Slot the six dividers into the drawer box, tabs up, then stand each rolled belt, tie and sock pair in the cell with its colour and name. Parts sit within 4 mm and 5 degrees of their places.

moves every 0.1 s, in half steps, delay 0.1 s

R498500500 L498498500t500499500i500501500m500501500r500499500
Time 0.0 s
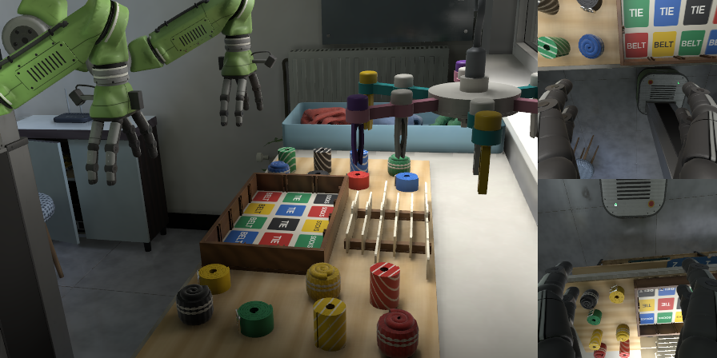C521 R429578492500600500530500595126t518426647i518574647m482574647r482426647e360543473 L479578578500600500470500405126t518574647i518426647m482426647r482574647e407541570

R498500500500480500500t500506500i500494500m500494500r500506500 L498498500500520500500t500494500i500506500m500506500r500494500
R500498500500450500500t500512500i500489500m500489500r500511500 L500500498500550500500t500488500i500512500m500512500r500488500
R500498498500450500500t500511500i500489500m500489500r500511500 L502500499500550500500t500489500i500511500m500511500r500489500e508516500
Rt500509499i500490499m500490499r500510499 Lt500491500i500511500m500511500r500489500
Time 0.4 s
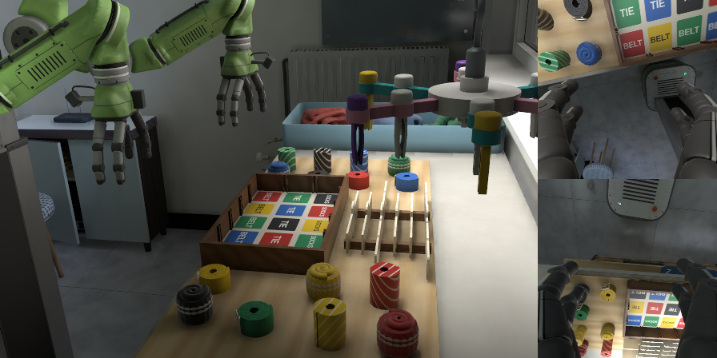C521 R429578492500600500508500600114t518435647i518565647m482565647r482435647e360542473 L480578578500600500450500414113t518565647i518435647m482435647r482565647e407541570

Rt500506500i500489500m500489500r500511500 Lt500494500i500511500m500511500r500489500
R498500501t500505500i500489500m500489500r500511500 L496498499500500500500t500495500i500511500m500511500r500489500
Rt500505500i500488500m500488500r500512500 Lt500495500i500511500m500511500r500489500
Rt500507500i500489500m500489500r500511500 Lt500493500i500511500m500511500r500489500
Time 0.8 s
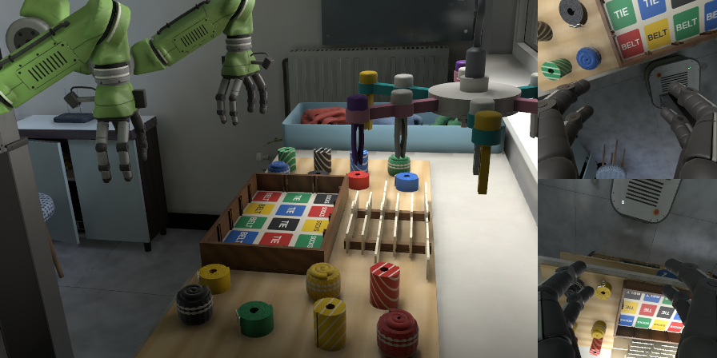C521 R430578492500600500503500600092t518444647i518552647m482552647r482448647e360542473 L480578578500600500445500417091t518556647i518449647m482449647r482551647e408543570

Rt500508500i500489500m500489500r500511500 Lt500492500i500511500m500511500r500489500
Rt500508500i500488500m500488500r500512500 Lt500492500i500504500m500504500r500496500
Rt500509500i500488500m500488500r500512500 Lt500491500i500505500m500505500r500495500 B505503501
Rt500509500i500495500m500495500r500505500 Lt500491500 B514509502
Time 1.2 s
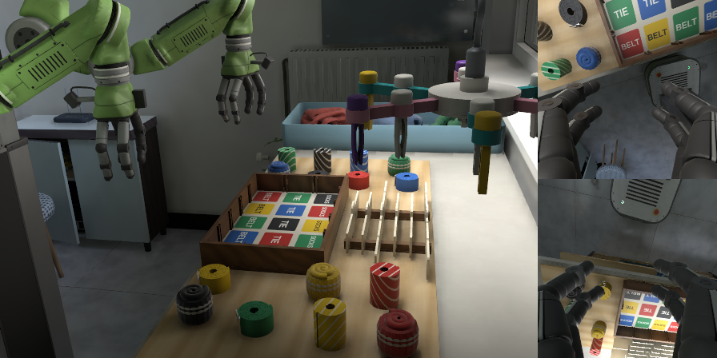C521 R430578492500600500503500600068t518454647i518538647m482538647r482462647e360542473 L480578578500600500445500416071t518546647i518459647m482459647r482541647e408543570

Rt500509500i500495500m500495500r500505500 Lt500500499i500506499m500506499r500494499 B525516503
Rt500511500 Lt500488498i500522495m500522495r500478495 B534523505
Rt500507499i500486497m500486497r500514497 L515508506t500499500i500501500m500501500r500499500 B542528506
Rt500501500i500499500m500499500r500501500 Lt500499500i500494501m500494501r500506501 B548532507
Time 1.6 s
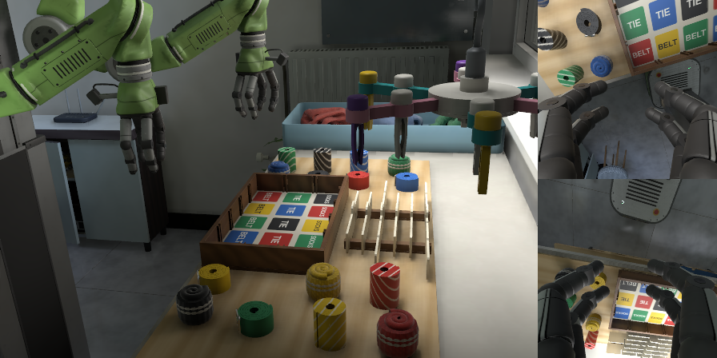C521 R442578496500600500502500600049t518466647i518531647m482531647r482469647e371542476 L491577582500600500446501416048t518536646i518473645m482473645r482528645e419543573

R503500503500498500500t500503500i500499500m500499500r500501500 B553534508
Rt500502500i500505501m500505501r500495501 B554535508
B552535508
B549533507
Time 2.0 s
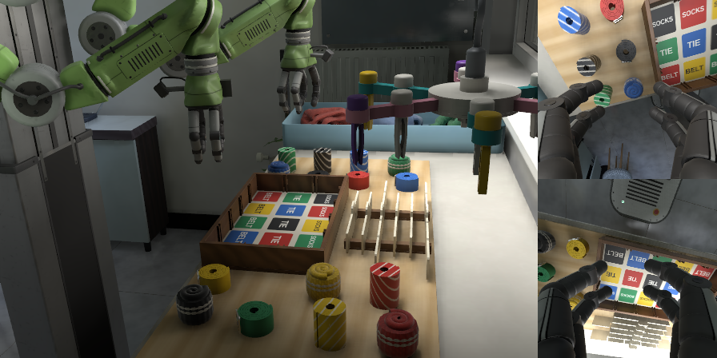C521 R470578506500600500498500600044t518469646i518529646m482529646r482471646e398542484 L518578594500600500448500415060t518538646i518463646m482463646r482537646e443543582

B544529506
Ri500501500m500501500r500499500 B538524505
R495498497 B529519505
B519512503
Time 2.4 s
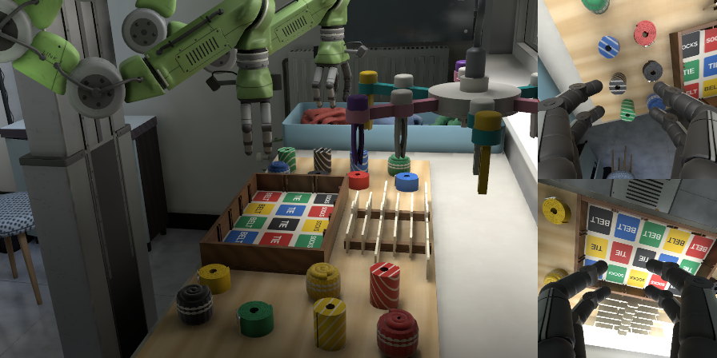C521 R492578515500600500497500600045t518469646i518530647m482530647r482470647e420542491 L538579603500600500450500414060t518538646i518462646m482462646r482538646e464543590

hold
hold
hold
hold
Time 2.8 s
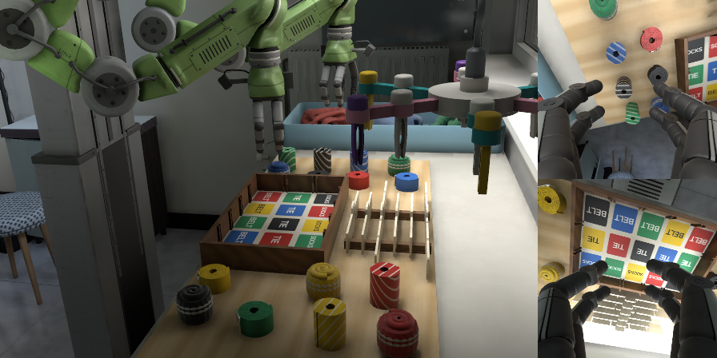C521 R495578515500600500496500600045t518469646i518531647m482531647r482469647e426542493 L540578604500600500450500414060t518538646i518462646m482462646r482538646e469542592

hold
hold
hold
hold
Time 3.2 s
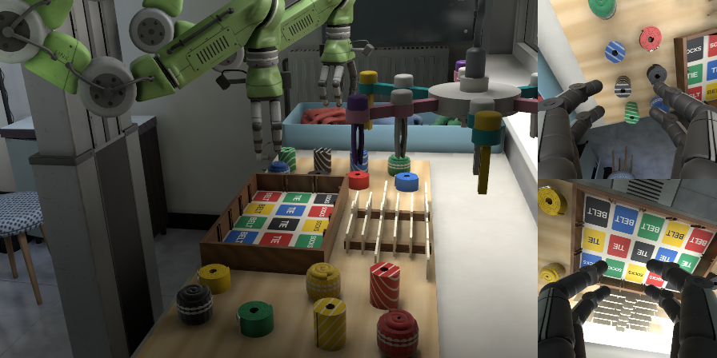C521 R495578515500600500496500600045t518469646i518531647m482531647r482469647e426542493 L540578604500600500450500414060t518538646i518462646m482462646r482538646e469543592

hold
hold
R525514498500482500500t500505500i500495500m500495500r500505500 L505498470500526500500
R560532498500460500500t500510500i500490500m500490500r500510500 L519500441500554500500
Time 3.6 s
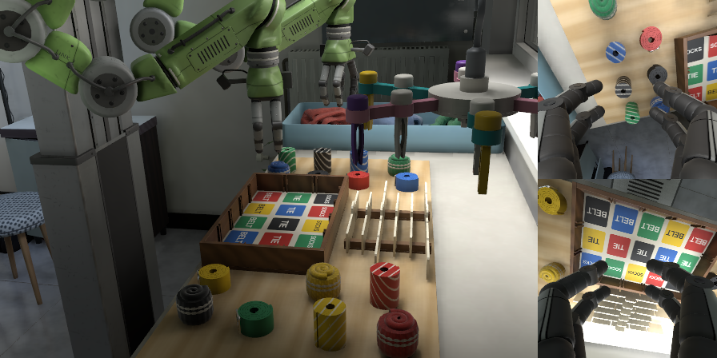C521 R495578515500600500495500600045t518470646i518531647m482531647r482469647e426542493 L540578604500600500448500415060t518538646i518462646m482462646r482538646e469543592

R595548498500440500500t500511500i500488500m500488500r500512500 L527500424500572500500
R616558497500426498500t500511500i500488500m500488500r500512500 L528500420500578500500
R624562497500418498500t500504499i500493498m500493498r500507498 L526500418500578500500
R624564499500416498500t500515494i500479491m500479491r500521491 L524502417498578500500
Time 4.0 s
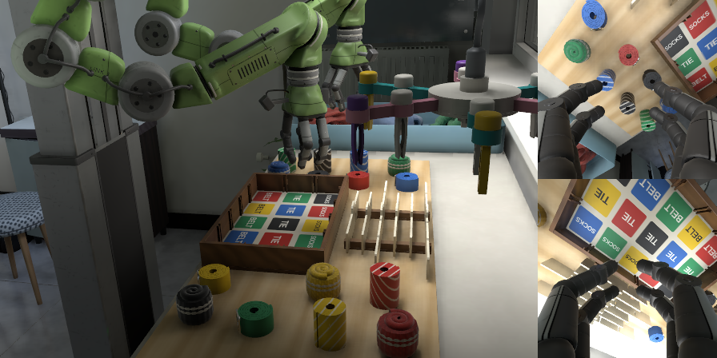C521 R516589515499600500450499587019t518483646i518517647m482517647r482482647e442546497 L546578587500600501411500453060t518538646i518462646m482462646r482538646e473543589

R624562499501418496500t500501500i500499500m500499500r500501500 L529506423498578500500e534496479
R620560498501420494500t500509497i500487495m500487495r500513495 L538514437498578500500
R608554497501428494500t500495503i500507504m500507504r500493504e554498505 L547528474498580500500e544506490
R587542498501442496500t500503499i500495499m500495499r500505499 L554542515498580500500
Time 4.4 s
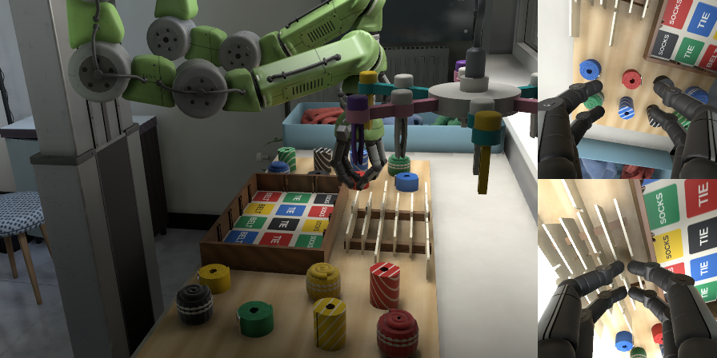C521 R542603515499600500410499544000t518491644i518506642m482507643r482493643e465547501 L554581572500600500401500511060t518538646i518462646m482462646r482538646e481544585

R549524500500466498500t500495503i500508504m500507504r500493504 L551548543500580498500e536514511
R516504500r500495502e515506499 L546548556500580498500e517500508
R498500500501498496500m500506502r500494502 L541546561499580498500
L539544561499580498500
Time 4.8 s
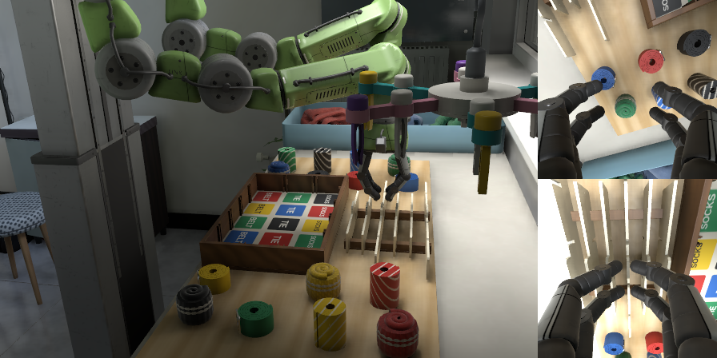C521 R552608515499600500403499524010t518486647i518512646m482513647r482488646e476545502 L565592581499600500424499565060t518538646i518462646m482462646r482538646e489545586

L541544561500580498500
L543548560500578498500
L542546557500574498500
R499498498 L537540552500568498500
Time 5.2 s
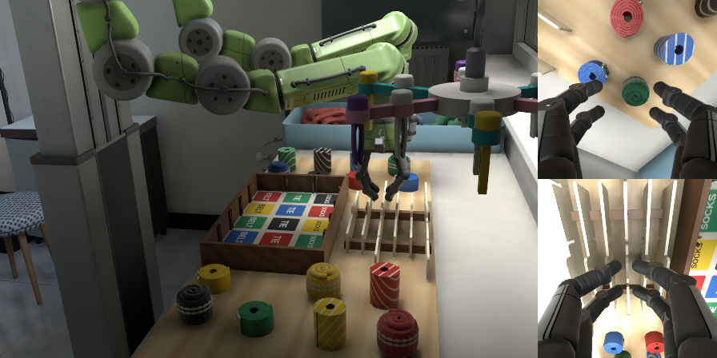C521 R552608515500600500403500524012t518486647i518514647m482514646r482486646e475546502 L575602593499600499473500596060t518538646i518462646m482462646r482538646e497549590

L521522534501542496500
hold
L495498503502502499500
hold
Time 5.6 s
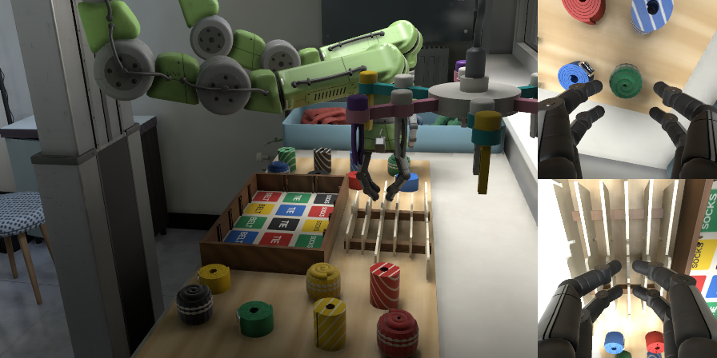C521 R552608515500600500403500524012t518486647i518514647m482514646r482486646e475546501 L579606599500600500498500600060t518538646i518462646m482462646r482538646e502551593

hold
R498522500t500502500i500499500m500498500r500502500 L498498500
R498542500500500502500t500504498i500495498m500495498r500505498
R499540498t500501500i500499500m500499500r500501500
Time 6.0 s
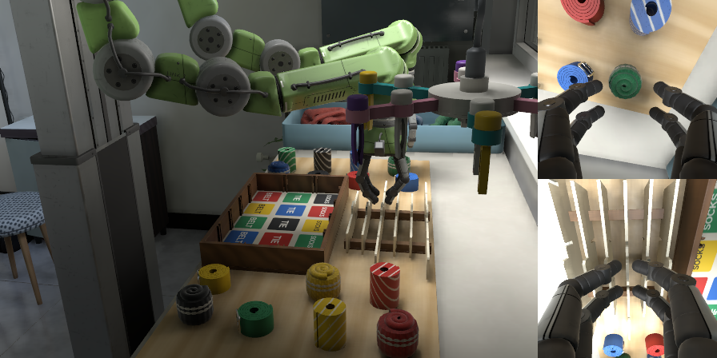C521 R551611515500600500403500524011t518487647i518513647m482513646r482487646e475547501 L579606599500600500498500600060t518538646i518462646m482462646r482538646e502551593

R499526498
R496512499
hold
hold
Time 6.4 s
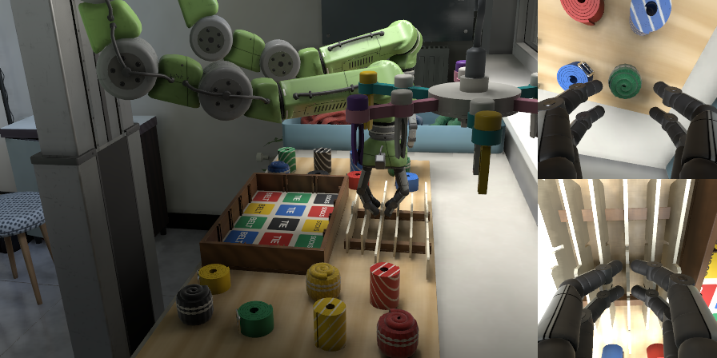C521 R552616515499600500403499524009t518487647i518512646m482512646r482488646e476549502 L579606599500600500498500600060t518538646i518462646m482462646r482538646e502551593

hold
hold
hold
hold
R497498497
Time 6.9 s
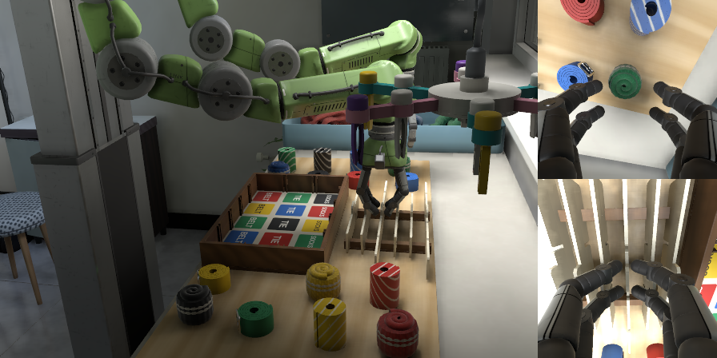C521 R552616515499600500403499524009t518487647i518512646m482512646r482488646e476549502 L579606600500600500498500600060t518538646i518462646m482462646r482538646e502551593

hold
hold
hold
Rt500506500i500495500m500496500r500504500
hold
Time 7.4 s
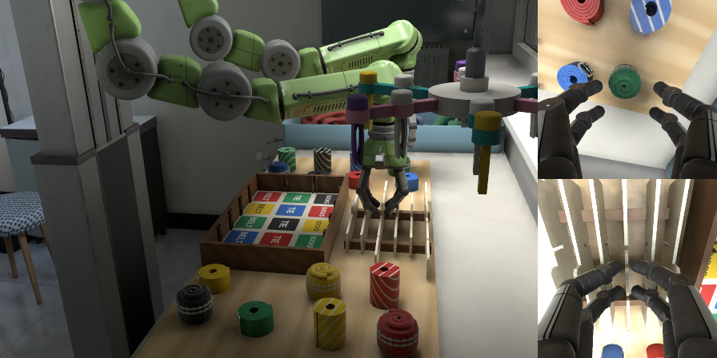C521 R551616515499600500403499524009t518487647i518512646m482512646r482488646e476549501 L579606600500600500498500600060t518538646i518462646m482462646r482538646e502551593

Rt500506500i500495500m500495500r500505500
Rt500501500i500499500m500495500r500505500
Rm500501500r500502500
Rt500507497i500491497m500493497r500507497
Rt500512494i500484492m500485492r500514492
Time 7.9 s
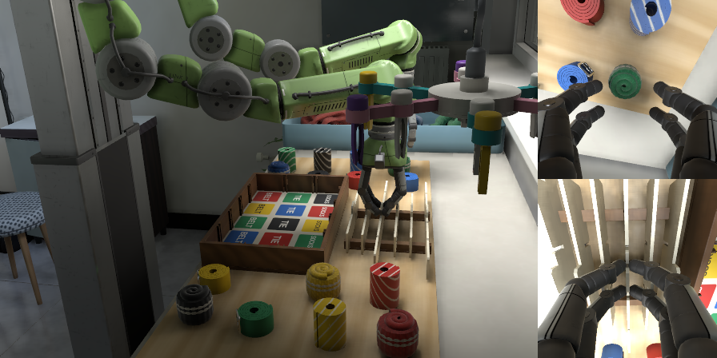C521 R552616515499600500403499524002t518492647i518510647m482509647r482492647e476549501 L579606600500600500498500600060t518538646i518462646m482462646r482538646e502551593

Rt500515492i500479489m500479489r500519490
R498490500
R498474500t500514493m500481490r500517491
R497452497
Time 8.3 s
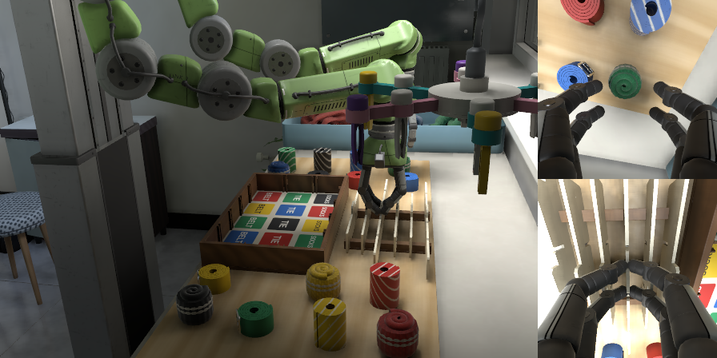C521 R552615515499600500403499524000t518494646i518508646m482508646r482493646e476549501 L579606599500600500498500600060t518538646i518462646m482462646r482538646e502551593

R497430497
R477424503
R441430513
R408452521
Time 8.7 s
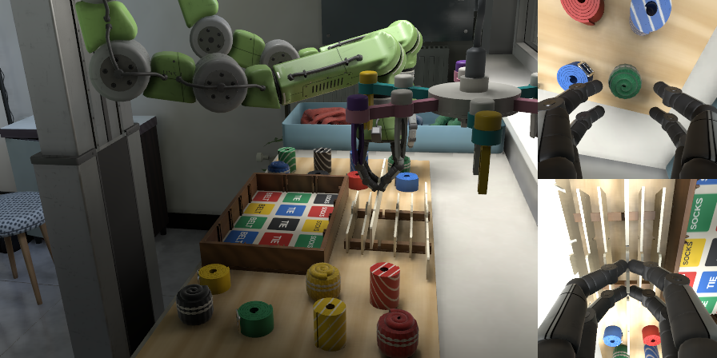C521 R548601515500600500403500524000t519494646i518508646m482508646r482493646e474545501 L579606600500600500498500600060t518538646i518462646m482462646r482538646e502551593

R387478526
R376496528
R374504529
R377506530
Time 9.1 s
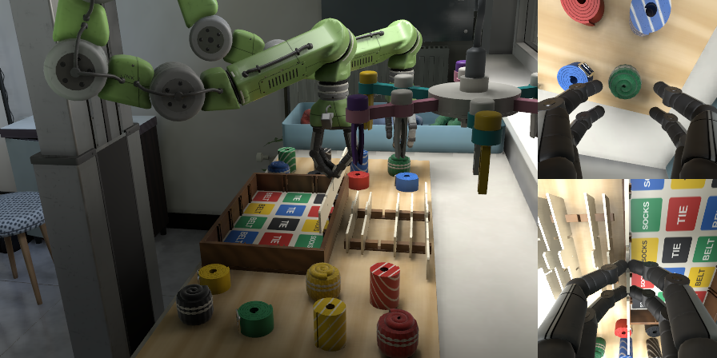C521 R525596521501600500403501524000t519494646i518508646m482508646r482493646e454548500 L578606600500600500498500600060t518538646i518462646m482462646r482538646e502551593

R380506528
R392504523
R411504518e438500477
R441502513e461496482
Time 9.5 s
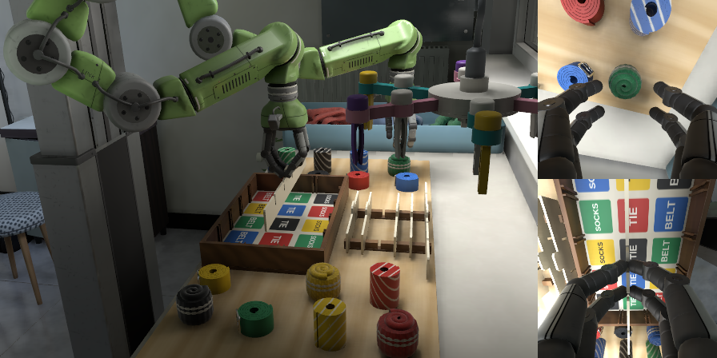C521 R501597527501600500403501524000t519494646i518508646m482508646r482493646e434550496 L579606599500600500498500600060t518538646i518462646m482462646r482538646e502551593

R472502506e485498492
Re498500500
hold
hold
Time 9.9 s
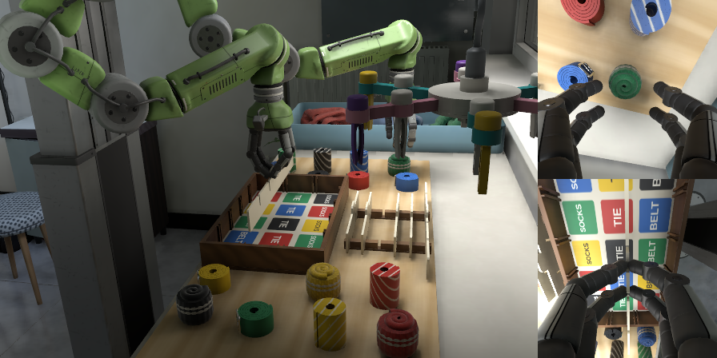C521 R496597528500600500403500524000t519494646i518508646m482508646r482493646e429550494 L579606599500600500498500600060t518538646i518462646m482462646r482538646e502550593

R480504505502498500500
R465510510504496501500
R471516507504498501500
R487520501504500501500
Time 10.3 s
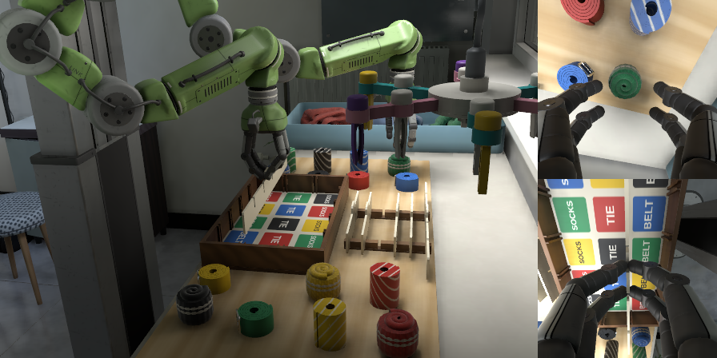C521 R492599529499600502403499522000t519494646i518508646m482508646r482493646e427551492 L579606599500600500498500600060t518538646i518462646m482462646r482538646e502550593

R498522500
R500520498
R499514496
R496506493
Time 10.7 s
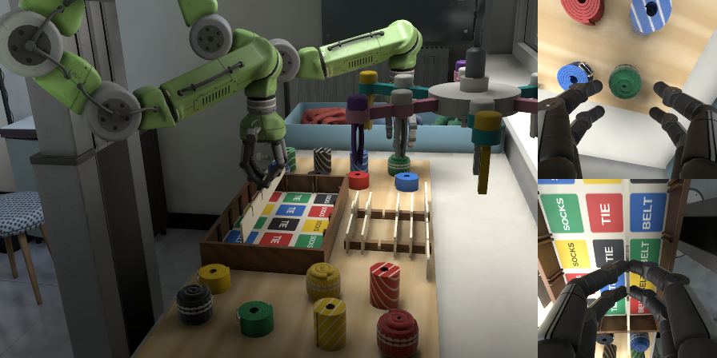C521 R492604529499600503403498522000t519494646i518508646m482508646r482493646e425553492 L579606599500600500498500600060t518538646i518462646m482462646r482538646e502550593

R495504495498500500500
R496506499
R498508501496500501500
R500508502
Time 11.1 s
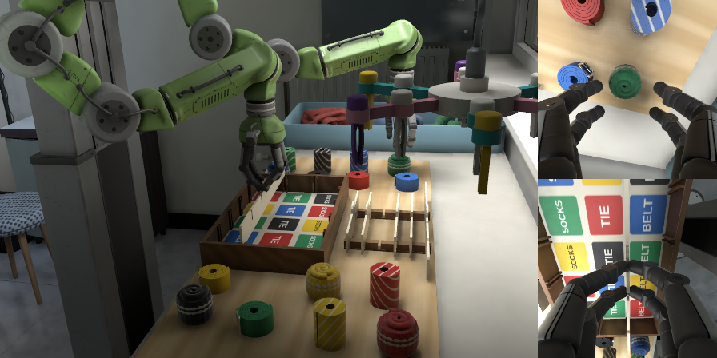C521 R491605529498600502403498522000t519494646i518508646m482508646r482493646e425554492 L579606599500600500498500600060t518538646i518462646m482462646r482538646e502550593

hold
hold
hold
R498506500
R498518501
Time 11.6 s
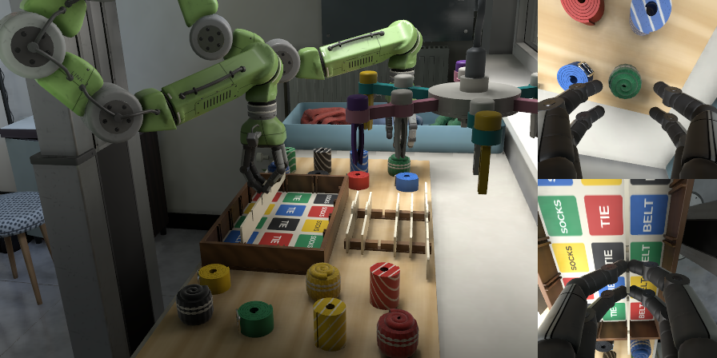C521 R492606529498600500403498522000t519494646i518508646m482508646r482493646e426554492 L579606599500600500498500600060t518538646i518462646m482462646r482538646e502550593

R498530501
R498538500
R498534500
R498524500
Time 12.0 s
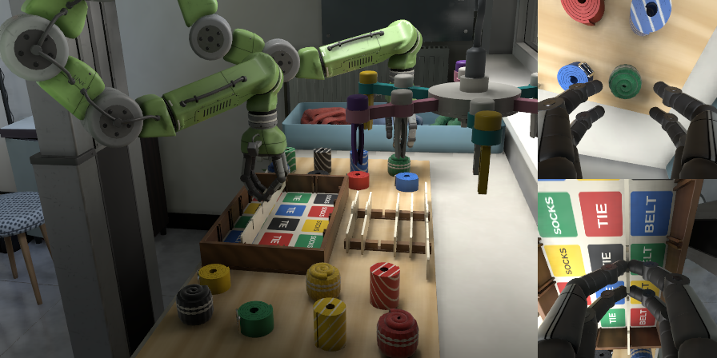C521 R492612529498600500403498522000t519494646i518508646m482508646r482493646e426556492 L579606599500600500498500600060t518538646i518462646m482462646r482538646e502550593

hold
R496502499
hold
hold
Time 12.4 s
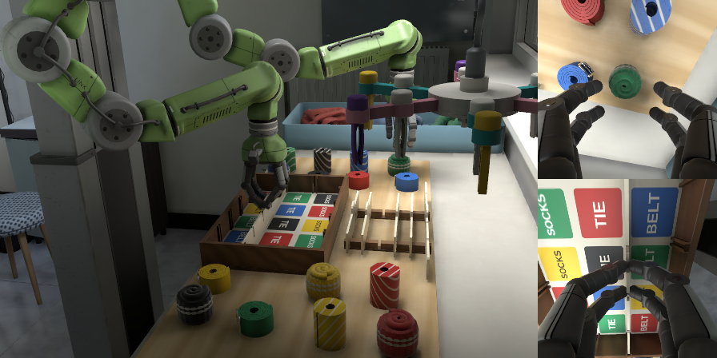C521 R492615529498600500403498522000t519494646i518508646m482508646r482493646e425558492 L579606599500600500498500600060t518538646i518462646m482462646r482538646e502550593

Rt500510496i500484493m500486494r500513494
Rt500503499i500494498m500495498r500505498
Rt500499500i500501500m500501500r500499500
Ri500501500m500501500r500499500
R498502500t500498500i500502500m500502500r500499500
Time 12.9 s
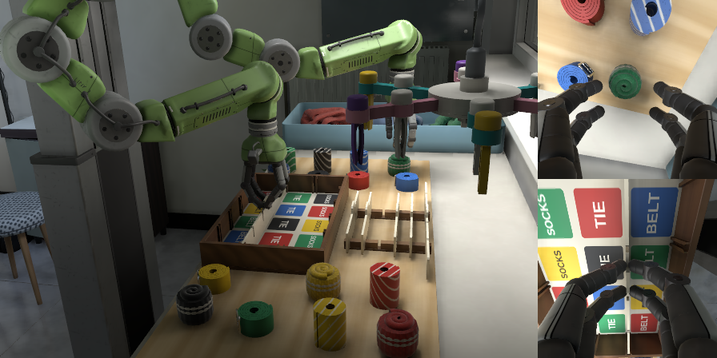C521 R492615529498600500403498522001t519492647i518509647m482509646r482492646e425558492 L579606599500600500498500600060t518538646i518462646m482462646r482538646e502550593

Rt500498500i500502500m500502500r500498500
Rt500494500i500505500m500505500r500495500
Ri500504500r500495500
Ri500502500m500502500r500497500
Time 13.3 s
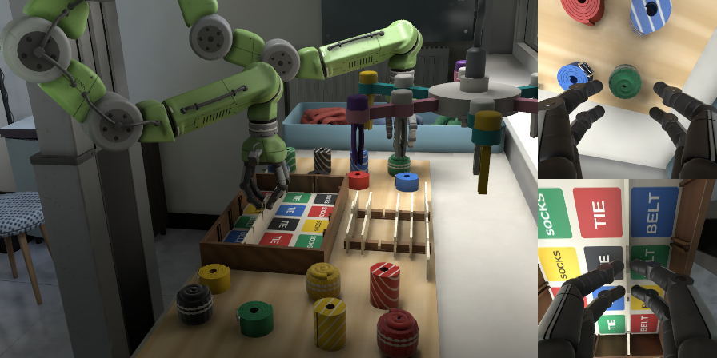C521 R492615529498600500403498522009t519488647i518513647m482513646r482488646e425558492 L579606599500600500498500600060t518538646i518462646m482462646r482538646e502550593

hold
R498496500
R498486500
R499472498
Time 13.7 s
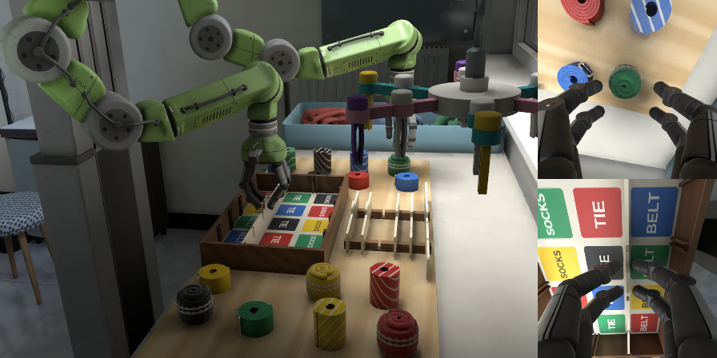C521 R492615529498600500403498522013t519486647i518514647m482514646r482486646e425558492 L579606599500600500498500600060t518538646i518462646m482462646r482538646e502550593

R502452499
R514442495
R557458485498500500500
R601484475
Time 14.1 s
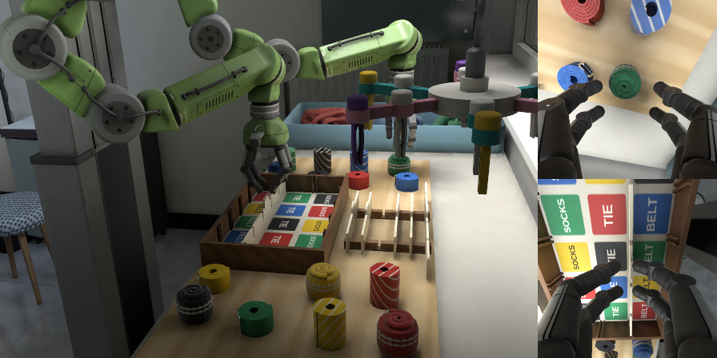C521 R494605528498600501403498522013t519486647i518514647m482514646r482486646e427554493 L579606599500600500498500600060t518538646i518462646m482462646r482538646e502550593

R627498469
R634504467
R636506465e610484521
R634506467501502496500e614476513
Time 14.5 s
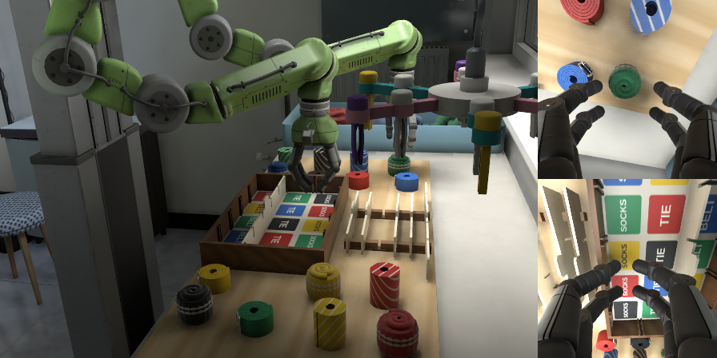C521 R522605522497600500403497522013t519486647i518514647m482514646r482486646e447552499 L579606600500600500498500600060t518538646i518462646m482462646r482538646e502550593

R632506466
R632506466
R627504467
R623504470
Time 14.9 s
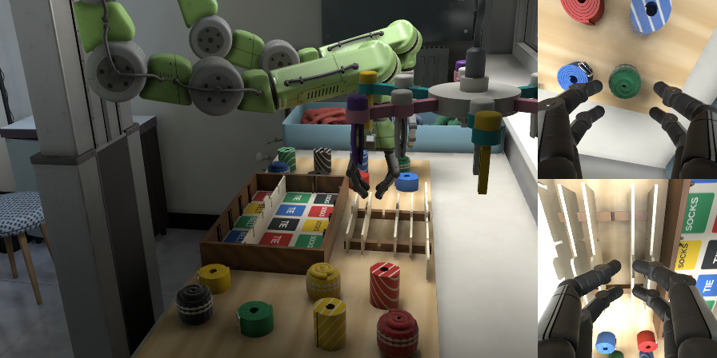C521 R550607515497600500403497523013t519486647i518514647m482514646r482486646e472546502 L579606599500600500498500600060t518538646i518462646m482462646r482538646e502551593

R609504473499500494500
R592504477
R555502487
R520498495
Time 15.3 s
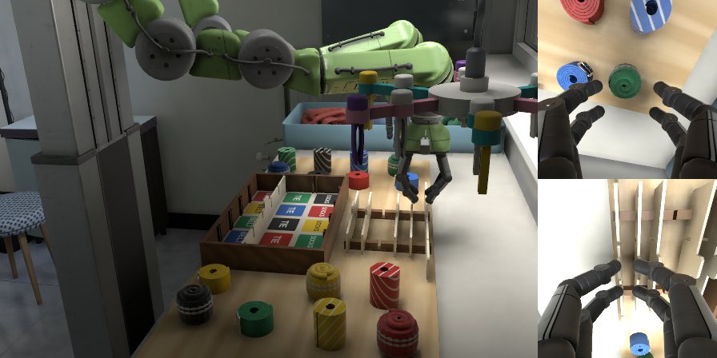C521 R572608510498600500403499523013t519486647i518514647m482514646r482486646e495535501 L579606599500600500498500600060t518538646i518462646m482462646r482538646e502551593

hold
hold
hold
hold
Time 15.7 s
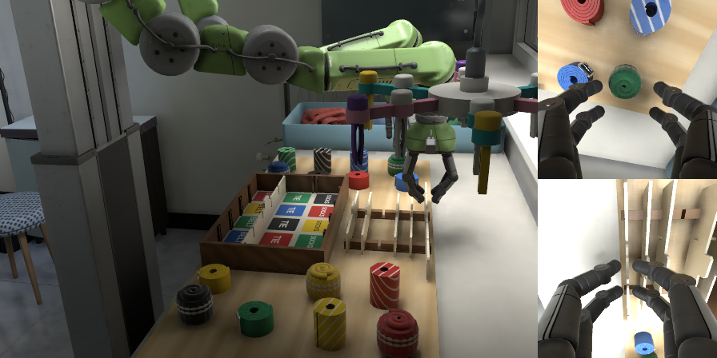C521 R573608509500600500403500523013t519486647i518514647m482514646r482486646e497533501 L578606600500600500498500600060t518538646i518462646m482462646r482538646e502551593

R499520498500502500500t500502499i500498499m500499500r500501500
R499540498t500505498i500492497m500494498r500506498
R496538499t500502500i500499500m500499500r500501500
R496524499t500503499i500496498m500496498r500504498
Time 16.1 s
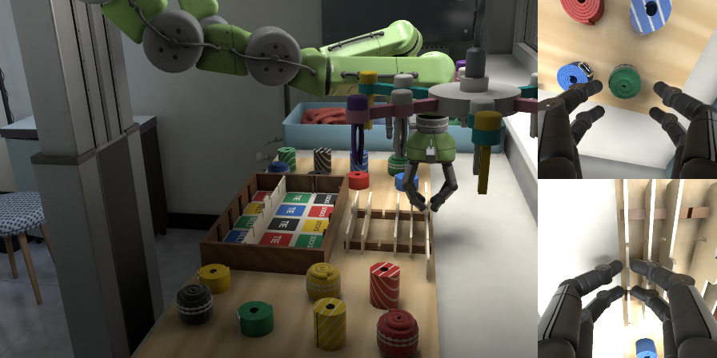C521 R574614509499600500403499524005t519489646i518510645m482511645r482489645e498534501 L579606600500600500498500600060t518538646i518462646m482462646r482538646e502551593

R494512499t500499501i500503501m500502501r500498501
hold
Rt500498501i500503502
Ri500502502
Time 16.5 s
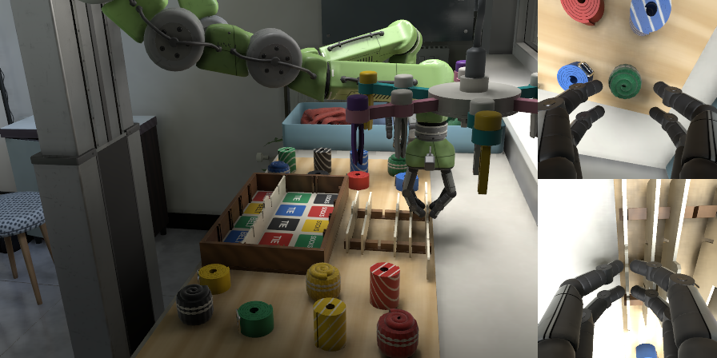C521 R573616509500600500403500524008t519488646i518512646m482512646r482488646e498535501 L579606600500600500498500600060t518538646i518462646m482462646r482538646e502551593

hold
hold
Ri500500499
Rt500505500i500493499m500496500r500504500
hold
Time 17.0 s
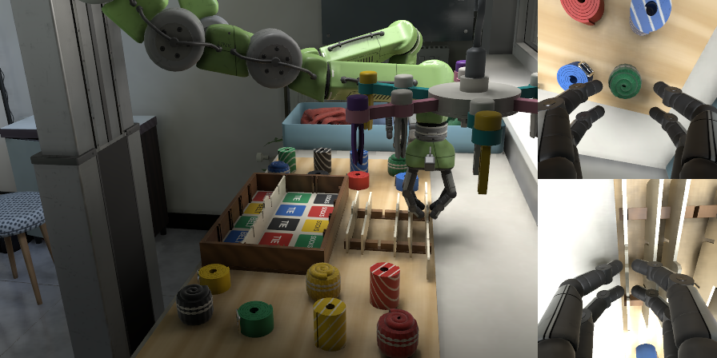C521 R574616509500600500403500524010t519488647i518513647m482512646r482488646e498535501 L579606600500600500498500600060t518538646i518462646m482462646r482538646e502551593

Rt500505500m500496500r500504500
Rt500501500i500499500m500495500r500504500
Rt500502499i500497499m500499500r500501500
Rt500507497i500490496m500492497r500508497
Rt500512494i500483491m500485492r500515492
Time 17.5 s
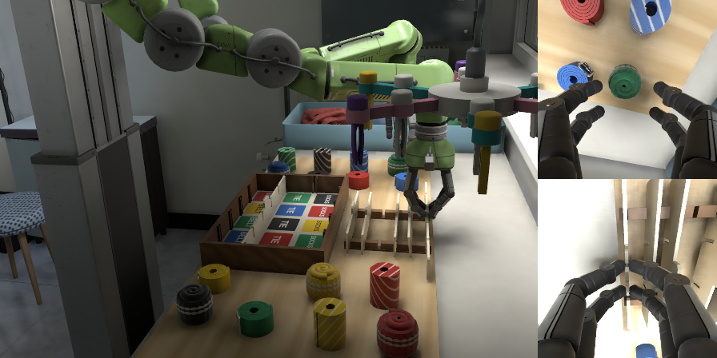C521 R573616509500600500403500524000t519492647i518508647m482508647r482492647e498535501 L579606600500600500498500600060t518538646i518462646m482462646r482538646e502551593

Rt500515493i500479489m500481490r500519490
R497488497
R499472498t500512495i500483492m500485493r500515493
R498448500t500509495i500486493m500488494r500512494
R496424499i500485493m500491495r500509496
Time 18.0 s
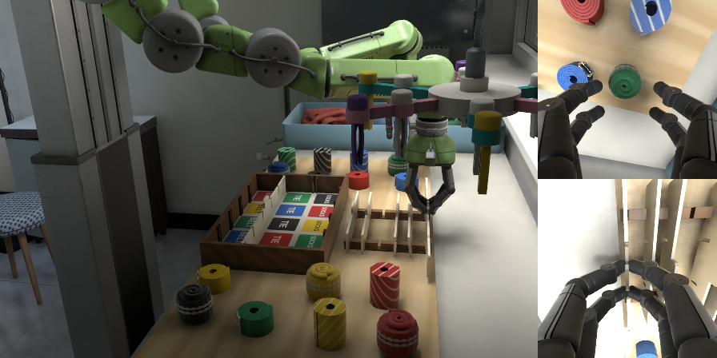C521 R574613509500600500403500524000t519493647i518507647m482505645r482495645e498535501 L579606600500600500498500600060t518538646i518462646m482462646r482538646e502551593

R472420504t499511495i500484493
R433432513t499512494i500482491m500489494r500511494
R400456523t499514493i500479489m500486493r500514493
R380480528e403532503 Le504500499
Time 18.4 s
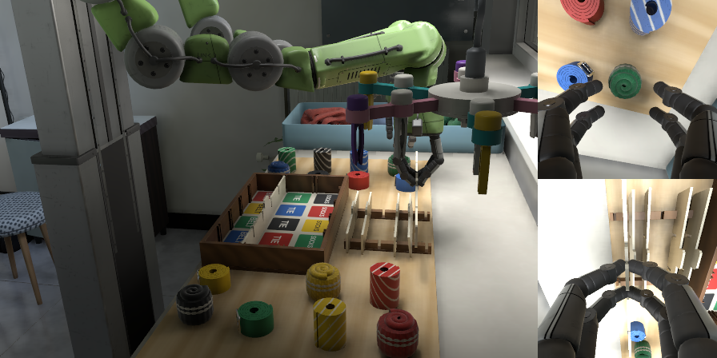C521 R565598511501600500403501524000t519492646i518507646m482505645r482495645e490536501 L579606600500600500498500600060t518538646i518462646m482462646r482538646e502551593

R372498529r500513493
R369504530
R371506530
R374506529
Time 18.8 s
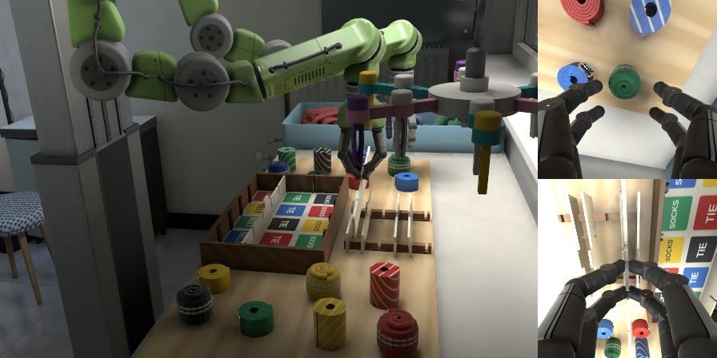C521 R538597518501600500403501524000t519493646i518507646m482505645r482495645e466544501 L579606600500600500498500600060t518538646i518462646m482462646r482538646e502551593

R385504526
R407504521
R435502515m500487494
R468502507
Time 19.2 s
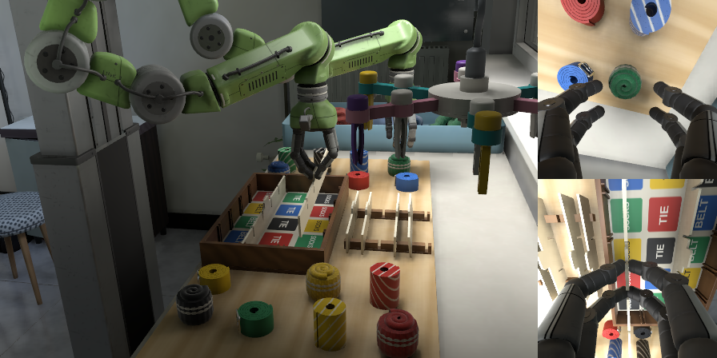C521 R517597523501600500403501524000t519493646i518507646m482505645r482495645e445548499 L579606599500600500498500600060t518538646i518462646m482462646r482538646e502551593

hold
hold
hold
R479506509500500502500
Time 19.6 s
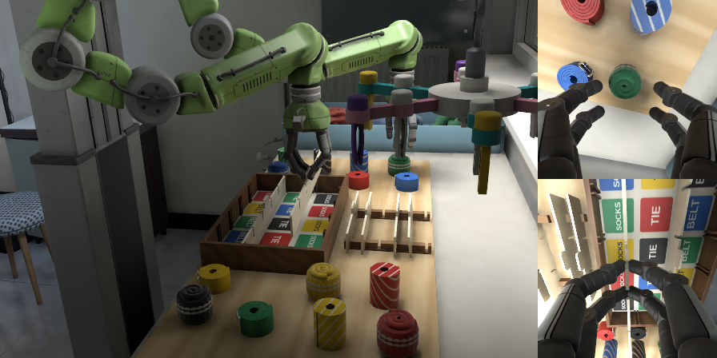C521 R515598524500600500403500524000t519493646i518507646m482505645r482495645e443548499 L579606599500600500498500600060t518538646i518462646m482462646r482538646e502551593

R463512518499500504500
R470516513501500502500
R487520503m500485492r500514493
R498522500
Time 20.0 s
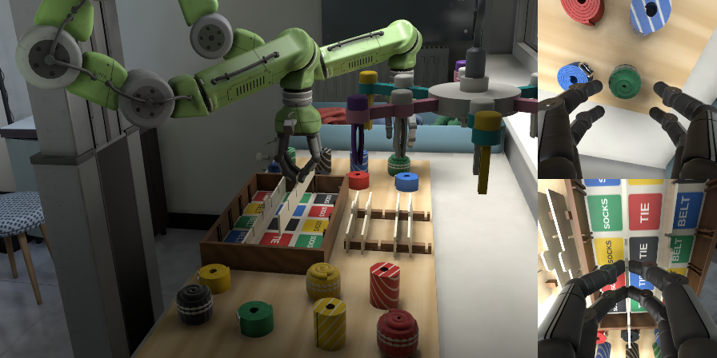C521 R510600526498600500403498524000t518493646i518507646m482505645r482496644e440550498 L578606600500600500498500600060t518538646i518462646m482462646r482538646e502551593

R500522498
R497514495
R496506493
R495504497
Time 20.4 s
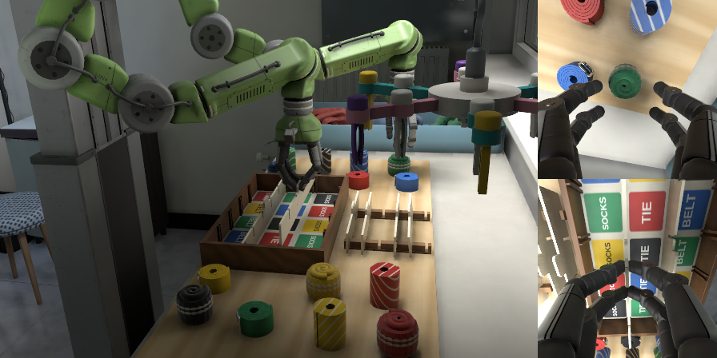C521 R510604526498600500403498524000t518493646i518507646m482505645r482495645e440552498 L579606599500600500498500600060t518538646i518462646m482462646r482538646e502551593

R496504499498500500500
R498506501496500501500
R500508502496500501500
R500506500
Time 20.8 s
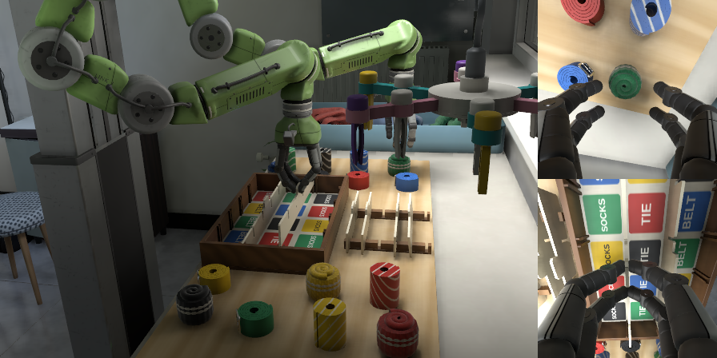C521 R510606526498600498403498524000t518493646i518507646m482505645r482495645e440552498 L579606599500600500498500600060t518538646i518462646m482462646r482538646e502551593

hold
hold
hold
R496472499
R500448498502500499500
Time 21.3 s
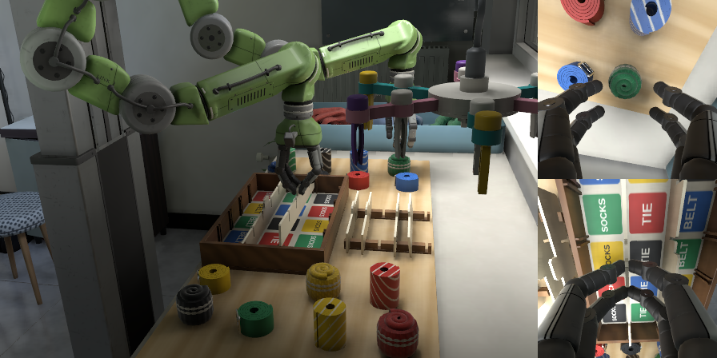C521 R510607526498600498403498524000t518493646i518507646m482505645r482495645e440552498 L579606599500600500498500600060t518538646i518462646m482462646r482538646e502551593

R516448492505500497500
R529462484503498497500
R522478487
R508492494500500500500
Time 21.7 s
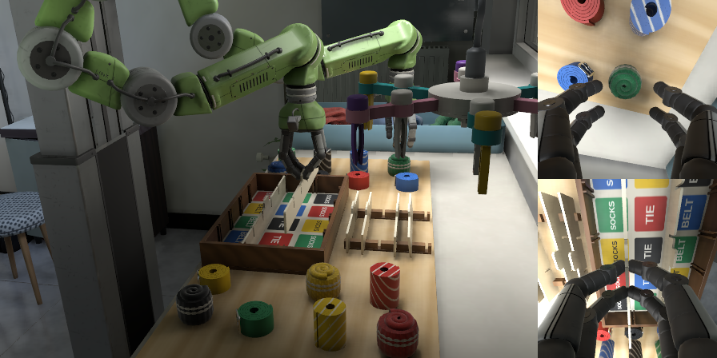C521 R513597524500600500403500524000t518493646i518507646m482505645r482495645e442548498 L579606599500600500498500600060t518538646i518462646m482462646r482538646e502551593

hold
hold
hold
hold
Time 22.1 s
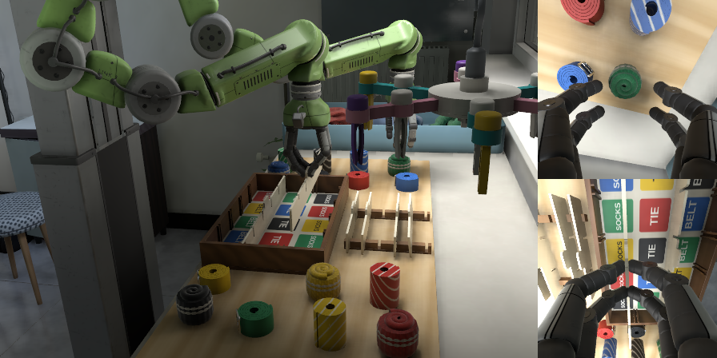C521 R515596524499600500403500524000t518493646i518507646m482505645r482495645e443548499 L579606599500600500498500600060t518538646i518462646m482462646r482538646e502551593

R481510512507502498500
R466520523513502499500e467514490 Le502502500
R471522516511502498500
R489520503
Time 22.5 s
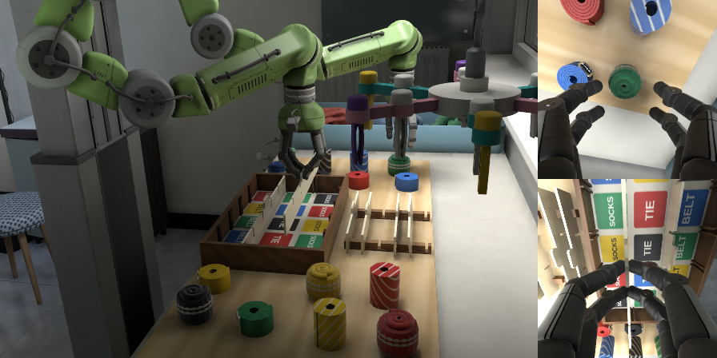C521 R511599526500600504403499524000t518493646i518507646m482505645r482495645e439550497 L579606600500600500498500600060t518538646i518462646m482462646r482538646e502551593

R497522497
R499520498
R499514496
R498508493
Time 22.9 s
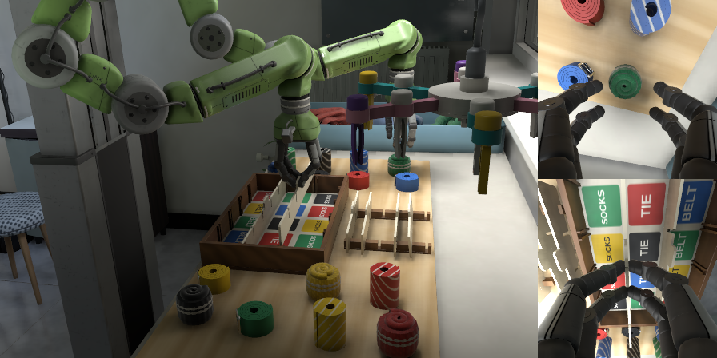C521 R510603527501600506403499525000t518493646i518507646m482505645r482495645e438552497 L579606599500600500498500600060t518538646i518462646m482462646r482538646e502551593

R497504495
R496504499498500500500
R498506501496500501500
R498510501
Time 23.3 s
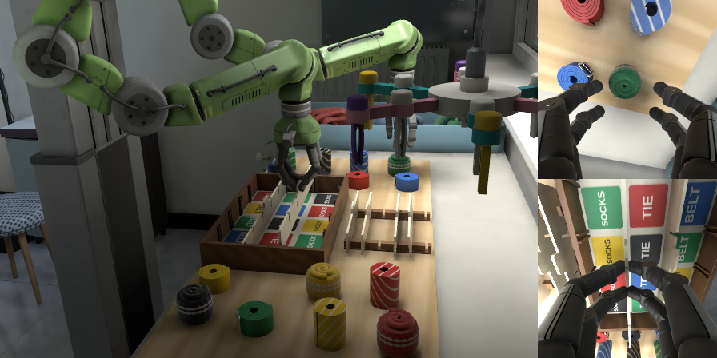C521 R510605526501600506403499525000t518493646i518507646m482505645r482495645e437553497 L579606599500600500498500600060t518538646i518462646m482462646r482538646e502551593

hold
hold
hold
hold
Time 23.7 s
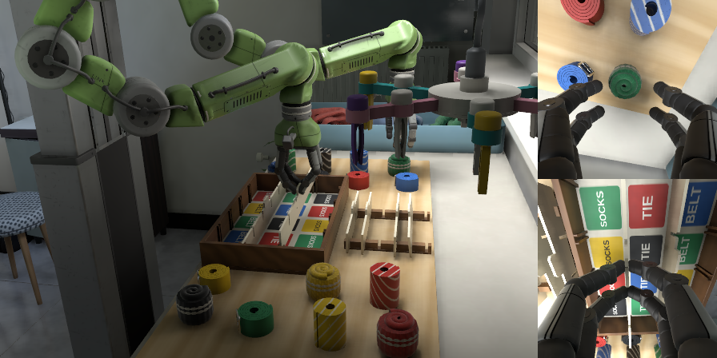C521 R510606526500600504403499525000t518493646i518507646m482505645r482495645e438553497 L579606599500600500498500600060t518538646i518462646m482462646r482538646e502551593

R498506501498500500500
R498516501
R498530501
R498538500
R498534500
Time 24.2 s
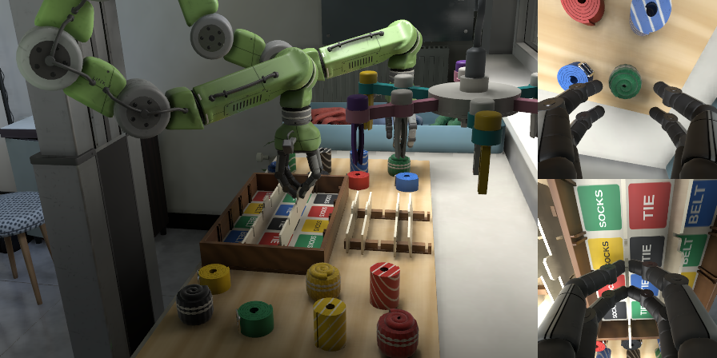C521 R510610526500600503403499525000t518493646i518507646m482505645r482495645e438554497 L579606599500600500498500600060t518538646i518462646m482462646r482538646e502551593

R500524502
hold
R496504499
hold
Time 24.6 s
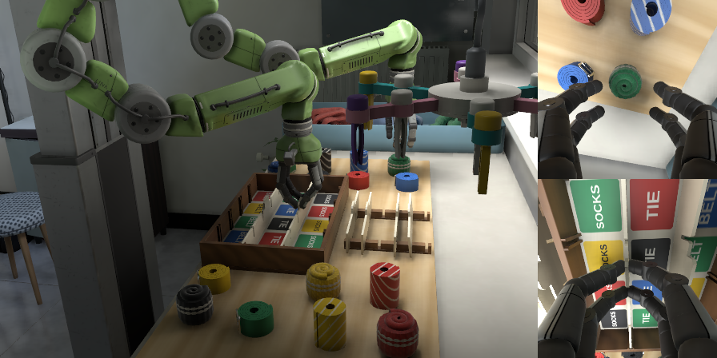C521 R510615527500600503403499525000t518493646i518507646m482505645r482495645e438556497 L579606599500600500498500600060t518538646i518462646m482462646r482538646e502551593

hold
Rt500510495i499484492m500488494r500512494
Rt500504499i500494498m500496498r500504498
Rt500499500i500501500m500501500r500499500
Rt500499500i500501500m500501500r500499500
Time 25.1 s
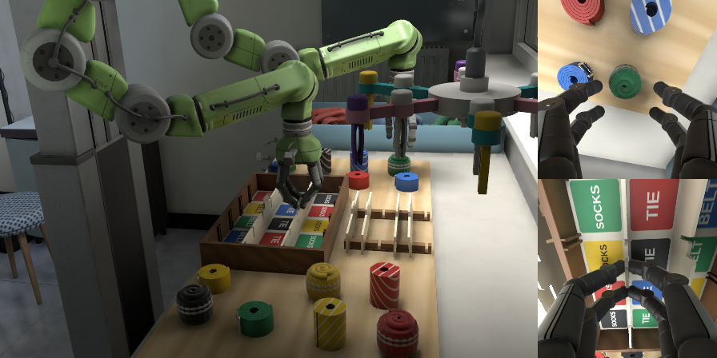C521 R510615527500600503403499525000t518492646i518507646m482506645r482494645e438556497 L579606599500600500498500600060t518538646i518462646m482462646r482538646e502551593

Rt500498500i500502500m500501500r500498500
Rt500498500i500502500m500502500r500498500
Rt500496500i500505500m500504500r500496500
Rm500505501r500495501
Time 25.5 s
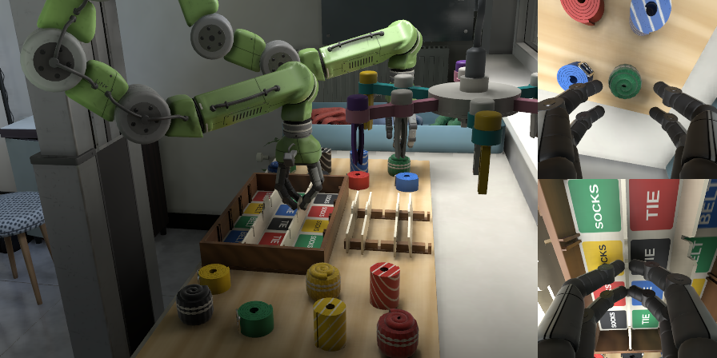C521 R510615527500600503403499525004t518490647i518510647m482508646r482492645e438556497 L579606600500600500498500600060t518538646i518462646m482462646r482538646e502551593

hold
Rt500499500m500503500r500497501
R498496500m500502500
R498486500
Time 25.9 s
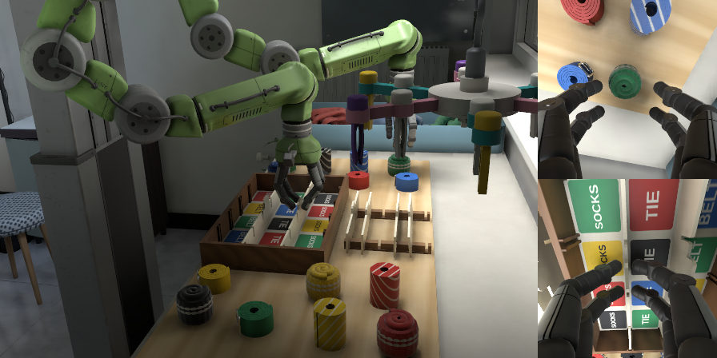C521 R510615527500600503403499525012t518486647i518514647m482513646r482487646e438556497 L579606599500600500498500600060t518538646i518462646m482462646r482538646e502551593

R498470500r500499500
R507450498
R523440491
R567466477498498501500
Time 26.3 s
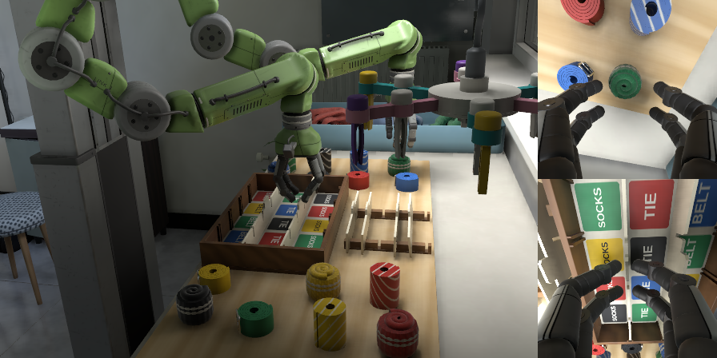C521 R511609526500600503403499525012t518486647i518514647m482514646r482486646e438554497 L579606599500600500498500600060t518538646i518462646m482462646r482538646e502551593

R609500467496498501500
R616516464496498501500
R596514468496498499500
R554508480
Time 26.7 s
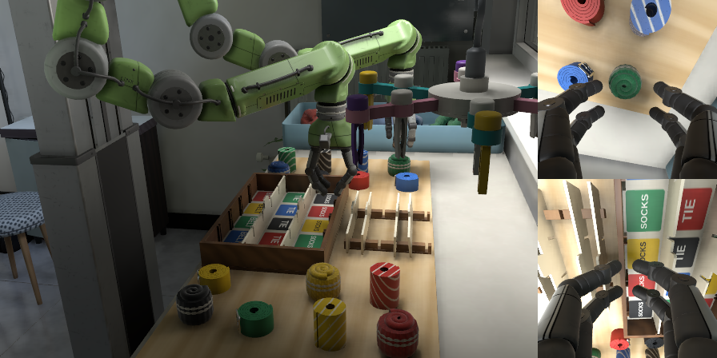C521 R530607521499600501403498524012t518486647i518514647m482514646r482486646e456551501 L579606599500600500498500600060t518538646i518462646m482462646r482538646e502551593

R516500492
R496498499
hold
hold
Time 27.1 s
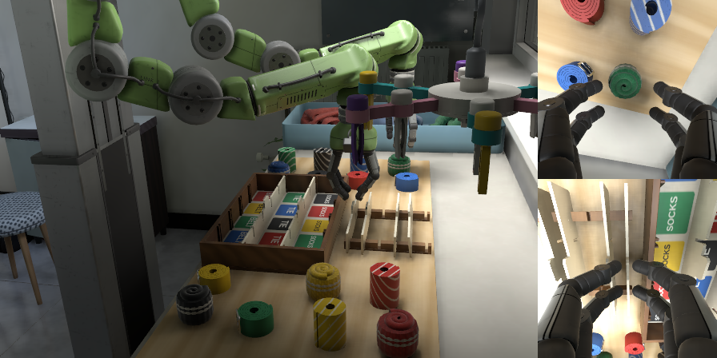C521 R537608518499600500403499523012t518486647i518514647m482514646r482486646e462550501 L579606599500600500498500600060t518538646i518462646m482462646r482538646e502551593

hold
hold
R500502498
R498500500
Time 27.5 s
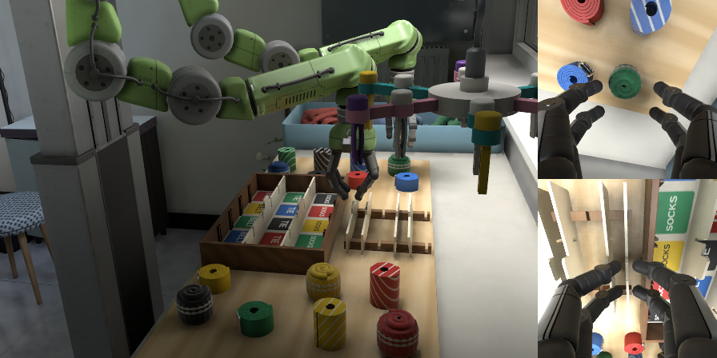C521 R537608518500600500403500523012t518486647i518514647m482514646r482486646e462550501 L579606599500600500498500600060t518538646i518462646m482462646r482538646e502551593

hold
hold
hold
R498520500500502500500t500502499i500497499m500498499r500502499
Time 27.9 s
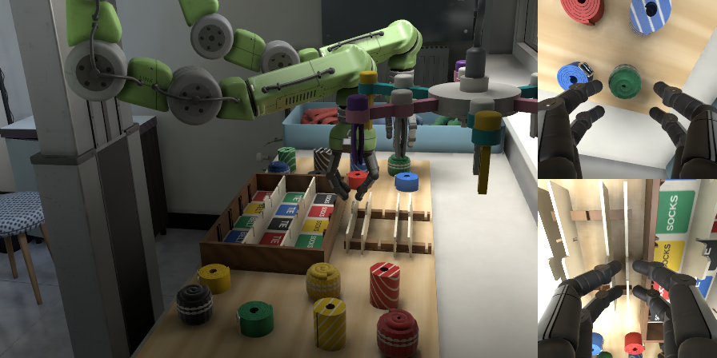C521 R537608518500600500403500523012t518486647i518514647m482514646r482486646e462550501 L579606600500600500498500600060t518538646i518462646m482462646r482538646e502551593

R498538500t500506498i500491497m500492497r500508497
R498538500t500502499i500497499m500498499r500502499
R498526500t500505498i500492497m500493497r500507497
R496512499t500497501i500504501m500503502r500497502
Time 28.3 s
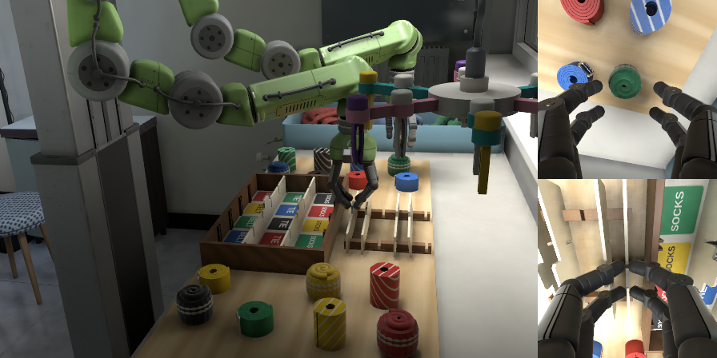C521 R537614518499600500403499524003t518490645i518509645m482509645r482491644e462552501 L579606599500600500498500600060t518538646i518462646m482462646r482538646e502551593

Rt500497502i500504502
Ri500505503m500504503r500496503
Ri500502501m500502501r500498501
hold
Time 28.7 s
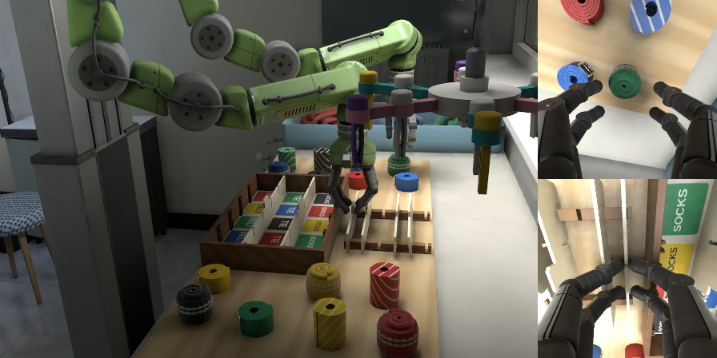C521 R537616519500600500403500524009t518487647i518512647m482512647r482488646e462553501 L579606600500600500498500600060t518538646i518462646m482462646r482538646e502551593

hold
hold
R497496497
hold
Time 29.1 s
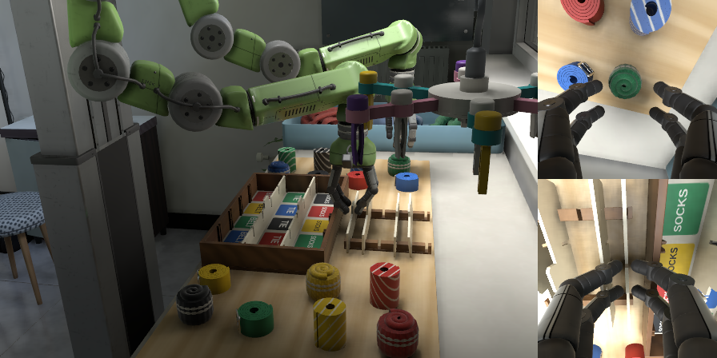C521 R537616519500600500403500524010t518487647i518513647m482513647r482487647e462553501 L579606600500600500498500600060t518538646i518462646m482462646r482538646e502551593

hold
hold
Rt500506500i500495500m500494500r500505500
hold
Rt500506500i500495500m500494500r500506500
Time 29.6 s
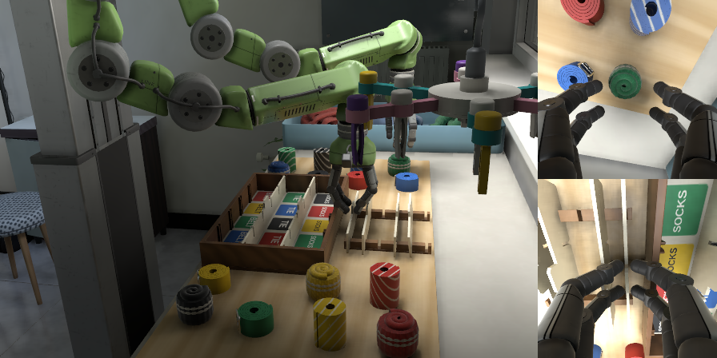C521 R537616518500600500403500524004t518490647i518511647m482510647r482489647e462553501 L579606600500600500498500600060t518538646i518462646m482462646r482538646e502551593

Rt500501500i500494500m500497500r500506500
Rt500506497i500492496m500491496r500507496
R496500499t500511494i500485492m500484491r500514492
Rt500515492i500481489m500479488r500519489
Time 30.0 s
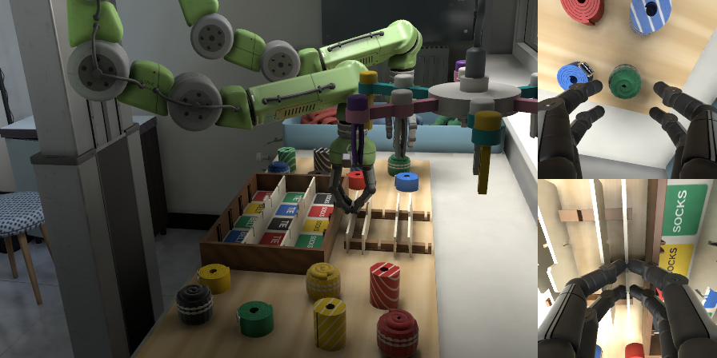C521 R537616518500600500403500524000t518492647i518508647m482508647r482492647e462553501 L579606600500600500498500600060t518538646i518462646m482462646r482538646e502551593

hold
R498490500m500481490
R498472500
R498448500
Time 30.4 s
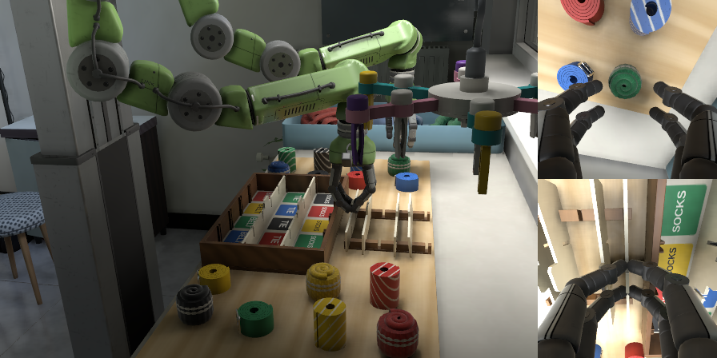C521 R537614518500600500403500524000t519493646i518507646m482507646r482493646e462553501 L579606599500600500498500600060t518538646i518462646m482462646r482538646e502551593

R496426499
R485422511500488500500
R468434529500468500500
R455458543500448502500
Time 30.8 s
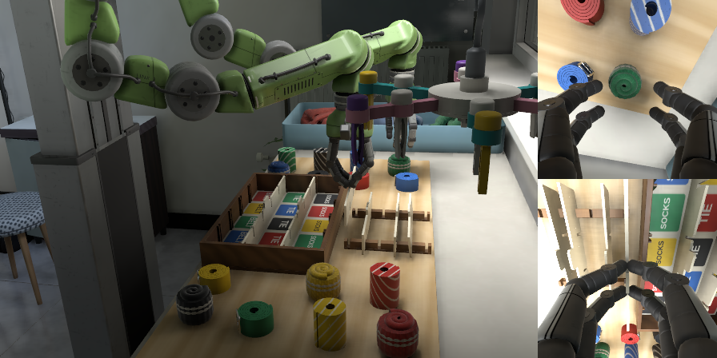C521 R535600520500600500402500518000t519493646i518507646m482507646r482493646e461548501 L579606599500600500498500600060t518538646i518462646m482462646r482538646e502551593

R449482547500434502500
R449498547500428500500
R449502547500426500500
R449502547500424500500
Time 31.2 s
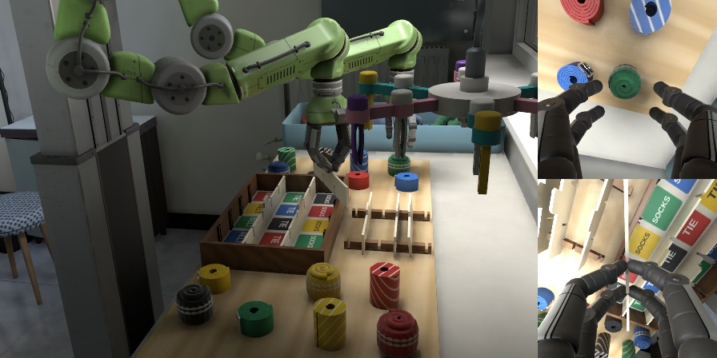C521 R525597531500600500405500469000t519493646i518507646m482507646r482493646e454545503 L579606600500600500498500600060t518538646i518462646m482462646r482538646e502551593

R449502547502424500500
R450502545501426502500e478508505
R450502545500426500500e493512504 Le500496500
R450502545500426500500e481510504
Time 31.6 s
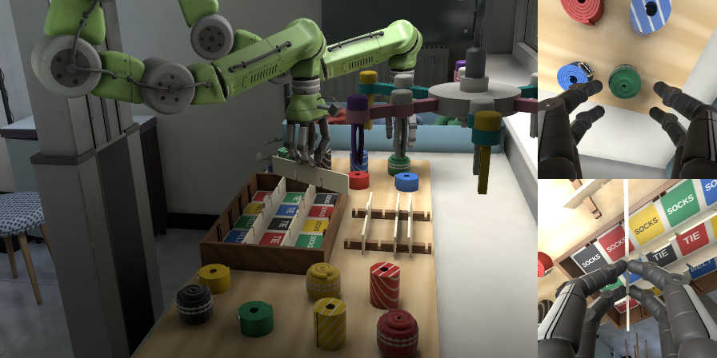C521 R514597541500600500436500423000t519493646i518507646m482507646r482493646e448545504 L579606600500600500498500600060t518538646i518462646m482462646r482538646e502552593

R452500546502428500500e483504504
R461502534501446502500
R480498516502474500500
hold
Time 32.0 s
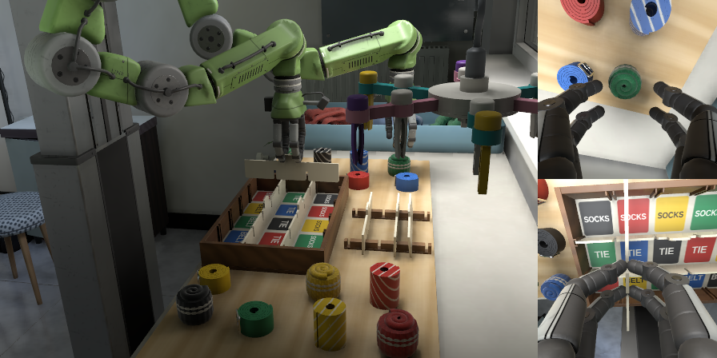C521 R506597549500600500476500403000t519493646i518507646m482507646r482493646e444547505 L579606600500600500498500600060t518538646i518462646m482462646r482538646e502551593

R499500498
hold
R502502507500500502500
R508504527498500508500
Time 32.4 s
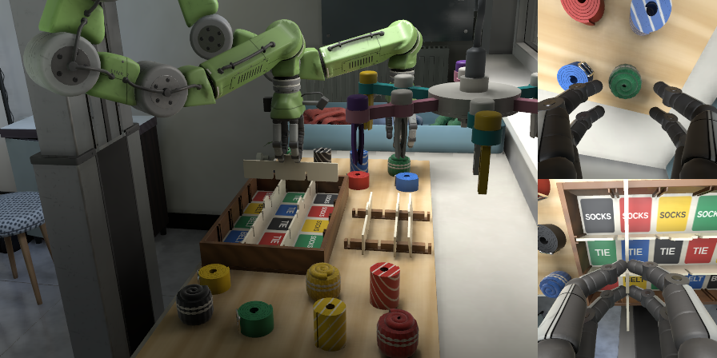C521 R506598550500600500477500403000t519493646i518507646m482507646r482493646e444547505 L579606599500600500498500600060t518538646i518462646m482462646r482538646e502551593

R509510529498500508500
R504516515501500506500
R500520502
R499522498
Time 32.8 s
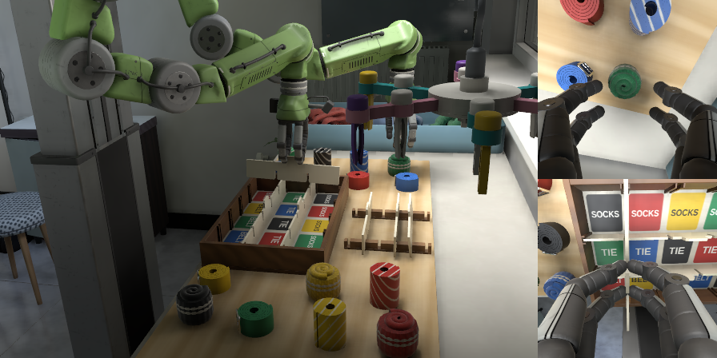C521 R508601554494600499477498403000t519493646i518507646m482507646r482493646e449546509 L579606600500600500498500600060t518538646i518462646m482462646r482538646e502551593

R499518496
R503510497
R503506497500500498500
R498504500499500496500
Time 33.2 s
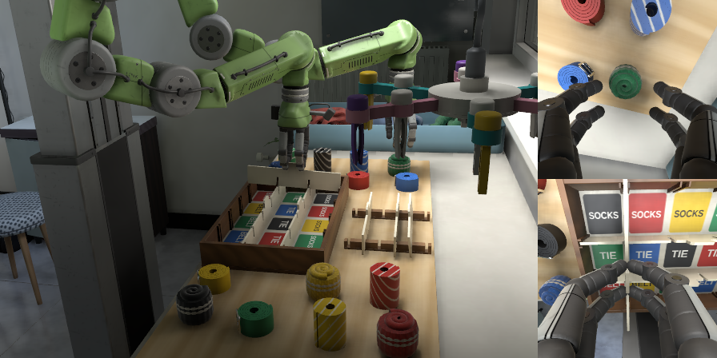C521 R508604554494600500477498403000t519493646i518507646m482507646r482493646e449548509 L579606599500600500498500600060t518538646i518462646m482462646r482538646e502551593

R494504499498500493500
R494508499498500493500
R494506499499500494500
R496502499
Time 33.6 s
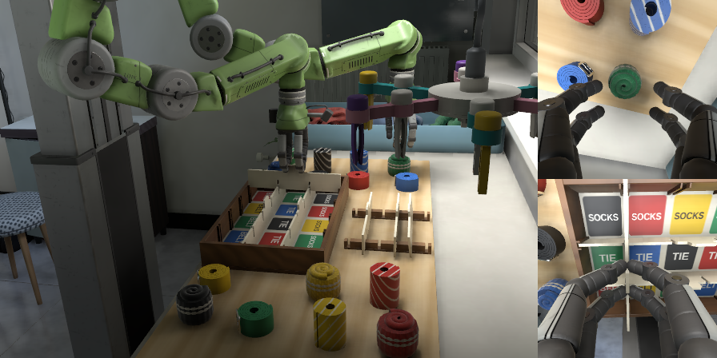C521 R508606554499600498477498403000t519493646i518507646m482507646r482493646e448549508 L579606600500600500498500600060t518538646i518462646m482462646r482538646e502551593

hold
hold
R496508499
R496518499
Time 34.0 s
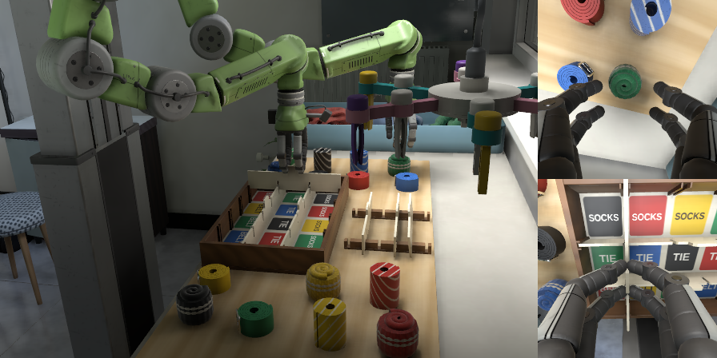C521 R508606554499600499477498403000t519493646i518507646m482507646r482493646e447550508 L579606600500600500498500600060t518538646i518462646m482462646r482538646e502551593

R496530499
R496536499
R496532499
R499522498
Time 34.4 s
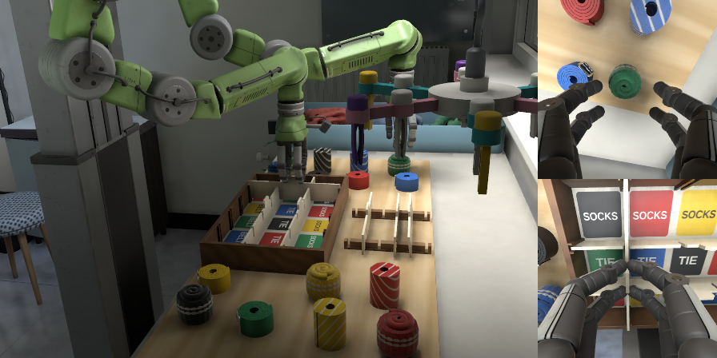C521 R507613554499600498477498403000t519493646i518507646m482507646r482493646e447552508 L579606600500600500498500600060t518538646i518462646m482462646r482538646e502551593

R499512498
R498504500500500500500
R497502497
hold
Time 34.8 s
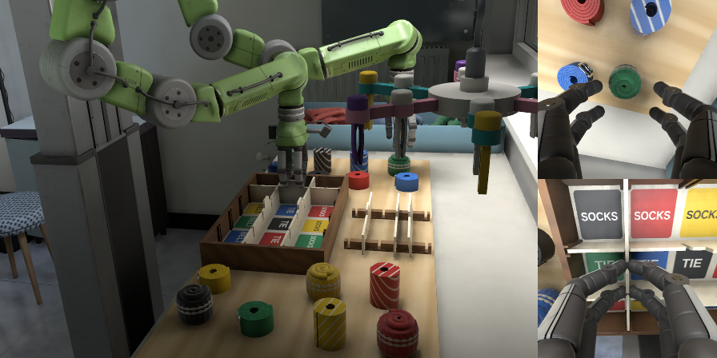C521 R508615554499600498477498403000t519493646i518507646m482507646r482493646e447553508 L579606599500600500498500600060t518538646i518462646m482462646r482538646e502551593

Rt500510495i500486493m500485493r500514493
Rt500503499i500495498m500495498r500505498
Rt500499500i500501500m500501500r500499500
Rt500499500i500501500m500501500r500499500
Rt500498500i500501500m500501500r500498500
Rt500498500i500502500m500502500r500498500
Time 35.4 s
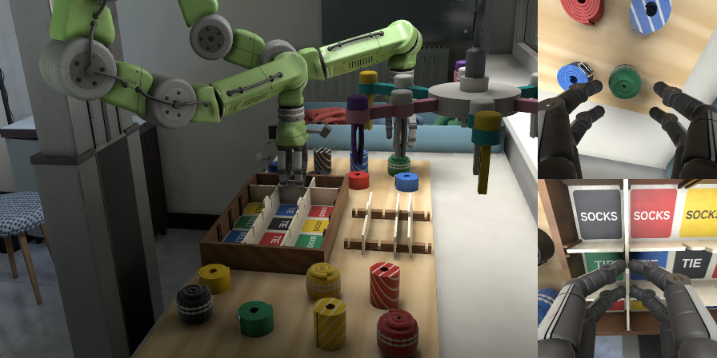C521 R507615554499600498477498403002t519492647i518509646m482509647r482491646e447553508 L579606600500600500498500600060t518538646i518462646m482462646r482538646e502551593

Rt500494500i500506500m500506500r500495500
Rr500494500
Rt500496500r500496500
Rm500502500
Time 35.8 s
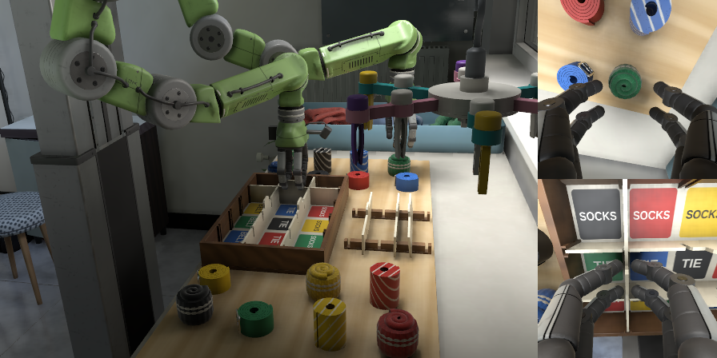C521 R507615554499600498477498403011t519486647i518513646m482513647r482486646e447554508 L579606600500600500498500600060t518538646i518462646m482462646r482538646e502551593

R498496500
R498486500
R499472498500502500500
R501452496500512500500
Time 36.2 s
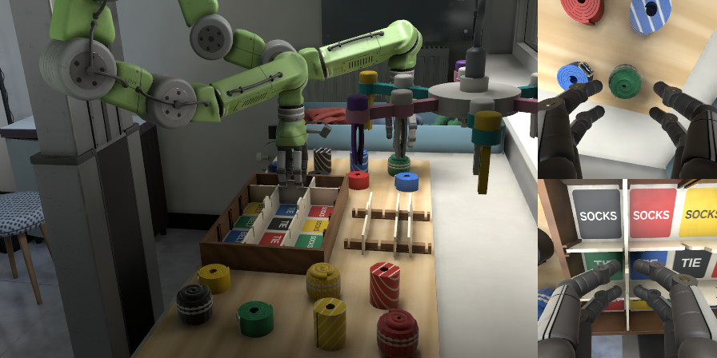C521 R507614554499600498477498403014t519485647i518515646m482515647r482485646e447553508 L579606600500600500498500600060t518538646i518462646m482462646r482538646e502551593

R509442488500526500500
R531458464500550500500
R553484441500570500500
R566500430500580500500
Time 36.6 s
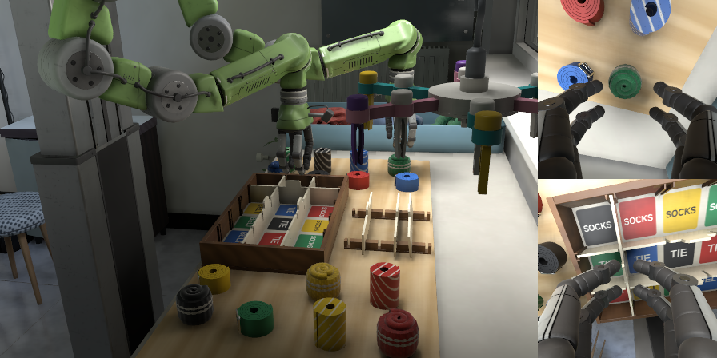C521 R511605551499600499458498409014t519485647i518515646m482515647r482485646e448550507 L579606600500600500498500600060t518538646i518462646m482462646r482538646e502551593

R567508428500580500500
R567508428500580498500
R565508427499580498500
R565506429499580498500
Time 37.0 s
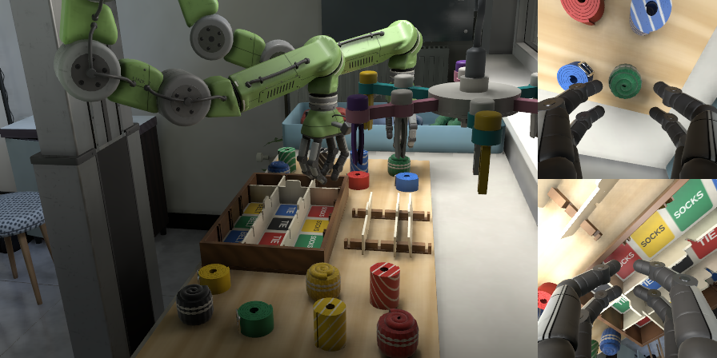C521 R525606536498600500414499449014t519485647i518515646m482515647r482485646e456552505 L579606599500600500498500600060t518538646i518462646m482462646r482538646e502551593

R565506429499580498500
R562506433499576498500
R553506441499566498500
R531504464499540498500
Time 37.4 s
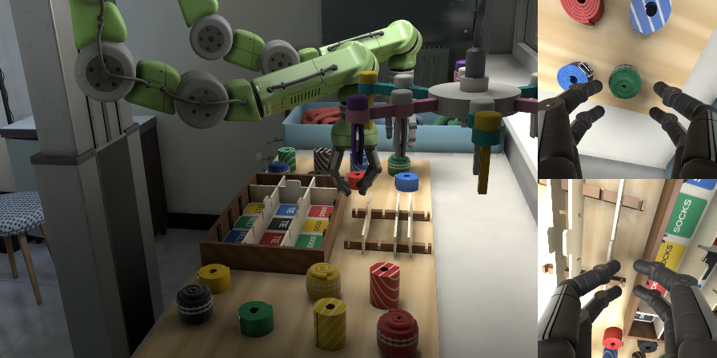C521 R540607521499600500400499506014t519485647i518515646m482515647r482485646e466552502 L579606600500600500498500600060t518538646i518462646m482462646r482538646e502551593

R510500486
R499498498500502498500
hold
R496498501500500500500
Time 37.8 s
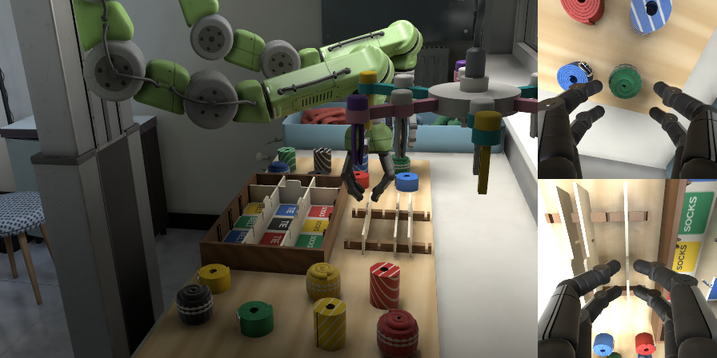C521 R544608516500600500403500524014t519485647i518515646m482515647r482485646e469552501 L579606599500600500498500600060t518538646i518462646m482462646r482538646e502551593

hold
R498504500
R499526498
R498546500
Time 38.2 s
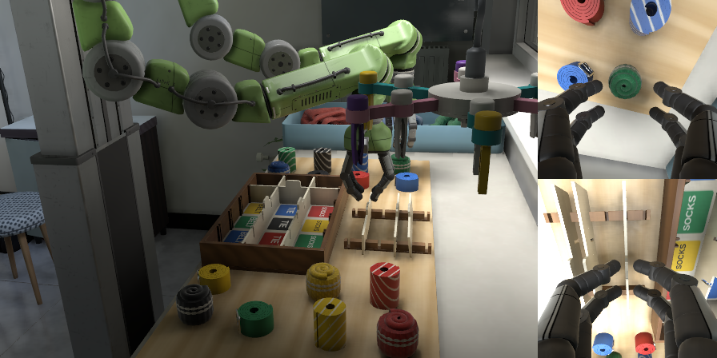C521 R544608516499600500403499524014t519485647i518515646m482515647r482485646e469552501 L579606600500600500498500600060t518538646i518462646m482462646r482538646e502551593

R498544500
R498532500
R496516499
hold
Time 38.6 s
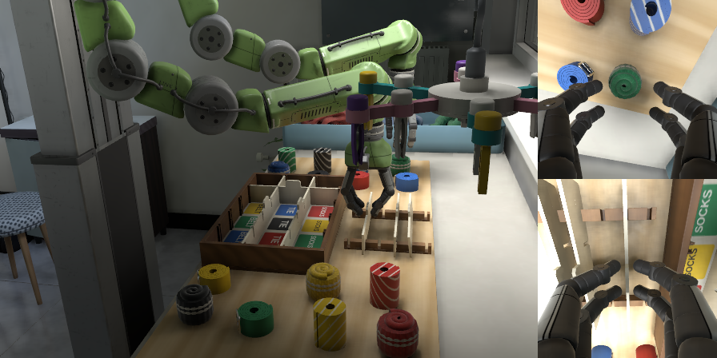C521 R544617516499600500403499524014t519485647i518515646m482515647r482485646e469555501 L579606600500600500498500600060t518538646i518462646m482462646r482538646e502551593

hold
R499498498
Rt500503500i500497500m500497500r500502500
Rt500505500i500495500m500495500r500505500
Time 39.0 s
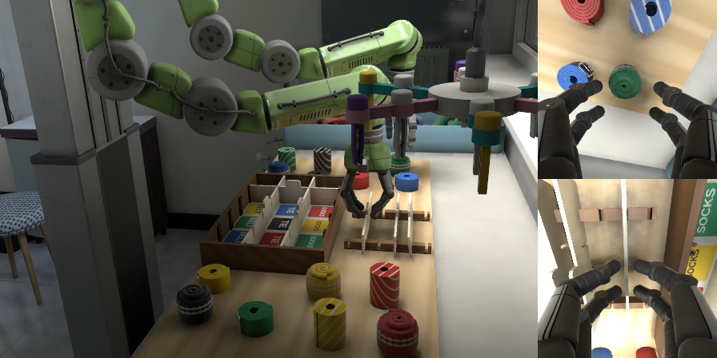C521 R544618516499600500403499524014t519485647i518515646m482515647r482485646e468555501 L579606600500600500498500600060t518538646i518462646m482462646r482538646e502551593

Rt500505500m500495500
Rt500505500i500495500m500495500r500505500
Rt500505500i500495500m500495500r500505500
Rt500505500i500495500m500495500r500505500
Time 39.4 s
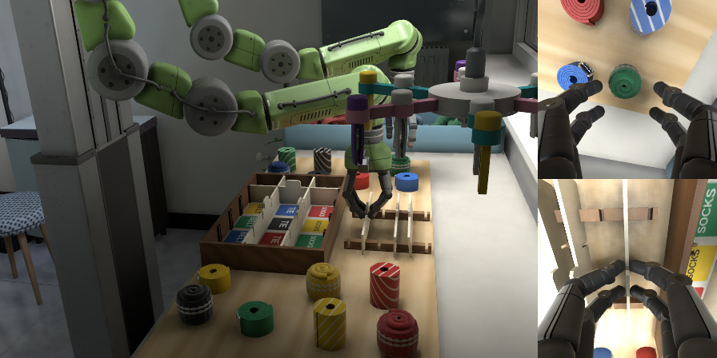C521 R544618516499600500403499524003t519491647i518510647m482510647r482490647e469555501 L579606600500600500498500600060t518538646i518462646m482462646r482538646e502551593

Rt500500499i500499500m500499500r500505500
Rt500505497i500492496m500492496r500507497
Rt500511495i500485492m500484492r500513493
Rt500515493i500479489m500479489r500519489
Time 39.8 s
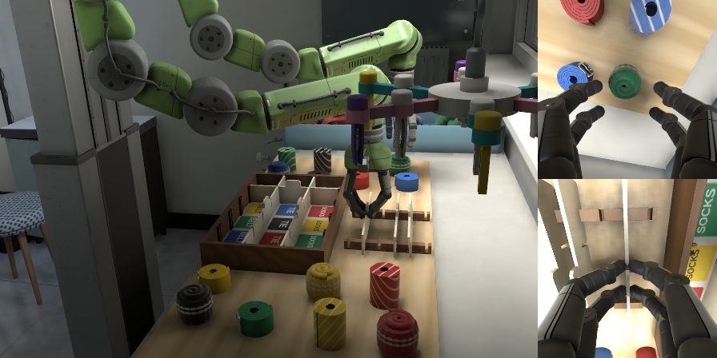C521 R544618516499600500403499524000t519492647i518508647m482508647r482492647e469555501 L579606600500600500498500600060t518538646i518462646m482462646r482538646e502551593

R498496500i500480490
R498480500
R498462500
R496436499
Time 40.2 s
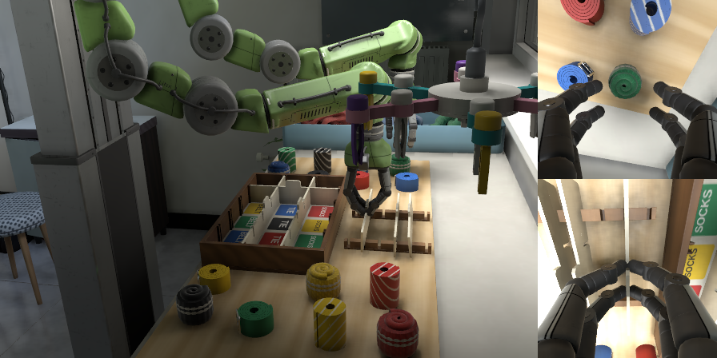C521 R544615516500600500403500524000t519493646i518508646m482508646r482493646e469555501 L579606600500600500498500600060t518538646i518462646m482462646r482538646e502551593

R492420500498496500500
R471426507500478500500
R445446515500458502500
R431470520500440502500
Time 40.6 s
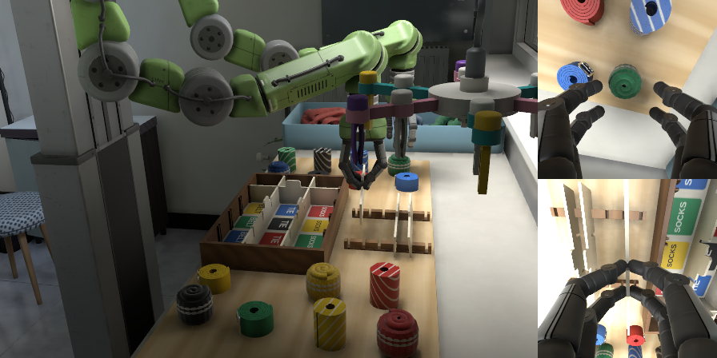C521 R540601518500600500401500513000t519493646i518508646m482507646r482493646e467551502 L579606600500600500498500600060t518538646i518462646m482462646r482538646e502551593

R428490524500428500500
R431500522500424500500
R431502522500426502500
R431502522501426502500
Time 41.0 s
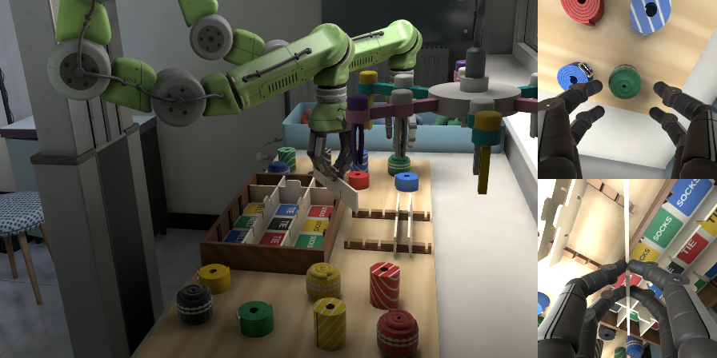C521 R526598523501600500408500462000t519493646i518508646m482507646r482493646e454550501 L579606600500600500498500600060t518538646i518462646m482462646r482538646e502551593

R431502522501424502500
R431502522500424502500
R431502522500426502500
R433502521502428500500
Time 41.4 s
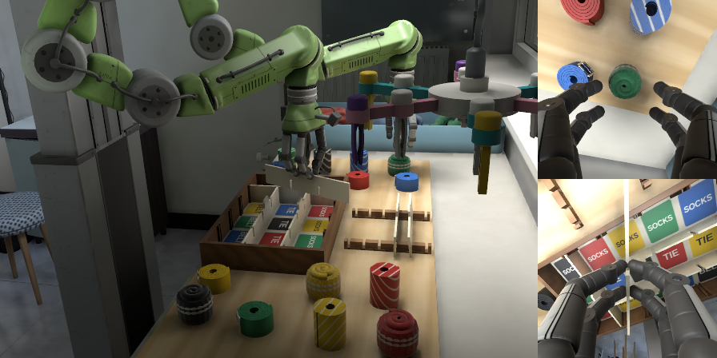C521 R511599528500600500442500418000t519493646i518508646m482507646r482493646e442550499 L579606599500600500498500600060t518538646i518462646m482462646r482538646e502551593

R440502518502436500500
R463500509500462502500
R487500501500486502500
R498500500
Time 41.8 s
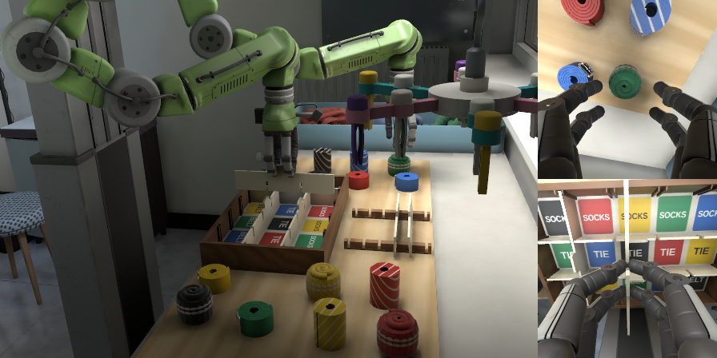C521 R501599531500600500476500403000t519493646i518508646m482507646r482493646e434548496 L578606599500600500498500600060t518538646i518462646m482462646r482538646e502551593

hold
R498500501
R502504519500500502500
R504508534499500506500
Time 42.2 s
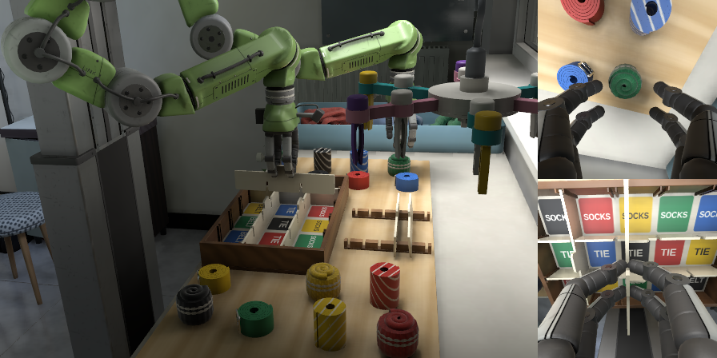C521 R502600532499600500477500403000t519493646i518508646m482507646r482493646e434548496 L579606599500600500498500600060t518538646i518462646m482462646r482538646e502551593

R504514526499500506500
R502518511501500504500
R500522500
R499520498
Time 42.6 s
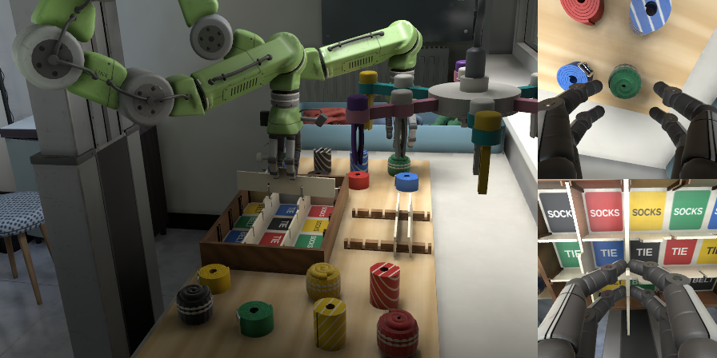C521 R503603537495600499477498403000t519493646i518508646m482507646r482493646e439549499 L579606600500600500498500600060t518538646i518462646m482462646r482538646e502551593

R501514496
R503506497
R500504498501500496500
R496506499499500494500
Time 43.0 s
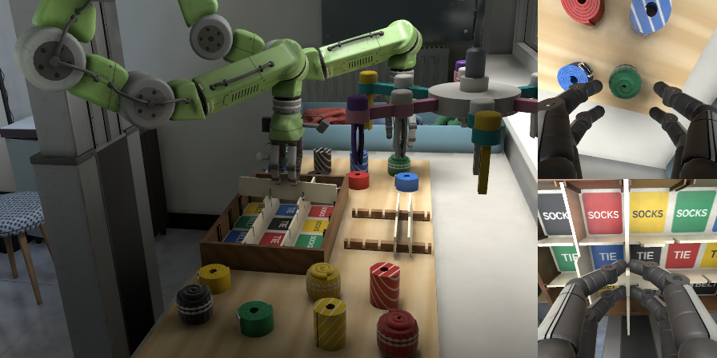C521 R503606536495600500477498403000t519493646i518508646m482507646r482493646e439550499 L579606599500600500498500600060t518538646i518462646m482462646r482538646e502551593

R496508501498500493500
R496508499498500493500
R496504499
hold
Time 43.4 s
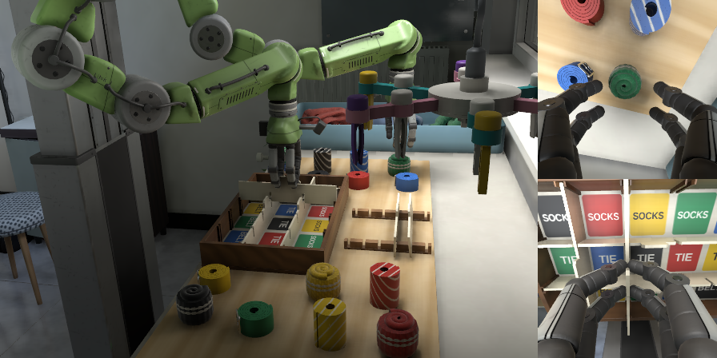C521 R503608536500600498477498403000t519493646i518508646m482507646r482493646e437552498 L579606600500600500498500600060t518538646i518462646m482462646r482538646e502551593

hold
R496508499
R496516499
R496528499
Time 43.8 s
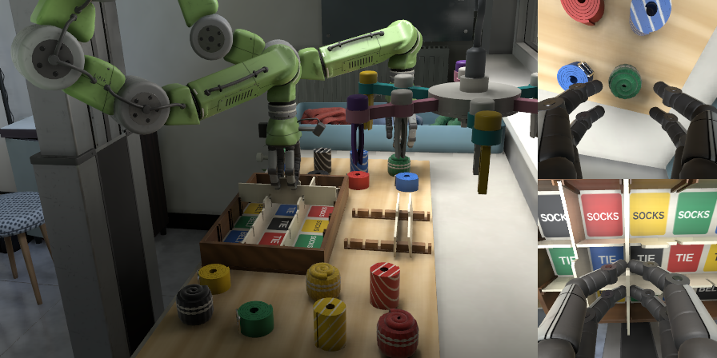C521 R503609536500600498477498403000t519493646i518508646m482507646r482493646e437552498 L579606599500600500498500600060t518538646i518462646m482462646r482538646e502551593

R496538499
R496536499
R498524500
R499510498
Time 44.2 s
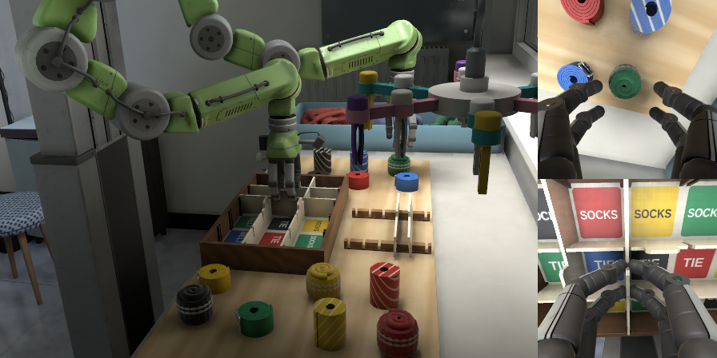C521 R503616536500600498477498403000t519493646i518508646m482507646r482493646e436555498 L579606599500600500498500600060t518538646i518462646m482462646r482538646e502551593

hold
hold
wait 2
R498502500t500510496i500485493m500485493r500514494
Rt500503499i500495498m500495498r500505498
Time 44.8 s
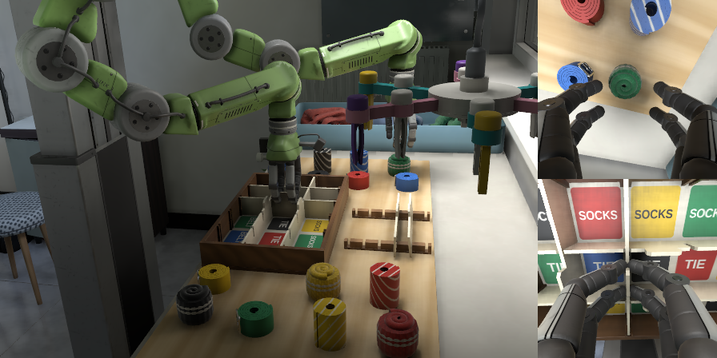C521 R503617536500600498477498403000t519493646i518508646m482507646r482493646e436556498 L579606600500600500498500600060t518538646i518462646m482462646r482538646e502551593

Rt500499500i500501500m500501500r500499500
Rt500499500i500501500m500501500r500499500
Rt500498500i500501500m500501500r500498500
Rt500498500i500502500m500502500r500498500
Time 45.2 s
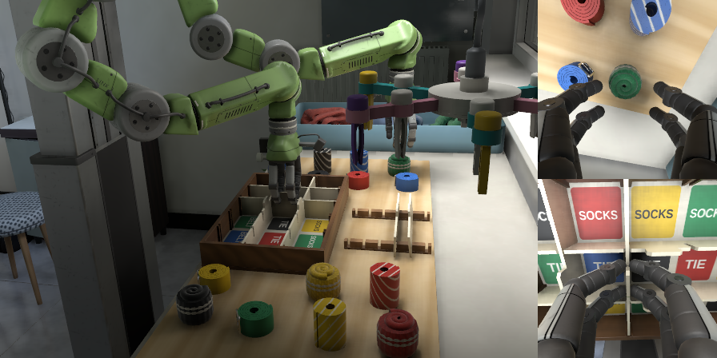C521 R503617536500600498477498403003t519492647i518510647m482510647r482491647e436556498 L579606599500600500498500600060t518538646i518462646m482462646r482538646e502551593

Rt500495500i500505500m500505500r500495500
Ri500504500
hold
Rm500501500
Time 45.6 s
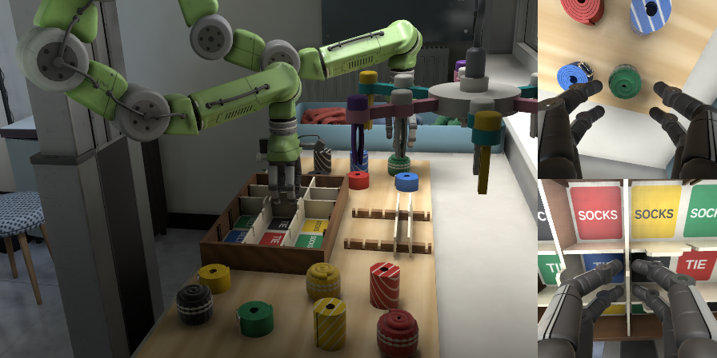C521 R503617536500600498477498403011t519487647i518514647m482514647r482487646e436556498 L579606599500600500498500600060t518538646i518462646m482462646r482538646e502551593

R498496500
R498484500
R499470498500502500500
R499448498500512500500
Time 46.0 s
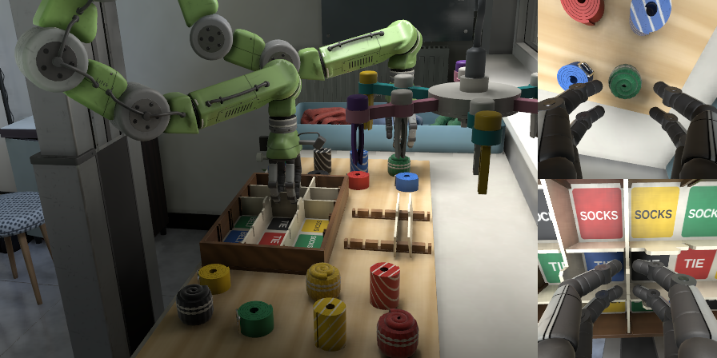C521 R503615536500600498477498403012t519486647i518514647m482514647r482486647e436555498 L579606599500600500498500600060t518538646i518462646m482462646r482538646e502551593

R507434496500526500500
R544450480502550500500
R583478464502572500500
R603496455500580500500
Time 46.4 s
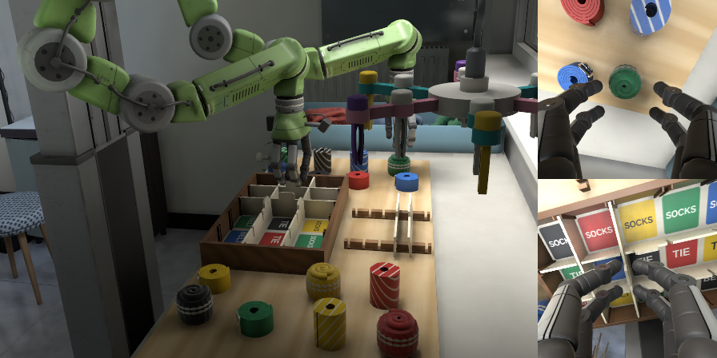C521 R509605533500600499451499413012t519486647i518514647m482514647r482486647e439552499 L578606599500600500498500600060t518538646i518462646m482462646r482538646e502551593

R608504452500582500500
R608508452500584498500
R608508454499582498500
R606506454499582498500
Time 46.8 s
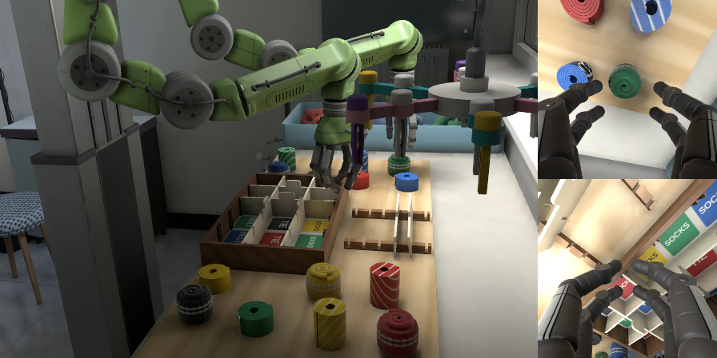C521 R533606524498600500410498457012t519486647i518514647m482514647r482486647e457552502 L579606600500600500498500600060t518538646i518462646m482462646r482538646e502551593

R604506453499582498500
R597506456501576496500
R583506463499564496500
R546504478499538496500
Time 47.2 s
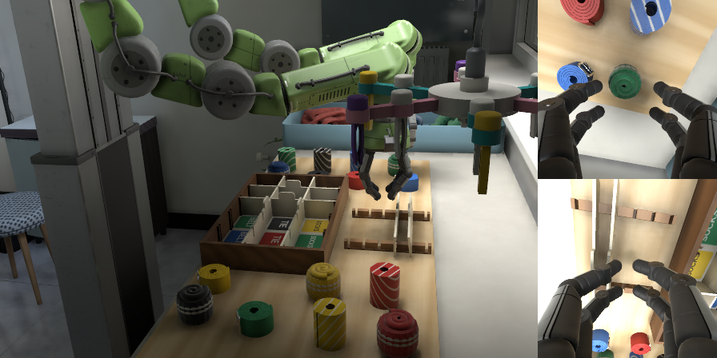C521 R555608514498600500401498513012t519486647i518514647m482514647r482486647e477548502 L579606600500600500498500600060t518538646i518462646m482462646r482538646e502551593

R514500493
hold
hold
hold
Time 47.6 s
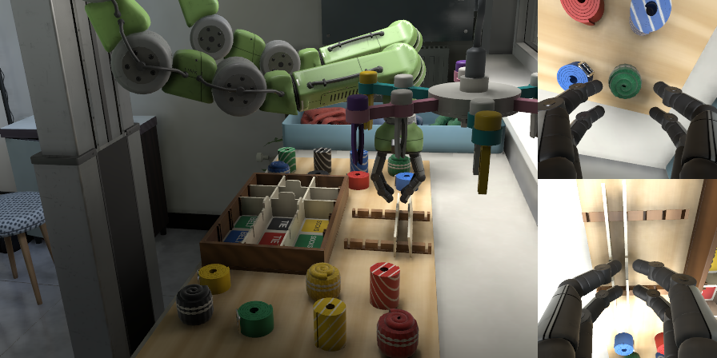C521 R559608513500600500403500524012t519486647i518514647m482514647r482486647e482547501 L579606600500600500498500600060t518538646i518462646m482462646r482538646e502551593

R498498500500500500500
R500510498t500503499i500496499m500496499r500503499
R501530496t500506498i500491497m500491497r500508497
R499540496t500501500i500499500m500499500r500501500
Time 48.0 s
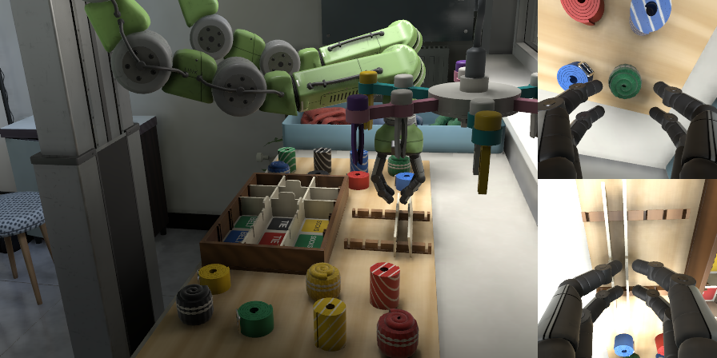C521 R559610513500600500403500524009t519488646i518512646m482512646r482487646e482547501 L579606600500600500498500600060t518538646i518462646m482462646r482538646e502551593

R497532497
R496518499
R498506500
Rt500499500
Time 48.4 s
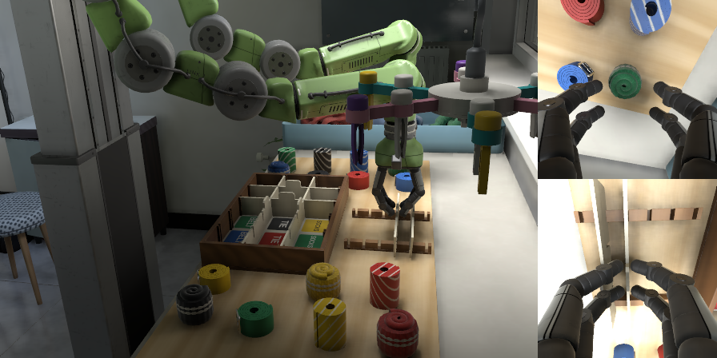C521 R559616512500600500403500524008t519488646i518512646m482512647r482488646e483549501 L579606600500600500498500600060t518538646i518462646m482462646r482538646e502551593

hold
hold
Rt500505500i500495500m500495500r500504501
hold
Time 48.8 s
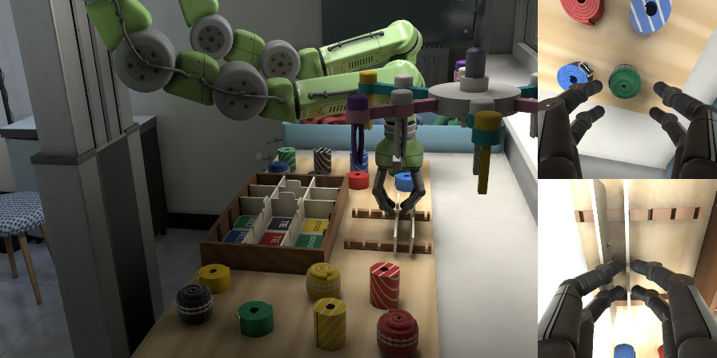C521 R559616513500600500403500524009t519488646i518512647m482512647r482488646e483549501 L579606600500600500498500600060t518538646i518462646m482462646r482538646e502551593

Rt500505500i500495500m500495500r500505500
Rt499500500m500495500r500506500
Rt500505497i500492496m500492496r500508496
Rt500510495i500485492m500485492r500515492
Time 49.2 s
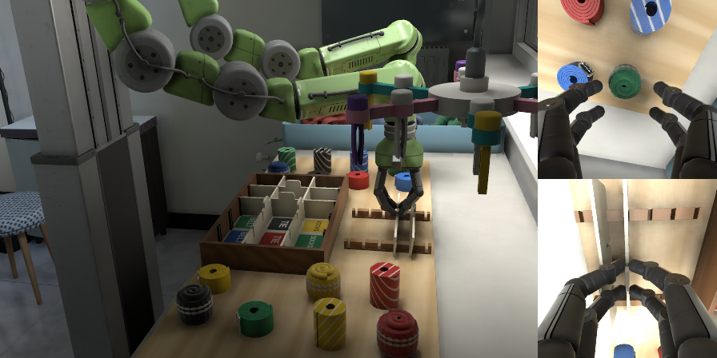C521 R559616512500600500403500524002t518491647i518509647m482508648r482492648e483549501 L579606600500600500498500600060t518538646i518462646m482462646r482538646e502551593

Rt500514493i500480490m500480489r500520489
Ri500482491m500481490r500519490
R496488499
R496472499
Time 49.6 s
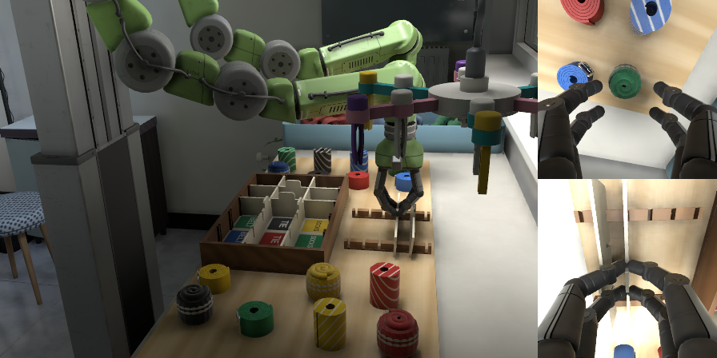C521 R559616512500600500403500524000t518493646i518507646m482507646r482493646e483549501 L579606600500600500498500600060t518538646i518462646m482462646r482538646e502551593

R497448497
R496422499
R477418503500488500500
R442434509501464502500
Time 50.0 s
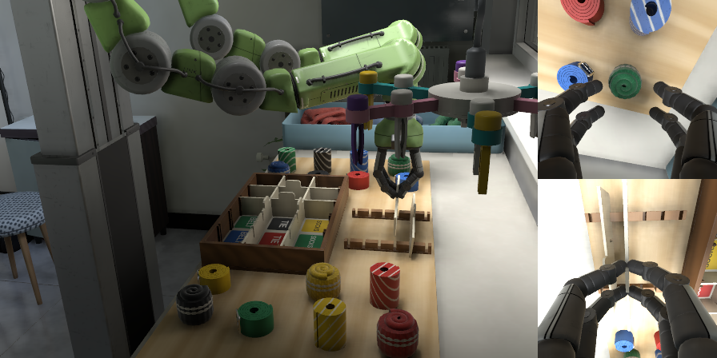C521 R559603513500600500403500523000t518493646i518507646m482507646r482493646e482546501 L579606600500600500498500600060t518538646i518462646m482462646r482538646e502551593

R413462512501444502500
R402484515500430500500
R397498516500424502500
R399502517500422502500
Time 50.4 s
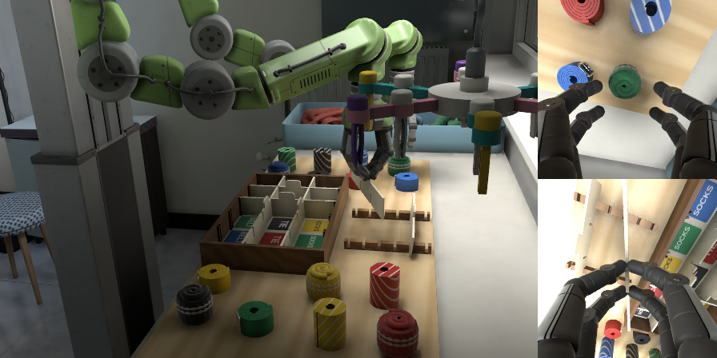C521 R541596516501600500402501480000t518493646i518507646m482507646r482493646e468548501 L579606600500600500498500600060t518538646i518462646m482462646r482538646e502551593

R402504515500422502500
R400504515500422502500
R399504517500422502500
R399504517500422502500
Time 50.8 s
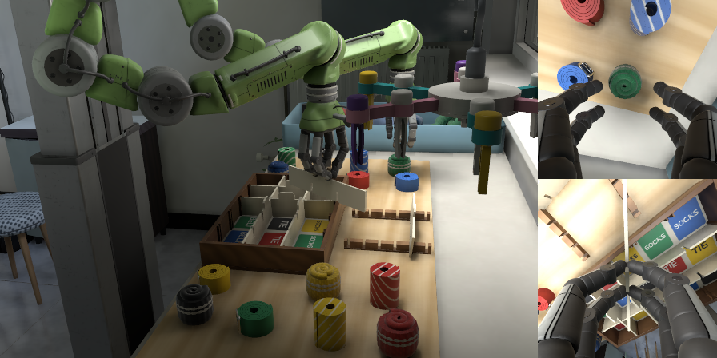C521 R520597519500600500428500431000t518493646i518507646m482507646r482493646e449549499 L579606600500600500498500600060t518538646i518462646m482462646r482538646e502551593

R404504516500426502500e424500482
R415504512501434502500e437506481
R438502508501452502500e458508486
R470500503e483504494
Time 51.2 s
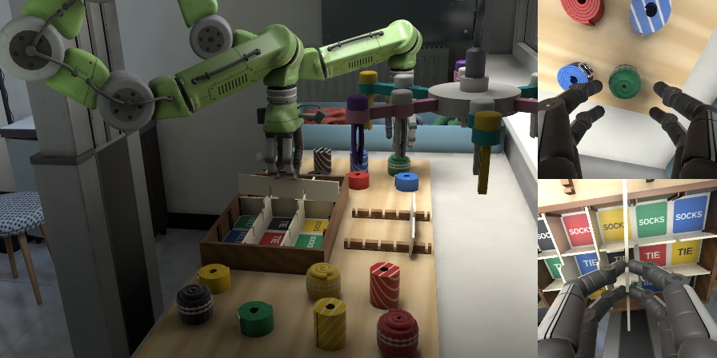C521 R501597522500600500471500404000t518493646i518507646m482507646r482493646e432549495 L578606600500600500498500600060t518538646i518462646m482462646r482538646e502551593

R491502502500494502500e498502500
Re504500501
R498500500
R495500488502500500500
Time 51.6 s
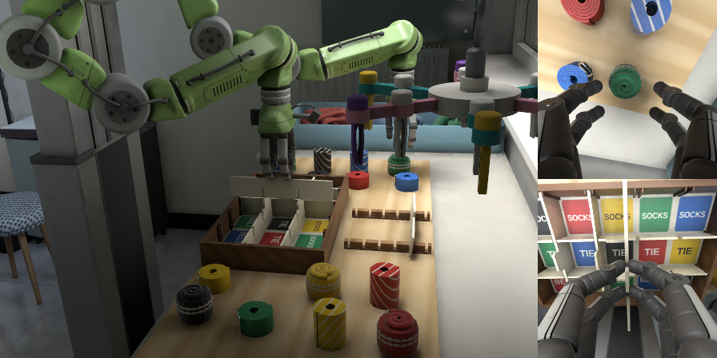C521 R500598523499600500476500403000t518493646i518507646m482507646r482493646e430550494 L579606599500600500498500600060t518538646i518462646m482462646r482538646e502552593

R489506470503500503500
R487512468503500505500
R494518482
R497522495501500502500
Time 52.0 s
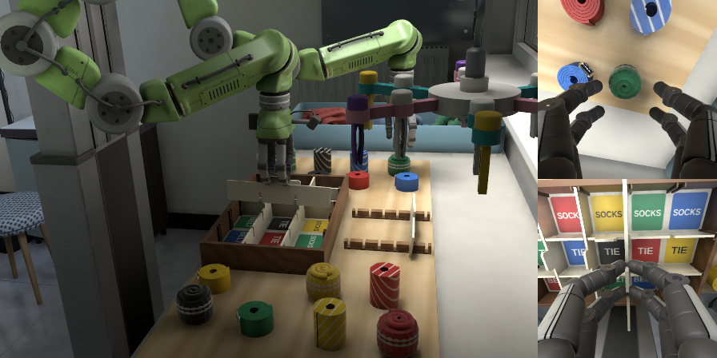C521 R498599518497600502476501403000t518493646i518507646m482507646r482493646e428550493 L579606599500600500498500600060t518538646i518462646m482462646r482538646e502552593

R498522500
R500518500
R502510499
R502504499499500498500
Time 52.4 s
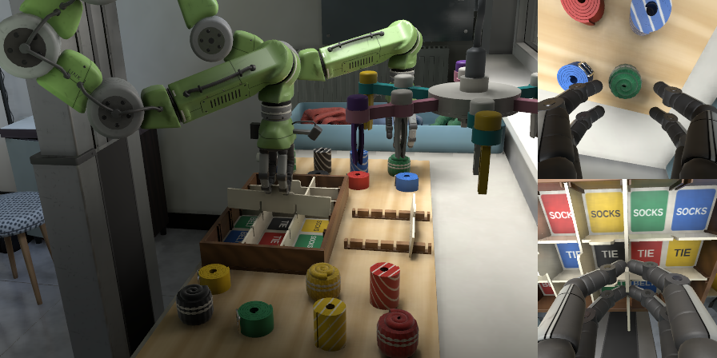C521 R498604518496600503476502403000t518493646i518507646m482507646r482493646e428552493 L579606599500600500498500600060t518538646i518462646m482462646r482538646e502552593

R498504500499500496500
R496506499499500494500
R494508499498500493500
R496508499498500493500
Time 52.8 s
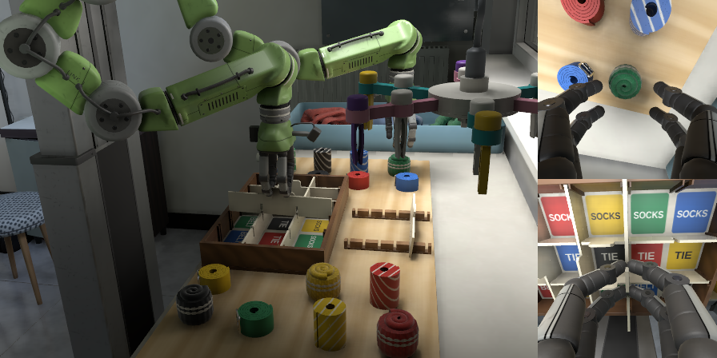C521 R498605518499600502476501403000t518493646i518507646m482507646r482493646e427553493 L579606599500600500498500600060t518538646i518462646m482462646r482538646e502552593

hold
R498500500
hold
hold
R498506500
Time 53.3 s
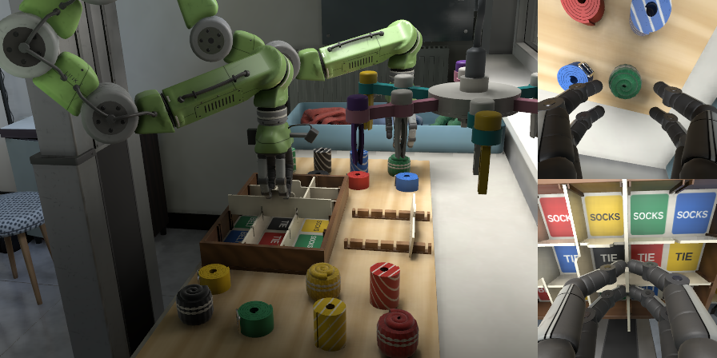C521 R498606518501600501476501403000t518493646i518507646m482507646r482493646e425554492 L579606599500600500498500600060t518538646i518462646m482462646r482538646e502552593

R496516499
R496530499
R498538500
R498534500
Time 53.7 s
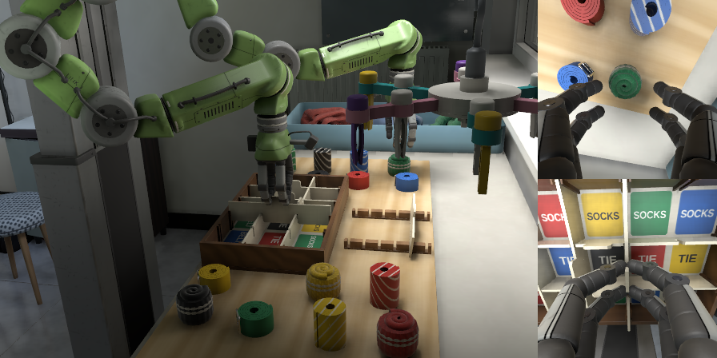C521 R498611518501600501476501403000t518493646i518507646m482507646r482493646e425555492 L579606599500600500498500600060t518538646i518462646m482462646r482538646e502552593

R498524500
R496512499
hold
hold
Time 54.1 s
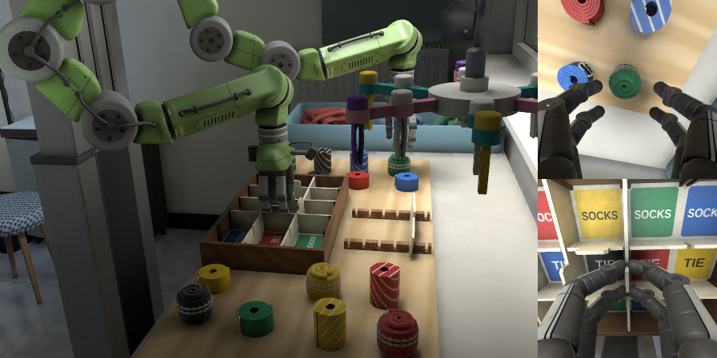C521 R498615518502600501476501403000t518493646i518507646m482507646r482493646e424557492 L579606599500600500498500600060t518538646i518462646m482462646r482538646e502552593

Rt500509495i500486493m500486493r500514493
Rt500503499i500495498m500495498r500505498
Rt500499500i500501500m500501500r500499500
Rt500499500i500501500m500501500r500499500
Rt500498500i500502500m500502500r500499500
Rt500498500i500502500m500502500r500498500
Rt500495500i500506500m500506500r500494500
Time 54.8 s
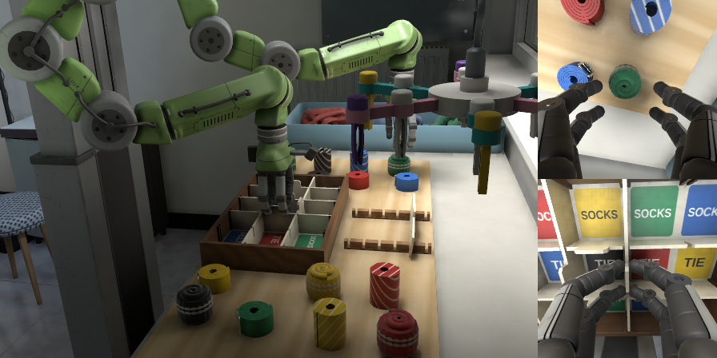C521 R498615518501600501476501403004t518490646i518510646m482509646r482491647e424558492 L579606599500600500498500600060t518538646i518462646m482462646r482538646e502552593

hold
hold
Rt500498500m500502500r500498500
R498496500
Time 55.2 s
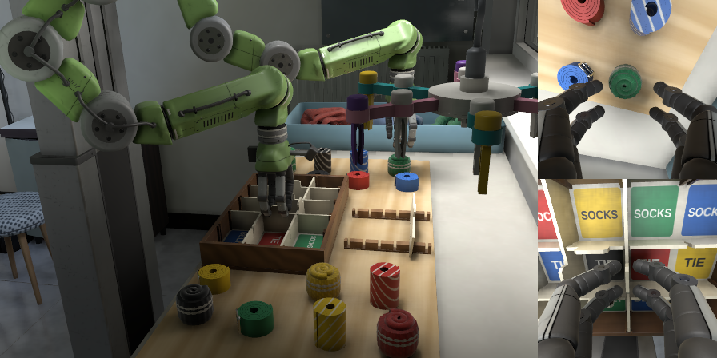C521 R498615518501600501476501403014t518486646i518515646m482515646r482485647e424558492 L579606599500600500498500600060t518538646i518462646m482462646r482538646e502552593

R498488500
R498476500
R498460500500504500500
R507450498500512502500
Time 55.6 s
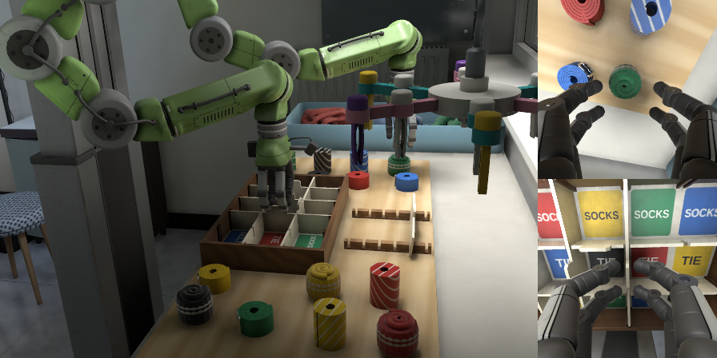C521 R498612518502600501476501403015t518484646i518515646m482515646r482485647e424557492 L579606599500600500498500600060t518538646i518462646m482462646r482538646e502552593

R540458495500534502500
R576474492500558502500
R601490490500570500500
R612502488500572500500
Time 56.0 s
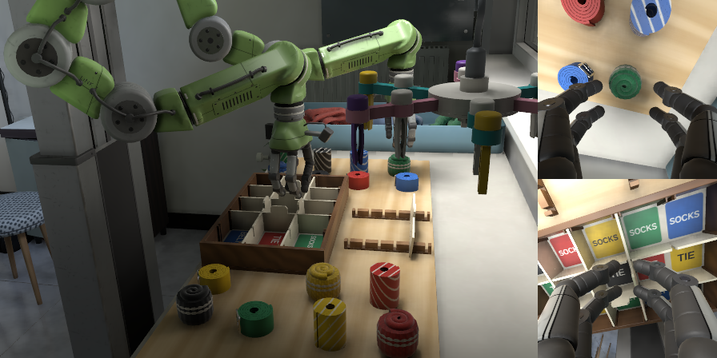C521 R509604517501600500447501415015t518484646i518515646m482515646r482485647e433555495 L578606599500600500498500600060t518538646i518462646m482462646r482538646e502552593

R612506488500572500500
R612506488500572500500
R610506488499574498500
R610506488499574498500
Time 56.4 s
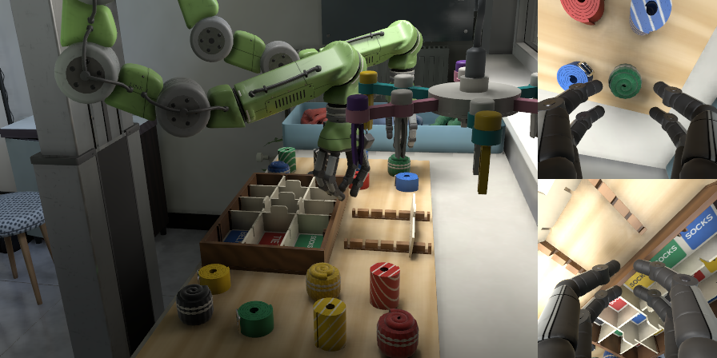C521 R534606514499600500411499454015t518484646i518515646m482515646r482485647e456555499 L579606599500600500498500600060t518538646i518462646m482462646r482538646e502552593

R610506488500572498500
R610506488500570498500
R597506491500564498500
R578504492501552496500
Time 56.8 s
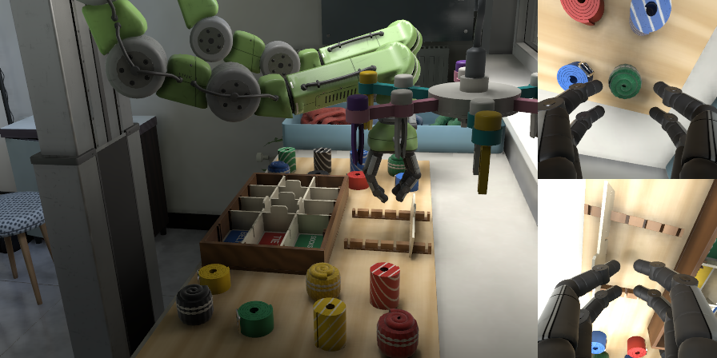C521 R558608512498600500400498505015t518484646i518515646m482515646r482485647e480549501 L579606600500600500498500600060t518538646i518462646m482462646r482538646e502552593

R542502496501530496500
R511500498
hold
hold
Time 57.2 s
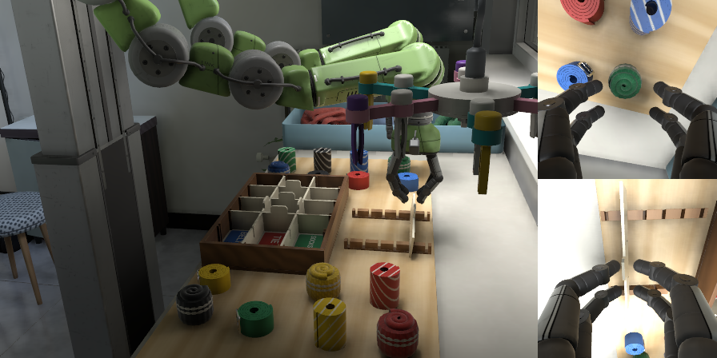C521 R566608511499600500403499524015t518484646i518515646m482515646r482485647e490544501 L579606600500600500498500600060t518538646i518462646m482462646r482538646e502552593

hold
hold
hold
R498500500
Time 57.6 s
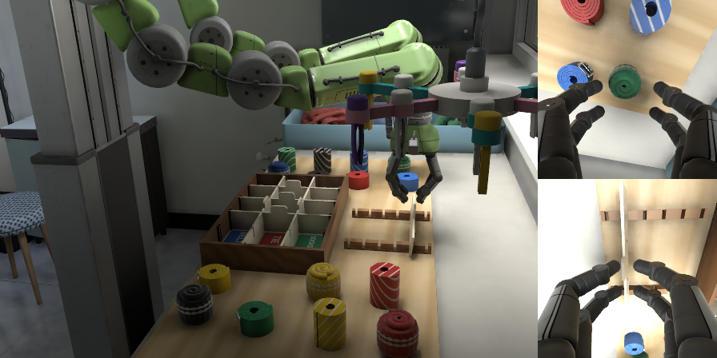C521 R566608511499600500403499524015t518484646i518515646m482515646r482485647e489544501 L579606600500600500498500600060t518538646i518462646m482462646r482538646e502552593

hold
hold
hold
R502524499
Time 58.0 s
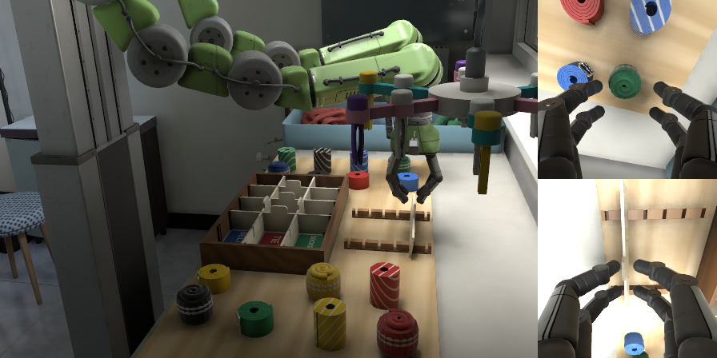C521 R566608511499600500403499524015t518484646i518515646m482515646r482485647e489544501 L579606600500600500498500600060t518538646i518462646m482462646r482538646e502552593

R507546498
R503546497
R499532498
R490516500
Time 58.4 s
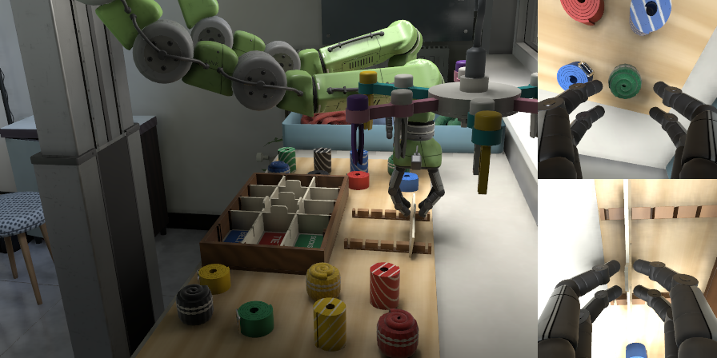C521 R567617511499600500403499523015t518484646i518515646m482515646r482485647e491545501 L579606600500600500498500600060t518538646i518462646m482462646r482538646e502552593

R485502501
R487498501
hold
R496498499
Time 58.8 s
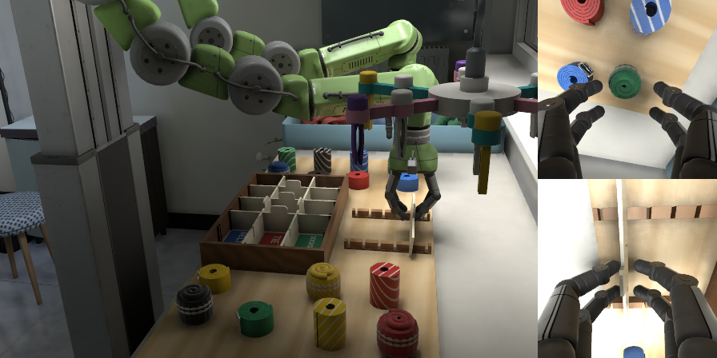C521 R566618511499600500403499524015t518484646i518515646m482515646r482485647e490547501 L579606600500600500498500600060t518538646i518462646m482462646r482538646e502552593

hold
Rt500502500i500498500m500498500r500503500
Rt500504500i500495500m500495500r500505500
Rr500505500
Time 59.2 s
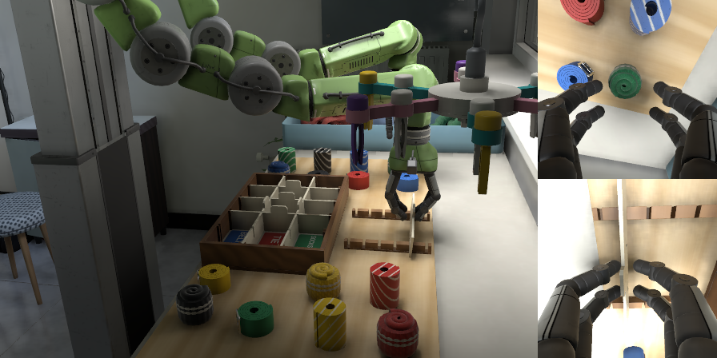C521 R566618511499600500403499524013t518486646i518514646m482514646r482486647e489547501 L579606600500600500498500600060t518538646i518462646m482462646r482538646e502552593

Rt500504500i500495500m500495500r500505500
Rt500504500i500495500m500495500r500505500
Rt500504500i500495500m500495500r500505500
Rt500504501i500495500m500498500r500501500
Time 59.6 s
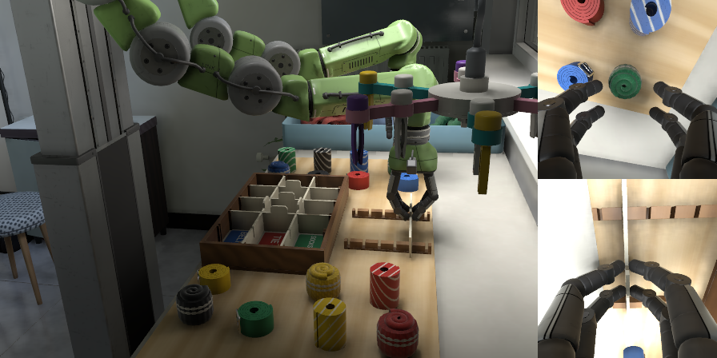C521 R566618511499600500403499524003t518491646i518509647m482509647r482491647e489547501 L579606600500600500498500600060t518538646i518462646m482462646r482538646e502552593

Rt500502499i500495498m500495498r500506497
Rt500507496i500488494m500488494r500514493
Rt500512493i500481490m500481490r500520490
R499496498i500481490m500481490r500521490
R499480498r500520490
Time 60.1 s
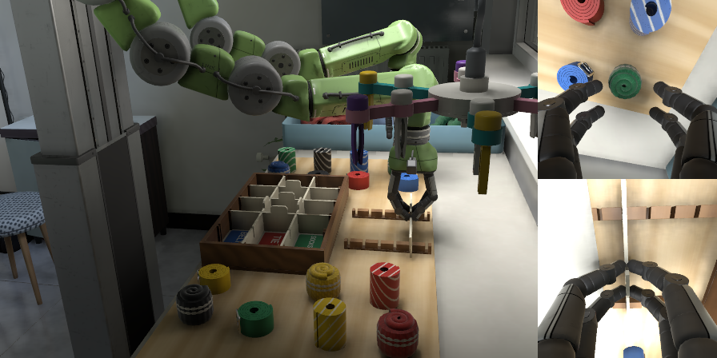C521 R566618511499600500403499524000t518492646i518507647m482507646r482492647e489547501 L579606600500600500498500600060t518538646i518462646m482462646r482538646e502552593

R496458499
R494430499
R484416496498496500500
R450426494498476500500
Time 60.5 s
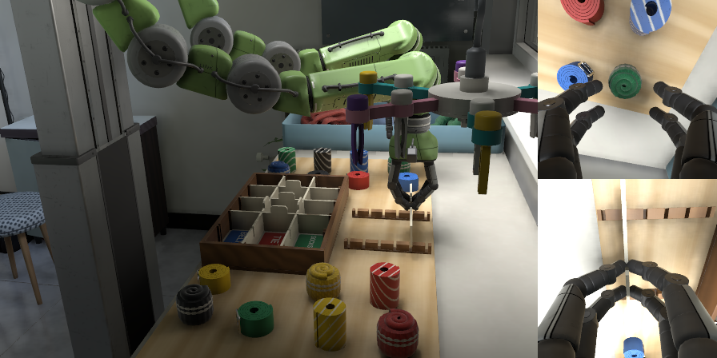C521 R565610511500600500403499524000t518492646i518507646m482507646r482493646e489546501 L579606600500600500498500600060t518538646i518462646m482462646r482538646e502552593

R410452490500452502500
R385478489501434502500
R380494487500424502500
R378502487500420502500
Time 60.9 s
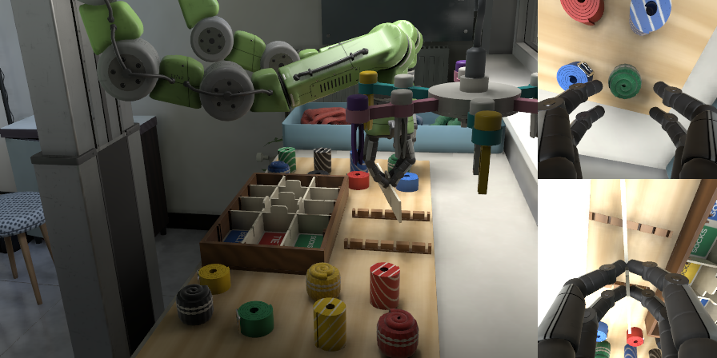C521 R550598510501600500400501493000t518492646i518507646m482507646r482493646e474549499 L579606600500600500498500600060t518538646i518462646m482462646r482538646e502552593

R380504487500420502500
R380504487499422504500
R380504487499422504500e390490486 Le502502499
R380504487500420502500e438490491 Le500494500
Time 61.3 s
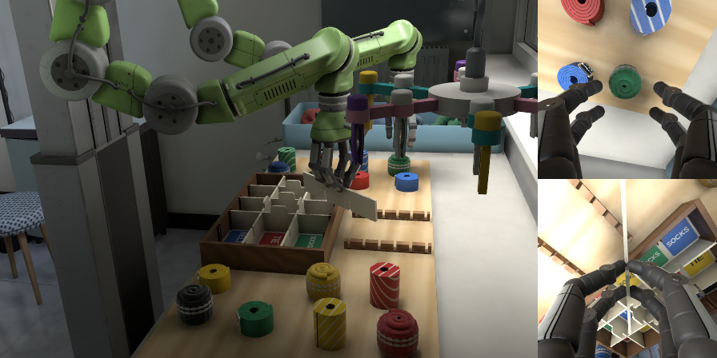C521 R524599507501600500420501440000t518492646i518507646m482507646r482493646e449553496 L579606599500600500498500600060t518538646i518462646m482462646r482538646e502552593

R382504488500422502500
R396504489500432500500
R418502490500446502500
R452502495500470502500
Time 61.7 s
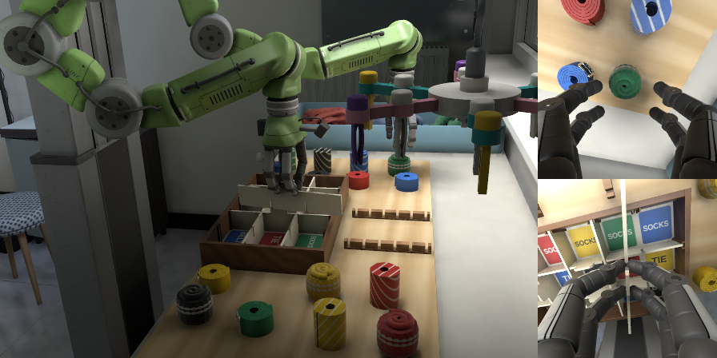C521 R501599505501600500463500407000t518492646i518507646m482507646r482493646e426552493 L579606599500600500498500600060t518538646i518462646m482462646r482538646e502551593

R482502498500490502500
hold
hold
R492504482498502508500 L497530495
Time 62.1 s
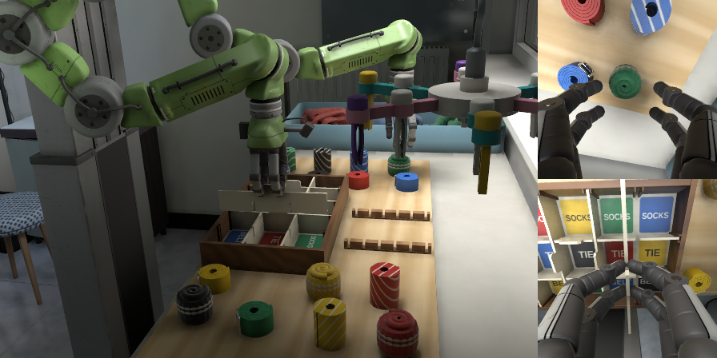C521 R495599504500600500476500403000t518492646i518507646m482507646r482493646e420551492 L579606599500600500498500600060t518538646i518462646m482462646r482538646e502551593

R487510468495502513500 L496560493
R492516475495502511500e514502503 L497558495498500500500
R498520489499500506500e510512502 L499538498e501512502
R499520498 L498518500
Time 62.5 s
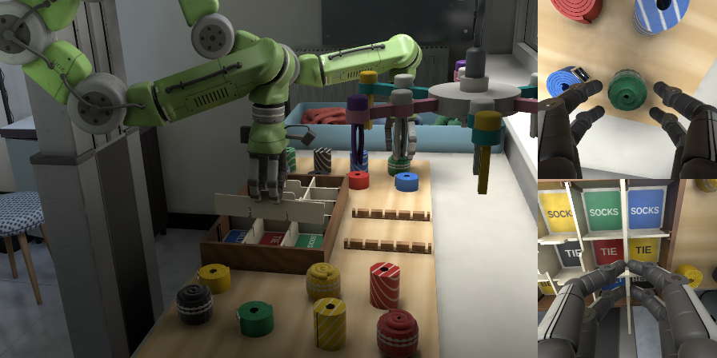C521 R494602500493600498475496403000t518492646i518507646m482507646r482493646e422550493 L579615599499600500498500600060t518538646i518462646m482462646r482538646e502554593

R498518500
R500516498
R505508497
R500504498499500496500
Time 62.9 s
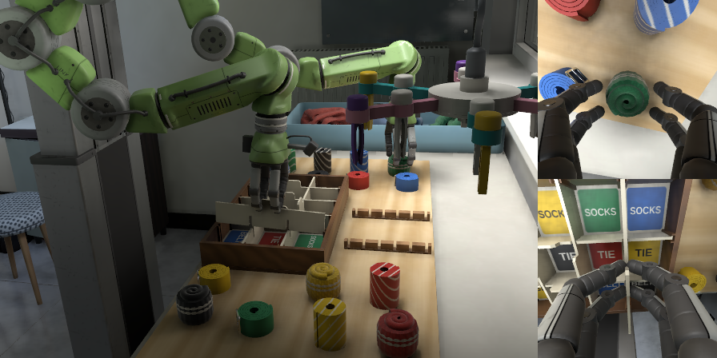C521 R494606500492600497475496403000t518492646i518507646m482507646r482493646e423552493 L579618599500600500498500600060t518538646i518462646m482462646r482538646e502554593

R496504501499500494500
R496506501499500494500
R496508501499500494500
R496506501499500496500
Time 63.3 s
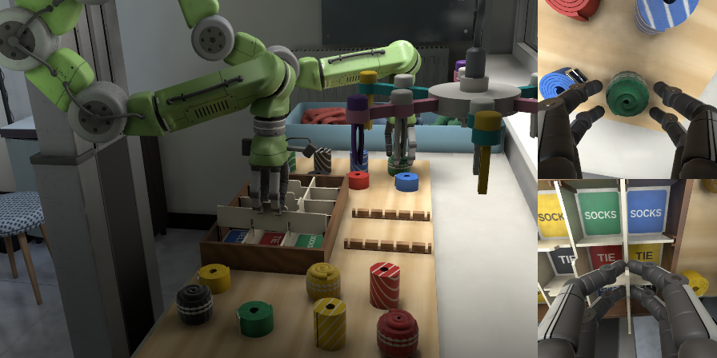C521 R494607500495600497475496403000t518492646i518507646m482507646r482493646e421554493 L579618599500600500498500600060t518538646i518462646m482462646r482538646e502554593

hold
hold
hold
hold
hold
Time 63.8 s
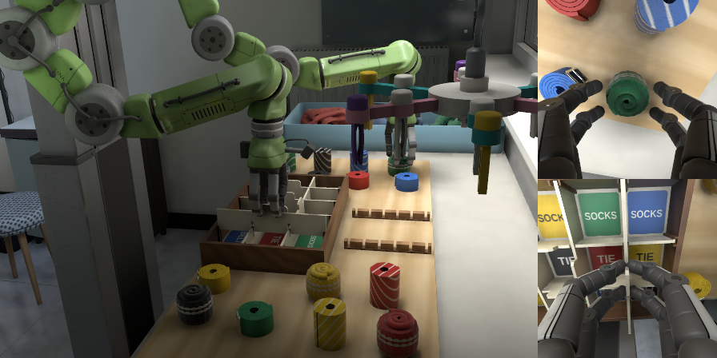C521 R494608500497600497475496403000t518492646i518507646m482507646r482493646e420554492 L579618599500600500498500600060t518538646i518462646m482462646r482538646e502554593

L496496499
hold
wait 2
R496506499
R496516499
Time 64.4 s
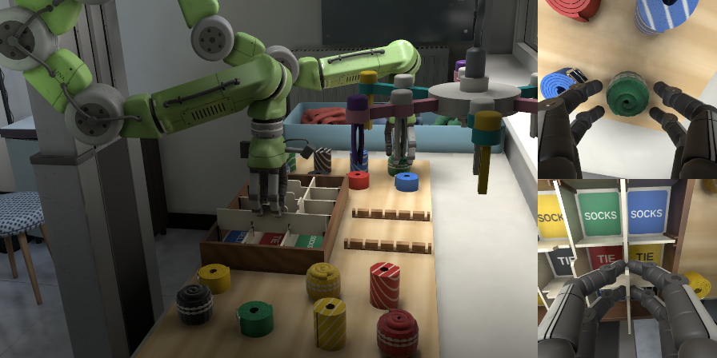C521 R494608500497600497475496403000t518492646i518507646m482507646r482493646e420554492 L578618598500600500498500600060t518538646i518462646m482462646r482538646e501554593

R496530499
R498538500
R498534500
R496524499
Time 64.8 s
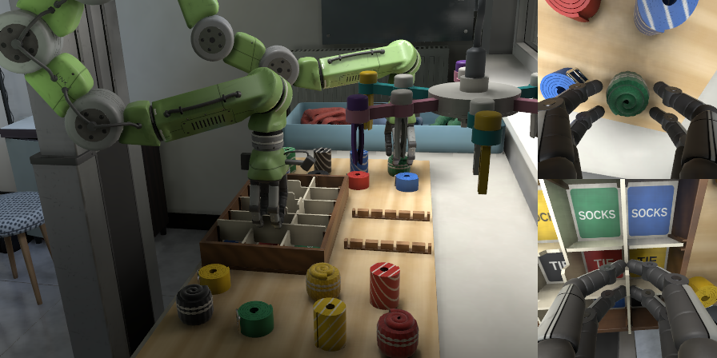C521 R494615500497600497475496403000t518492646i518507646m482507646r482493646e419557492 L578618598500600500498500600060t518538646i518462646m482462646r482538646e501554593

R496512499
hold
hold
hold
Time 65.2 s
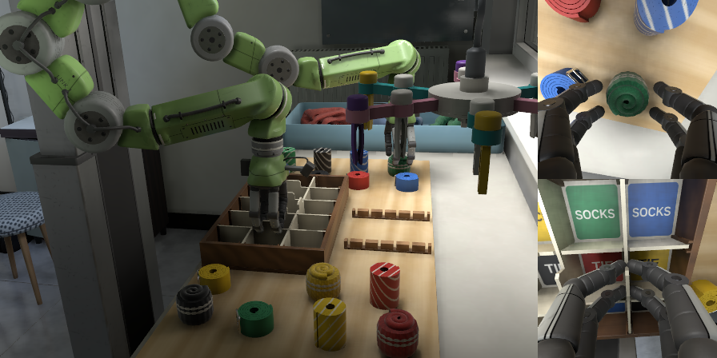C521 R494617500497600497475496403000t518492646i518507646m482507646r482493646e419558492 L578618598500600500498500600060t518538646i518462646m482462646r482538646e501554593

R498502500t500509496i500486493m500486493r500514493 Lt500497500i500503500m500503500r500497500
Rt500503499i500495498m500495498r500505498 Lt500492500i500508500m500508500r500492500
Rt500499500i500501500m500501500r500499500 Lt500488500i500512500m500512500r500488500
Rt500499500i500501500m500501500r500499500 Lt500489500i500512500m500512500r500488500
Rt500498500i500501500m500501500r500498500 Lt500499500i500502500m500502500r500498500
Rt500498500i500502500m500502500r500498500 Lt500497499i500506498m500506498r500494498
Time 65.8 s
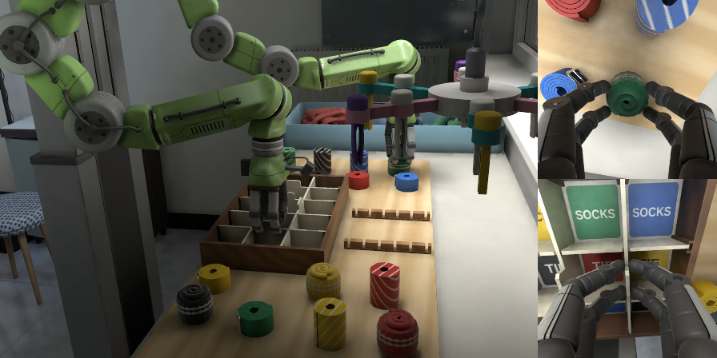C521 R494617500497600497475496403002t518491646i518509647m482509647r482491647e419558492 L578618598500600500498500600038t518527646i518473647m482472647r482528647e501554593

Rt500494500i500507500m500506500r500493500 Lt500494498i500511497m500511497r500489497
Rt500489500i500512500m500511500r500488500 Lt500492498i500512496m500513496r500487496
Rt500484500i500516500m500516500r500484500 Li500511497m500510497
Rt500485500i500516500m500516500r500484500
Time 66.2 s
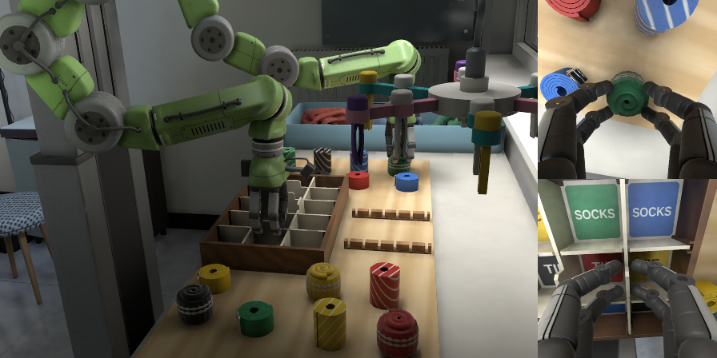C521 R494617500497600497475496403015t518484646i518515647m482515647r482485647e419558492 L578618598500600500498500600035t519526646i518475646m482475646r482526646e501554593

Lt500497499i500506498m500505499r500493498
Lt500498499i500505499m500503499r500494499
hold
Lm500504499
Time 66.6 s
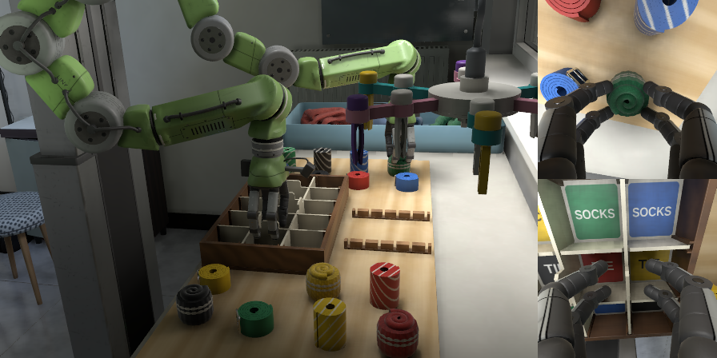C521 R494617500497600497475496403045t518469646i518530647m482530647r482470647e419558492 L578618598500600500498500600035t519526646i518475646m482475646r482526646e501554593

R498498500 L498496500
R498488500 L498484500
R498474500 L498466500
R499454498500504500500 L498444500
R500444490500512500500 L495426495
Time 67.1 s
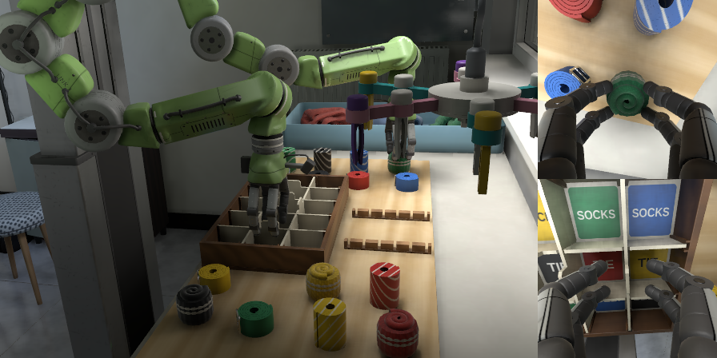C521 R494615500497600497475496403046t518469646i518531647m482531647r482469647e419557492 L578614598500600500498500600035t519526645i518475646m482475646r482526646e501554593

R511450453500532498500 L478418470500502500500
R523466413500550498500 L458426443500504500500
R531482388500558500500 L442456416500506500500
R534498377500560500500 L430486397500508502500
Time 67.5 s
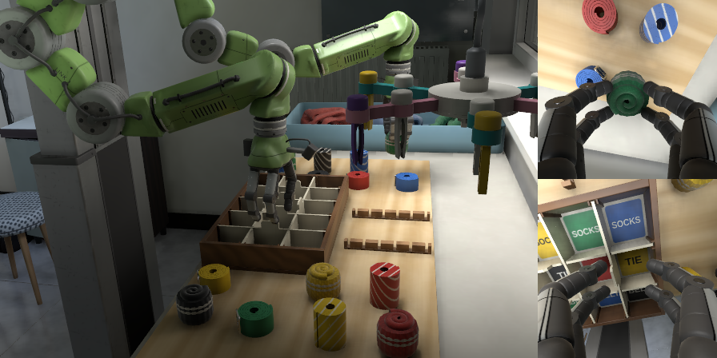C521 R497605490498600498455497411046t518469646i518531647m482531647r482469647e422554494 L574599593501600500499500600035t519526645i518475646m482475646r482526646e498550591

R535504371500562498500 L426500389501510502500
R536506369499562498500 L424502389500510502500
R535506371499562498500 L424504391500508502500
R535504373499562498500e539502475 L423504393500508502500e454508477
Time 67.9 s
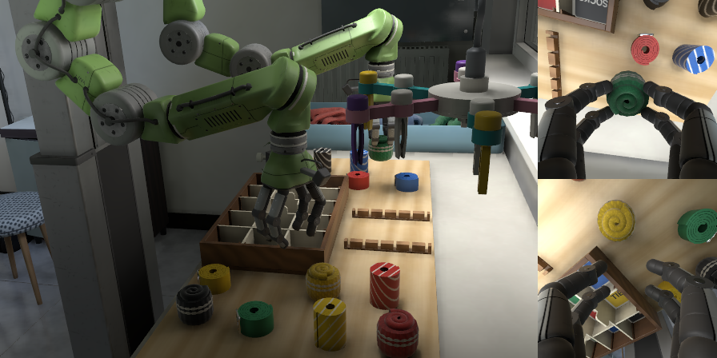C521 R504605464497600500420498440046t518469646i518531647m482531647r482469647e435555491 L559597570501600501506499600035t519526645i518475646m482475646r482526646e485552583

R535504373498562493500e531492475 L424502391498510501500t500498500e460508478
R535504375499560494500 L424502391498510501500
R532502393500552498500 L424504391500508502500
R527500416497542503500 L424504391500508502500
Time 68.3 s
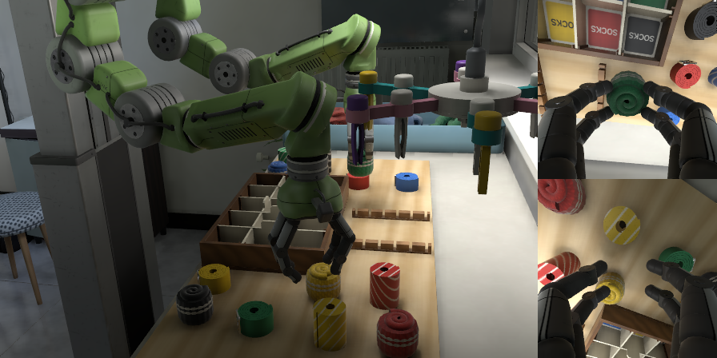C521 R512606437501600501402501481046t518469646i518531647m482531647r482469647e448553480 L544597547501600501512499599035t519526646i518475646m482475646r482526646e475553579

R514500452495524503500 L424504391497508503500
Re513518489 L423502393497508503500
Re502522499 L422502397498510501500e496494481
L426502400498510500500
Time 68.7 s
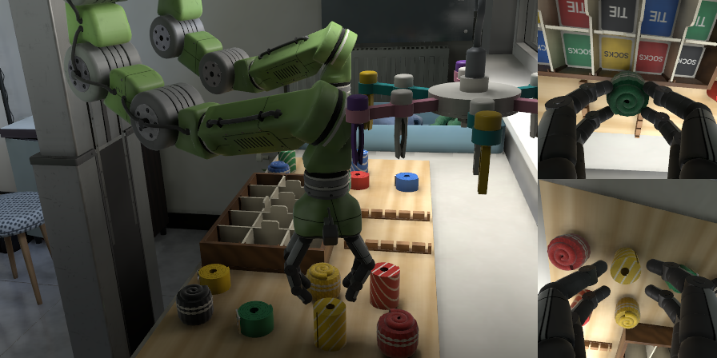C521 R515607424499600501400499501046t518469646i518531647m482531647r482469647e455552472 L528598524500600501518499598035t519526646i518475646m482475646r482526646e471552573

L440502416
L456500436500504502500
L475502467
L490500489498502501500
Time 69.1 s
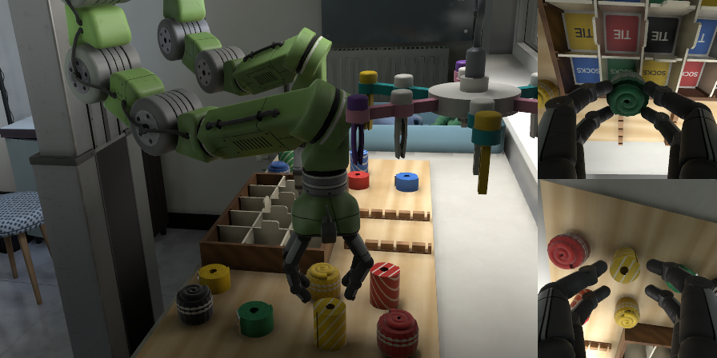C521 R515606425500600500400500501046t518469646i518531647m482531647r482469647e455554472 L515598506501600501523499597035t519526646i518475646m482475646r482526646e470550566

hold
hold
hold
hold
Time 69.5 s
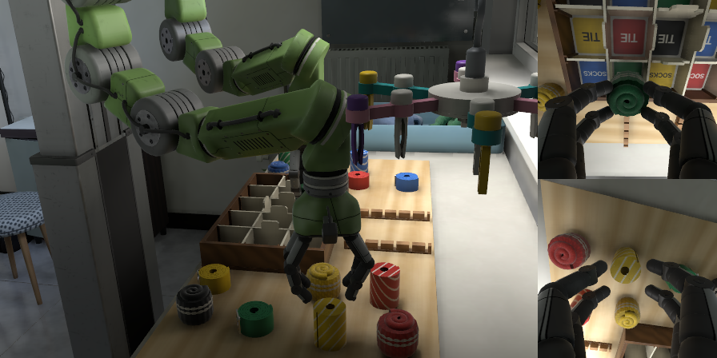C521 R515607425499600500400500501046t518469646i518531647m482531647r482469647e455554472 L514599504500600500524500597035t519526646i518475646m482475646r482526646e470550566

R500498502 L500500502
hold
R499498504
L499498504
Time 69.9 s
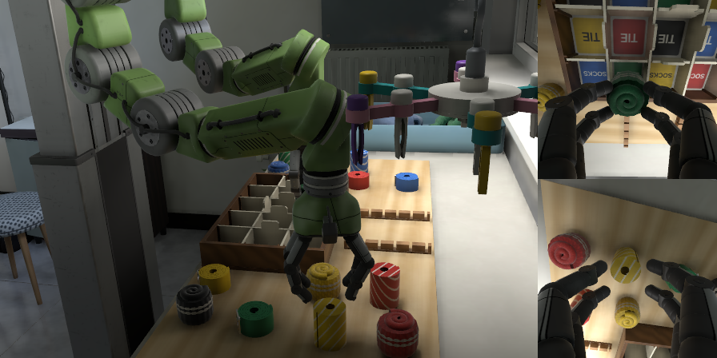C521 R515607425500600500400500501046t518469646i518531647m482531647r482469647e455554472 L514599504500600500524500597035t519526646i518475646m482475646r482526646e470550566

hold
Lm501504500
R501514502t500497501i500503500m500503500r500497500 L500516502i501506499m501504500
R503540505502502499500 L500548502
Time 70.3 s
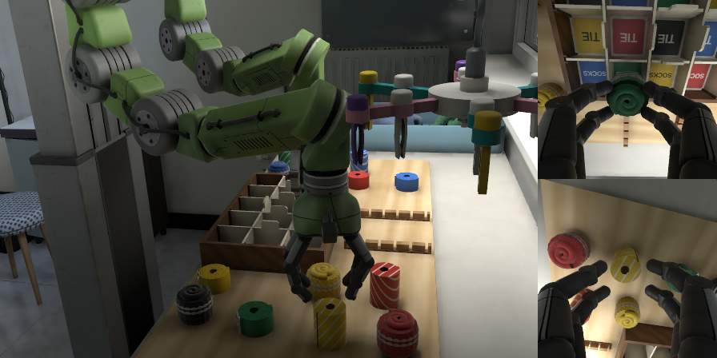C521 R515606425500600500400500501046t518469646i518531647m482531647r482469647e455554472 L514599504500600500524500597035t519526646i518475646m482475646r482526646e470550566

R503550505t500498500 L501566502m501504499r501494498
R501542504 L501560504m501504499
R499524504 L499546504m501504499
R497508503500500500500 L497532503m501504499r501494499
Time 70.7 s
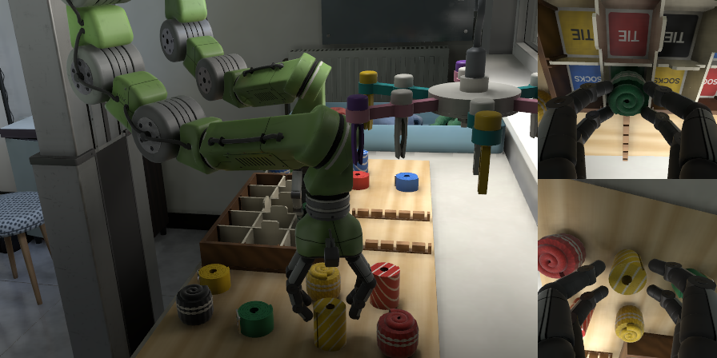C521 R516616426500600501400500501051t518466647i518533647m482533647r482466647e455558472 L515611504500600501524500597035t519526646i518475646m482475646r482526646e469554566

L498518501m501504499r501494499
L498506501i501505499m501504499r501494499
Li501505499m501504499r501494499
Li501505499m501504499r501494499
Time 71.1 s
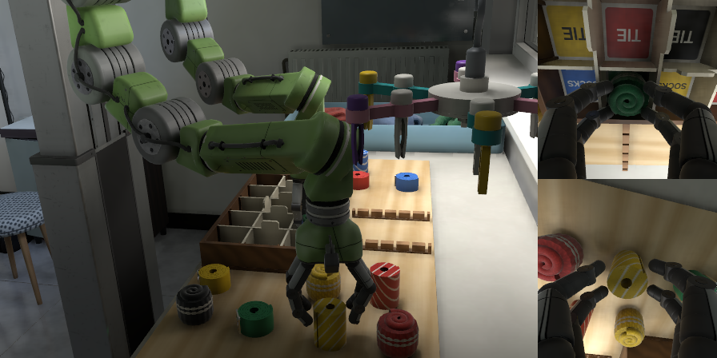C521 R516617426500600501400500501051t518466646i518533647m482533647r482466647e455558472 L515615504500600500524500597035t519526646i518475646m482475646r482526646e469556567

Lm501504499r501494499
Rt500505500i500494500m500494500r500506500 Li500503499m500502499r500497499
Rt500511500i500489500m500489500r500511500 Lt500501500i500501500m500500501r500500499
Rt500512500i500488500m500488500r500512500 Li500499500m500499500r500501500
Rt500501500i500498500m500498500r500503500 Lt500502500i500498500m500498500r500502500
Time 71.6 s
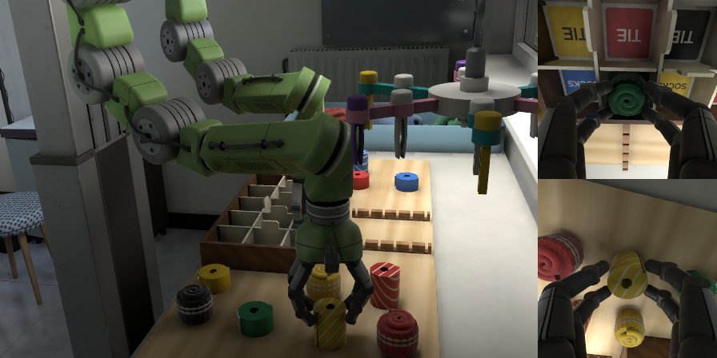C521 R516617426500600501400500501037t518474647i518526647m482526647r482473647e455558472 L515615504500600500524500597036t519527646i518475646m482475647r482527646e469556567

Rt500503499i500494498m500495498r500505498 Lt500502500i500497500m500497500r500502500
Rt500507497i500489496m500490496r500510496 Lt500503500i500497500m500497500r500503500
Rt500506498i500492497m500492497r500508497 Li500496500m500496500
Ri500493498m500494498
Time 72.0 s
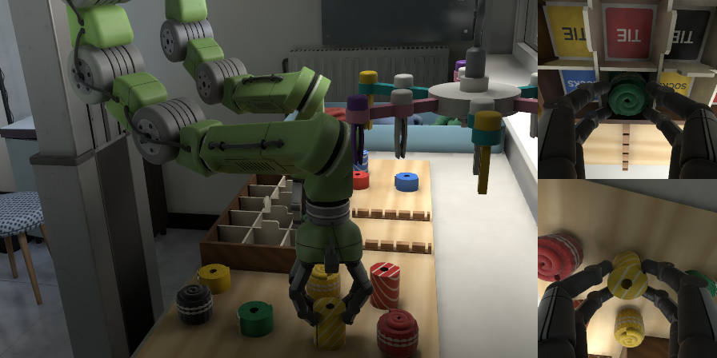C521 R516617426500600501400500501033t519476646i518524646m482524646r482476646e455558472 L515615504500600500524500597042t519530646i518471646m482472647r482530646e469556567

R500490502t500504499m500494499 L497492503t500501500
R500476502 L497480503r500501500
R498456501 L501462506500502500500m500499500e502494499
R498436501500500498500 L503444513500506500500e504492499
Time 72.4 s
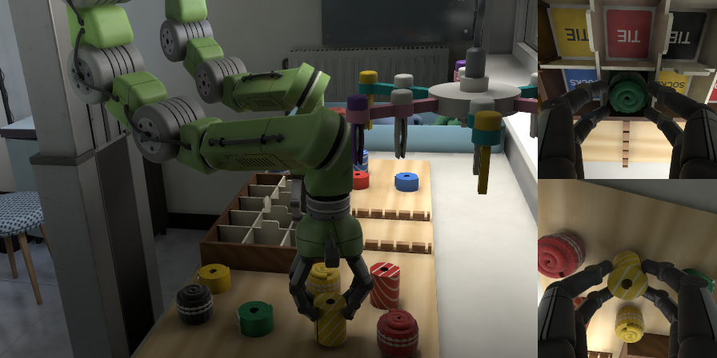C521 R516614426500600501400500501033t519476646i518524646m482524646r482476646e456557472 L514613504500600500524500597045t519531646i518469646m482469647r482531646e469556567

R495422519501500496500 L517448541500516500500
R488418549501502494500 L536470583500526500500
R482436584501506496500 L548490617500534500500
R477466612499510504500t500506498i500491498m500491498r500508498 L553498630500538500500
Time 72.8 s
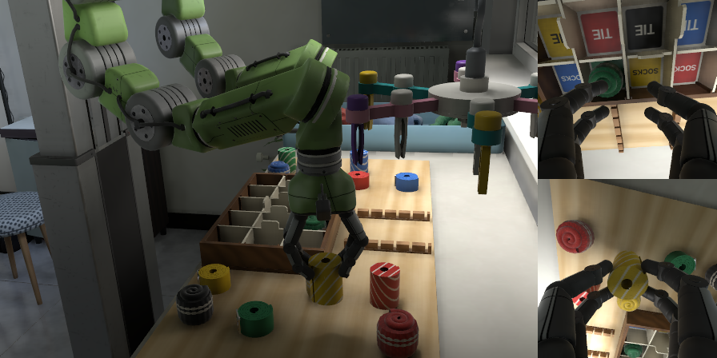C521 R515598432504600502400504503033t519475646i518524646m482524646r482476646e453552475 L520604516500600500538500593046t519531646i518469646m482469647r482531646e469555571

R475492628500512508500t500507498i500489497m500490497r500510497 L553504630502538500500
R475500630501514506500 L555506629502538499500
R469502626501514504500i500489497m500490497r500511497 L556506627502540499500
R462504624501512502500 L556504627502540499500
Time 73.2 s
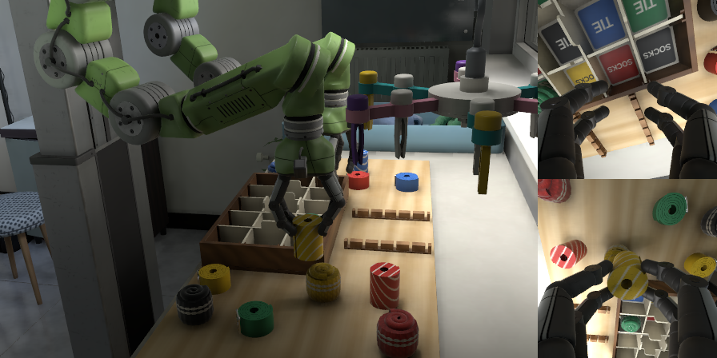C521 R510596458501600500401500512032t519476646i518524646m482523646r482476646e443554487 L532605544500600499562501578046t519531646i518469646m482469647r482531646e467558581

R448506619502512500500 L554504626502538499500
R436508612502512500500 L553504628502538499500
R432508595502510500500 L550502617502534499500
R439508572501508502500e435498505 L544502599502530499500e536514515
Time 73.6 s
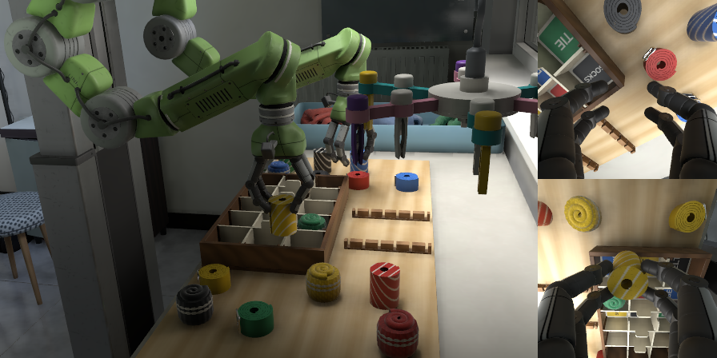C521 R499597483501600500402501520032t519476646i518524646m482523646r482476646e428556494 L544606571500600499582501557046t519531646i518469646m482469647r482531646e470561585

R458506545503506503500 L531502569502520499500e528512511
R481504520e486496499 L513500530502510499500e513508505
Rt499506498i500491498m500492498r500508498e496500499 L503498505e502502500
Rt499504499i500493499m500494499r500506499
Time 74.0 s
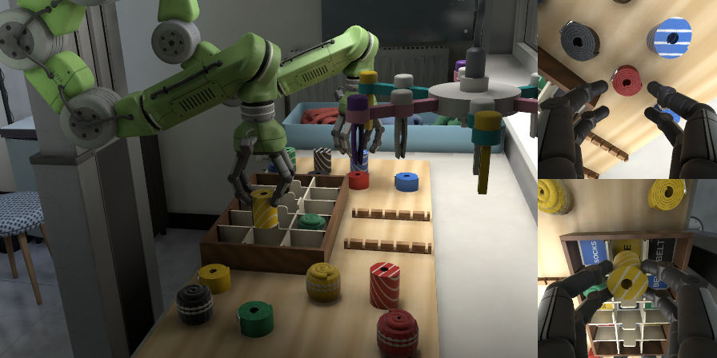C521 R492597491500600501403500524032t519476646i518524646m482523646r482476646e418556494 L549606583500600500589500546046t519531646i518469646m482469647r482531646e475563588

hold
R496518499i500493498 L496516499500500500500t500507500i500494500m500494500r500506500
R496550499 L496548499500502500500i500493500m500493500r500507500
R498566500 L498566500500504500500
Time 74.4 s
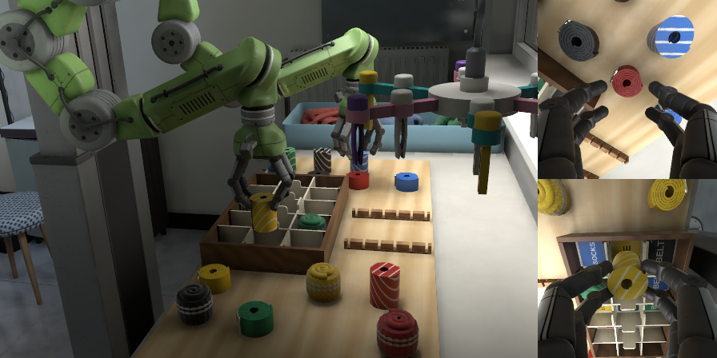C521 R491601491499600501403499524033t518475646i518524646m482524646r482476646e418557494 L549609582500600500589500546052t519534646i518466646m482466647r482534646e474563588

R498560500500500498500 L500560500500504500500
R498548501t500506498i500491497m500492497r500509497 L498546501500504498500
R498534501t500507498i500490497m500490497r500510497 L496532501
R496520499t500508498i500489497r500511497 L496518501
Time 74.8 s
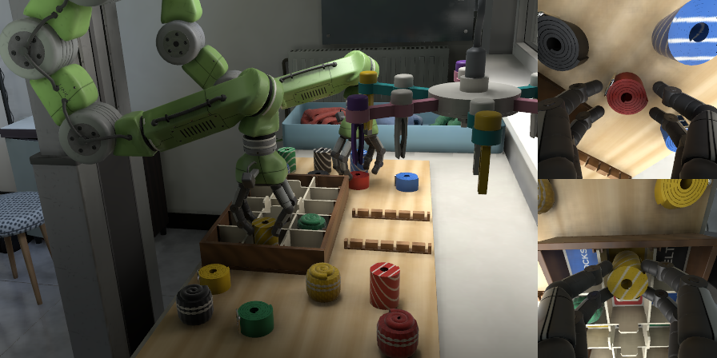C521 R492613491500600502403499524033t518475646i518524646m482523646r482476646e416563494 L549621583500600501590500544059t519538646i518462646m482462646r482538646e473567588

Rt500506498i500491498m500492498r500508498 L498506500
Rt500504499i500494499m500494499r500506499
Ri500493498
Rm500494498
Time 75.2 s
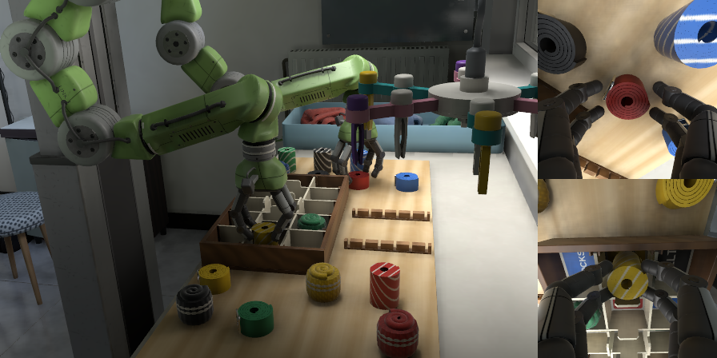C521 R491615490500600502403500524033t519475646i518524646m482524646r482476646e415564494 L549623583500600500590500544059t519538646i518462646m482462646r482538646e472568588

hold
hold
L496498499
hold
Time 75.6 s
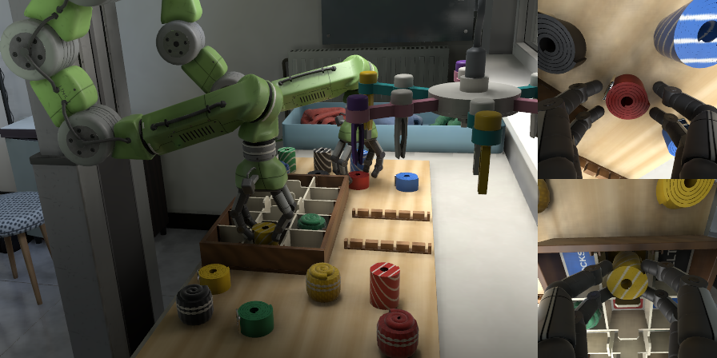C521 R491615490500600502403500524033t519475646i518524646m482523646r482476646e415564494 L549623583500600501590500544059t519538646i518462646m482462646r482538646e472568588

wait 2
Rt500502499i500497499m500497499r500503499 Lt500495500i500505500m500506500r500495500
Rt500501500i500499500m500499500r500501500 Lt500489500i500511500m500511500r500489500
Rt500499500i500501500m500501500r500499500 Lt500489500i500512500m500512500r500488500
Rt500498500i500502500m500502500r500498500 Lt500496500i500504500m500504500r500496500
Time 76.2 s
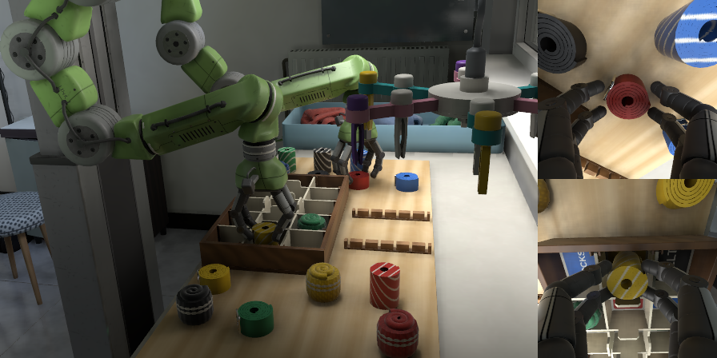C521 R491615490500600502403500524034t519475646i518525646m482524646r482475646e415564494 L549623582500600501590500544050t519532646i518467646m482467647r482533646e472568588

Rt500498500i500502500m500502500r500498500 Lt500498499i500505498m500505498r500496499
Rt500497500i500503500m500503500r500497500 Lt500492498i500514496m500514496r500487497
Rt500497500i500503500m500503500r500497500 Lt500486496i500522493m500522493r500479493
Ri500503500m500504500r500497500 Li500520494m500520494
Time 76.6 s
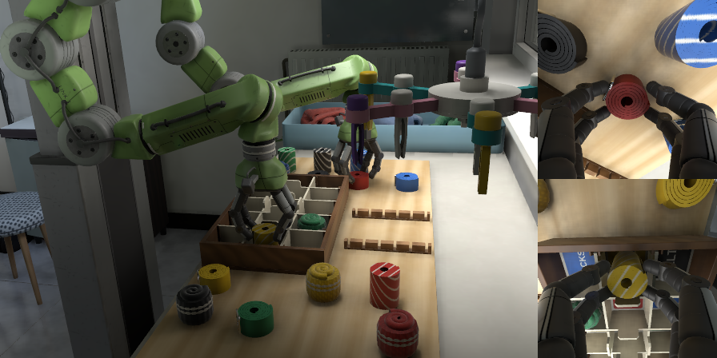C521 R491615490500600502403500524039t519472646i518527646m482526646r482473647e415564494 L549623582500600501590500544042t519529646i518471646m482471646r482529646e472568588

Lr500480494
Rt500499500i500502500r500498500
R498492500r500499500 L498490500
R498480500 L498474500
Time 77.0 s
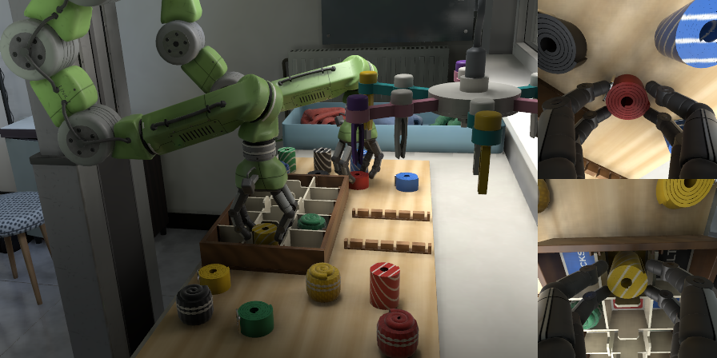C521 R491615490500600502403500524044t519470646i518530646m482530646r482470647e415564494 L549623582500600501590500544041t519529646i518472646m482472646r482529646e472568588

R501462494500504500500 L500454500
R505448487502510500500 L500432500
R524452462504526499500 L482422491498492501500
R549474423509546496500 L450420478500480502500
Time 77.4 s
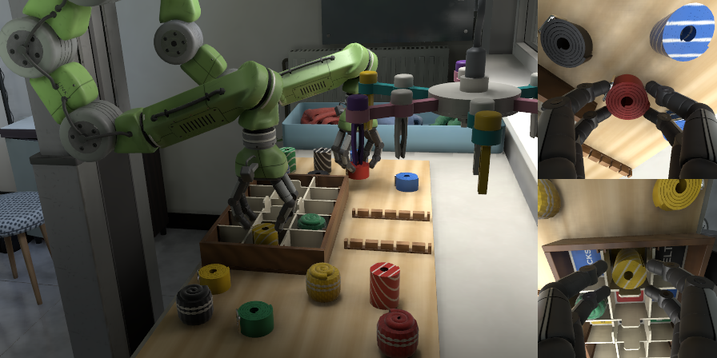C521 R492607489500600502404500527046t519469646i518531646m482530646r482469647e417562495 L549614582500600501590499544041t519529646i518472646m482472646r482529646e473566588

R567492395510558494500m500501500 L416438465500466500500
R571500384510564492500 L392470455500452500500
R573502384509566490500 L375494455500444502500
R573504384507566489500e545508476 L367504464500442502500e385488526
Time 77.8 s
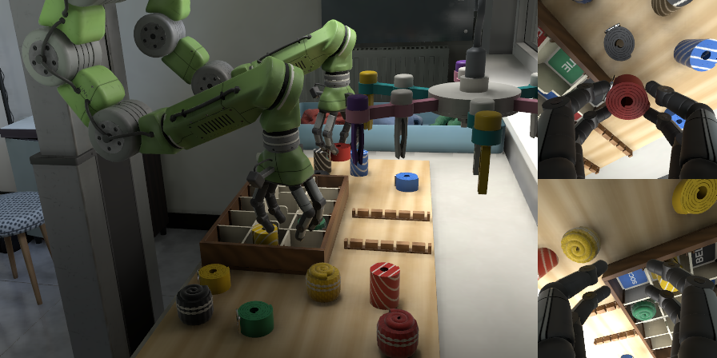C521 R505604470506599509422499562046t519469646i518531646m482531646r482469647e433563492 L533602576501600500577499564041t519529646i518472646m482472646r482529646e459560588

R573504384507564487500e530492477 L366506474500442502500e386486538
R575504385508566485500e529488472 L367508480497442503500e391478550
R577504385506566485500e527490472 L380508485497448503500e408480556
R579504385506566485500 L401506491500458502500
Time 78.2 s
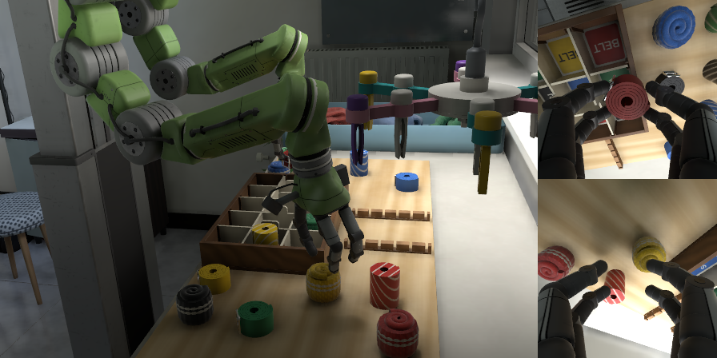C521 R521605445519598509459500591046t519469646i518531646m482531646r482469647e447561481 L506602569501600500544499590041t519529646i518472646m482472646r482529646e435557596

R573502394505560489500 L434504494500472502500
R562502412498550491500 L470502497
R543502442495536495500
R518500476
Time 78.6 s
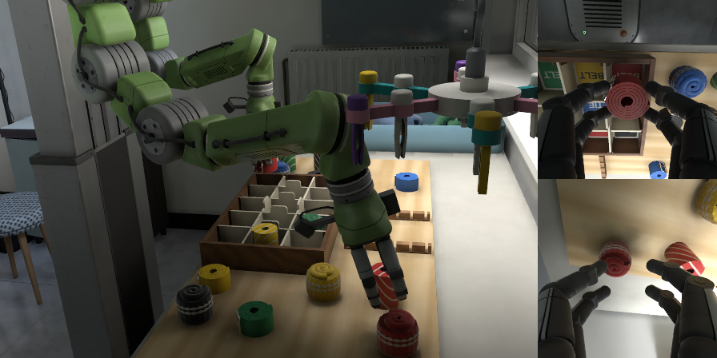C521 R537606422529596501501498600046t519469646i518531646m482531646r482469647e459557469 L491603568501600500524499597041t519529646i518472646m482472646r482529646e425554605

L497500503
hold
hold
Re500498500 Le505518497
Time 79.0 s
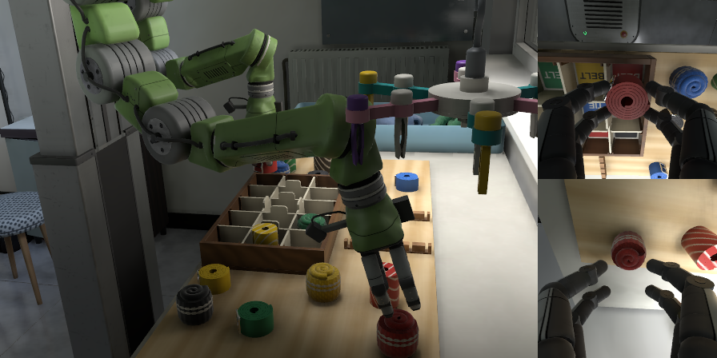C521 R539606419530595498509500600046t519469646i518531646m482531646r482469647e461557468 L491603568500600500524500597041t519529646i518472646m482472646r482529646e425553605

hold
hold
R503522503499500498500t500497500i500503500m500503500r500497500e500498500 L498528500e500520500
R505546503t500493500i500507500m500507500r500493500 L498556501
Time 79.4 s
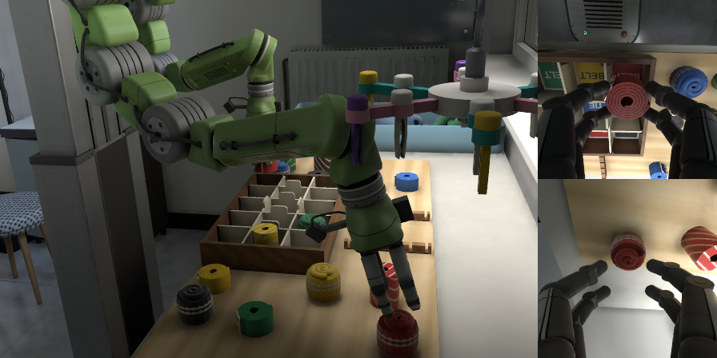C521 R539607419530595498509500600046t519469646i518531646m482531646r482469647e461557468 L491603568500600500524500597041t519529646i518472646m482472646r482529646e425556605

R503550505500500498500r500493500 L500552502500500502500
R501538502 L500534502
R498530501 L498518501
R498518501499502498500
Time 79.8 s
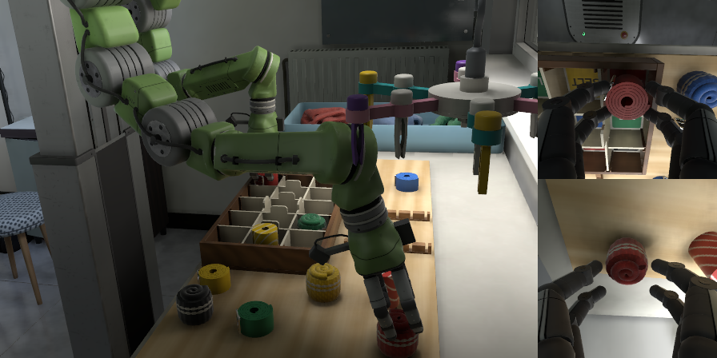C521 R540616419531595498508500600058t519463646i518537646m482537646r482463647e460558468 L492613568499600500524500597041t519529646i518472646m482472646r482529646e425561604

R498508501 L498498501500500498500
R498502501
hold
hold
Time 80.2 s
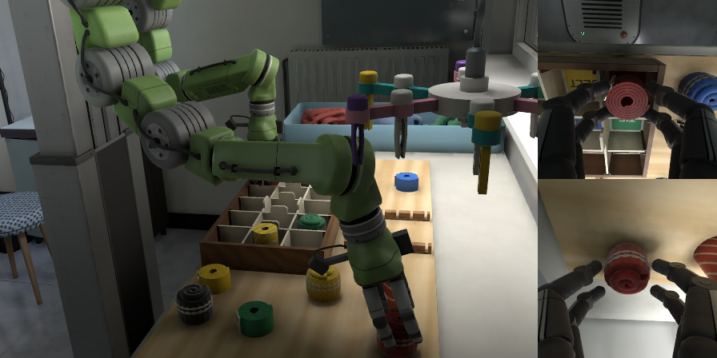C521 R540619419532595497509500600059t519462646i518537646m482538646r482462647e460559469 L491614568500600500524500597041t519529646i518472646m482472646r482529646e425561605

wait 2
L500500502
R500496502
hold
R500498502
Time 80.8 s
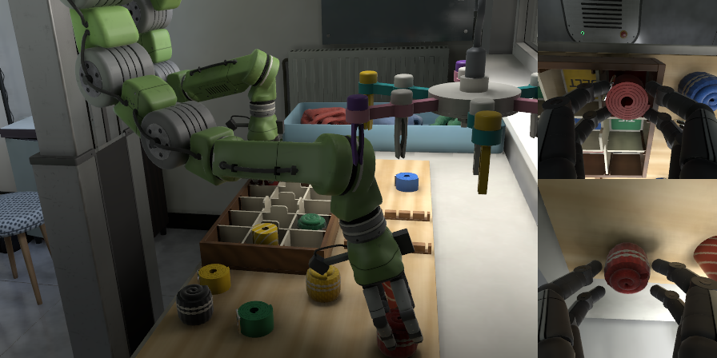C521 R540619419532595497509500600059t519462646i518537646m482538646r482462647e460559469 L491614568500600500524500597041t519529646i518472646m482472646r482529646e425561605

hold
Lt500506500i500519495m500495500
Lt500511500i500513497m500493500r500486496
Lt500512500m500493501
Lt500505500m500492500
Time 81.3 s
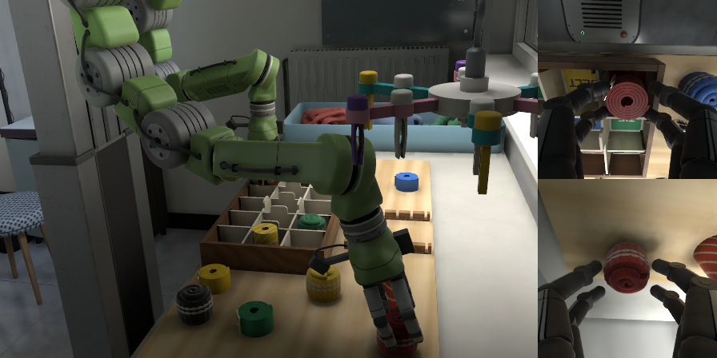C521 R540619419532595497509500600059t519462646i518537646m482538646r482462647e460559469 L491614568500600500524500597048t519536646i518472646m482468646r482529646e425561605

Lt500497500m500496500
Lt500494500m500499499
hold
hold
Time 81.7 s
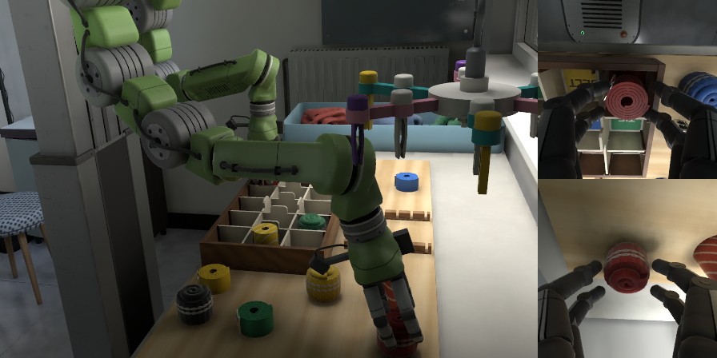C521 R540619419532595497509500600059t519462646i518537646m482538646r482462647e460559469 L491614568500600500524500597047t519535646i518472646m482463646r482528646e425561605

hold
hold
Li500493500r500507500
hold
Li500492500r500508500
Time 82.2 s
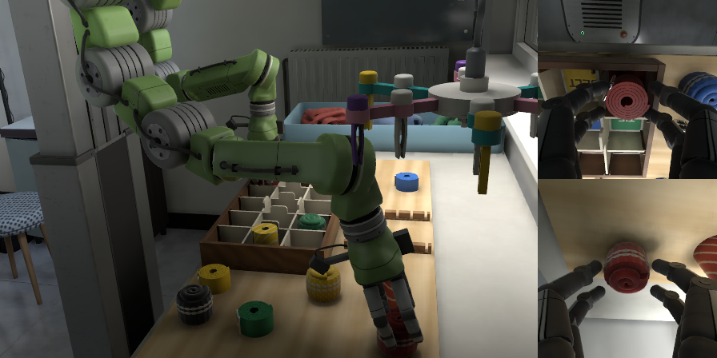C521 R540619419532595497509500600059t519462646i518537646m482538646r482462647e460559469 L491614568500600500524500597049t519534646i518469646m482464645r482531646e425561605

Li500494500r500506500
Lt500501501i500498501m500500501r500502501
hold
hold
Lt499501500i500501500r500498500
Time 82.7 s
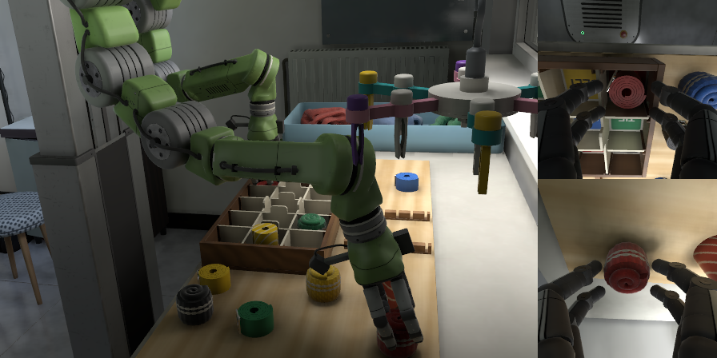C521 R540619419532595497509500600059t519462646i518537646m482538646r482462647e460559469 L492614568500600500524500597056t519535647i518463647m482463646r482537646e425561605

Lr500497500
Lr500496500
Lr500496500
hold
Rt500503500i500497500m500498500r500503500 Lt500498500i500502500m500502500r500499500
Rt500508500i500492500m500492500r500508500 Lt500496499i500505499m500505499r500496499
Rt500512500i500488500m500488500r500512500 Lt500498500i500502500m500502500r500501500
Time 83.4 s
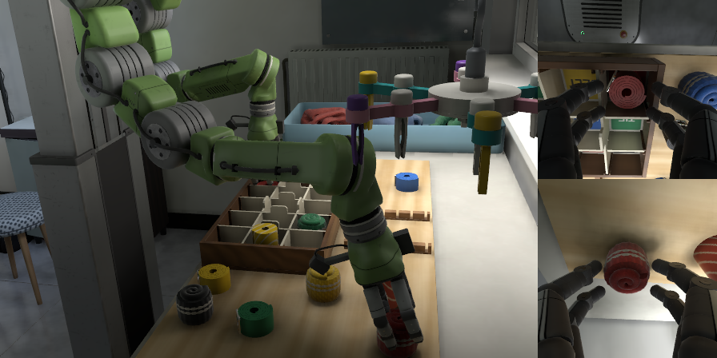C521 R540619419532595497509500600058t519463646i518537646m482537646r482463647e460559469 L492614568500600500524500597056t518536647i518464647m482464646r482533646e425561605

Rt500512500i500488500m500489500r500512500
Rt500501500i500498500m500500501r500501500
Rt500503498i500492498m500498499r500502498
Rt500507498i500487497m500494498r500506498
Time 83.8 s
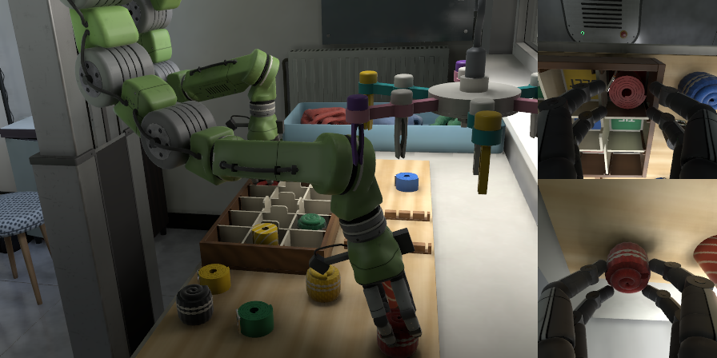C521 R540619419532595497509500600049t519468647i518533647m482528647r482473647e460559469 L491614568500600500524500597052t518534647i518466647m482466646r482534646e425561605

Rt500510497i500485496m500490497r500510497
R498496501 L498496500
R491486502t500512497i500484496m500494498r500508498 L498478501
R481478504t500511498m500494499 L503458503500502500500
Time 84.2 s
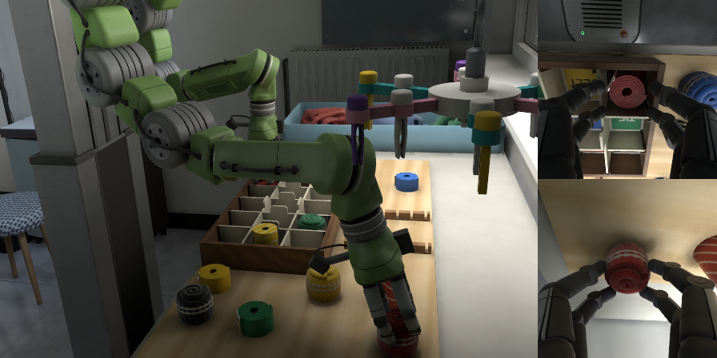C521 R540619419532595497509500600047t519469646i518532647m482522645r482477645e460559469 L491614568500600500524500597052t518534647i518466647m482466646r482534646e425561605

R455482508i500483496r500507498 L534450504500514500500
R431492512 L568452506500526500500
R414498514 L602470510500538500500
R408500515 L624488516500544500500
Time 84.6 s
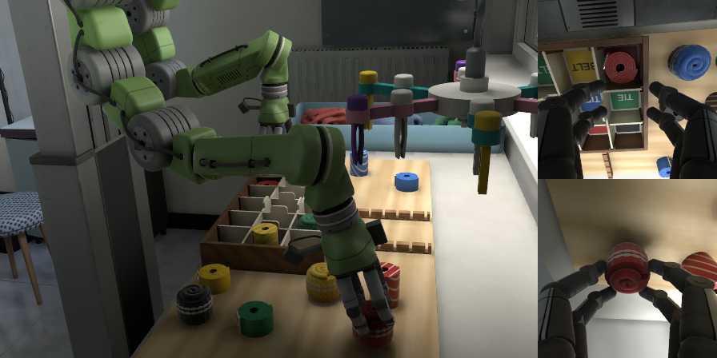C521 R529616421532595497509500600046t519469646i518532647m482522645r482478645e453561473 L502604569499600500537500593052t518534647i518466647m482466646r482534646e431560599

R421502512 L631500530500546500500e610510455
R444504509 L626504547500548498500e606508470
R468512507e483516512 L614504571500548498500e557504487
R485518504 L600508590500548498500
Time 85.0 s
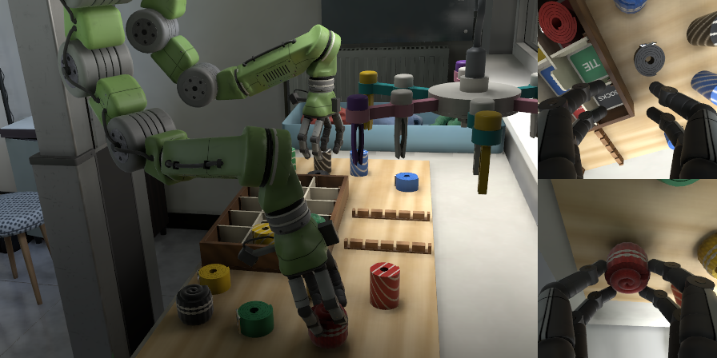C521 R515617423532595497509500600046t519469646i518532647m482522645r482478645e442564480 L529604576499600500566501575052t518534647i518466647m482466646r482534646e454562589

L590508602500548498500
R498504501 L582508604500546498500
L568508593501540496500
L554506575501532496500
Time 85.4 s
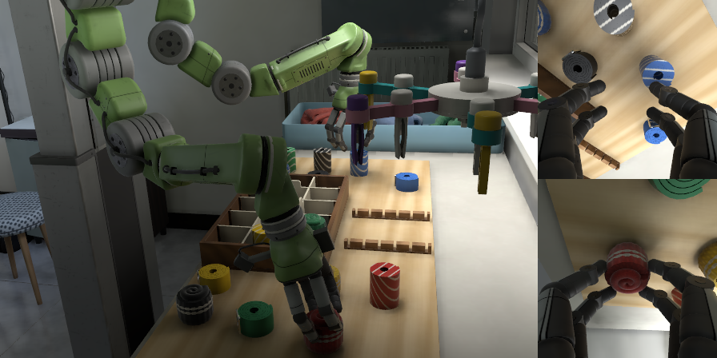C521 R514619423532595497509500600046t519469646i518532647m482522645r482478645e441566481 L548606597498600499588502548052t518534647i518466647m482466646r482534646e473562591

L529502542501518496500
L507500514502506499500
hold
R498498500
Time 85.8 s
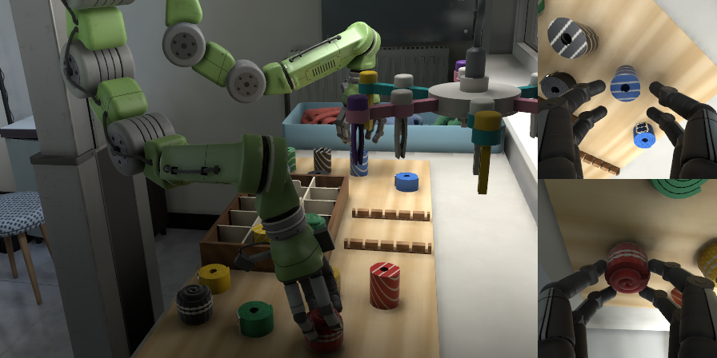C521 R514619424532595497509500600046t519469647i518532647m482522645r482478645e441566481 L554606605499600500593501538052t518534647i518466647m482466646r482534646e480562594

hold
hold
L500502500
hold
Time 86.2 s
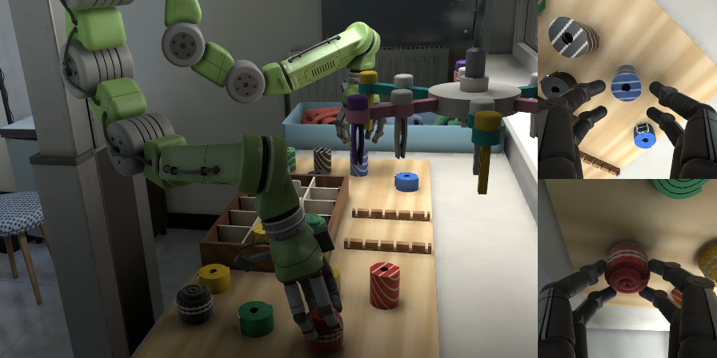C521 R514619424532595497509500600046t519469647i518532647m482522645r482478645e441566481 L554606605499600500593501538052t518534647i518466647m482466646r482534646e480562594

hold
Rr500506499
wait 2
Rt500506499i500491498m500497499r500503499
Rt500501500i500499500m500499500r500500499
Rt500499500i500501500m500501500r500499500
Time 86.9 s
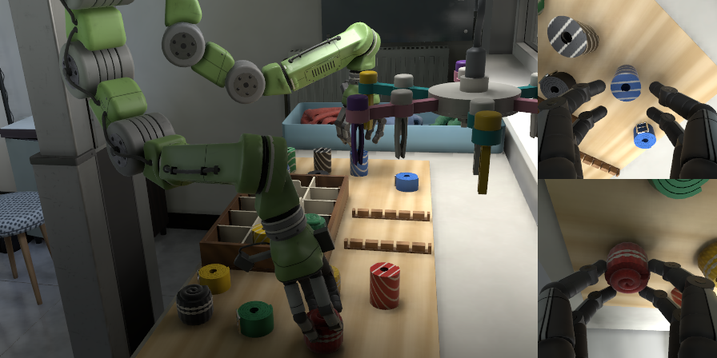C521 R514619424532595497509500600047t519469647i518532647m482522645r482477645e441566481 L554607605499600500593500538052t518534647i518466647m482466646r482534646e480562593

Rt500498500i500501500m500502500r500499500
Rt500498500i500502500m500503500r500498500
Rt500497500i500502500m500503500r500497500
Rt500495500i500506500m500511501r500489501
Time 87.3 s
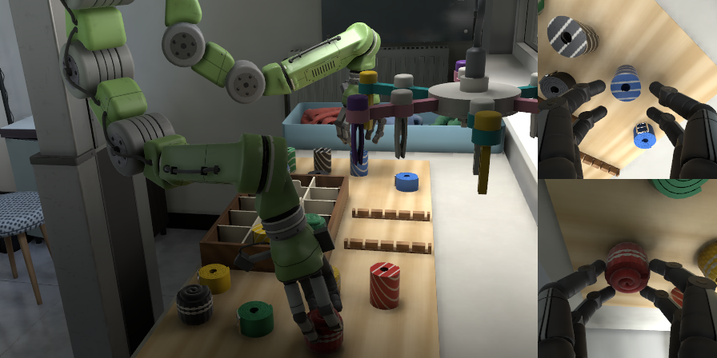C521 R514619424532595497509500600051t519467647i518534647m482524645r482476645e441566481 L554607605499600500593500538052t518534647i518466647m482466646r482534646e480562593

Rt500497500i500504500m500511501r500489501
Ri500501500
hold
R498498500502498511500m500502500r500498500
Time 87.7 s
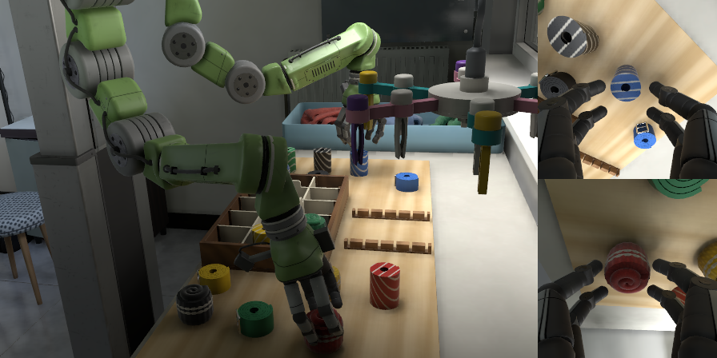C521 R514619424532595497509500600059t519463647i518538647m482535646r482465646e441566481 L554607605499600500593500538052t518534647i518466647m482466646r482534646e480562593

R500496500504498528500
R504494499503500538500
R506492499502500542500
R502492499502500533500t499500500
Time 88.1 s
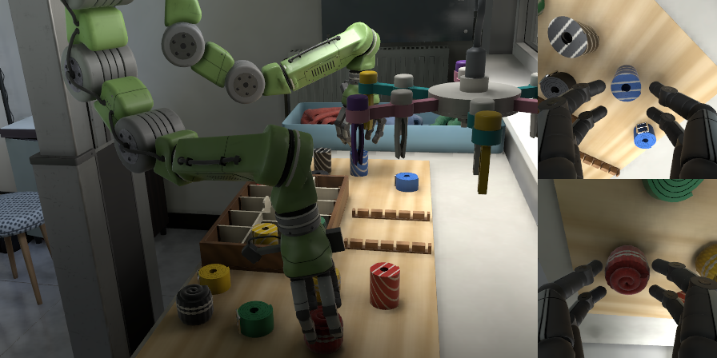C521 R514619423516599499509500600059t519463647i518537647m482536646r482464646e447563476 L554607605499600500593500538052t518534647i518466647m482466646r482534646e480562593

R500494500502500517500
hold
hold
hold
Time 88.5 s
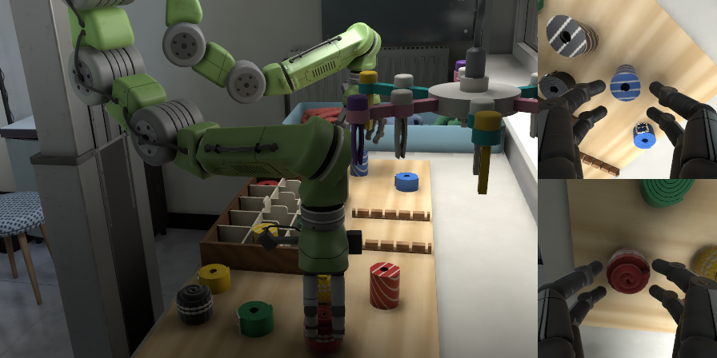C521 R514618423500600500509500600058t518463647i518537647m482536646r482464646e454559472 L554607605499600500593501538052t518534647i518466647m482466646r482534646e480562593

hold
Rt500503500i500497500m500497501r500502501
Rt500509500i500491500m500492501r500508501
Rt500512500i500488500m500488500r500512500
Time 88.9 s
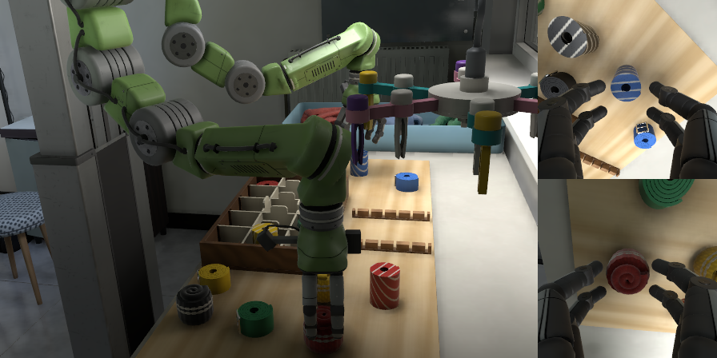C521 R514618423500600500509500600057t518464647i518537647m482536646r482464646e454559472 L554607605499600500593500538052t518534647i518466647m482466646r482534646e480562593

Rt500512500i500488500m500488500r500512500
Rt500504499i500495499m500494499r500505499
Rt500505498i500491498m500493498r500507498
R498498501t500506497i500490496m500493497
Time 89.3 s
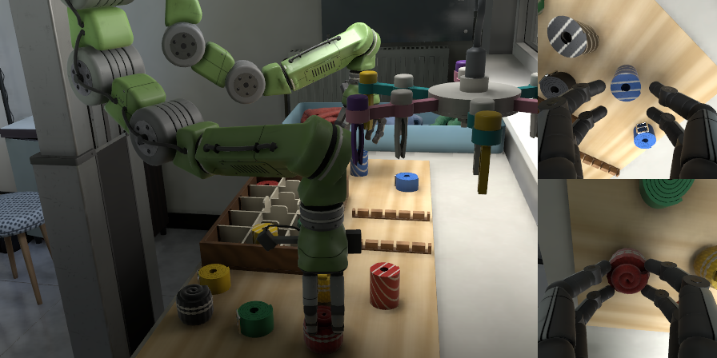C521 R514618423500600500509500600040t518473647i518529647m482525647r482475647e454559472 L554607605499600500593500538052t518534647i518466647m482466646r482534646e480562593

R498484500i500491497m500494498
R498464500
R498440501i500492498
R498424508
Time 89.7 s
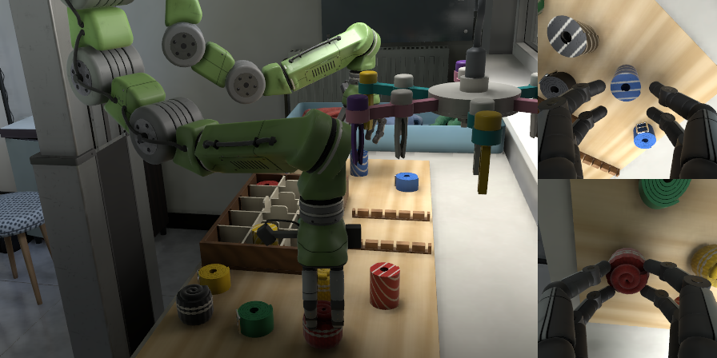C521 R514614423500600500509500600039t518473646i518527646m482524646r482476646e454558472 L554607605499600500593501538052t518534647i518466647m482466646r482534646e480562593

R501420537501502496500t500507498i500491498m500493498r500507498
R504430575502504492500t500508498i500489497m500492497r500508497
R507458609499504496500t500509498i500488497m500491497r500509497
R508486629496504501500
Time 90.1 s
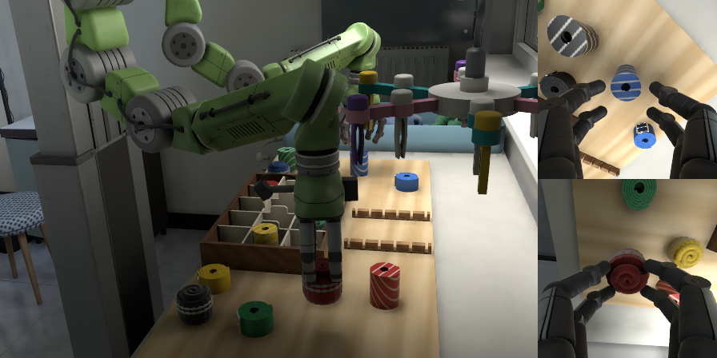C521 R515599431504600500510499599038t518473646i518527646m482524646r482476646e452554476 L554607605499600500593500538052t518534647i518466647m482466646r482534646e480562593

R510500636499504506500m500490497
R511504634504504507500
R511504632505506505500
R509504634503506503500
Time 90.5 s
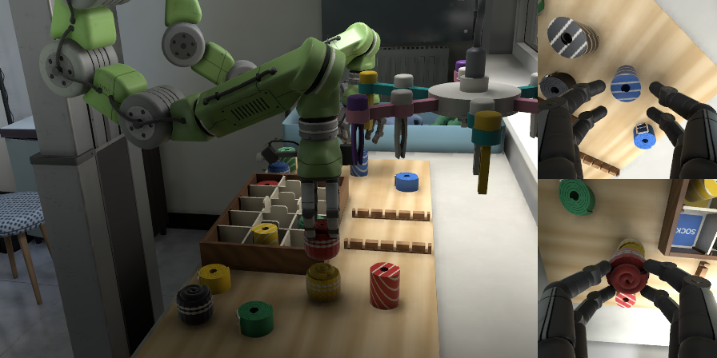C521 R517597459501600499513501599038t518473646i518527646m482524646r482476646e447555486 L554607605499600500593501538052t518534647i518466647m482466646r482534646e480562593

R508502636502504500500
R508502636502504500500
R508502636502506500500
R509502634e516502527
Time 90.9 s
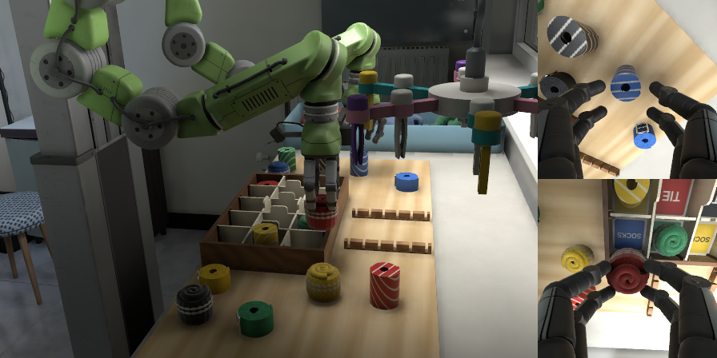C521 R519598488500600499517501599038t518473646i518527646m482524646r482476646e446557493 L554607605499600500593500538052t518534647i518466647m482466646r482534646e480562593

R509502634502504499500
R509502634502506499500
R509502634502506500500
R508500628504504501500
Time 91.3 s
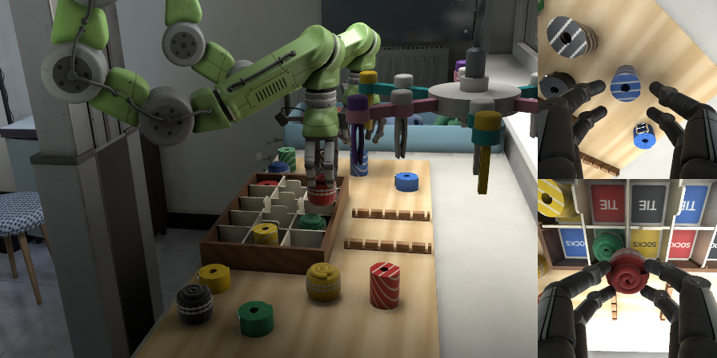C521 R522598516500600499521501598038t518473646i518527646m482524646r482476646e450558499 L554607605499600500593500538052t518534647i518466647m482466646r482534646e480562593

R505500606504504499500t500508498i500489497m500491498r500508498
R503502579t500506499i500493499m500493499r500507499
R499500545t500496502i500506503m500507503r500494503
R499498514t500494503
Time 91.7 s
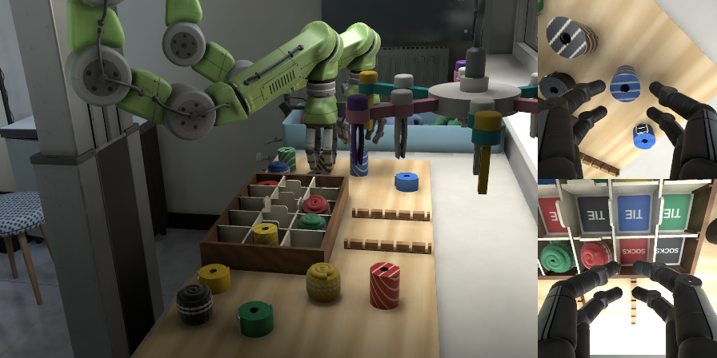C521 R523599539500600499524501597012t518485644i518513643m482512643r482487643e457559507 L554607605499600500593501538052t518534647i518466647m482466646r482534646e480562593

Rm500509503r500492503
R497498497500500500500t500497501i500504501r500496501
R493502486t500493501i500508501m500508501r500492501
R491510471t500488500i500512500m500512500r500488500
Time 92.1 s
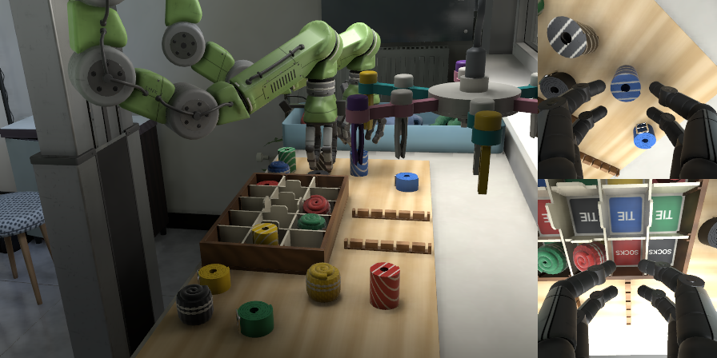C521 R523598541500600500524500597027t518479647i518521646m482521646r482479646e458559508 L554607605499600500593500538052t518534647i518466647m482466646r482534646e480562593

R484516449t500485500i500515500m500515500r500485500
R478522429m500511500
R479522427
R483520436
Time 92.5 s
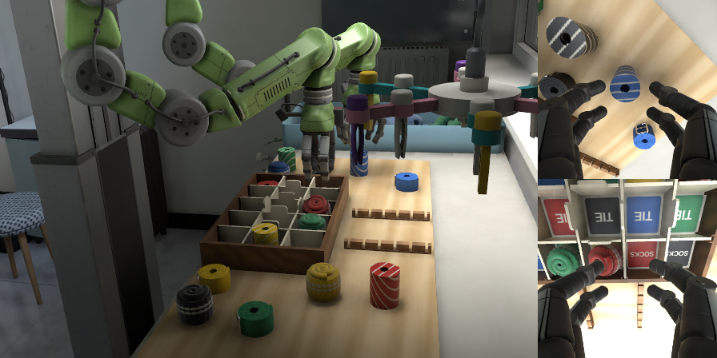C521 R521602531500600500524500597056t518464647i518535647m482535647r482465647e452561503 L554607605499600500593501538052t518534647i518466647m482466646r482534646e480562593

R488512458
R494504484500500500500
hold
hold
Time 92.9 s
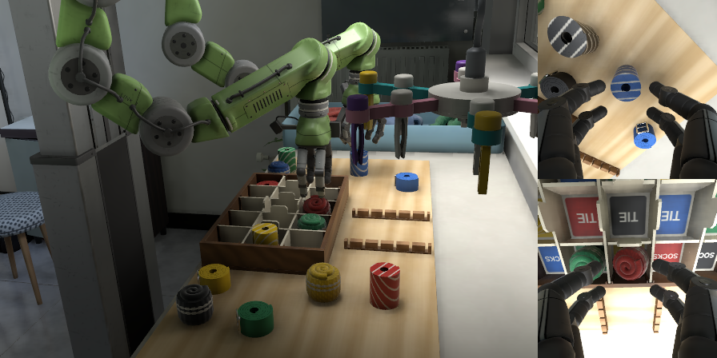C521 R518605522500600501523500597060t518462647i518538646m482537647r482463647e448563499 L554607605499600500593501538052t518534647i518466647m482466646r482534646e480562593

hold
hold
R497500497
hold
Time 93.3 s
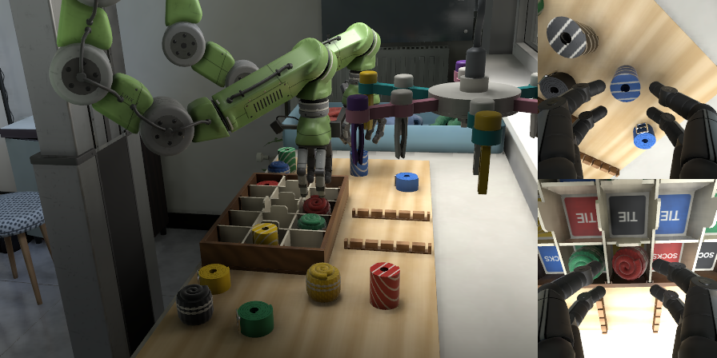C521 R518605522500600500524500597060t518462647i518538646m482537647r482463647e448563500 L554607605499600500593501538052t518534647i518466647m482466646r482534646e480562593

R497500497
hold
hold
R513510513
R526520529
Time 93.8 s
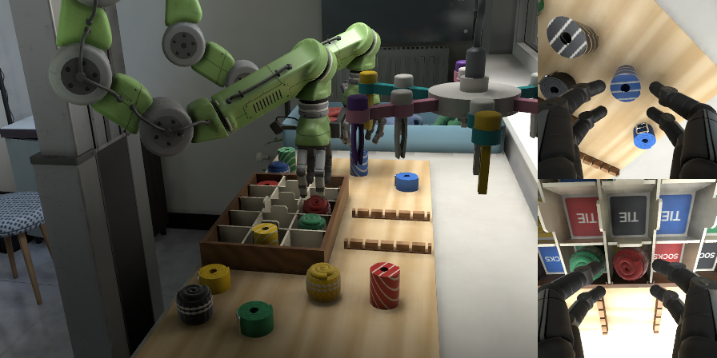C521 R518605522500600500524500597060t518462647i518538646m482537647r482463647e447563499 L554607605499600500593501538052t518534647i518466647m482466646r482534646e480562593

R527520531
R521516526
R512510519
R504506515
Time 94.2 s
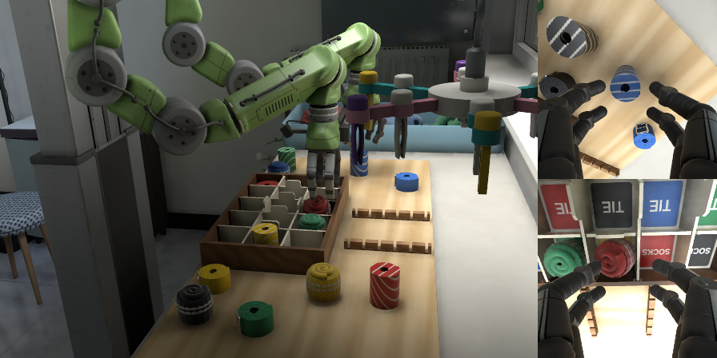C521 R524609528499600500524500597060t518462647i518538646m482537647r482463647e453564502 L554607605499600500593501538052t518534647i518466647m482466646r482534646e480562593

R501502515
R501502515
R503502513
R503502513
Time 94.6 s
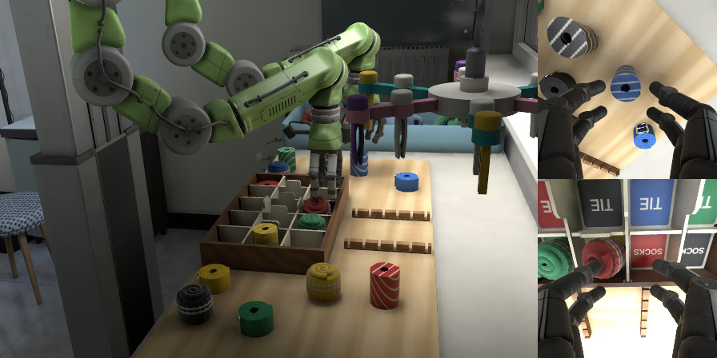C521 R525610531500600500524500597060t518462647i518538646m482537647r482463647e455565504 L554607605499600500593500538052t518534647i518466647m482466646r482534646e480562593

R501504515
R501502515
R501502513
R501502513
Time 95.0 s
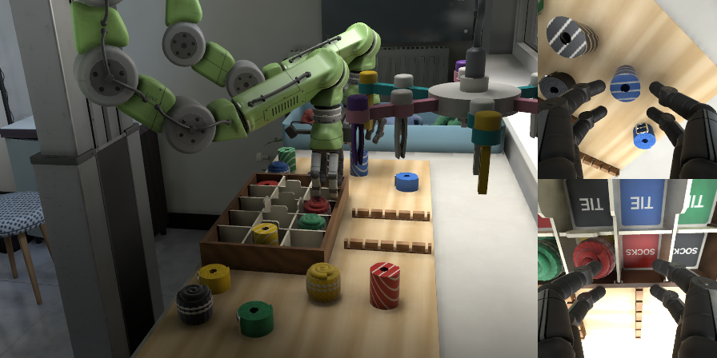C521 R526611535500600500524500597060t518462647i518538646m482537647r482463647e456564505 L554607605499600500593501538052t518534647i518466647m482466646r482534646e480562593

hold
R500496502
R497484497
R494474492
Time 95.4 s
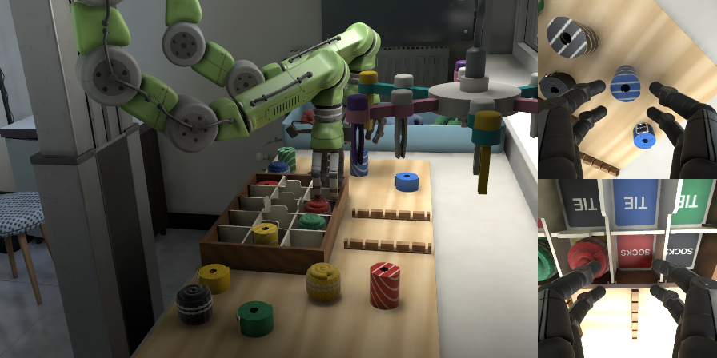C521 R526611536500600500524500597060t518462647i518538646m482537647r482463647e457564506 L554607605499600500593501538052t518534647i518466647m482466646r482534646e480562593

R482474471
R471482452
R465490442
R466494444
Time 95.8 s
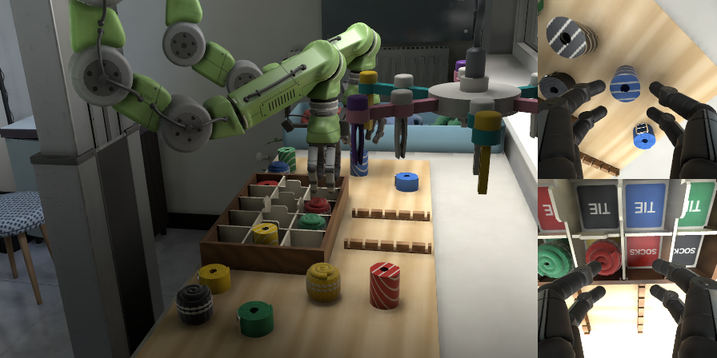C521 R523607531500600500524500597060t518462647i518538646m482537647r482463647e454564503 L554607605499600500593501538052t518534647i518466647m482466646r482534646e480562593

R479498466
R492500490
R498500500
hold
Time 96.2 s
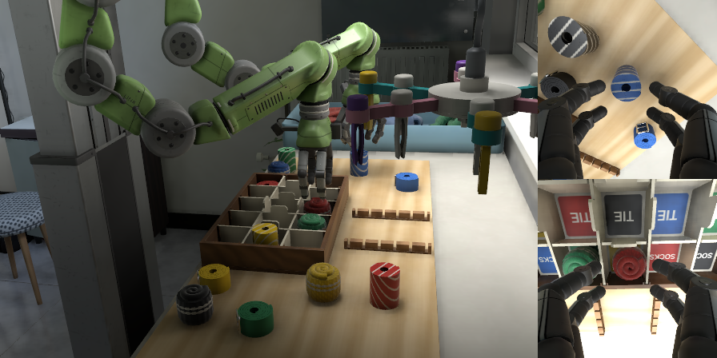C521 R519606524500600501524499597060t518462647i518538646m482537647r482462647e448564500 L554607605499600500593500538052t518534647i518466647m482466646r482534646e480562593

R498502500t500503500i500497500m500497500r500503500
R498520501504502499500t500502500
R497540503507502498500t500506499i500492499m500491499r500508499
R498542501505500497500t500503500i500497500m500497500r500503500
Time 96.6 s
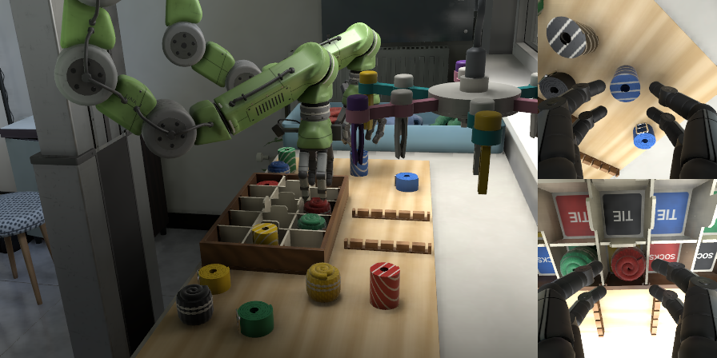C521 R519608524500600501524499597057t518464647i518536646m482536647r482464647e448565500 L554607605499600500593501538052t518534647i518466647m482466646r482534646e480562593

R498534500t500504499i500495499m500495499r500505499
R498518500t501500500i500501500m500502500r500499500
hold
Rt500499501i500502501m500503501r500498501
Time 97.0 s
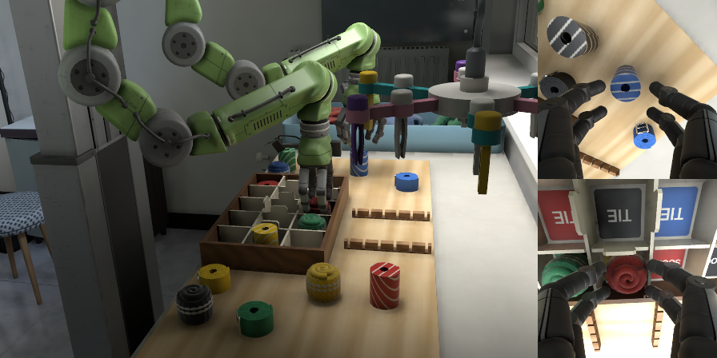C521 R519615524501600504524496597047t518468646i518531646m482531646r482469646e446569499 L554607605499600500593501538052t518534647i518466647m482466646r482534646e480562593

hold
Rt500502500i500498500m500499500r500502500
Rt500508500i500492500m500492501r500508500
Rt500506500i500495500m500496500r500505500
Rt500504499i500494499m500494499r500506499
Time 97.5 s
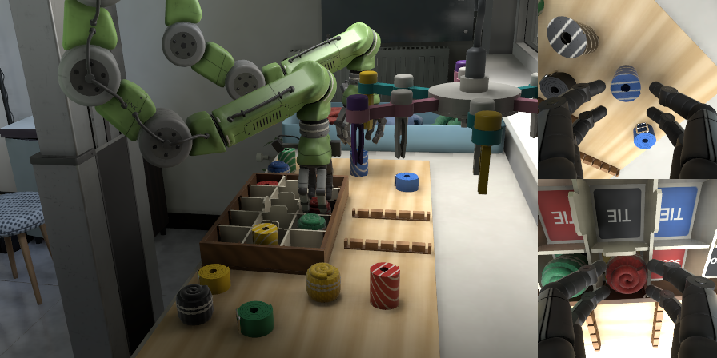C521 R519615524501600504524496597045t519470647i518531646m482530646r482470647e446569499 L554607605499600500593501538052t518534647i518466647m482466646r482534646e480562593

Rt500504498i500492498m500493498r500506498
hold
hold
R497502497
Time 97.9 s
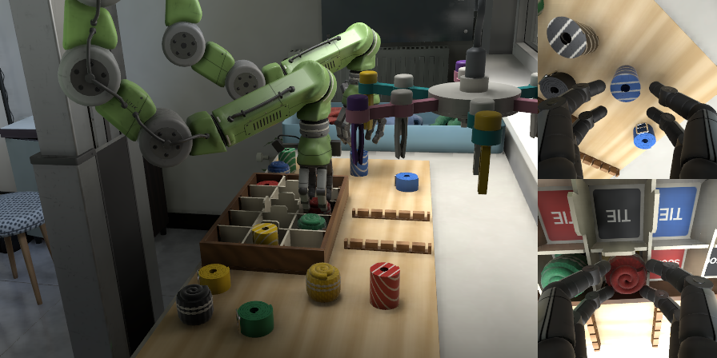C521 R519615525501600504524496597041t519473646i518530647m482523645r482474646e446569499 L554607605499600500593501538052t518534647i518466647m482466646r482534646e480562593

R495502497502498500500
R495498497
R495492495t500505499i500489498m500496499r500506499
R498486493m500495499r500506499
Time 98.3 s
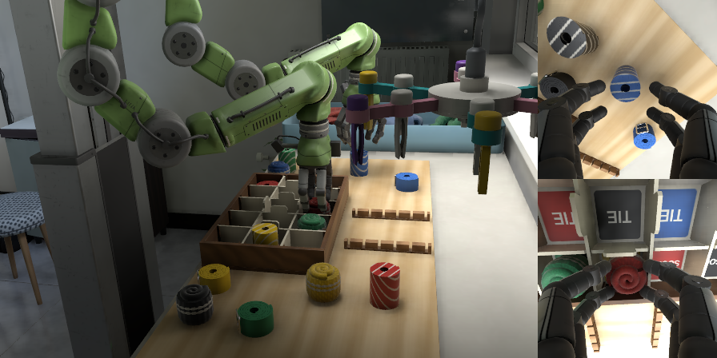C521 R519615524501600505524495597035t519474645i518525645m482523645r482475645e446569499 L554607605499600500593501538052t518534647i518466647m482466646r482534646e480562593

R499484494i500495499m500494499
R501488496t500503500i500495499r500505499
Rt500503500m500497500r500504500
R498498500t500504500i500496500m500496500r500504500
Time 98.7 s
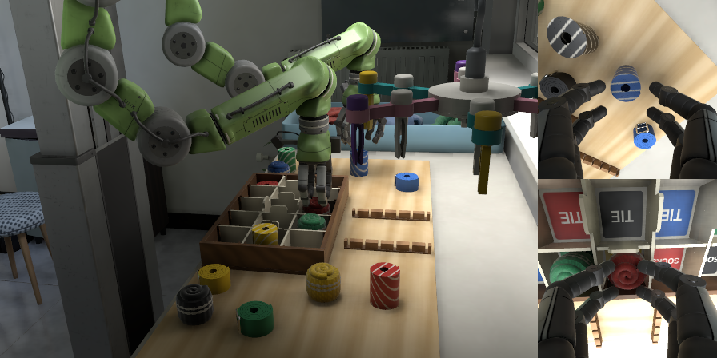C521 R519613523501600505524495597025t519479645i518519645m482518644r482481644e446568499 L554607605499600500593501538052t518534647i518466647m482466646r482534646e480562593

Rt500502500i500497500m500498500r500503500
hold
Rt500497502i500503502m500507503r500496502
Ri500504502m500506502r500494502
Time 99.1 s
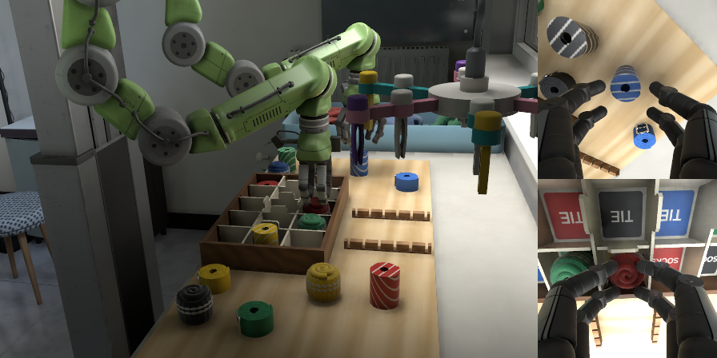C521 R519612523501600505524495597021t519482645i518519645m482516644r482482645e446568499 L554607605499600500593501538052t518534647i518466647m482466646r482534646e480562593

Ri500504502r500495502
Rr500499500
R498498500i500499500
Rt500496500i500503499m500504500r500497500
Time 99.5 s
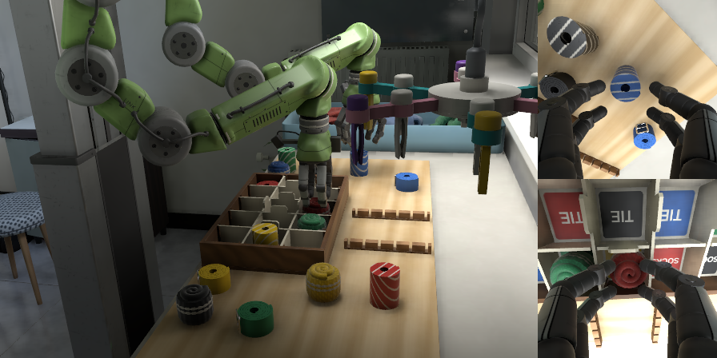C521 R519612523501600505523495597028t519479647i518523647m482521646r482478647e446568499 L554607605499600500593501538052t518534647i518466647m482466646r482534646e480562593

Rt500490500i500508499m500510500r500491500
Ri500509500r500491500
Ri500506500
hold
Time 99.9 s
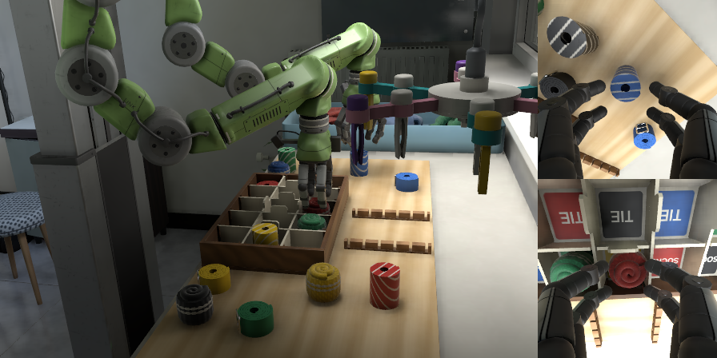C521 R519612524501600505523495597044t519470647i518530647m482530647r482470647e446568499 L554607605499600500593501538052t518534647i518466647m482466646r482534646e480562593

hold
R498502500
R496506501
R495510503
R495512503
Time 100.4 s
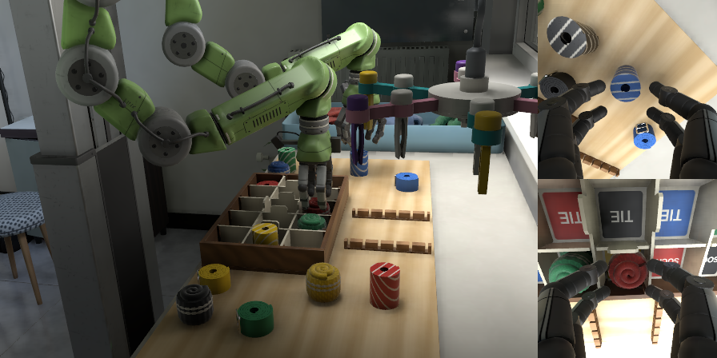C521 R519613524501600505523495597047t519469647i518531647m482531646r482469647e446568499 L554607605499600500593501538052t518534647i518466647m482466646r482534646e480562593

R497510503
hold
hold
hold
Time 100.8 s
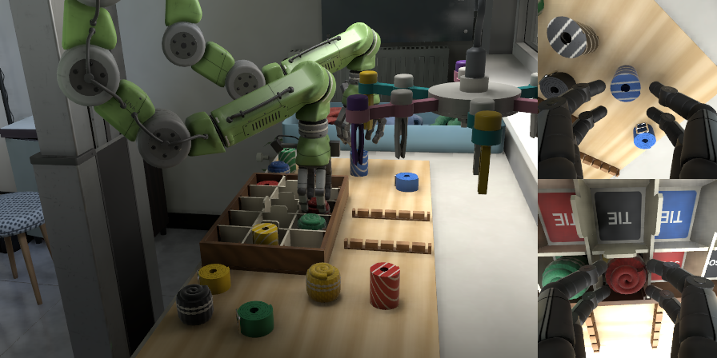C521 R518615525501600505523495597046t519469647i518531647m482531646r482469647e446569499 L554607605499600500593501538052t518534647i518466647m482466646r482534646e480562593

Rt500505500i500496500m500496500r500505500
Ri500495500m500495500
R497500497498500500500t500505500i500495500r500505500
Rt500501500i500499500m500499500r500501500
R498500500t500505499i500494499m500494499r500506499
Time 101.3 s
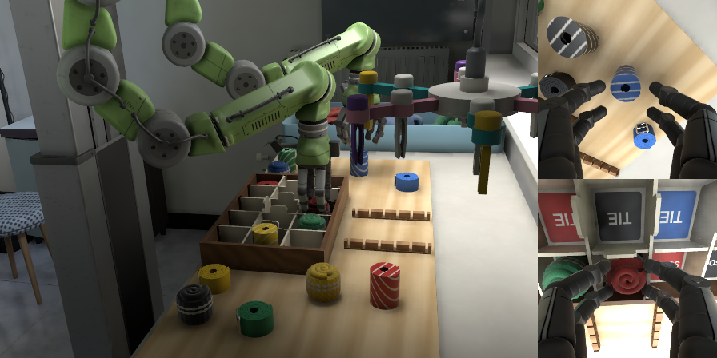C521 R518615524501600504524496597038t519474647i518527647m482527646r482473647e446569499 L554607605499600500593501538052t518534647i518466647m482466646r482534646e480562593

Rt500508497i500490497m500489497r500511497
Rt500507498i500492498m500492498r500509498
R499500494t500505499
R498500489500502500500
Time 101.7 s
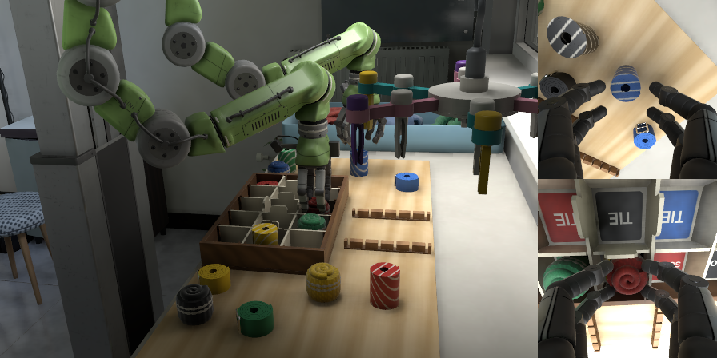C521 R518615524501600504523496597033t519476646i518525646m482525646r482475646e446569499 L554607605499600500593501538052t518534647i518466647m482466646r482534646e480562593

R498500489
R498500489i500492498r500507498
Ri500493498
hold
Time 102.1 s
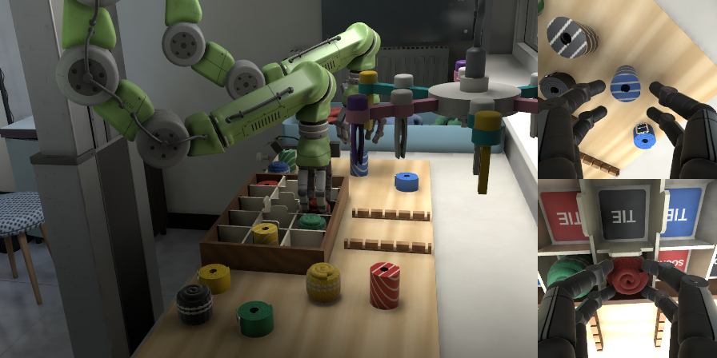C521 R518615523501600504524496597033t519476646i518525646m482525646r482476646e445569499 L554607605499600500593501538052t518534647i518466647m482466646r482534646e480562593

hold
Rt500502499i500496499m500496499r500504499
Rt500501500i500499500m500499500r500501500
Rt500499500i500501500m500501500r500499500
Rt500498500i500502500m500502500r500498500
Rt500498500i500502500m500502500r500497500
Rt500497500i500503500m500502500r500497500
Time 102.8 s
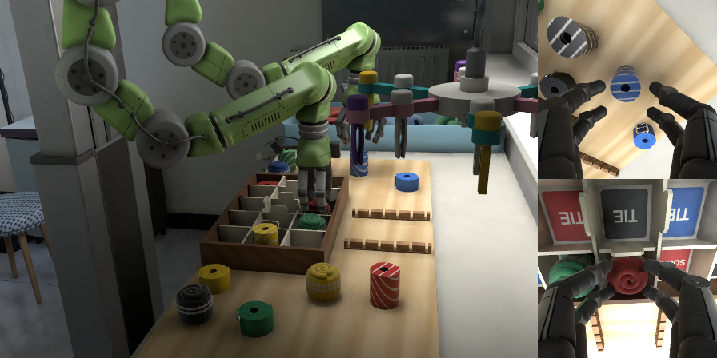C521 R518615522501600504524496597036t519475646i518527646m482527646r482475646e445569499 L554607605499600500593501538052t518534647i518466647m482466646r482534646e480562593

Rm500502500
hold
R500500500498500500500t500499500i500500501m500500501r500499500
R500502502494498501500i500500501m500500501r500499500
R498502501493498502500t499499500r500499500
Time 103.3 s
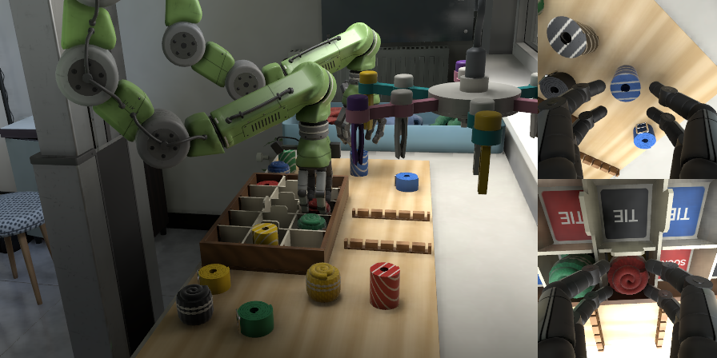C521 R518615522501600503524497597042t519472646i518529646m482529646r482472646e446569499 L554607605499600500593501538052t518534647i518466647m482466646r482534646e480562593

R498502501496500501500r500499500
Ri500500499
Rm500500499
hold
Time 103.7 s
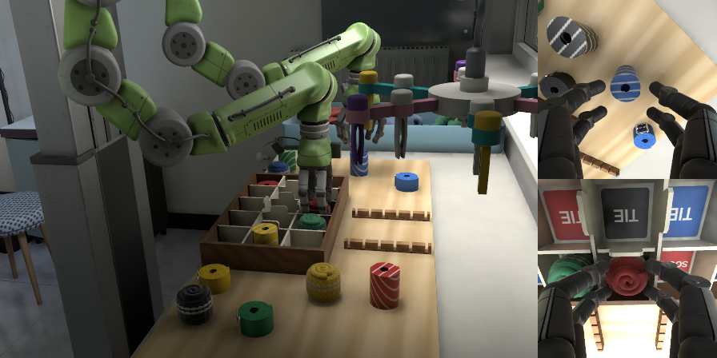C521 R518616523500600500524500597042t518471646i518529646m482529647r482471646e447568499 L554607605499600500593501538052t518534647i518466647m482466646r482534646e480562593

hold
Rt500501500i500499500m500499500r500501500
Rt500505500i500496500m500496500r500505500
hold
Rt500499500i500496500m500499500r500505500
Rt500502499i500497499m500497499r500502499
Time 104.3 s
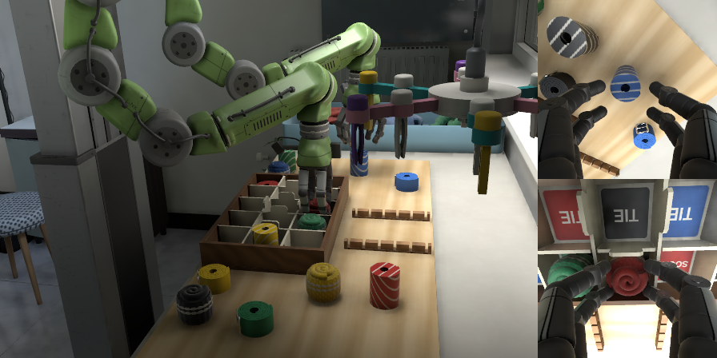C521 R518616523500600500524500597038t518473647i518527646m482527647r482474647e446568499 L554607605499600500593501538052t518534647i518466647m482466646r482534646e480562593

Rt500506498i500492498m500492498r500507498
Rt500510498i500489497m500488497r500511497
hold
Rt500508498
R498488500i500489497r500511497
R498472500m500489497
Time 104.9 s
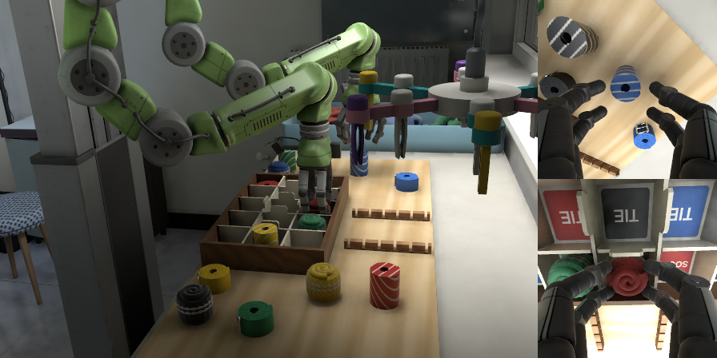C521 R518616523500600500524500597036t518475646i518526646m482526646r482475646e446568499 L554607605499600500593501538052t518534647i518466647m482466646r482534646e480562593

R498448500
R498430501
R507430531t500508498i500487497m500488497r500513497
R516442568
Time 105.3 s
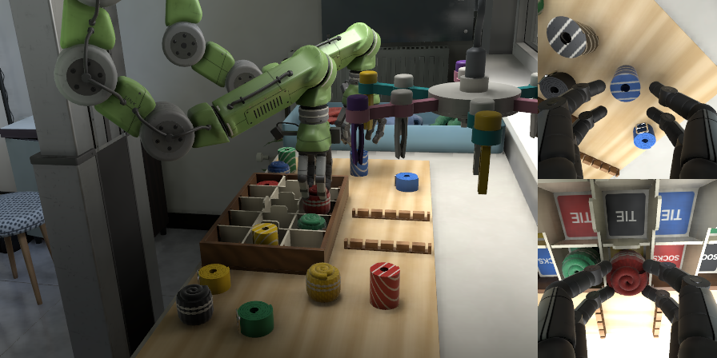C521 R518606523500600500524500597036t518475646i518526646m482526646r482475646e448565500 L554607605499600500593501538052t518534647i518466647m482466646r482534646e480562593

R521464583r500513496
R518488577m500488497
R511500550
hold
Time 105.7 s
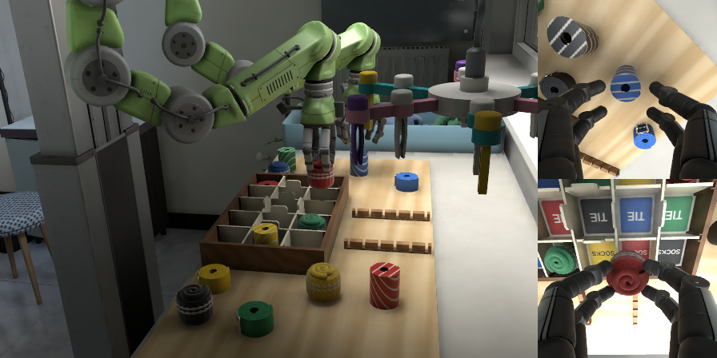C521 R523598538500600499524501597036t518475646i518526646m482526646r482475647e457560507 L554607605499600500593501538052t518534647i518466647m482466646r482534646e480562593

R496500499
hold
hold
hold
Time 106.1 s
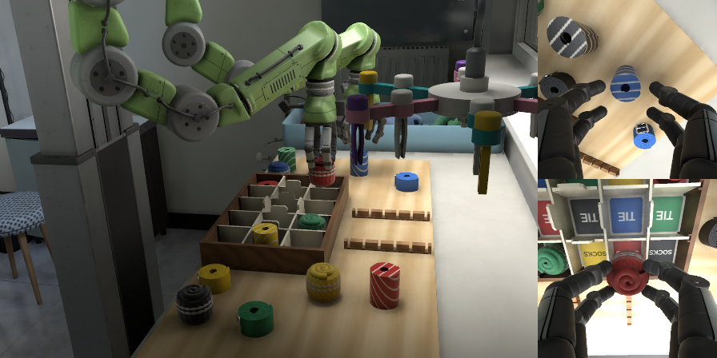C521 R523599541500600500524500597036t518475646i518526646m482526646r482475647e457560508 L554607605499600500593500538052t518534647i518466647m482466646r482534646e480562593

R500532500502500500500 L495526503
R500564498 L491552502
R500568498 L492550500
R499554498 L496532499
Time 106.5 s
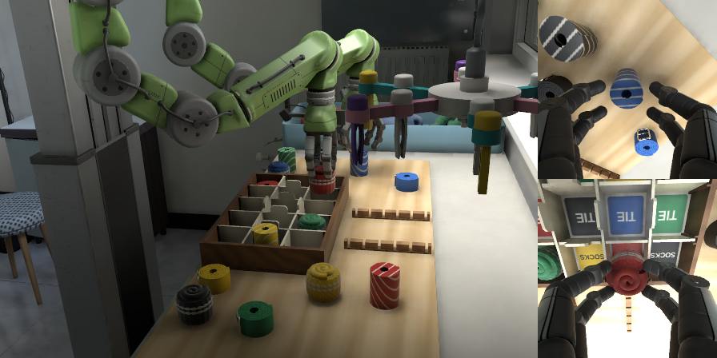C521 R523606541499600500524500597036t518475646i518526646m482526646r482475647e457564508 L553612605499600500593501538052t518534647i518466647m482466646r482534646e479564593

R497538497 L496514499
R496524499 L496504499
R496512499
hold
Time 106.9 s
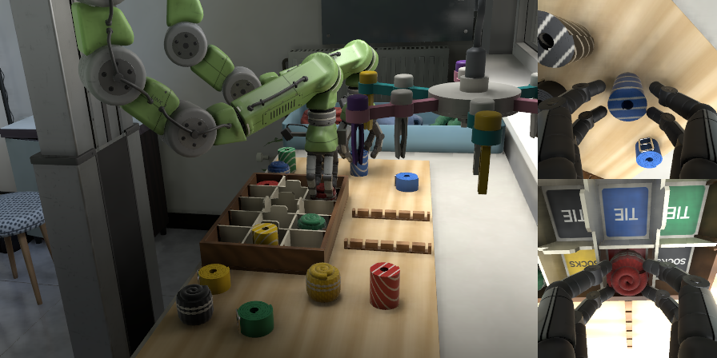C521 R523615541499600500524500597036t518475646i518526646m482526646r482475647e456567507 L553617605499600500593501538052t518534647i518466647m482466646r482534646e478566593

hold
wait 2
L497496497
hold
L497496497
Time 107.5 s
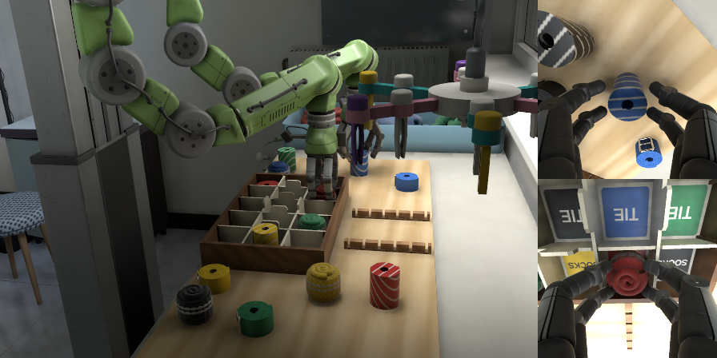C521 R523615541500600500524500597036t518475646i518526646m482526646r482475647e455567507 L553617605499600500593501538052t518534647i518466647m482466646r482534646e478566593

hold
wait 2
Rt500504499i500493498m500494499r500507498 Lt500494500i500506500m500505500r500495500
Rt500499500i500499500m500499500r500501500 Lt500489500i500511500m500511500r500489500
Ri500501500m500501500r500499500 Lt500488500i500512500m500512500r500488500
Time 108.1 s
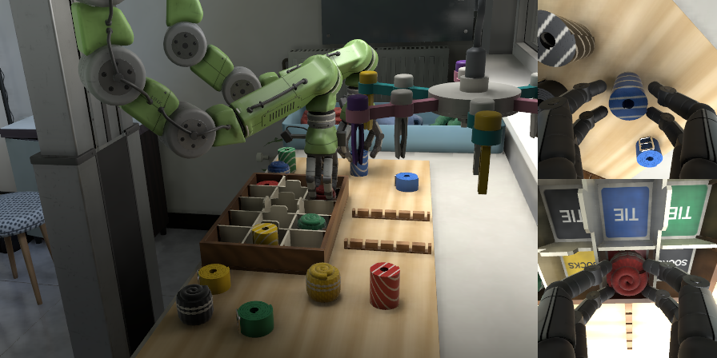C521 R523615541500600500524500597036t518474646i518526646m482526646r482475647e455567507 L553617605499600500593501538045t518530647i518469647m482468646r482532647e478566593

Rt500499500i500502500m500502500r500498500 Lt500495500i500507500m500511500r500490500
Rt500498500i500503500m500502500r500497500 Li500501500m500501500r500499500
Rt500497500i500503500m500503500r500497500 Lt500495498i500506498m500505498r500495498
Rt500496500i500503500m500503500r500496500 Lt500491497i500511496m500510496r500490496
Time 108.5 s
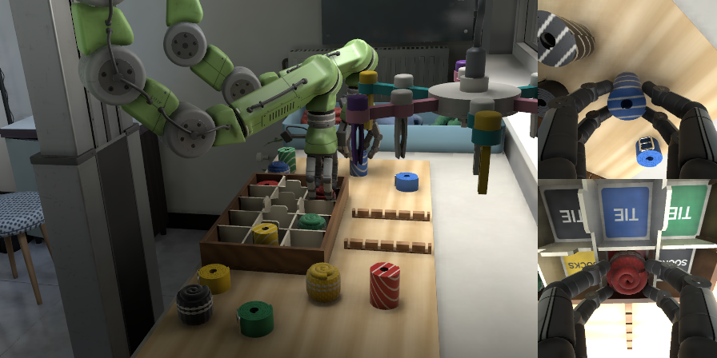C521 R523615541500600500524500597041t518472647i518529647m482528646r482472647e455567507 L553617605499600500593501538034t518525647i518475647m482474647r482525647e478566593

Lt500492498m500510497r500491497
Rm500502500 Lt500493498i500510497
Li500509498
R498492500 L498488500
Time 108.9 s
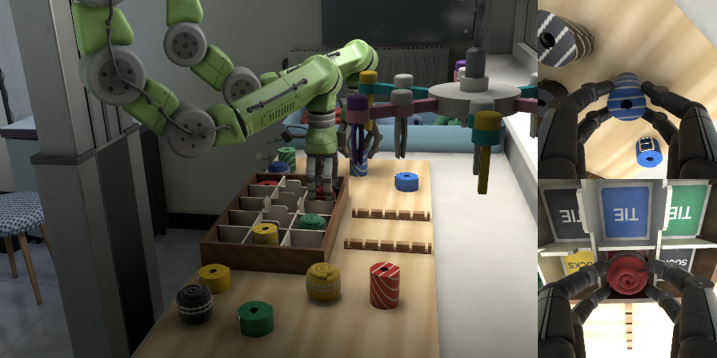C521 R523615541500600500524500597046t518469647i518531647m482531646r482469647e455567507 L553617605499600500593501538031t518523647i518476646m482475646r482524646e478566593

R498482500 L498474500
R499466496500498500500 L498452500
R498450491500496500500 L499430498
R504448466500488500500 L487420478500504500500
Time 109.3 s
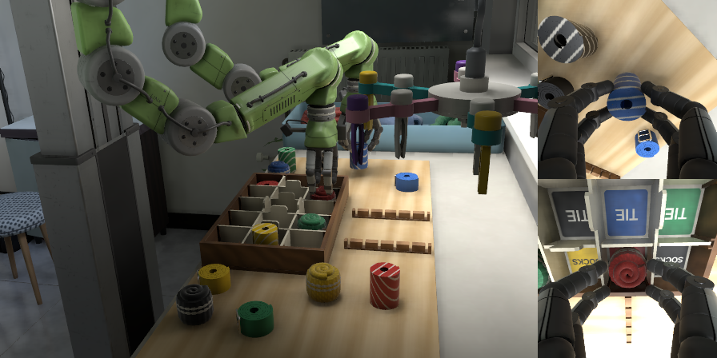C521 R524610540500600501523500597047t518469647i518531647m482531646r482469647e456566507 L553610605500600500593500538031t519523647i518476647m482475646r482524646e478564593

R512464425500476502500 L466422444500514500500t500492497i500512496m500511497r500490497
R518482391499466504500 L447444413500522500500t500491497i500513496m500512497r500488497
R522496376499464504500 L436472390500528500500m500513496
R523502372500462502500 L430494382500532502500t500491497i500513496
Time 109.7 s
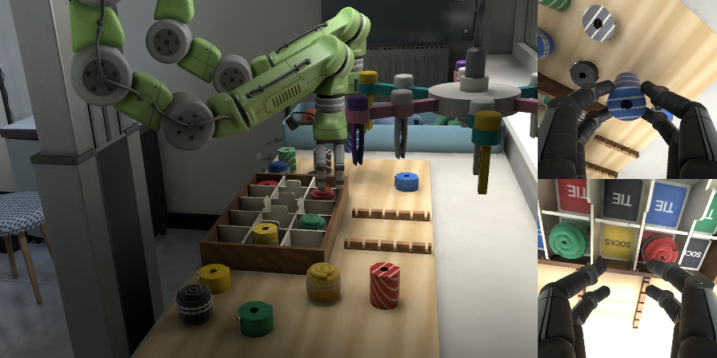C521 R527604523498600501504500600047t518469647i518531647m482531646r482469647e457562503 L545596592501600500596499527031t519523646i518476646m482476646r482524646e473558590

R525504372500462502500 L425502383500532502500
R525504372497462503500 L418504389498532501500r500488496
R525504372497462503500 L409506393498534501500
R524502374498462501500 L403506400498534501500
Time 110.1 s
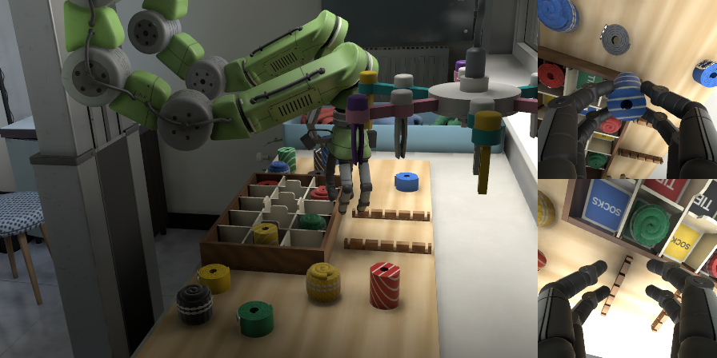C521 R532605495495600500476499597047t518469647i518531647m482531646r482469647e459560495 L529596568501600501600499504031t519523646i518476646m482476646r482524646e460558588

R524504374496462501500 L399506406499532504500
R525504372496462501500e519492480 L407506416499528504500e463472524
R525504372498462501500 L424506432498524501500
R524502384498466501500 L449504457498516501500
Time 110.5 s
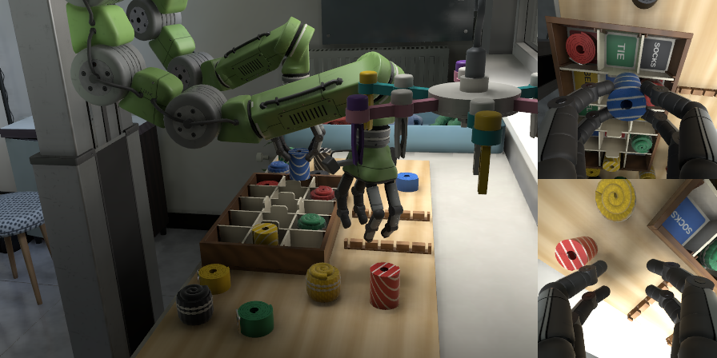C521 R537606468494600498450499587047t518469647i518531647m482531646r482469647e465556487 L509597549500600501598500482031t519523646i518476646m482476646r482523646e450555591

R519502404496470501500 L476504482
R514500435496480499500
R505498472
R499496496498498500500
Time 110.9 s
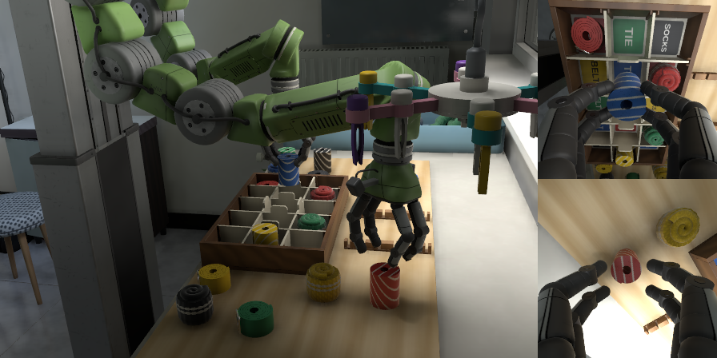C521 R541607450494600496435499576047t518469647i518531647m482531646r482469647e472552478 L505597545500600500597500477031t519523646i518476646m482476646r482523646e448554593

L498498501500502500500
hold
R500500502 L498500500
R501514502t500497500i500503500m500503500r500497500 L498518500
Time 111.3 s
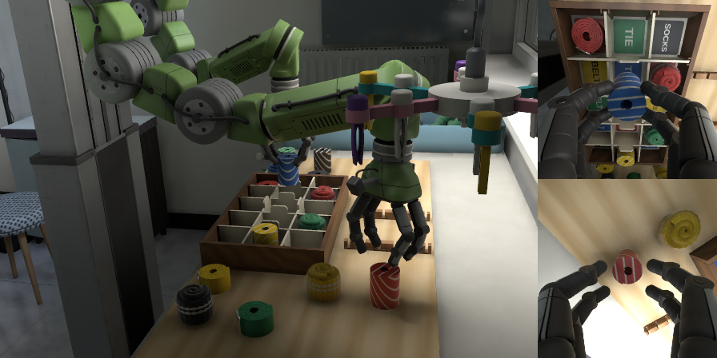C521 R541606450494600495435500576047t518469647i518531647m482531646r482469647e472552478 L505597545500600500597500476031t519523646i518476646m482476646r482523646e448554593

R501540504e497508503 L500550500498500500500
R499550504t500498500m500502500e495508503 L500566502
R497542503 L500562502
R498522501499500498500 L500546502
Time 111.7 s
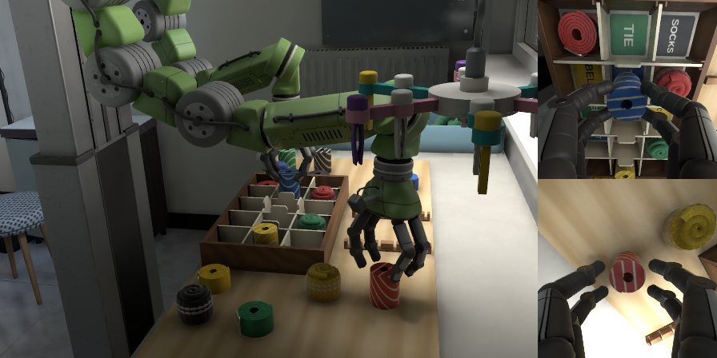C521 R541614451493600495435499576052t518466647i518534646m482534646r482466647e472554479 L505608545499600500597501476031t519523646i518476646m482476646r482523646e447559594

R498510501 L498534501
L498520501
L498508501
hold
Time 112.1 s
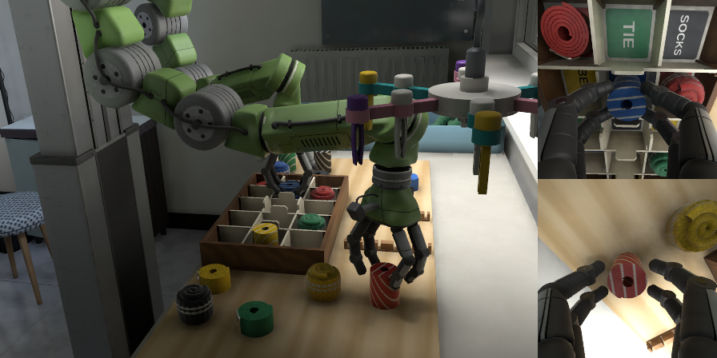C521 R541617451494600494435500576052t518466647i518534646m482534646r482466647e472555479 L505615545500600500597500476031t519523646i518476646m482476646r482523646e447563594

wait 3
R498498501
L498500501
Lt499491497i501513496m501513496r501488496
R500498502 Li501513496m501513496r501488496
Li501513496m501513496r501488496
R498498501 Li501513496m501513496r501488496
Rt500505500i500495500m500495500r500506500 Lt500495499i501507499m501506499r501494499
Rt500511500i500489500m500489500r500511500 Lt501500500i500501500m500501500r500500501
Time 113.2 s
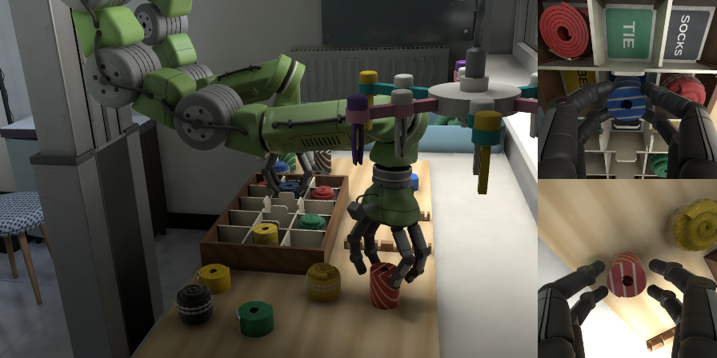C521 R541617451494600495435500576052t518466647i518534646m482534646r482466647e472555479 L505615545500600500597500476031t518523646i518476646m482476646r482523646e447563594

Rt500512500i500488500m500488500r500512500 Lt500501500i500499500m500499500r500501500
Rt500502500i500498500m500499500r500502500 Lt500501500i500499500m500499500r500501500
Rt500503498i500494498m500496498r500505498 Lt499502500i500498500m500498500r500502500
Rt500507497i500489496m500490496r500510496 Lt500503500i500497500m500497500r500502500
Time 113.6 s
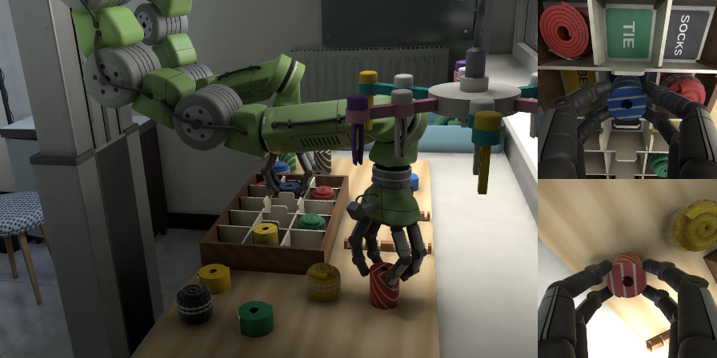C521 R541617451494600495435500576036t518475647i518527647m482526647r482475647e471555479 L505615545500600500597500476034t519525647i518475647m482474646r482525647e447563594

Rt500506499i500491498m500492498r500508498 Lt500506500i500494500m500494500r500505500
Rt500505499i500492498 Li500496500m500496500
Rm500494499 Lm500498500
hold
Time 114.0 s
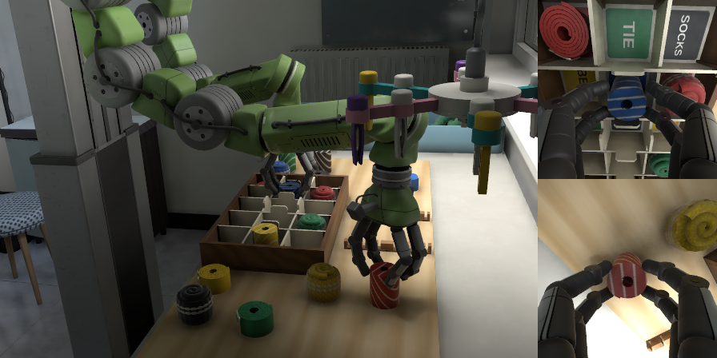C521 R541617451494600495435500576035t519475646i518526646m482524646r482476646e471555479 L505615545500600500597500476044t519530647i518470647m482469646r482530647e447563594

R498490501 L498492501
R500476502 L500480502
R500454500 L501466502500498500500
R498434500500500502500 L505450503500496500500
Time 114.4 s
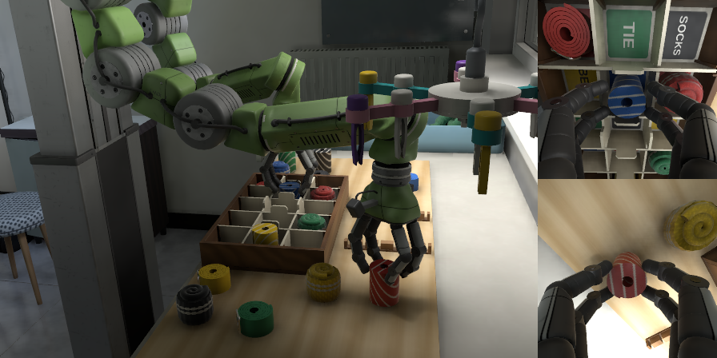C521 R541614451494600495435500576035t519475646i518526646m482524646r482476646e471554479 L505613545500600500597500476046t519531647i518469647m482469646r482531647e447562594

R486422515500496502500 L530452513500486500500
R465422543500488500500t500506498i500490497m500492498r500509497 L571470532500470500500
R444440571500480500500t500507498i500488497m500490498r500511497 L603486543500458500500
R428472594501472502500t500508498 L615496551502456499500
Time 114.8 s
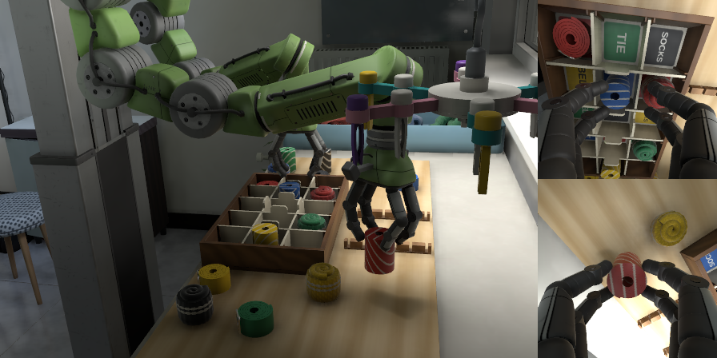C521 R538599455495600494432501573034t519475646i518525646m482524646r482476646e469550481 L513605548500600499599500488046t519531647i518469647m482469646r482531647e450559591

R421496606501468502500 L619502552502454499500
R416504607501468502500m500490497 L621504552500454498500
R417504605501468502500 L622504550500454498500
R416504607501466502500 L622504550501454496500
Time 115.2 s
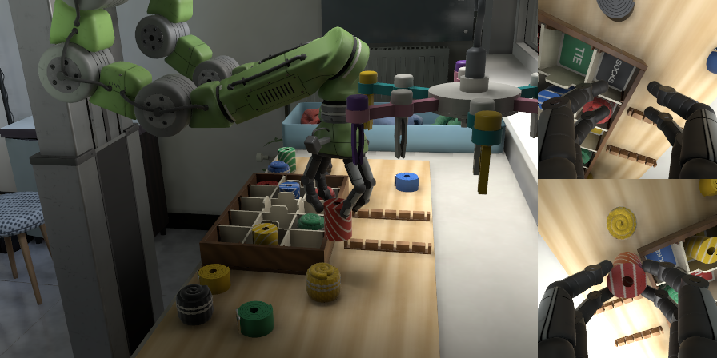C521 R522596476496600493418501557034t519476646i518525646m482524646r482476646e450552490 L538605559499600500598501521046t519531647i518469647m482469646r482531647e468557584

R417506605501466502500 L622504550501454496500
R415506605501468502500 L622504550501454496500
R424504595501470502500 L610502545503458497500
R438504576501476502500 L592502537503464497500
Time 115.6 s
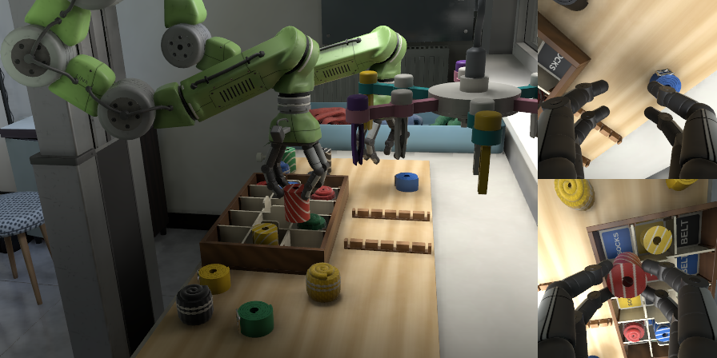C521 R505597498498600492407501536034t519476646i518525646m482524646r482476646e432553494 L565606570499600499585501552046t519531647i518469647m482469646r482531647e490553583

R459504550501484502500 L562500525501476496500
R478502521 L526498510
Rt499506498i500490497m500492498r500508498 L504498501500498498500
Rt499505499i500492498m500495499r500506499
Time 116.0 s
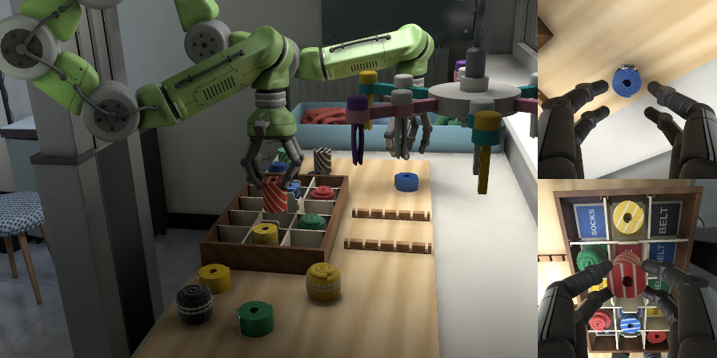C521 R496597509498600492403500524034t519476646i518525646m482524646r482476646e426553493 L579606576499600500574501567046t519531647i518469647m482469646r482531647e502548584

hold
Rr500507498
Rt500505498
R500500500 L500500498
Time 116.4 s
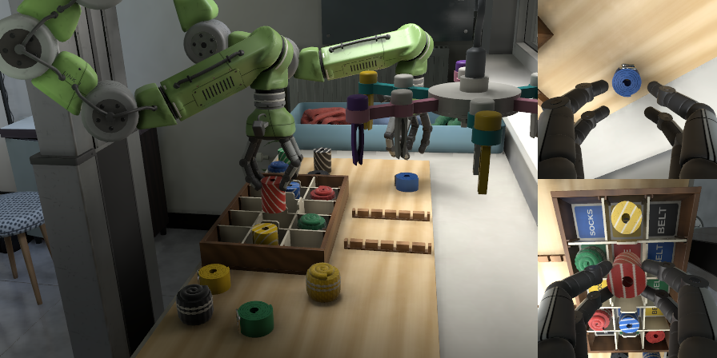C521 R496597509498600492403500524034t518475646i518525646m482524646r482476646e426553493 L579606575499600500574500567046t519531647i518469647m482469646r482531647e502548584

L499500498
hold
hold
L498498500
R498506500 L498504500500498500500t500502500i500497500m500497500r500503500
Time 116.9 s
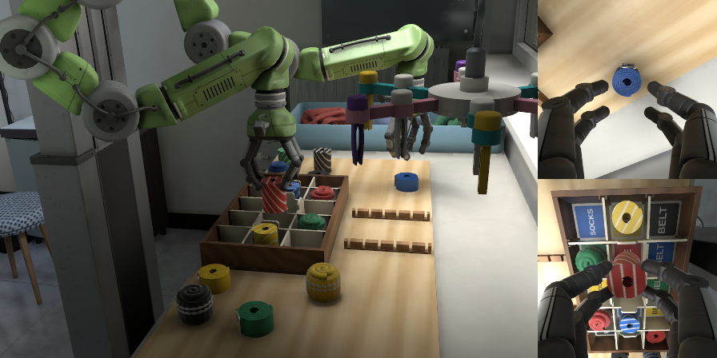C521 R496597509498600492403500524034t518475646i518525646m482524646r482476646e426553493 L579606575500600500574500567046t519531647i518469647m482469646r482531647e502548584

R498534500 L498532500500486500500t500507500i500493500m500493500r500507500
R498560500 L496558499500476498500i500493500
R498564500t500506499m500493498 L496562499500476498500
R498554500i500490497m500492497r500509497 L498552500500480500500
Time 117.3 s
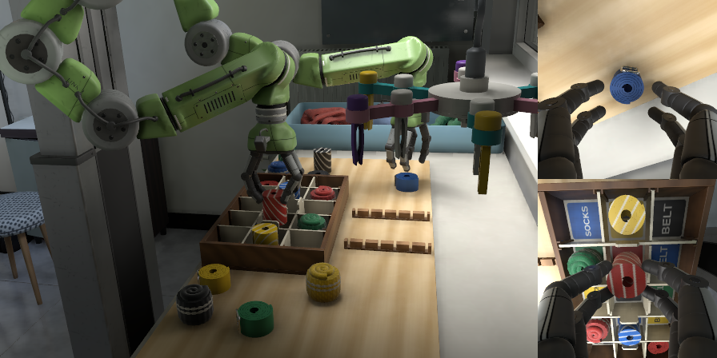C521 R496606509498600492403500524034t518475646i518525646m482524646r482476646e425557493 L579615575500600500566500575058t519537647i518463647m482463646r482537647e502550584

R496540499t500508498i500489497m500490497r500510497 L498538501500486500500
R496526499i500488497r500511497 L498526501
R498512500t500506498i500490497m500493498r500509497 L498512500499498498500
Rt500505499i500492498m500495499r500507498
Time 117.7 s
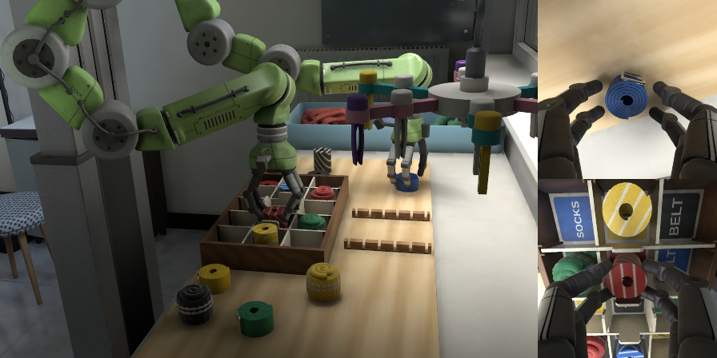C521 R496614509498600492403500524034t519475646i518525646m482524646r482476646e424562492 L579623575499600500560500580060t519538647i518462647m482462646r482537647e502553584

hold
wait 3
L498496500
hold
hold
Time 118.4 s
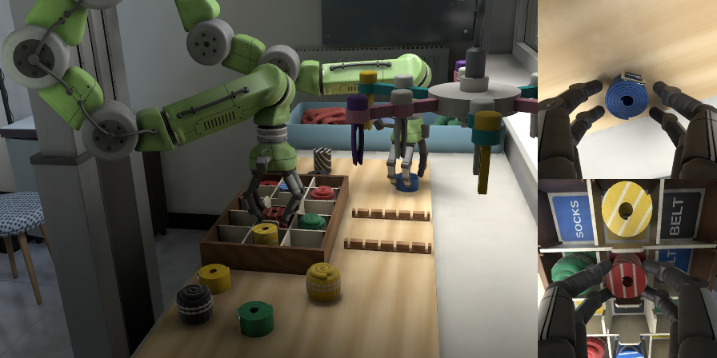C521 R496614509498600492403500524034t519475646i518525646m482524646r482476646e424562492 L579623575500600500559500580060t519538647i518462647m482462646r482537647e502553584

hold
Rt500503499i500496499m500497499r500503499 Lt500494500i500506500m500505500r500494500
Rt500499500i500499500m500499500r500501500 Lt500489500i500511500m500511500r500489500
Ri500501500m500501500r500499500 Lt500488500i500512500m500512500r500488500
Rt500498500i500502500m500502500r500499500 Lt500499500i500502500m500502500r500498500
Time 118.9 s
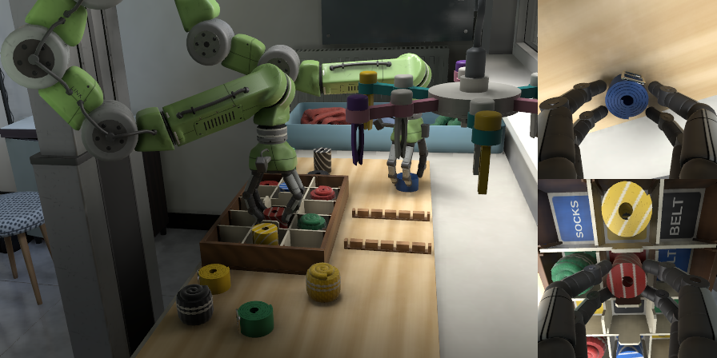C521 R496614509498600492403500524036t519474646i518526646m482525646r482475646e424562492 L579623575500600500559500580045t519530647i518469647m482469647r482531647e502553584

Rt500498500i500502500m500503500r500498500 Lt500496498i500507498m500506498r500494498
Rt500497500i500503500m500503500r500497500 Lt500489496i500517495m500515495r500485495
Rt500497500i500503500m500503500r500497500 Lt500484495i500523492m500522493r500477492
Ri500502500m500503500r500497500 Lr500478493
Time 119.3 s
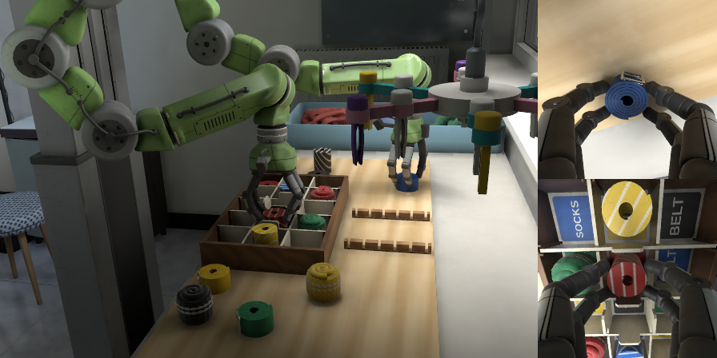C521 R496614509498600492403500524042t519471646i518529646m482528646r482472646e424562492 L579623575500600500559500580042t519529646i518471646m482471646r482528646e502553584

Li500522493r500479494
Rr500498500
R498492500 L498488501
R498480500 L498472501
R499464494500504500500i500501500 L498448500
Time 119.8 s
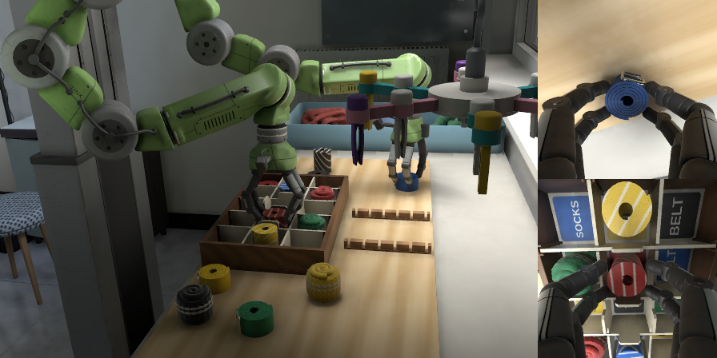C521 R496614509498600492403500524045t519470646i518530646m482530646r482470646e424562492 L579622575500600500559500580041t519528646i518472646m482472646r482528646e502553584

R500450484502508500500 L497422497
R507452452502520500500t500499500 L478416480502496500500
R520472408502538499500 L449428448502492500500
R526490377502548499500 L421452419500488502500
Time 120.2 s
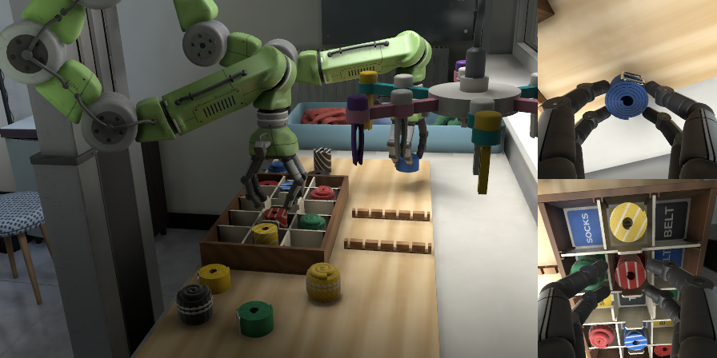C521 R497605504497600493405500531046t519469646i518531646m482530646r482469646e425558493 L577608574501600500558500581041t519528646i518472646m482472646r482528646e500549583

R525498364502552499500 L407478401500486502500
R517502360503554497500 L402496396500484502500
R505506359501554496500 L400504395500482502500
R493508358499554496500 L397504397500482502500
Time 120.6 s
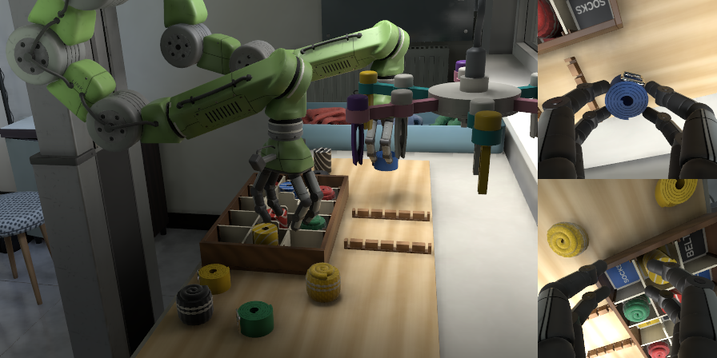C521 R502604477497600498423499564046t519469646i518531646m482530646r482469646e431558493 L559602555501600500550499587041t519528646i518472646m482472646r482528646e486549578

R483508360499554496500e528500476 L397504397500484502500e450502484
R479508374499550498500 L399502397500484502500e459500482
R483508393499542498500 L400502395500484502500e465496481
R487506427499528498500 L399504397497482503500e472494479
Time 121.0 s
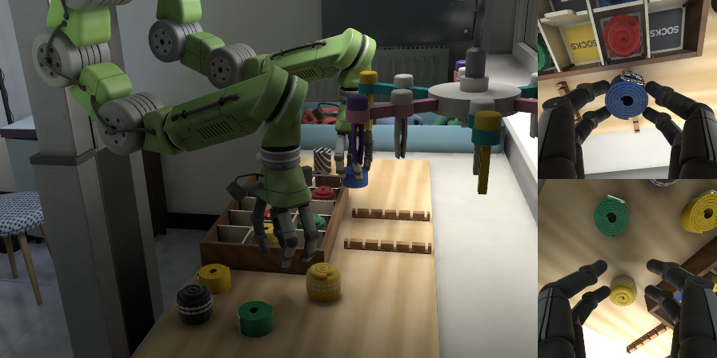C521 R500606448499600501453499588046t519469646i518531646m482530646r482469646e437558488 L538602532501600501539499592041t519528646i518472646m482472646r482528646e474550575

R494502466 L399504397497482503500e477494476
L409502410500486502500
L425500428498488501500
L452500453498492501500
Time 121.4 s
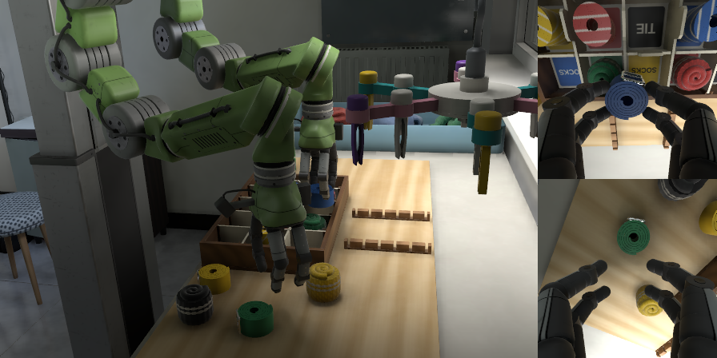C521 R498607438500600501464499593046t519469646i518531646m482530646r482469646e440559485 L518603511501600501527499596041t519528646i518472646m482472646r482528646e469548570

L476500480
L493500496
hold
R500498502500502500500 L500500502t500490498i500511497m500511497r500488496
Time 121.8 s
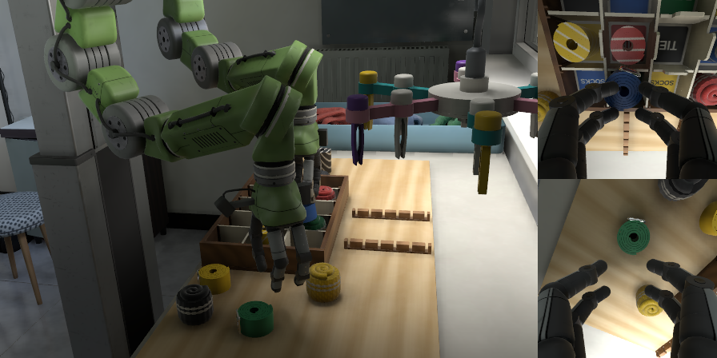C521 R498607438500600500464500593046t519469646i518531646m482530646r482469646e439559485 L511603505500600501524499597014t519517643i518487641m482487641r482513642e468547568

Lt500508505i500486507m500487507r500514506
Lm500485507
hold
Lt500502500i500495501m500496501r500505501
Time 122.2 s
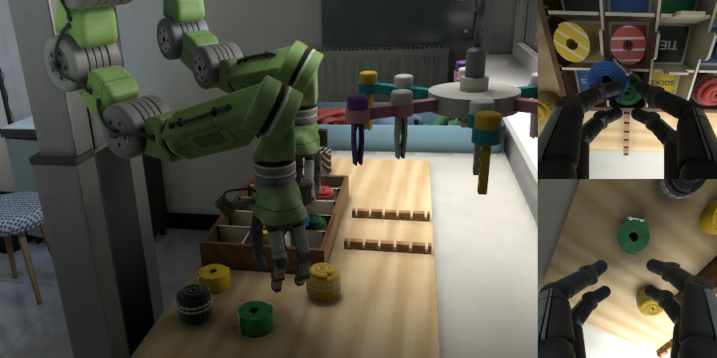C521 R499607438500600500465500594046t519469646i518531646m482530646r482469646e440559485 L512604505500600500524500597020t519519646i518483645m482483645r482517645e468548568

L494498499501494496500t500505500i500493500m500494500r500506500
L487494493502488490500t500511500i500489500m500489500r500511500
L480492489504480484500t500515500i500485500m500484500r500515500
L477492486504476483500m500488500
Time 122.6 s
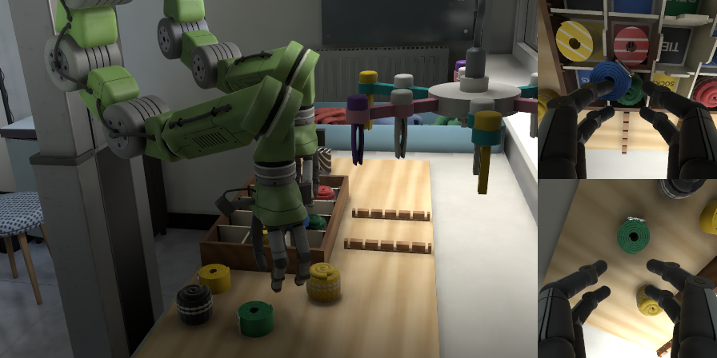C521 R499607438500600500465499594046t519469646i518531646m482530646r482469646e440559485 L511603504503600501520498598038t519527647i518473647m482474646r482527646e467547568

L475492484505474481500
L476492482507474479500
L476492482509474482500
L477492484508474483500
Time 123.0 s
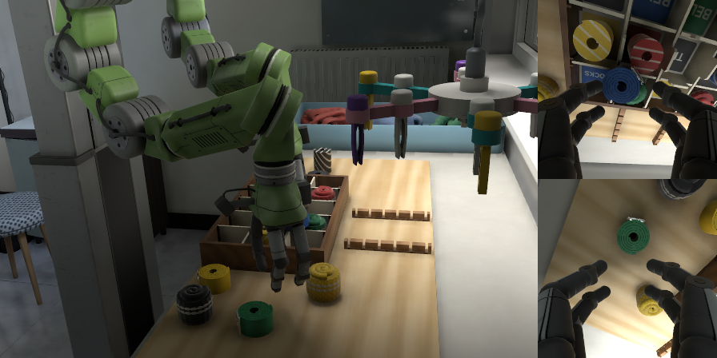C521 R498607438500600500465500594046t519469646i518531646m482530646r482469646e440559485 L506601500517598507500493600059t519538646i518463646m482462646r482537646e464547565

L484492490505482489500
hold
hold
L499500504500500500500
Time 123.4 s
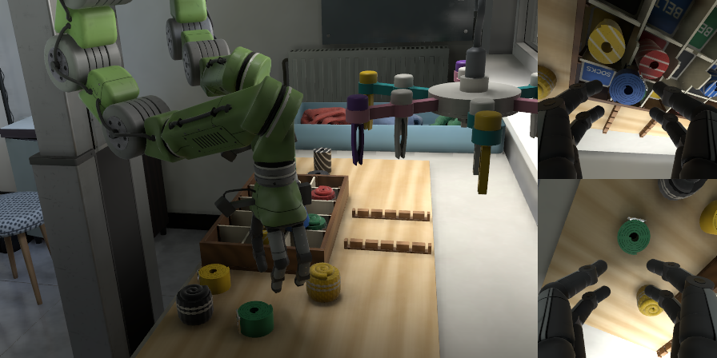C521 R499607438500600500465499594046t519469646i518531646m482530646r482469646e440559485 L503600498524596514487489598060t519538646i518462646m482462646r482538646e462545562

hold
L501506502
L505522505499494498500
L508536508497490497500
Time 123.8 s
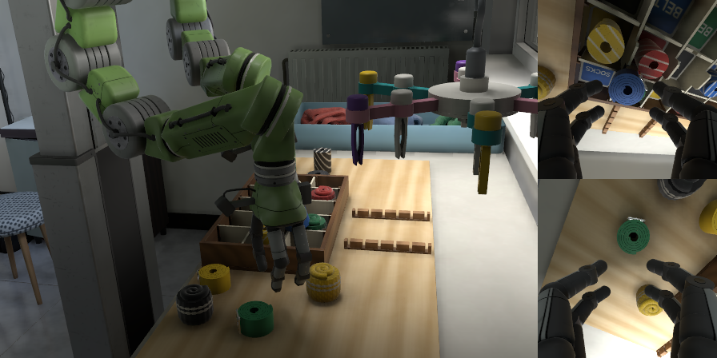C521 R499607438500600500465500594046t519469646i518531646m482530646r482469646e440559485 L503601498523596514487489598060t519538646i518462646m482462646r482538646e463545561

L508536508
L505524505498498500500
L501512504
hold
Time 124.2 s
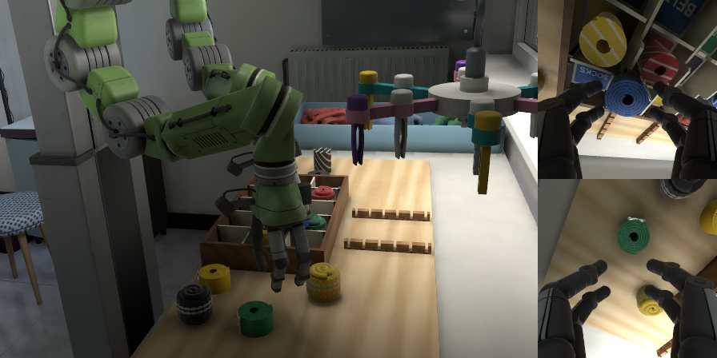C521 R499607438500600500465499594046t519469646i518531646m482530646r482469646e440559485 L505608499524596514482490598060t519538646i518462646m482462646r482538646e463548562

hold
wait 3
L499498504
hold
hold
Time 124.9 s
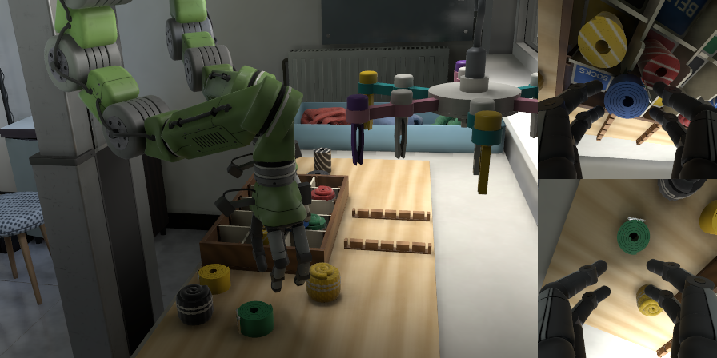C521 R499607438500600500465499594046t519469646i518531646m482530646r482469646e440559485 L505608499524596514482491598060t519538646i518462646m482462646r482538646e463548563

Rt500499500i500501500m500502500r500498500 Lt500499500i500501500m500501500r500499500
Rt500493500i500507500m500508500r500493500 Lt500493500i500507500m500507500r500494500
Lt500488500i500512500m500512500r500488500
Lt500488500i500512500m500512500r500488500
Lt500499500i500502500m500502500r500499500
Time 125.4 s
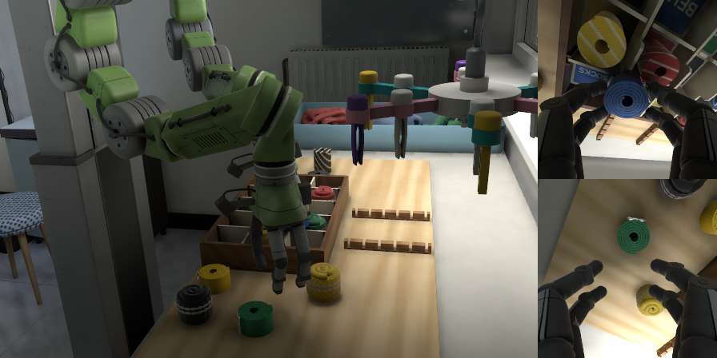C521 R499607438500600500465499594058t519463646i518537646m482537646r482464646e440559485 L505608499524596514482491598044t519530647i518470647m482470647r482530646e463548563

Lt500496499i500508498m500508498r500494499
Lt500489497i500517495m500517495r500485496
Lt500484495i500523493m500522493r500478493
Li500521493
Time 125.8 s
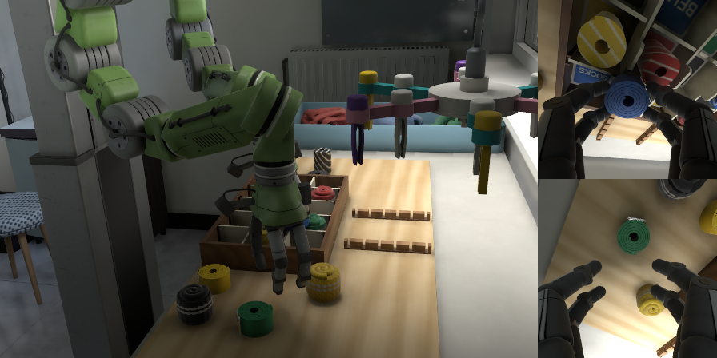C521 R499607438500600500465499594060t519462646i518538646m482538646r482463646e440559485 L505608499524596514482490598041t519529647i518472646m482472646r482529646e463548563

R497496503500528500500 L501486504
R497496503498564500500 L502472507r500480494
R497496503498560500500 L511468515496512507500
R499498504500528500500 L522478526491528518500
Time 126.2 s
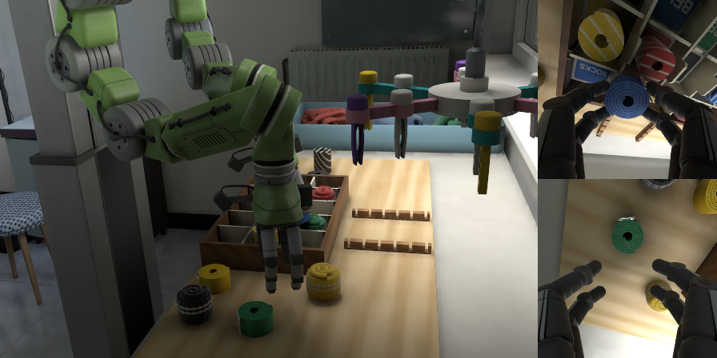C521 R498606438500600500493500600060t519462646i518538646m482538646r482463646e440560485 L506605500523596513483491598040t519528646i518472646m482472646r482528646e463547563

L529490532489546530500
R499498504 L528498529489560538500
L519500517492548531500
hold
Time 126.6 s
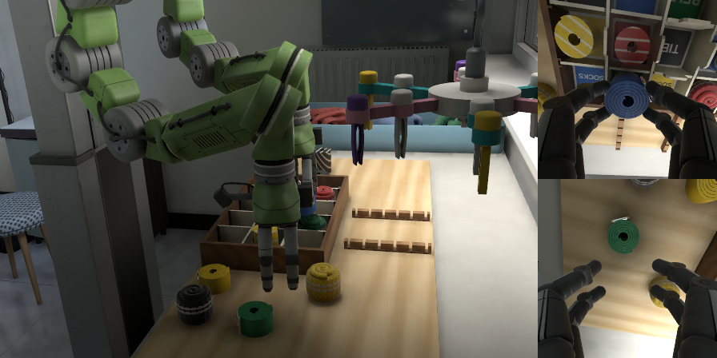C521 R498606438500600500499500600060t519462646i518538646m482538646r482463646e440561485 L511603505503600501519499598040t519528646i518472646m482472646r482528646e466547569

hold
hold
L497498503
hold
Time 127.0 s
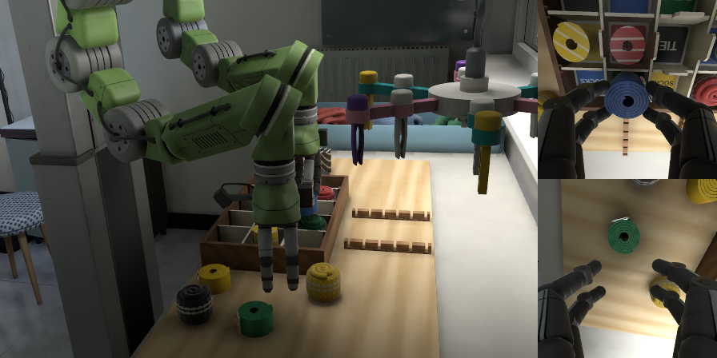C521 R498606438500600500499500600060t519462646i518538646m482538646r482463646e439561485 L511603505500600500524500597040t519528646i518472646m482472646r482528646e467547568

hold
R501498504 L499500504
R499496504 L499500504
hold
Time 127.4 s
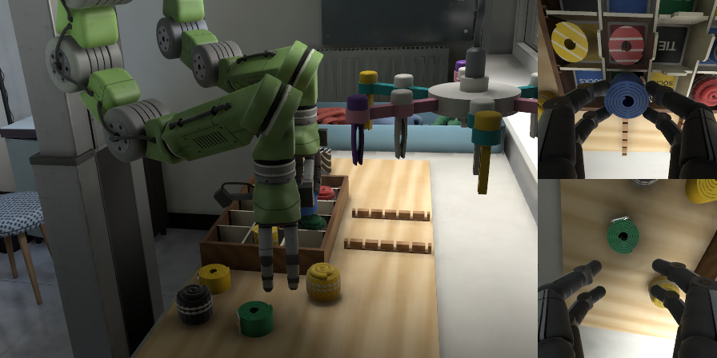C521 R499606438500600500499500600060t519462646i518538646m482538646r482463646e440561485 L512604505500600500523500597040t519528646i518472646m482472646r482528646e467547568

hold
hold
B498500500
B489500500
B473499500
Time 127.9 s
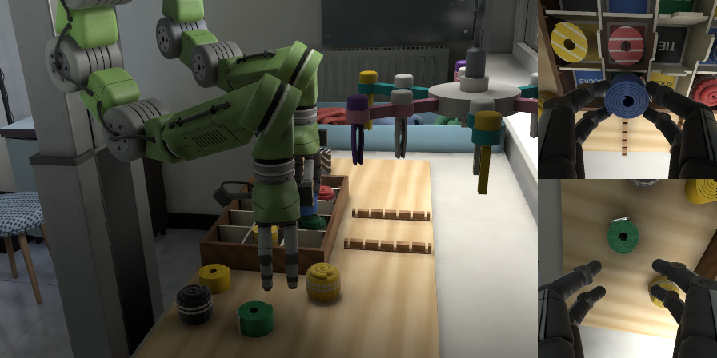C521 R498606438500600500499500600060t519462646i518538646m482538646r482463646e439560485 L511604506500600500523500597040t519528646i518472646m482472646r482528646e467547568

B458499500
B449499500
B446499500
B449499499
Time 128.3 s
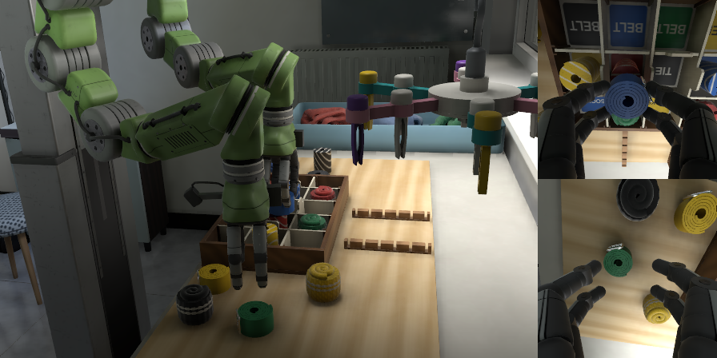C521 R483606442499600500499500600060t519462646i518538646m482538646r482463646e423560489 L497604509500600501523500597040t519528646i518472646m482472646r482528646e451547572

B460499499
B475499500
hold
hold
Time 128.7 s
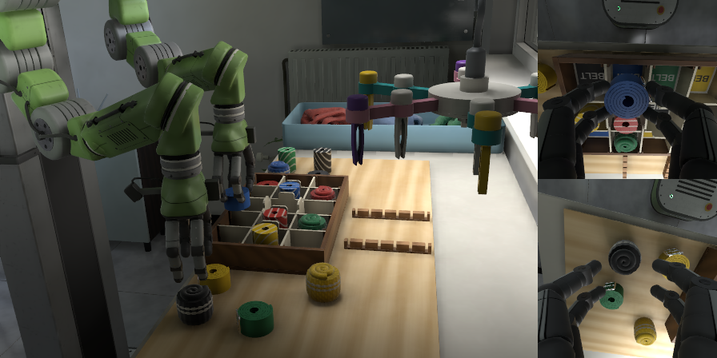C521 R463605446501600500499500600060t519462646i518538646m482538646r482463646e407560492 L477603513501600500524500597040t519528646i518472646m482472646r482528646e435547576

hold
hold
hold
hold
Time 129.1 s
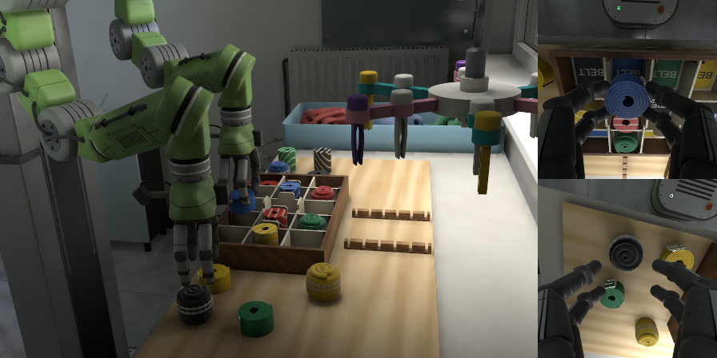C521 R467607445499600500499500600060t519462646i518538646m482538646r482463646e407560492 L480604512499600501523500597040t519528646i518472646m482472646r482528646e435547576

hold
hold
hold
hold
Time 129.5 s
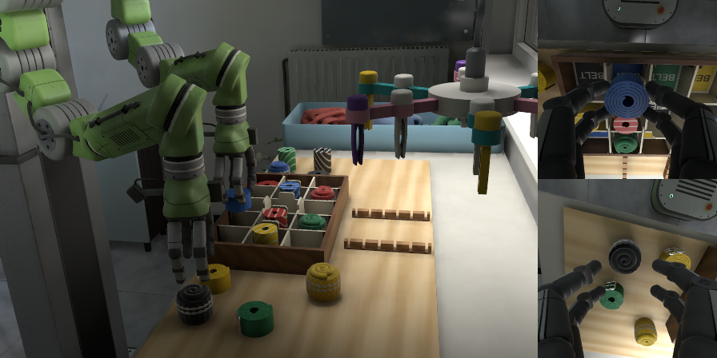C521 R465606446500600500499500600060t519462646i518538646m482538646r482463646e407560492 L478603513500600500524500597040t519528646i518472646m482472646r482528646e435547576

R488520499 L495528503
R476540498 L490554506
R480546499 L490552506
R492538500 L495534503
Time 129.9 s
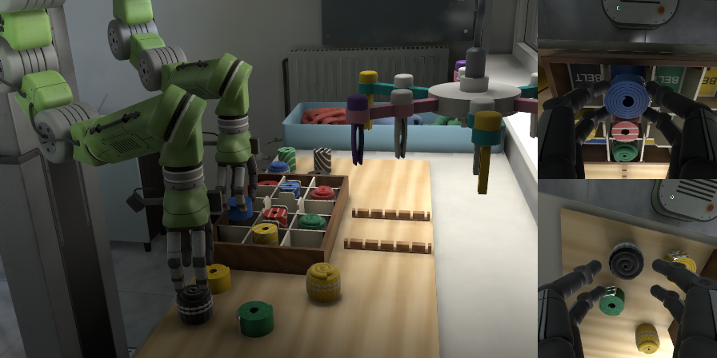C521 R464611445500600500499500600060t519462646i518538646m482538646r482463646e405562493 L478610513500600501523499597040t519528646i518472646m482472646r482528646e434549576

R498528501 L498518501
R500520502
R500510502
hold
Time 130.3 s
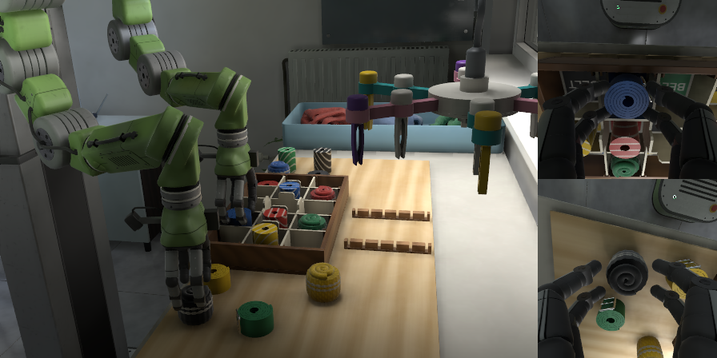C521 R463617445500600500499500600060t519462646i518538646m482538646r482463646e404565494 L478615513500600501524499597040t519528646i518472646m482472646r482528646e434551576

hold
hold
L500498502
hold
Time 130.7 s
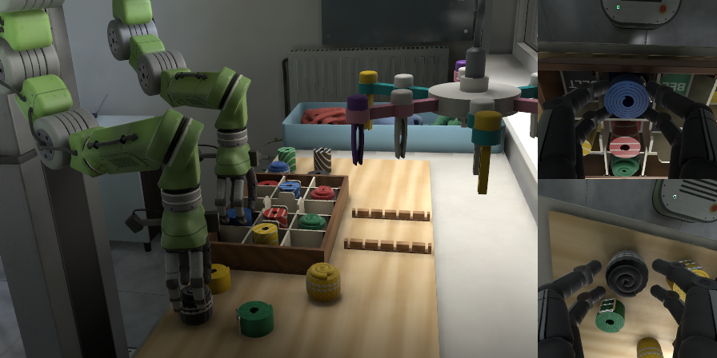C521 R463618445500600500499500600060t519462646i518538646m482538646r482463646e404565494 L478615513500600500524500597040t519528646i518472646m482472646r482528646e434551577

L500498500
hold
hold
hold
Lt500508500i500513497m500493500r500486496
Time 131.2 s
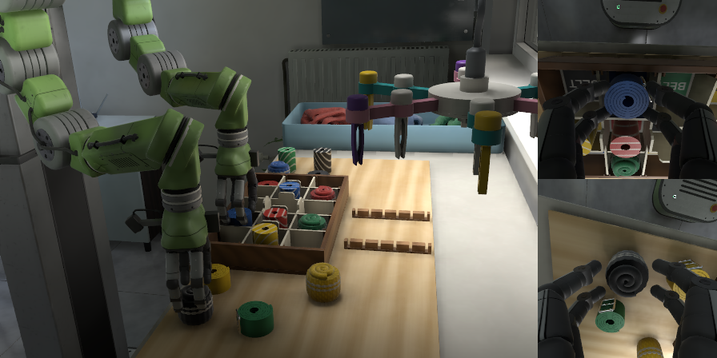C521 R463618445500600500499500600060t519462646i518538646m482538646r482463646e404565494 L478615513500600500523500597040t519528646i518472646m482472646r482528646e434551576

Lt500512500
Lt500512500m500492500
Lt500504500m500492500
Lt500496500m500497500
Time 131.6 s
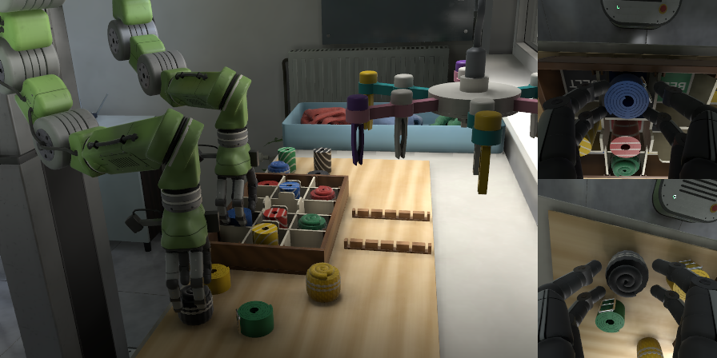C521 R463618445500600500499500600060t519462646i518538646m482538646r482463646e404565494 L478615513500600500523500597052t519540646i518472646m482465646r482528646e434551576

Lt500494500i500508498r500491498
hold
hold
hold
Lt500499500i500493500m500501500r500507500
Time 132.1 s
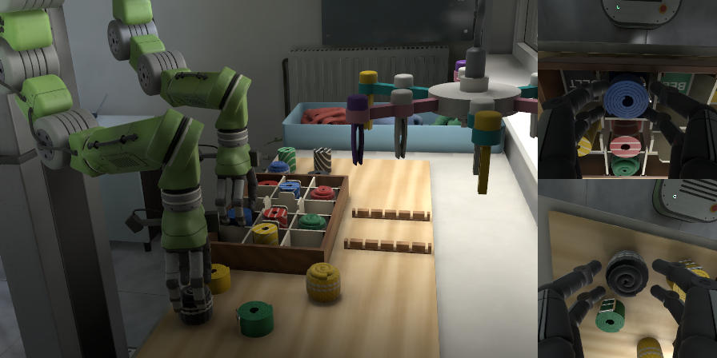C521 R463618445500600500499500600060t519462646i518538646m482538646r482463646e404565494 L478615513500600500523500597047t519534646i518471646m482462646r482528646e434551576

hold
Li500492500r500508500
Lt500501500m500501500r500506500
Li500499500r500502500
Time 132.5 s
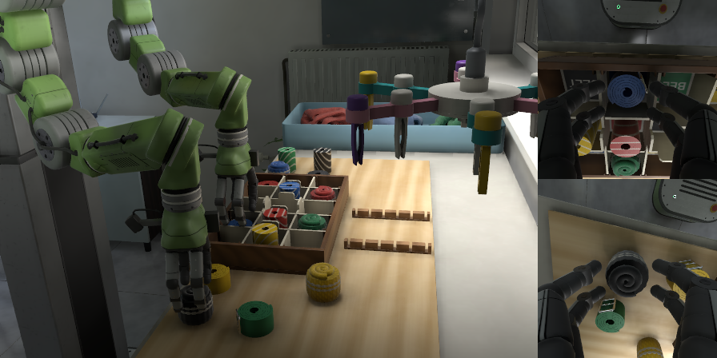C521 R463618445500600500499500600060t519462646i518538646m482538646r482463646e404565494 L478615513500600500523500597053t519534646i518464646m482463646r482534646e434551576

Lt499502500
hold
Li500501500
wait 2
Rt500506500i500495500m500495500r500505500 Lt500499500i500501500m500501500r500499500
Rt500511500i500489500m500489500r500511500 Lt500496500i500507500m500507500r500493500
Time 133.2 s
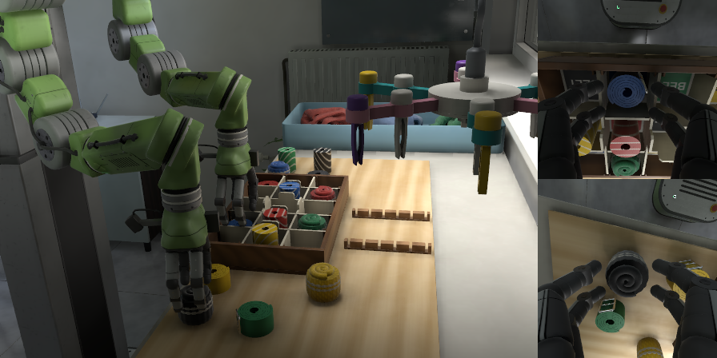C521 R463618445500600500499500600060t519462646i518538646m482538646r482463646e404565494 L478615513500600500523500597056t518535646i518463646m482464646r482537646e434551576

Rt500512500i500488500m500488500r500512500 Lt500499500i500502500m500502500r500498500
Rt500511500i500488500m500488500r500512500 Lt500498500i500503500m500503500r500497500
Rt500503499i500496499m500496499r500504499 Lt500501500i500499500m500499500r500501500
Rt500505498i500492498m500492498r500508498
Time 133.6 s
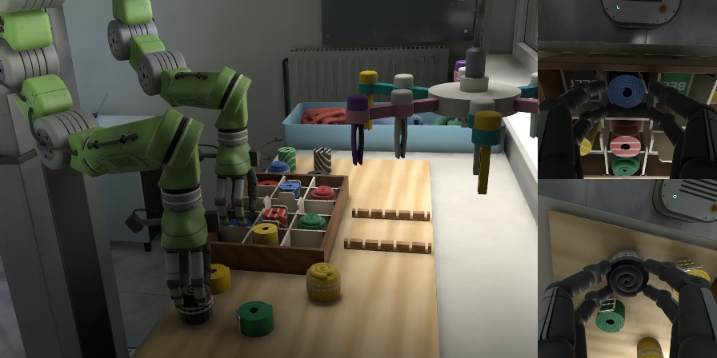C521 R463618445500600500499500600037t519474647i518527647m482528647r482473647e404565494 L478615513500600500523500597050t518533646i518467646m482467646r482533646e434551576

Rt500508497i500487496m500487496r500513496
Ri500488497m500488497
R500490502 L498488501
R500476502 L498470501
R498454501 L506454516500506500500
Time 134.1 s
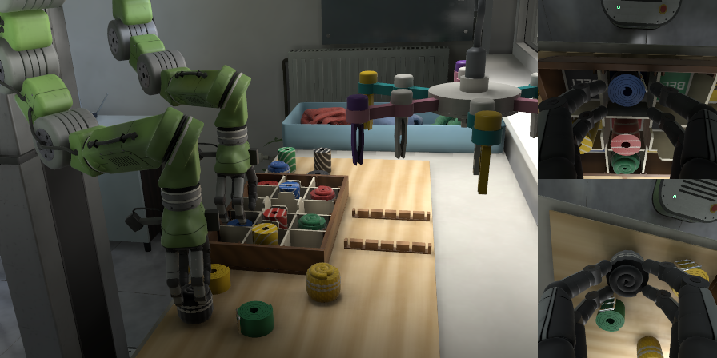C521 R463616445500600500499500600036t519474646i518526646m482527646r482474646e404565494 L478613513500600500523500597052t518534646i518466646m482467646r482534646e434551576

R498430501 L519446540500514500500
R509420521 L533456570500520500500
R527422552500502500500 L546480598500526502500
R544442583500506500500e508468510 L555498614500530502500e496506524
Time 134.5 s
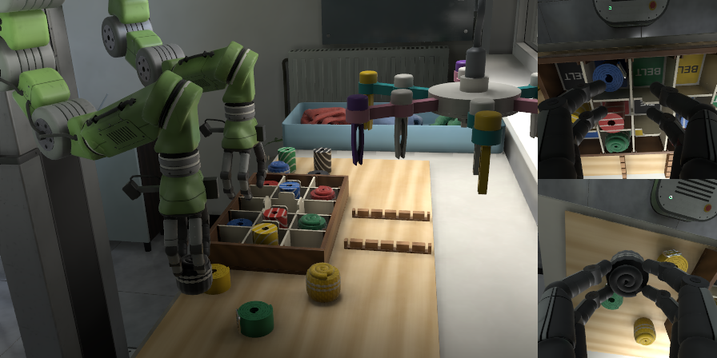C521 R464602448500600500499500600036t519474646i518526646m482527646r482474646e405560493 L483604523500600500534500594052t518534646i518466646m482466646r482534646e433548580

R559472605500508500500e511480513 L558504619500530500500e493518537
R565496615502506500500 L558506617500530498500
R564504616502506500500 L558506617502530499500
R565500615502508500500e534500512 L559502615502530499500
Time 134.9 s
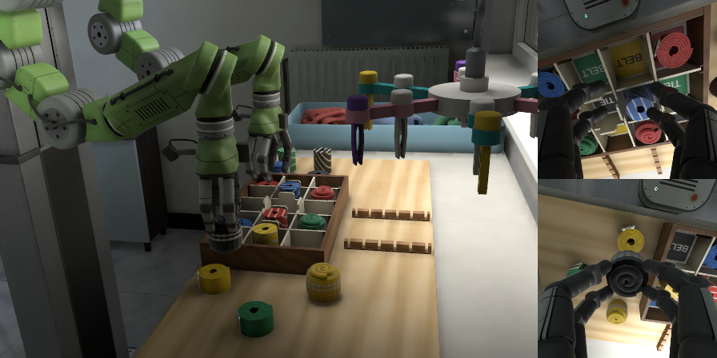C521 R477597470499600500504501600036t519474646i518526646m482527646r482474646e407557496 L496604548499600499555501584052t518534646i518466646m482466646r482534646e432551589

R564500616502508499500e536494513 L557504615502530499500
R564500616502508499500e547500518 L557502615500532498500e511508507
R564500616500508498500 L556504617500532498500
R564500616500508498500 L558502617502530499500
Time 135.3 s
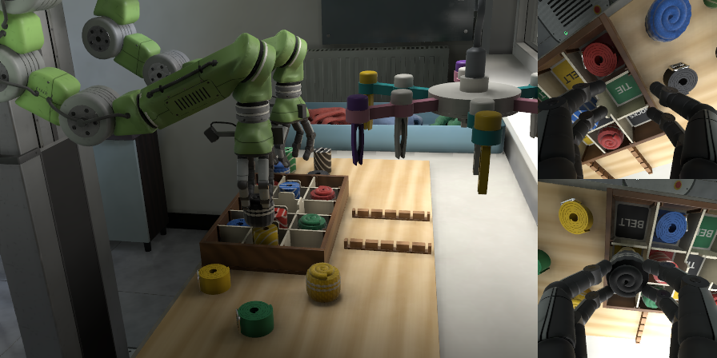C521 R491598494499600500510501599036t519474646i518526646m482527646r482474646e416556499 L508605573499600499572501569052t518534646i518466646m482466646r482534646e434554592

R564500616502506499500 L559504615502530499500
R566500617502506499500 L559504615502530499500
R567500615502508499500 L559502615502530499500
R565500615502508499500 L553502603502528499500
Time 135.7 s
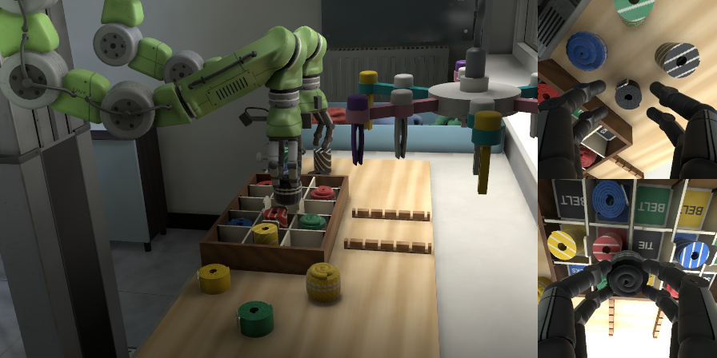C521 R505598519499600499515501599036t519474646i518526646m482527646r482474646e430556506 L521606597499600499586501551052t518534646i518466646m482466646r482534646e444555596

R564500616501508496500 L543502587502524499500
R562500616501508496500 L529500558502516499500
R561498612503506497500 L512498526
R556498598502506499500
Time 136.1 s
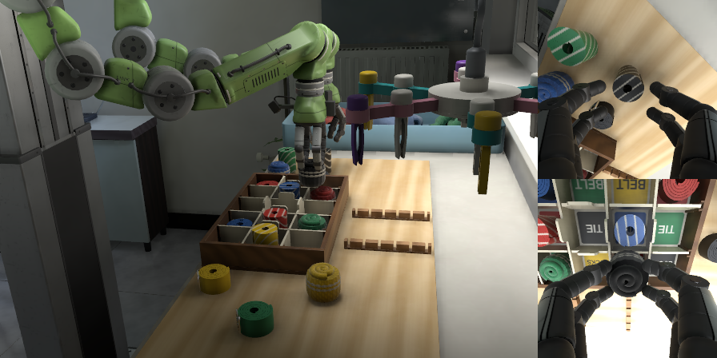C521 R519599545499600499521501598036t519474646i518526646m482527646r482474646e446552518 L530607614499600499593501538052t518534646i518466646m482466646r482534646e454554602

R545498579502506499500 L497496497
R527496550
R511496521
R501498502503500497500
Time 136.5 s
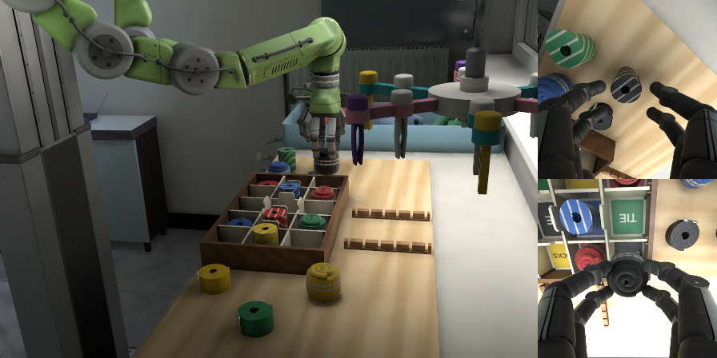C521 R527599559498600499524501597035t519474646i518526646m482527646r482474646e457542528 L530607614499600500593500538052t518534646i518466646m482466646r482534646e454554602

hold
hold
hold
hold
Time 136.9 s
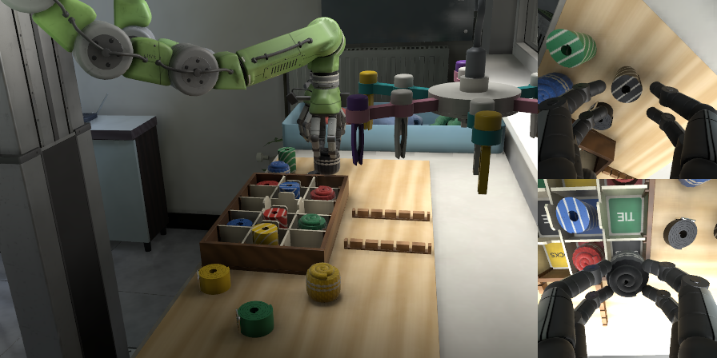C521 R528599559500600500524500597035t519474646i518526646m482527646r482474646e457542528 L530607614499600500593500538052t518534646i518466646m482466646r482534646e454554602

R499498496 L497498497
R498498493 L497498495
hold
hold
hold
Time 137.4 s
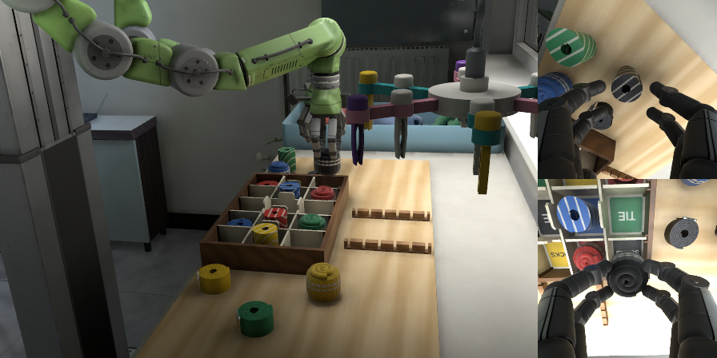C521 R528599559500600500524500597035t519474646i518526646m482527646r482474646e457543528 L530607613499600500593500538052t518534646i518466646m482466646r482534646e454554602

R498530501 L494522501
R498562501 L493544502
R496566499 L496542501
R496550499 L498528500
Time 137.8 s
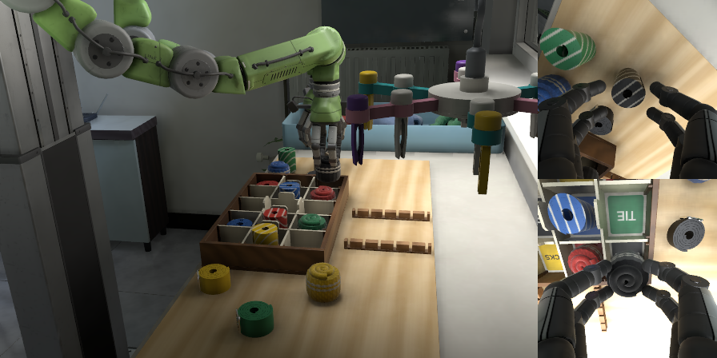C521 R528605559499600500524500597035t519474646i518526646m482527646r482474646e457544528 L529612614499600500593501538052t518534646i518466646m482466646r482534646e453556602

R497536497
R495526497 L497502497
R496512499
L496498499
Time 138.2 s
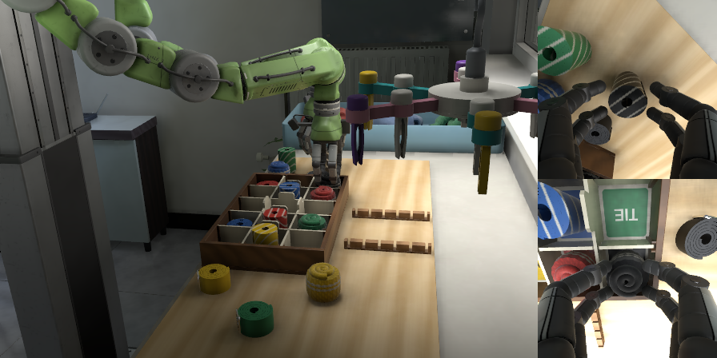C521 R528614559500600500524500597035t519474646i518526646m482527646r482474646e457546528 L529616614499600500593501538052t518534646i518466646m482466646r482534646e453558602

Re502494500 Le502510500
R499496498
hold
Rt499505499i500492498m500491498r500509498 Lt500498500i500503500m500502500r500498500
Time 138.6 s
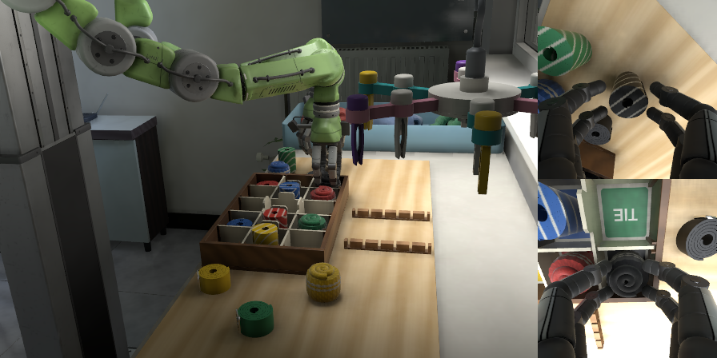C521 R528615559500600500524500597035t519474646i518526646m482527646r482474646e457545528 L529615614500600500593500538052t518534646i518466646m482466646r482534646e453559602

Rt500502499i500497499m500497499r500503499 Lt500492500i500508500m500508500r500492500
Rt500499500i500501500m500501500r500499500 Lt500488500i500512500m500511500r500489500
Rt500499500i500501500m500501500r500499500 Lt500489500i500512500m500511500r500489500
Rt500498500i500502500m500502500r500498500 Lt500499500i500503500m500502500r500498500
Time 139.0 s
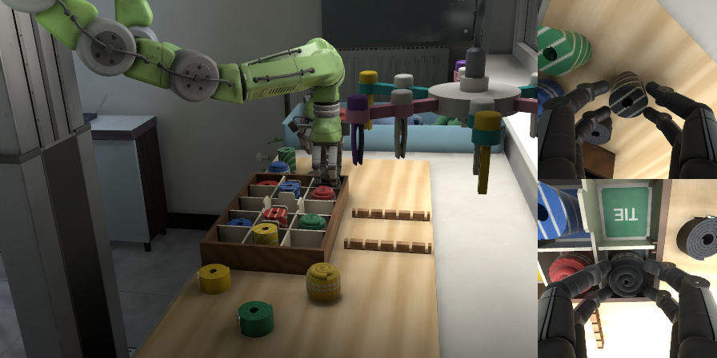C521 R528615559500600500524500597038t519473646i518527646m482528646r482472646e457545528 L529616614499600500593500538037t518527646i518473647m482473646r482527646e453559602

Rt500498500i500502500m500502500r500498500 Lt500497499i500506498m500507498r500495499
Rt500497500i500504500m500502500r500497500 Lt500493497i500511496m500512496r500489497
Rm500502500 Lt500492497m500512496r500488496
R496496499t500498500 L499496498
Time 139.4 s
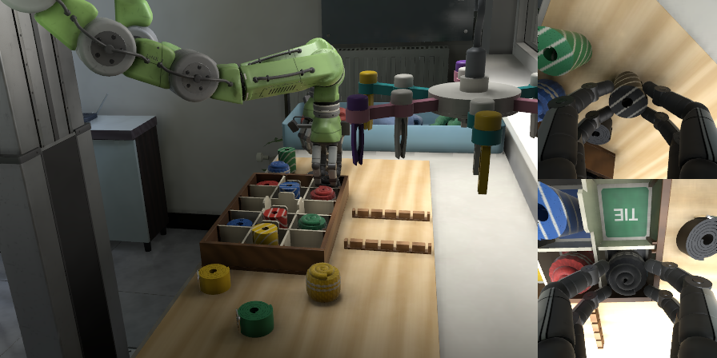C521 R528615559500600500524500597043t519471646i518529646m482530646r482470646e457545528 L529616614499600500593500538033t518525646i518476646m482475646r482525646e453559602

R496486499 L499482498
R497472497 L498462500
R494456492500498500500 L498438500
R488446483500492500500 L496422493500502500500t500496499i500505498m500507498r500494498
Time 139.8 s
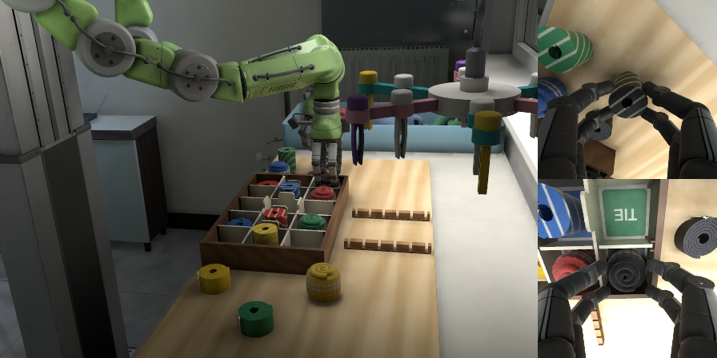C521 R528612559500600500524500597046t519469646i518531646m482531646r482469646e457545528 L529612614499600500593500538032t518524646i518477646m482475646r482525646e453558602

R465458448500482500500 L485420459500508500500i500506498r500493498
R441478414500472500500 L472430421500514500500t500494499i500508498m500509498r500491498
R427494392500466502500 L461458390500522500500t500493498i500509497m500511497r500489497
R425500387498464501500 L456486374500526500500i500510497
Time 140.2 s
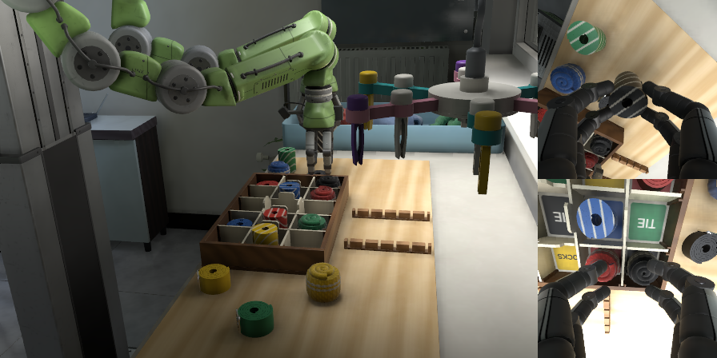C521 R521604549501600501512499599047t519469646i518531646m482531646r482469646e449551521 L527597606500600500595500533032t519525646i518476646m482475646r482525646e451552599

R425504387498462501500 L455500370500526502500
R425504387500462502500 L457502370498526501500
R426504389500464502500 L457504370498528501500
R426506389498464501500 L456504368498528501500
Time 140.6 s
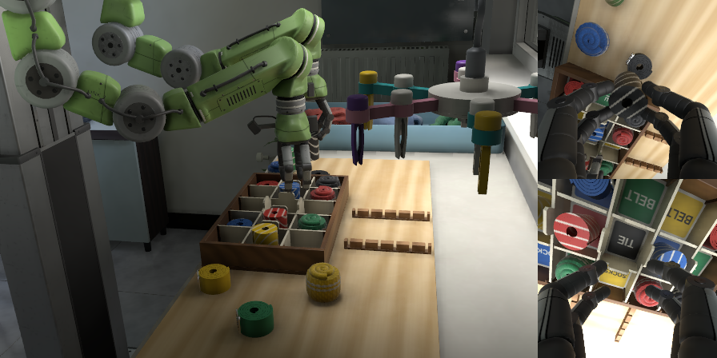C521 R506604525501600501484499599047t519469646i518531646m482531646r482469646e432560509 L518595579500600501599500514032t519524646i518476646m482475646r482525646e444551592

R426506387498464501500 L456502368498528500500
R425506387497464503500 L453502369498528500500
R425506387497462503500 L455502370498528501500
R426504387498462501500 L458500375498526501500e513500456
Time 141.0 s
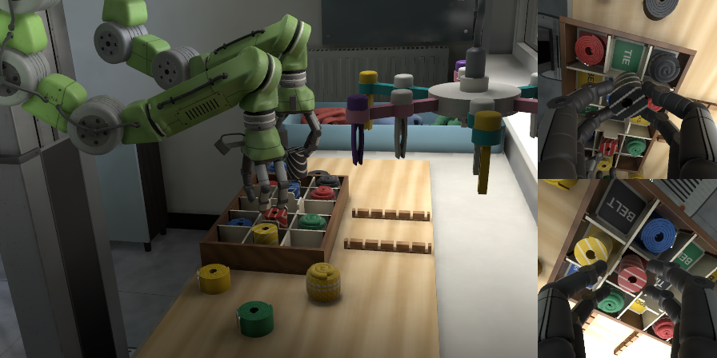C521 R490605502501600501459499591047t519469646i518531646m482531646r482469646e415561501 L508596551500600501600500493032t519524646i518476646m482475646r482525646e441551585

R426504389498464501500 L466500395498522500500
R427506394498466501500 L472502421498516500500
R436504408498470501500 L483500459498508501500
R450502428498476501500
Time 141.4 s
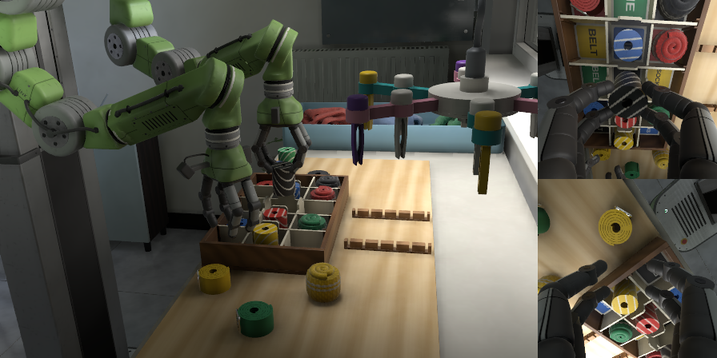C521 R475606478500600501436500577047t519469646i518531646m482531646r482469646e402560499 L501596528500600500597500477032t519524646i518476646m482475646r482525646e443550577

R471502460498486501500 L500498502
R489502487498494501500
hold
hold
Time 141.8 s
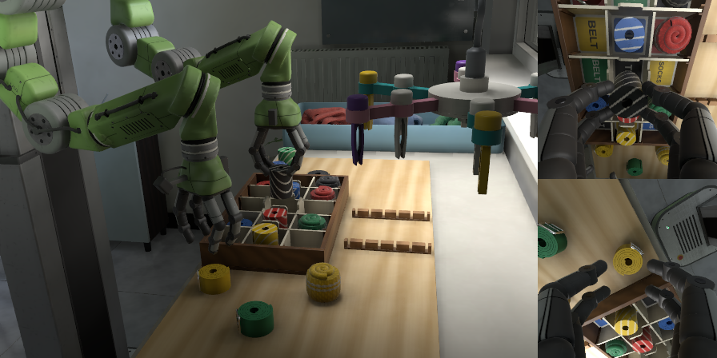C521 R468606468500600500428500569047t519469646i518531646m482531646r482469646e399559499 L500596527499600500597501476032t519524646i518476646m482475646r482525646e444550576

hold
hold
hold
R497498503 L497498503
hold
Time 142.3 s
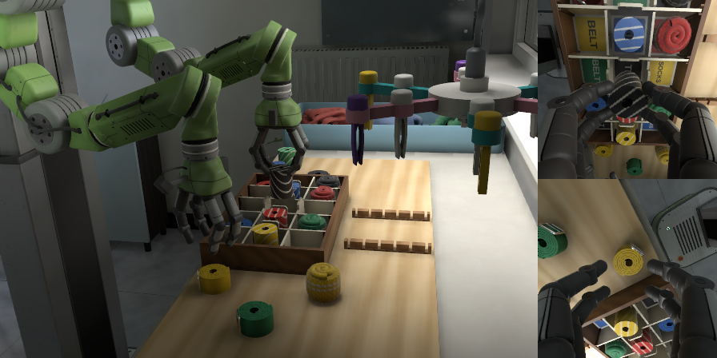C521 R468606468500600500428500569047t519469646i518531646m482531646r482469646e399559499 L500596527499600500597501476032t519524646i518476646m482475646r482525646e444550576

hold
R500500502
hold
R500516502500498500500t500494500i500506500m500507500r500494500 L500516502
R499548506500494500500t500493500i500507500r500493500 L501548502500502498500
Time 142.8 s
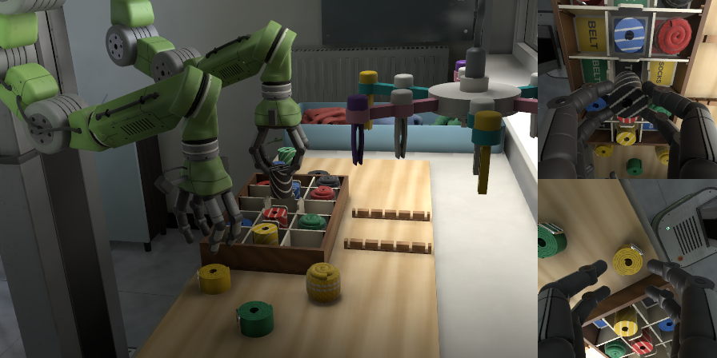C521 R468607468500600500428500569047t519469646i518532646m482531646r482469646e399559499 L500596527499600500597500476032t519524646i518476646m482475646r482525646e444550576

R501564506500492498500 L502566500
R499560504500492498500 L500560500
R500546502 L498546501
R498532501500496500500 L498532501
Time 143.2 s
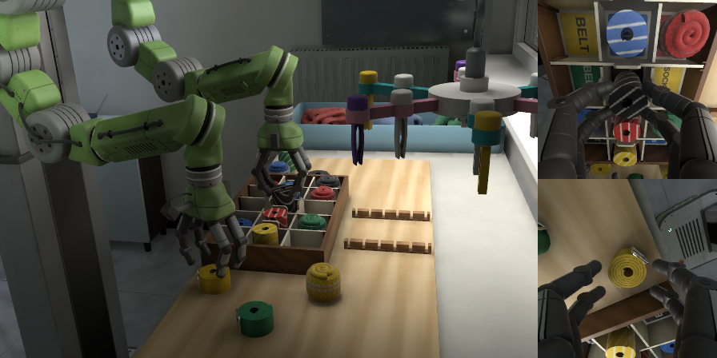C521 R468619469500600500424500565060t519462646i518538646m482537646r482463646e398564500 L501609527500600500597500475032t519524646i518476646m482475646r482525646e443556577

R498518501 L498518501
L498506501
R498500501
hold
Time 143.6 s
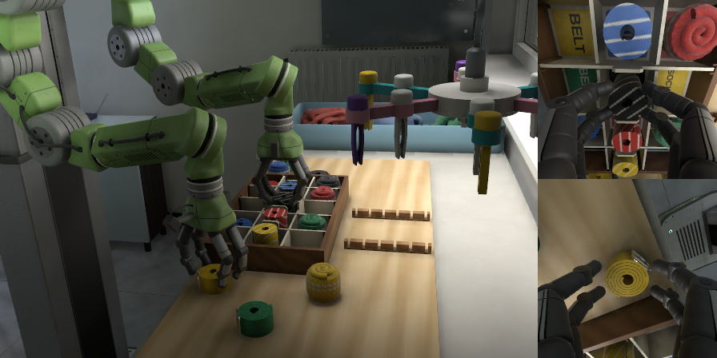C521 R468623469500600500423500564060t519462646i518538646m482537646r482462646e398565500 L501613527500600500597500476032t519524646i518476646m482475646r482525646e443558577

Li501509498m501511497r501489497
Rt500505500i500494500m500495500r500505500 Lt500497499i501505499m501506499r501494499
Rt500511500i500489500m500489500r500511500 Lt500501500i500501500m500501500r500500501
Rt500512500i500488500m500488500r500512500 Li500499500m500499500r500501500
Rt500504500i500496500m500496500r500504500 Lt500501500i500498500m500498500r500501500
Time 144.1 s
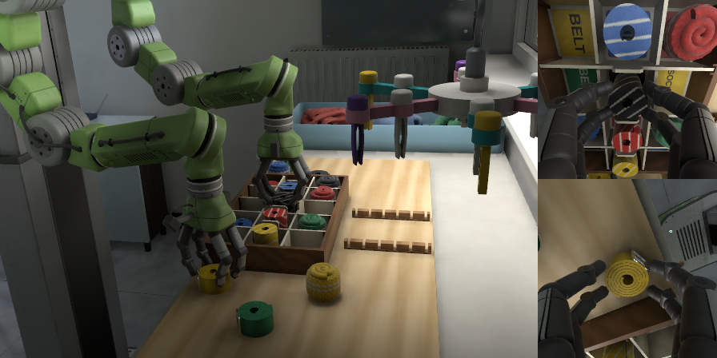C521 R468623469500600500423500564046t519470646i518531646m482531646r482469647e398565500 L501613527500600500597500476034t519526646i518476646m482475646r482526647e442558577

Rt499503499i500493498m500494499r500506498 Lt500502500i500498500m500498500r500502499
Rt499509497i500484496m500485496r500515496 Li500498500m500498500
Rt500516496i500477493m500477493r500523493
hold
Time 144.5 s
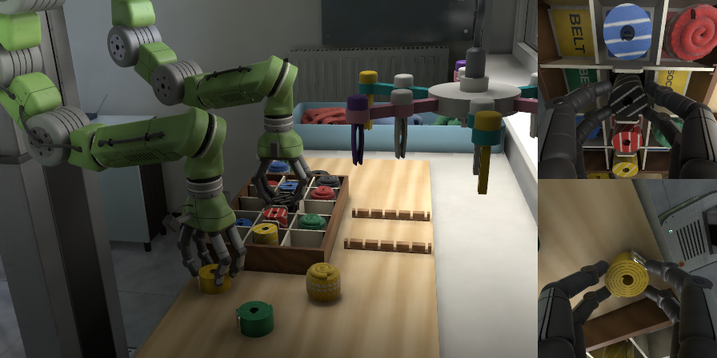C521 R468623469500600500423500564042t518471646i518529646m482528646r482471646e398565500 L501613527500600500597500476038t519528646i518473646m482472646r482528646e442558577

R500488502m500479493 L498492501
R500472502 L498482501i500499500
R498448501 L498468508t500501500
R498422501t499514495 L500456516500498500500i500498500m500499500r500501501
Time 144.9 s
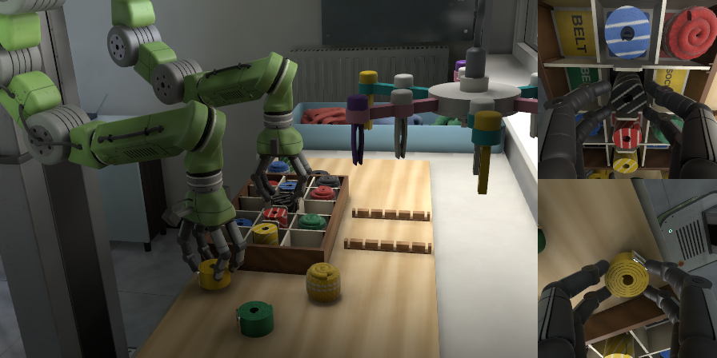C521 R468619469500600500423500564041t519472646i518529646m482528646r482472646e398565500 L501610527500600500597500475039t519528646i518473646m482472646r482528646e442557577

R506414526500510500500 L501460546502496500500
R516428572500526500500 L502478585502494500500
R524454613500542500500 L503494614500492500500
R527480634500552500500m500480493r500517494 L504500627500490500500t500501500
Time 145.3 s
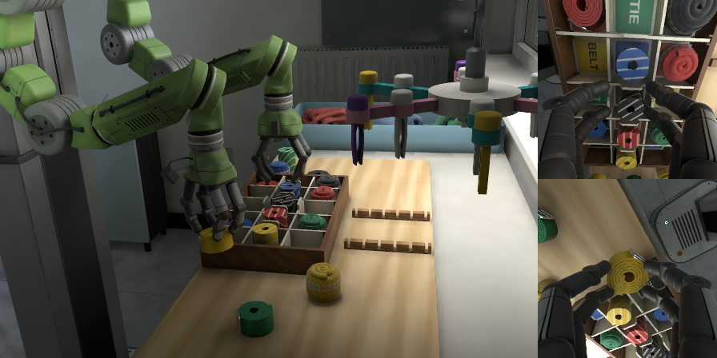C521 R471604479500600500432500573037t519474645i518527646m482527646r482474645e399560500 L501604540500600500598500479042t519529646i518471646m482471646r482530647e440555582

R530496641502554500500 L504502629500490500500
R532502641502556500500 L504504629502492500500
R532502641502558500500e546510515 L506504627502492500500e483502519
R532502641502558500500 L506506627502490500500
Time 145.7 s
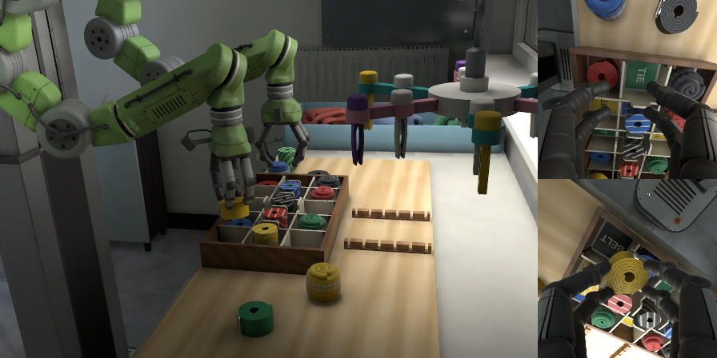C521 R477603509500600499467501594037t519474645i518527646m482527646r482475645e403562501 L503604567500600500599500485043t519530646i518471646m482471646r482530647e432557592

R530502639502556499500 L504504629502490500500
R530502641502556499500 L501504630502492500500
R527500628502550499500e557496547 L504504629502492500500
R522500604502542499500 L506504629502490499500
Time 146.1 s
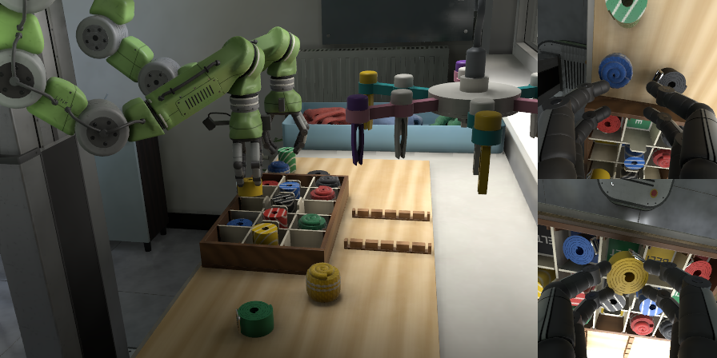C521 R484603538500600499507501600037t519474645i518527646m482527646r482475645e415564508 L504605594499600499600501492043t519530646i518471646m482471646r482530647e429558596

R515500567502528499500 L505504616502490499500
R506498528 L502502595
L501500564502496500500
L500498527
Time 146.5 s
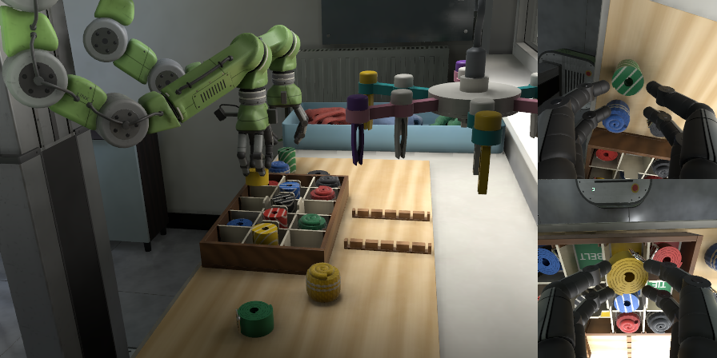C521 R487603550500600499524501597037t519474645i518527646m482527646r482475645e422563515 L505606618500600499600500498043t519530646i518471646m482471646r482530647e431559599

R497498497502500500500t500511497i500479493m500479493r500516496 L499498504
hold
hold
hold
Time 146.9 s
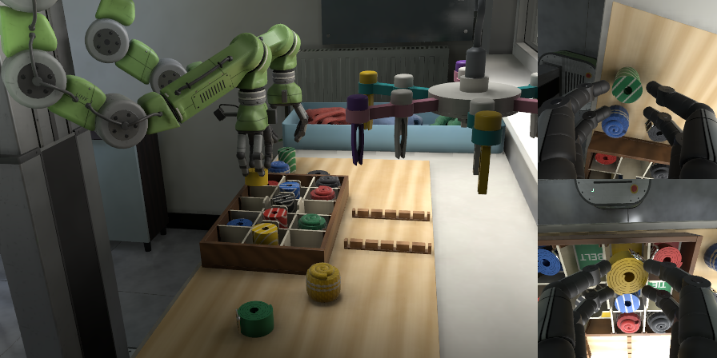C521 R487603550500600500524500597037t519474645i518527646m482526646r482474645e422563515 L505606619500600500600500499043t519530646i518471646m482471646r482530647e432559600

hold
R499500498 L499498498
L499498496
R499498498
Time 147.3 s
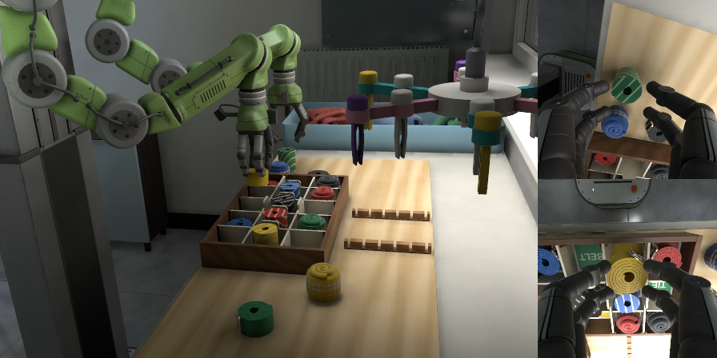C521 R487604550500600500524500597037t519474645i518527646m482526646r482474645e422563515 L505606619500600500600500499043t519530646i518471646m482471646r482530647e433559600

hold
Le500512500
hold
hold
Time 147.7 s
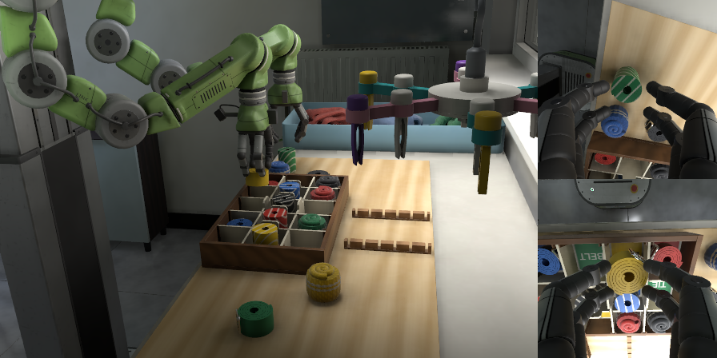C521 R487603550500600500524500597037t519474645i518527646m482526646r482474645e422563515 L505606619500600500600500499043t519530646i518471646m482471646r482530647e433560600

R497512495509500496500 L496528499t500503500i500496500m500496500r500503500
R496526491518500494500 L494554499t500504500i500495500m500495500r500504500
R496534491520500495500 L497552497r500504500
R498532493520500495500 L499532498500500498500
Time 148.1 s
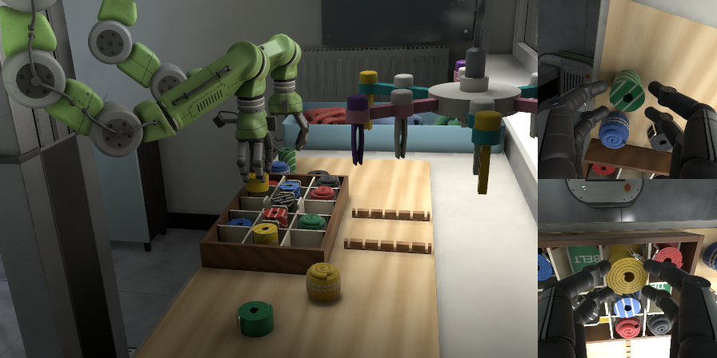C521 R487607549502600508523491597037t519474645i518527646m482526646r482474645e420567513 L505614619499600500600501499049t519533646i518467646m482467646r482532647e432563600

R499528496514500495500 L499516498
R499524498
hold
R498502501
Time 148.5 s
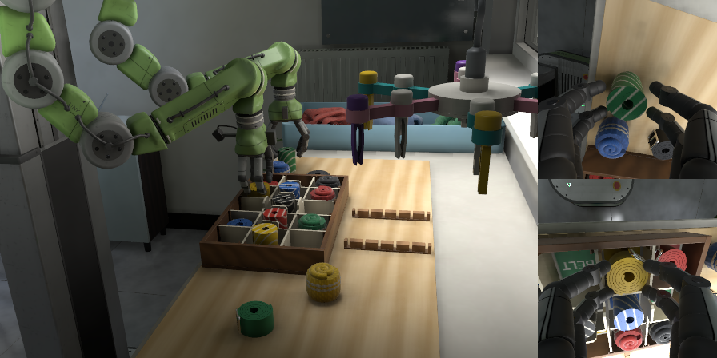C521 R487613549504599516523484596037t519474645i518527646m482526646r482474645e416571509 L505617619500600500600500499051t519533646i518466646m482466646r482534647e431564600

hold
hold
R497498497t500494500m500504500
Rt500489500i500487496m500507500r500512497
Rt500488500
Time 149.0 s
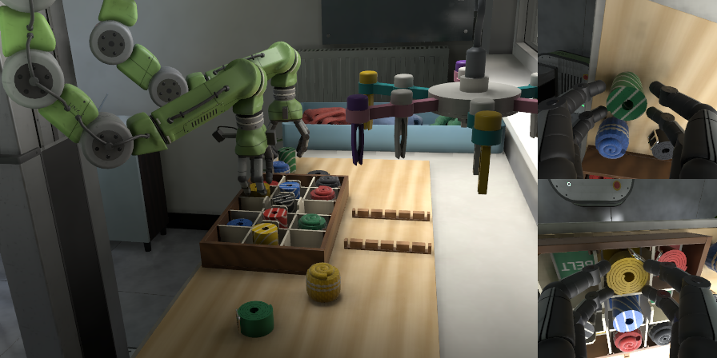C521 R487614549504599516523484596038t519473645i518527646m482526646r482474645e416571509 L505617619500600500600500499051t519533646i518466646m482466646r482534647e431564600

Rt500495500m500508500
Rt500503500m500506500
Rt500506500
Ri500491497m500501500r500508498
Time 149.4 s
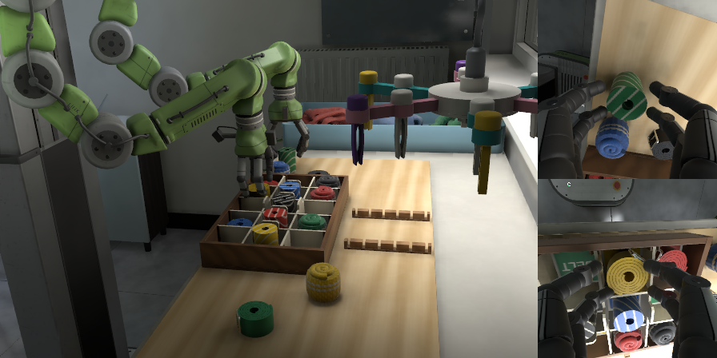C521 R487613549504599516523484596047t519464645i518527646m482535646r482474646e416571509 L505617619500600500600500499051t519533646i518466646m482466646r482534647e431564600

hold
hold
hold
hold
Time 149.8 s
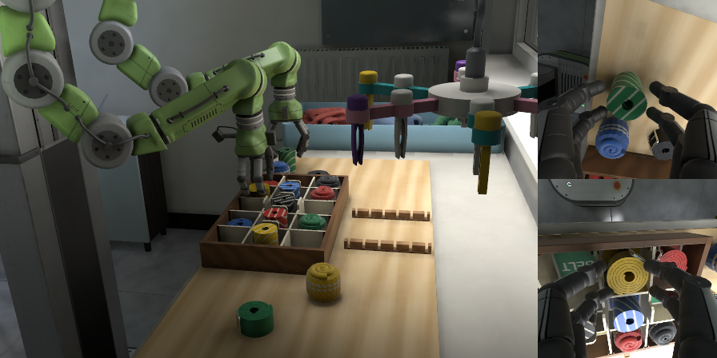C521 R487613549504599516523484596043t519468645i518527646m482536646r482474646e416571509 L505617619500600500600500499051t519533646i518466646m482466646r482534647e431564600

Ri500507500r500493500
hold
Ri500508500r500493500
R498500500t500498500i500507500r500492500
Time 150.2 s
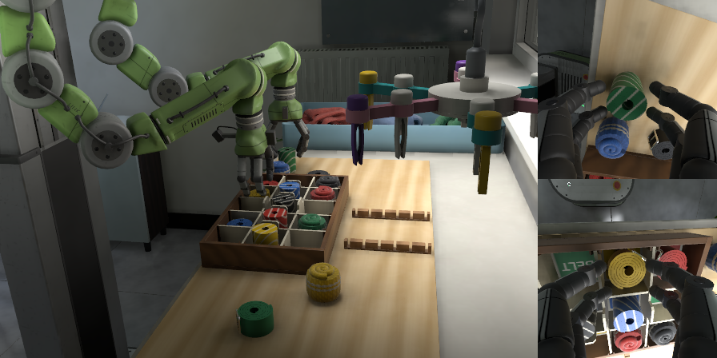C521 R487613549505599516523484596047t519468645i518531646m482536646r482470646e416571509 L505617619500600500600500499051t519533646i518466646m482466646r482534647e431564600

Rt500497501i500503501m500500501r500495501
Rr500498501
Rt499498501
Rt499497501i500499500r500500501
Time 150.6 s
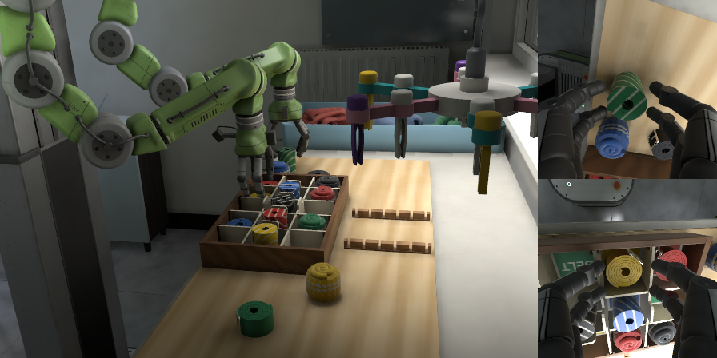C521 R487613549504599516523484596055t519466646i518537647m482536647r482464646e416571509 L505617619500600500600500499051t519533646i518466646m482466646r482534647e431564600

Rt498496501
Rt499495501
L498498500
Rt500496500
Rt501497500
R499498498498500500500t502498499r500500499
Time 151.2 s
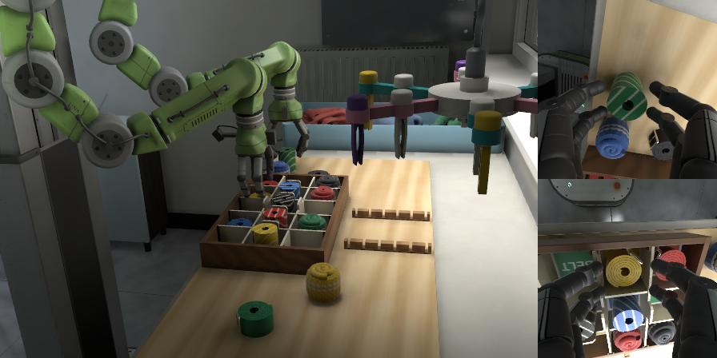C521 R487613549504599516523484596057t518463647i518536647m482536647r482464647e416571510 L505617619500600500600500499051t519533646i518466646m482466646r482534647e431564600

R503478497493500502500t502500499
R513456497487500503500t501502500
R538456495480500505500t500502500
R556470491478500507500t499501500
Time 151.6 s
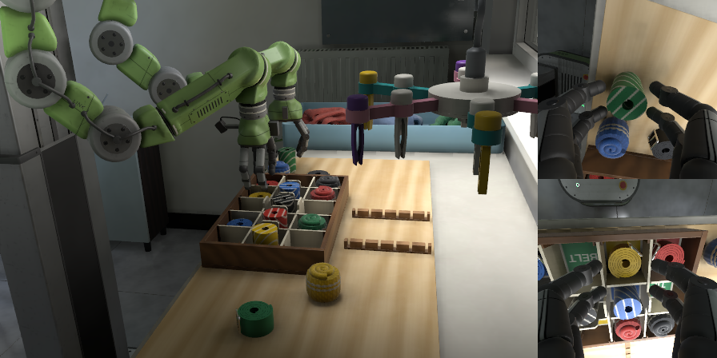C521 R489608548503600509524491597057t520463646i518536647m482536647r482464646e419569512 L505617619500600500600500499051t519533646i518466646m482466646r482534647e431564600

R541484493
R513494497496500501500
hold
hold
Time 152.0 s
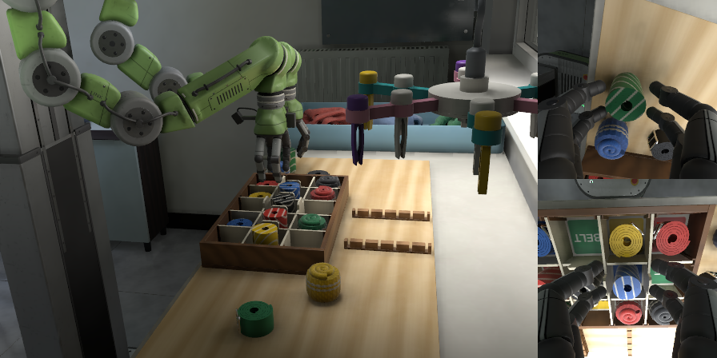C521 R497605547499600500524500597057t519464646i518536647m482536647r482464646e429563516 L505617619500600500600500499051t519533646i518466646m482466646r482534647e431564600

hold
hold
hold
hold
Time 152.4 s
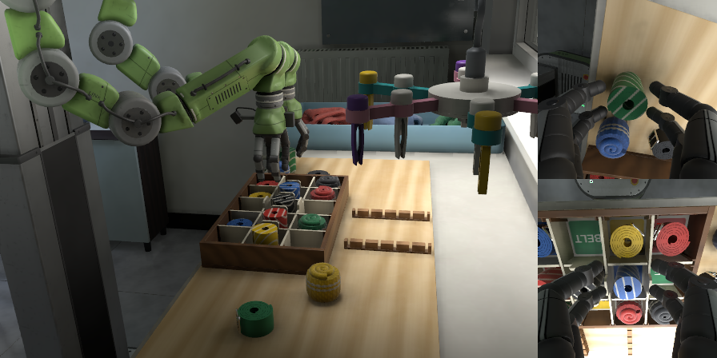C521 R496605547500600500524500597057t519464646i518536647m482536647r482464646e429563516 L505617619500600500600500499051t519533646i518466646m482466646r482534647e431564600

hold
hold
hold
hold
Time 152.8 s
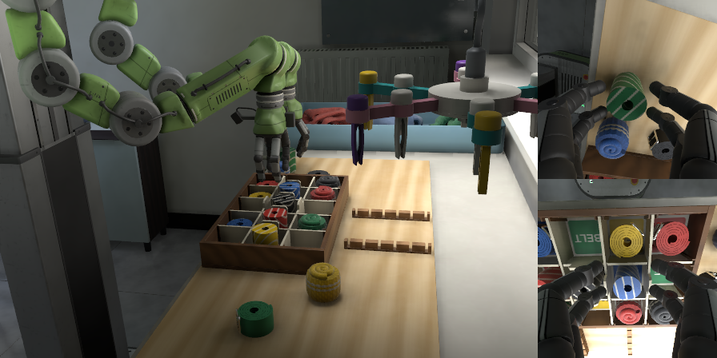C521 R496605547500600500524500597057t519464646i518536647m482536647r482464646e429563516 L505617619500600500600500499051t519533646i518466646m482466646r482534647e431564600

Rt500505502i500498501m500498501r500502502
Rt500524504i500492505m500494504r500506504
Rt500546500i500482508m500485508r500516508
Rt500560488i500476507m500478507r500522507
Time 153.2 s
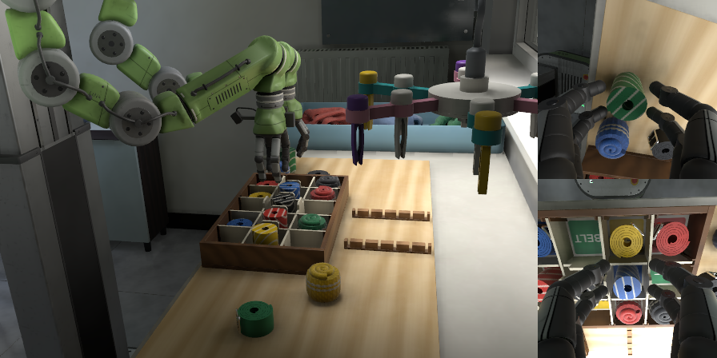C521 R496605547500600500524500597038t519479650i518533650m482534650r482467649e429563516 L505617619500600500600500499051t519533646i518466646m482466646r482534647e431564600

Rt500552481i500481503m500480504r500522504
Ri500489500m500487501r500515501
Rt500516490i500486499r500505500
Rt498509493i500481498m500494499r500501499
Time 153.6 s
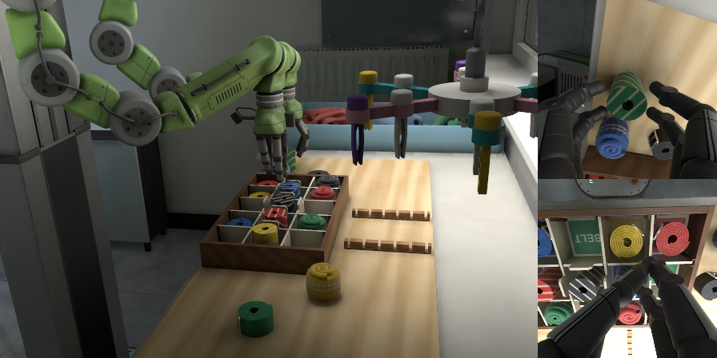C521 R496605547500600500524500597000t519523644i518531657m482514656r482488656e429563516 L505617619500600500600500499051t519533646i518466646m482466646r482534647e431564600

Rt494502496i500474490m500486489r500505491
Rt489491500i500476473m500493474r500505474
Rt485483500i500481457m500500459r500502459
Rt487480501i500488461m500507463r500497463
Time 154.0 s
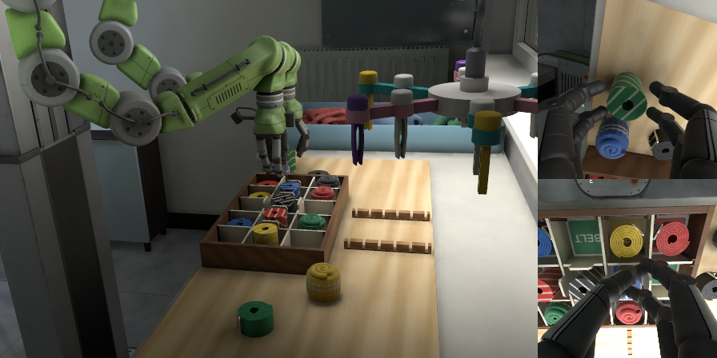C521 R496605547500600500524500597000t510515645i518521647m482504640r482492640e429563516 L505617619500600500600500499051t519533646i518466646m482466646r482534647e431564600

Rt494489500r500497480
Rt497495500i500504490r500499490
Rt499499500i500503495m500502498r500498496
Rm500501499
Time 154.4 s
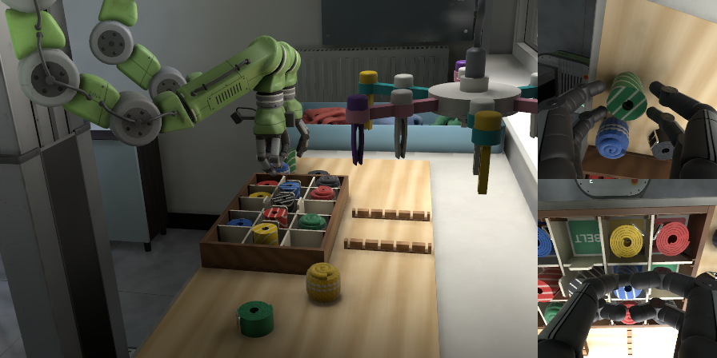C521 R496605547500600500524500597000t500499646i518511611m482510609r482491610e429563516 L505617619500600500600500499051t519533646i518466646m482466646r482534647e431564600

R495502495500520500500t500501500i500500498
R492506490500550500500
R489508487500572500500t500501501
R489506487500578498500t500501501
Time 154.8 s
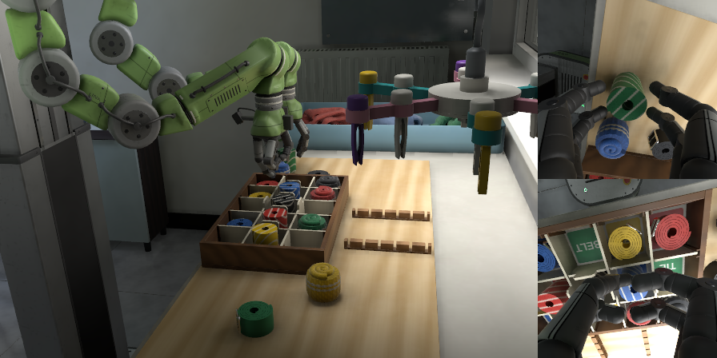C521 R495606546499600500546500589000t500499646i518512609m482511608r482489608e428564516 L505617619500600500600500499051t519533646i518466646m482466646r482534647e431564600

R487506487500576500500
R487506487500576500500
R489508487500576500500
R488510489500576500500
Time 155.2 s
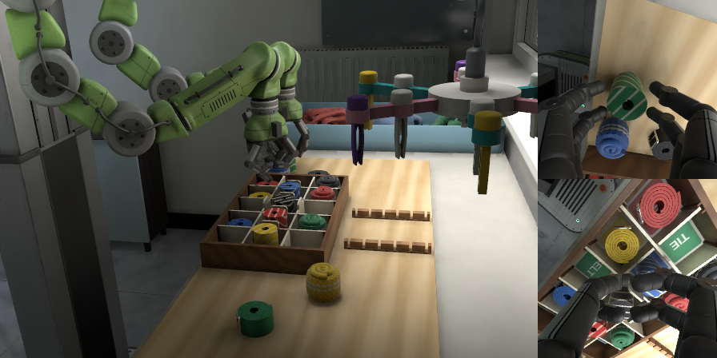C521 R493608544500600500587500549000t500500647i518512609m482511608r482489608e426567514 L505617619500600500600500499051t519533646i518466646m482466646r482534647e431564600

R490518491500568500500
R493528494500556500500
R495536497500536500500
R497538497
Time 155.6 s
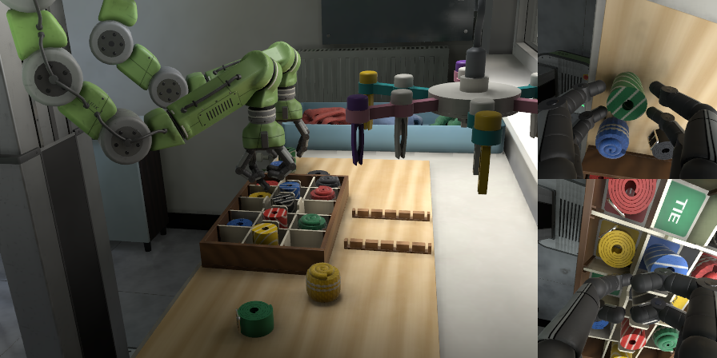C521 R492613542500600500600500505000t500500647i518512609m482511608r482489608e424571513 L505617619500600500600500499051t519533646i518466646m482466646r482534647e431564600

R499532498
R498520500500500500500
R496508499
R490504500
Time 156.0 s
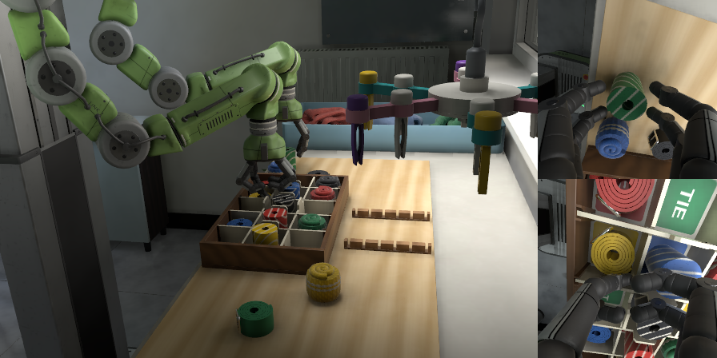C521 R492618542500600500600500501000t500500647i518511608m482511608r482489608e423573512 L505617619500600500600500499051t519533646i518466646m482466646r482534647e431564600

R487504501500500500500
R487504501i500500501
R490502500t500498501
Ri500499501
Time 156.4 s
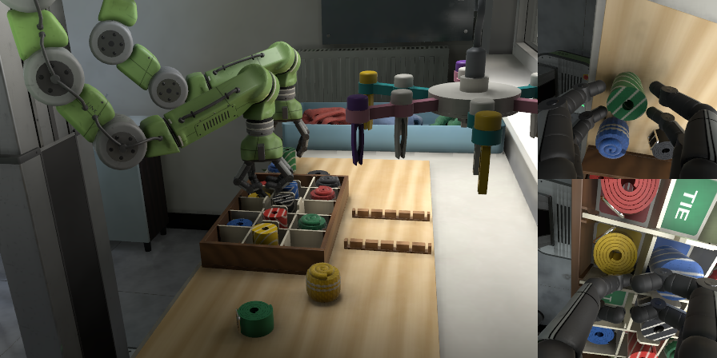C521 R490618542501600500600499501000t500502646i518511608m482511608r482489608e421573512 L505617619500600500600500499051t519533646i518466646m482466646r482534647e431564600

R496502499
R500502498t500497501
R501498496
R499492498
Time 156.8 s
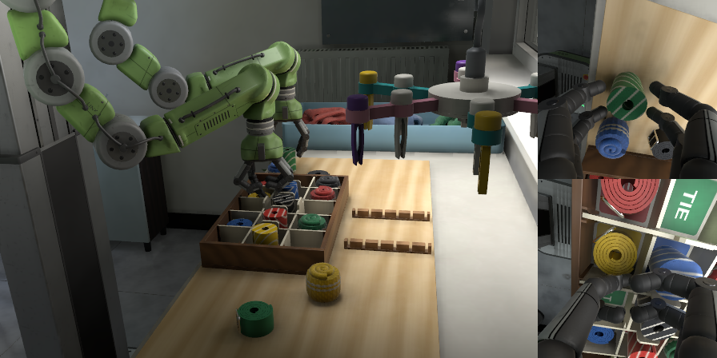C521 R491618542500600500600500501000t500500647i518510608m482511608r482489608e422573512 L505617619500600500600500499051t519533646i518466646m482466646r482534647e431564600

R498478500
R498458500t500501500i500501500
R489446495
R476442490
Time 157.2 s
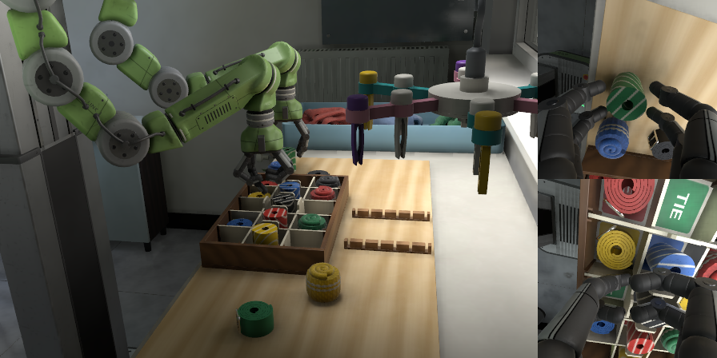C521 R491612542500600500600500501000t500499647i518511609m482511608r482489608e423572513 L505617619500600500600500499051t519533646i518466646m482466646r482534647e431564600

R473458491e487482495
R485480494e493484496 Le502508500
hold
hold
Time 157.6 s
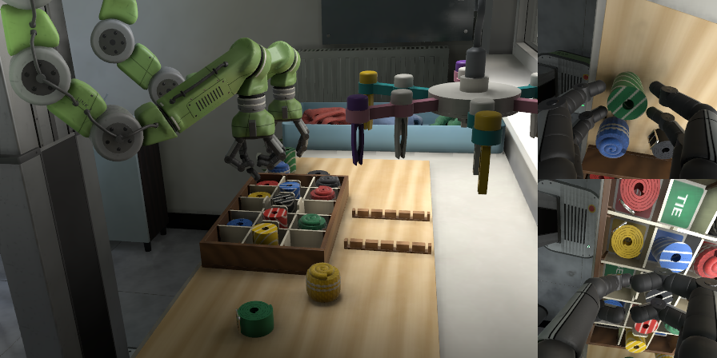C521 R487605541500600500600500501000t500500647i518511609m482511608r482489608e421569512 L505617619500600500600500499051t519533646i518466646m482466646r482534647e431565600

hold
Rt501495502i500501505m500501505r500499505
Rt505477506i500511523m500511523r500489523
Rt512452506i500536537m500536537r500464537
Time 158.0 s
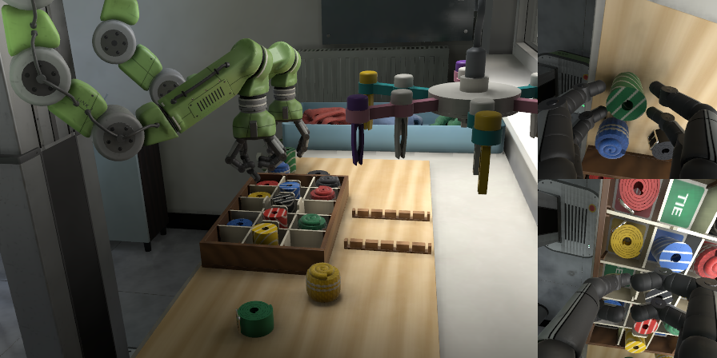C521 R487605541500600500600500501000t501496648i518512612m482512612r482488612e421568512 L505617619500600500600500499051t519533646i518466646m482466646r482534647e431565600

Rt515439499i500552531m500553531r500448531
Rt512453494i500545514m500546514r500454514
Rt505475494i500525501
Rt503490496i500513498m500513498r500488499
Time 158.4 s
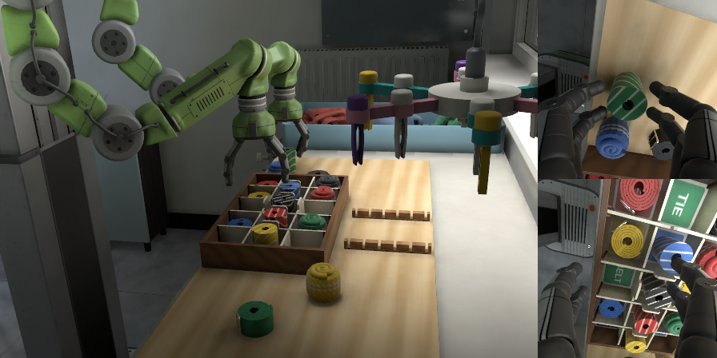C521 R487605541500600500600500501117t516432649i518565649m482565648r482435648e421568512 L505617619500600500600500499051t519533646i518466646m482466646r482534647e431565600

Rr500493499
Rt502499499i500502499m500502499r500498499 Lr500499500
Rt501506500i500493500m500493500r500507500 Lt500494500i500506500m500506500r500494500
Rt500512500i500489500m500488500r500512500 Lt500489500i500511500m500511500r500488500
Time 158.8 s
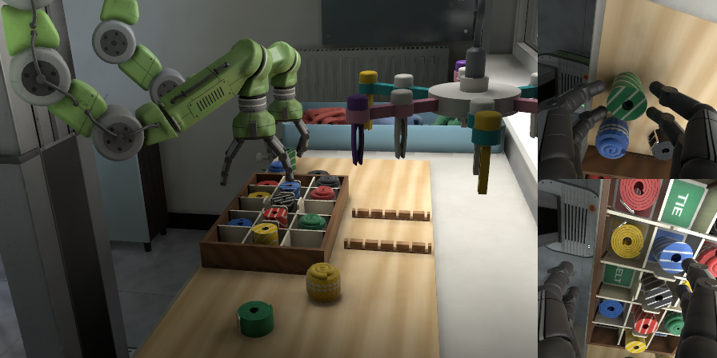C521 R487605541500600500600500501126t518427647i518572647m482572647r482428647e421568512 L505617619500600500600500499051t519533646i518466646m482466646r482533647e431565600

Rt500512500i500489500m500489500r500511500 Lt500489500i500511500m500512500r500488500
Rt500509499i500490499m500489499r500510499 Lt500499500i500501500m500501500r500498500
Rt500505499i500490499m500489499r500511499 Lt500499499i500504499m500505498r500495498
Rt500505500i500489500m500489500r500511500 Lt500495498i500509497m500510497r500490496
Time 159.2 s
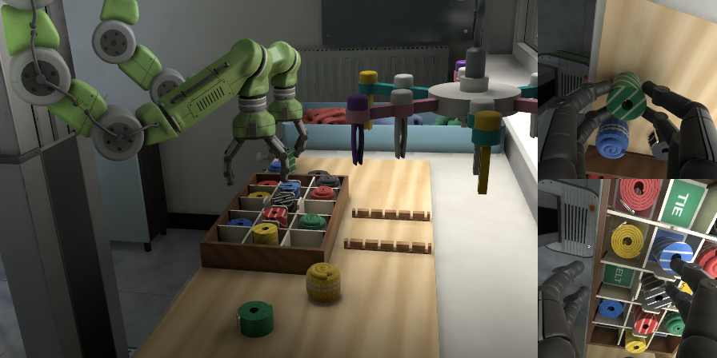C521 R487605541500600500600500501100t518442647i518557647m482556647r482443647e421568512 L505617619500600500600500499035t519525646i518474647m482473647r482526647e431565600

Rt500506500i500488500m500487500r500512500 Lt500493498i500512497m500513497r500487496
Rt500508500i500488500m500487500r500513500
Rt500508500i500489500m500495500r500510500 Lm500511497
Rt500508500i500495500m500495500r500505500 Lt500497499i500505499m500506498r500492498
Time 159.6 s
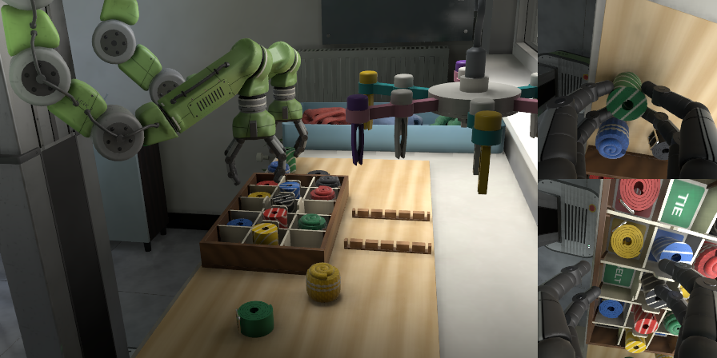C521 R487605541500600500600500501078t518450647i518543647m482542646r482458646e421568512 L505617619500600500600500499032t519524646i518476646m482475646r482525646e431565600

Rt500509500i500496500r500503500
Rt500504500i500499500m500499500r500501500
Ri500492500m500492500r500507500 Li500506498m500507498
Rt500502500i500499500m500499500r500501500
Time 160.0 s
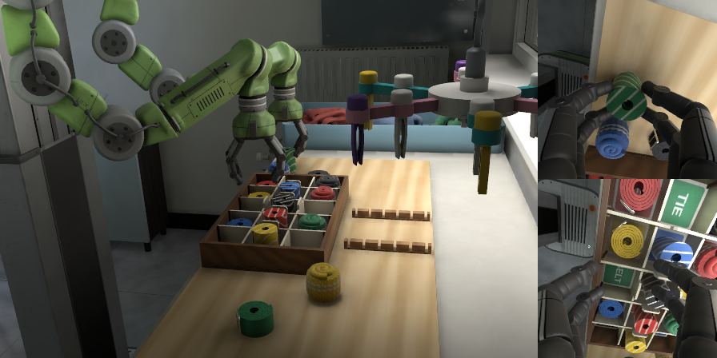C521 R487605541500600500600500501065t518458647i518539647m482539646r482462647e421568512 L505617619500600500600500499032t519524646i518475646m482475646r482525646e431565600

Rt500503500i500497500m500497500r500503500
Rt500504500i500502500m500502500r500497500
R504500483500494500500i500502500m500502500r500498500 L498490500
R513500454500484500500 L498476500
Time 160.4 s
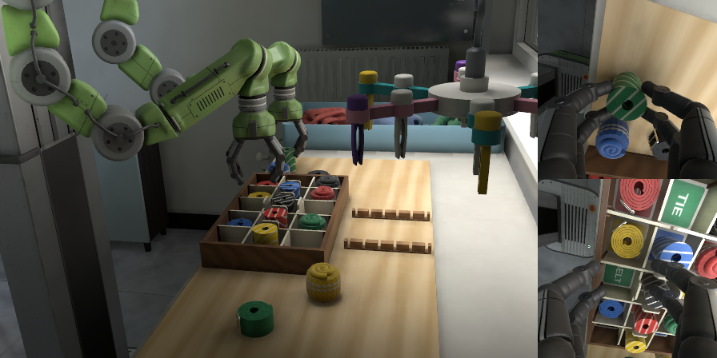C521 R487605541500600500600500502059t518461647i518536647m482536646r482463647e421568512 L505617619500600500600500499032t519524646i518475646m482475646r482525646e431565600

R524500419500474500500 L499456498
R534500393500464500500 L497436495
R540500378500458500500 L499424479500502500500m500508498
R541502372500456500500 L501418453500504500500
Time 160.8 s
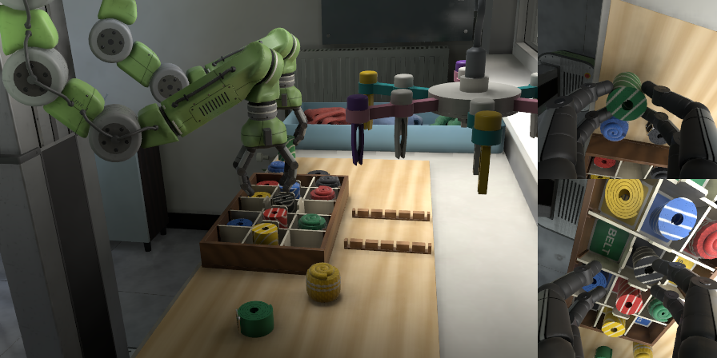C521 R494605522499600500597501524060t518462647i518538647m482538646r482463647e422567507 L505606618500600500600500499032t519524646i518475646m482475646r482525646e432562600

R542502370499456498500e515496481 L505440421500508502500t499496499i500508498m500509498r500490497e501454488
R542500370499456498500 L508472391500514502500t499495499i500509498m500510498r500489497
R543500373498456500500 L508496374500516500500t500494498i500510497m500511497r500488496
R543500373498456500500 L509504370500516500500r500488497
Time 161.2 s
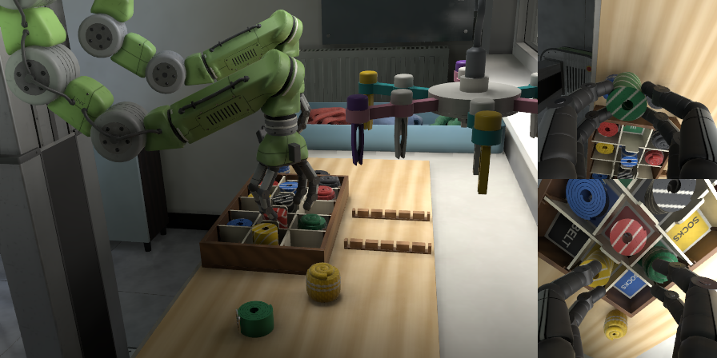C521 R503606495500600501584500554060t518462647i518538647m482538646r482463647e428565500 L507596600500600501600500491032t518524646i518476646m482475646r482525646e432554598

R544500371498456500500 L508506372498514501500
R543500373499456498500 L508504374498514501500
R538500386499460498500 L506502390498514500500
R529498404499466498500 L505502413498512500500
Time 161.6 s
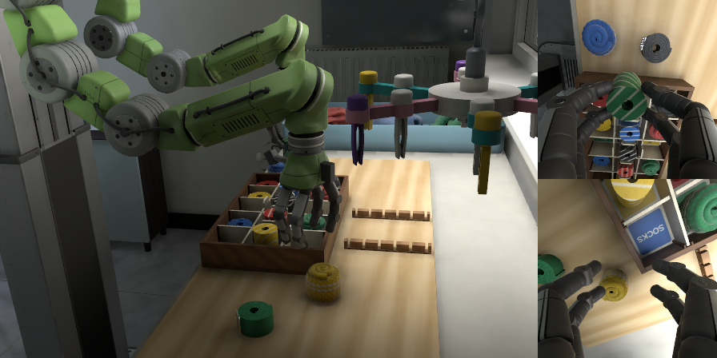C521 R512607467500600501562500578060t518462647i518538647m482538646r482462647e439559489 L509597573499600501598501480031t519523645i518476646m482475646r482525646e436553593

R519496439498478500500 L501502445
R508496475 L499500477498502500500
Lt499496499i500507498m500509497r500490497
R497496503499500498500 Lt499498500i500505499m500507498r500492498
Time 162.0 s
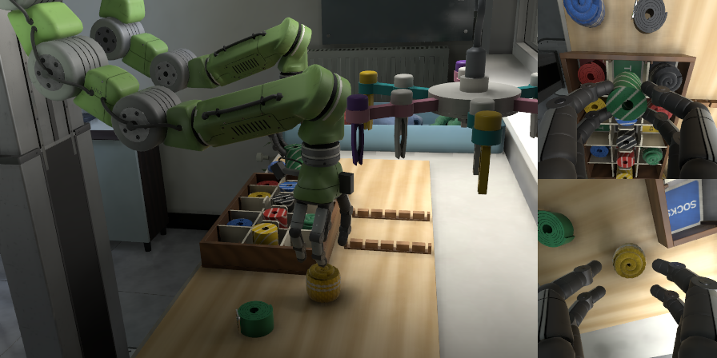C521 R516607456499600501552500586060t518462647i518538647m482538646r482462647e445555483 L510598563500600501597501476031t519523645i518476646m482475646r482525646e439552589

hold
hold
Lt500497499r500492498
R500508502 L498506500
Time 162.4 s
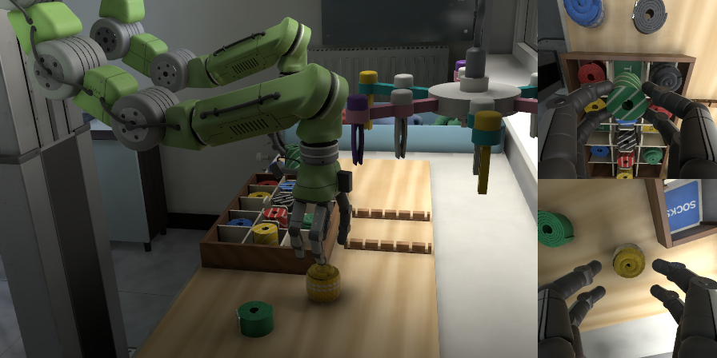C521 R516606456500600500552500586060t518462647i518538647m482538646r482462647e444555483 L509598563500600500597500476033t518524646i518476646m482475646r482525646e439552589

R499534504 L498536501
R501556506 L499562504
R499552506 L500564502
R499536504 L500552502499500498500t500495499i500508498m500509498r500490497
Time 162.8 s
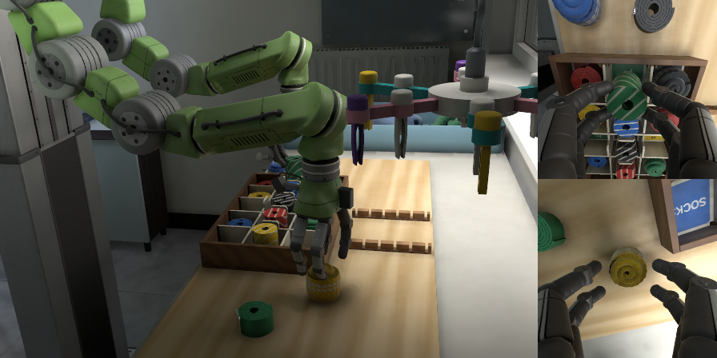C521 R516615457500600500552500586060t518462647i518538647m482538646r482462647e444557483 L510607563499600500597501476032t518524646i518476646m482475646r482525646e439556590

R498516501 L498538501t500494498i500509497m500510497r500489496
L496524501i500510497m500511497r500488496
L496510501t500497499i500505498m500507498r500492498
R498498500 L498502501i500505499
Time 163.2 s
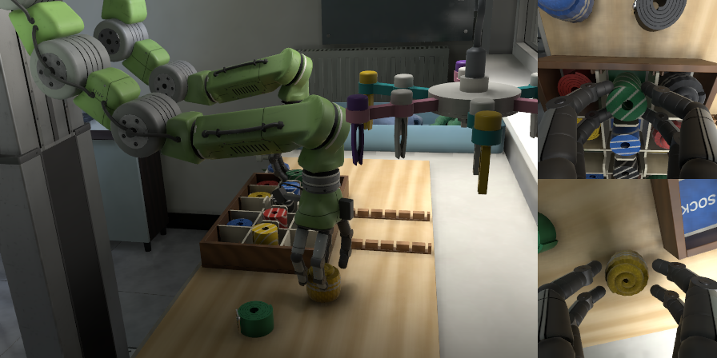C521 R516618457500600500552500586060t518462647i518538647m482538646r482462647e444558483 L510614563500600500597500476031t519523646i518476646m482475646r482525646e437560590

hold
hold
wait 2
R497496503
hold
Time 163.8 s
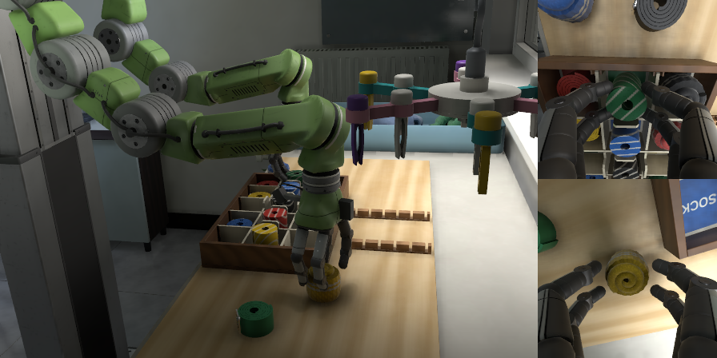C521 R516618457500600500552500586060t518462647i518538647m482538646r482462647e444558483 L510615563500600500597500476032t519524646i518475646m482475646r482525646e437560590

L498498501
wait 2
Rt500503500i500497500m500497500r500503500 L498500501t500498500i500504499m500505499r500495499
Rt500509500i500491500m500491500r500509500 Lt500499500i500501500m500501500r500498500
Rt500512500i500488500m500488500r500512500 Lt500501500i500499500m500499500r500501500
Rt500512500i500488500m500488500r500512500 Lt500501500i500498500m500499500r500501500
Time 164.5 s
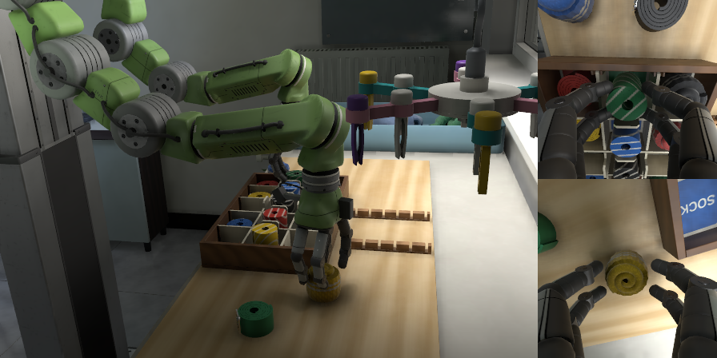C521 R516618457500600500552500586053t518466647i518535647m482535647r482465647e444558483 L510615563500600500597500476033t519524646i518475646m482474646r482525646e437560590

Rt500503499i500496499m500497499r500503499 Lt500502500i500498500m500498500r500502500
Rt500505498i500493498m500493498r500506498 Lt500503500i500497500m500498500r500502500
Rt500508497i500489496m500488496r500511496 Li500497500m500497500r500503500
Rt500509498i500489497m500487497 Lt500502500i500498500
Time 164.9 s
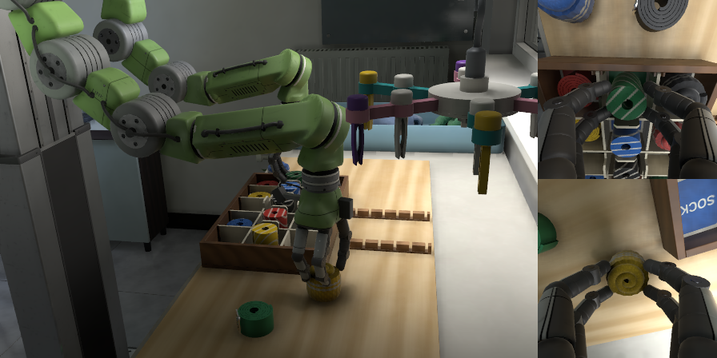C521 R516618457500600500552500586038t519473646i518527646m482528646r482473646e444558483 L509615563500600500597500476038t519526646i518472646m482472646r482528646e437560590

Lt500502500i500498500r500502500
Rt500508498r500510498 Lt500502500
R498494501 L498496501t500502500r500501500
R498480501 L498484501m500499500
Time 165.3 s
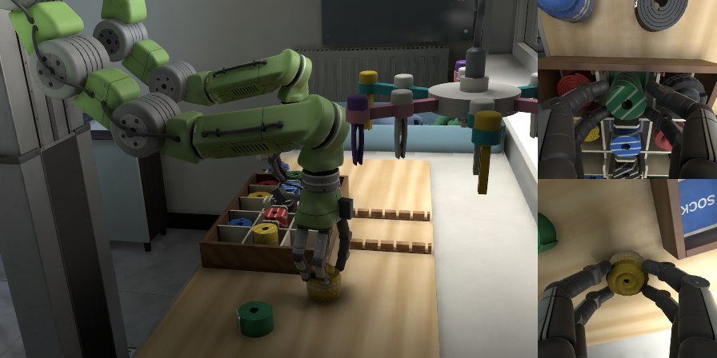C521 R516618457500600500552500586036t519474646i518525646m482527646r482475646e444558483 L510615563500600500597500476043t519529646i518470646m482470646r482530646e437560590

R498460501 L497470503500498500500
R498436501 L495452511500488500500
R500418510500498502500 L491446527500472500500
R500420549500494502500 L480464559500446500500
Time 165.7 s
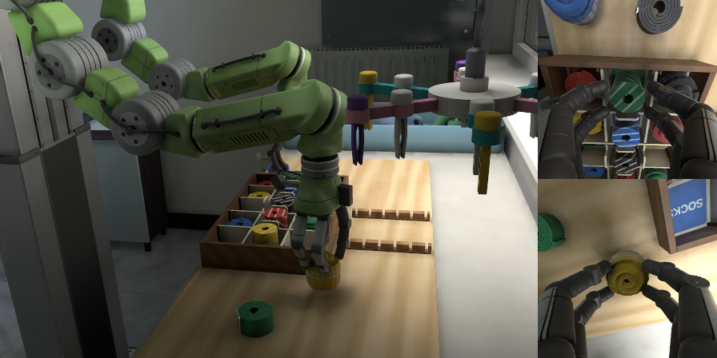C521 R516610457500600500552500586036t519474646i518525646m482527646r482475646e444556483 L509609564500600500598499480045t519530646i518470646m482469646r482530646e437558591

R500438595500488500500 L471490586500428502500
R502466626500484500500 L468504599500420502500
R503490641500482502500 L470508600502420500500
R504502643501482502500e500500533 L472508592502424500500e467510510
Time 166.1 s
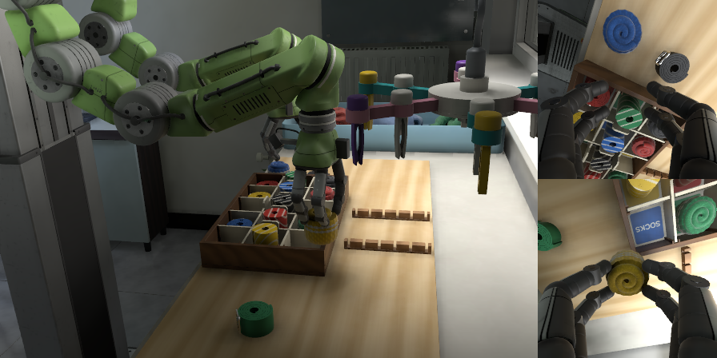C521 R517597474501600500545500589036t519474646i518525646m482527646r482475646e444554490 L504605580500600499596500528045t519530646i518470646m482469646r482530646e429555595

R505504639502482500500e499500553 L475508576502434500500e476516506
R503504639502480500500 L483504543502462500500e489512503
R501502632502482500500 L493500513
R502500610502486499500
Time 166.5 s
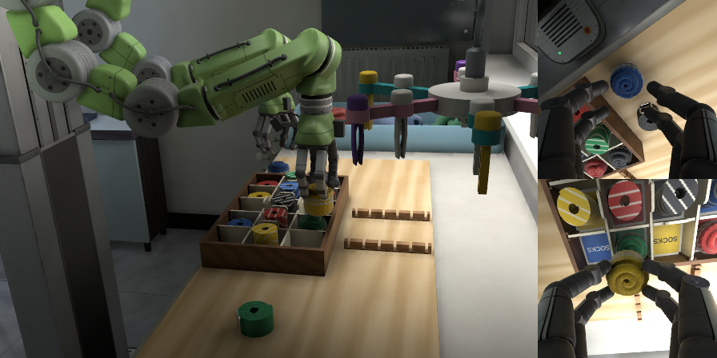C521 R518598505499600499532501595036t519474646i518525646m482527646r482475646e444555502 L500606596500600500574500567045t519530646i518470646m482469646r482530646e423557597

R501500582500488498500
R498500543 L498498500500500500500
R499498512
hold
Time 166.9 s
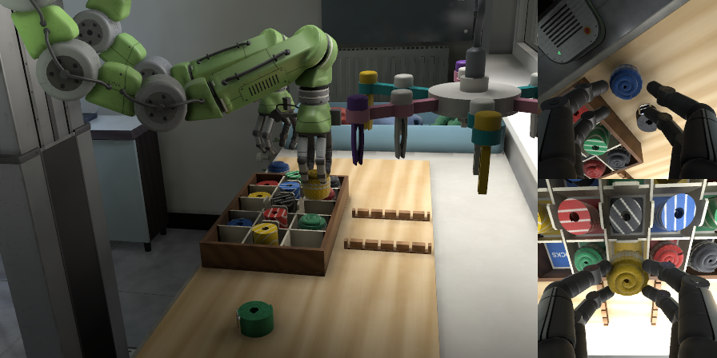C521 R519599523500600499524501597036t519474646i518525646m482527646r482475646e445554510 L499606596500600500574500567045t519530646i518470646m482469646r482530646e423557597

R497498495502500500500
R497498497
hold
hold
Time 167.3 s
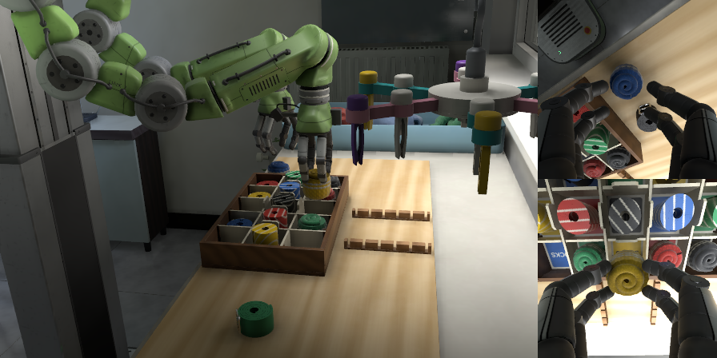C521 R519599523500600500524500597036t519474646i518525646m482527646r482475646e445554510 L499606596500600500574500567045t519530646i518470646m482469646r482530646e423557597

hold
hold
R499500498
hold
R499498498
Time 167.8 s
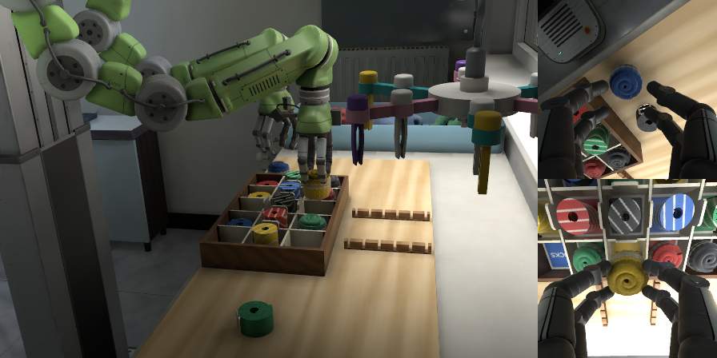C521 R519599523500600500524500597036t519474646i518525646m482527646r482475646e445554510 L499606596500600500574500567045t519530646i518470646m482469646r482530646e423557597

hold
L498500500t500502500i500498500m500499500r500501500
R496520499 L496520499t500507500i500493500m500493500r500507500
R496552499 L494548499
R499564498500500498500 L495556497r500506500
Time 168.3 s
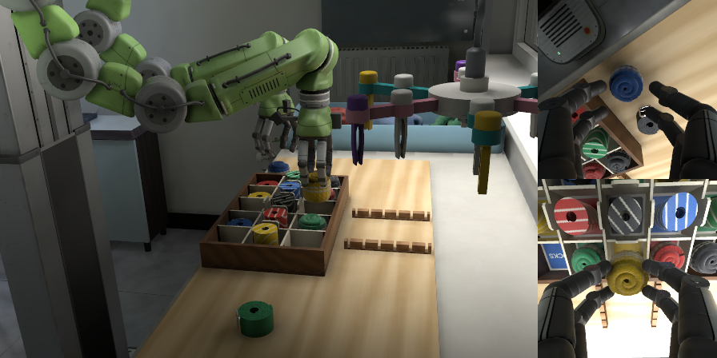C521 R519602523499600500524500597036t519474646i518525646m482527646r482475646e445555510 L499609596500600500574500567053t519535646i518466646m482466646r482534647e423558597

R499556498 L497546497500500500500i500497500
R498544500 L498526500
R496530499
R496516499 L496500499
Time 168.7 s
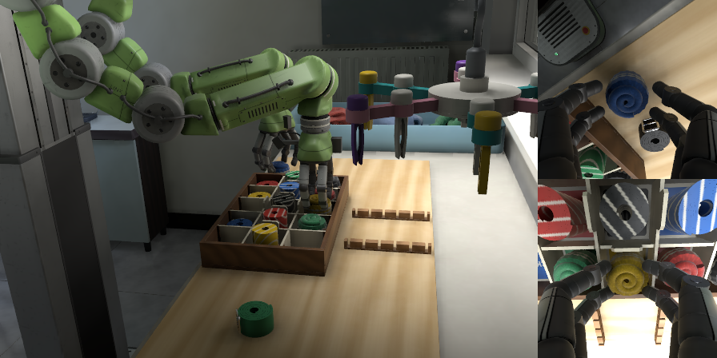C521 R519614523500600500524500597036t519474646i518525646m482527646r482475646e443560509 L499618596499600500574500567059t519537646i518462646m482463646r482538646e422561597

R496506499
hold
hold
hold
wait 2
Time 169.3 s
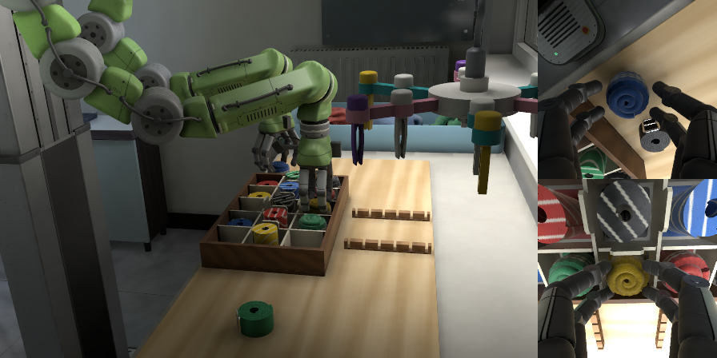C521 R519615522500600500524500597036t519474646i518525646m482527646r482475646e443560509 L499618596500600500574500567059t519537646i518462646m482463646r482538646e422561597

R498498500 L499498498
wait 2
Ri501491498m501489497r501509498 Li500500501r500499500
Rt500504499i500496499m500494499r500504499 Lt500494500i500506500m500506500r500494500
Rt500499500i500501500m500501500r500499500 Lt500489500i500512500m500511500r500488500
Lt500489500i500512500m500512500r500488500
Rt500498500i500501500m500502500r500498500 Lt500490500i500511500m500511500r500489500
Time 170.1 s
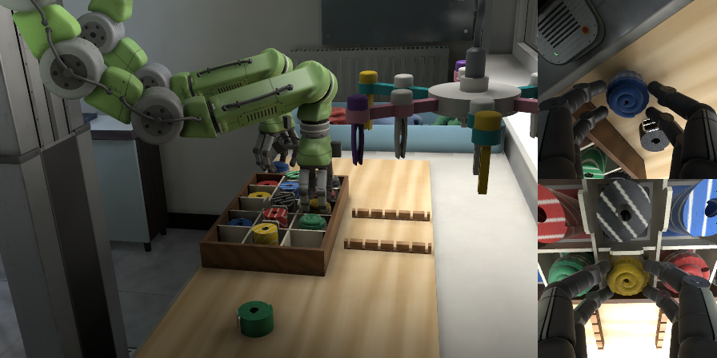C521 R519615522500600500524500597038t519473646i518527646m482528646r482474646e443560509 L499618596500600500574500567044t519529646i518469646m482470646r482530647e422561597

Rt500498500i500502500m500502500r500498500 Lt500498500i500504499m500504499r500496499
Rt500497500i500503500m500503500r500497500 Lt500495498i500508497m500508497r500492497
Ri500503500m500502500r500497500 Lt500492497i500512496m500512496r500488496
Rr500497500 Lm500511497r500489497
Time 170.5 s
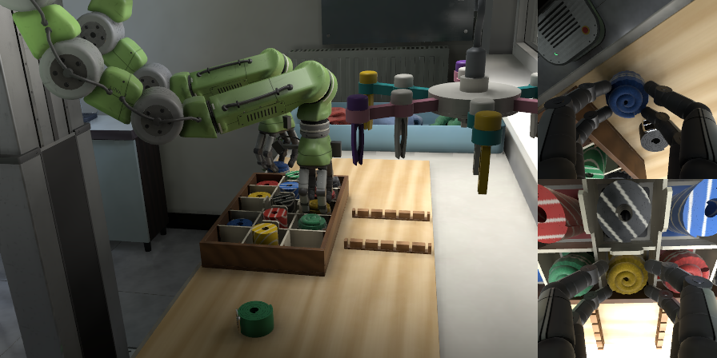C521 R519615522500600500524500597043t519470646i518529646m482530646r482471646e443560509 L499618596500600500574500567038t519527646i518473646m482473646r482526646e422561597

R498492500i500502500m500501500 L498488500
R498480500 L498472500
R497462497 L498446500
R496448493t499499500 L498422500
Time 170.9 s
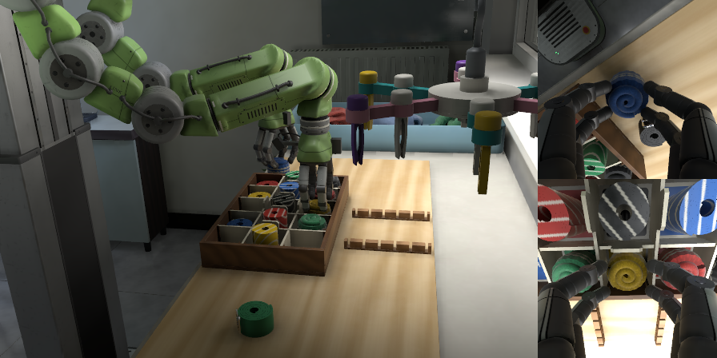C521 R519613523500600500524500597046t519469646i518531646m482531646r482469646e443560509 L499614596500600500574500567037t519526646i518473646m482473646r482526646e422560597

R486450464 L501416469500496500500e519478498
R471466423e493494486 L506428425500490500500e528480494
R460486394 L510454389500484500500
R455498380 L512480367500480502500
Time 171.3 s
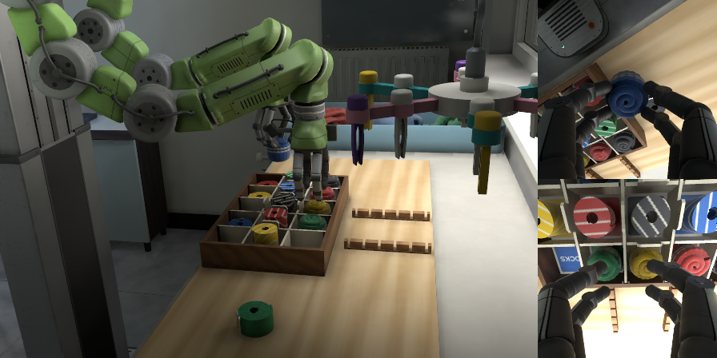C521 R515604512500600500524500597047t518468646i518531646m482531646r482469646e441558506 L500598586500600500570500571037t519526646i518473646m482473646r482526646e425556596

R452504377 L512496359500478502500
R454504376500500502500 L512502357498478500500
R454504378 L512502359498478500500
R454504378 L511502361498478500500
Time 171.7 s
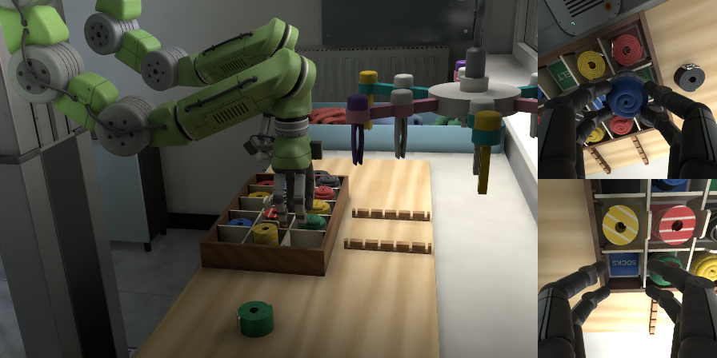C521 R505605485500600501524499597047t518468646i518531646m482531646r482469646e432561497 L503598556500600501558499581037t519526646i518473646m482473646r482526646e434551590

R455504380 L513502361498478500500
R455504378 L514500359498478500500e557486425
R454504378 L514500359498478500500
R455504380 L512500359497478497500
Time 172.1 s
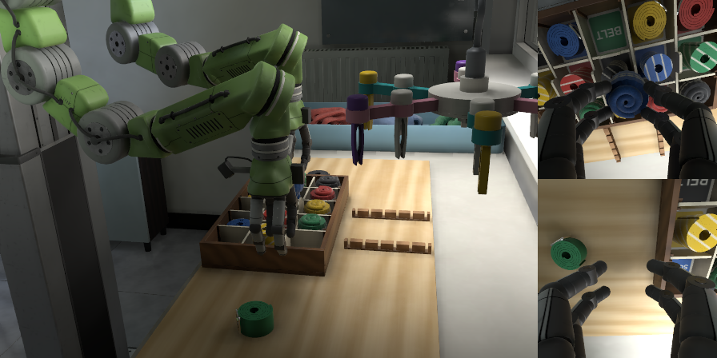C521 R496606459500600501524499597047t518468646i518531646m482531646r482469646e427562489 L506598526499600502544499590037t519526646i518473646m482473646r482526646e446547576

R460500392 L514500359497478497500
R464502411 L513500361496478499500
R476500445 L513498380496482499500
R491498479 L509498405499486498500
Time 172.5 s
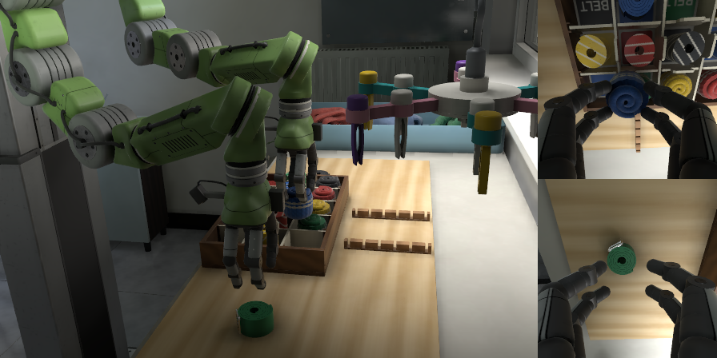C521 R488606437500600501524499597047t518468646i518531646m482531646r482469646e426561481 L509599496499600501529499596037t519526646i518473646m482473646r482526646e457539556

L506498442499490498500
L501498478
L500498500
R497498503
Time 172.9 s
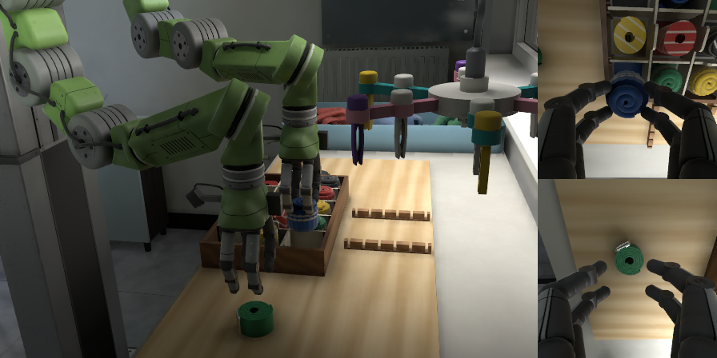C521 R488606436500600501524500597047t518468646i518531646m482531646r482469646e426561480 L510599486499600501524499597037t519526646i518473646m482473646r482526646e461532545

hold
L500500502498500500500
R500498502
hold
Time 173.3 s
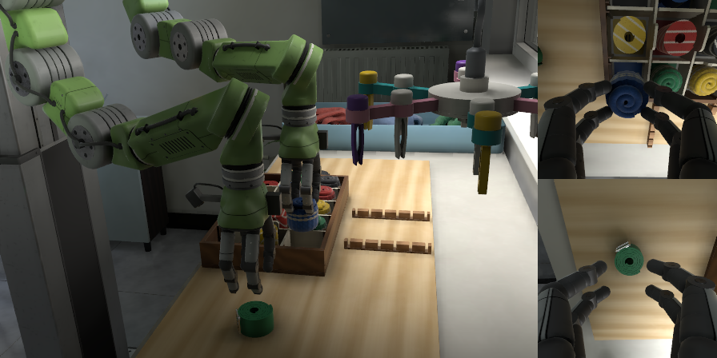C521 R487607436500600500524500597047t518468646i518531646m482531646r482469646e426561479 L510599486500600500524500597037t519526646i518473646m482473646r482526646e461532546

R499498504
R499498504 L497496503
hold
hold
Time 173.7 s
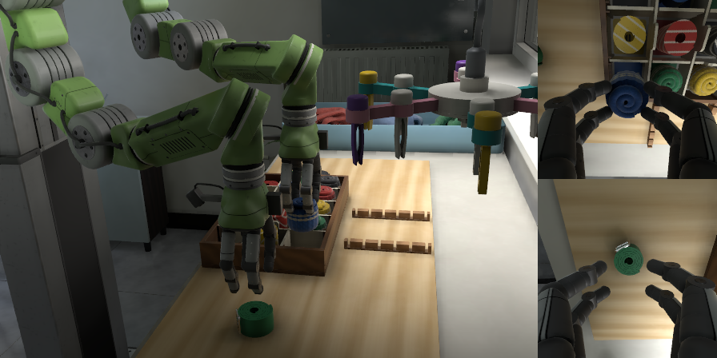C521 R488607436500600500524500597047t518468646i518531646m482531646r482469646e426561480 L510599486500600500524500597037t519526646i518473646m482473646r482526646e461533546

R499530506500514500500t500496500i500504500m500504500r500496500 L501532502
R500560508500526500500t500494500i500507500m500507500r500493500 L501562502
R501564506498526500500 L501566504
R499552504498520500500 L500550502
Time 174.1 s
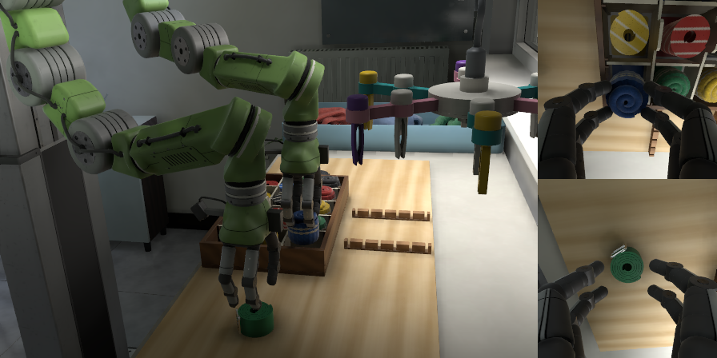C521 R488615437500600501535500594056t518464646i518536646m482536646r482465646e425563480 L510607486500600500524500597037t519526646i518473646m482473646r482526646e462535545

R497536503498514500500 L497536503
R497524503500508498500 L497524503
R497512503
L497502503500500500500
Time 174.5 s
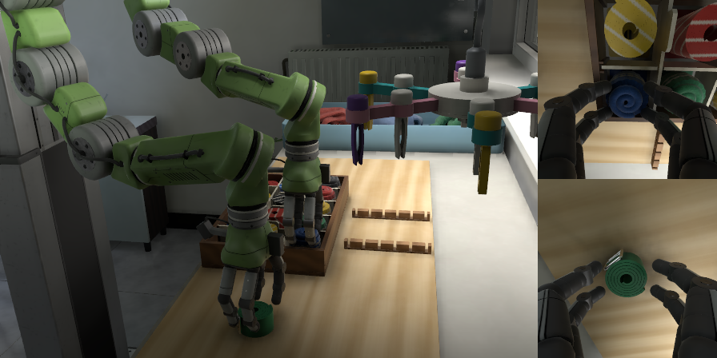C521 R488623437500600500543500590059t518463646i518538646m482538646r482462646e424566481 L510615486500600500524500597037t519526646i518473646m482473646r482526646e462537545

hold
hold
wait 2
L499498506
R497496503 L498498508
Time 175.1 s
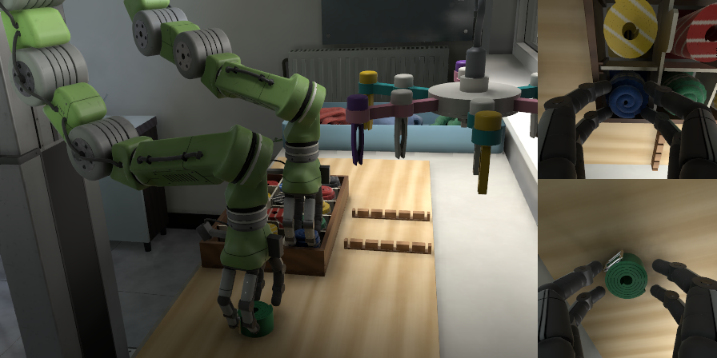C521 R488623437500600500543500590059t518463646i518538646m482538646r482462646e424566481 L510615486500600500524500597037t519526646i518473646m482473646r482526646e462537545

hold
hold
hold
R500498502t500505500i500495500m500495500r500505500 Lt500496499i500505499m500505499r500495499
Rt500511500i500489500m500489500r500511500 Lt500501500i500501500m500501500r500499500
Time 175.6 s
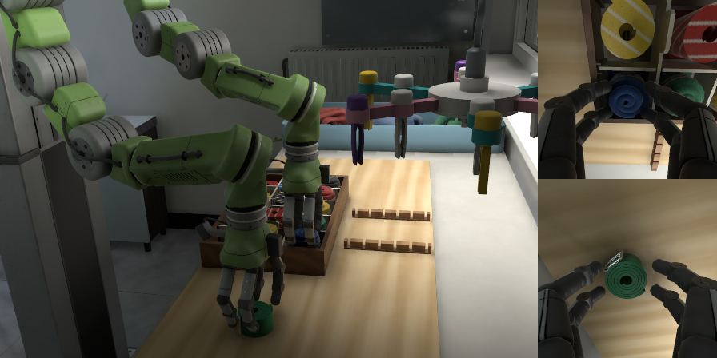C521 R487623437500600500543500590059t518463646i518538646m482538646r482462646e424566481 L510615486500600500524500597037t519526646i518473646m482473646r482526646e462537545

Rt500512500i500488500m500488500r500512500 Li500499500m500499500r500501500
Rt500503500i500493500m500493500r500507500 Lt500501500i500498500m500498500r500502500
Rt500503499i500495499m500495499r500504499 Lt500502500i500498500m500498500r500502500
Rt500509497i500486496m500486496r500513496 Li500498500m500498500
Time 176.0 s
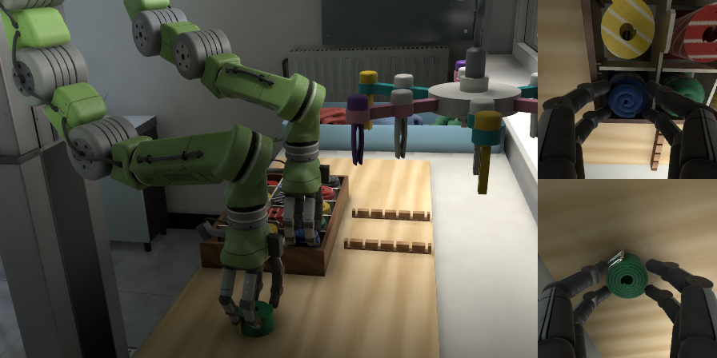C521 R488623437500600500543500590044t518470647i518530647m482530647r482470647e424566481 L510615486500600500524500597041t519528646i518471646m482471646r482528646e462537545

Rt500516495i500478493m500478493r500522493 Lt500502500i500498500r500503500
Lt500502500m500498500
R498488501t500514496i500480494r500520494 L498490501
R498472501 L497476503i500499500
R500448502 L498460510
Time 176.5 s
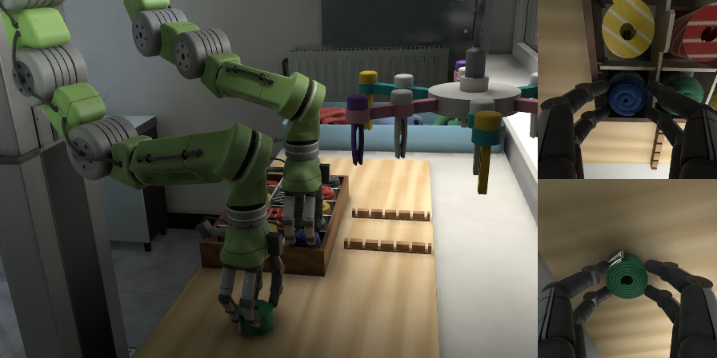C521 R488621437500600501543499590041t518472646i518529646m482529646r482472646e424566481 L510614486500600500524500597046t519531646i518469646m482469646r482531646e462537545

R499424504 L500444518
R497416528 L504450550
R495426571500496502500e502486507 L511472597e486532565
R494448608500494502500 L515492631
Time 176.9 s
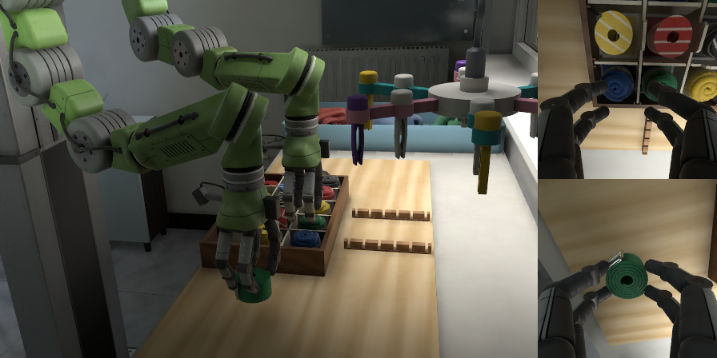C521 R487607441500600500543500590041t518472646i518529646m482529646r482471646e425563481 L511604493500600500524500597046t519531646i518469646m482469646r482531646e460537550

R493476632500492500500 L518500644
R490496642500490500500 L518504644
R490502644501490502500 L517506642
R490504642501492502500 L517506640
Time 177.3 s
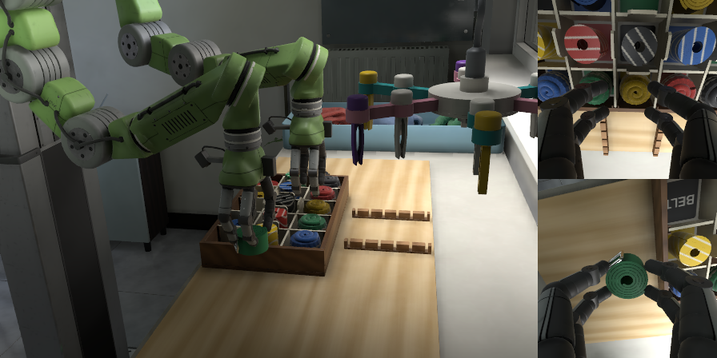C521 R486602468500600499537501593041t518472646i518529646m482529646r482472646e418565492 L515604523500600499524501597046t519531646i518469646m482469646r482531646e455546568

R491502640502490500500 L519506642
R490504642502490500500 L517504642502498500500
R490504642502492500500 L517504642
R488502643502490500500 L519506642
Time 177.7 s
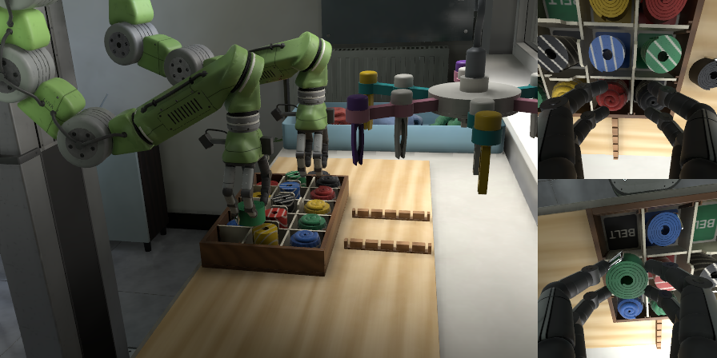C521 R485603498500600499531501595041t518472646i518529646m482529646r482472646e413567500 L520605553500600499523501597046t519531646i518469646m482469646r482531646e450550583

R488502641502490500500e501500515 L519506641e494518542
R490502625502492500500 L516504629
R492502601502494500500 L512504610
R494500566 L507502574
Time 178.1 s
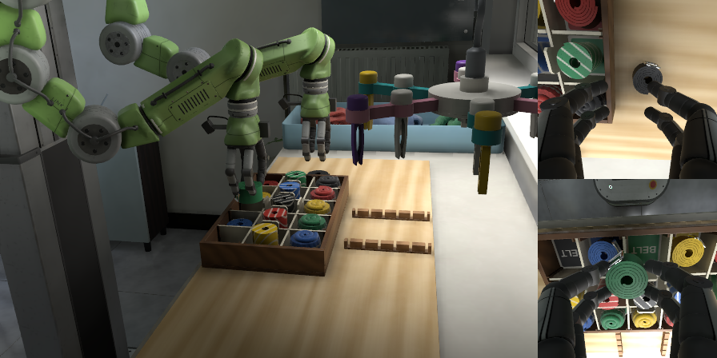C521 R483603526500600499526501597041t518472646i518529646m482529646r482472646e413567505 L524606581500600499523501597046t519531646i518469646m482469646r482531646e448553592

R497500530502498500500 L503500532
Re493474496
R496498499
Re489474495
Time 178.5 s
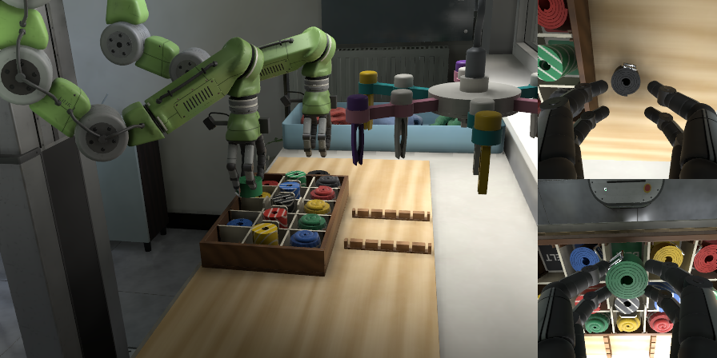C521 R483603532499600499524501597041t518472646i518529646m482529646r482472646e415567508 L525606588500600500523500597046t519531646i518469646m482469646r482531646e448553594

hold
R498500500
Re489474495 L498500500
R499500498 L499500498
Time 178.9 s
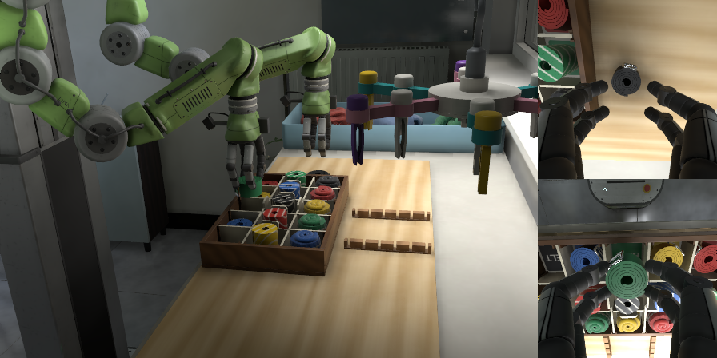C521 R482604532499600500524501597041t518472646i518529646m482529646r482472646e415567508 L525606588500600500523500597046t519531646i518469646m482469646r482531646e448553594

hold
hold
hold
R496528499500498498500 L496530499500498500500t499506500i500494500m500494500r500506500
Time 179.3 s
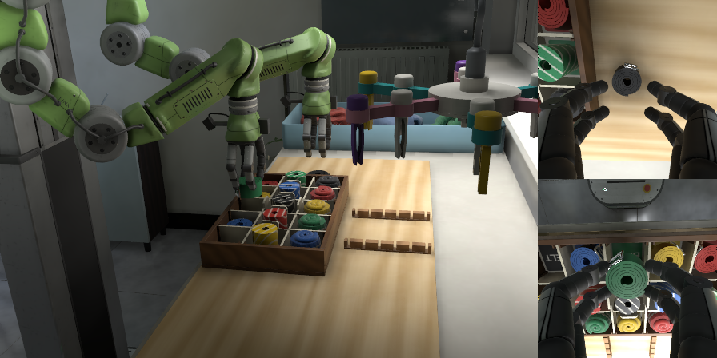C521 R483604532499600500524500597041t518472646i518529646m482529646r482472646e414567508 L525606588500600500523500597046t519531646i518469646m482469646r482531646e448553594

R496556499e483522494 L496562499500494500500t499507500i500493500m500493500r500507500
R498554500502500499500e487518495 L496568499500494498500e498514500
R498536500e495506497 L498552500500496498500e496520499
R499516498 L496538499
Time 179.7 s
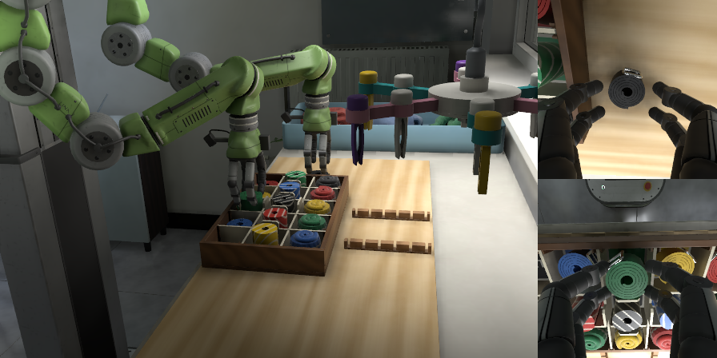C521 R483613532500600500524500597041t518472646i518529646m482529646r482472646e412571507 L524618588500600500520500598059t518538646i518463646m482463646r482537646e448556594

R496504499 L498524500
L498512500
hold
hold
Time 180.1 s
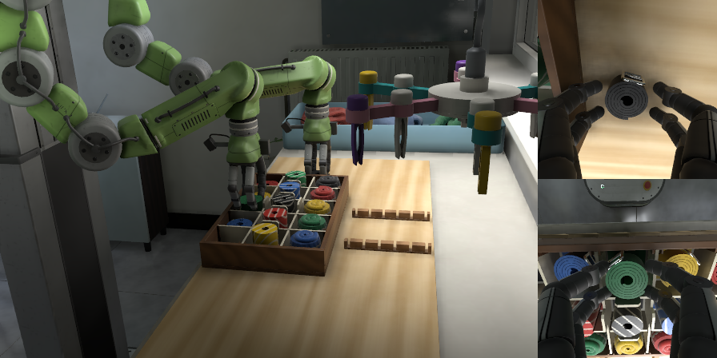C521 R482615532500600501524499597041t518472646i518529646m482529646r482472646e411571506 L524623588500600500519500598060t518538646i518462646m482462646r482538646e448559594

hold
Rt500492500i500486496m500507500r500514496 L498498500500498500500
Rt500488500
Rt500488500m500508500
Rt500496500m500507500
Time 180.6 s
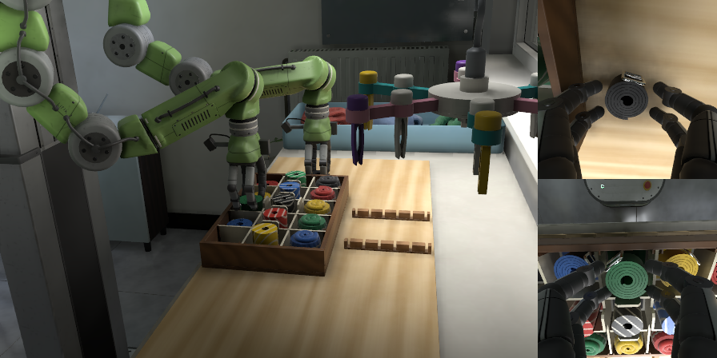C521 R482615532500600501524499597049t518463646i518528646m482533646r482471646e411571506 L525623588500600500518500598060t518538646i518462646m482462646r482538646e448559594

Rt500504500m500502500
Rt500506500i500491498m500499500r500509498
hold
hold
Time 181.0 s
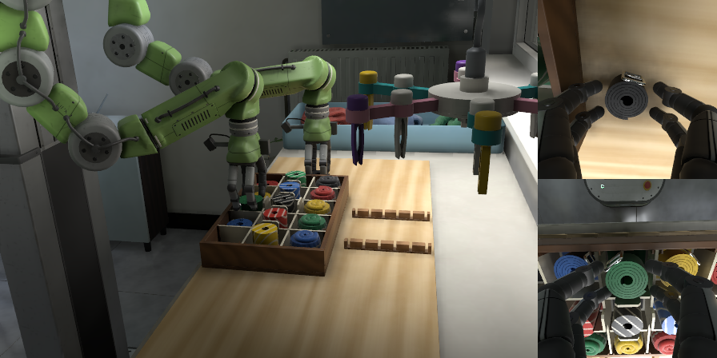C521 R482615532500600501524499597048t518465646i518529646m482537646r482471646e411571506 L525623588500600500518500598060t518538646i518462646m482462646r482538646e448559594

hold
Rt500501500i500507500m500499500r500493500
hold
Ri500508500r500492500
Rt500499500
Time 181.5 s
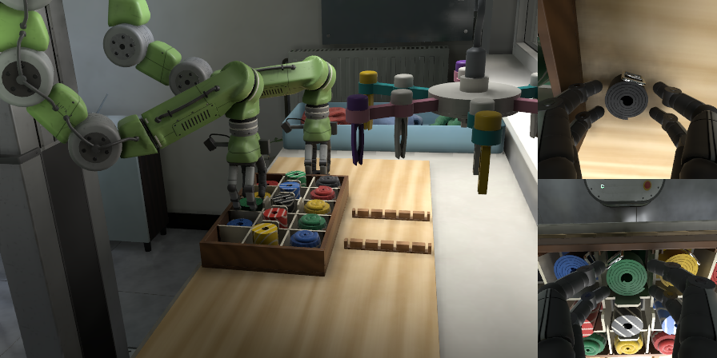C521 R482615532500600501524499597050t518467646i518533646m482536646r482467646e412571506 L525623588500600500518500598060t518538646i518462646m482462646r482538646e448559594

Rt500498500i500502500r500498500
Ri500500501m500500501r500500501
Ri500499501r500501501
hold
Rt500499501r500502500
Rr500503500
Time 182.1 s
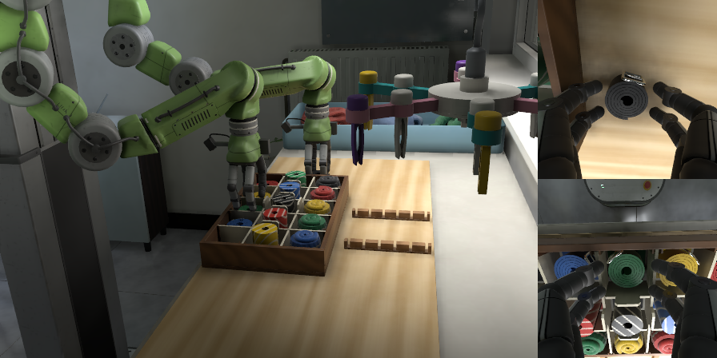C521 R482615532500600501524499597056t518464647i518536647m482536647r482464647e412571506 L524623588500600500519500598060t518538646i518462646m482462646r482538646e448559594

Rr500503500
Rr500503500
Rr500499500 Lt500497500i500503500m500503500r500497500
Rr500499500 Lt500492500i500508500m500508500r500492500
Lt500489500i500512500m500512500r500488500
Lt500489500i500512500m500511500r500488500
Rm500500499 Lt500499500i500503500m500502500r500497500
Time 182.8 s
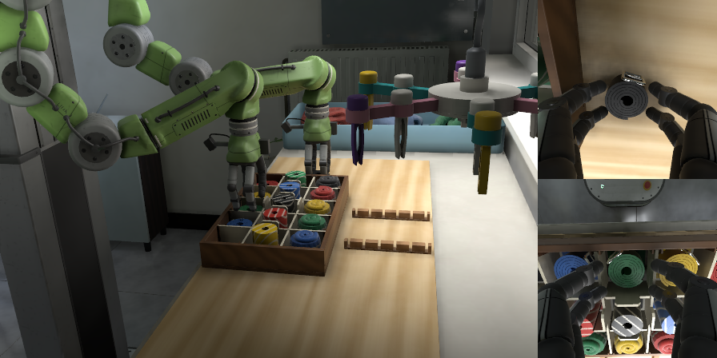C521 R482615532500600501524499597056t518464647i518536647m482536647r482465647e411571506 L525623588500600500519500598046t518531646i518469646m482469646r482531647e448559594

Lt500494498i500510497m500510497r500490497
Lt500487496i500520494m500520494r500481494
R498500500 Lt500485495i500522492m500522493r500478492
R498496500t500501499 L498496500i500521493r500479493
R499478498i500499500 L498482500t500486496
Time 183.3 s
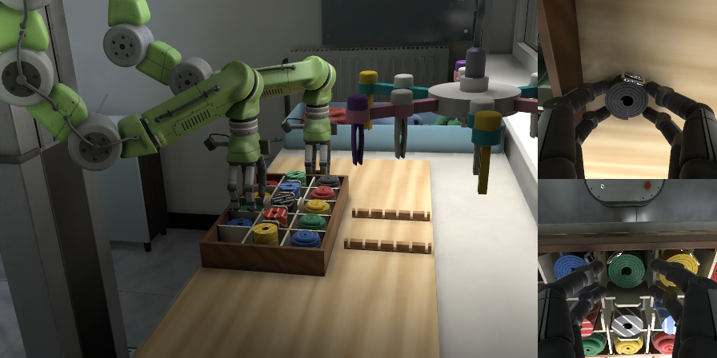C521 R482615532500600501524499597056t518464647i518536647m482535646r482465647e412571506 L524623588500600500519500598041t518529646i518472646m482471646r482528646e448559594

R498458493 L499462498
R492446467 L498438500
R485446435 L494420492
R481464401 L478418464
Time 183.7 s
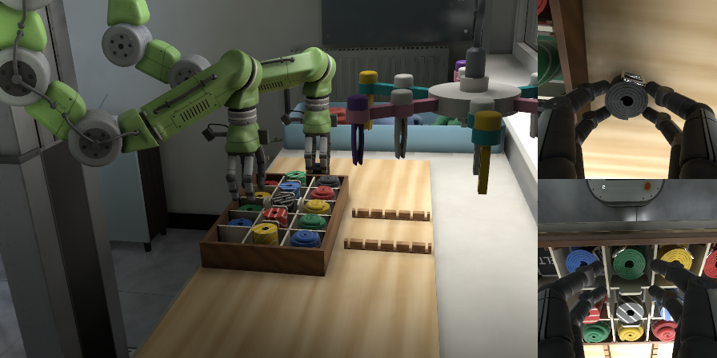C521 R482607529501600501524499597055t518465646i518536647m482535646r482465647e411568506 L525616588500600500519500598041t518528646i518472646m482471646r482528646e448557594

R477484375 L458430428500502500500
R475494364 L444460400
R473494364 L436486384
R473496366 L433500379500502502500
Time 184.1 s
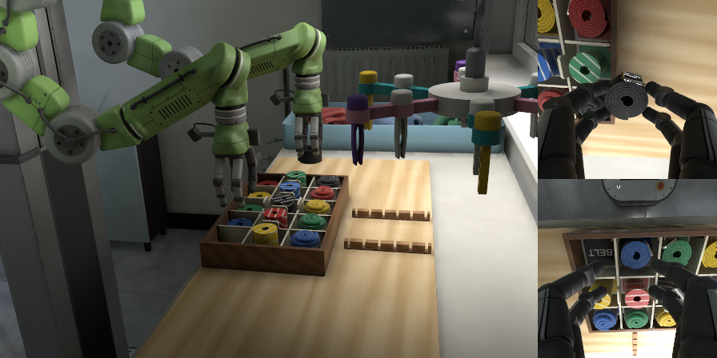C521 R478602505501600502524498597055t518465646i518535647m482535646r482465647e405565501 L517602575501600500519500598041t518528646i518472646m482472646r482528646e442551591

R469496367 L434502381
R464498370 L434504381498502501500
R457500372 L432502381498502501500
R453498371 L430502380e495500468
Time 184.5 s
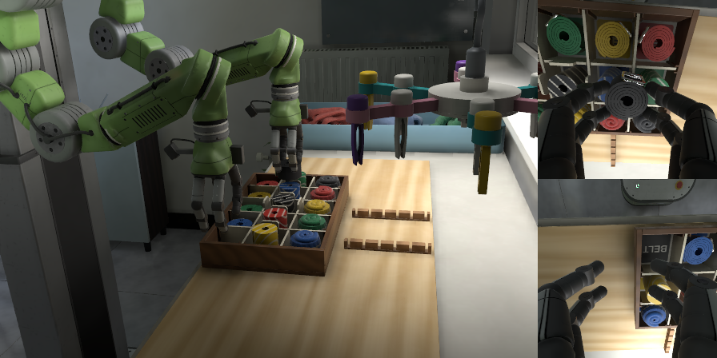C521 R471601476501600502524498597055t518465646i518535647m482535646r482465647e402563499 L503602549500600501520499598041t518528646i518472646m482472646r482528646e437550587

R452500375 L433500379498502500500
R458500391 L433502379
R467500414 L433502379498504501500
R481498452 L432502381
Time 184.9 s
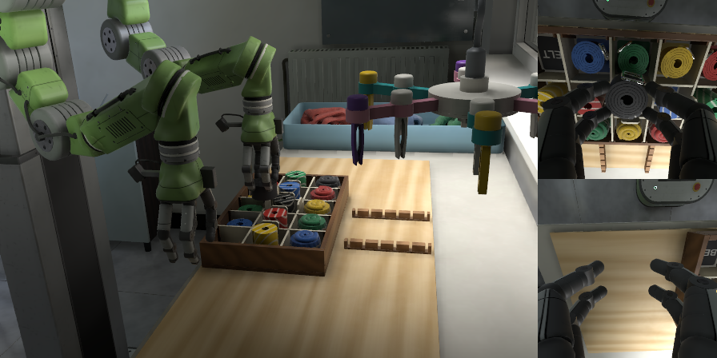C521 R462601451501600502524498597055t518465646i518535647m482535646r482465647e404561495 L489603523501600501522499598038t519527645i518473646m482473645r482526646e436549579

R493498486 L435500387
L445498406
L458498428498502500500
L478500462
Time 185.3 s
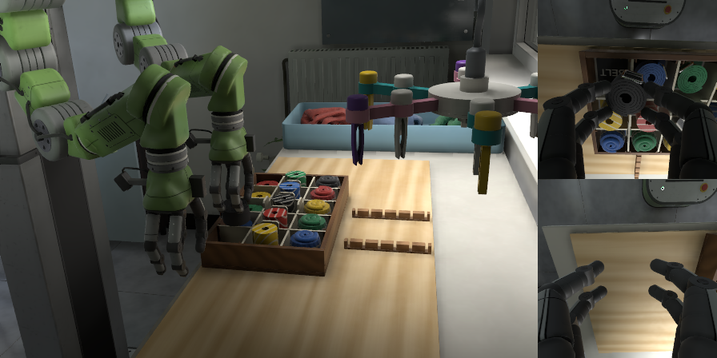C521 R460601444501600501524499597055t518465646i518535647m482535646r482465647e405561493 L476603500500600501523499597037t519526645i518473646m482473645r482526645e437546566

L492498490
L498498501
hold
R498498501
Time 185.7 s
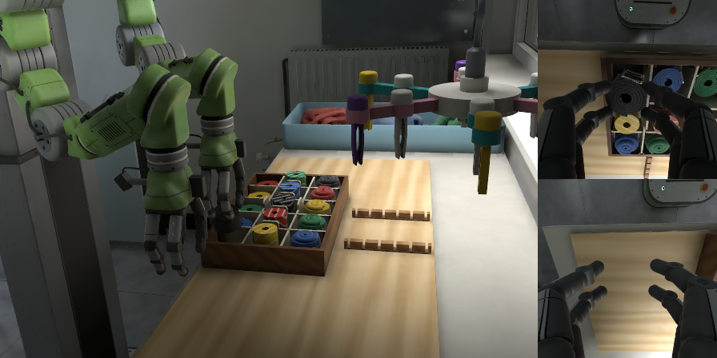C521 R460601444500600501524499597055t518465646i518535647m482535646r482465647e404561493 L473603495500600500524499597037t519526645i518473646m482473645r482526645e437545563

hold
L499498504i501520494m500520494r501482495
hold
hold
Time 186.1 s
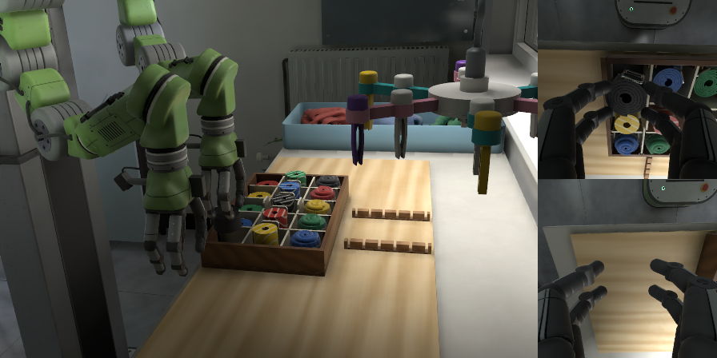C521 R460601444500600501524499597055t518465646i518535647m482535646r482465647e404561493 L473603495500600500524500597037t519526645i518473646m482473646r482526645e437545563

hold
L499512506491500502500
L498526508483500504500
L498532510479500503500
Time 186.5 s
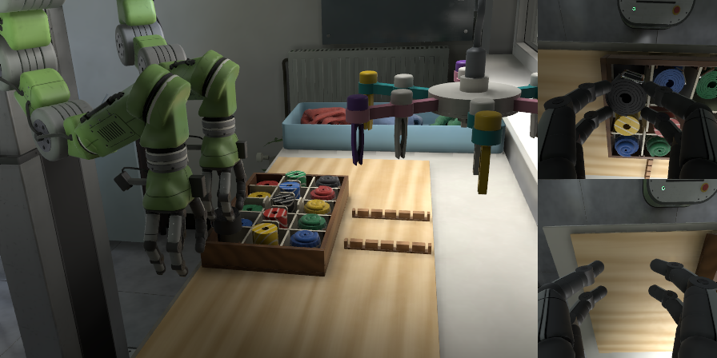C521 R460601444500600501524499597055t518465646i518535647m482535646r482465647e404561493 L473606495499600496524504597037t519526645i518473646m482473646r482526645e437546564

L498530508479500503500
L499530506
L499524504496500501500
L500514502
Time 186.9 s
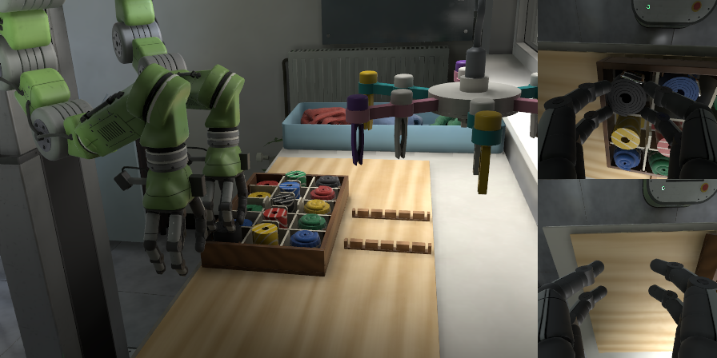C521 R460601444501600501524499597055t518465646i518535647m482535646r482465647e404561493 L473612496497599485524515596037t519526645i518473646m482473646r482526645e435552571

hold
Li501520493m501520493r501483495
L497498503
hold
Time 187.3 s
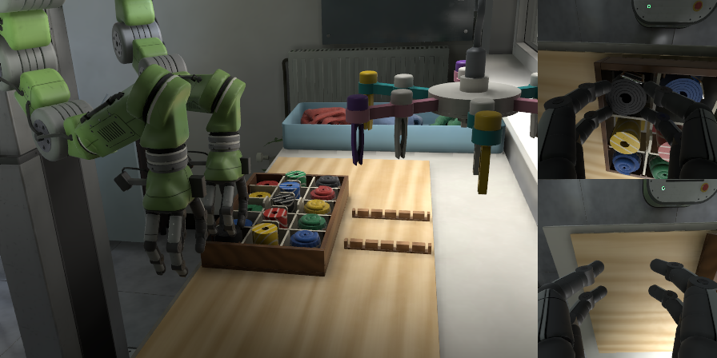C521 R460601444500600501524499597055t518465646i518535647m482535646r482465647e404561493 L473614496497599485524516596037t519526645i518473646m482473646r482526645e435553571

hold
Lt500508500i500512496m500493500r500488497
Lt500512500
Lt500512500m500492500
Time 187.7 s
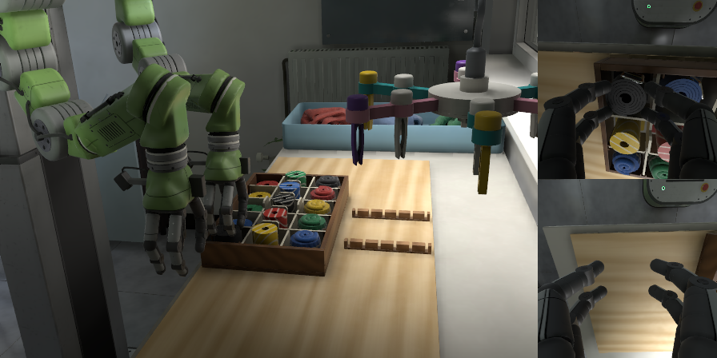C521 R460601444500600501524499597055t518465646i518535647m482535646r482465647e404561493 L473614496497599485524516596041t519530645i518473646m482472646r482526645e435553572

Lt500503500m500492500
Lt500496500i500513496m500497500
Lt500494500i500510497r500491498
hold
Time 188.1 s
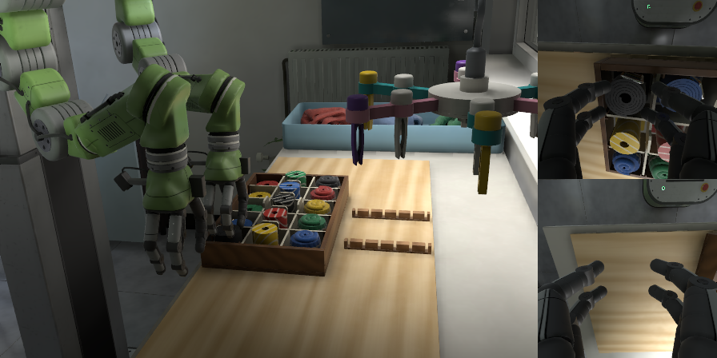C521 R460601444500600501524499597055t518465646i518535647m482535646r482465647e404561493 L473614496497599485524516596046t519534645i518473646m482464646r482526645e435553572

hold
hold
hold
hold
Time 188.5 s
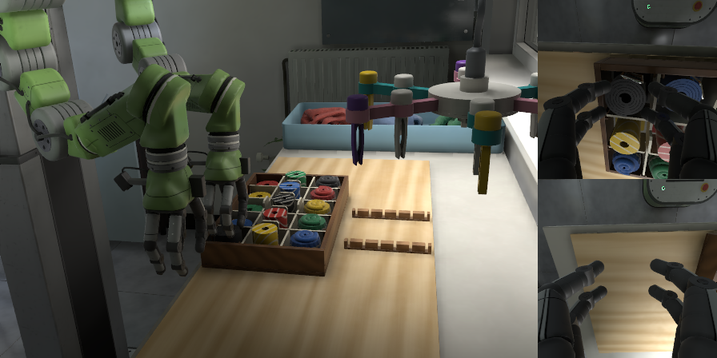C521 R460601444500600501524499597055t518465646i518535647m482535646r482465647e404561493 L473614496497599485524516596043t519532645i518473646m482464646r482526645e435553572

Li500500499m500501500r500500499
Li500493500r500507500
Li500492500
Lt500501501i500492501r500508501
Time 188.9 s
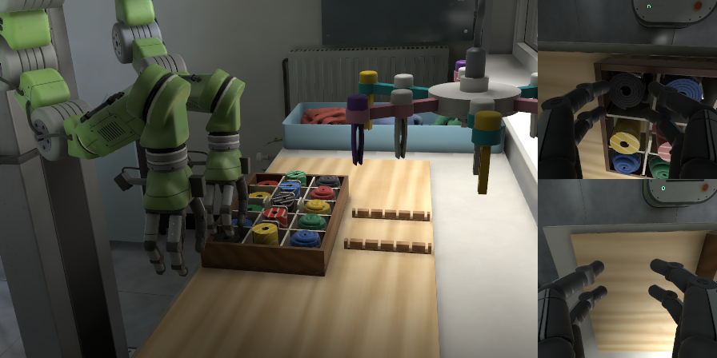C521 R460601444500600501524499597055t518465646i518535647m482535646r482465647e404561493 L473613496497599485524516596046t519532645i518469646m482465646r482529645e435553572

Lt500502501m500499501r500507501
Lt500503501i500498500r500504501
hold
Lt500503500
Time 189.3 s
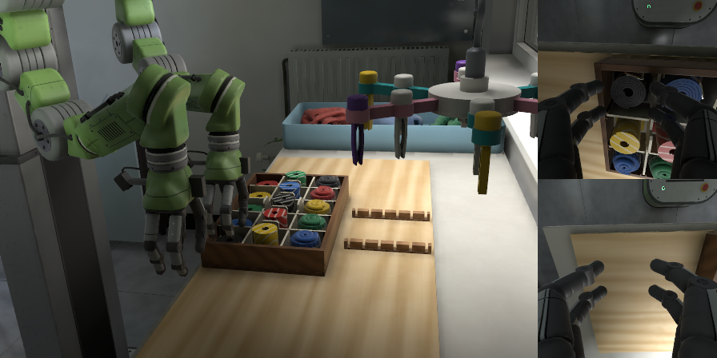C521 R460601444500600501524499597055t518465646i518535647m482535646r482465647e404561493 L473613496497599485524516596055t519534646i518464646m482464647r482536646e435553572

Lt499504500
Lt499505500
Lt499504501
Lt500501501i500501500
L500498502t501501500i500496500m500496500r500505500
Re495476505 L500482502t501504499i500494500m500493500r500509500e500502500
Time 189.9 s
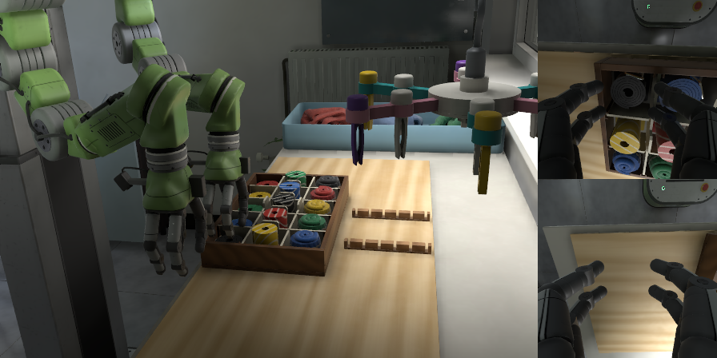C521 R460601444500600501524499597055t518465646i518535647m482535646r482465647e404561493 L473613496497599485524516596060t518539647i518463646m482464647r482536646e435553571

L501462504i500494500r500510500
L512442509502498499500r500505500
L528434521509500498500r500501500
L554428534515500497500r500499500
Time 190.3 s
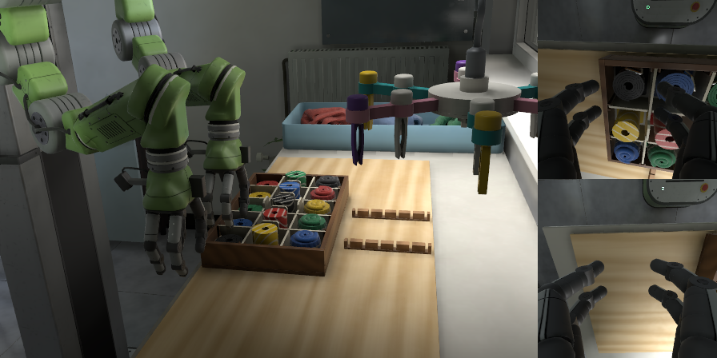C521 R460602444500600501524499597055t518465646i518535647m482535646r482465647e404558494 L474607497497599485523515596069t519543646i518458646m482458647r482544647e436551571

L574434545519500498500
L572446544517500498500r500499500
L557458536513500497500r500499500
L530476522
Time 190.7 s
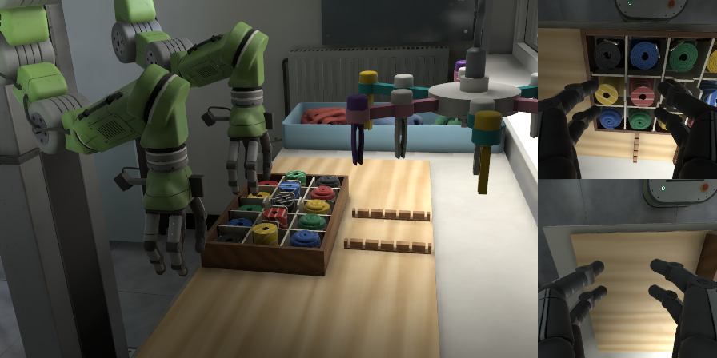C521 R460601444500600501524499597055t518465646i518535647m482535646r482465647e404558494 L488593505499600497524504597070t519543646i518457646m482457647r482544647e442543567

hold
hold
L498498501
hold
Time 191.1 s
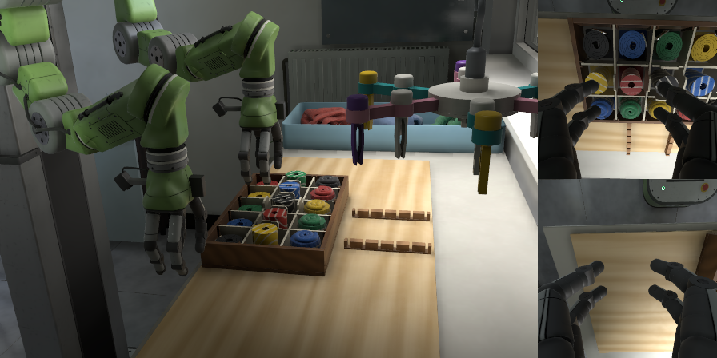C521 R460601444501600501524499597055t518465646i518535647m482535646r482465647e404558494 L492590507500600500524501597070t519543646i518457646m482457647r482543647e444541567

hold
hold
hold
hold
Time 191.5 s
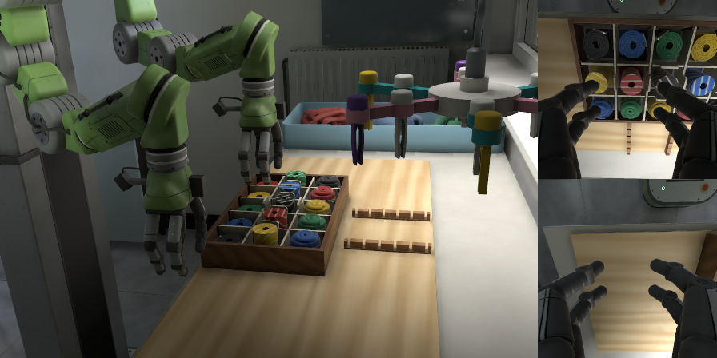C521 R460601444500600501524499597055t518465646i518535647m482535646r482465647e404558494 L492590507500600500524500597070t519543646i518457646m482457647r482543647e444541567

hold
hold
hold
hold
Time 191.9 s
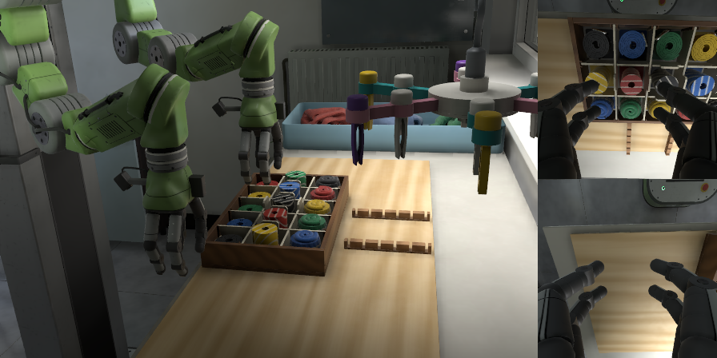C521 R460601444501600501524499597055t518465646i518535647m482535646r482465647e404558494 L492590507500600500524500597070t519543646i518457646m482457647r482543647e444541567

hold
hold
hold
hold
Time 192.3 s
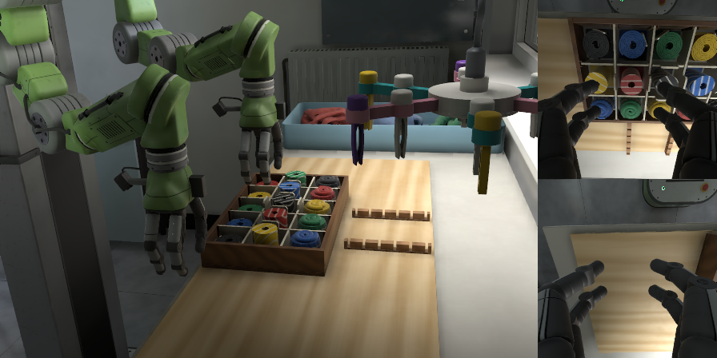C521 R460601444500600501524499597055t518465646i518535647m482535646r482465647e404558494 L492590507500600500524500597070t519543646i518457646m482457647r482543647e444541567

done
